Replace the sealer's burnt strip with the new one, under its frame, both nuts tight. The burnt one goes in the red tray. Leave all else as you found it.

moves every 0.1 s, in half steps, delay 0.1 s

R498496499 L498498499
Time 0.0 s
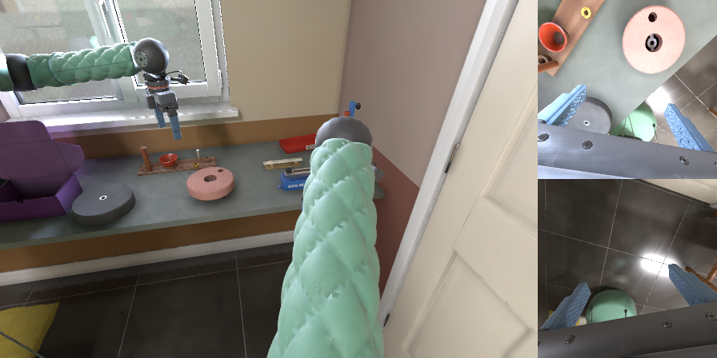C534 R531600345500600500563500422110e490559225 L425584446500600500563500422110e302543475

R498492499 L498492499
R498480499e500488515 L498480499e511488499
R496464499e500470515 L498464499e509470498
R496448499e502458515 L496450499e509458498
R496444499e502460515 L496446499e511460499
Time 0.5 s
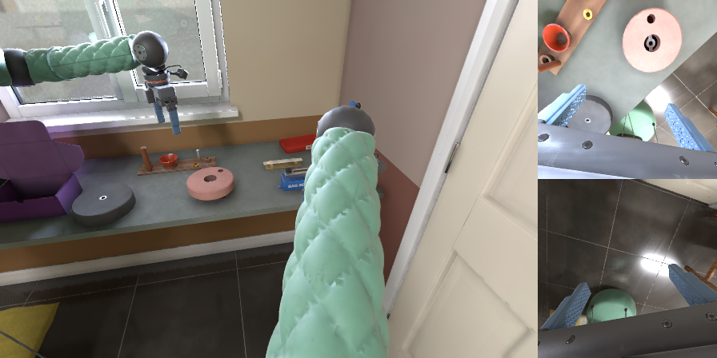C534 R531595345500600500563500422110e490555225 L425578446500600500563500422110e302539475

R498448499e502462517 L498448499e513462499
R498454499e502464517 L498454499e511462497
R498458499e500464516 L498458499e511464497
R498454499e502460515 L498456499e511460499
R498456499e502464515 L498458499e511464499
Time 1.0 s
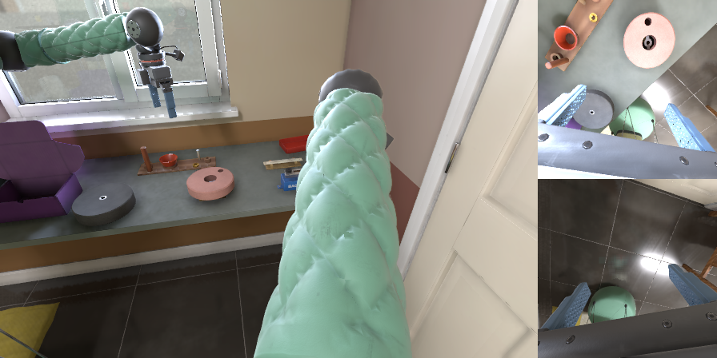C534 R531582345500600500563500422110e490543225 L425566446500600500563500422110e302527476

R498464499e500468516 L496466499e509470496
Re498480516 L496480499e509480496
hold
hold
hold
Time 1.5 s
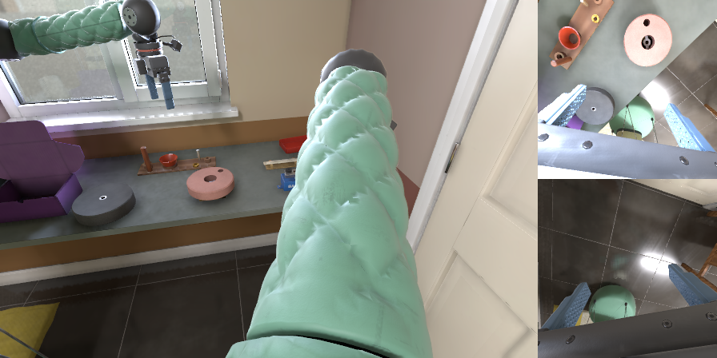C534 R531577345500600500563500422110e490535225 L424561446500600500563500422110e302519475

hold
R477494484 L492504500500504500500
R455494465 L484512500500508500500
R434494445 L471524499500514500500
R416496432 L465534501501518498500
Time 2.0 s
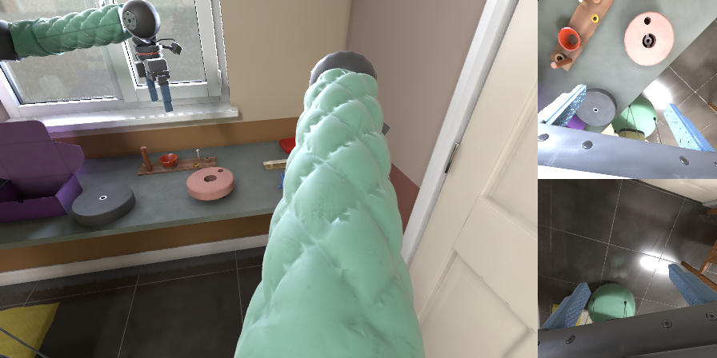C534 R525577340500600500563500422110e489535221 L423563446500600500560500420110e301520475

R408496424 L460542502501522498500
R410498427 L458544503500522500500
R409498428e480480428 L460544504500522500500
R409498428 L460546504500522500500
R410498427 L460544502500522500500
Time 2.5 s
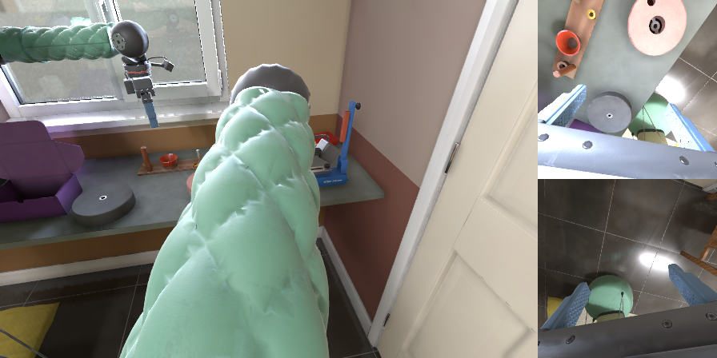C534 R501577321501600500563500422110e483532198 L412575447500600500542500409110e290522475

R411498429 L462540502500522500500
R427496441 L470530503500516500500
R447496457 L481518501500510500500
R473498478 L491506502
hold
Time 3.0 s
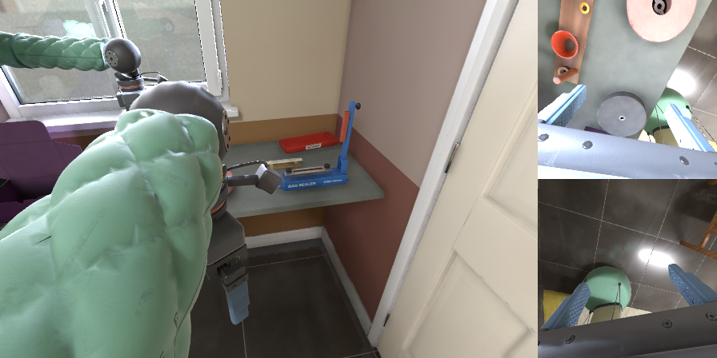C534 R483577306501600500563500422110e476523180 L405583447500600500529500404110e282524474

R498500499
R498498499 L498498499
hold
hold
R496494499 L494496498
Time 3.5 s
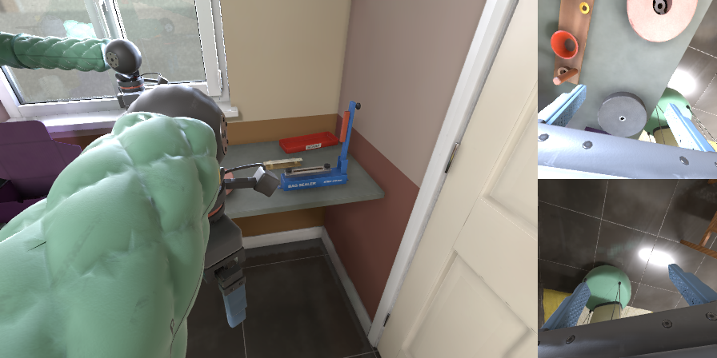C534 R483577305500600500563500422110e476522179 L405584448500600500529500404110e281524474

R494494498 L494494498
R494494498
hold
hold
hold
B502499500
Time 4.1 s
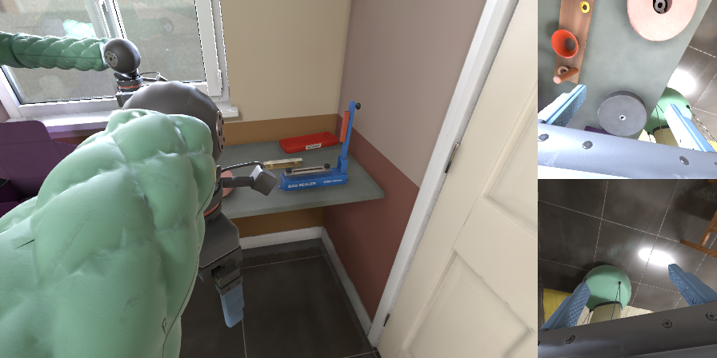C534 R482576305500600500563500422110e476522179 L405583447500600500529500404110e281523474

B505498499
R500498500 L498498499 B509497498
B513495498
B516493498
B520492497
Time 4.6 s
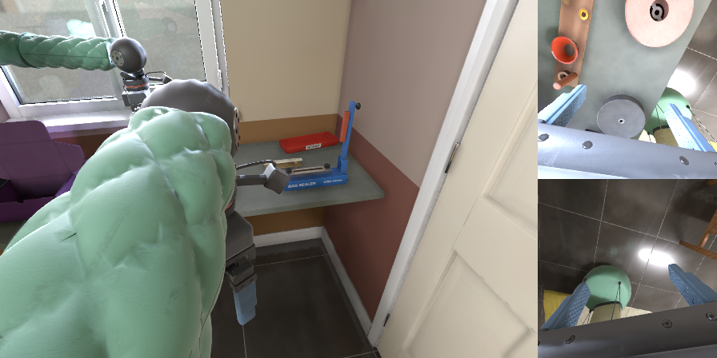C534 R487576306500600500563500422110e479522180 L410583449500600500528500404110e285524476

B523491496
B526490495
B529488495
B532487495
B533486495
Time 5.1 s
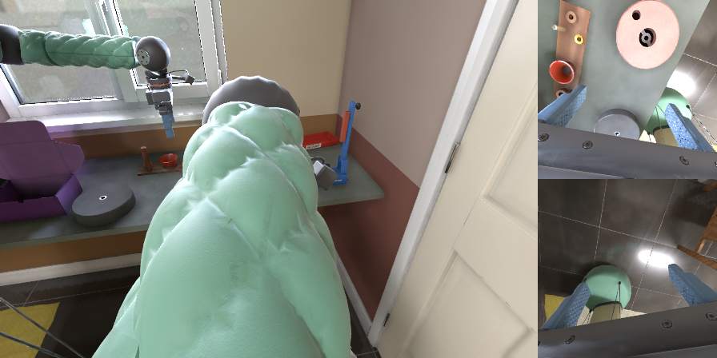C534 R501576308500600500561500421110e491522181 L426583451500600500527500404110e302524480

B535486494
B537485494
B538485494
B539484493
B539484493
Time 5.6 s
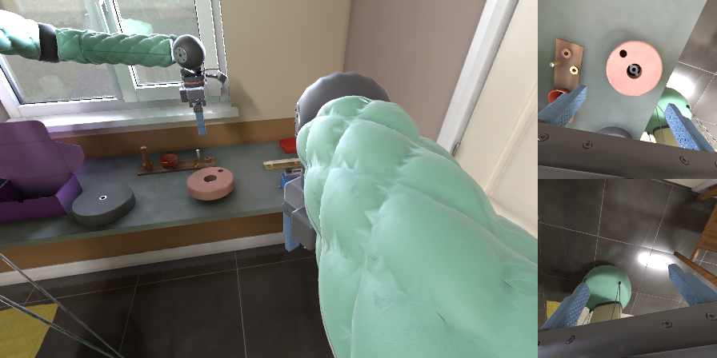C534 R522576310500600500560500420110e508522184 L450583455500600500525500403110e325523486

B539484494
B539484494
B539484493
B538485493
B536486494
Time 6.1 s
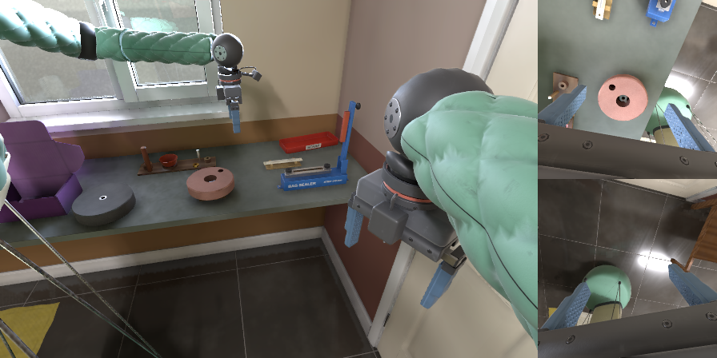C534 R544576311500600500558500418110e527522185 L477583458500600500522500402110e352523493

B534486495
B532487495
B530488495
B528489495
B525490496
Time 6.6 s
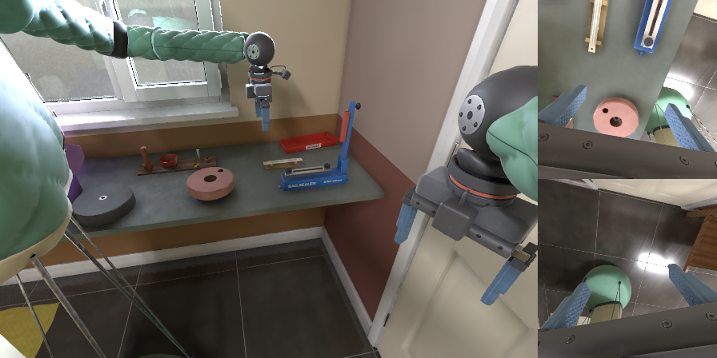C534 R563576312500600500556500417110e544522186 L498583460500600500520500402110e375523497

B522491496
B518493497
B514494498
B511495498
B508497499
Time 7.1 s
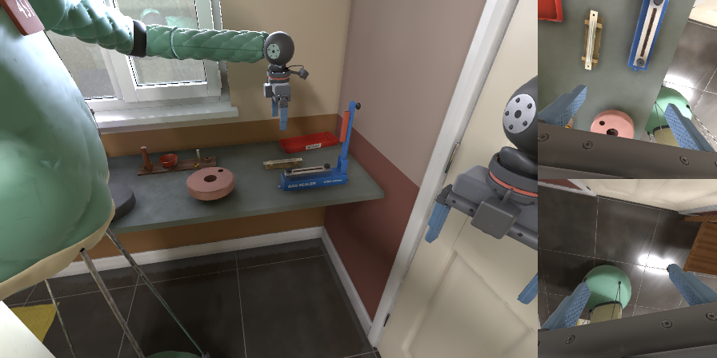C534 R573576312500600500555500417110e554522187 L510583461500600500519500402110e389523500

hold
hold
hold
hold
hold
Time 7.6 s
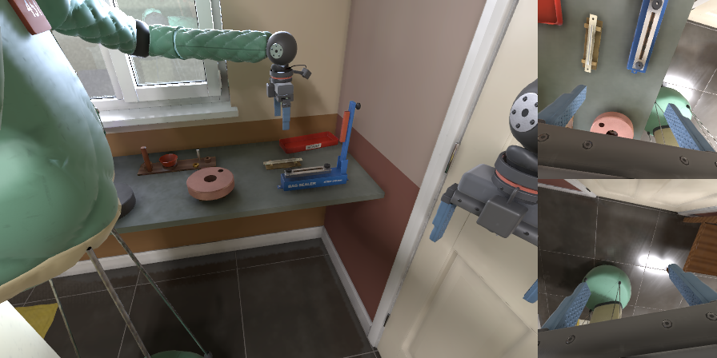C534 R575576312500600500555500416110e556522187 L512583461500600500519500402110e391523501

hold
L500502500500512500460
L499506498500526500460
L501514496500546500460
L501520496500564500460
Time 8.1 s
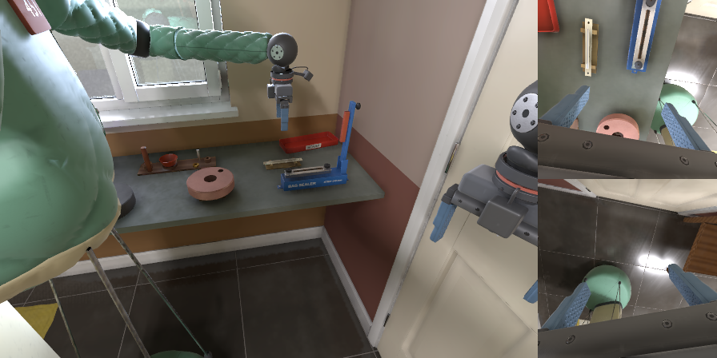C534 R575576312500600500555500416110e556522187 L512584461500600500506500400091e392524501

L503524495500574500472
L503524495500578500500
L503524495500582500500e518498501
L503524497501582498500e518496501
L505524495501580498500e519500499
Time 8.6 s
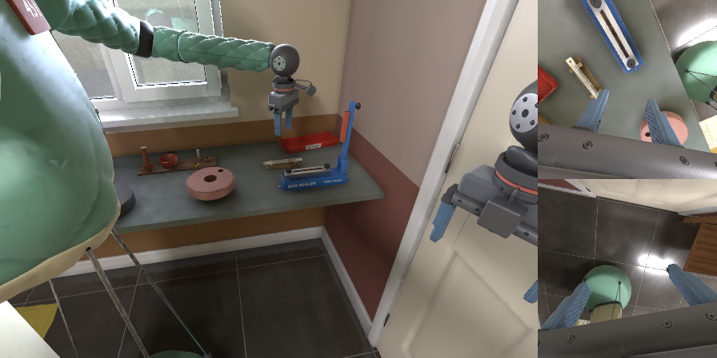C534 R575576312500600500555500416110e556522187 L514592460500600500438500421052e394524501

L503526495500580500500e521502497
L503526495500580500500e523502498
L503526495500582500500e523502498
L503524495500582500500
L503524495500580500500
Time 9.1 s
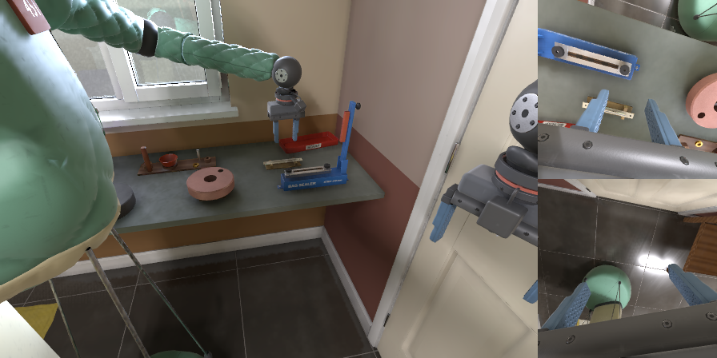C534 R575576312500600500555500416110e556522187 L515599459500600500401500486052e398523501

L503526495500580500500
L503526495500580500500
L503526495500582500500
L503524495501582498500e525496498
L505524495499580498500
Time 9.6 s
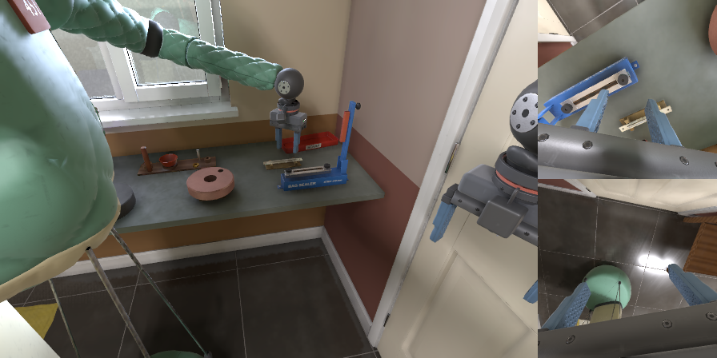C534 R575576312500600500555500416110e556522187 L517607457499600500418499557052e401523500

L505526495500582500500
L503526495500578500500
L503520497500570500500
L501516498500554500500
L501508498500534500500
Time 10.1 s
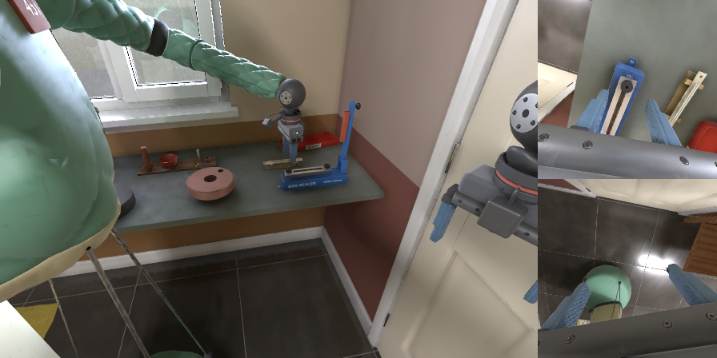C534 R575576312500600500555500416110e556522187 L519614456499600500475500597052e406522500

L498502499500516500500
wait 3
L498498499
hold
L500500500
hold
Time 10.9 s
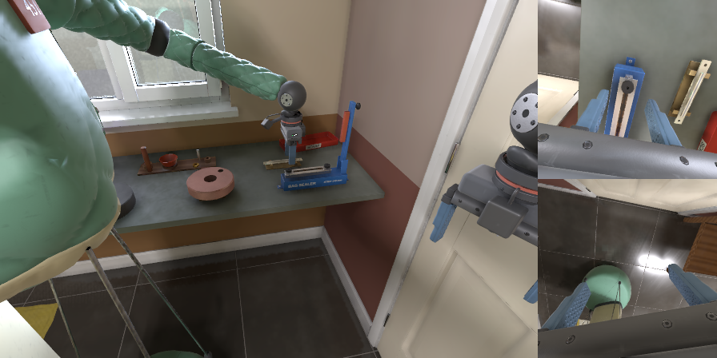C534 R575576312500600500555500416110e556522187 L519615456499600500485500599052e407522500

hold
hold
L496504501501512498482
L496514501501524498500
L496530499498534499500
L496538499498542499500e520508495
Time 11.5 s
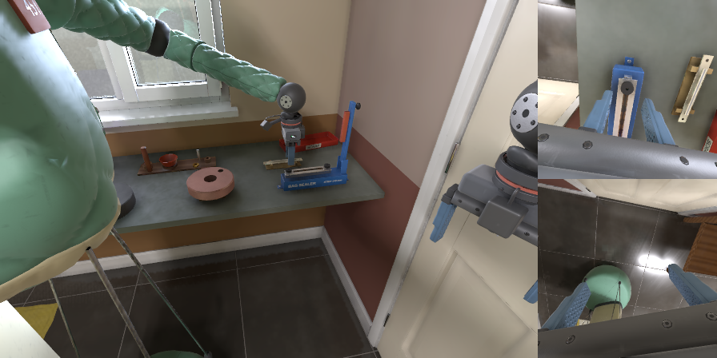C534 R575576312500600500555500416110e556522187 L519617456500600501494499600034e407522500

L496538501500538500500
L496532499500528500500
L496524499500514500500
L496514499500504500466
hold
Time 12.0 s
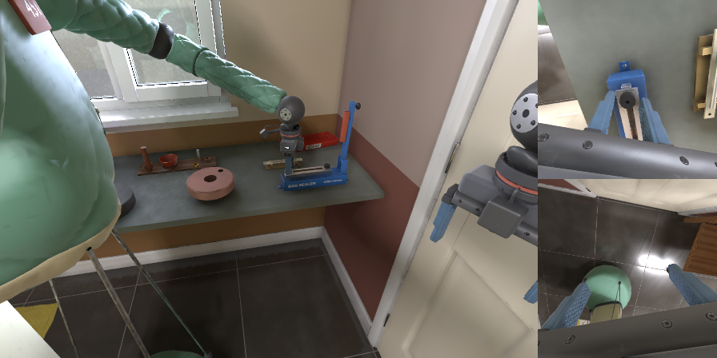C534 R575576312500600500555500416110e556522187 L518627456500600500522500598034e409524499

hold
L499496502501500498500
hold
hold
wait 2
L498498499500478500500
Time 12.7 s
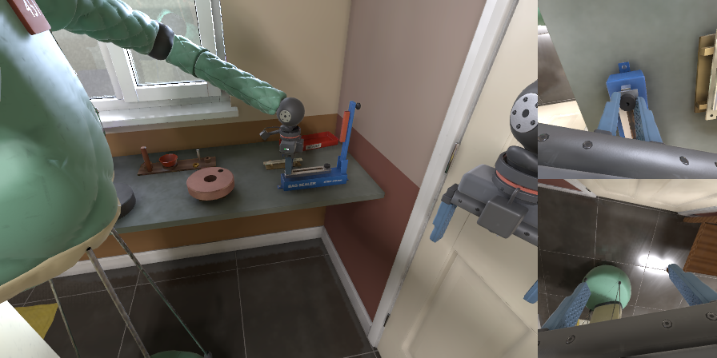C534 R575576312500600500555500416110e556522187 L518627456500600500522500598021e409525499

L498498499500450500500
L498496499500424500500
L498496499500408500500
L498496499500396500500e498524491
L498496499501394498500
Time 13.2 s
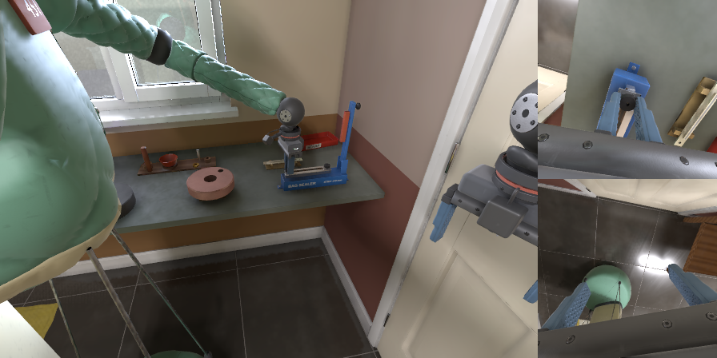C534 R575576312500600500555500416110e556522187 L518627456500600500463500593021e407528498

L498496499500396500500
L498496499500398500500
L500496500500396500500
L501496498500398500500e503526488
L501496498500398500500
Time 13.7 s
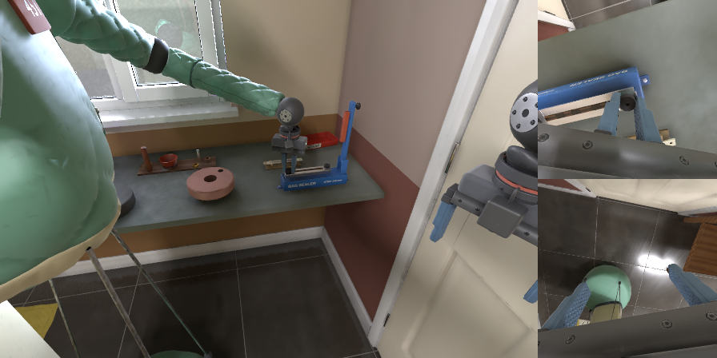C534 R575576312500600500555500416110e556522187 L518627456500600500402500522021e404535496

L501496498500396500500
L500496500500396500500
L500496500500398500500e504528486
L500496500500398500500
L500496500500396500500
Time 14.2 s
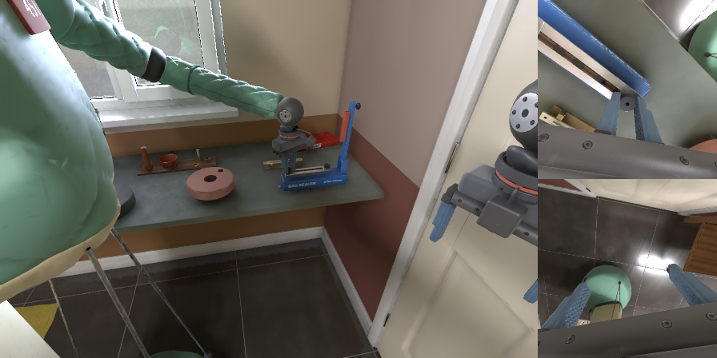C534 R575576312500600500555500416110e556522187 L518627456500600500426500433021e401542493

L500496500500396500500
L500496500500398500500e502530484
L500496500500396500500
L500496500500398500500
L500496500500396500500
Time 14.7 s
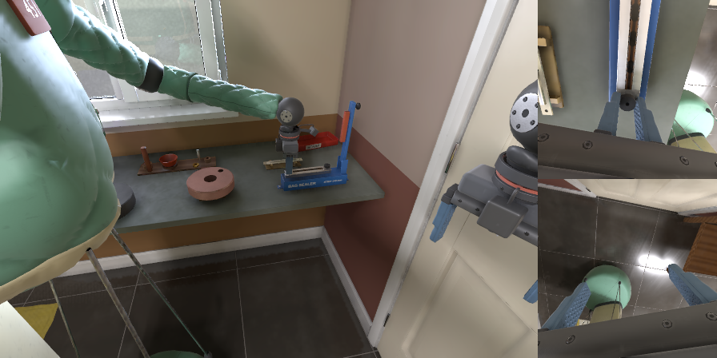C534 R575576312500600500555500416110e556522187 L518627456500600500512500401021e398549489

L500496500500396500500e501532480
L500496500500398500500
L500498500501398498500
L500496500501398498500
L500496500500394500500e501538473
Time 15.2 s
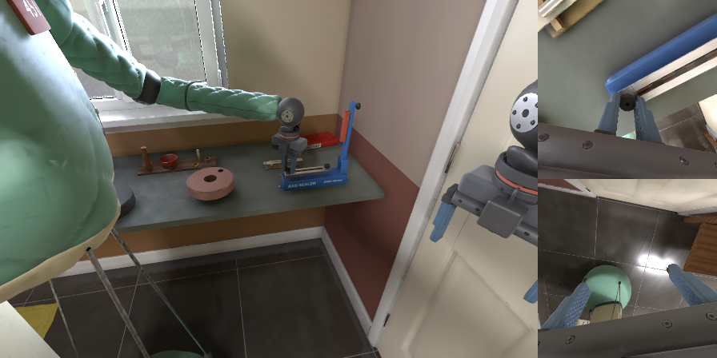C534 R575576312500600500555500416110e556522187 L518627455500600500588500453021e396558484

L500496500500396500500
L500498500500396500500
L500496500500398500500
L500496500500400500500e505540466
L500498500500416500500
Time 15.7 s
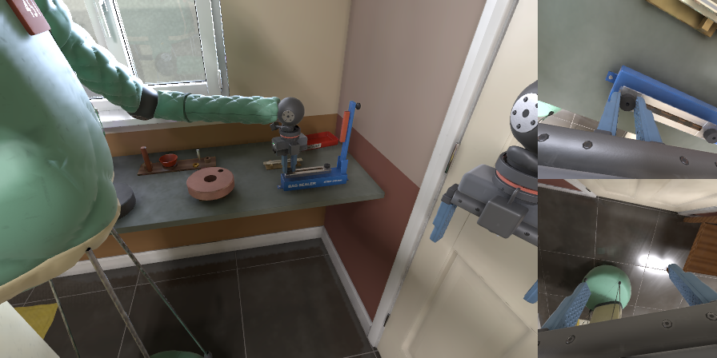C534 R575576312500600500555500416110e556522187 L518627455500600500589500546021e393569476

L500498500500442500510
L500498500500488500500
L500498500500536500500
L498498501500574500500e513468528
L496498501500594500500
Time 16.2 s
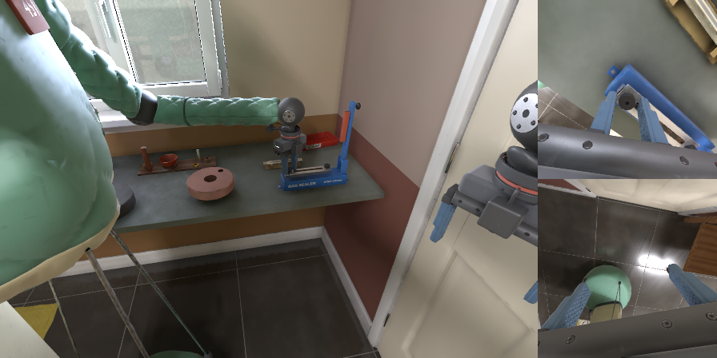C534 R575576312500600500555500416110e556522188 L519627455500600500582500557031e393572473

L498496501500600500500
L498496499500604500500
L496496501498600499500e516460527
L496498499498604499500
L498498501500604500500
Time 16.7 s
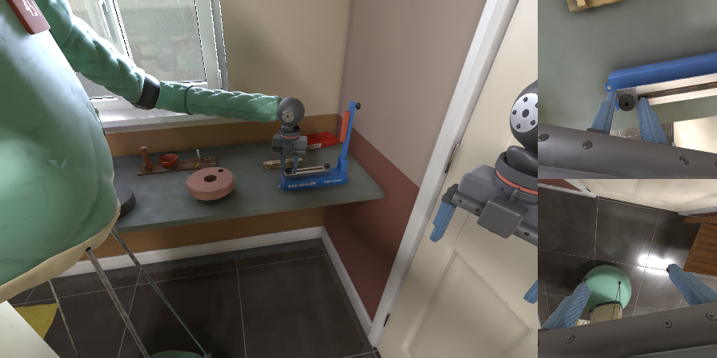C534 R575576312500600500555500416110e556522187 L519627456500600500595500467031e395561481

L498498499500602500500
L498496499500602500500e519468522
L498496501500600500500
L498496501500604500500
L498498499498602499500
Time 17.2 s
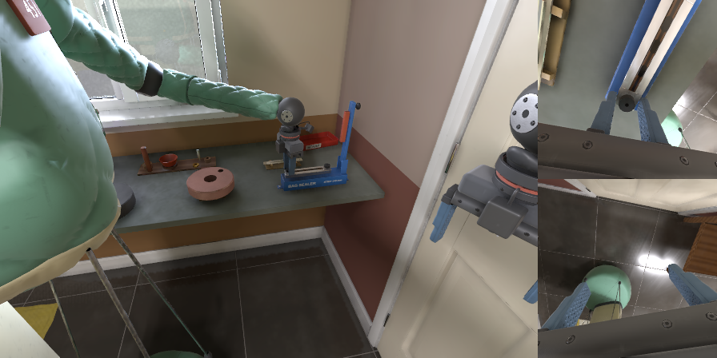C534 R575576312500600500555500416110e556522187 L519627456500600500527500404031e398552488

L498498499498602499500
L498496501500604500500e521470514
L498496499500604500500
L498498501500602500500
L498498501500602500500
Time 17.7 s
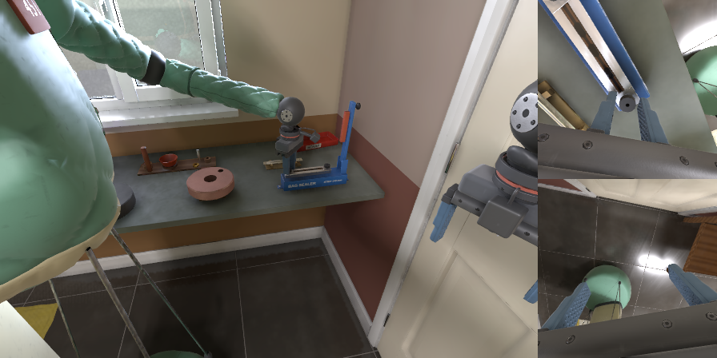C534 R575576312500600500555500416110e556522187 L519627455500600500437500422031e400544492

L498496501500602500500e522472512
L496498499500602500500
L498498499500602500500
L498496499500602500500
L498496499500604500500
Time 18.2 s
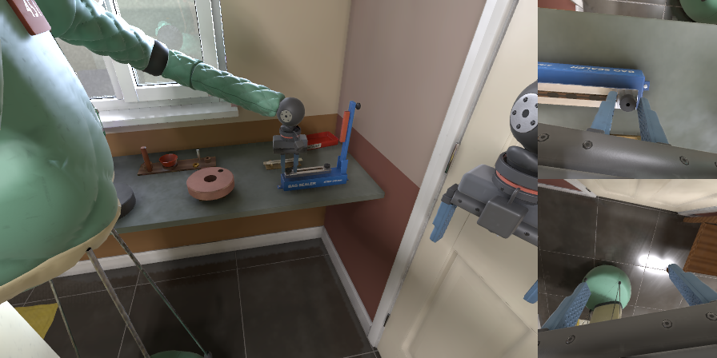C534 R575576312500600500555500416110e556522187 L518627456499600500400499507031e403537495

L498496499498604499500
L498498499498602499500e523476506
L498498501500604500500
L498498501501604498500
L496498499500602500500
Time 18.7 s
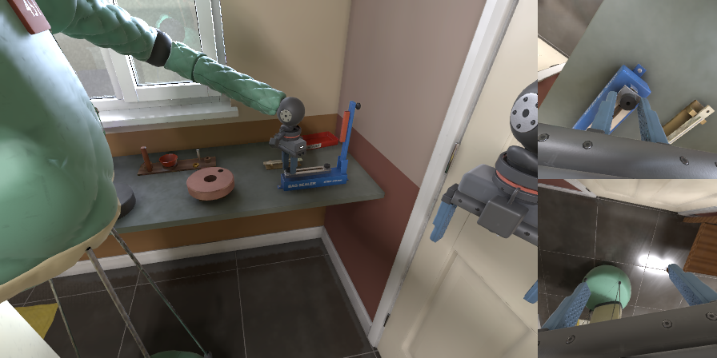C534 R575576312500600500555500416110e556522187 L519627456500600500449500586031e407530497

L498496499500598500500
L498498499500584500500
L498498501500562500500
L498496499498534499500
L498498499
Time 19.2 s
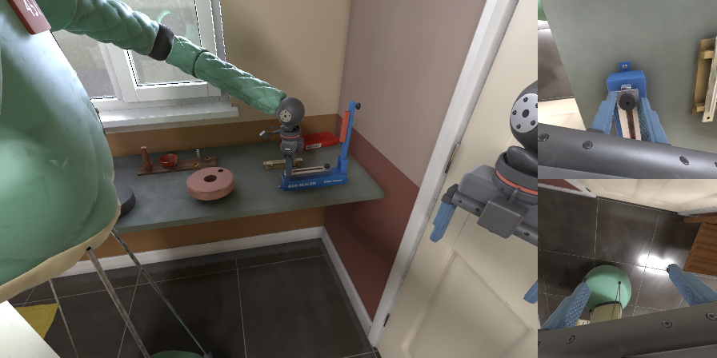C534 R575576312500600500555500416110e556522187 L519627456500600500521500598031e409525499

Le513498499
L498498501500500500500
hold
L498496499500496500469
L498498499500476500500
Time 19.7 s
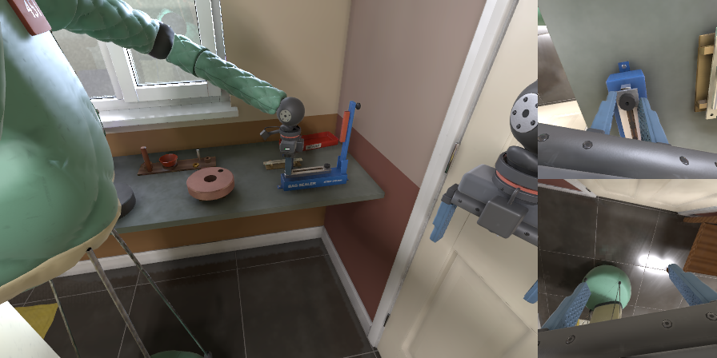C534 R575576312500600500555500416110e556522187 L519627456500600500522500598031e409524499

L496498499500452500500
L496498501500426500500
L496498499500408500500
L496498499500400500500
L496498499500396500500
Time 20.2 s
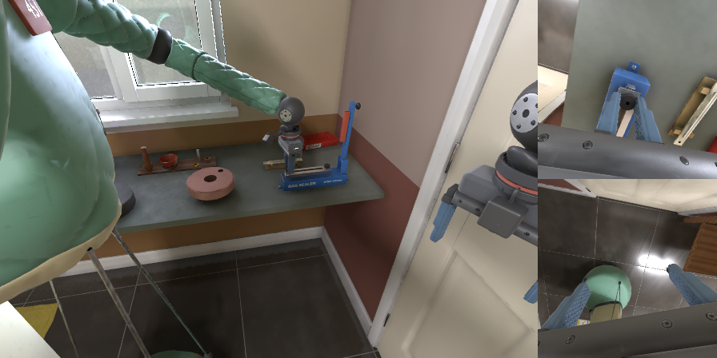C534 R575576312500600500555500416110e556522187 L519627456500600500463500593021e407528498

L496498499500396500500e501524490
L497498497502398501500
L497498497502396501500
L499498498500398500500
L499498498500398500500
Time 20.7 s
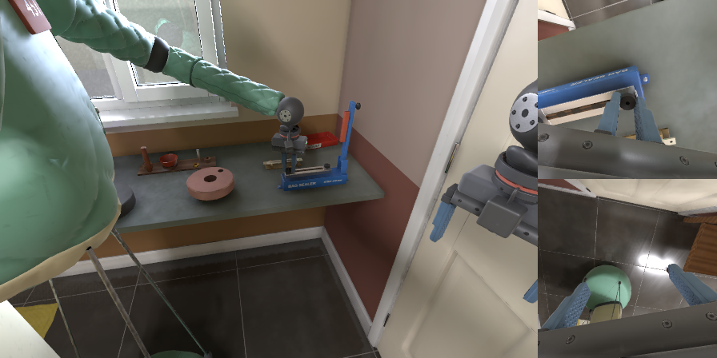C534 R575576312500600500555500416110e556522187 L518627456500600500403500523021e404534496

L499498498500394500500e501528488
L499498498498396499500
L499498498498398499500
L501498498498396499500
L501498498498398499500
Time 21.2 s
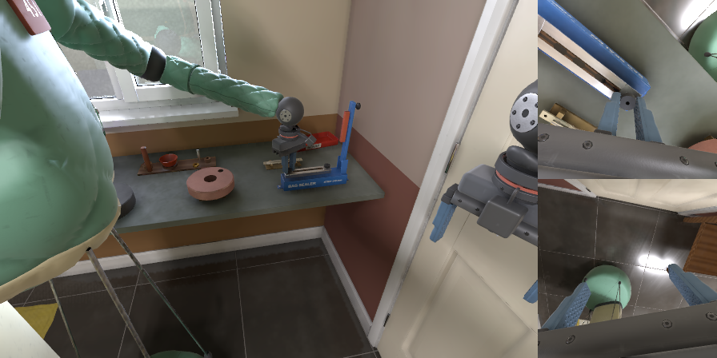C534 R575576312500600500555500416110e556522187 L518627456500600500426500433021e401541493

L501498498498396499500e502530484
L501498498498396499500
L502498499500398500500
L502498499498396499500
L502498501499396498500e501532482
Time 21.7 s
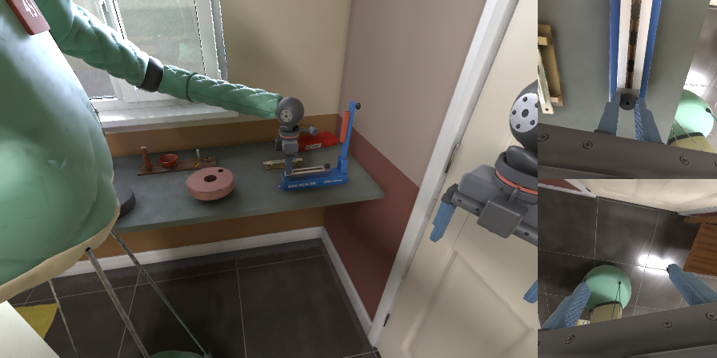C534 R575576312500600500555500416110e556522187 L518627456499600500512501401021e398549489

L502498501499396498500
L502498501501398498500
L502498501501396498500
L501498502501396498500
L501498502501398498500e500534475
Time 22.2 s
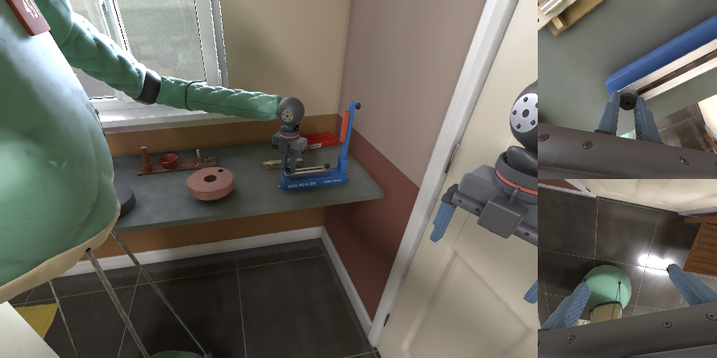C534 R575576312500600500555500416110e556522187 L518627455499600500589500454021e396558484

L501498502501398498500
L499498502500396500500
L499498502502396501500
L499498502502400501500e505540466
L499498502500414500500
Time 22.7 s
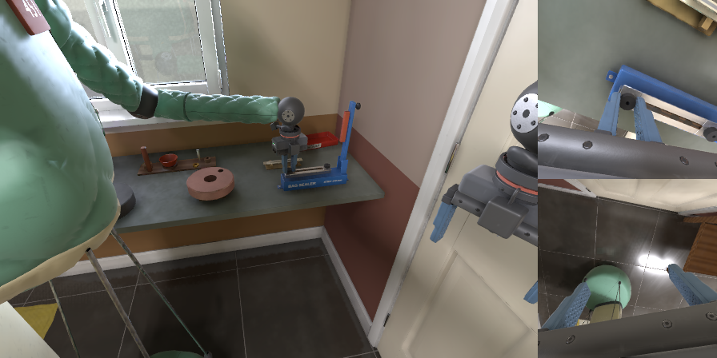C534 R575576312500600500555500416110e556522187 L518627455500600500589500545021e394568477

L498498501500440500511
L498498501500488500500
L498498501500536500500
L498498501500572500500e514468526
L498498501500594500500
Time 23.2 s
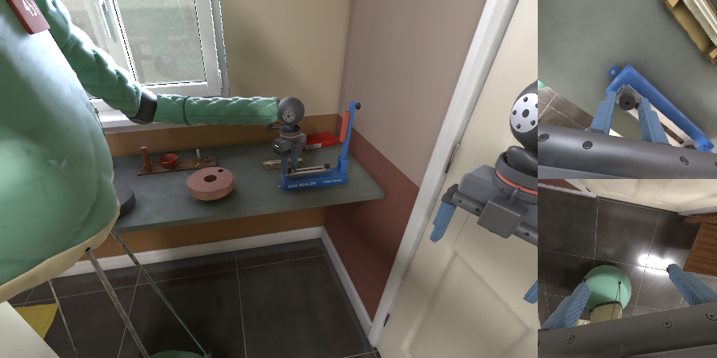C534 R575576312500600500555500416110e556522188 L519627455500600500582500558032e393571473

L498496501500600500500
L496496499500602500500
L498496499498604499500e518462527
L498498499498604499500
L498498501500602500500
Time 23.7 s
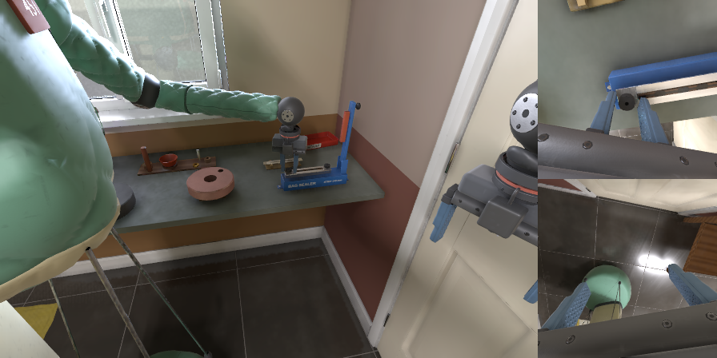C534 R575576312500600500555500416110e556522187 L519627456500600500595500468032e395561482

L498498499500602500500
L498496499500604500500e522468520
L498496501500604500500
L498496501500604500500
L498498499500604500500
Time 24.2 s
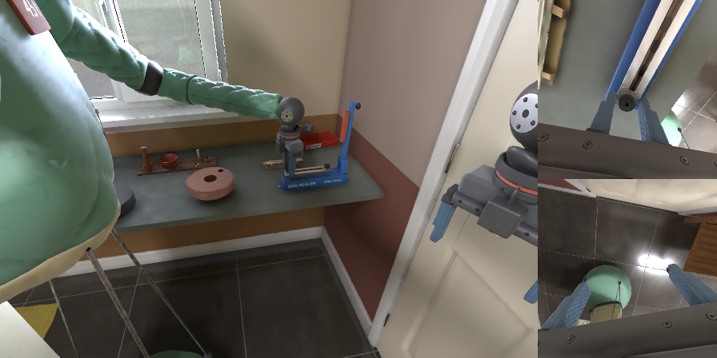C534 R575576312500600500555500416110e556522187 L519627456500600500528500404032e398551488

L498498499500602500500
L496498499500602500500e521470514
L498498501500602500500
L498496501500602500500
L498498499499600502500
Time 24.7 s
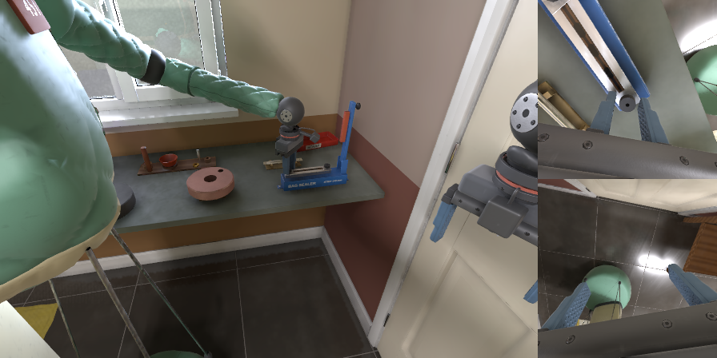C534 R575576312500600500555500416110e556522187 L518627456500600500437500422032e400543492

L498496501500602500500
L498498501500604500500
L498496499500604500500e520474509
L499498498498602499500
L498498499498604499500
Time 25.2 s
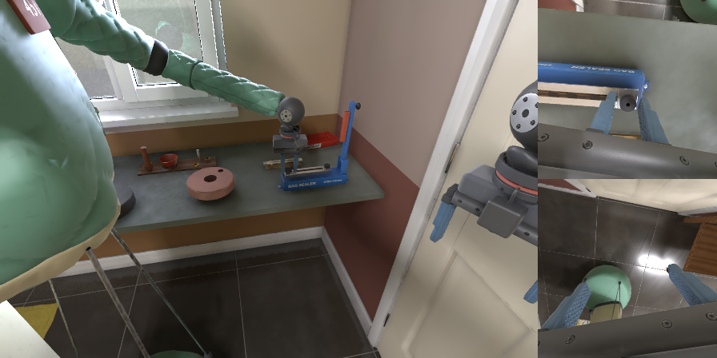C534 R575576312500600500555500416110e556522187 L519627455500600500400500507032e403537495

L496498501500602500500
L498496501500602500500e521476508
L498496499500602500500
L498498499500604500500
L496498499500602500500
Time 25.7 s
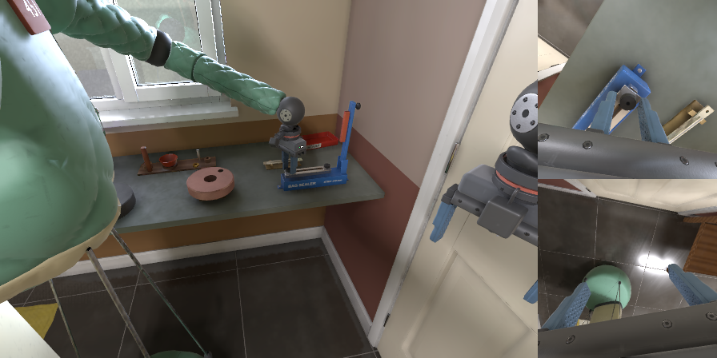C534 R575576312500600500555500416110e556522187 L518627455500600500449500586032e407530497

L498496501500598500500
L498498499500584500500e520482503
L498498499498562499500
L498498501498534499500
L498498501500512500500
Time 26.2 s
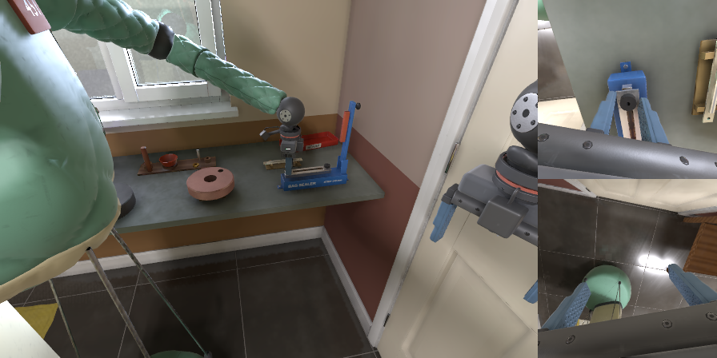C534 R575576312500600500555500416110e556522187 L518627455500600500520500598032e409524499

hold
hold
L498496499501476498469
L498496501501450498500
L498498501500426500500
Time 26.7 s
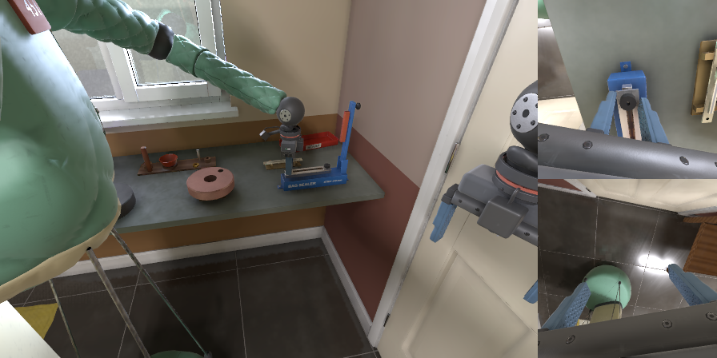C534 R575576312500600500555500416110e556522187 L518627455500600500510500599025e409525499

L496498499500408500500
L498498499500400500500e500524492
L496498499500398500500
L498498499500396500500
L498498499500394500500
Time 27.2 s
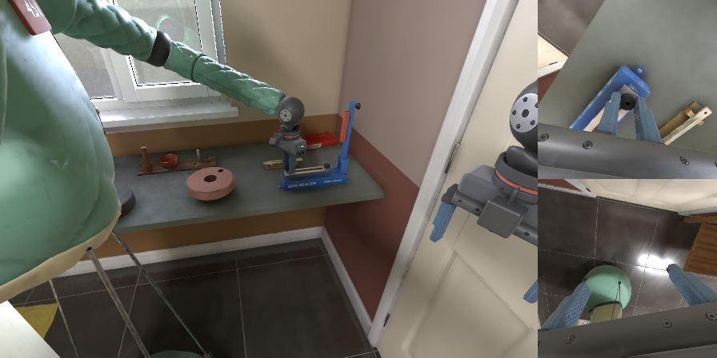C534 R575576312500600500555500416110e556522187 L518627456500600500430500572021e406530497

L498498499500398500500e499526489
L499498498498396499500
L499498498499396498500
L499498498501396498500
L499498498501396498500e499528487
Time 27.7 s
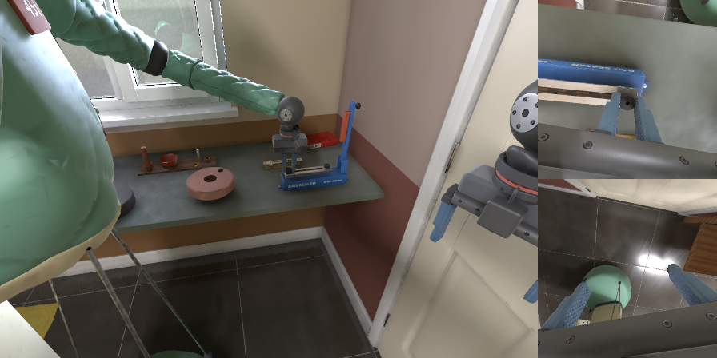C534 R575576312500600500555500416110e556522187 L518627456499600500401499484021e403537495

L499498498501396498500
L501498498501396498500
L501498498501396498500
L501498498501398498500e500528485
L500498500501396498500
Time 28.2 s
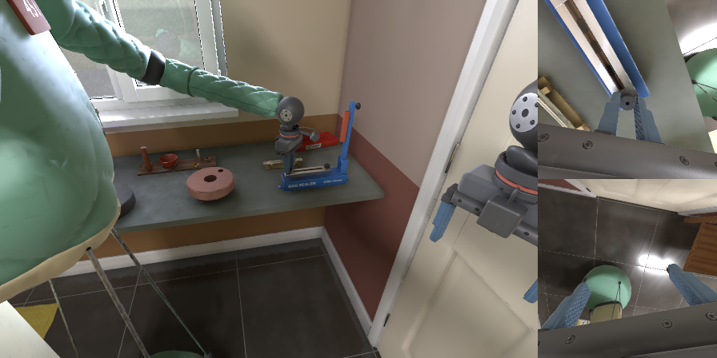C534 R575576312500600500555500416110e556522187 L518627456500600500456500410021e400544492

L500498500500396500500
L500498500500400500500
L500498500500396500500
L500498500501396498500e501534480
L500498500501396498500
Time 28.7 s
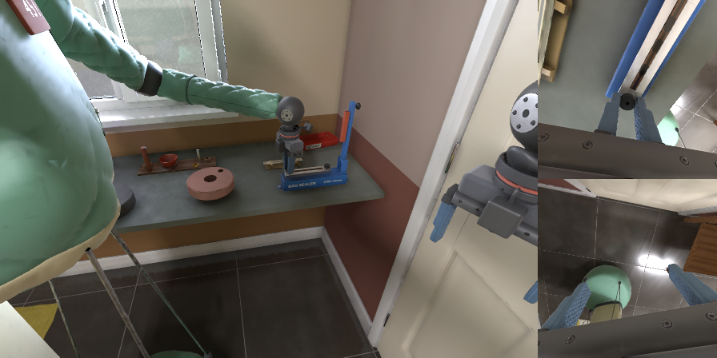C534 R575576312500600500555500416110e556522187 L518627455500600500549500413021e397552488

L500498500501396498500
L499498502500398500500
L499498502500396500500e501536473
L499498502500398500500
L499496502500398500500
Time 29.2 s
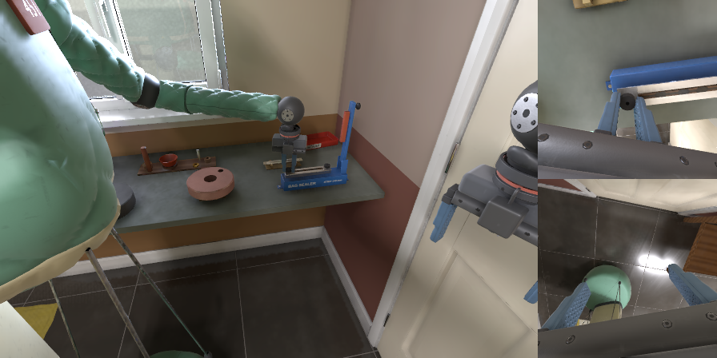C534 R575576312500600500555500416110e556522187 L518627455500600500600500490021e395561482

L499496502500396500500e502540469
L499494502501402498500
L498492501501418498500
L498494501500438500500
L498498501502466501500
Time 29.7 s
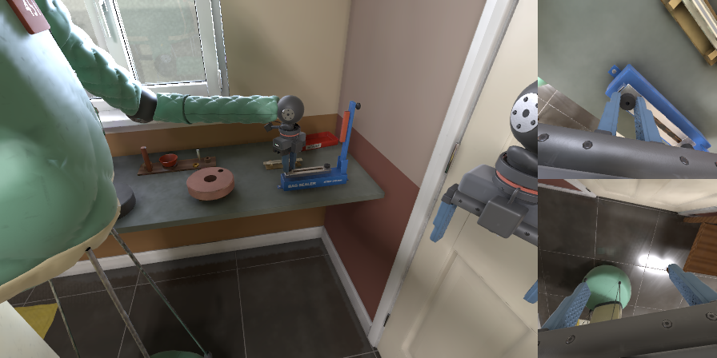C534 R575576312500600500555500416110e556522187 L518626455500600500572500569021e393570474

hold
L498498499500498500500
hold
hold
L496492501
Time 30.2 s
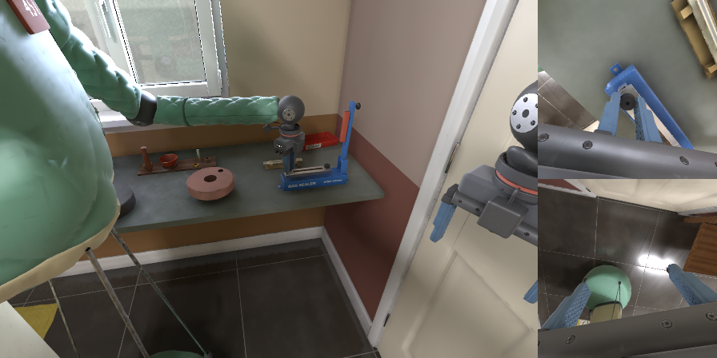C534 R575576312500600500555500416110e556522188 L519626456500600500565500576021e393573472

L496484501500502500500
L492476500500510500500
L485470500500522500500
L471470501500542500500e486466529
L458474501500560500500
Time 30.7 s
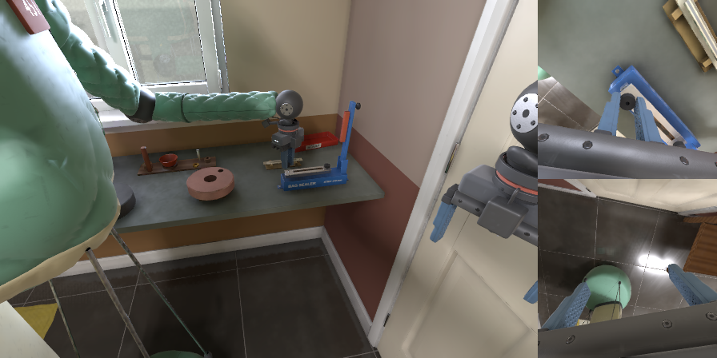C534 R575576312500600500555500416110e556522188 L516621455500600500574500568021e392570474

L445486504498572499500
L439496503498578499500
L442508501500580500500
L452520500500580500500
L465536501499580502500e485474517
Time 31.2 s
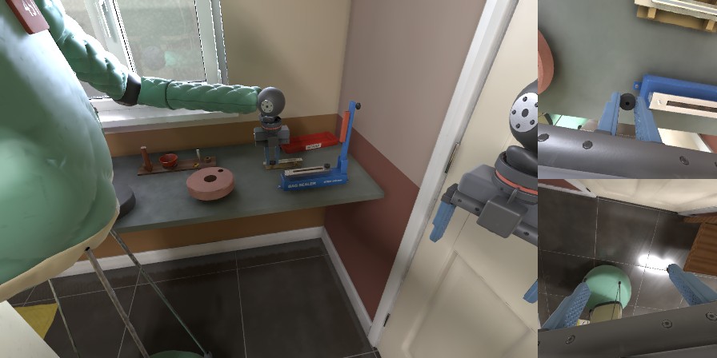C534 R575576312500600500555500416110e556522187 L503620456500600500600500505021e380559483

L471548501499582502500e492478514
L475554502500580500500
L477554500498576499500
L479552501500566500500
L483544502500550500500
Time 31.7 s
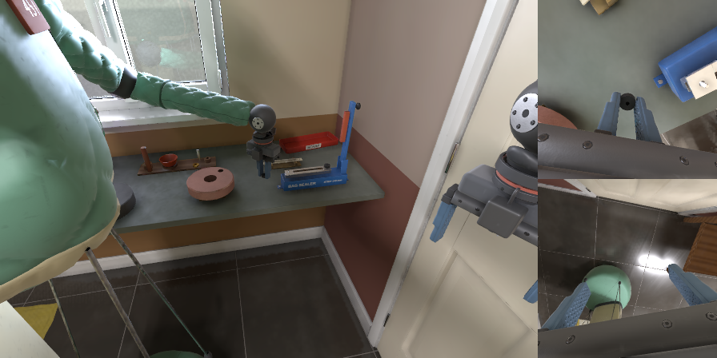C534 R575576312500600500555500416110e556522188 L496634456500600500577500437021e376553486

L489534501500532500500
L494522500500516500500
hold
hold
L498498499
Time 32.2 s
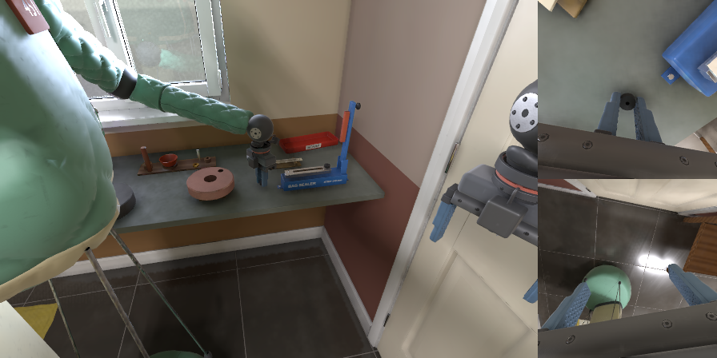C534 R575576312500600500555500416110e556522188 L494641456500600500563500422021e375553486

L498498499
hold
L498502499
L498508499
L498510499
L498510499
L498498499
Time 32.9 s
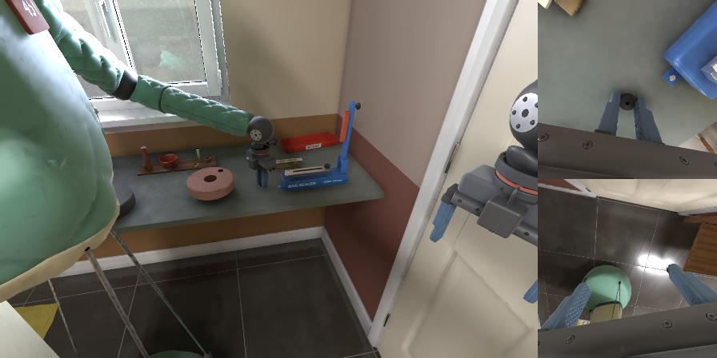C534 R575576312500600500555500416110e556522188 L494642456499600500563500422021e376554485

hold
hold
hold
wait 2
L498498499500500500515
hold
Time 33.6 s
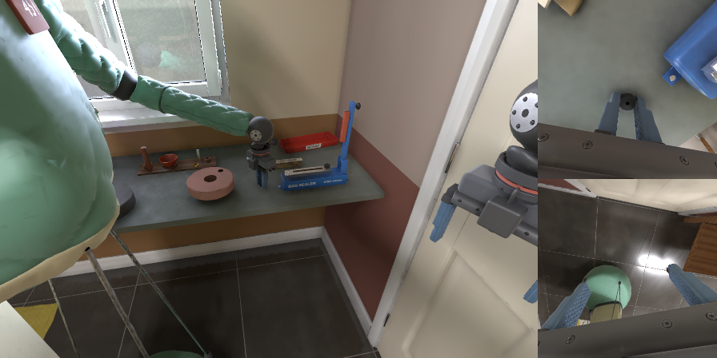C534 R575576312500600500555500416110e556522188 L494642456499600500563500422021e376554485

hold
hold
hold
L499488502501502498500
L499478502
L508456502501512496500
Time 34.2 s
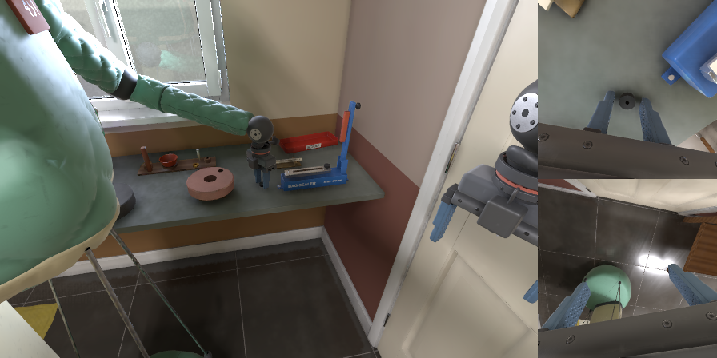C534 R575576312500600500555500416110e556522188 L494641456500600500562500422036e376554486

L518432503504526491504
L534414505508546486500
L550410507509562480500
L568424510509568475500
L586444510505574472500
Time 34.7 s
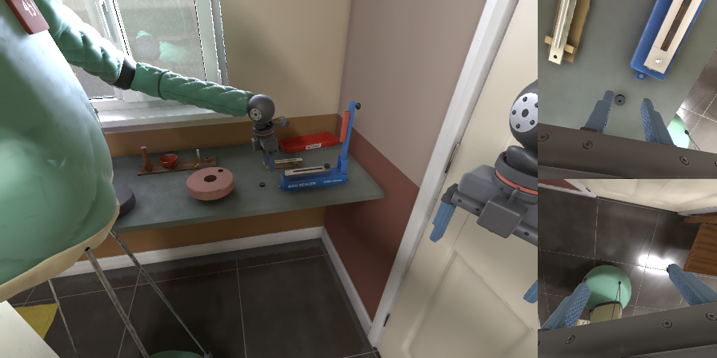C534 R575576312500600500555500416110e556522188 L503622458514599504528500404040e376547490

L603470509501574473500e553490510
L613486509497574472500
L615492510495572474500
L610496508492570475500
L606496505488570476500
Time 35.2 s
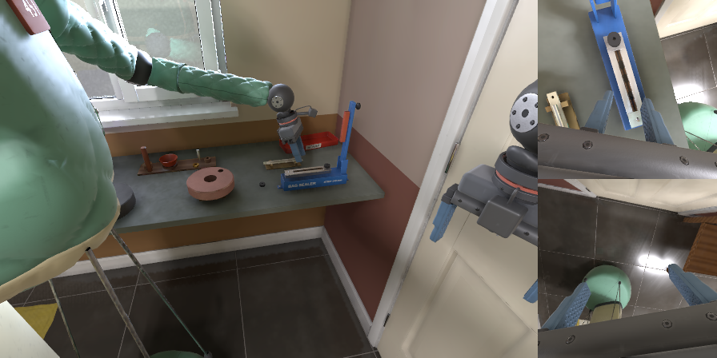C534 R575576312500600500555500416110e556522188 L532617460534593485461499408040e389544492

L597498503485566477500
L578498502486556482500
L551500501491540487500
L525498500496522493500
L506498500499510498500
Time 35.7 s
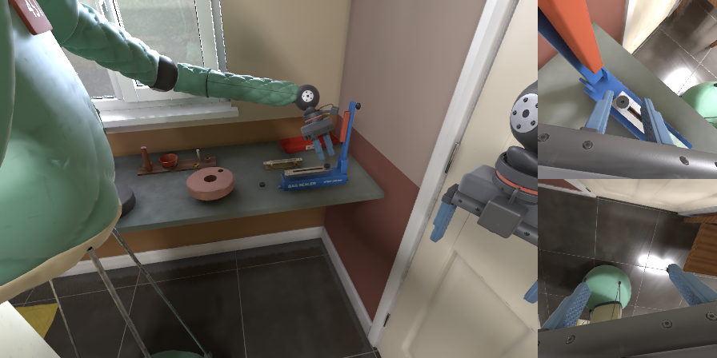C534 R575577312500600500555500417110e556522187 L554617461533584458422500438040e409548488

hold
hold
hold
hold
L498498501
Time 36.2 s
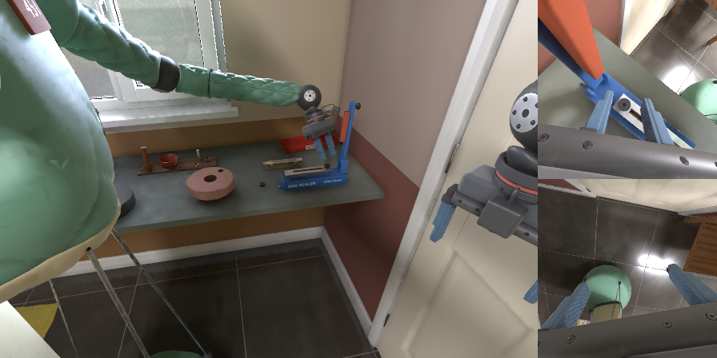C534 R575576312500600500555500416110e556522187 L554617461533584456420500440040e411549488

L497498503
hold
hold
hold
L498510499500500500495
L498522499
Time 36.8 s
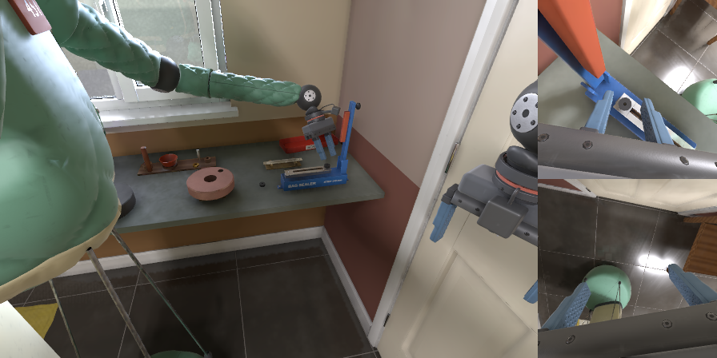C534 R575576312500600500555500416110e556522187 L554617461533584456420500440040e411549488

L499532498
L498532499
L498526499
L498516499
hold
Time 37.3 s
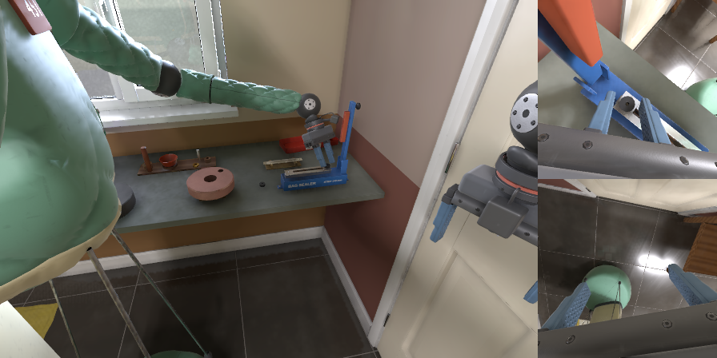C534 R575576312500600500555500416110e556522187 L554625461532584456420500440035e412552485

hold
L498498501501500498465
hold
hold
L498496499
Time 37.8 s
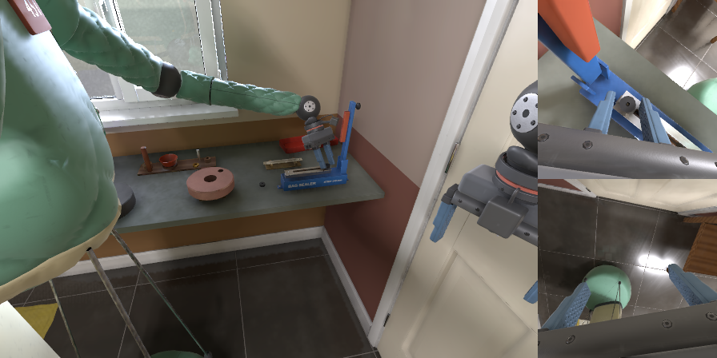C534 R575576312500600500555500416110e556522187 L554626461533584457420500440033e412553485

hold
hold
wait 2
L499496502500476500500
L499496502500452500500
L499496502500438500500e465536483
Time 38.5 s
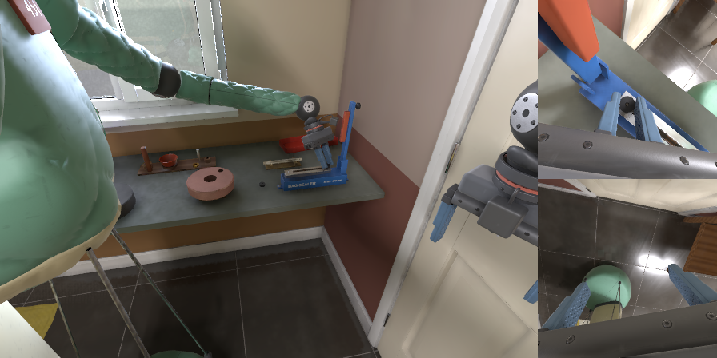C534 R575576312500600500555500416110e556522187 L554626461536584459424500435021e410553485

L499496502500430500500e463564461
L499496504498426499500
L499496502499424498500e483550464
L499496502499426498500
L499496502499424498500
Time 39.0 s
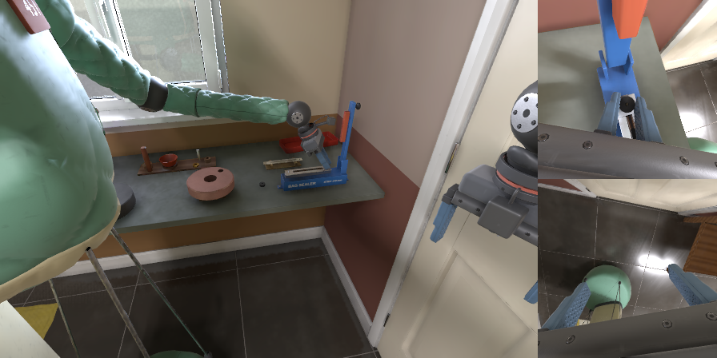C534 R575576312500600500555500416110e556522187 L555626462553584489479500402021e400564479

L499496502499420498500
L498496501498412499500
L498496501498406499500
L498496501499404498500
L498496501499402498500e582558410
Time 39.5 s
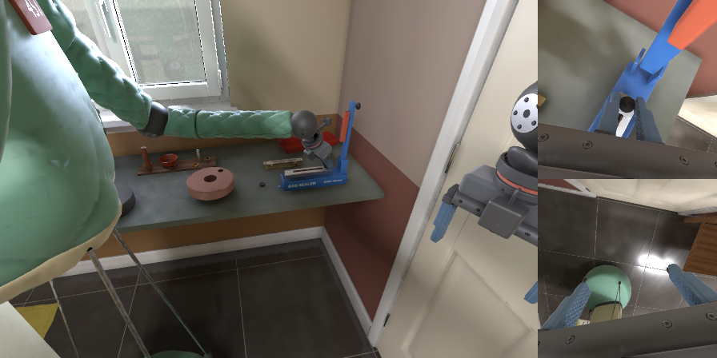C534 R575576312500600500555500416110e556522187 L554626463545584531555501417021e404582462

L496496501499398498500
L496496501499400498500
L496496499501408498500e600524419
L496496499501424498500
L496496499499454498510
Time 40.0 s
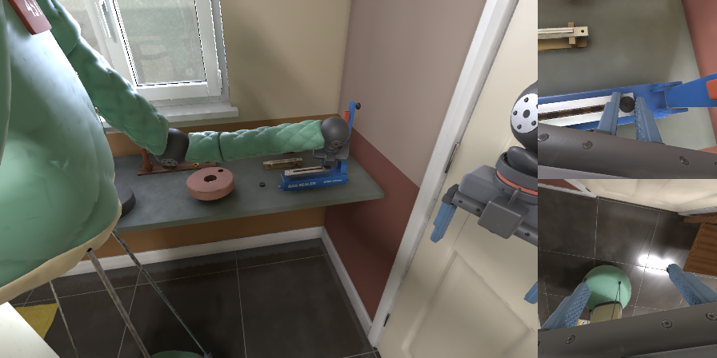C534 R575576312500600500555500416110e556522188 L553626463504584555600501492021e425594439

L498496499499504498500
L500498500499548498500
L499498502500580500500e432480569
L502498501500600500500
L502500501500606500500e416456592
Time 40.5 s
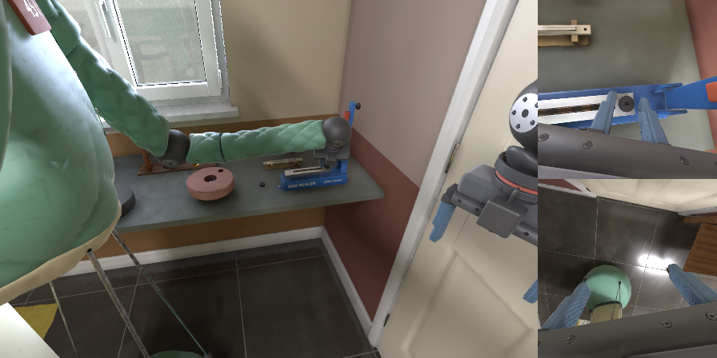C534 R575576312500600500555500417110e556522188 L554626463511584554598500479031e422593443

L501500496498606499500
L501498496498606499500
L499498496498604499500e452426587
L499496498498596499500
L498496499498590499500
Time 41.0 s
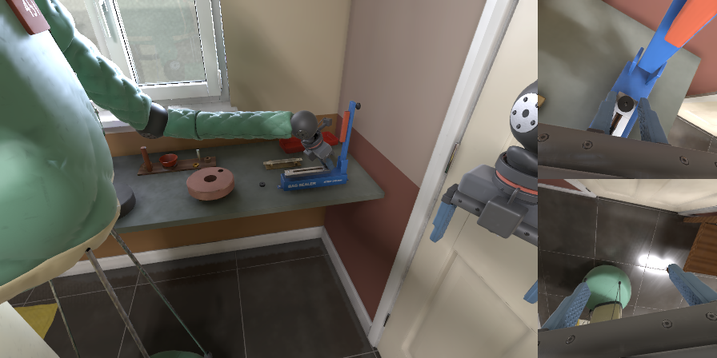C534 R575576312500600500555500416110e556522188 L555626462550584522539501408031e402578466

L499496498498584499500
L498494499498582499500
L497496497498578499500
L497496497498578499500
L497496497498576499500
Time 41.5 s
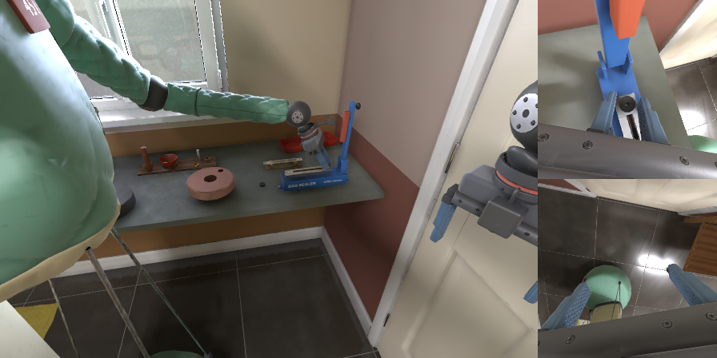C534 R575576312500600500555500416110e556522187 L554626461551584480463501407031e401561481

L498494499498580499500
L497498497500586500500
L494496498500588500500
L494496498500576500500
L496496499500548500469
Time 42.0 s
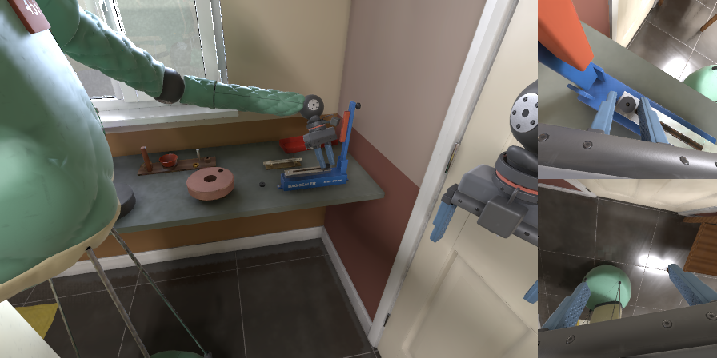C534 R575576312500600500555500416110e556522187 L554626461523584450409500458031e417556482

L496498499500500500500
L498498501500458500500
L497498503502428501500
L501496504502414499500e438512506
L501496502501414498500
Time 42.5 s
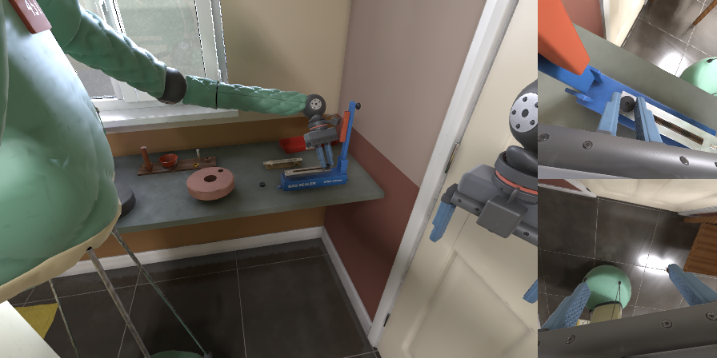C534 R574576312500600500555500417110e556522187 L554626461526584452413500451021e414557481

L501496502498420499500e454540480
L501496502498420499500
L501496502499422498500e473546468
L499496502499424498500
L499496502499420498500
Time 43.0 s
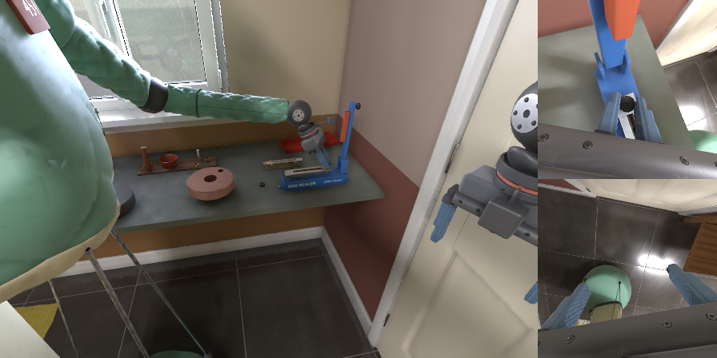C534 R575576312500600500555500416110e556522187 L554626462552584484470500405021e400565478

L499496502499418498500
L499496502499412498500
L499496502499406498500
L499496502499398498500
L499498502499396498500
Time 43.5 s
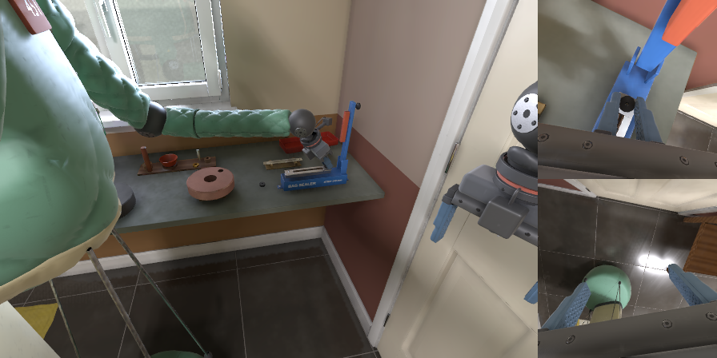C534 R575576312500600500555500416110e556522187 L554626462547584527548501412021e402582463

L498498501499396498500e596554403
L498498501499398498500
L496496501501400498500e606526412
L496496501501416498500
L498498499501446498511
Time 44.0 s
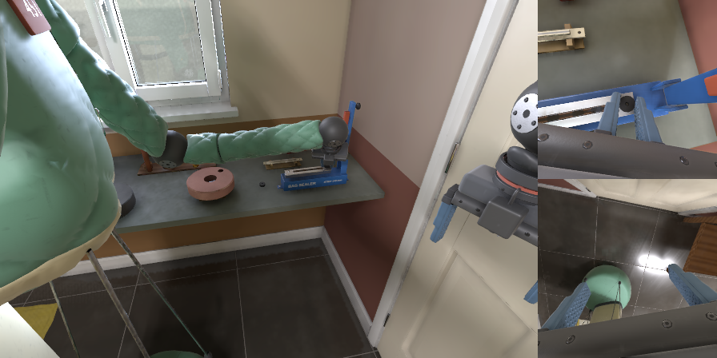C534 R575576312500600500555500416110e556522188 L553626463505584555599501489021e425595438

L498498499501494498500
L499498502499540498500e471492532
L499498502499574498500
L501496502501596498500e418472584
L502496499500604500500
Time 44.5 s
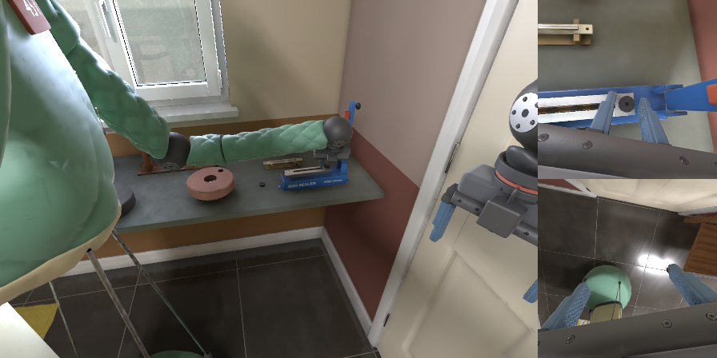C534 R575576312500600500555500417110e556522188 L554626463510584554598500482032e422595439

L502496499500606500500
L503496497498606499500e432438594
L501496496499604498500
L500494500499600498500
L499496498498592499500
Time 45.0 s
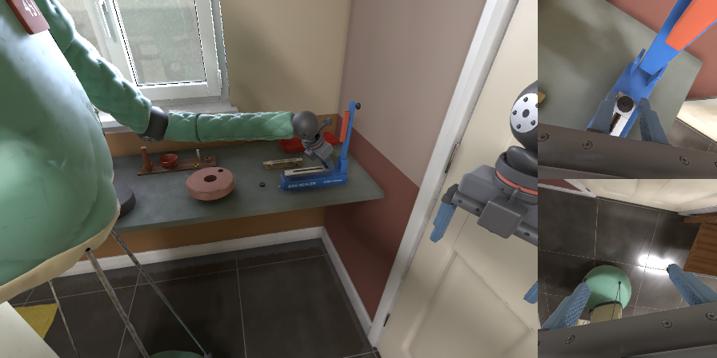C534 R575576312500600500555500416110e556522188 L555626462549584524542501409032e402581464

L499494498498586499500
L499494498498582499500
L498496499498578499500
L496496499498578499500
L496494499498576499500
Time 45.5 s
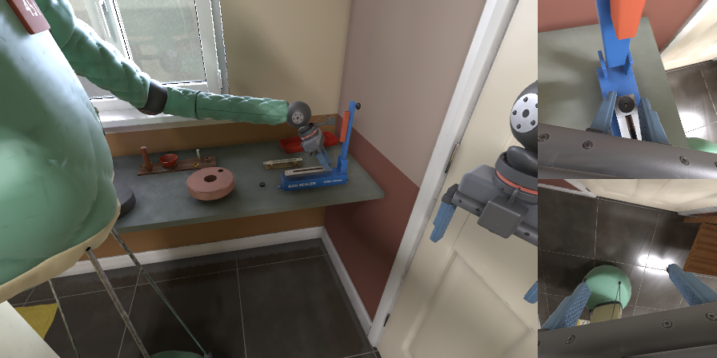C534 R575576312500600500555500416110e556522187 L555626461551584482465500406032e401564479

L496494499498580499500
L497496497500584500500
L496496499501588498500
L497496497501578498500
L494496498500560500500
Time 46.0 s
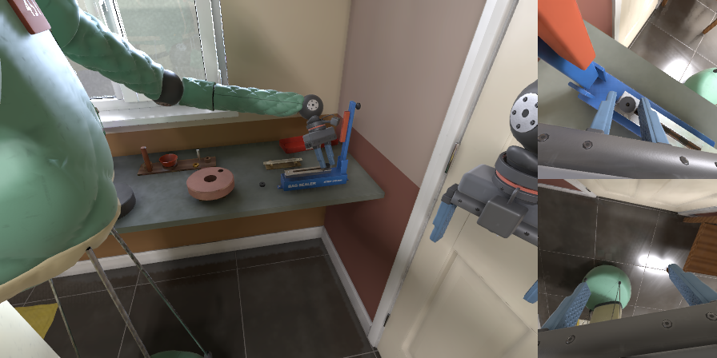C534 R575576312500600500555500416110e556522187 L554626461524584451410500455032e416558481

L494496500500534500500
L496496501500512500500
L496498501
hold
hold
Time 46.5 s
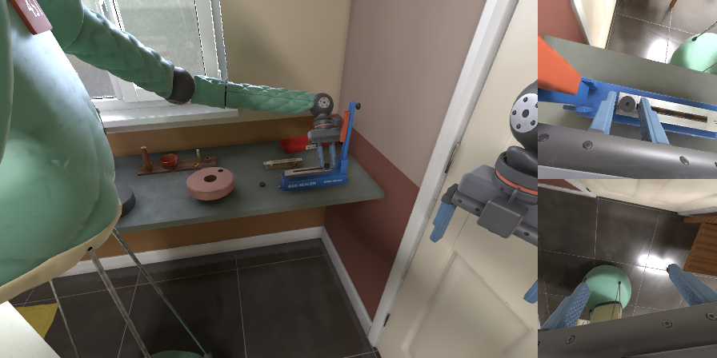C534 R575576312500600500555500416110e556522187 L554626461509584446401500483032e424556480

hold
L500498500500476500468
L500498500500450500500
L498498501500430500500e443514506
L499496502501416498500
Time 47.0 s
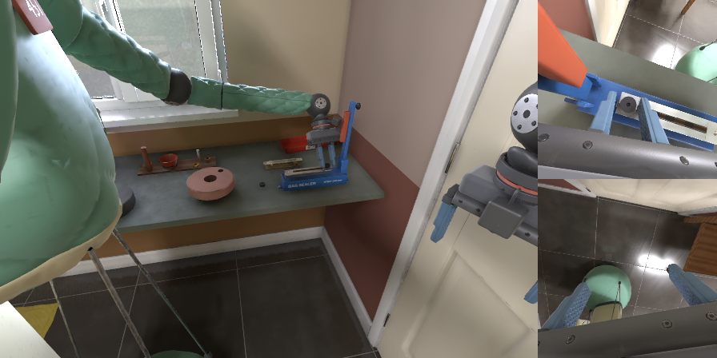C534 R575577312500600500555500416110e556522187 L554626461518584449406500466028e419558480

L501496504501412498500
L501496504500418500500e452532485
L499496502500422500500e461548469
L499496502500422500500
L499496502499424498500
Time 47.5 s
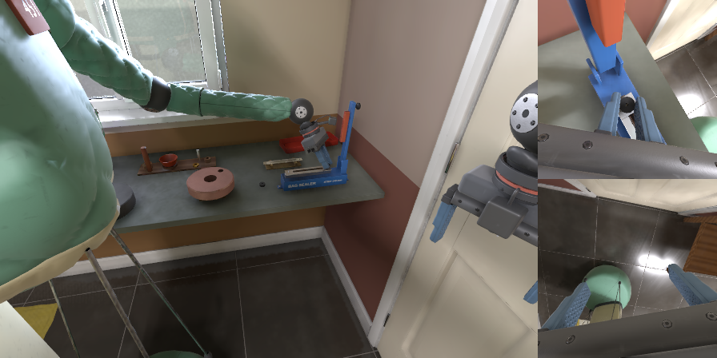C534 R575576312500600500555500416110e556522187 L555626461549584476456500410021e402564479

L499496502499422498500
L498496501500418500500
L498496501500414500500
L498498501498406499500
L498498501498400499500
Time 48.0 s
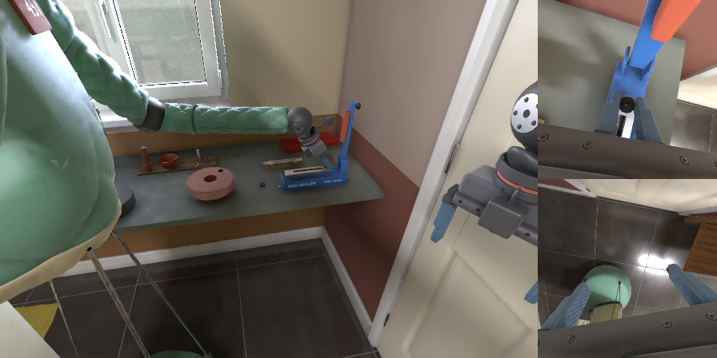C534 R575576312500600500555500416110e556522187 L555626462552584517530501405021e400579466

L496498501498398499500
L496498501499398498500
L496498501499398498500
L496498499499402498500e606526410
L497498497499416498500
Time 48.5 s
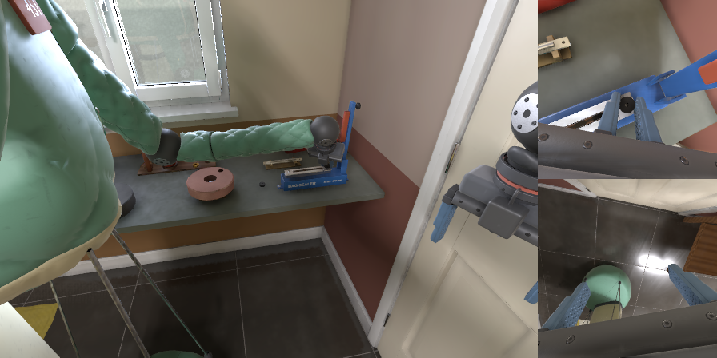C534 R575576312500600500555500416110e556522188 L554626463516583553595501469021e419595440

L497498497499440498511
L499498498498488499500
L501498498498536499500e476494529
L500496500498574499500
L500496500499596498500
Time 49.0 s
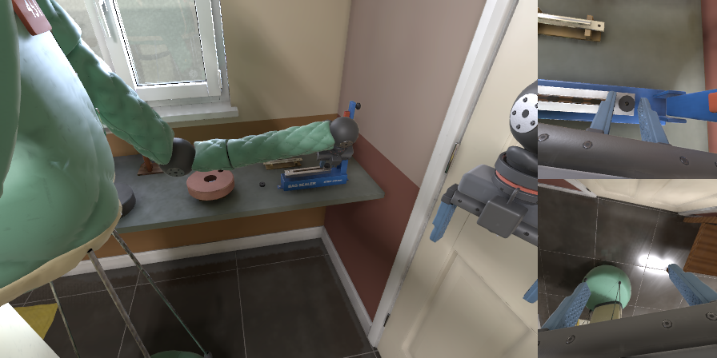C534 R575577312500600500555500417110e556523188 L553626463500584555600501500032e428597433

L502498501501604498500e412464591
L502500499500606500500
L502498499498606499500
L501498496498604499500
L499496496500600500500e466424590
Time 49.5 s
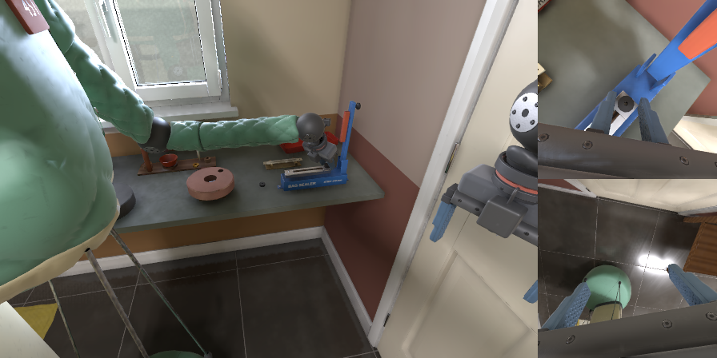C534 R575576312500600500555500416110e556522188 L555626462544584533560500420032e405587456

L499496498500596500500
L498496499498590499500
L498496499498584499500
L498496499498582499500
L499496498498580499500
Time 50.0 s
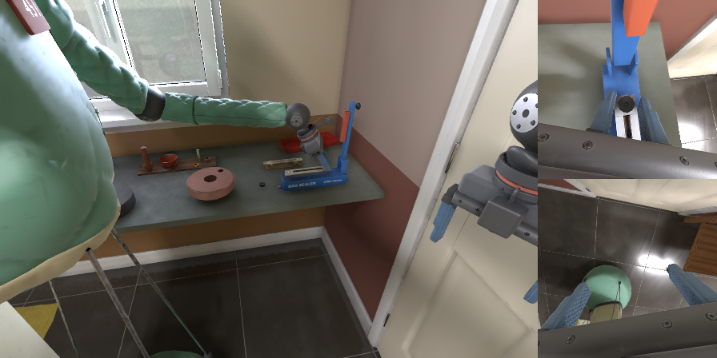C534 R575576312500600500555500416110e556522187 L555626462553584489479501402032e399568476

L496494499500582500500
L496496499500584500500
L497496497500590500500
L496496499500588500500
L494496498500574500500
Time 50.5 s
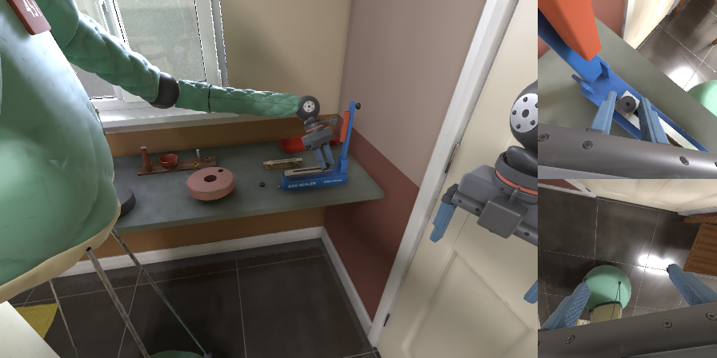C534 R575576312500600500555500416110e556522187 L554626461530584454416500445032e412560480

L494496498500546500468
L496496501500496500500
L498498501500452500500
L501498504500424500500
L501498504500412500500
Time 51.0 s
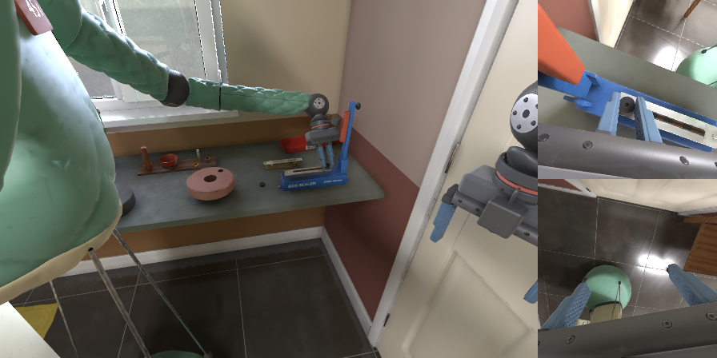C534 R575576312500600500555500417110e556522187 L554626461521584449407500462021e417559480

L501498504500412500500
L499498504500418500500
L499498502500420500500
L499498502500424500500
L499498502500424500500
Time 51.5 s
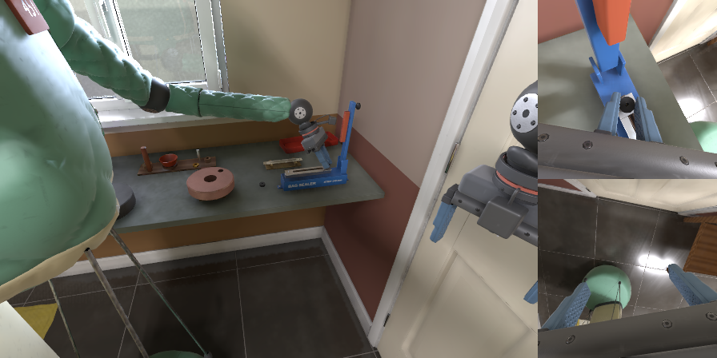C534 R575576312500600500555500416110e556522187 L555626461550584479461500408021e401564479

L499498502501420498500
L498498501501416498500
L498498501499414498500
L498498501499404498500
L498498501499398498500
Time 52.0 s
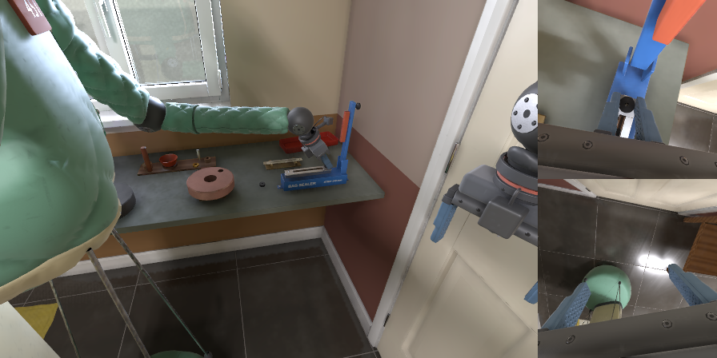C534 R575576312500600500555500416110e556522187 L555626462551584520535501406021e401578466

L498498501499398498500e583560406
L496498501499396498500
L496498501499396498500e606538406
L496498499499400498500
L497498497499420498500
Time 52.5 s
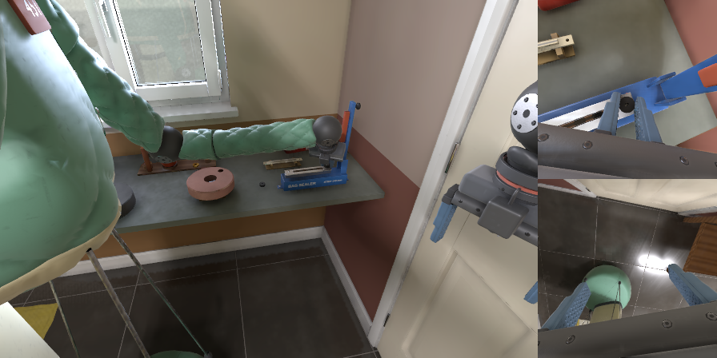C534 R575576312500600500555500416110e556522188 L554626463513584553597501474021e420594442

L497498497501454498510
L499498498499504498500e505496503
L500498500499548498500e460490541
L499498502499580498500
L500498500499598498500e416472581
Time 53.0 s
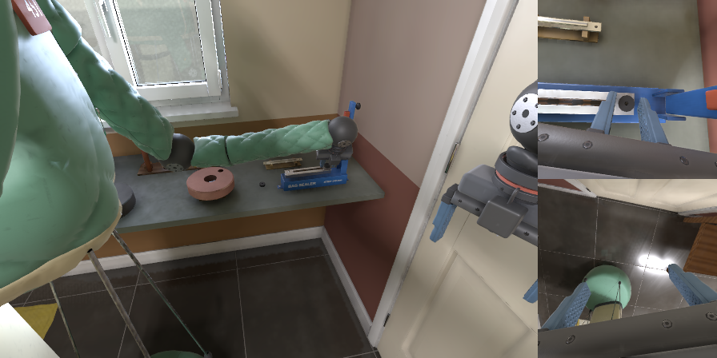C534 R575576312500600500555500417110e556522188 L554626463502584555600501495031e426595437

L500498500501602498500
L502496501501604498500
L503496497498606499500e436434595
L503496497498602499500
L501496498499594498500
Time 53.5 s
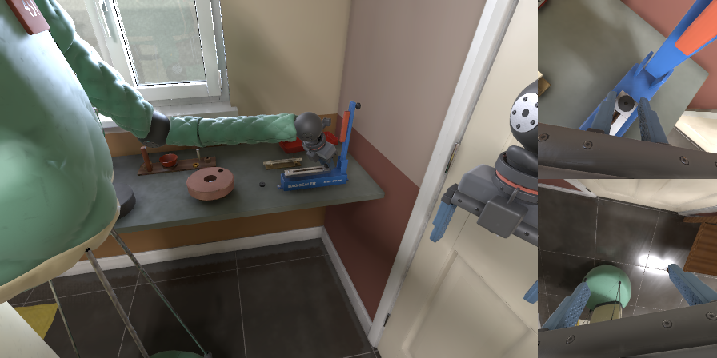C534 R575576312500600500555500416110e556522188 L555626462545584530555501416031e404583460

L499496498499588498500
L497494497498584499500
L496494499498582499500
L498494499498580499500
L498496499498578499500
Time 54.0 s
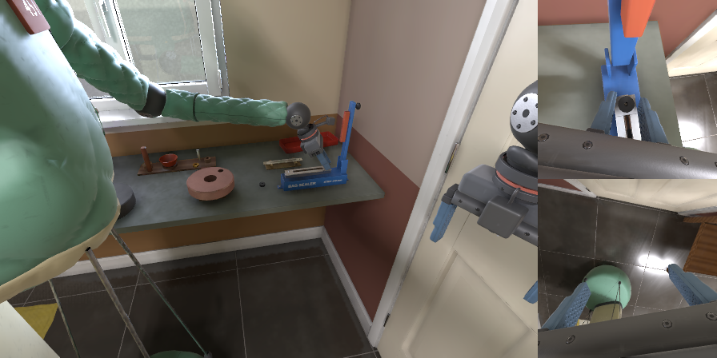C534 R575576312500600500555500416110e556522187 L554626461553584488477501403031e400565478

L499496498498578499500
L497496497498580499500
L495496497500584500500
L494494498500586500500
L496496499500576500500
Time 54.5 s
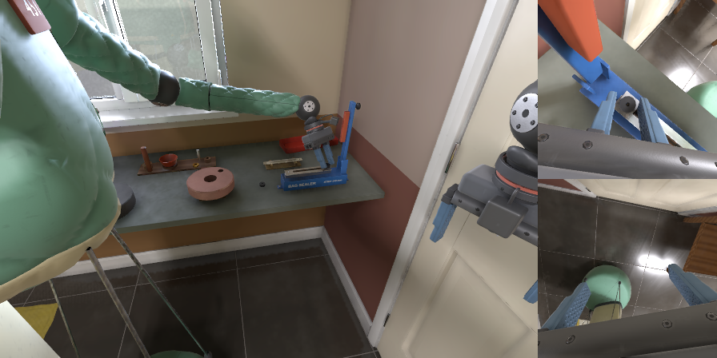C534 R575576312500600500555500416110e556522187 L554626461530584455417500444031e412558481

L496496501500556500500
L496496501500528500500
hold
hold
L496498501501500498500
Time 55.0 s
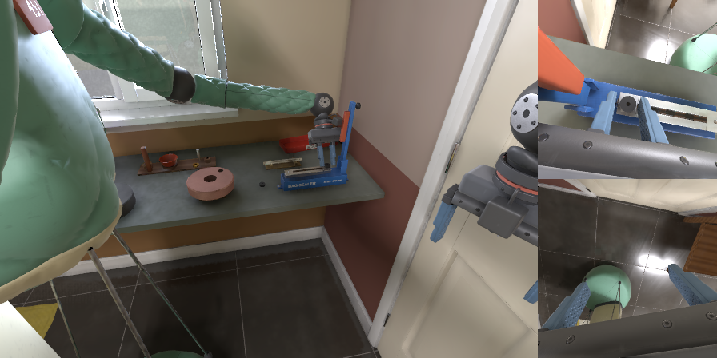C534 R575576312500600500555500417110e556522187 L554626461509584446401499483031e424556480

L498498499
L498498499500500500500
L500498500500494500469
L500498500500472500500
L498498501500448500500
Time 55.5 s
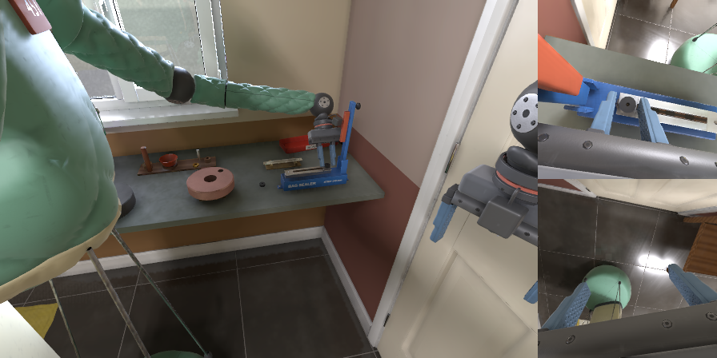C534 R575576312500600500555500416110e556522187 L554626461510584446402500481031e424556480

L501498502501428498500e445514504
L501498504500414500500
L501498504500412500500
L501498502500420500500e453538481
L499498502500422500500e461552467
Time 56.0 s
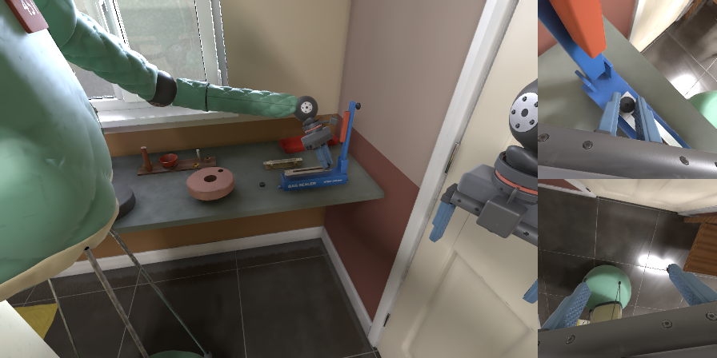C534 R574576312500600500555500416110e556522187 L554626461541584464434500425021e407559481

L499498502501422498500
L499498502501422498500
L499498502499420498500
L499498502498418499500
L498498501498412499500
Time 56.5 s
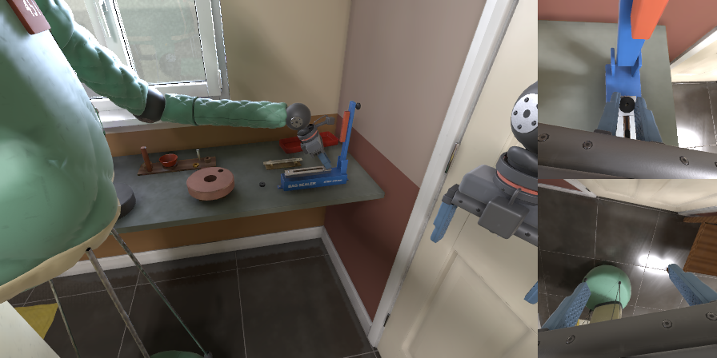C534 R575576312500600500555500416110e556522187 L555626462554584501501501400021e399572473

L498498501499406498500
L498498501499400498500
L498496501499398498500
L496494499499398498500
L496494499499394498500e608538404
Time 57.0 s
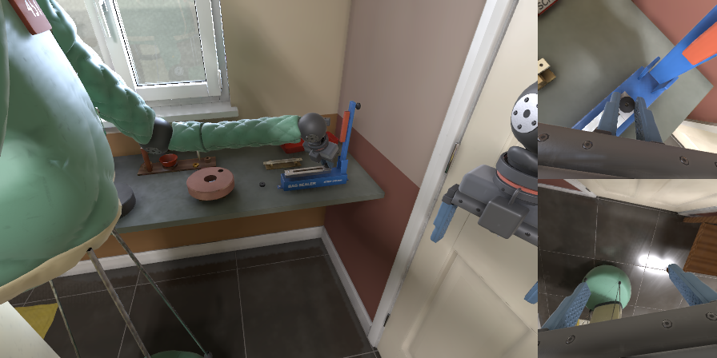C534 R575576312500600500555500416110e556522187 L554626463533584543578501438021e410590450

L496492499499402498500
L497492497499422498500
L497490497501442498500
L499490498501470498500
L499490498
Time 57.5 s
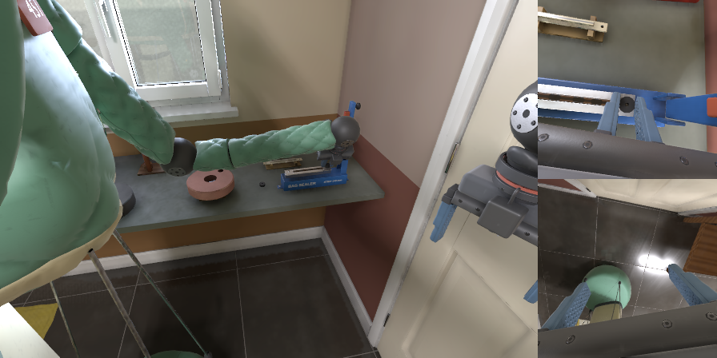C534 R575576312500600500555500417110e556522188 L553625463492583555599501513021e431597430

hold
hold
L501490498501522498510
L503492497499550498500e462492542
L502492499499576498500e435484566
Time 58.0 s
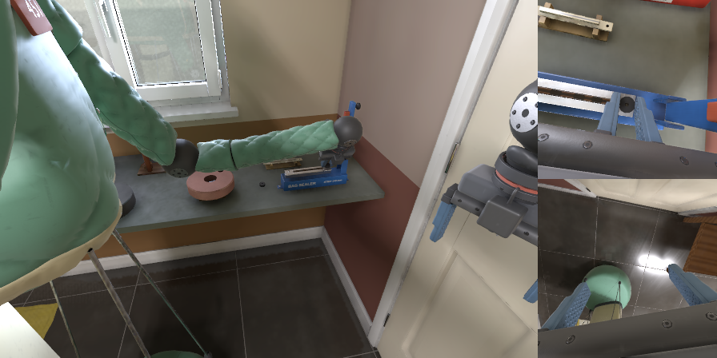C534 R575576312500600500555500416110e556522188 L553625463493584555599501511021e431597430

L502492499501594498500e419476580
L500500500500602500500e414466589
L500502500500606500500
L500500500500606500500
L499500498498604499500
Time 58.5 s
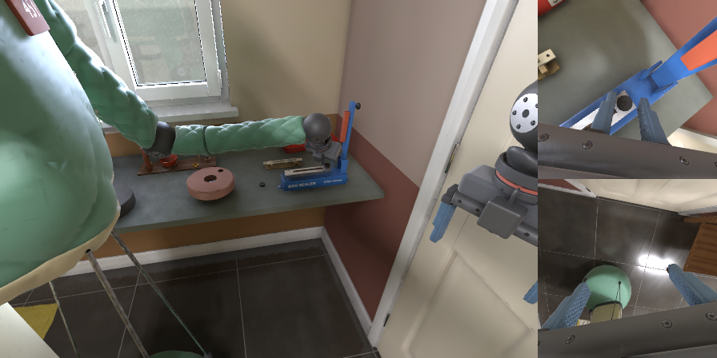C534 R575576312500600500555500416110e556523188 L555625462536584541574501433031e409590452

L499498498498600499500e464422590
L498498499498594499500
L498498499498588499500
L496498499498584499500
L496496501498582499500
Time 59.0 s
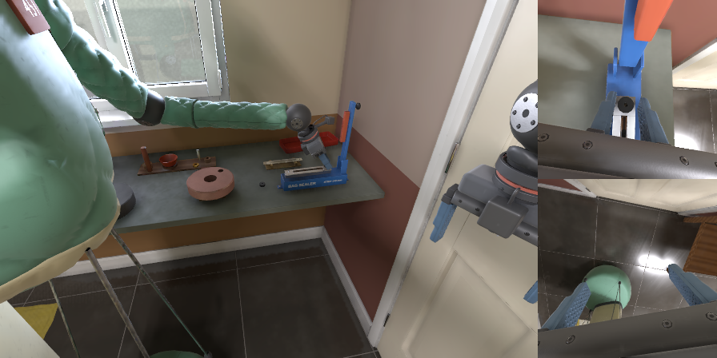C534 R575576312500600500555500416110e556522187 L555625461554584497494501400031e399571474

L496496499498582499500
L496498499498580499500
L496498499500582500500
L496498499500588500500
L496496499500588500500
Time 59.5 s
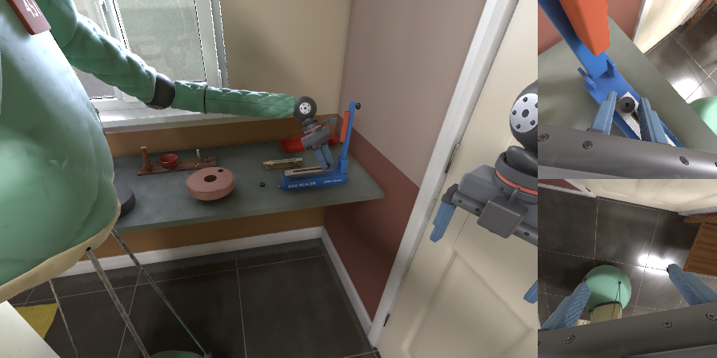C534 R575576312500600500555500416110e556522187 L554626461537584460427500432031e408561481

L494496498500574500500
L494496498500544500469
L496498501500498500500
L498498501500454500500
L501498504502426499500
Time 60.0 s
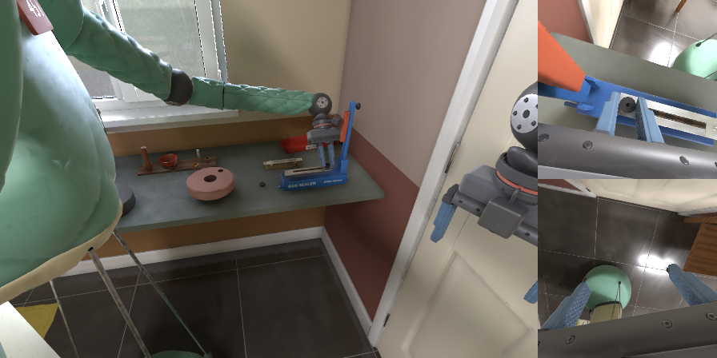C534 R575577312500600500555500417110e556522187 L554625461514584447404499473021e420558480

L501498504502414501500
L501498504500414500500
L501498504501416498500
L499498502500420500500e463546469
L499498502498418499500e473562454
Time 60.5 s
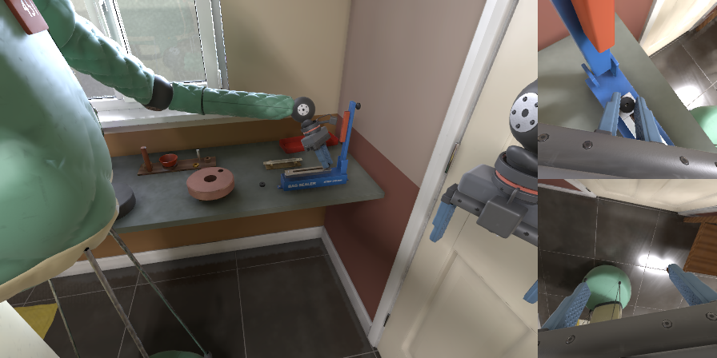C534 R575576312500600500555500416110e556522187 L555625461546584471446500416020e404563480

L499498502499418498500
L499498502499418498500
L498498501499414498500
L498498501499406498500
L498498501499402498500
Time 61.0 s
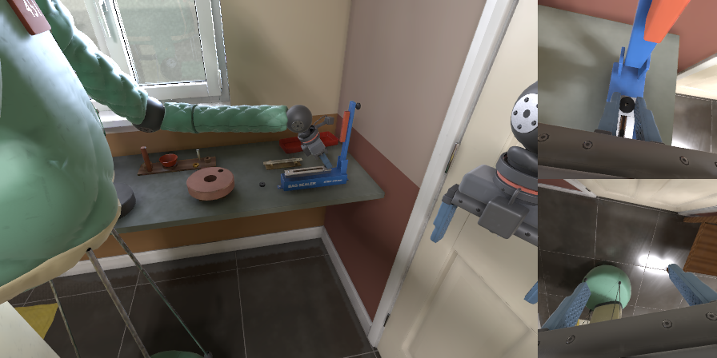C534 R575576312500600500555500416110e556522187 L555625462553584512522501402020e399579466

L498498501499396498500
L496496501499396498500
L496496499499398498500
L496494499499394498500e610530405
L494494498501404498500
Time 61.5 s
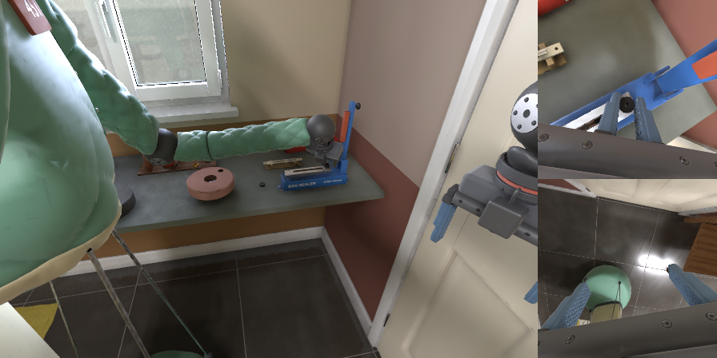C534 R575576312500600500555500416110e556522188 L554625463522584550591500459020e416595441

L496492499502424501500
L497494497502448501500
L497494497500476500500
hold
hold
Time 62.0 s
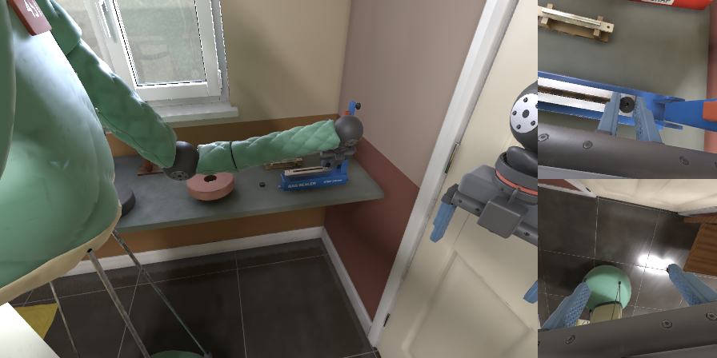C534 R575577312500600500555500417110e556523188 L553625463490583554599501517020e433598427

hold
L501490498
L497482495
L484470492501504498500
L464466486501508498500
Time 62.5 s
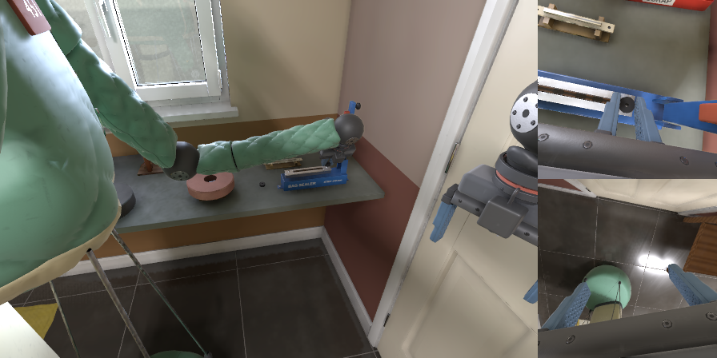C534 R575576312500600500555500416110e556522188 L553623463490584554599501517020e434598427

L433470478500512500500e442510518
L409478468500518500500e414516519
L394488464500520500500e396518516
L387496458500522500500e387516512
L385500457500522500500e382510510
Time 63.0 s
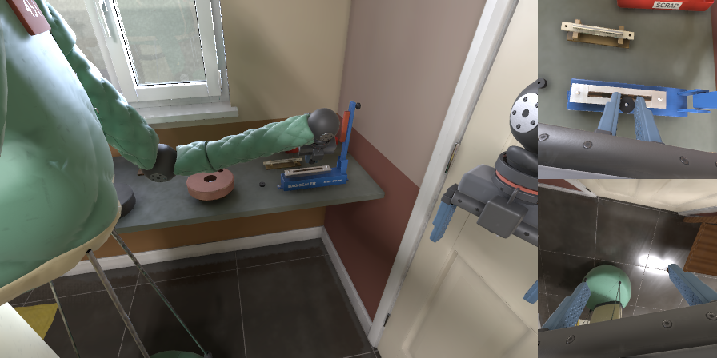C534 R575576312500600500555500416110e556523188 L535617456498584555600500504020e413602431

L387506458499522502500e382502510
L398526463499522502500e386496509
L408550465500522500500e389494506
L427572472500522500500e402492503
L442584478500520500500e419490501
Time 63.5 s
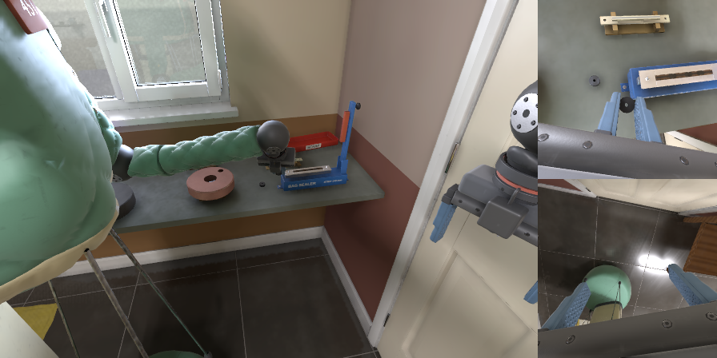C534 R575576312500600500555500416110e556523188 L507623445510584554598500483020e379602433

L457578484500516500500e442490499
L472562490500510500500e464494497
L487536494
L494518498
L498504499
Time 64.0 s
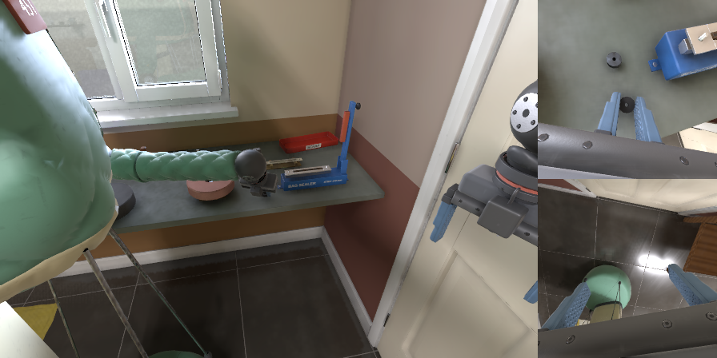C534 R575576312500600500555500416110e556523188 L497641441516584553596500471020e364600433

hold
hold
hold
L498498501500500500515
hold
hold
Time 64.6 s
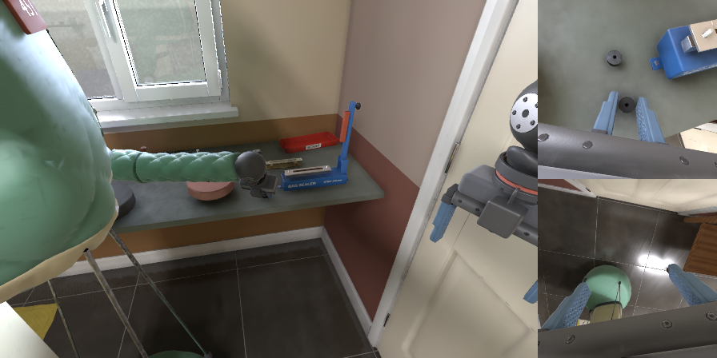C534 R575576312500600500555500416110e556523188 L497641441516584553596500471035e364600433

L498498499
L498490499500502500500
L500478500498504499500
L505456503493512502512
L515428506486528505500e515474552
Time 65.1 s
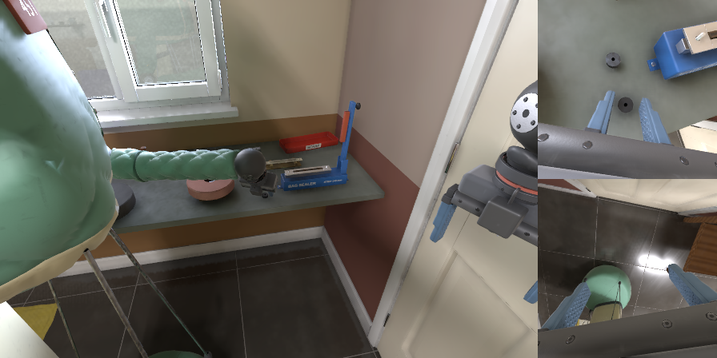C534 R575576312500600500555500416110e556523188 L498638441517584551595500468035e364600433

L530410512479546511500e529460580
L545408518471562517500e550450594
L563424529469570523500e576446595
L580448542470576527500
L591472549475576533500
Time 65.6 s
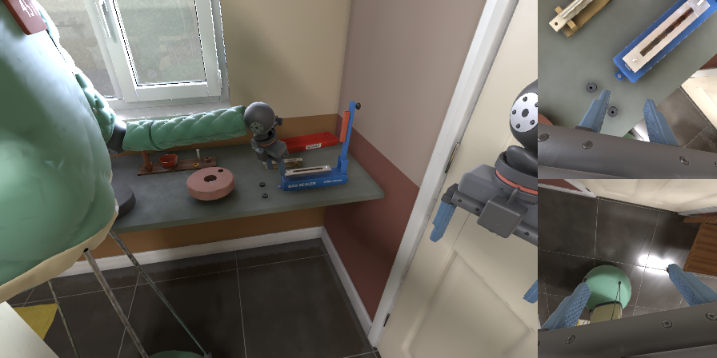C534 R575576312500600500555500416110e556523188 L510618446521595521567501426047e373589453

L591484553481572534500
L578488548486560529500
L553492535491542520500
L528494520495524511500
L508494508499512504500
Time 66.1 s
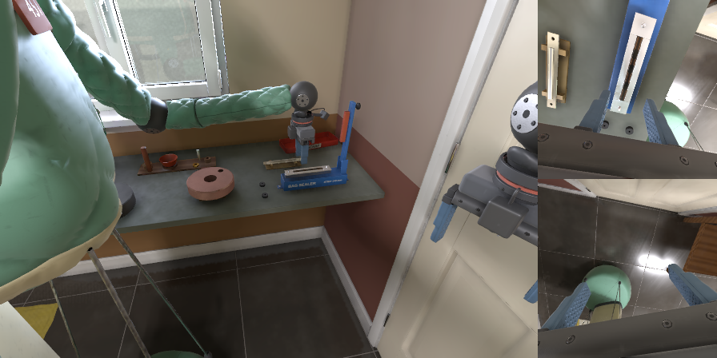C534 R575577312500600500555500417110e556522188 L530616457501600500520500402047e402577467

hold
L498498501
hold
hold
L500510500500498500497
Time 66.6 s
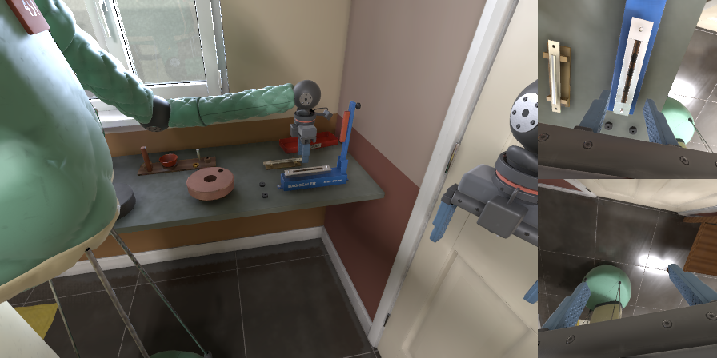C534 R575576312500600500555500416110e556522187 L531615458500600500517500401047e405576468

L499522502
L499538502
L501544502
L500544500
L500536500
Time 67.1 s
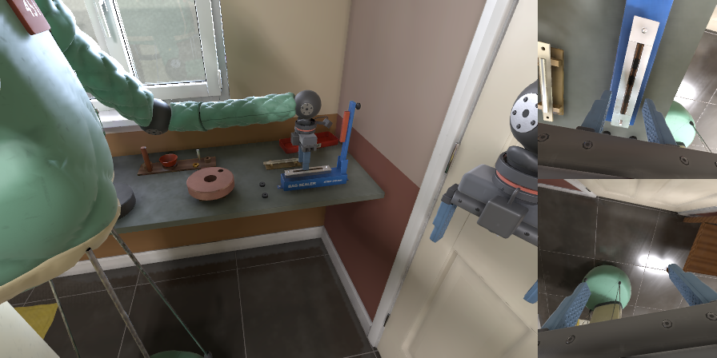C534 R575576312500600500555500416110e556522188 L531624458500600500518500402044e405578466

L500524500
L498514501
hold
hold
L498496499500500500460
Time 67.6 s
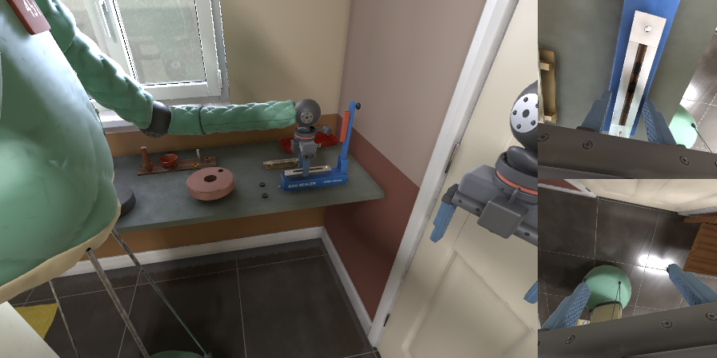C534 R575576312500600500555500416110e556522188 L531629458500600500517500402044e405579465

L498498499500500500460
L498498499500500500460
L498498501500500500462
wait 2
L498496499
L498492499
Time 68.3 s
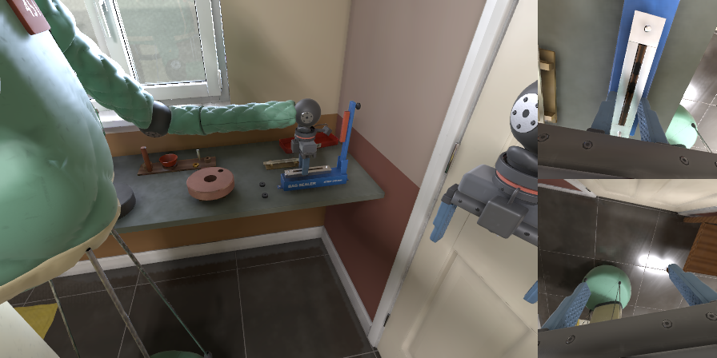C534 R575576312500600500555500416110e556522188 L532629458500600500517500402030e405579465

L498486499
L498476501
L498468501
L498466501
L498474499
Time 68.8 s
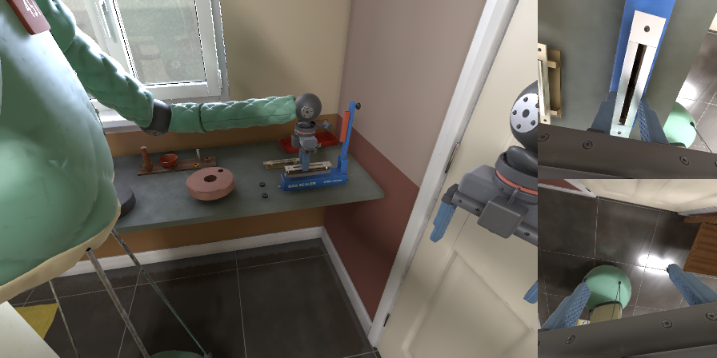C534 R575576312500600500555500416110e556522188 L532624458500600500517500402030e405578466

L496484499
hold
hold
hold
L490498514
L477498531
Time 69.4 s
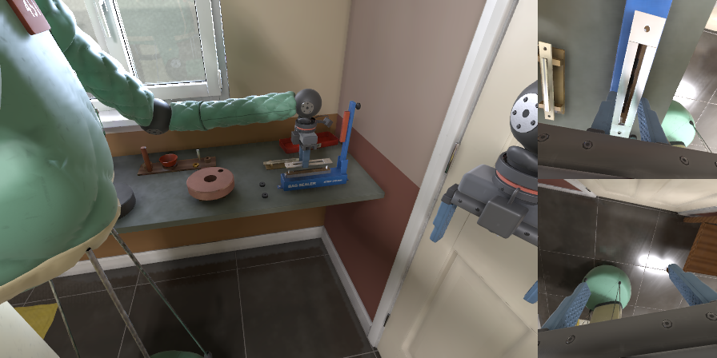C534 R575576312500600500555500416110e556522188 L531622458500600500517500402030e406578466

L461498554
L448502571
L451522570
L460546558
L477568531
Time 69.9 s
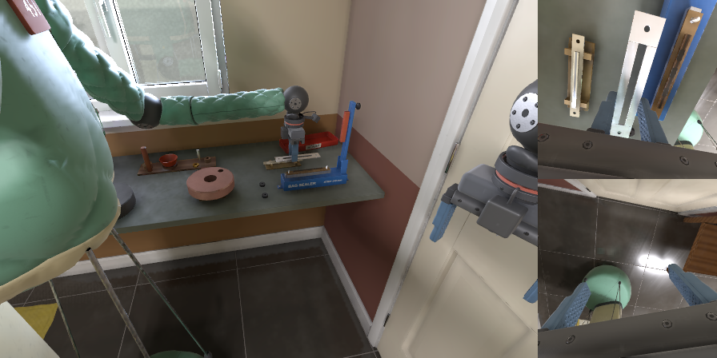C534 R575576312500600500555500416110e556522188 L522624472500600500518500402030e395574471

L490578516
L495570503
L498550501
L498528499
L498514499
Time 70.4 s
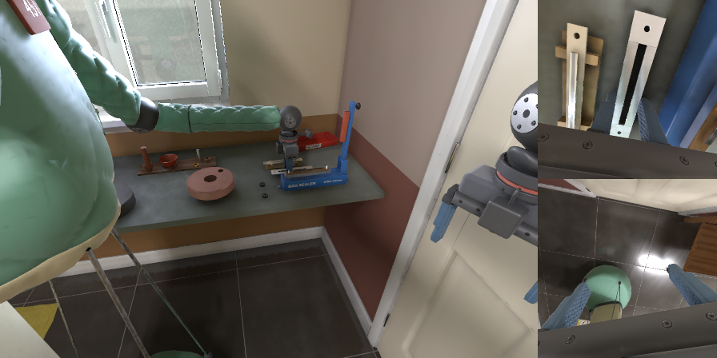C534 R575576312500600500555500416110e556522187 L519642477499600500517500402030e393577468

hold
L498502499
hold
hold
L498498501
hold
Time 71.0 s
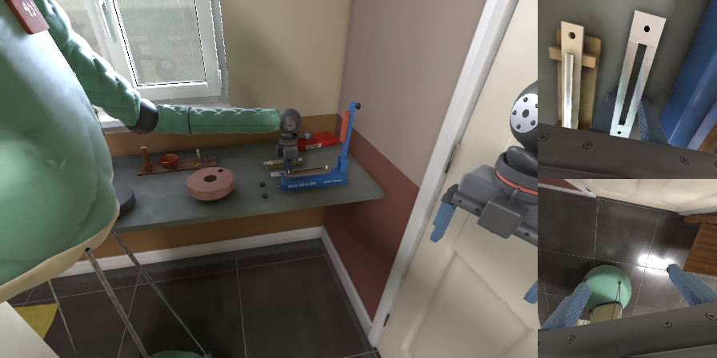C534 R575576312500600500555500416110e556522188 L519643477500600500517500402030e393578467

hold
L498498499
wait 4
L498498499500500500514
hold
hold
hold
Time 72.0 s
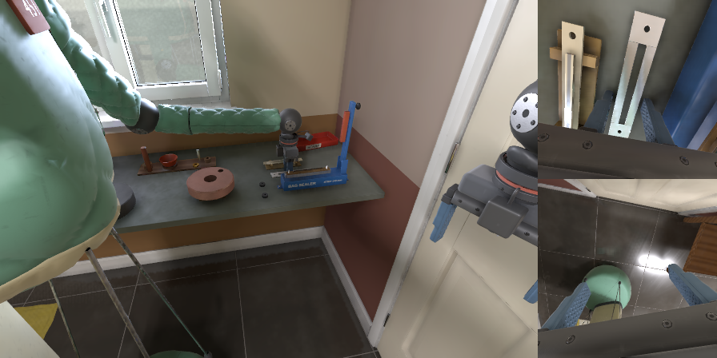C534 R575576312500600500555500416110e556522187 L519643477499600500517500402044e393578468

hold
L498488499
L498476499
L498450499501500498500
L498420499501500498493
L505406489
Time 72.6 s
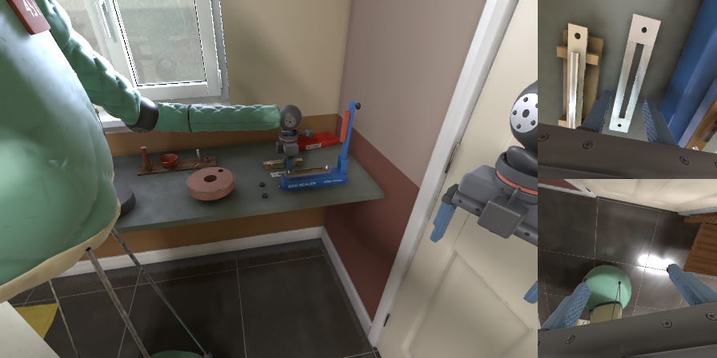C534 R575576312500600500555500416110e556522187 L519638477500600500517500402044e393576469

L515408473
L531428446
L544454427
L542474426
L534482443
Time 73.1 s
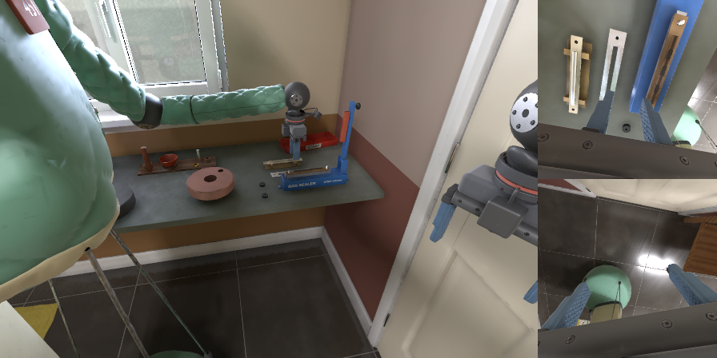C534 R575576312500600500555500416110e556522187 L525618466500600500518500402037e399575470

L516492469
L504496486
hold
hold
L499500502500500500492
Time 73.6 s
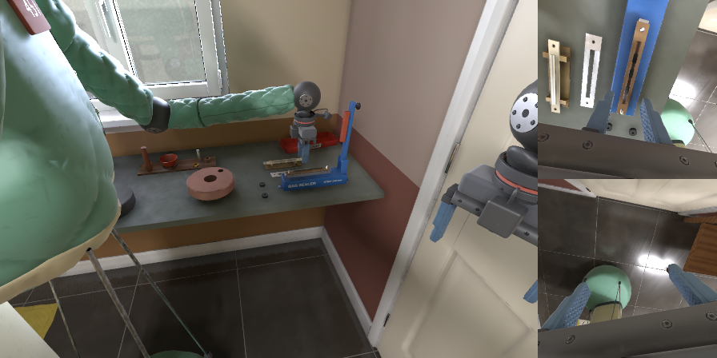C534 R575576312500600500555500416110e556522188 L530616458500600500518500402037e405577467

L504510501
L510522503
L515538504
L519548505
L514548504
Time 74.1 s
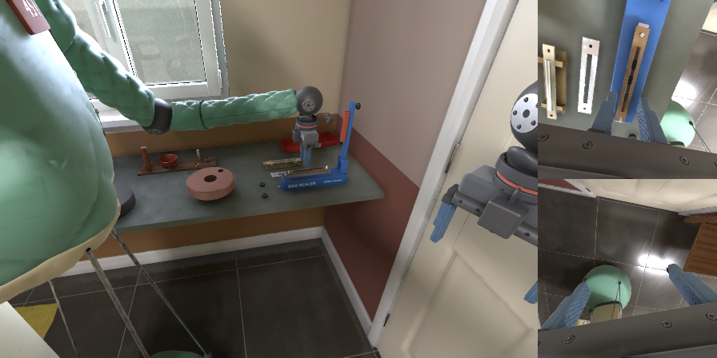C534 R575576312500600500555500416110e556522187 L533621458500600500517500402029e407578466

L508538502
L502526501498500499500
L498514499
hold
L498500501
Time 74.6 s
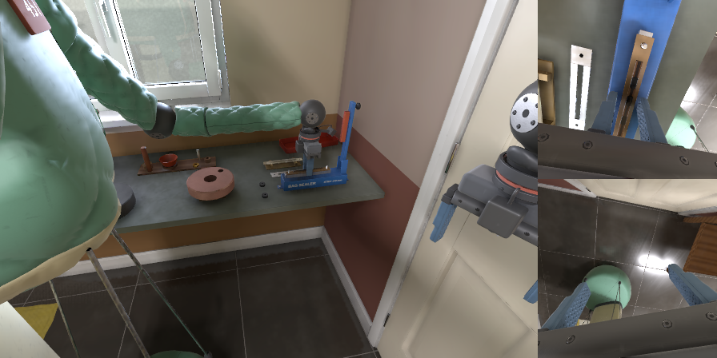C534 R575576312500600500555500416110e556522188 L535631459500600499518499402029e409580463

L498498501500500500489
hold
hold
hold
hold
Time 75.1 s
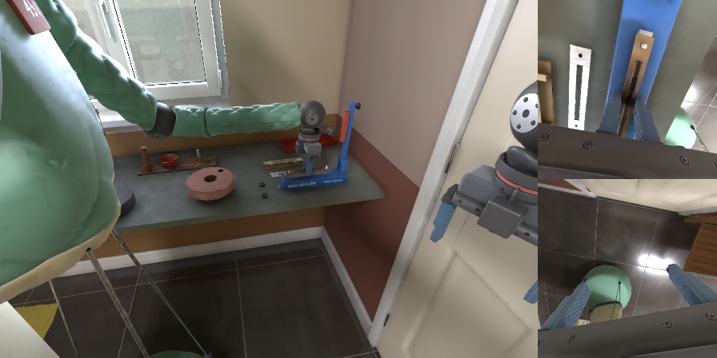C534 R575576312500600500555500416110e556522188 L535631459500600499517500402019e409580463

hold
hold
hold
L498496499
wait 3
L498498501501500498504
L498498501501500498497
hold
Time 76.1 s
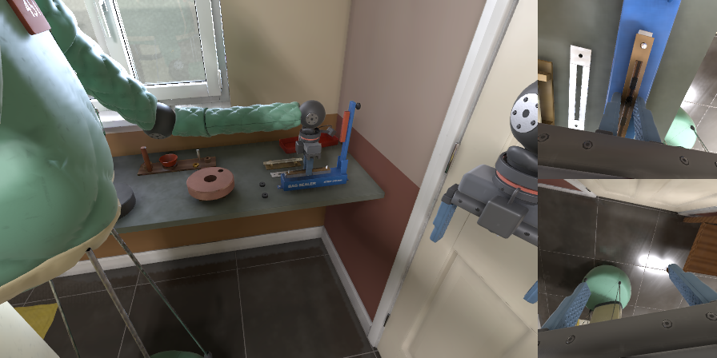C534 R575576312500600500555500416110e556522188 L535631459500600500517500402023e409580463

L498496499500500500495
hold
L498498499
hold
hold
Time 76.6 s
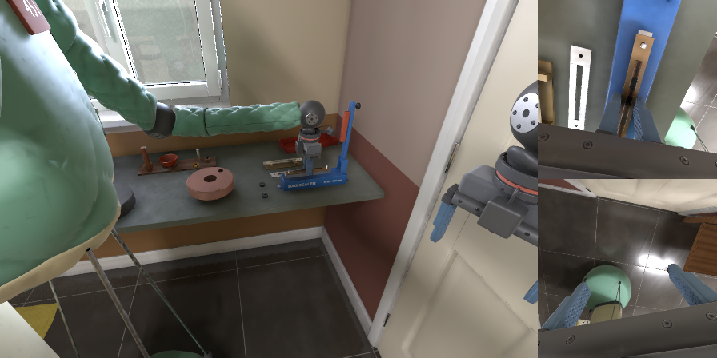C534 R575576312500600500555500416110e556522188 L536631459500600500517500402019e409580463

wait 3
L498494501
L499492502
L498490499
L495492497
L497492497
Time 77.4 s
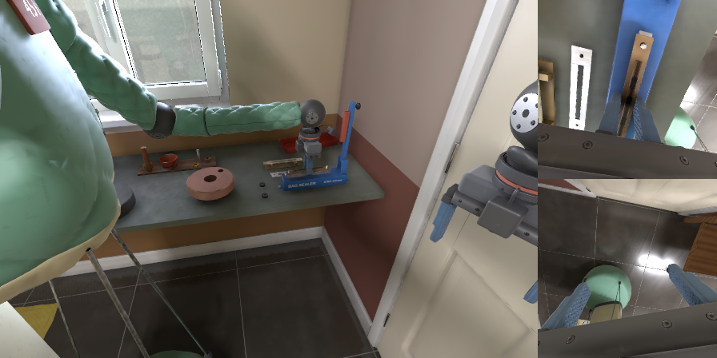C534 R575576312500600500555500416110e556522188 L536630459500600500517500402019e409580463

L500492500
L498490501
L495490503
L497492503
L499492502
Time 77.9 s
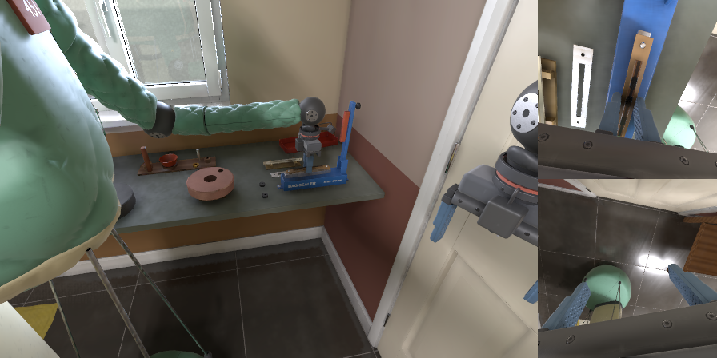C534 R575576312500600500555500416110e556522188 L535628459500600500518500402019e409580464

L498492499
L495492497
L497492497
L500490500
L499490502
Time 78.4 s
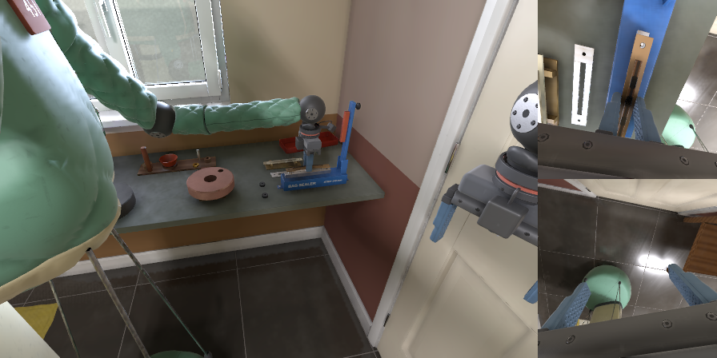C534 R575576312500600500555500416110e556522188 L535627458500600500518500402019e409579464

L495492503
L497492503
L499490502
L500488500
L499488498
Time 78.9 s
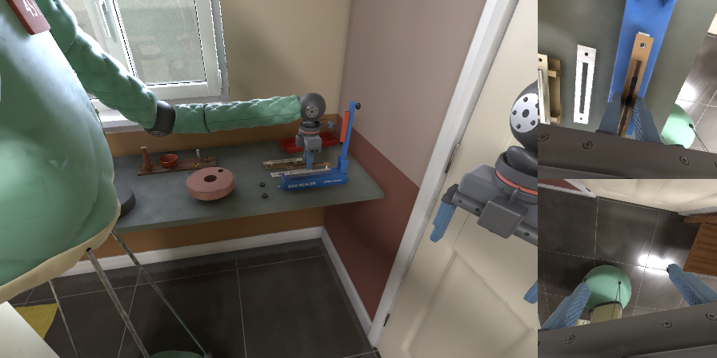C534 R575576312500600500555500416110e556522188 L535625459500600500517500402019e409579464

L496492499
hold
hold
hold
L497498518502498501500
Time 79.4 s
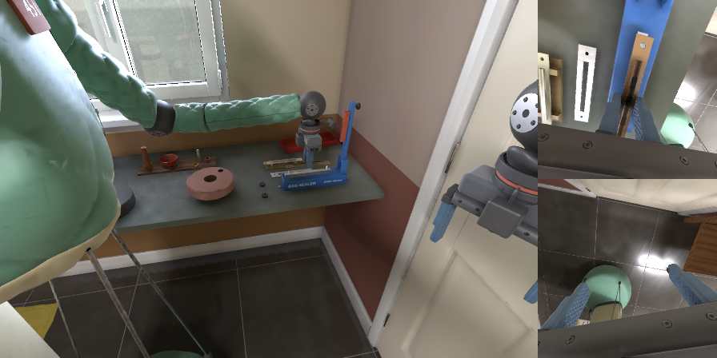C534 R575576312500600500555500416110e556522188 L535624459500600500517500402019e409579465

L496498540502496501500
L493498573502494501500
L491500597504494501500
L488500617504492499500
L486502623504492499500
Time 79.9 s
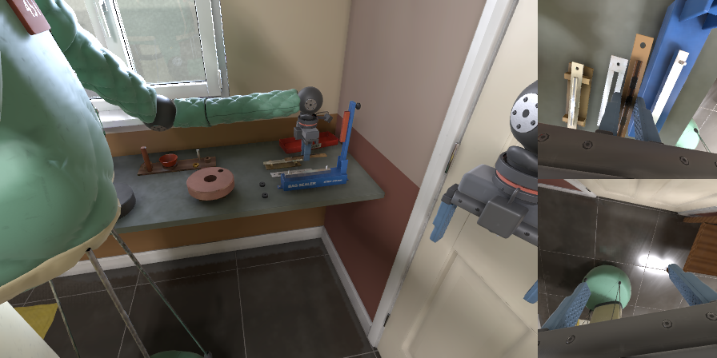C534 R575576312500600500555500416110e556522188 L534624476499600502522502402019e408575468

L488502625506492502500
L491500622506492502500
L489500621506492502500
L489500621506492500500e527468522
L489502619506492500500e532468519
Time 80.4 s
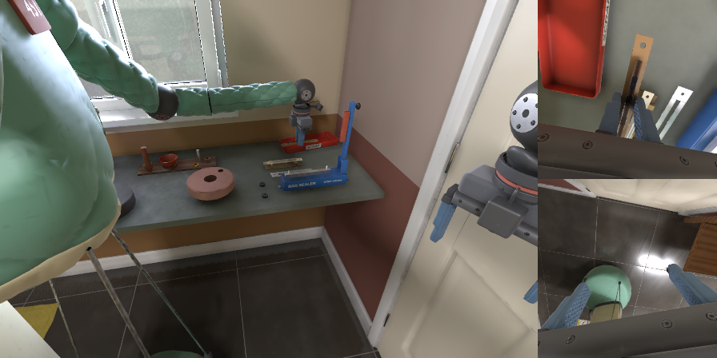C534 R575576312500600500555500416110e556522187 L532625509498600506529507405019e409568474

L490500607504492501500e538472514
L489500580504494501500
L493498552
L496498524502498501500
L498496508
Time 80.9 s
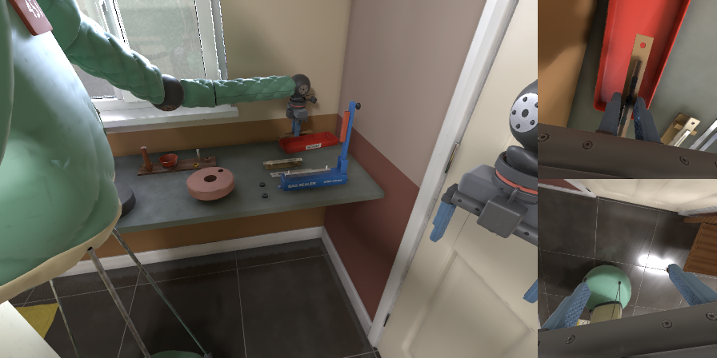C534 R575576312500600500555500416110e556522187 L530626531497600509534509406019e414562479

hold
hold
hold
L518504503
L537512508500502500500
L549530509
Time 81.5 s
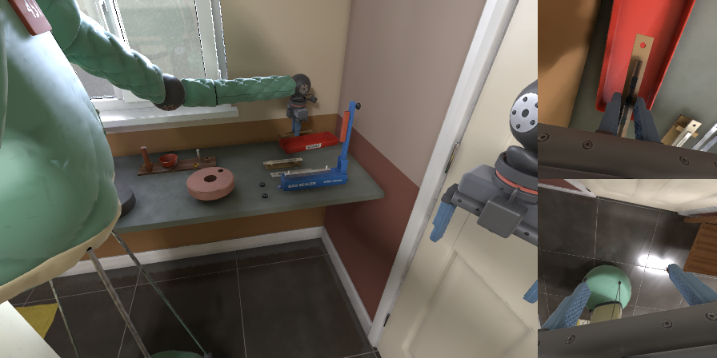C534 R575576312500600500555500416110e556522187 L531626532496600509535510407019e416561478

L544546512
L531556506
L512552503
L498538499
L494520498501502498500
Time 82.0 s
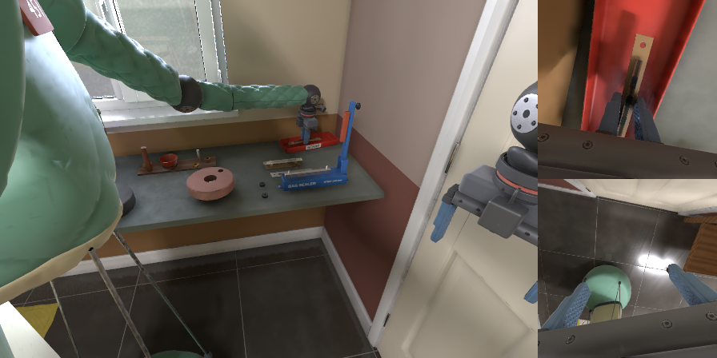C534 R575577312500600500555500417110e556522187 L541639534496600509534510406019e431562473

hold
L498500499
hold
hold
L498498499500500500509
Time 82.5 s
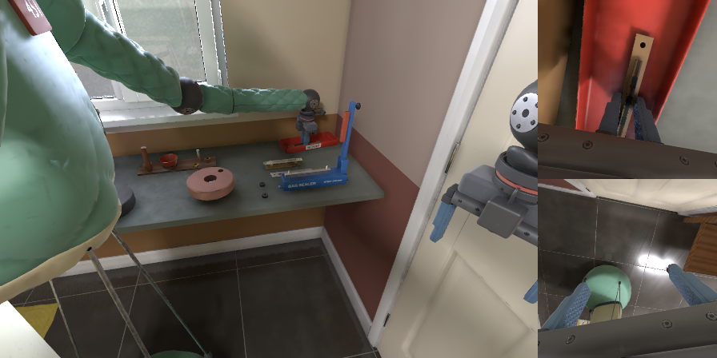C534 R575576312500600500555500416110e556522187 L541642534497600509533510406019e431563472

hold
hold
hold
L496494501
L496484501
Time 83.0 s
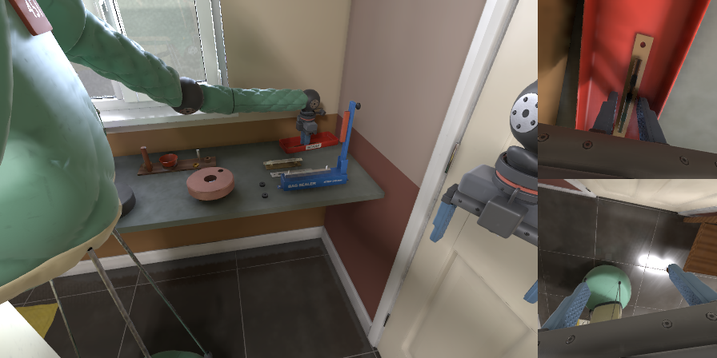C534 R575576312500600500555500416110e556522187 L541642534497600509533510406028e431563472

L496470499
L493448494
L489434487498502499510
L471440468496504499500
L454458447497506497500e439508513
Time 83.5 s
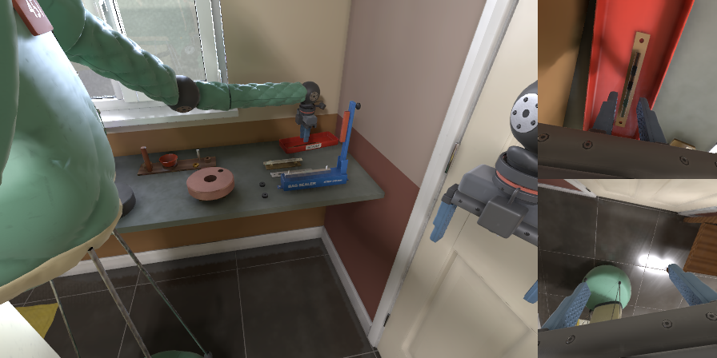C534 R575576312500600500555500416110e556522187 L540632533497600509532510406028e427561475

L435474423494508498500
L427486408494510498500
L424494403492510498500
L424496403492510498500
L426496406492510500500
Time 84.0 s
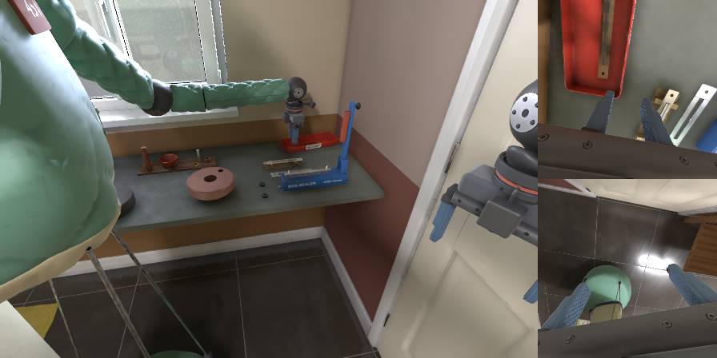C534 R575576312500600500555500416110e556522187 L524625512499600505525505403038e402566477

L432496414492510500500
L447496434
L464498457496504499500
L481498478
hold
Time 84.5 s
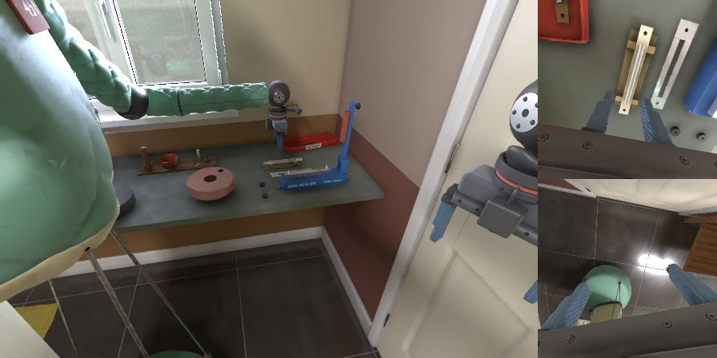C534 R575576312500600500555500416110e556522187 L509624493500600501518501402038e383568476

hold
hold
L504510499500500500492
L512524501
L520540503
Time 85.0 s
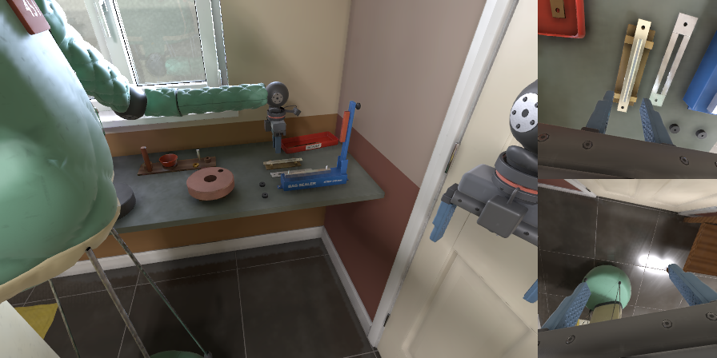C534 R575576312500600500555500416110e556522188 L509625492500600500518500402038e383568476

L523550506
L520552501
L512542501
L502526501
L498514501
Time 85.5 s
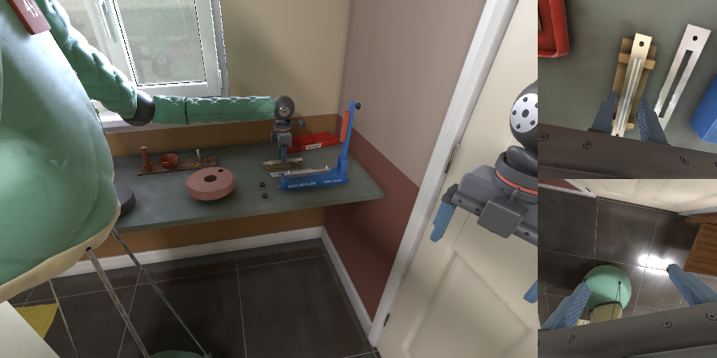C534 R575576312500600500555500416110e556522188 L514638493500600500518500402030e389573472

hold
hold
L498498499500500500488
hold
hold
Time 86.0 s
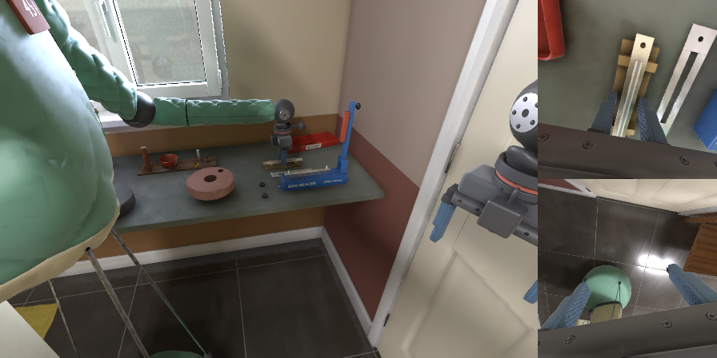C534 R575576312500600500555500416110e556522187 L514640493500600500518500402028e390573472

hold
hold
hold
L498488501
L498474499
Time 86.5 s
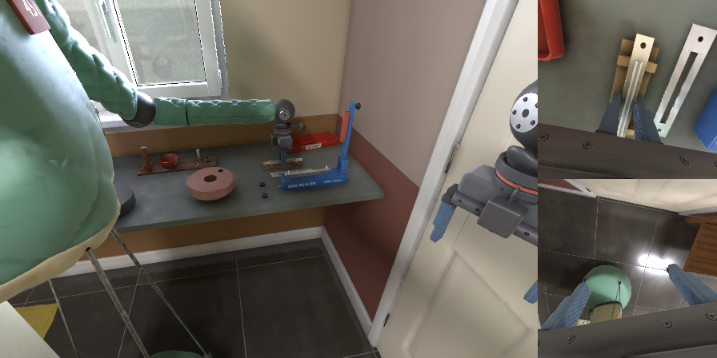C534 R575576312500600500555500416110e556522187 L515640493500600500518500402019e390573472

L504448491
L509430480
L522426462
L534434441
L549456418e559510489
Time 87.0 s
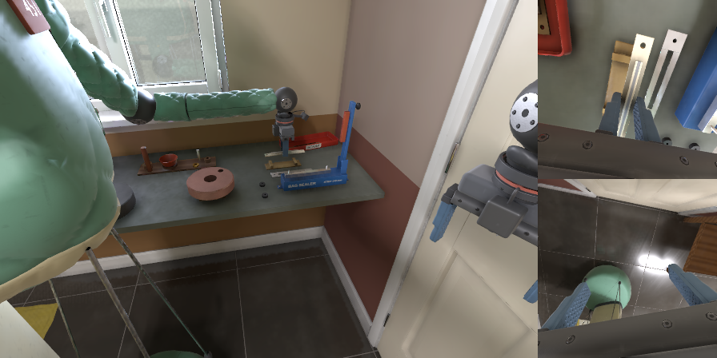C534 R575576312500600500555500416110e556522187 L517627489500600500518500402019e391571474

L556480405
L558494404
L553500410
L539508432
L524514455
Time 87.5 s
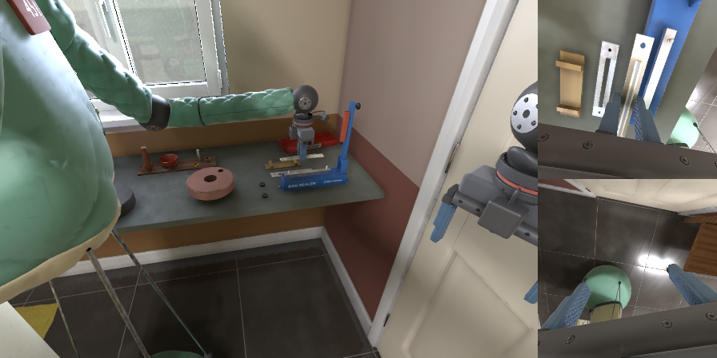C534 R575577312500600500555500416110e556522188 L532621465500600500518501402019e405576468

L511514480
L502512494
hold
hold
hold
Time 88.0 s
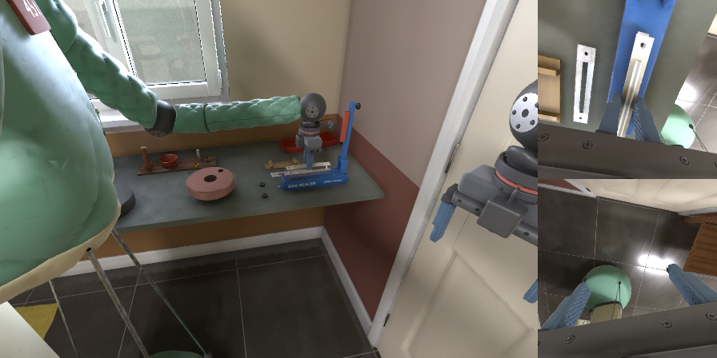C534 R575576312500600500555500416110e556522188 L535625459500600500518500402019e409579465

L498500501
hold
L498502499
L498502499
L498508501
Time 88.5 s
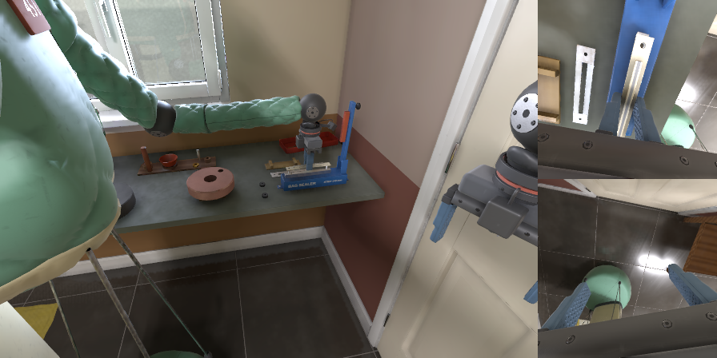C534 R575576312500600500555500416110e556522187 L536626459500600500518500402019e409579464

L498512501
L498516499
L498516499
L498512499
L498508501
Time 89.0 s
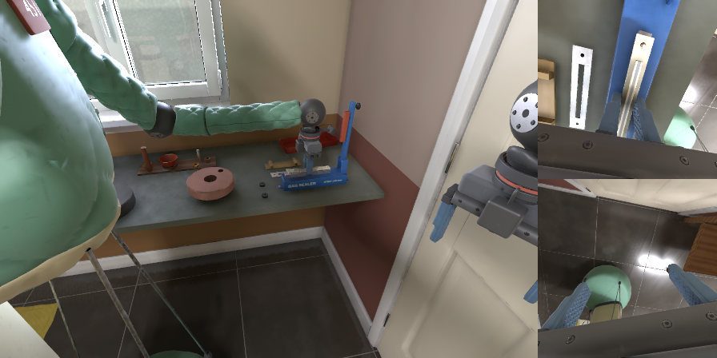C534 R575576312500600500555500416110e556522188 L536630459500600500518500402019e409580463

hold
hold
hold
L498494501
L498492501
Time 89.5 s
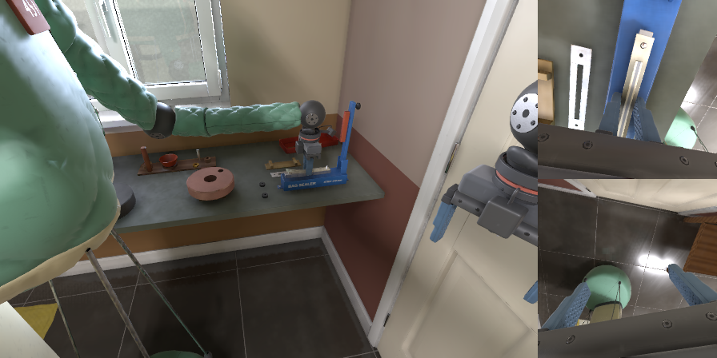C534 R575576312500600500555500416110e556522188 L535631459500600500518500402019e409580463

L496490499
L496492499
L498494499
L499498502
hold
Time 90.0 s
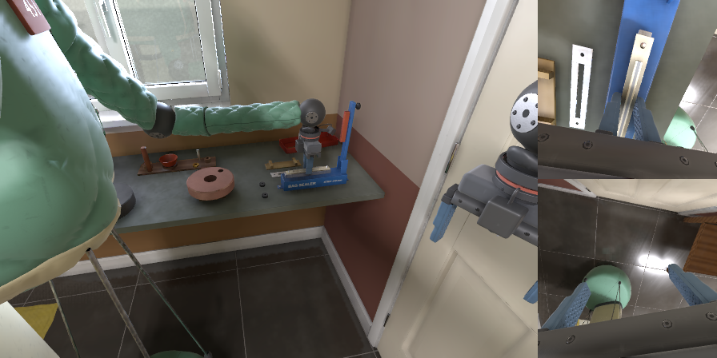C534 R575576312500600500555500416110e556522188 L535629459500600500518500402019e409580463

L496500499
L498502499
hold
L498500501
L498500501
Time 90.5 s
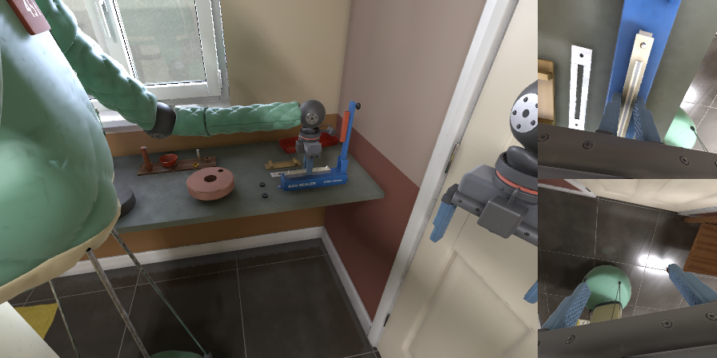C534 R575576312500600500555500416110e556522188 L536630459500600500518500402019e409580463

L498500499
hold
hold
hold
L498498501500500500511
hold
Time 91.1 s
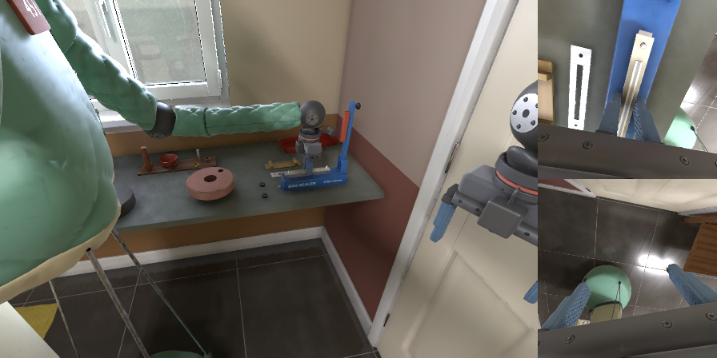C534 R575576312500600500555500416110e556522188 L536631459500600500518500402019e409580463

hold
hold
L498494499
L496486499
L492476506
L484468514
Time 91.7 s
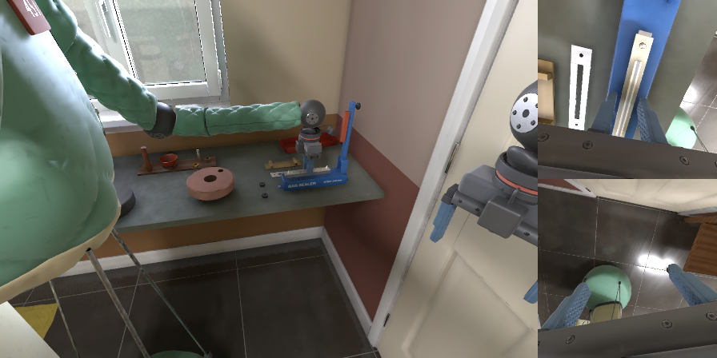C534 R575576312500600500555500416110e556522188 L536630459500600500518500402030e409580463

L467466531498500499516
L446476548
L434490561
L434506561500502500500
L444516554
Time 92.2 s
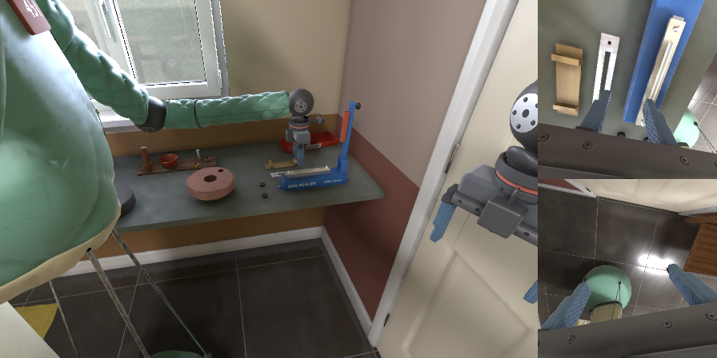C534 R575576312500600500555500416110e556522188 L526624468500600500518500402046e399576469

L465518532
L481514518
hold
hold
hold
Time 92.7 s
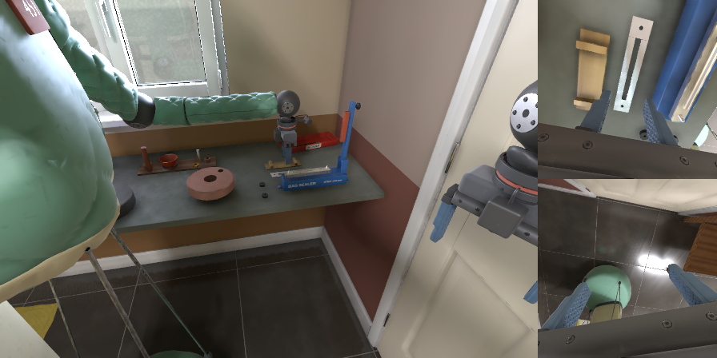C534 R575576312500600500555500416110e556522187 L517628476500600500517500401046e391574471

hold
L499510502500500500497
L502526501
L504542501
L504552501
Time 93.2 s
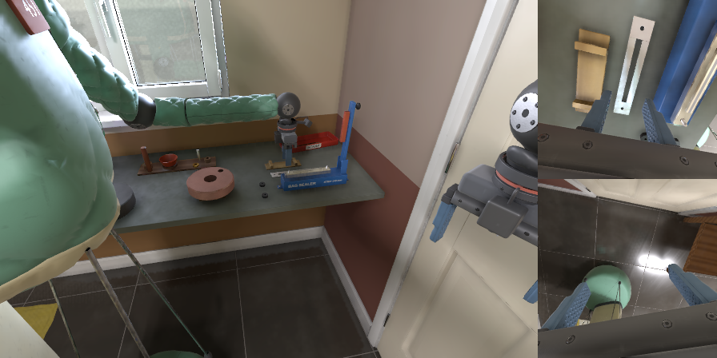C534 R575576312500600500555500416110e556522187 L518631477500600500517500401043e391575471

L504550501
L502542501
L499528502
L498514501
hold
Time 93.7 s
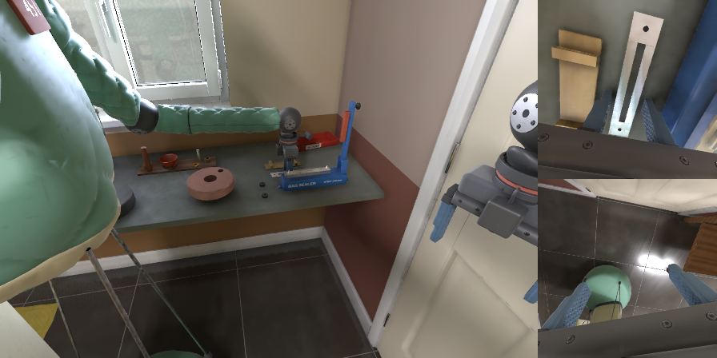C534 R575576312500600500555500416110e556522187 L519643477500600500517500401043e393578467

L498500499
L498500499500498500460
L498500499500498500460
L498500499500500500460
L498500499500500500469
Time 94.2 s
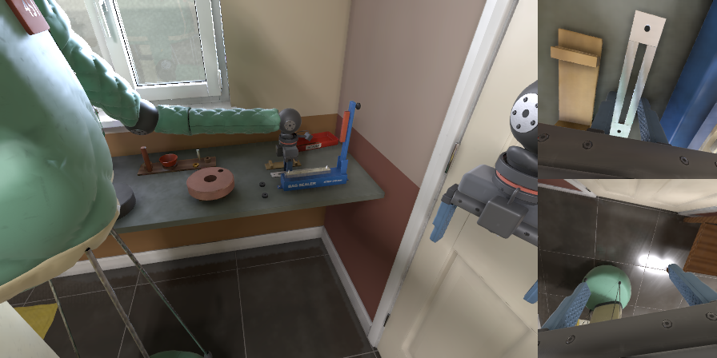C534 R575576312500600500555500416110e556522188 L519643477500600500518500402031e393578467

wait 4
L498488499
L498472499
L498442499
L499416498
L508408484
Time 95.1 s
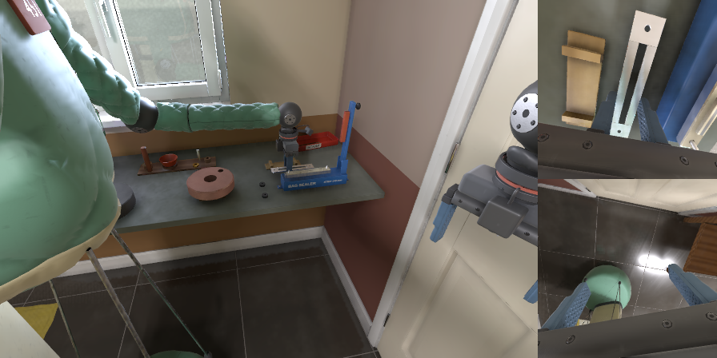C534 R575576312500600500555500416110e556522187 L519635477500600500518500402030e393577468

L521422466
L538450442
L548476426e563514481
L546500429
L532510449
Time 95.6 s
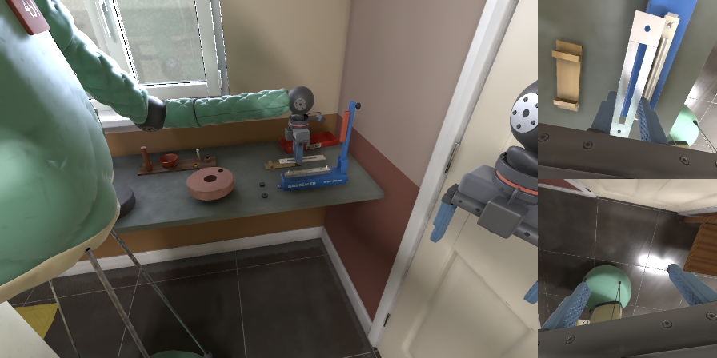C534 R575576312500600500555500416110e556522187 L528621463500600500518500402030e401576469

L515512473
L503510490
hold
L498500501
hold
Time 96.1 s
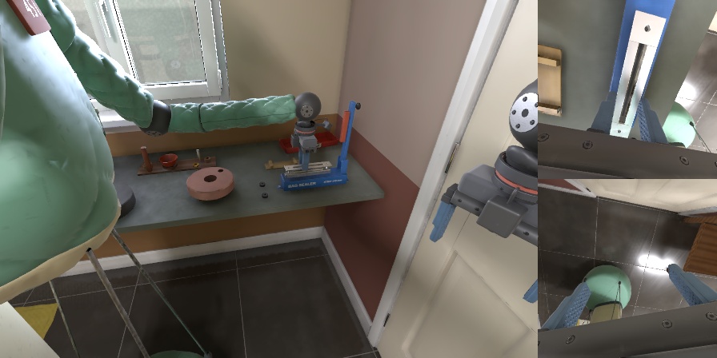C534 R575576312500600500555500416110e556522188 L531624458500600500518500402030e405579465

hold
L498498499
L496500499
L496502501
L498502501
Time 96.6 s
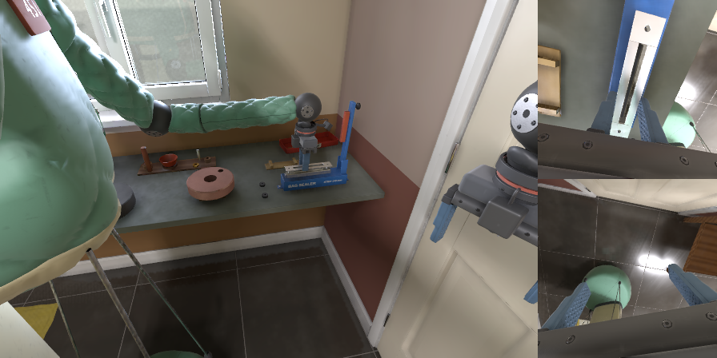C534 R575576312500600500555500416110e556522187 L531625458500600500518500402030e405579465

L498506501
L498510499
L498512499
L498510501
L498508501
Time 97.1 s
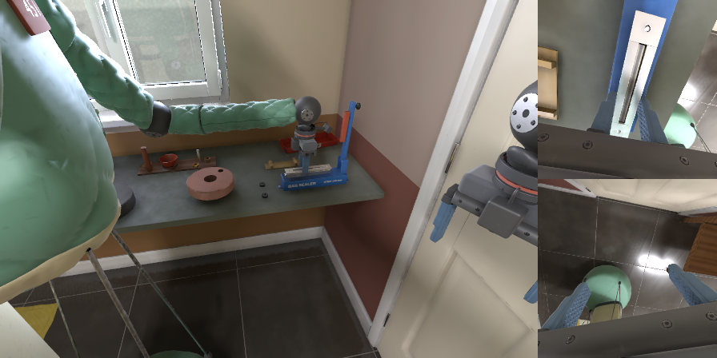C534 R575576312500600500555500416110e556522188 L532628458500600500518500402030e405579465

L498504499
L496500499
hold
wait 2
L498498501500500500513
hold
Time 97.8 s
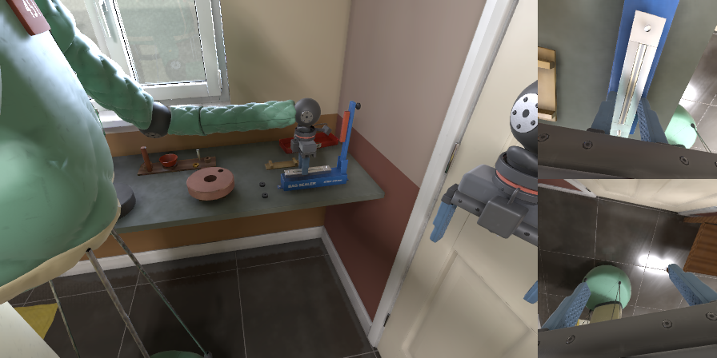C534 R575576312500600500555500416110e556522188 L531629458500600500518500402030e405580464

hold
L498498499
hold
hold
L498492499
L498482499501498498500
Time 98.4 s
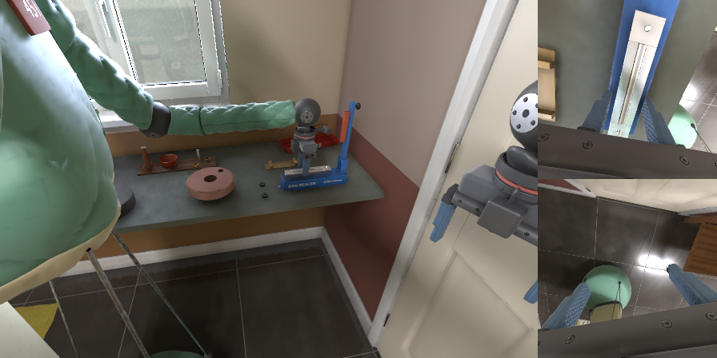C534 R575576312500600500555500416110e556522188 L531629458500600500518500402043e405580464

L489466495502490494500
L474450487504476486500
L453450473508458477500
L428464460512440470500
L411484454519430468500
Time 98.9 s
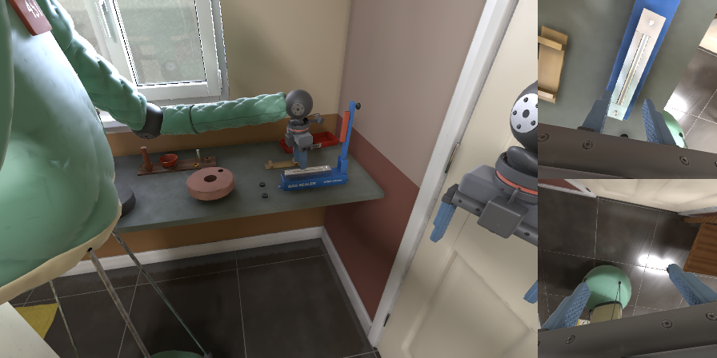C534 R575576312500600500555500416110e556522188 L526620455509600504535501406043e396581464

L404502450525422467500
L410524456529424470500
L420548465531428475500
L438554475529438483500
L455546482521456489500
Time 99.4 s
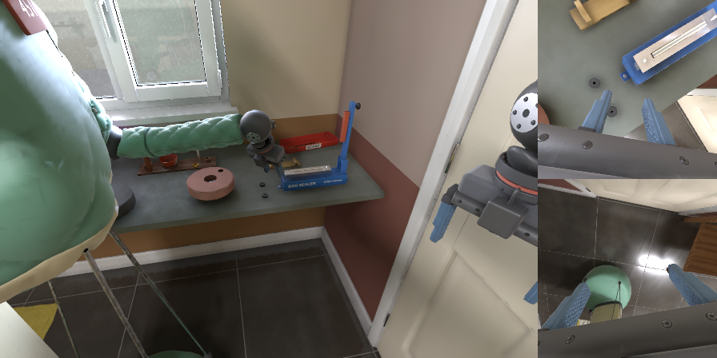C534 R575576312500600500555500416110e556522188 L503623443522590538586500450043e369594446

L474530489514472495500
L486514496507488498500
hold
hold
hold
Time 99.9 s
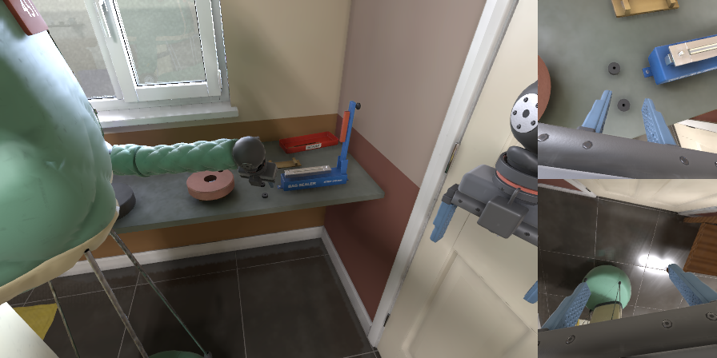C534 R575576312500600500555500416110e556523188 L497630441516583553596500471043e365599435

L499512502500500500491e507498504
L499528502
L498540501
L496544499
L496534499
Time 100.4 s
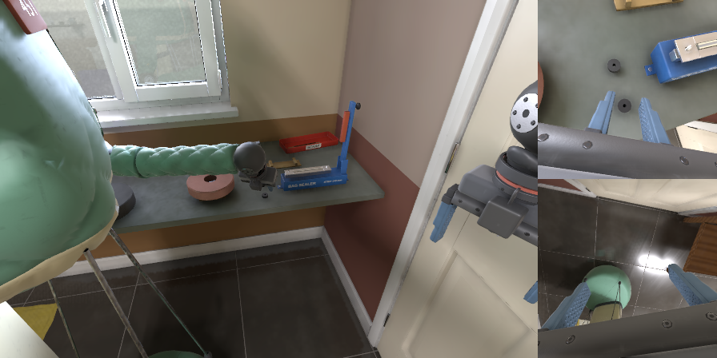C534 R575576312500600500555500416110e556523188 L497636441516583553596500471034e364599435

L498520499
hold
hold
L498498499500500500466
hold
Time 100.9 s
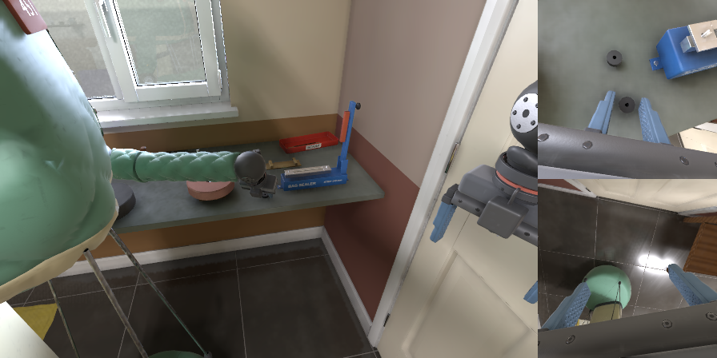C534 R575576312500600500555500416110e556523188 L497641441516583553596500471034e364600433

hold
hold
hold
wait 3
L499486502
L503472503500502500500e515496512
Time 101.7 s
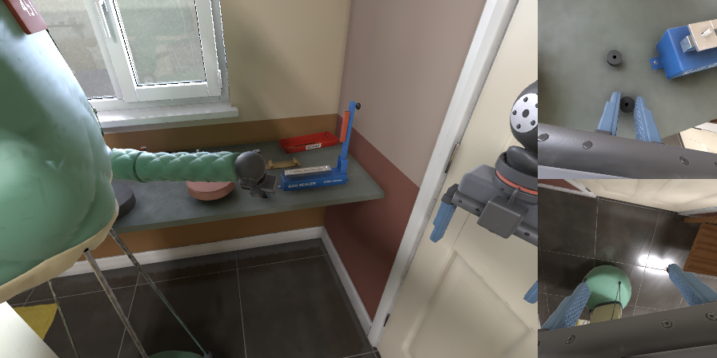C534 R575576312500600500555500416110e556523188 L497641441516583553596500471020e364600433

L516446508500504500500e527494522
L533428515500508500500e542494528
L554418523500512500500e562494531
L573422530500514500500e578492535
L590444534498514499500e589490530
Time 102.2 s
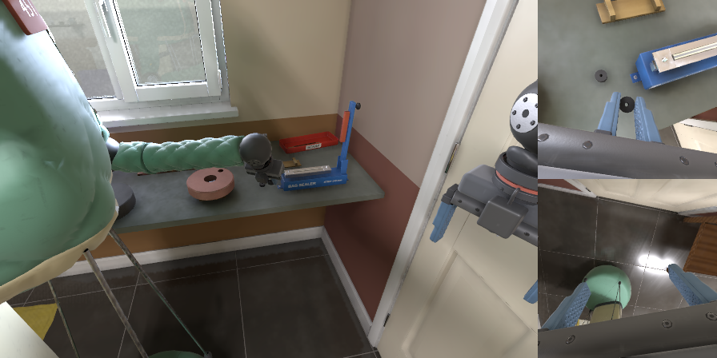C534 R575576312500600500555500416110e556523188 L505627444519583552594500465020e371598439

L603468540500516500500e597490525
L611484544500516500500e600490520
L612494544501516498500e599488518
L614498547501516498500e597484515
L609502543499514498500e594482510
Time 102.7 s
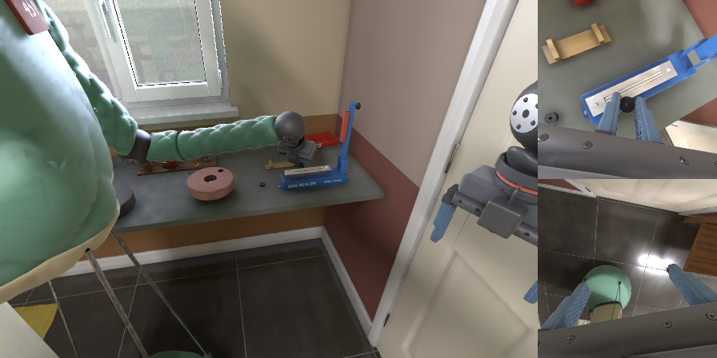C534 R575576312500600500555500416110e556523188 L533619455526584548588501452020e396595446

L584508533499512498500
L562512525501510498500
L530514512500506500500
L509512504
hold
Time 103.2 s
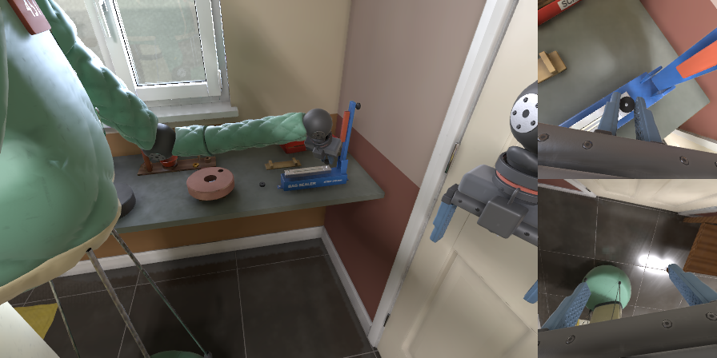C534 R575576312500600500555500416110e556522188 L554622463530584545583500444020e412592448

hold
hold
hold
L498500499
L498502499
L496506499
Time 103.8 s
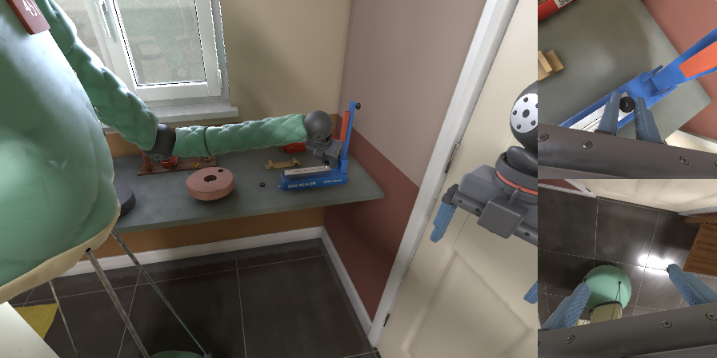C534 R575576312500600500555500416110e556522188 L554623463531584545583500444020e412592447

L496508499
L496508499
L497512497500504500500
L499512498498524499500
L499504498498548501500
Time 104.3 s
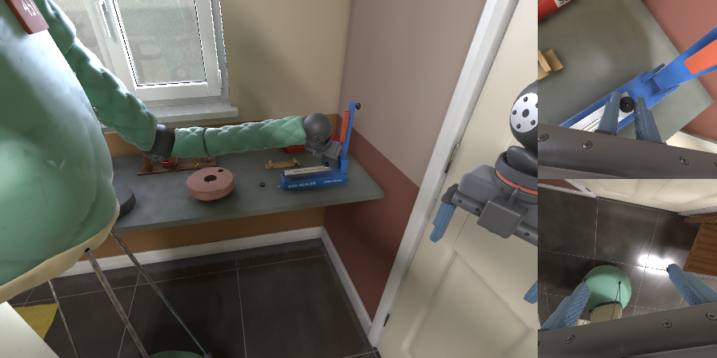C534 R575576312500600500555500416110e556522188 L554625463532583546582500443020e411592447

L497500495498576501500e456454571
L497500495499594502500
L497500495500598500500
L495500497500592500500
L495500497500588500500
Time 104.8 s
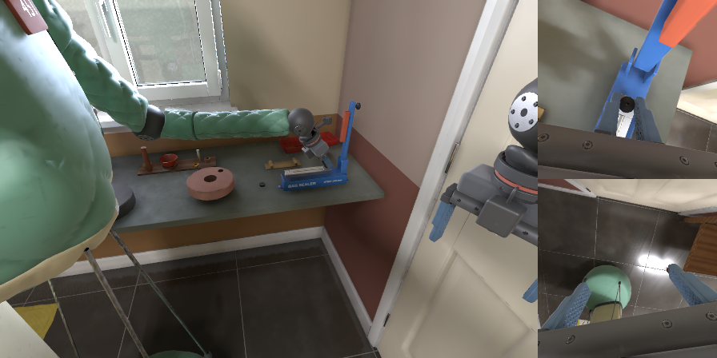C534 R574576312500600500555500416110e556523188 L555625462553583514527500404020e399580465

L495500497501582502500
L495500497501580502500
L494500498502580501500
L494500500502578501500
L494500500502584501500
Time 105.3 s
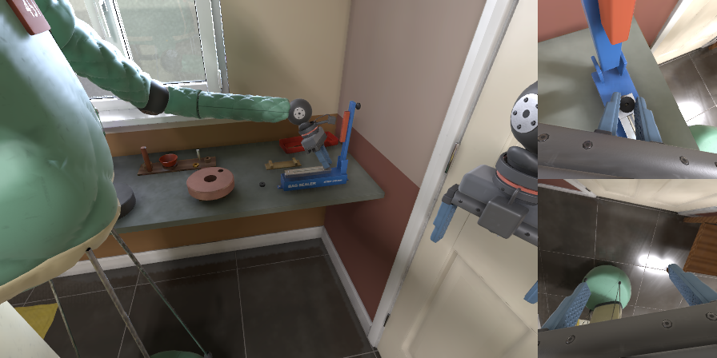C534 R575577312500600500555500416110e556522187 L554625461548583473451499413020e402564479

L496500501502590501500
L495500503502588499500
L495500503501574498500
L497500505501554498500
L497500505501526498500
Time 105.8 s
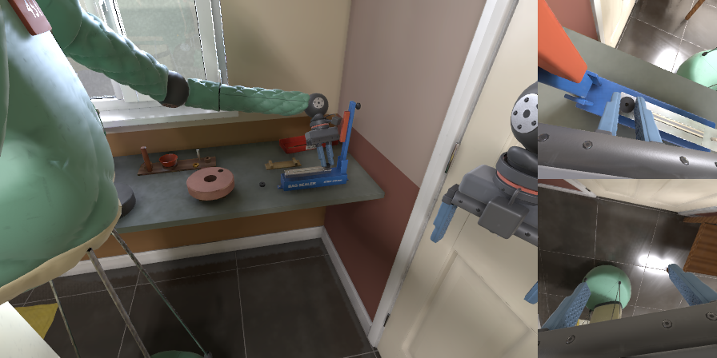C534 R575576312500600500555500416110e556522187 L554625461515583447404499471020e420559479

L498500506502508499500
hold
hold
L498500506502476499511
L498500506502450499500
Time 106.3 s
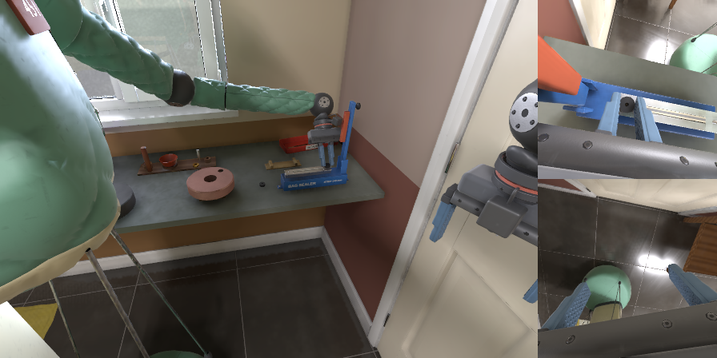C534 R575576312500600500555500416110e556522188 L554625461509583445401499483020e424558478

L498500506502426501500
L499496502500414500500e433516503
L498494501501412498500
L498496499501416498500
L500498500500422500500
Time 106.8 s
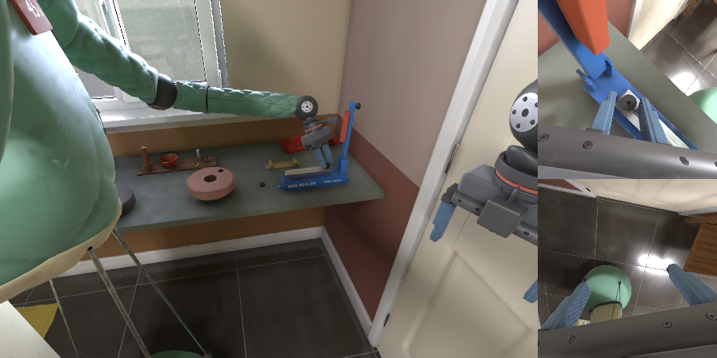C534 R575576312500600500555500416110e556522187 L554626462540584463432500427031e406562480

L501498502500422500500
L499498502500422500500
L498498501501422498500
L497498503501418498500
L498498501500412500500
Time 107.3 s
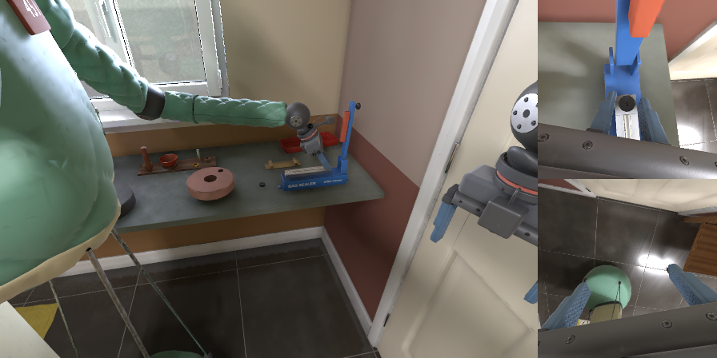C534 R575576312500600500555500416110e556522187 L554626462554584499497500400031e398570474

L497498503500404500500
L497498503500400500500
L497500503500394500500
L497500503502394501500e596554401
L495498503501396502500
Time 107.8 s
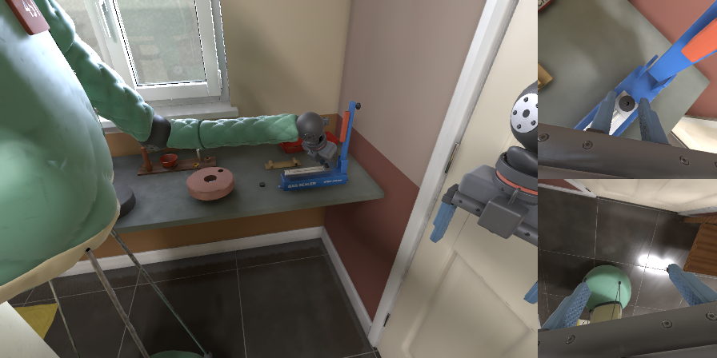C534 R575576312500600500555500416110e556522188 L554625463536584541576499435031e409589453

L496496501499398502500
L494498498499414502500e597514428
L495498497501438502469
L496496501502488501500
L498496499500536500500
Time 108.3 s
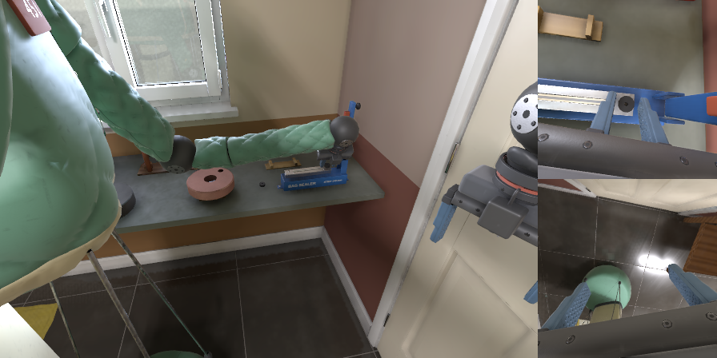C534 R575577312500600500555500417110e556523188 L553626463494584554599500511031e431596433

L501498502500574500500
L501498502500594500500e421472580
L502498501500604500500
L502498499500608500500
L502498499500604500500e434440594
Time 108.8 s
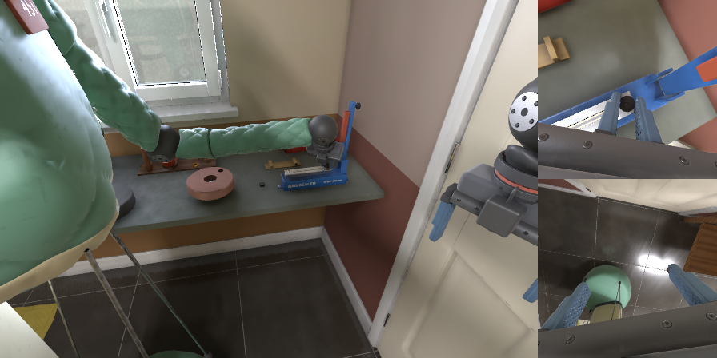C534 R574576312500600500555500416110e556522188 L554625463528584547586500448020e413591448

L503498497500604500500
L503498497502598501500
L501498498502592499500
L501498498501584498500
L501498498501580498500
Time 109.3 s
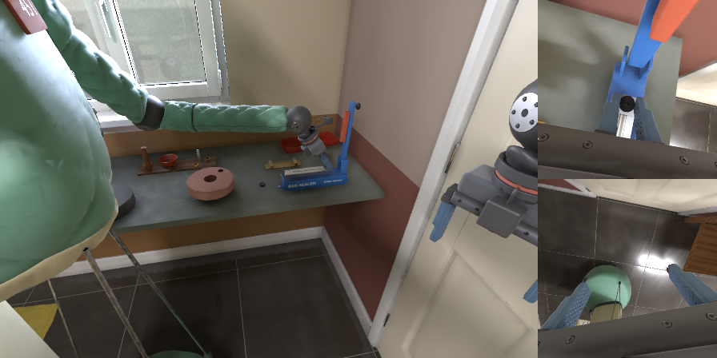C534 R575576312500600500555500416110e556523188 L554625462554584505511500401020e399574471

L501498498502578499500
L499498498502578499500
L499498498502578499500
L499498498502578499500
L499498498502582499500
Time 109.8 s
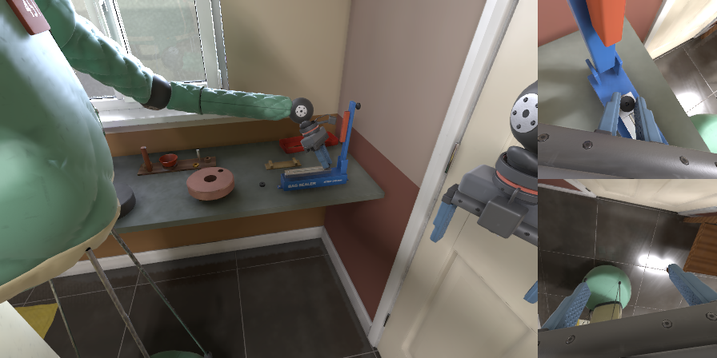C534 R575576312500600500555500416110e556522187 L554626461544584467441499419020e404561481

L498498499501588498500
L498498499501576498500
L498498499501560498511
L500498500501516498500
L502496501501470498500
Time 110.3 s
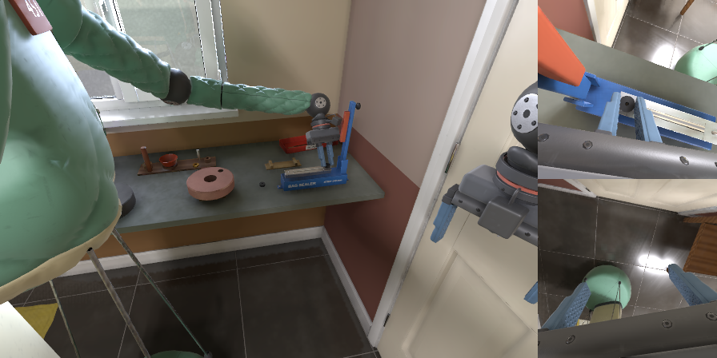C534 R575576312500600500555500416110e556522187 L553626461512584447403499476029e422557480

L497498503501436498500
L499496502501418498500e437514504
L499496502500412500500
L501496502498416499500e452530487
L501500502499420498500e459552466
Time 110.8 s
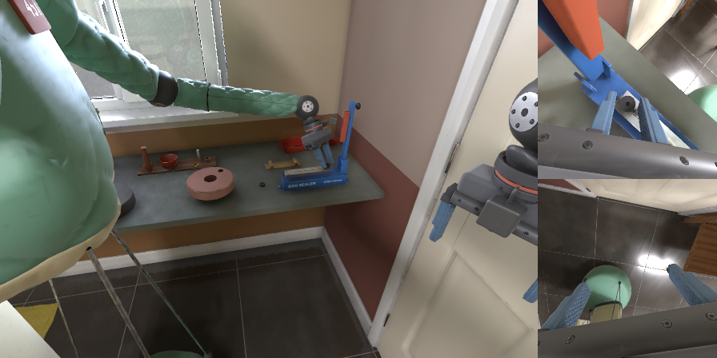C534 R574576312500600500555500416110e556522187 L554625461539584462430500428031e407559481

L499500502500420500500
L499496502500420500500e485550461
L499498504500416500500
L497500503500412500500
L497498503500410500500
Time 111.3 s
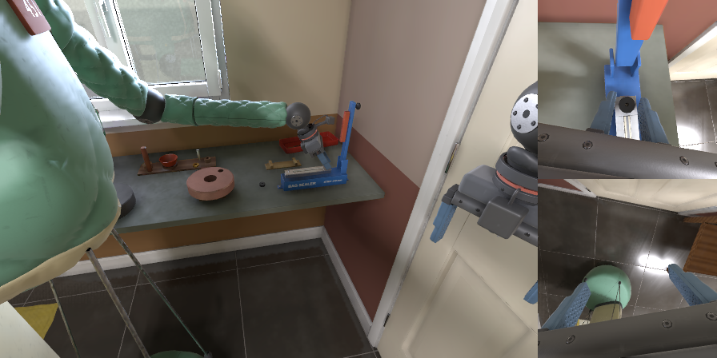C534 R575576312500600500555500416110e556522187 L555626462554584499499500400031e399573472

L498500501500404500500
L497500503502398501500
L495498503502394501500
L495498503502392501500
L494500500501392502500e608536402
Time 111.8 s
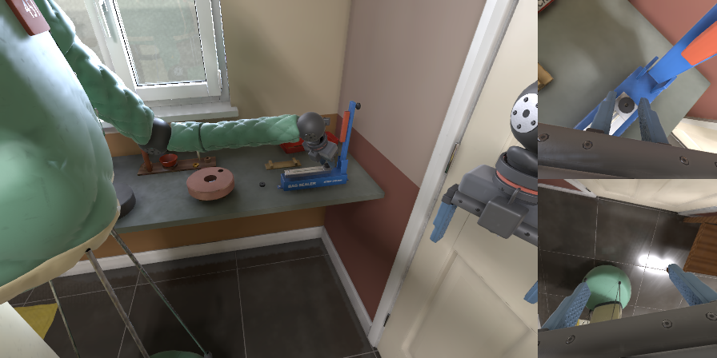C534 R575576312500600500555500416110e556522188 L554625463536584542577499436031e409591450

L494498500501400502500
L494496498500418500500
L495498497500442500469
L496498499499492502500
L498498499499540502500e472490536
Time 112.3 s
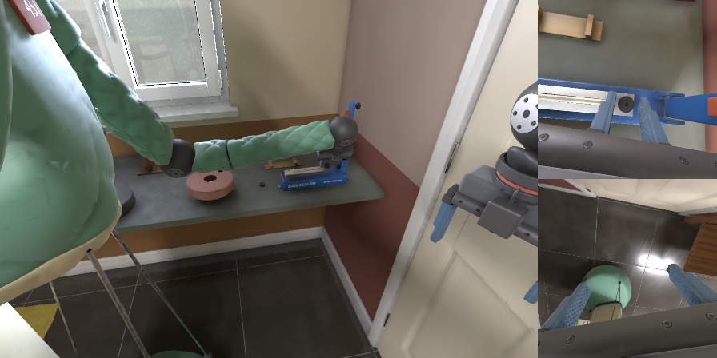C534 R575577312500600500555500417110e556522188 L553626463495584554599499511031e431597429

L498498501500576500500
L502498501500596500500
L502498501500604500500e415464594
L502498499500606500500
L503498497502606501500
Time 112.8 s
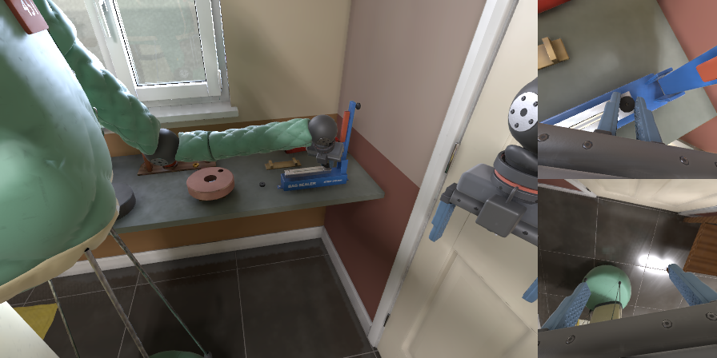C534 R574576312500600500555500416110e556523188 L554626463529584546585500447021e413593446

L501498496502602501500e449430592
L501498496501598498500
L499498496501594498500
L499498498502586501500
L499498498502582501500
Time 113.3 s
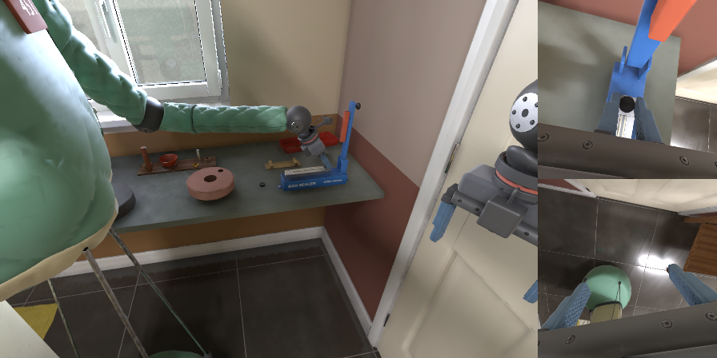C534 R575576312500600500555500416110e556522188 L555626462555584504508499400021e399575470

L499498498502580501500
L499498498502582499500
L498498499501582498500
L498498499501582498500
L498498499501588498500
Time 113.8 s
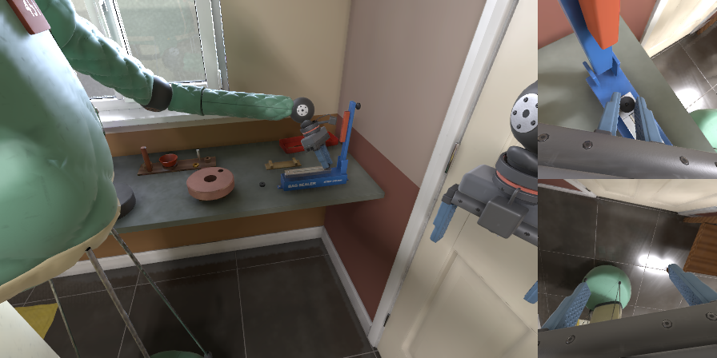C534 R575576312500600500555500416110e556522187 L554626461542584465437499423021e405562480

L498498499501586498500
L498498499501572498500
L498498501501552498500
L499498502501524498500
hold
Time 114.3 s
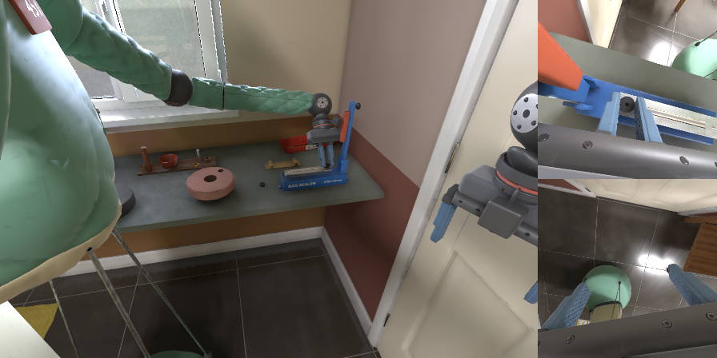C534 R575576312500600500555500416110e556522187 L554626461510583446402499480021e423558479

hold
hold
L499498502501476498510
L501498502502450499500
L501498504502428499500
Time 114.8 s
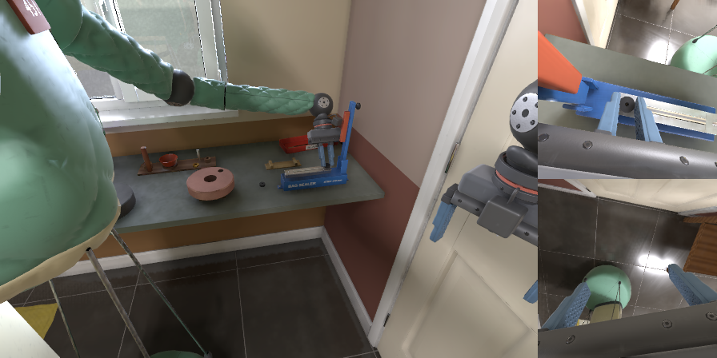C534 R575576312500600500555500417110e556522188 L554626461513583446403499476021e422558479

L499496502501414498500
L499496502499414498500
L499496502498418499500e457514497
L499498502498422499500
L501498502500424500500
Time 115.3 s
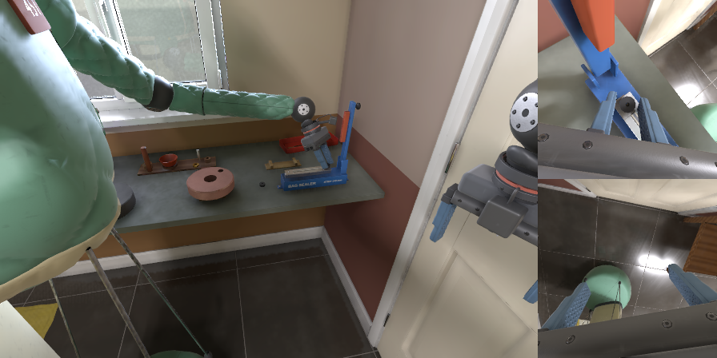C534 R575576312500600500555500416110e556522187 L554626461545584469444500417031e404563480

L499500502500424500500
L499496502501422498500
L497498503500418500500
L497498503500412500500
L497498503500404500500
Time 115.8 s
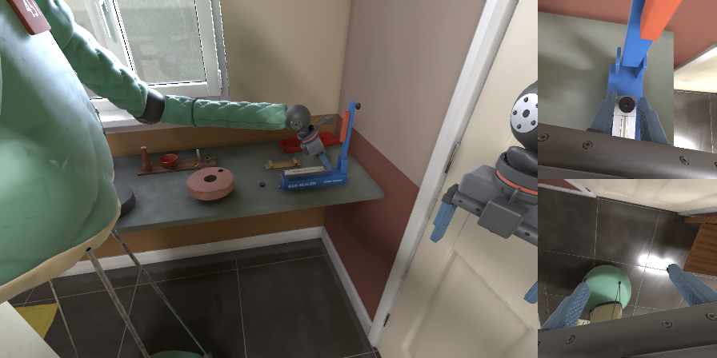C534 R575576312500600500555500416110e556522187 L555626462554584507513500401031e399573472

L497500503500400500500
L495500505502396501500
L495500505502394501500
L495498503502396501500e604540405
L494498498499398502500
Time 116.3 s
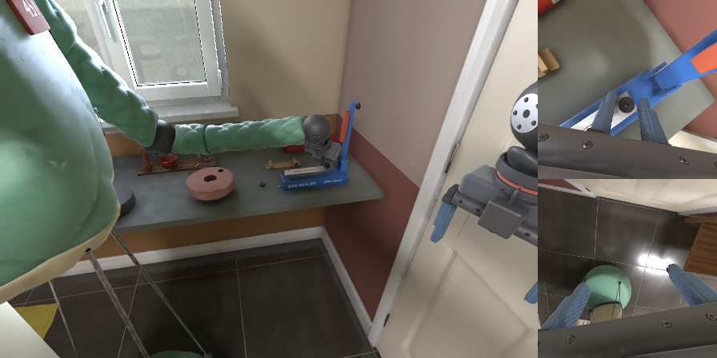C534 R575576312500600500555500416110e556522188 L554626463528584547587499451031e413592448

L494496498499414502500
L495498497501440502469
L496496499501486502500e525496492
L498498501500536500500
L501496504500574500500
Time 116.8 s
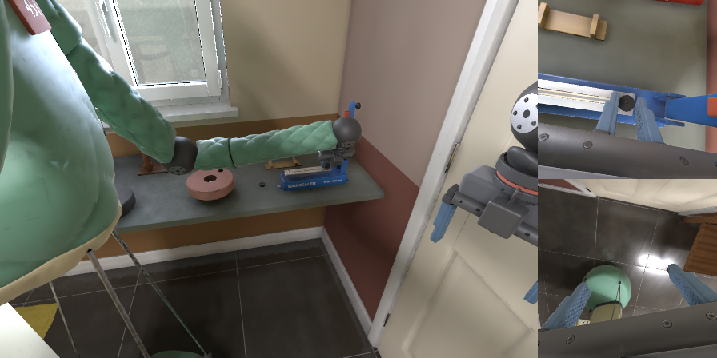C534 R575577312500600500555500417110e556522188 L553626463494583555600500510021e430596433

L501498502500596500500e420474582
L504498501500604500500
L504498501500606500500e421448595
L504498499500606500500
L502498499502604499500
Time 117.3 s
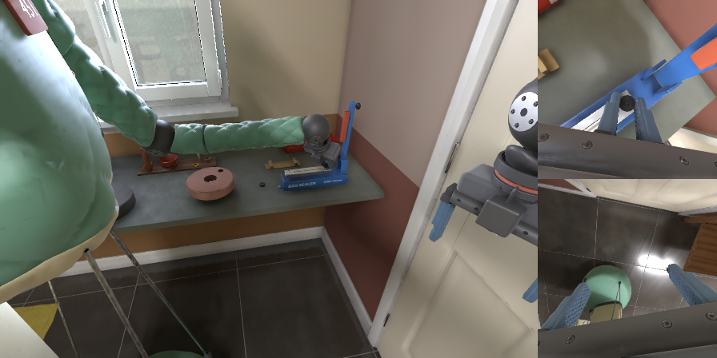C534 R574576312500600500555500416110e556523188 L554626463537584540574500433021e409588454

L502496499502598499500
L502496499501590498500
L501496498501586498500
L501496498501580498500
L501496498501578498500
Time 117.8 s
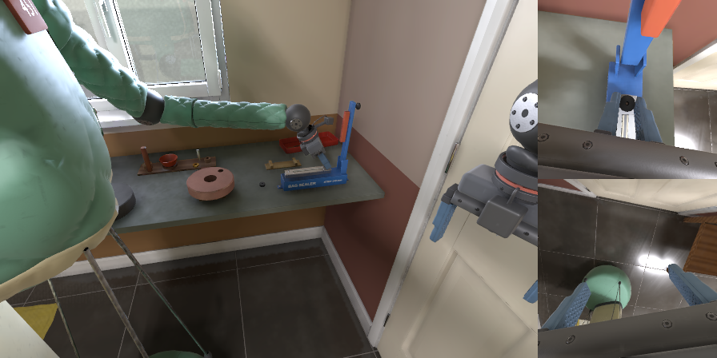C534 R575576312500600500555500416110e556523188 L554626462554584497495499400021e399570474

L501496498501578498500
L501496498501576498500
L501496498501580498500
L499498498501584498500
L499498498501586498500
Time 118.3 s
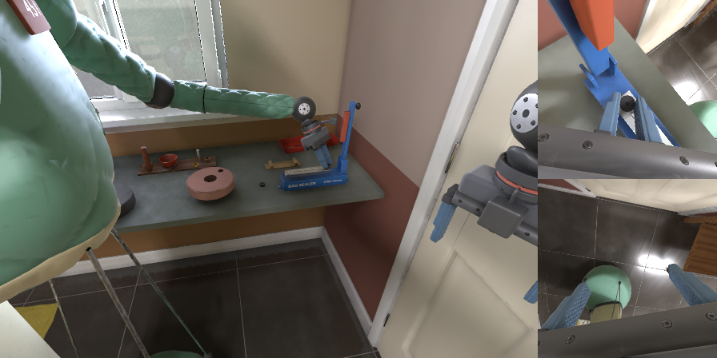C534 R575576312500600500555500416110e556522187 L554626461538584461430499428021e407560481

L499496498501576498500
L498496499499562498510
L500496500499516498500
L502496501501468498500e483506502
L498498501501434498500
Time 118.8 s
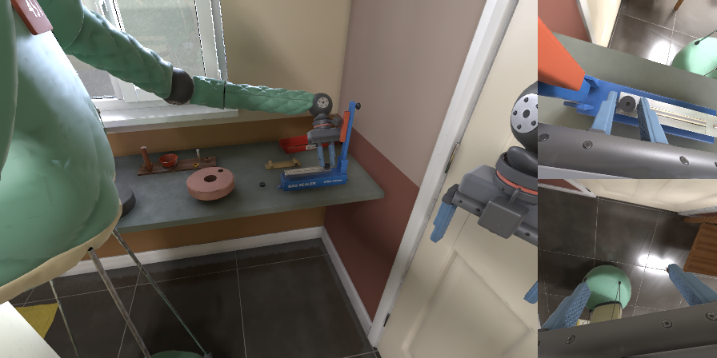C534 R575577312500600500555500417110e556522187 L554626461512584447403499476031e422557480

L499496502501418498500
L499498502501412498500
L501496502499416498500e452530485
L501498502498420499500e461548469
L499500502498420499500
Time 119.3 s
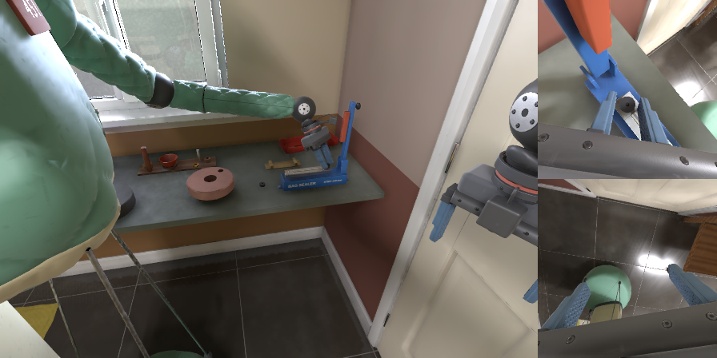C534 R575576312500600500555500416110e556522187 L554625461545584469442500419031e404561481

L499500502500422500500
L499496504500422500500
L497498503500418500500e508564440
L497498503500412500500
L497500503500406500500
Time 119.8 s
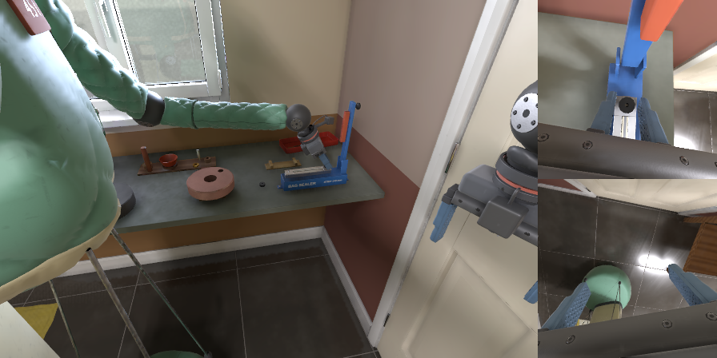C534 R575576312500600500555500416110e556522187 L555626462554584506512500401031e399575470

L497500503502400501500
L495500503502396501500
L495498503502396501500e594552403
L494498500499394502500
L494498500499394502500e613526408
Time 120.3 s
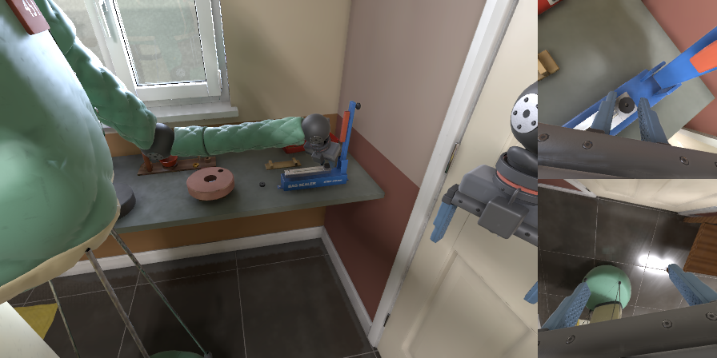C534 R575576312500600500555500416110e556522188 L554626463529584547586499448031e413593446

L495500497501412502500
L495498497501434502500
L494496498500460500500
hold
hold
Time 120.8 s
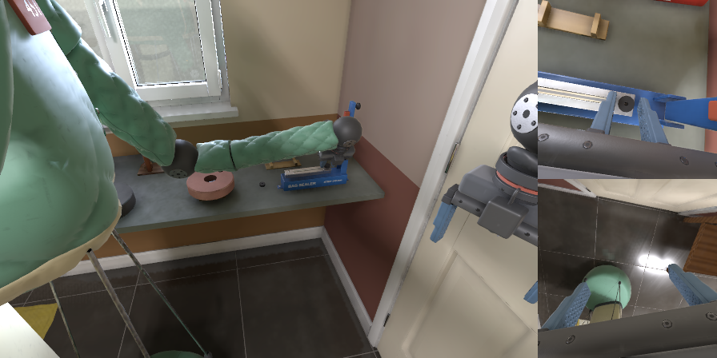C534 R575577312500600500555500417110e556522188 L553626463491584554599500516031e432597429

hold
hold
hold
L500498500
L500498500
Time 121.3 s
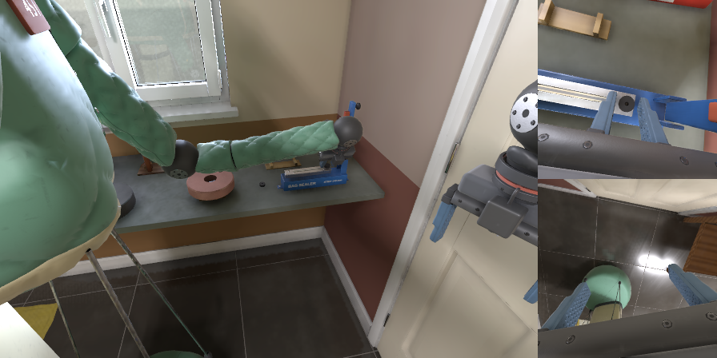C534 R575576312500600500555500416110e556522188 L553626463491584554599500517031e433597428

hold
hold
L498498499500522500469
L500498500500550500500e462492542
L499498502500576500500
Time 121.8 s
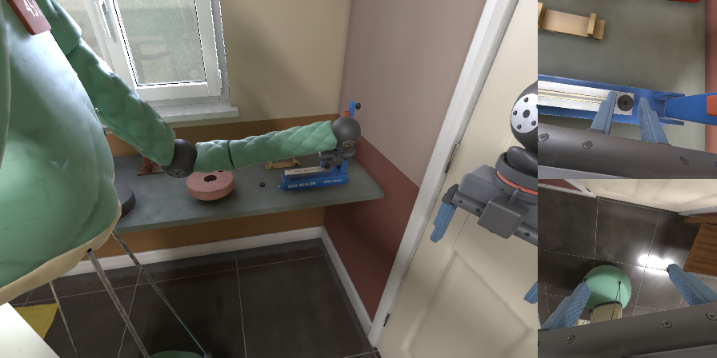C534 R575576312500600500555500416110e556522188 L554626463497584555600500505031e431597430

L501496502500594500500e418476582
L504496499501602498500
L504496499501604498500
L502496499500604500500e433440596
L503496497500604500500
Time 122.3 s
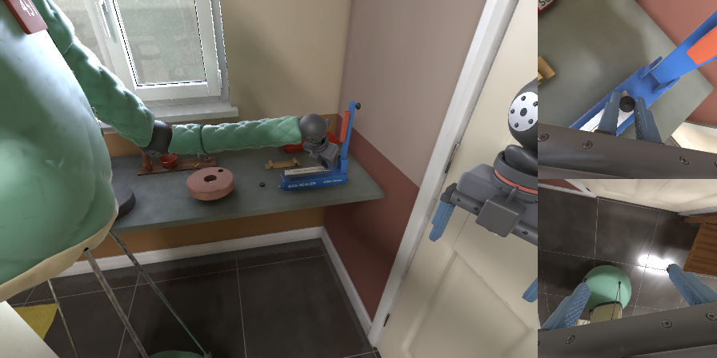C534 R574576312500600500555500416110e556522188 L554626463540584537567500426020e409590451

L503496497500598500500
L501496496501594498500
L501496496501588498500
L501496496501578498500
L501496496500576500500
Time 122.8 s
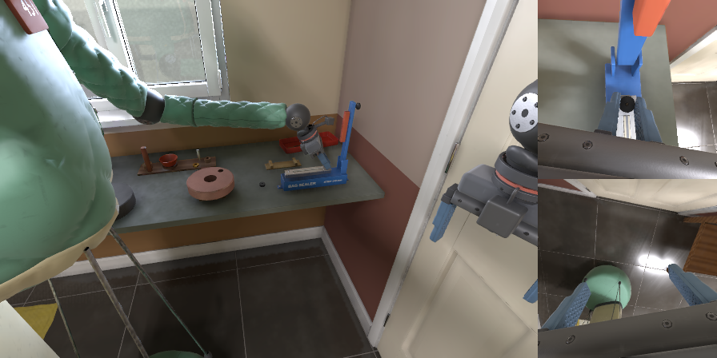C534 R575576312500600500555500416110e556522188 L555626462554584492486500401020e399571473

L501496498500578500500
L499496498501580498500
L499496498501582498500
L499496498501588498500
L499496498501586498500
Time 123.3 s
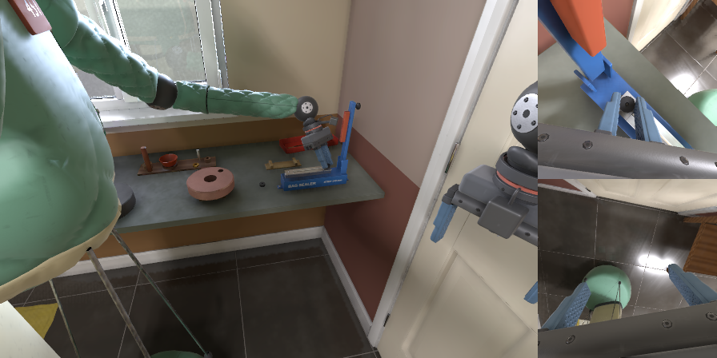C534 R575576312500600500555500416110e556522187 L554626461534584457422499438020e408561480

L500496500501574498500
L500496500501550498511
L501496502501500498500
L501496502501456498500
L497498503501426498500
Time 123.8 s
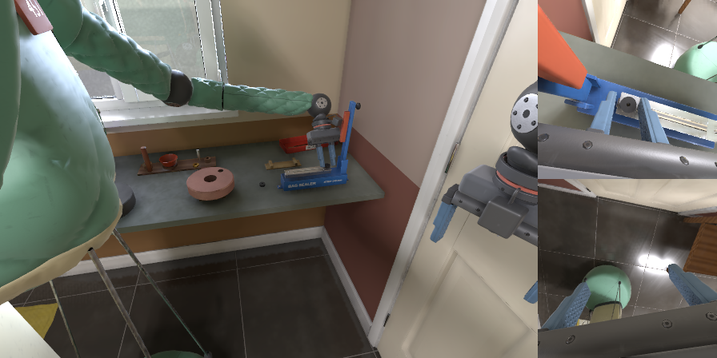C534 R575577312500600500555500417110e556522187 L554626461516584448405499469031e421558479

L499498502501412498500e435518502
L501498502500410500500
L502496501500416500500e457530484
L502498501500422500500e467556462
L499500502500420500500
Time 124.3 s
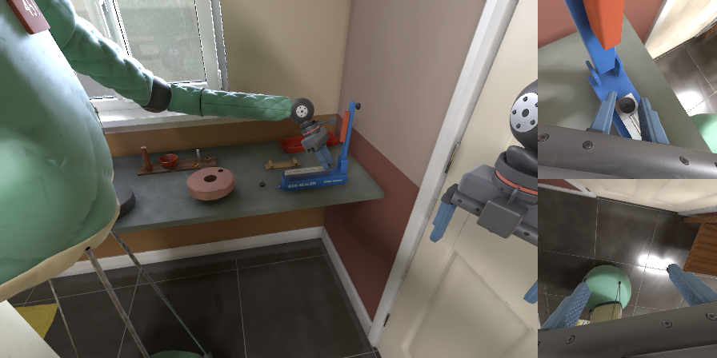C534 R575576312500600500555500416110e556522187 L555626461548584475453500412031e404563479

L499498504501420498500
L499496504501414498500
L497500503500410500500
L497500503500406500500
L497498503500402500500
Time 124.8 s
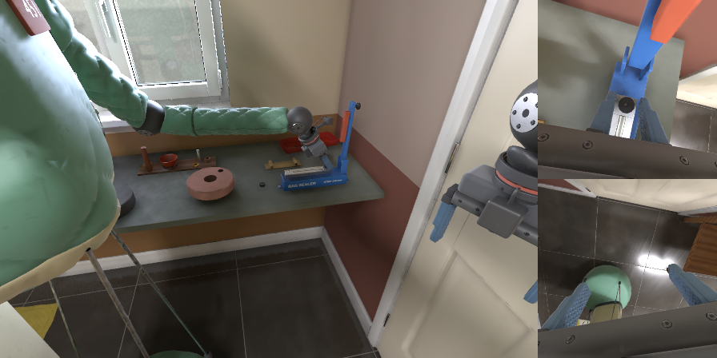C534 R575576312500600500555500416110e556522187 L555626462552584516529500404031e399579466

L497498503500396500500
L495500503502394501500
L494500500501394502500
L494498500501394502500
L494496500501406502500e606514418
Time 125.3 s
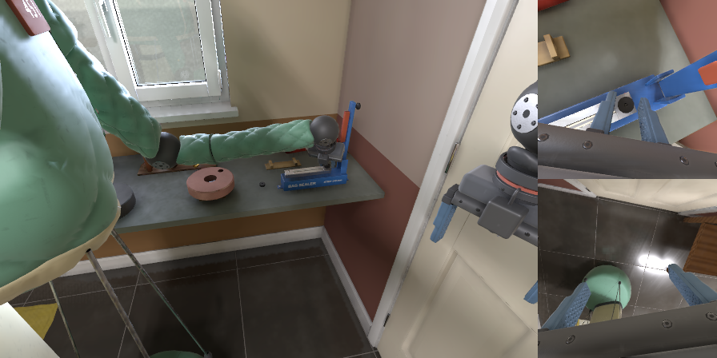C534 R575576312500600500555500416110e556523188 L554626463517584552595499469031e416596440

L494498498500424500500
L496496499500450500500
L497498497499478502500
hold
hold
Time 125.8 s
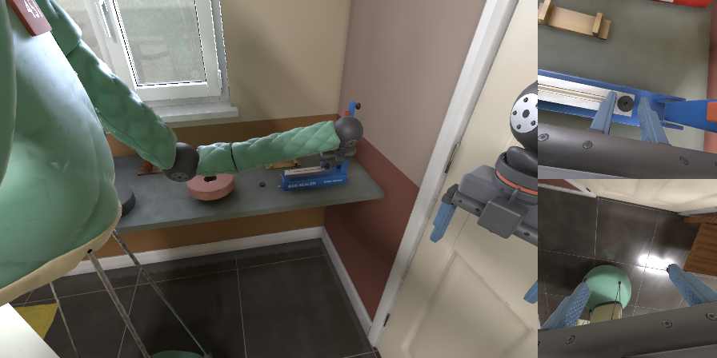C534 R575576312500600500555500416110e556523188 L554626463491584554599500517031e433598426

L498498499500500500500
L498498499500512500469
L500498500500536500500e473494530
L499498502500562500500
L503498503501586498500
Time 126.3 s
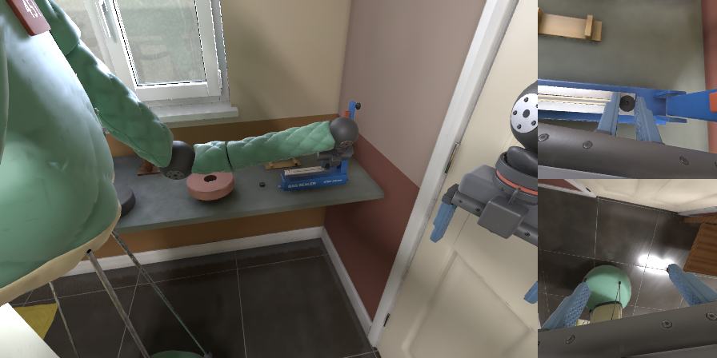C534 R575576312500600500555500417110e556523188 L553626463499584555600501500021e430598429

L504498501501600498500e413472589
L504498501501606498500
L504498499500604500500
L504498499500606500500
L503498497501600498500e457428594
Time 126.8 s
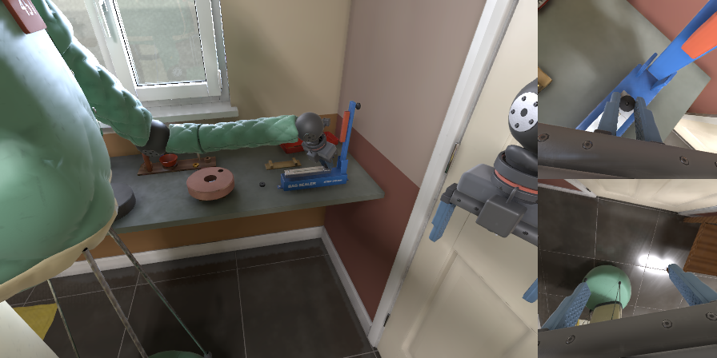C534 R574576312500600500555500416110e556523188 L554626462544584532560500420021e406590451

L503498497501596498500
L503498497501590498500
L501496496501584498500
L501498496502580499500
L501498496502578499500
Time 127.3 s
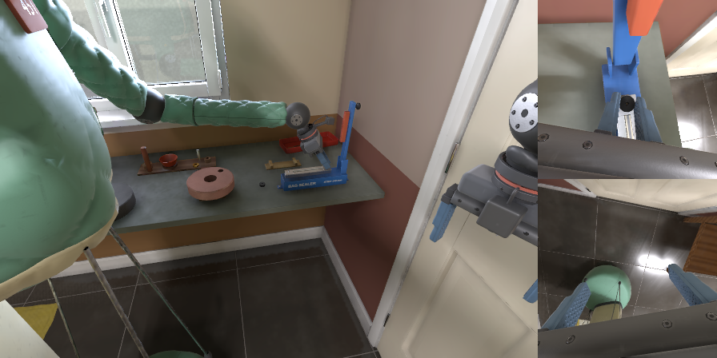C534 R575576312500600500555500416110e556522188 L554626462553584487478499402021e399571473

L501498496501580498500
L501498498501580498500
L499498498501584498500
L499498498501590498500
L499498498501584498500
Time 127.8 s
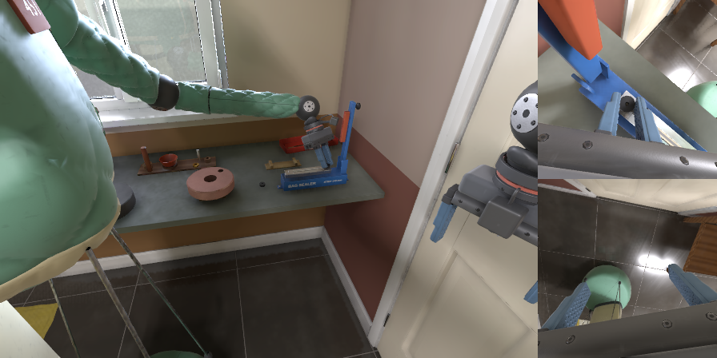C534 R575576312500600500555500416110e556522187 L554626461530584454417499444021e410562479

L501496498501566498511
L500496500501522498500
L502498501501474498500
L498500501501436498500
L498496501501416498500
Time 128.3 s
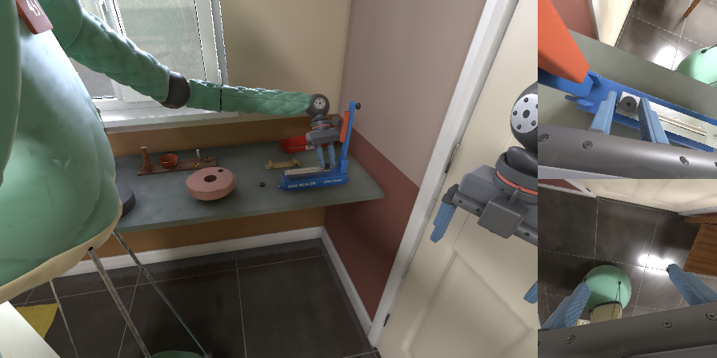C534 R575576312500600500555500417110e556522187 L554626461520584449408499462032e419560478

L499496502501412498500
L501498502500414500500
L501498502500418500500
L501498502500422500500
L499498502499422498500
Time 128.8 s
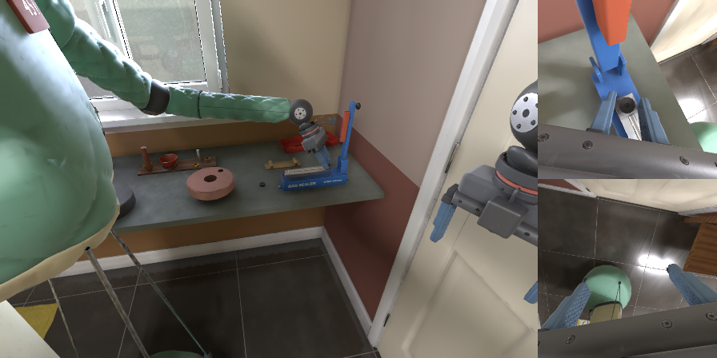C534 R575576312500600500555500416110e556522187 L555626461550584480462500408032e402565478

L499498504499422498500
L498500501500418500500
L497498503500416500500
L497498503500408500500
L497498503500398500500
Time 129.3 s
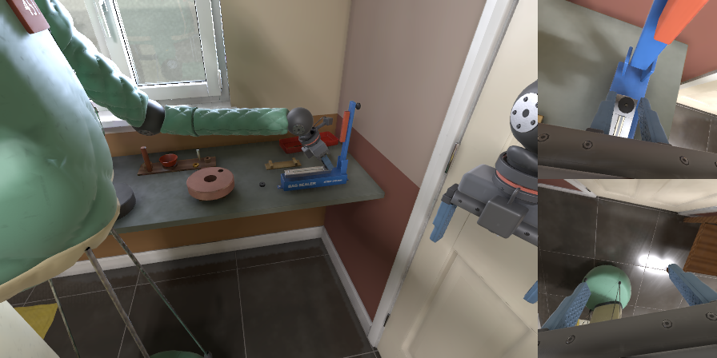C534 R575576312500600500555500416110e556522187 L555626462552584519536500407032e400578466

L495498503501394502500e582566402
L493500502501394502500
L493498502502394501500
L494500500500398500500e611526409
L494498498499412502500
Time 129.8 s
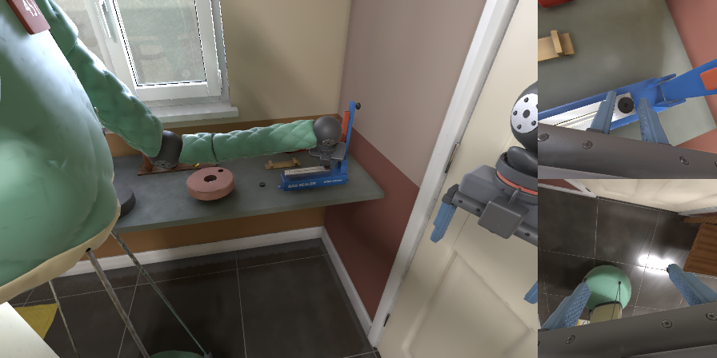C534 R575576312500600500555500416110e556522188 L554626463514584553597499477032e418595441

L494498498501434502500
L495496497501462502500
L496496499499488502500
hold
L498498501500500500500
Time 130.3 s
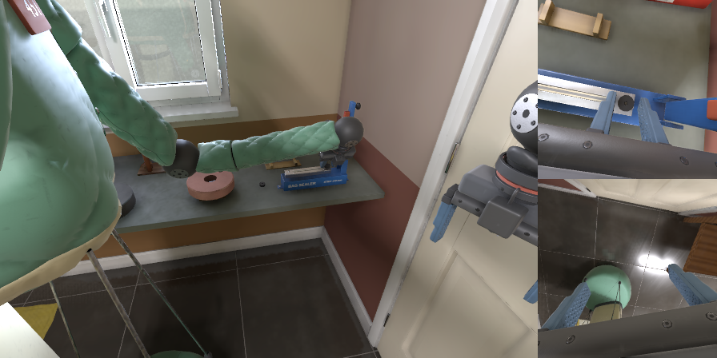C534 R575576312500600500555500416110e556522188 L554626463490584554599500517032e433597429

L498498499500502500468
L500498500500522500500
L500498500500546500500e463494540
L501498502499572498500
L503498503499592498500e421478579
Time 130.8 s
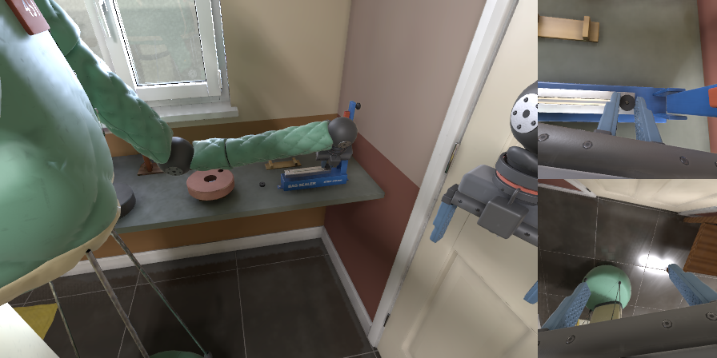C534 R575576312500600500555500417110e556522188 L553626463503584555600501494021e428597432

L503498503501576498500
L503498503502554501500
L504498501502542501500
L504498499500538500500
L502498501501538498500
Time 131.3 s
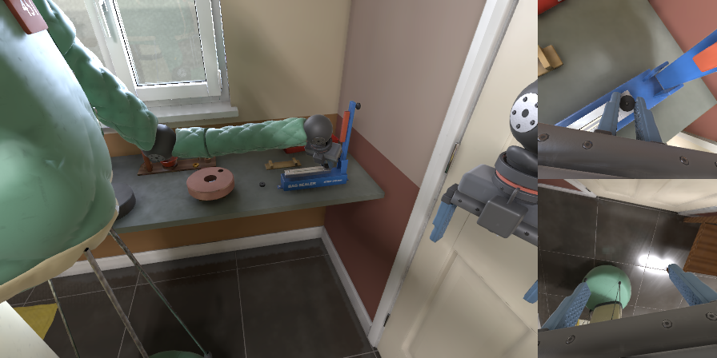C534 R575576312500600500555500416110e556523188 L554626463531584545582500443021e412592447

L502498501501538498500e480478538
L496498501500486500500
hold
hold
hold
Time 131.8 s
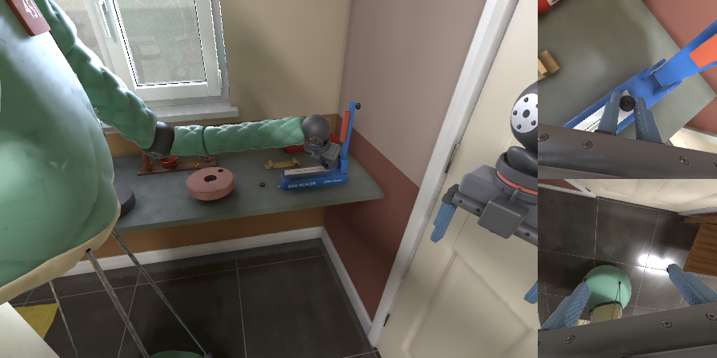C534 R575577312500600500555500416110e556523188 L554626463533584544580501439020e410591449

hold
L498498501498506499500
L498496499498510499513
L498496499500510500500
hold
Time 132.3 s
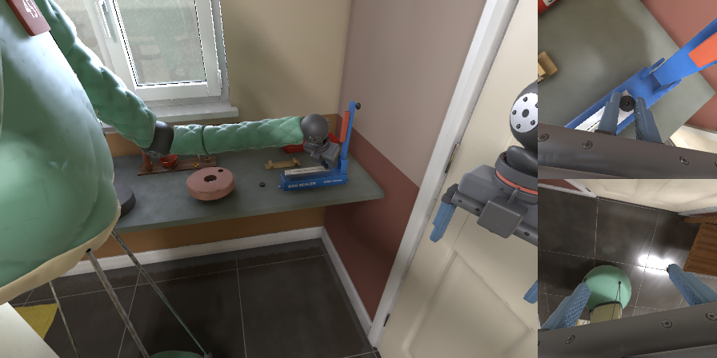C534 R575576312500600500555500416110e556523188 L554626463534584542577500437020e410591450

hold
hold
hold
hold
L498490501
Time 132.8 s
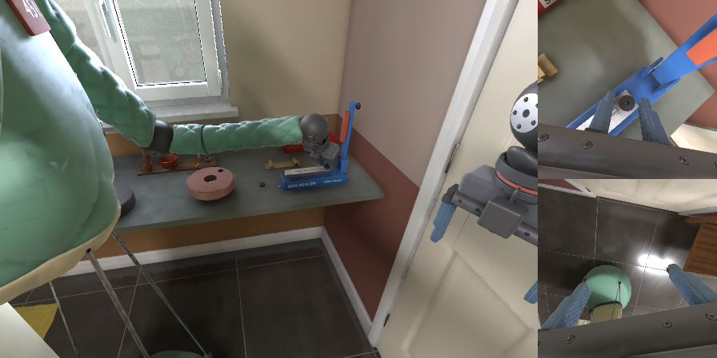C534 R575576312500600500555500416110e556523188 L554626463535584542576501435033e409591451

L494480500
L476468498495502503500
L452462495490504508508
L419468493484506514500
L391480490480508520500
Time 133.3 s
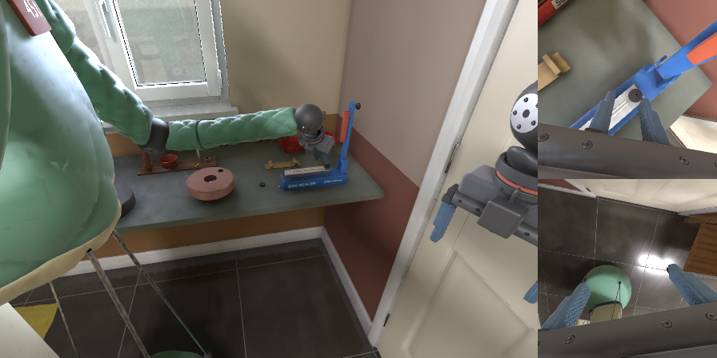C534 R575576312500600500555500416110e556523188 L547619462532587537575500434033e406589453

L373492487477510523500e422480529
L371500487475510524500
L371512489475510524500
L373524487477510525500
L385542488479510525500
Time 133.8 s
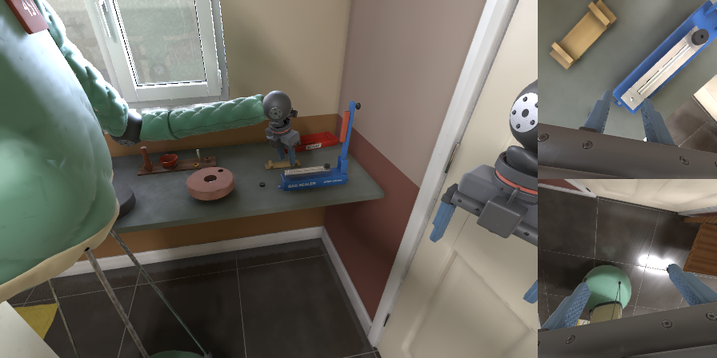C534 R575576312500600500555500416110e556522188 L514620458515598515568501427041e383584460

L399554490479510524500
L423552492483508518500
L452534495491504512500
L478516498496502507500
hold
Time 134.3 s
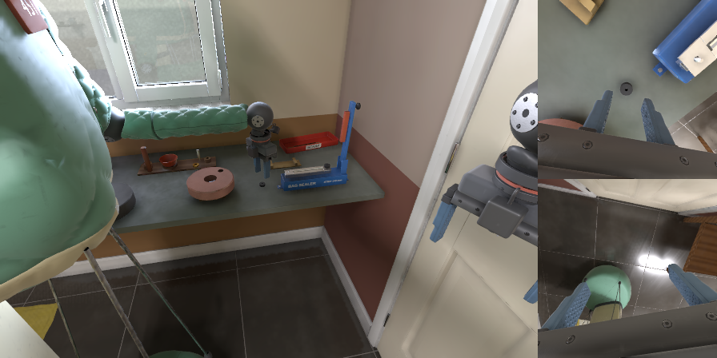C534 R575576312500600500555500416110e556522188 L494631456500600501563501422041e368581461

hold
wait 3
L496498501
hold
hold
hold
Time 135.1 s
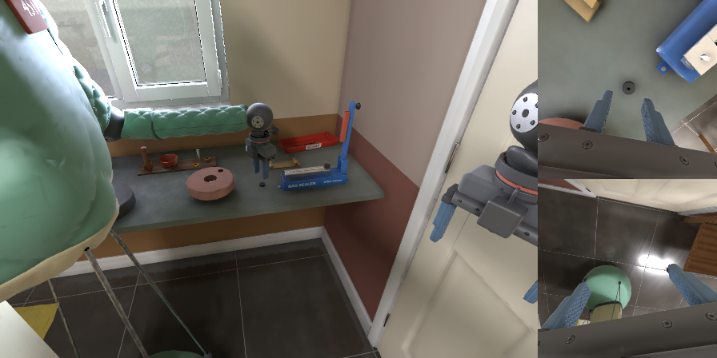C534 R575576312500600500555500416110e556522188 L494631456499600501563501422041e368581461

Le509488515
Le509468537
Le510454548
Le512452549
Le514452547
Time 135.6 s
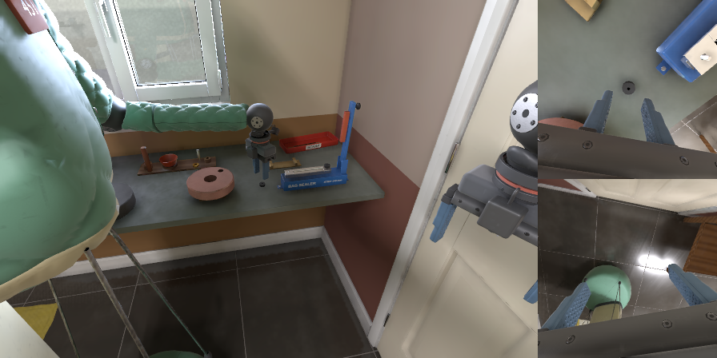C534 R575576312500600500555500416110e556522188 L494631456499600501563501422041e368575468

Le515452545
Le517452544
Le519454538
L498498499498500499500e519454536
Le522456535
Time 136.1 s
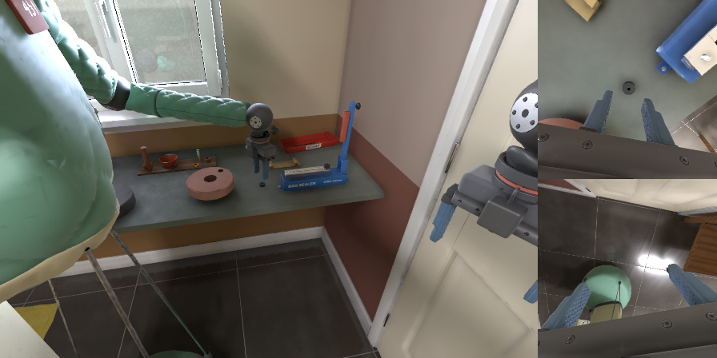C534 R575576312500600500555500416110e556522188 L494631456499600501563501422041e371561480

Le522458533
Le523458531
Le523456529
Le526458526
Le527460524
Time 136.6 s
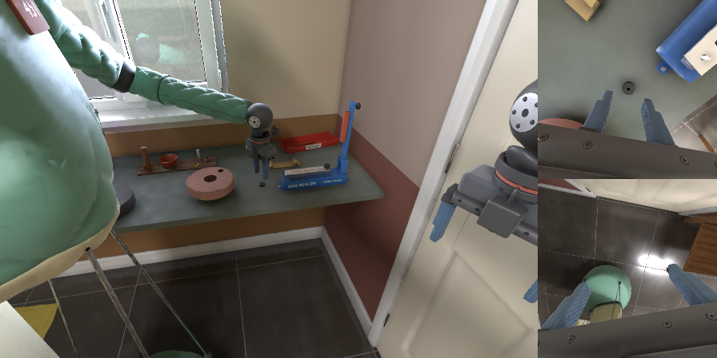C534 R575576312500600500555500416110e556522188 L494631456499600500563501422041e375549489

R498498499 Le527460524
Le527462522
Le525468517
hold
hold
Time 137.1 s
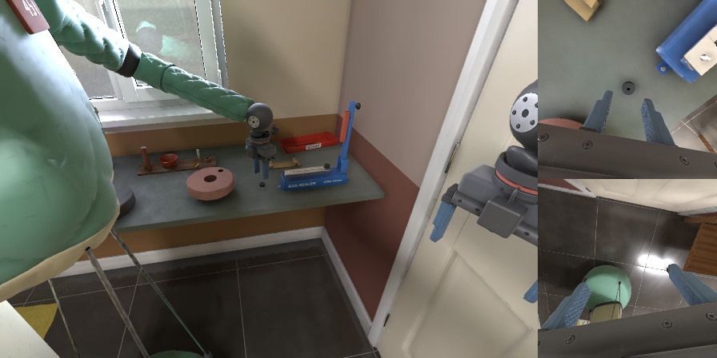C534 R575576312500600500555500416110e556522188 L494631456499600500563501422041e380537495

L496500499500500500493
L498512501
L499526502
L502540501499500498500
L502546499
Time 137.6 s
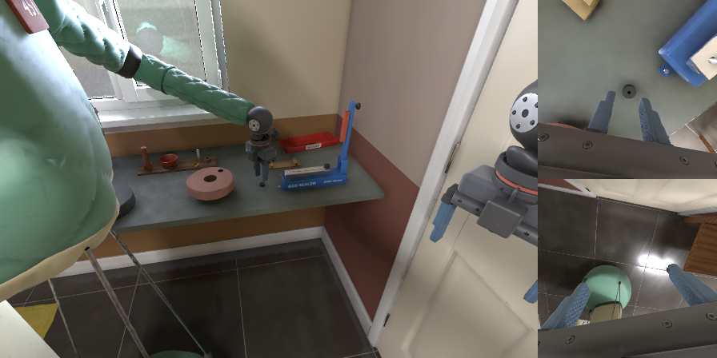C534 R575576312500600500555500416110e556522188 L494635456499600500563501422034e381538495

L500536500
L498518499
L498508499
hold
hold
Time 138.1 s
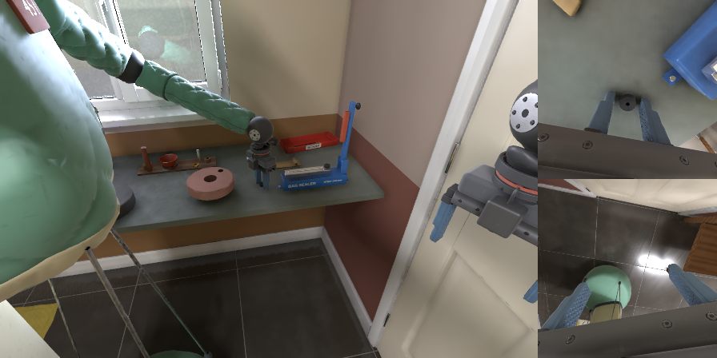C534 R575576312500600500555500416110e556522188 L494643456500600500563500422034e382542493

L498496501500500500466
hold
hold
hold
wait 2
L498488499500498500500
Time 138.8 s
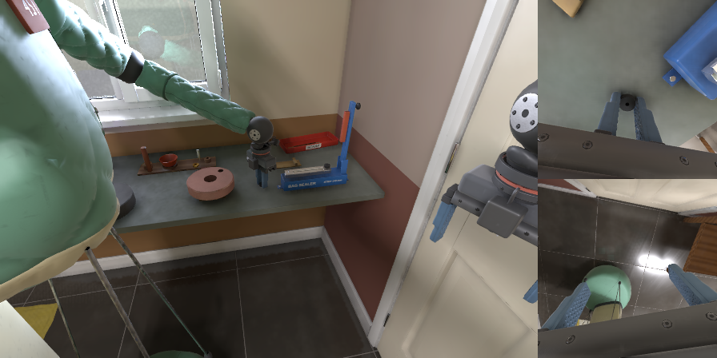C534 R575576312500600500555500416110e556522188 L494642456500600500563500422021e382542493

L498474499500492500500
L502456499500474500500e505490505
L509442498500454500500e505490505
L515432500500432500500e506498502
L517434498500418500500e508502500
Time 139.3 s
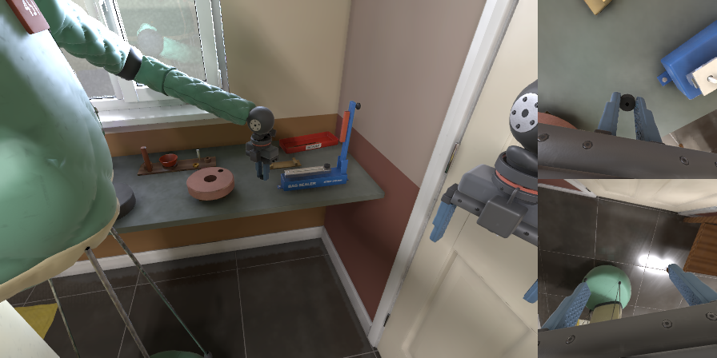C534 R575576312500600500555500416110e556522188 L495632456500600500580500441021e381540494

L523442498500412500500
L531452500500412500500
L542468499500412500500
L554484498500410500500
L561496495500412500500e559542478
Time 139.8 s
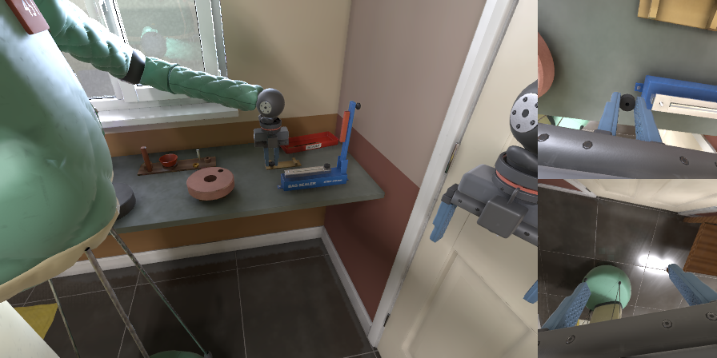C534 R575576312500600500555500416110e556522188 L505620456500600499598500519021e384543493

L561500497502416501500
L549506501502428499500
L533514498501444498500
L515514500500470500500
L504512499500488500500
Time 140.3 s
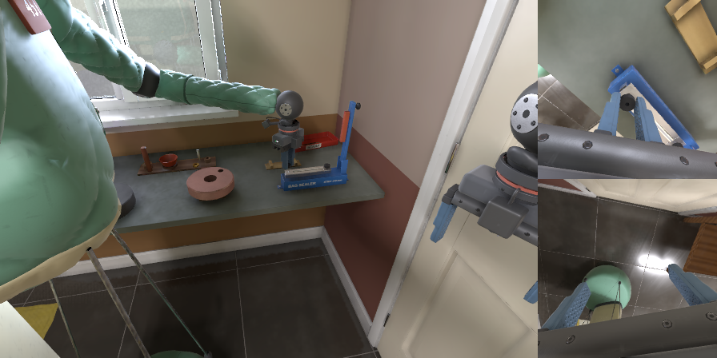C534 R575577312500600500555500416110e556522188 L518623456500600500567500574021e395553487

L498506499501496498500
hold
L498498501
hold
hold
L498500501
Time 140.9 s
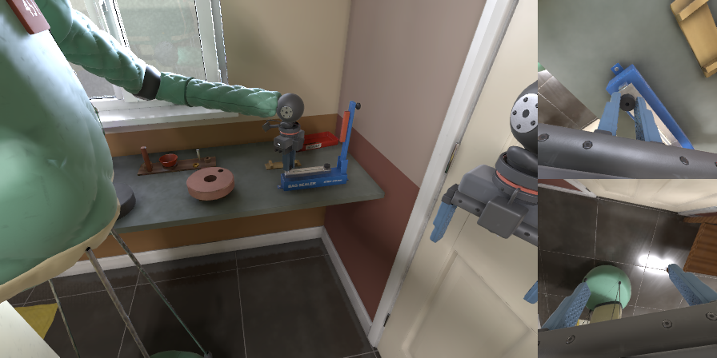C534 R575576312500600500555500416110e556522187 L518624455500600500565500576021e396555486

L498502501
L498506499
L498508499
L498508501
L498508499500504500500
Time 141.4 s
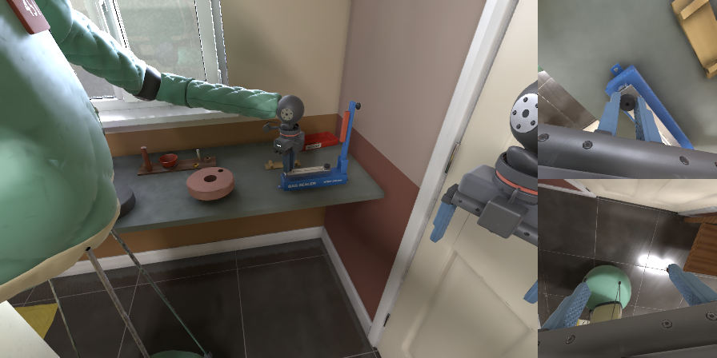C534 R575576312500600500555500416110e556522187 L518626456500600500565500576021e396555485

L498504499500524500500e515492504
L498500499500548500500
L498500499500572500500
L498500499500594500500
L498500499500602500500e521472516
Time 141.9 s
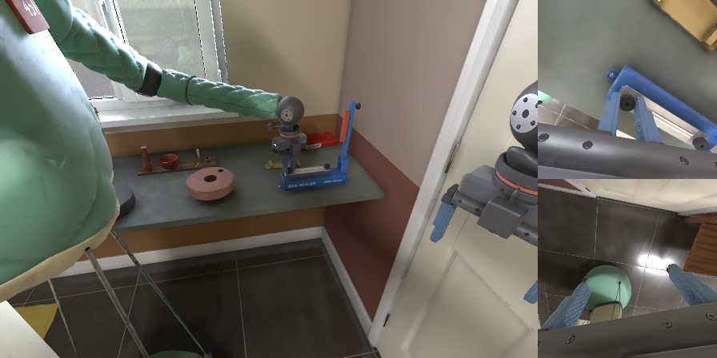C534 R575576312500600500555500416110e556522188 L518627456500600500590500544021e397552487

L499500498500606500500
L499500498500604500500
L499500498501602498500e520474511
L497500497500604500500
L497500497500604500500
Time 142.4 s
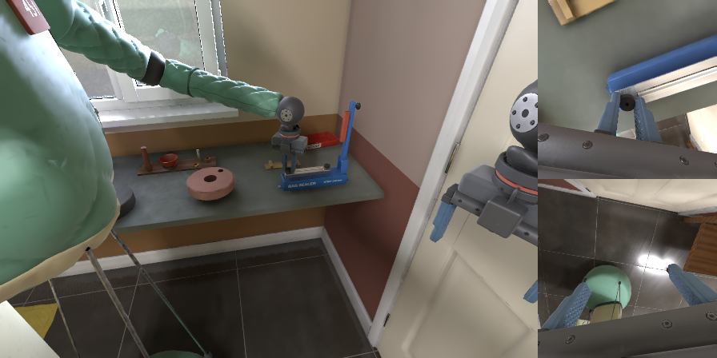C534 R575576312500600500555500416110e556522188 L518627456500600500587500451021e400544492

L497500497500604500500e518478509
L496500499498604499500
L496500499498602499500e518476509
L496500499500602500500
L496500499500602500500
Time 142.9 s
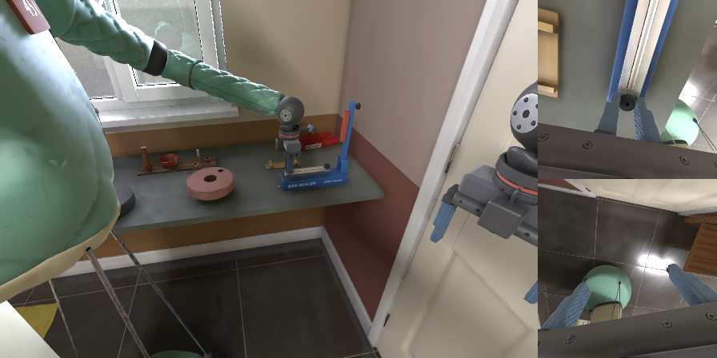C534 R575576312500600500555500416110e556522187 L518627456500600500509500400021e403537495

L496500499500602500500e519478507
L496500499500604500500
L496500501498602501500
L496500501499602502500e521480506
L496500501500602500500
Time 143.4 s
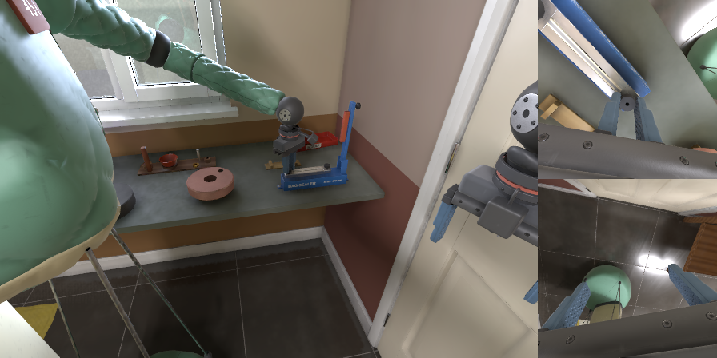C534 R575576312500600500555500416110e556522187 L518627456500600500424500435021e406530497

L496500501500604500500
L496500501500602500500e522478504
L496500501500602500500
L498500501499602502500
L498500501499602502500
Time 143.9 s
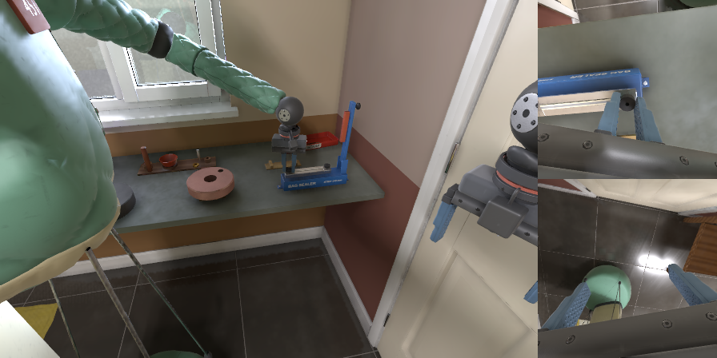C534 R575576312500600500555500416110e556522187 L518627455501600500403501526021e409524499

L498500501502602501500e524480502
L498500501502604501500
L498500501500604500500
L498500501500602500500
L498500501502602501500e527480501
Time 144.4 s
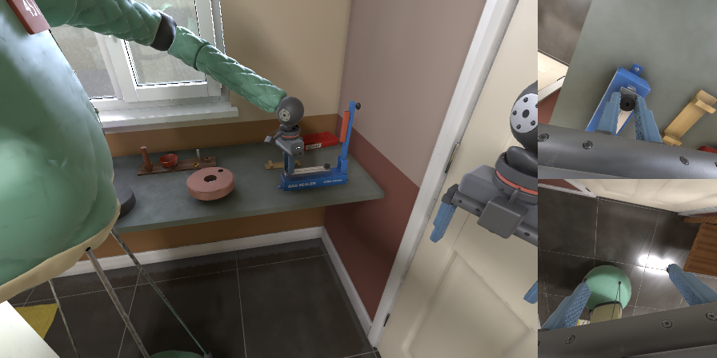C534 R575576312500600500555500416110e556522188 L518627456500600500465500593021e412518500

L499500502502586501500
L500500500500564500500
L500500500500536500500
hold
hold
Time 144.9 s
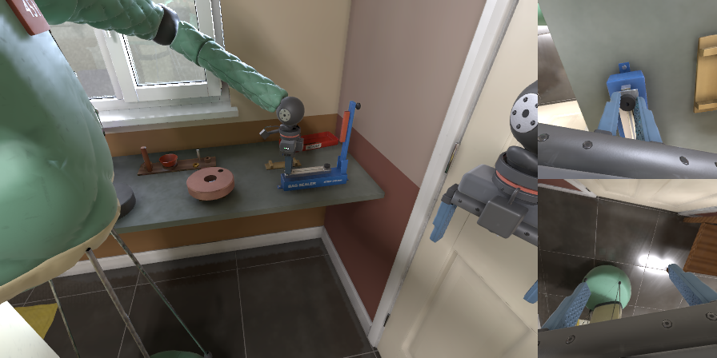C534 R575576312500600500555500416110e556522188 L518627456499600499523501597021e415514501

L498498499500500500500
hold
hold
hold
L498498499500500500500
hold
hold
hold
L498498499500500500500
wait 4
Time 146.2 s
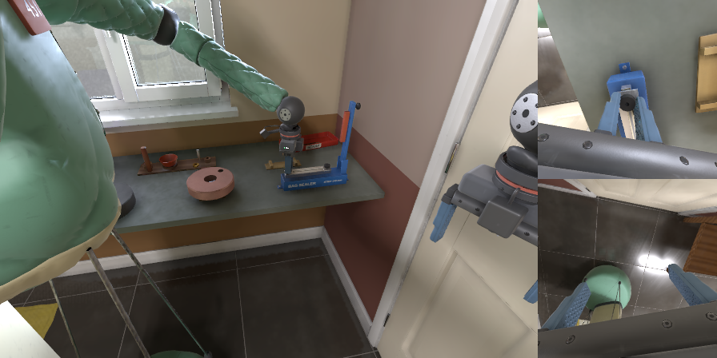C534 R575576312500600500555500416110e556522187 L518627456499600498523502597021e415514501

L498498501505474497511
L499500502505448497500
L498500499502424501500
L498498501500406500500
L496498501500398500500e500522494
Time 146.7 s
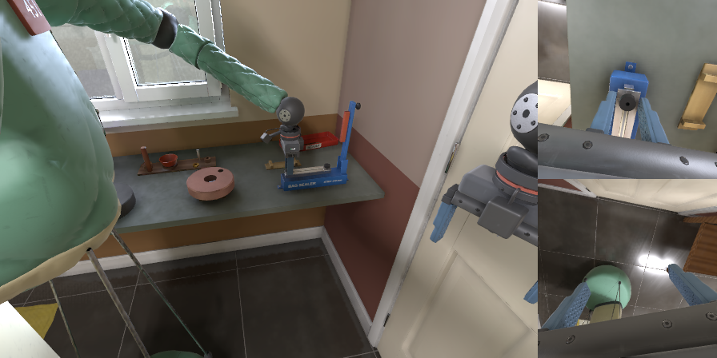C534 R575576312500600500555500416110e556522187 L518627456500600500480500598032e414516501

L498498501500398500500
L498498499500398500500
L496500499500398500500
L498498499500398500500e498524493
L498498499500398500500
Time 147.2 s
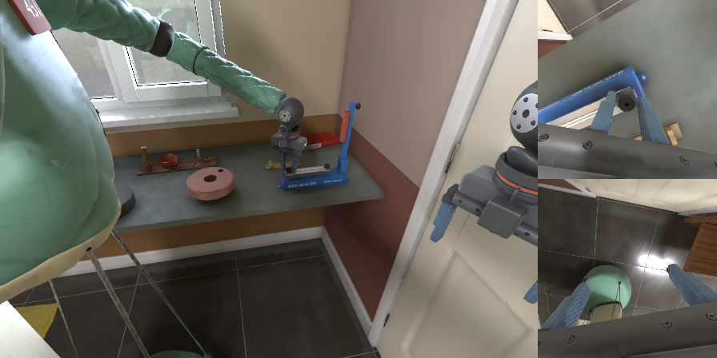C534 R575576312500600500555500416110e556522187 L518627456500600499408500540032e410522499

L496498499502398501500
L496498499502396501500
L498498501500398500500e498524491
L498498501500398500500
L498498499500398500500
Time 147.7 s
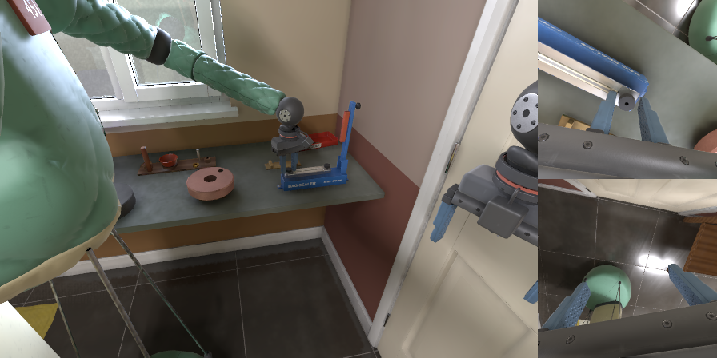C534 R575576312500600500555500416110e556522187 L518627456500600500415500448032e407528498

L498498499501398498500e496526491
L498498499501396498500
L498498499500398500500
L498498499500396500500e499528487
L498498499500396500500
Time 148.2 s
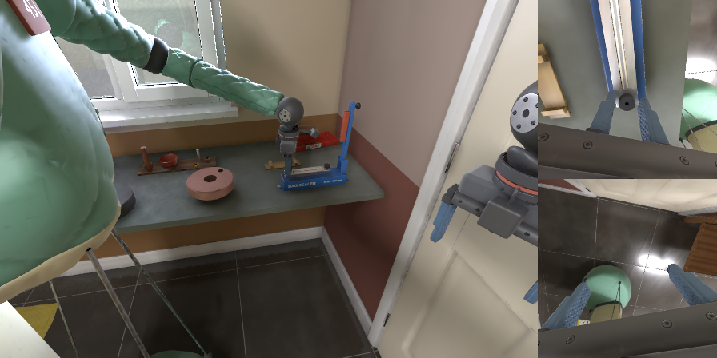C534 R575576312500600500555500416110e556522187 L518627455500600500494500400032e404535496

L498498499500398500500
L496500499500396500500e499530487
L498496499500396500500
L500496500500396500500
L498498501500396500500e498530485
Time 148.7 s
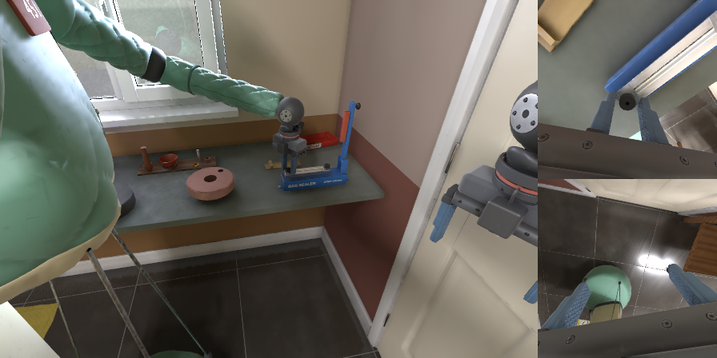C534 R575576312500600500555500416110e556522187 L518627455499600500578500438032e401542493

L498498501501398498500
L498498501501398498500
L498498501500396500500e499532481
L498498501500396500500
L498498499500402500500
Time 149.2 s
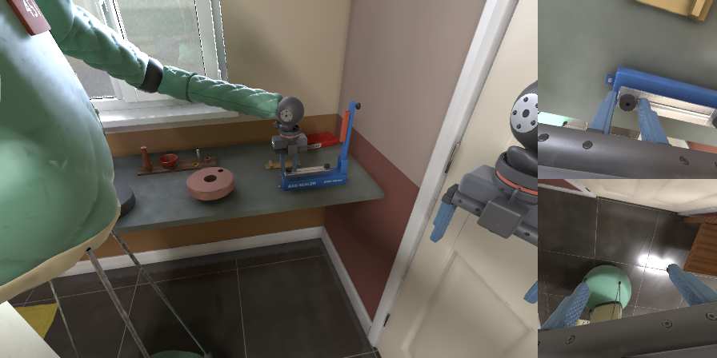C534 R575576312500600500555500416110e556522187 L518627456500600500596500529032e398549489

L498500499500418500500e502528484
L498498501500440500468
L498498501500488500500
L498498499500536500500
L498496501501572498500
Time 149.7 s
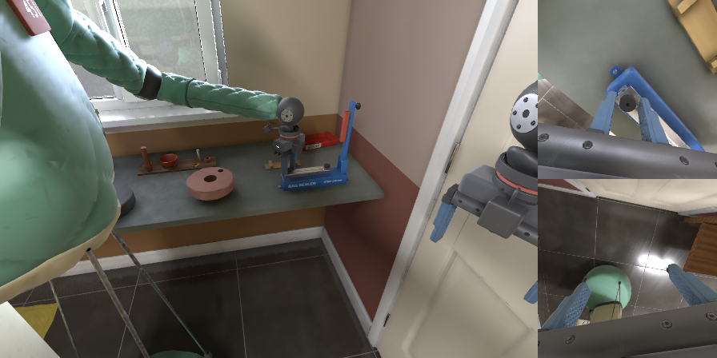C534 R575576312500600500555500416110e556522187 L518627456500600500573501568022e396555486

L498496499501594498500e518470517
L498496499500600500500
L498496499500604500500
L498496499500602500500e519472513
L496496499500606500500
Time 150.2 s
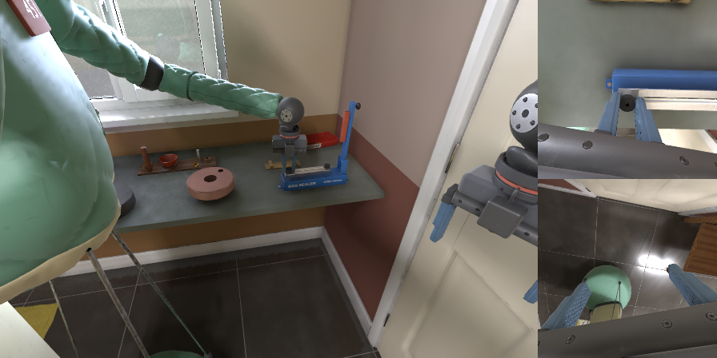C534 R575576312500600500555500416110e556522187 L518627456500600500599500487020e399548490

L496496499500604500500
L496496499500602500500e520474511
L496496499500602500500
L496496499500602500500
L496496499500604500500
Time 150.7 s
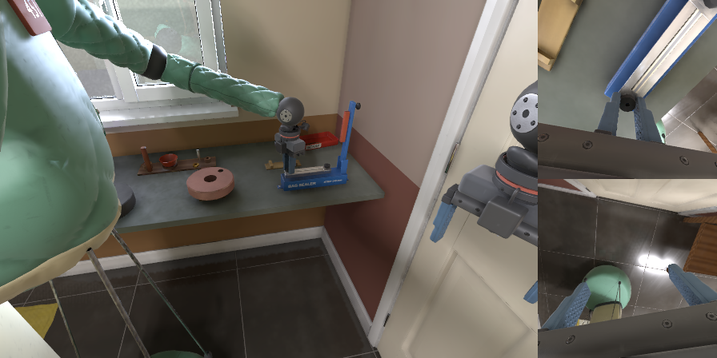C534 R575576312500600500555500416110e556522187 L518627456500600500546500411020e402540494

L496496499500604500500e523474508
L496496499500602500500
L498496499500602500500
L498496499502604499500
L498496499502604499500e521476508
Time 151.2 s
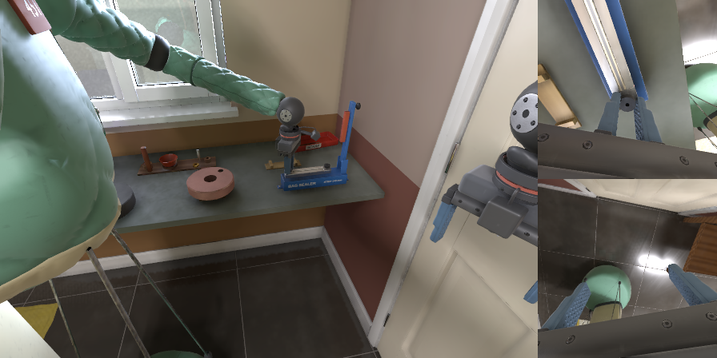C534 R575576312500600500555500416110e556522187 L518627456500600499454499411020e405533496

L496496501501602498500
L498496501501604498500
L498496501501602498500
L498496499501604498500e522478504
L498496499501604498500
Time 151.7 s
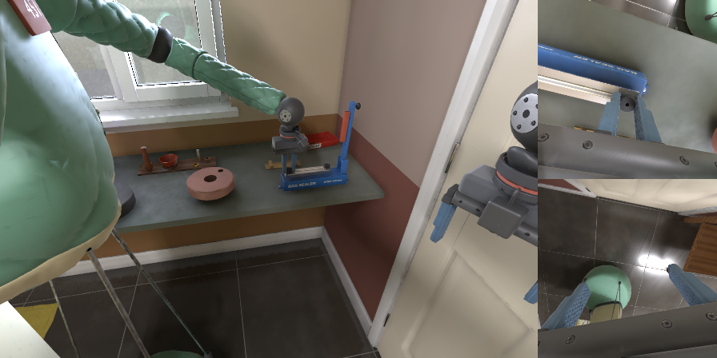C534 R575576312500600500555500416110e556522187 L518627456499600500401499487020e408527498

L498496499501604498500
L498496501501602498500e520482503
L498496501498604499500
L498496499498604499500
L498496499500602500500e522480502
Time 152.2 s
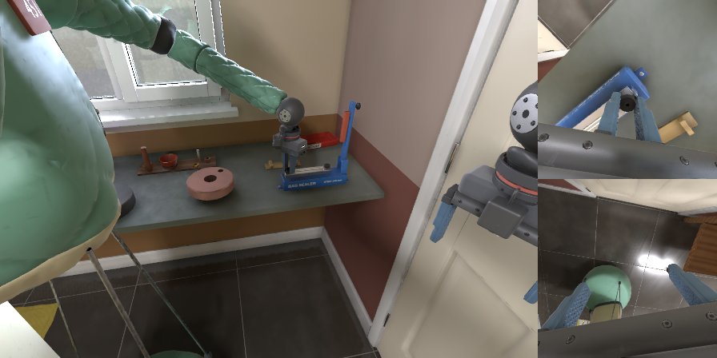C534 R575576312500600500555500416110e556522187 L518627456499600500433500574020e411521500

L498496499498602499500
L498496499498600499500
L498496499498586499500
L498496499498562499500e516486500
L498496499498532499500
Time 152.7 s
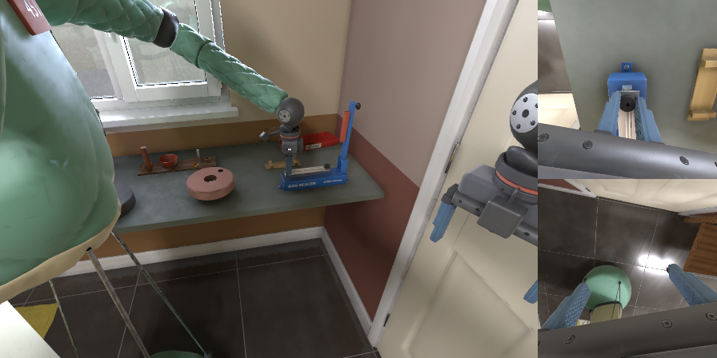C534 R575576312500600500555500416110e556522187 L518627456500600500513500599020e414516501

hold
L498496499500502500500
hold
hold
L498496499498476499511
L498496499498450499500
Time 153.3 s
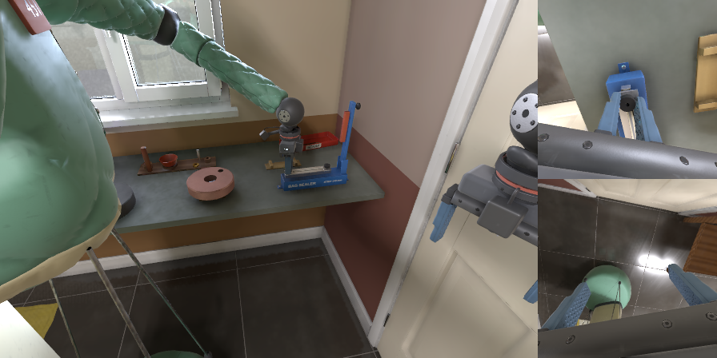C534 R575576312500600500555500416110e556522187 L518627456500600501522499597020e415514501

L498496499498424499500
L496498501500406500500
L496500501500398500500e500524494
L498500501500400500500
L498498499500398500500
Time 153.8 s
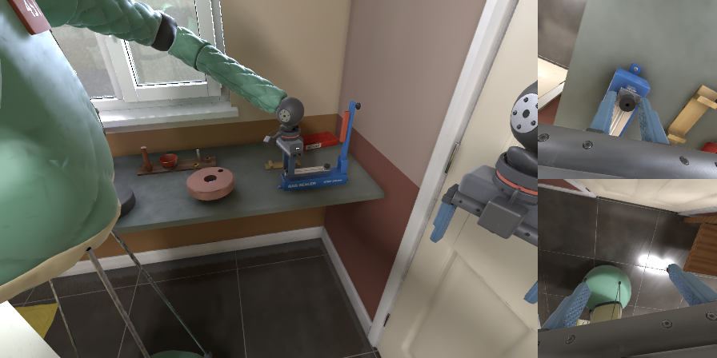C534 R575576312500600500555500416110e556522187 L518627455500600500453500588031e412518500

L498498499500398500500
L498498499500396500500e498524493
L498498499500398500500
L498498499500396500500
L496498501500396500500
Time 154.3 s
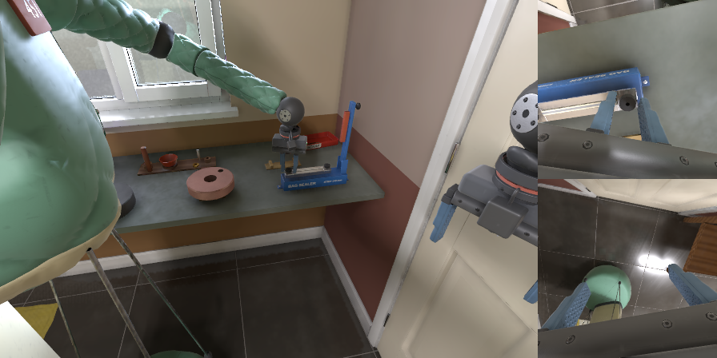C534 R575576312500600500555500416110e556522187 L518627456500600500401500513031e409524499

L498498501500396500500e498524491
L498498499500398500500
L498498499500398500500
L498498499500398500500e496526491
L498498501502396501500
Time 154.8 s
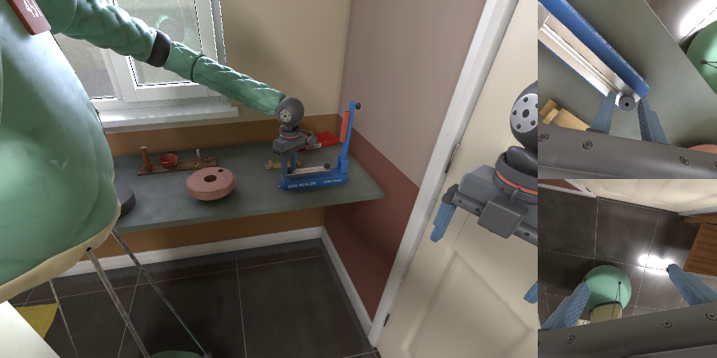C534 R575576312500600500555500416110e556522187 L518627456500600499432499426031e406531497

L498498501502396501500
L496498499500396500500e497528489
L498498499501396498500
L498498499501398498500
L498498499500396500500e497528487
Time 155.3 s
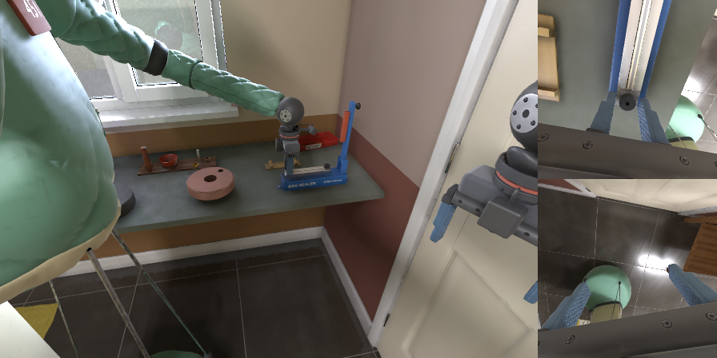C534 R575576312500600500555500416110e556522187 L518627456500600500522500402031e403537495

L498498501500396500500
L498498501500396500500
L498498499500398500500e498530485
L498498499501398498500
L498498501500400500500
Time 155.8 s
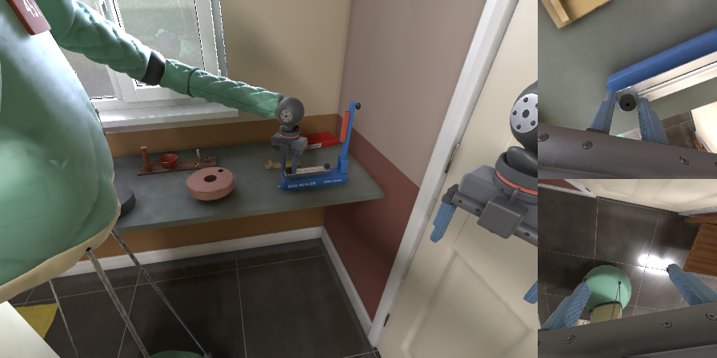C534 R575576312500600500555500416110e556522187 L518627456500600500593500463031e400545491

L498498501500398500500e498532483
L498498499500398500500
L496498499500398500500
L498498499501418498500e502526484
L498498501502438499500
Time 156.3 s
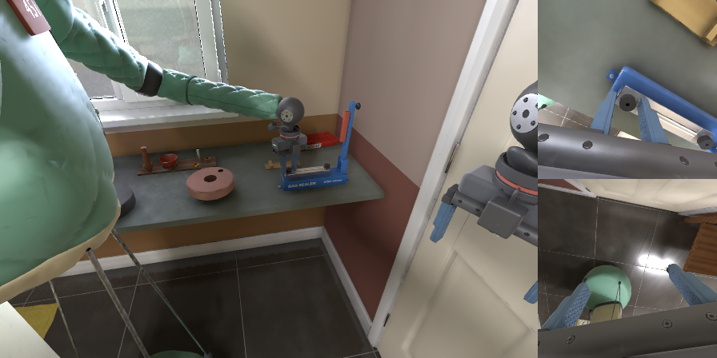C534 R575576312500600500555500416110e556522187 L518627456500600499584501554031e397553487

L498498501500466500500
L498498499500488500500
hold
hold
L498498501500524500469
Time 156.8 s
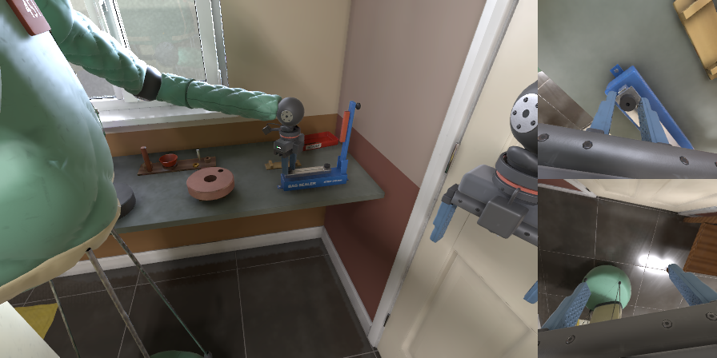C534 R575576312500600500555500416110e556522187 L518627455500600500565500576031e396555486

L498498501500550500500
L498496501500576500500e517476513
L498498499500594500500
L498498499500600500500
L498498499498602499500e519472515
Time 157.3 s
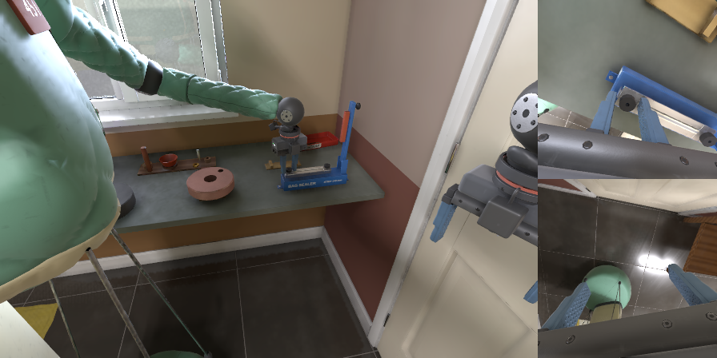C534 R575576312500600500555500416110e556522187 L518627456500600501594500533031e398550488

L498496501498602499500
L498496501500604500500
L498496501500604500500e520474511
L498496501500600500500
L498496501500602500500
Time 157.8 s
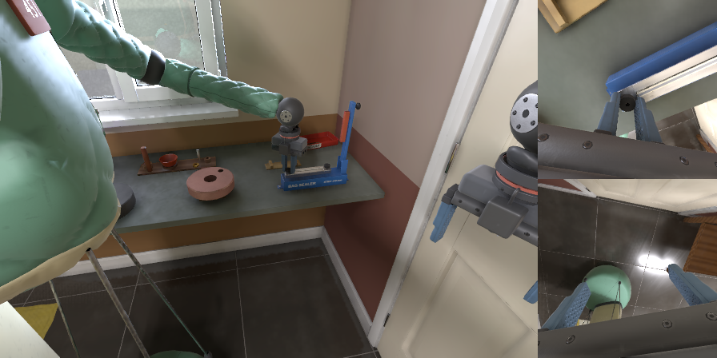C534 R575576312500600500555500416110e556522187 L518627456500600500581500442021e401543492

L498496501500602500500e520476509
L498496501500602500500
L498496501500604500500
L498496501500604500500e521476508
L498496499500602500500
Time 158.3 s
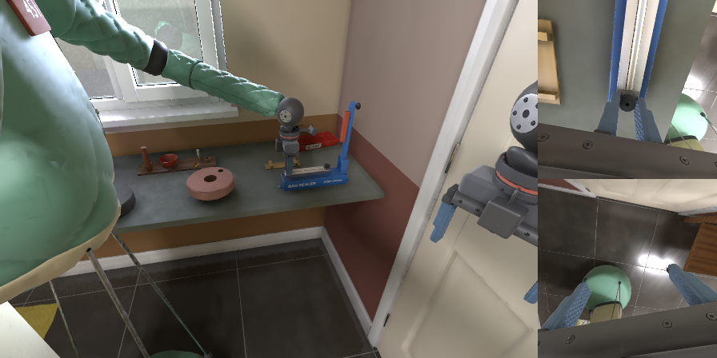C534 R575576312500600500555500416110e556522187 L518627456500600500499500400021e403536495

L498496499500602500500
L498496499500602500500e521478506
L498496499500604500500
L498496499500602500500
L498496499500602500500e521478506
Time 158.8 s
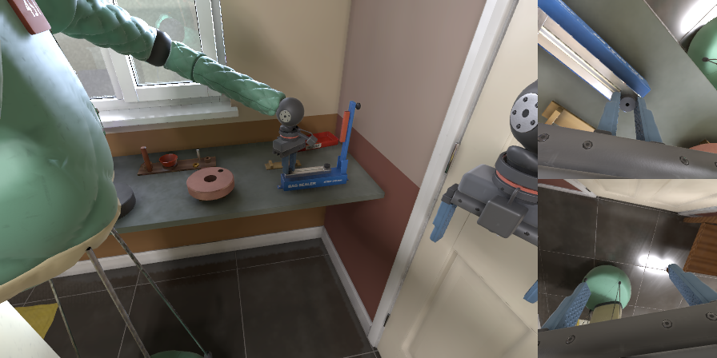C534 R575576312500600500555500416110e556522187 L518627456500600500418500443021e407529498

L498496499500604500500
L498496499500604500500
L498496499500604500500
L498496499500602500500e522478504
L498496499500604500500
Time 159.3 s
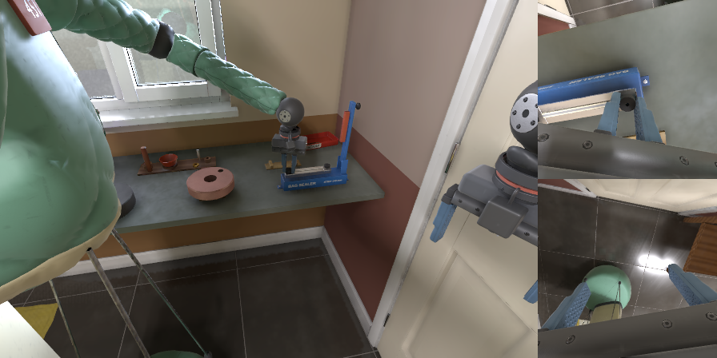C534 R575576312500600500555500416110e556522187 L518627456500600500406500534021e410523499

L498496499500602500500
L496496499500602500500
L496496499500602500500e522478502
L496496499500600500500
L496496499500584500500
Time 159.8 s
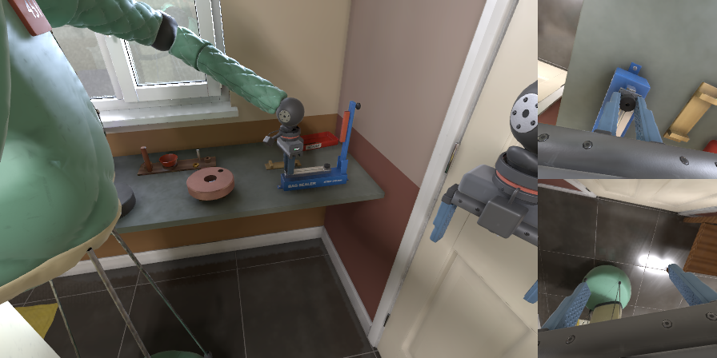C534 R575576312500600500555500416110e556522187 L518627456500600500474500597021e413517500

L496496499500560500510
L496496499500510500500
L496496499500462500500
L496496499500422500500e499518496
L498498501500398500500
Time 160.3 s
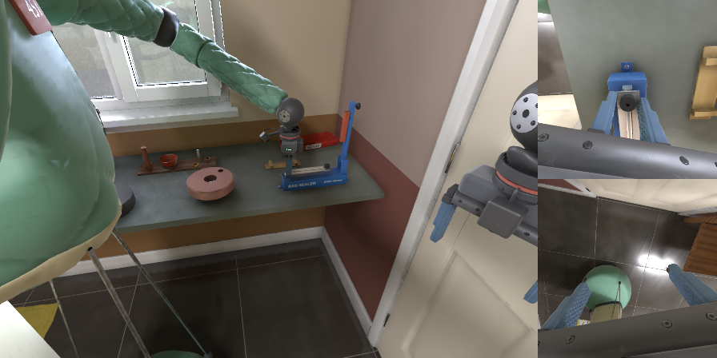C534 R575576312500600500555500416110e556522187 L518627455500600500504500600031e414515501

L499498502500392500500
L498500501500388500500e498526493
L498498501500392500500
L498498501500390500500
L498498499500392500500
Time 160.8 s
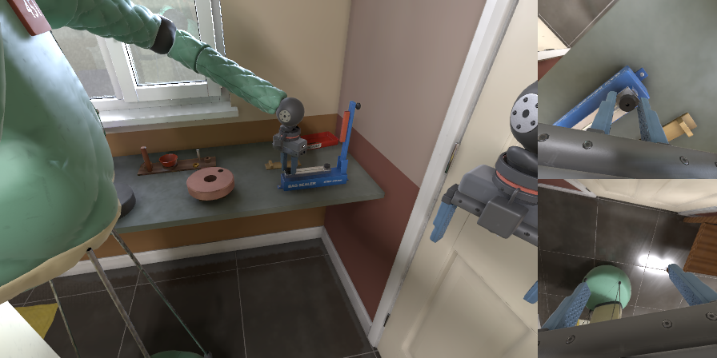C534 R575576312500600500555500416110e556522187 L518627456500600500419500558031e411521500

L498498499500392500500e500524492
L496498499500392500500
L498496501500394500500
L498498501500412500500
L498498501500434500500
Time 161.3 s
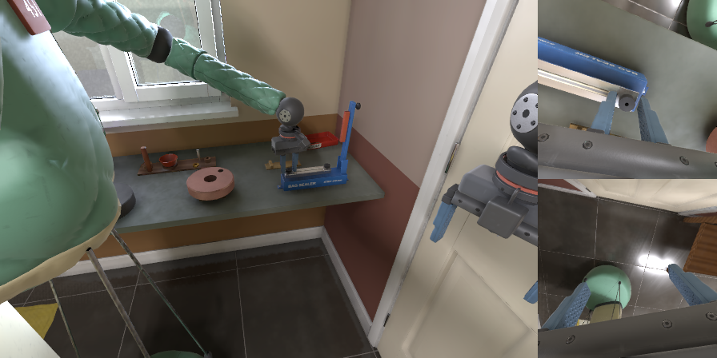C534 R575576312500600500555500416110e556522187 L518627456500600500408500462031e407528498

L498500499500462500500
L498498499
hold
hold
L498498499500526500469e514492502
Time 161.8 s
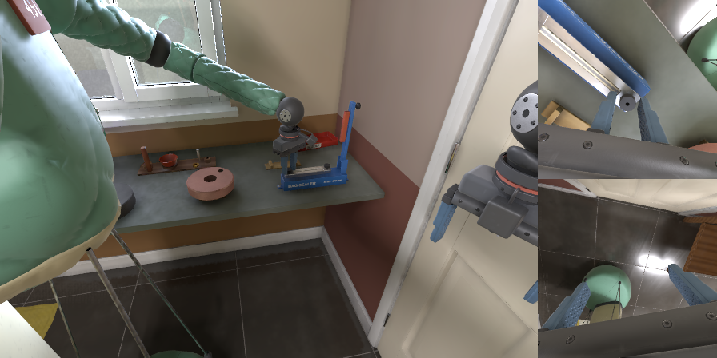C534 R575576312500600500555500416110e556522187 L518627456500600500424500435031e406530497

L498498499501554498500
L500496500501580498500
L498498501500598500500
L498498501500608500500e524476504
L498498501500612500500
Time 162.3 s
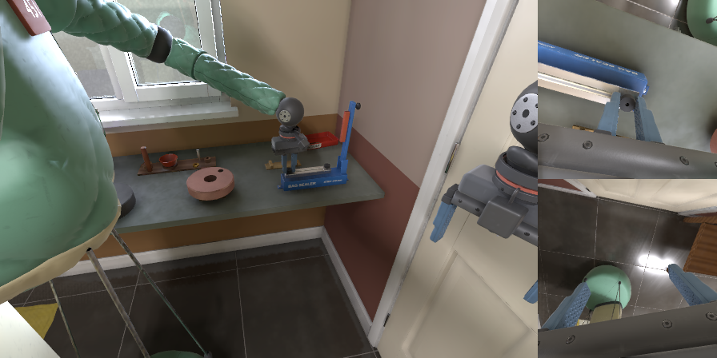C534 R575576312500600500555500416110e556522187 L518627456500600500401500484021e408527498

L498498501500610500500
L498498501500606500500
L498498501500580500500e522482502
L498498501500556500500
L498498501500542500500
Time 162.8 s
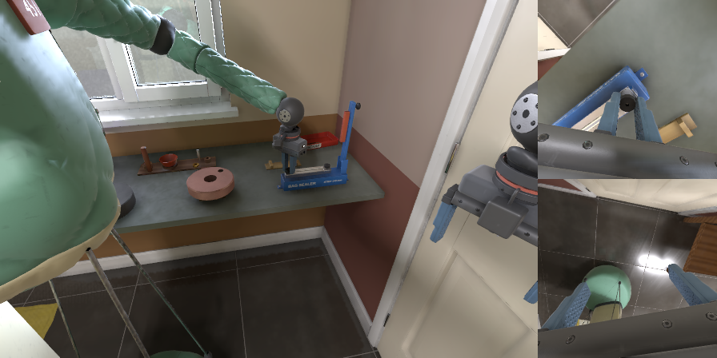C534 R575576312500600500555500416110e556522187 L518627456500600499428500570021e411520500

L498498501500538500500
L498498499500484500500
hold
hold
hold
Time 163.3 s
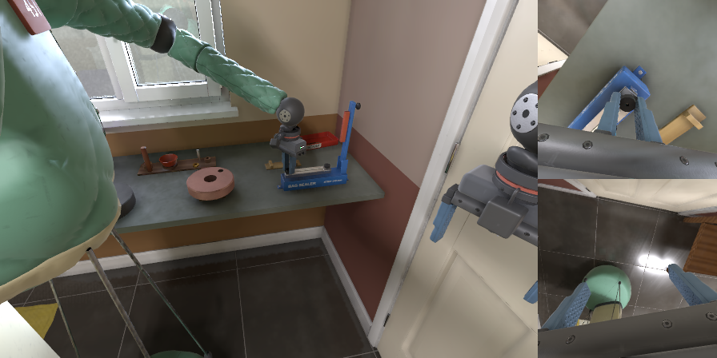C534 R575576312500600500555500416110e556522187 L518627456500600499435500576021e412520500

hold
L498498499500504500500
L498498499500510500513
L498498499500510500500
hold
hold
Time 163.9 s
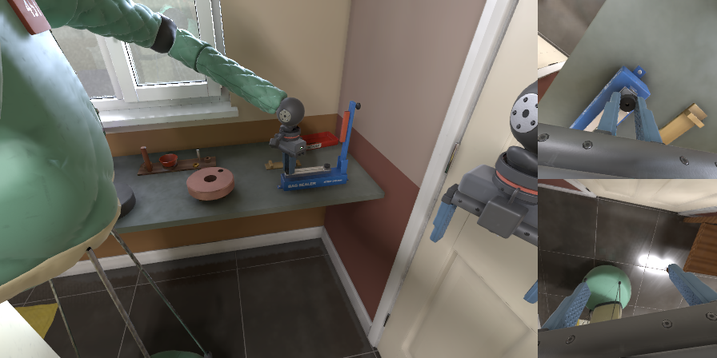C534 R575576312500600500555500416110e556522187 L518627456499600500438500579027e412520500

L498496501
L496486501
L494474500
L488452499
L476430496500496500536e482466512
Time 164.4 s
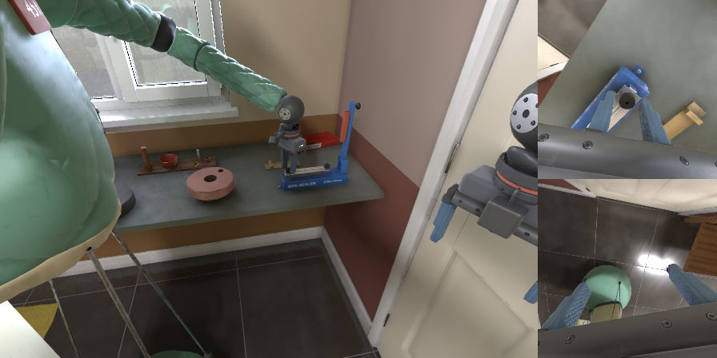C534 R575576312500600500555500416110e556522187 L518625456499600500439500579034e411518500

L464414495500494500500
L458412495500494500500
L462430494500494500500
L472452495498496499500
L486476498
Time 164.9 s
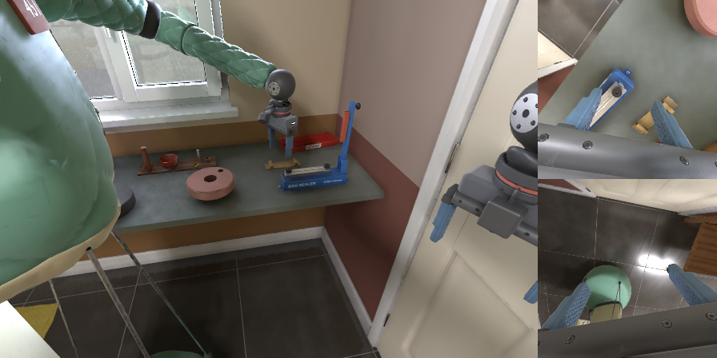C534 R575576312500600500555500416110e556522187 L510605454500600500435500576070e401509504

hold
hold
hold
hold
hold
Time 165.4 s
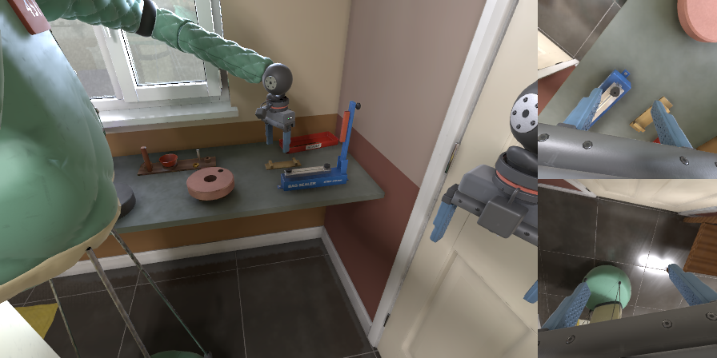C534 R575576312500600500555500416110e556522187 L508602454500600499435501576070e399508504

hold
hold
hold
hold
hold
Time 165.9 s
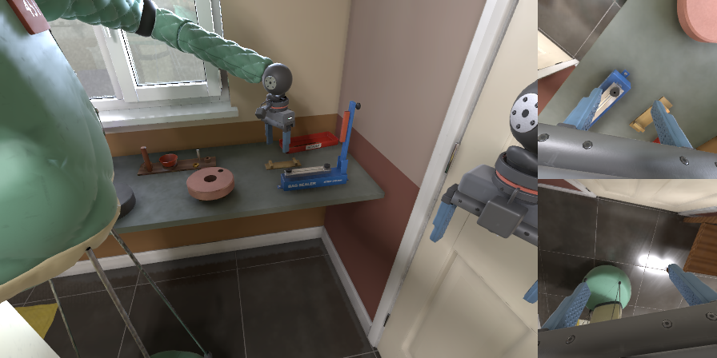C534 R575576312500600500555500416110e556522187 L508602454500600499435501576070e399508504

hold
hold
hold
hold
hold
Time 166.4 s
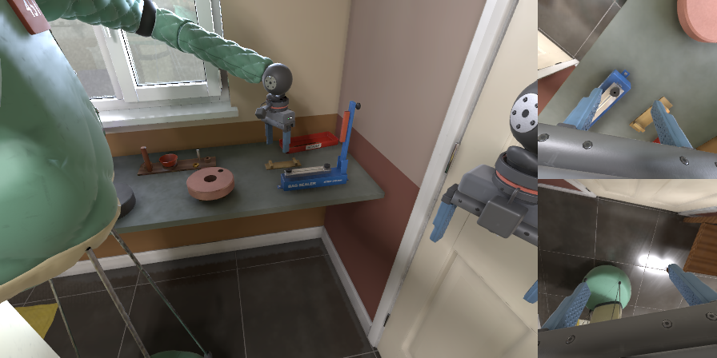C534 R575576312500600500555500416110e556522187 L508602454500600499435501576070e399508504

done
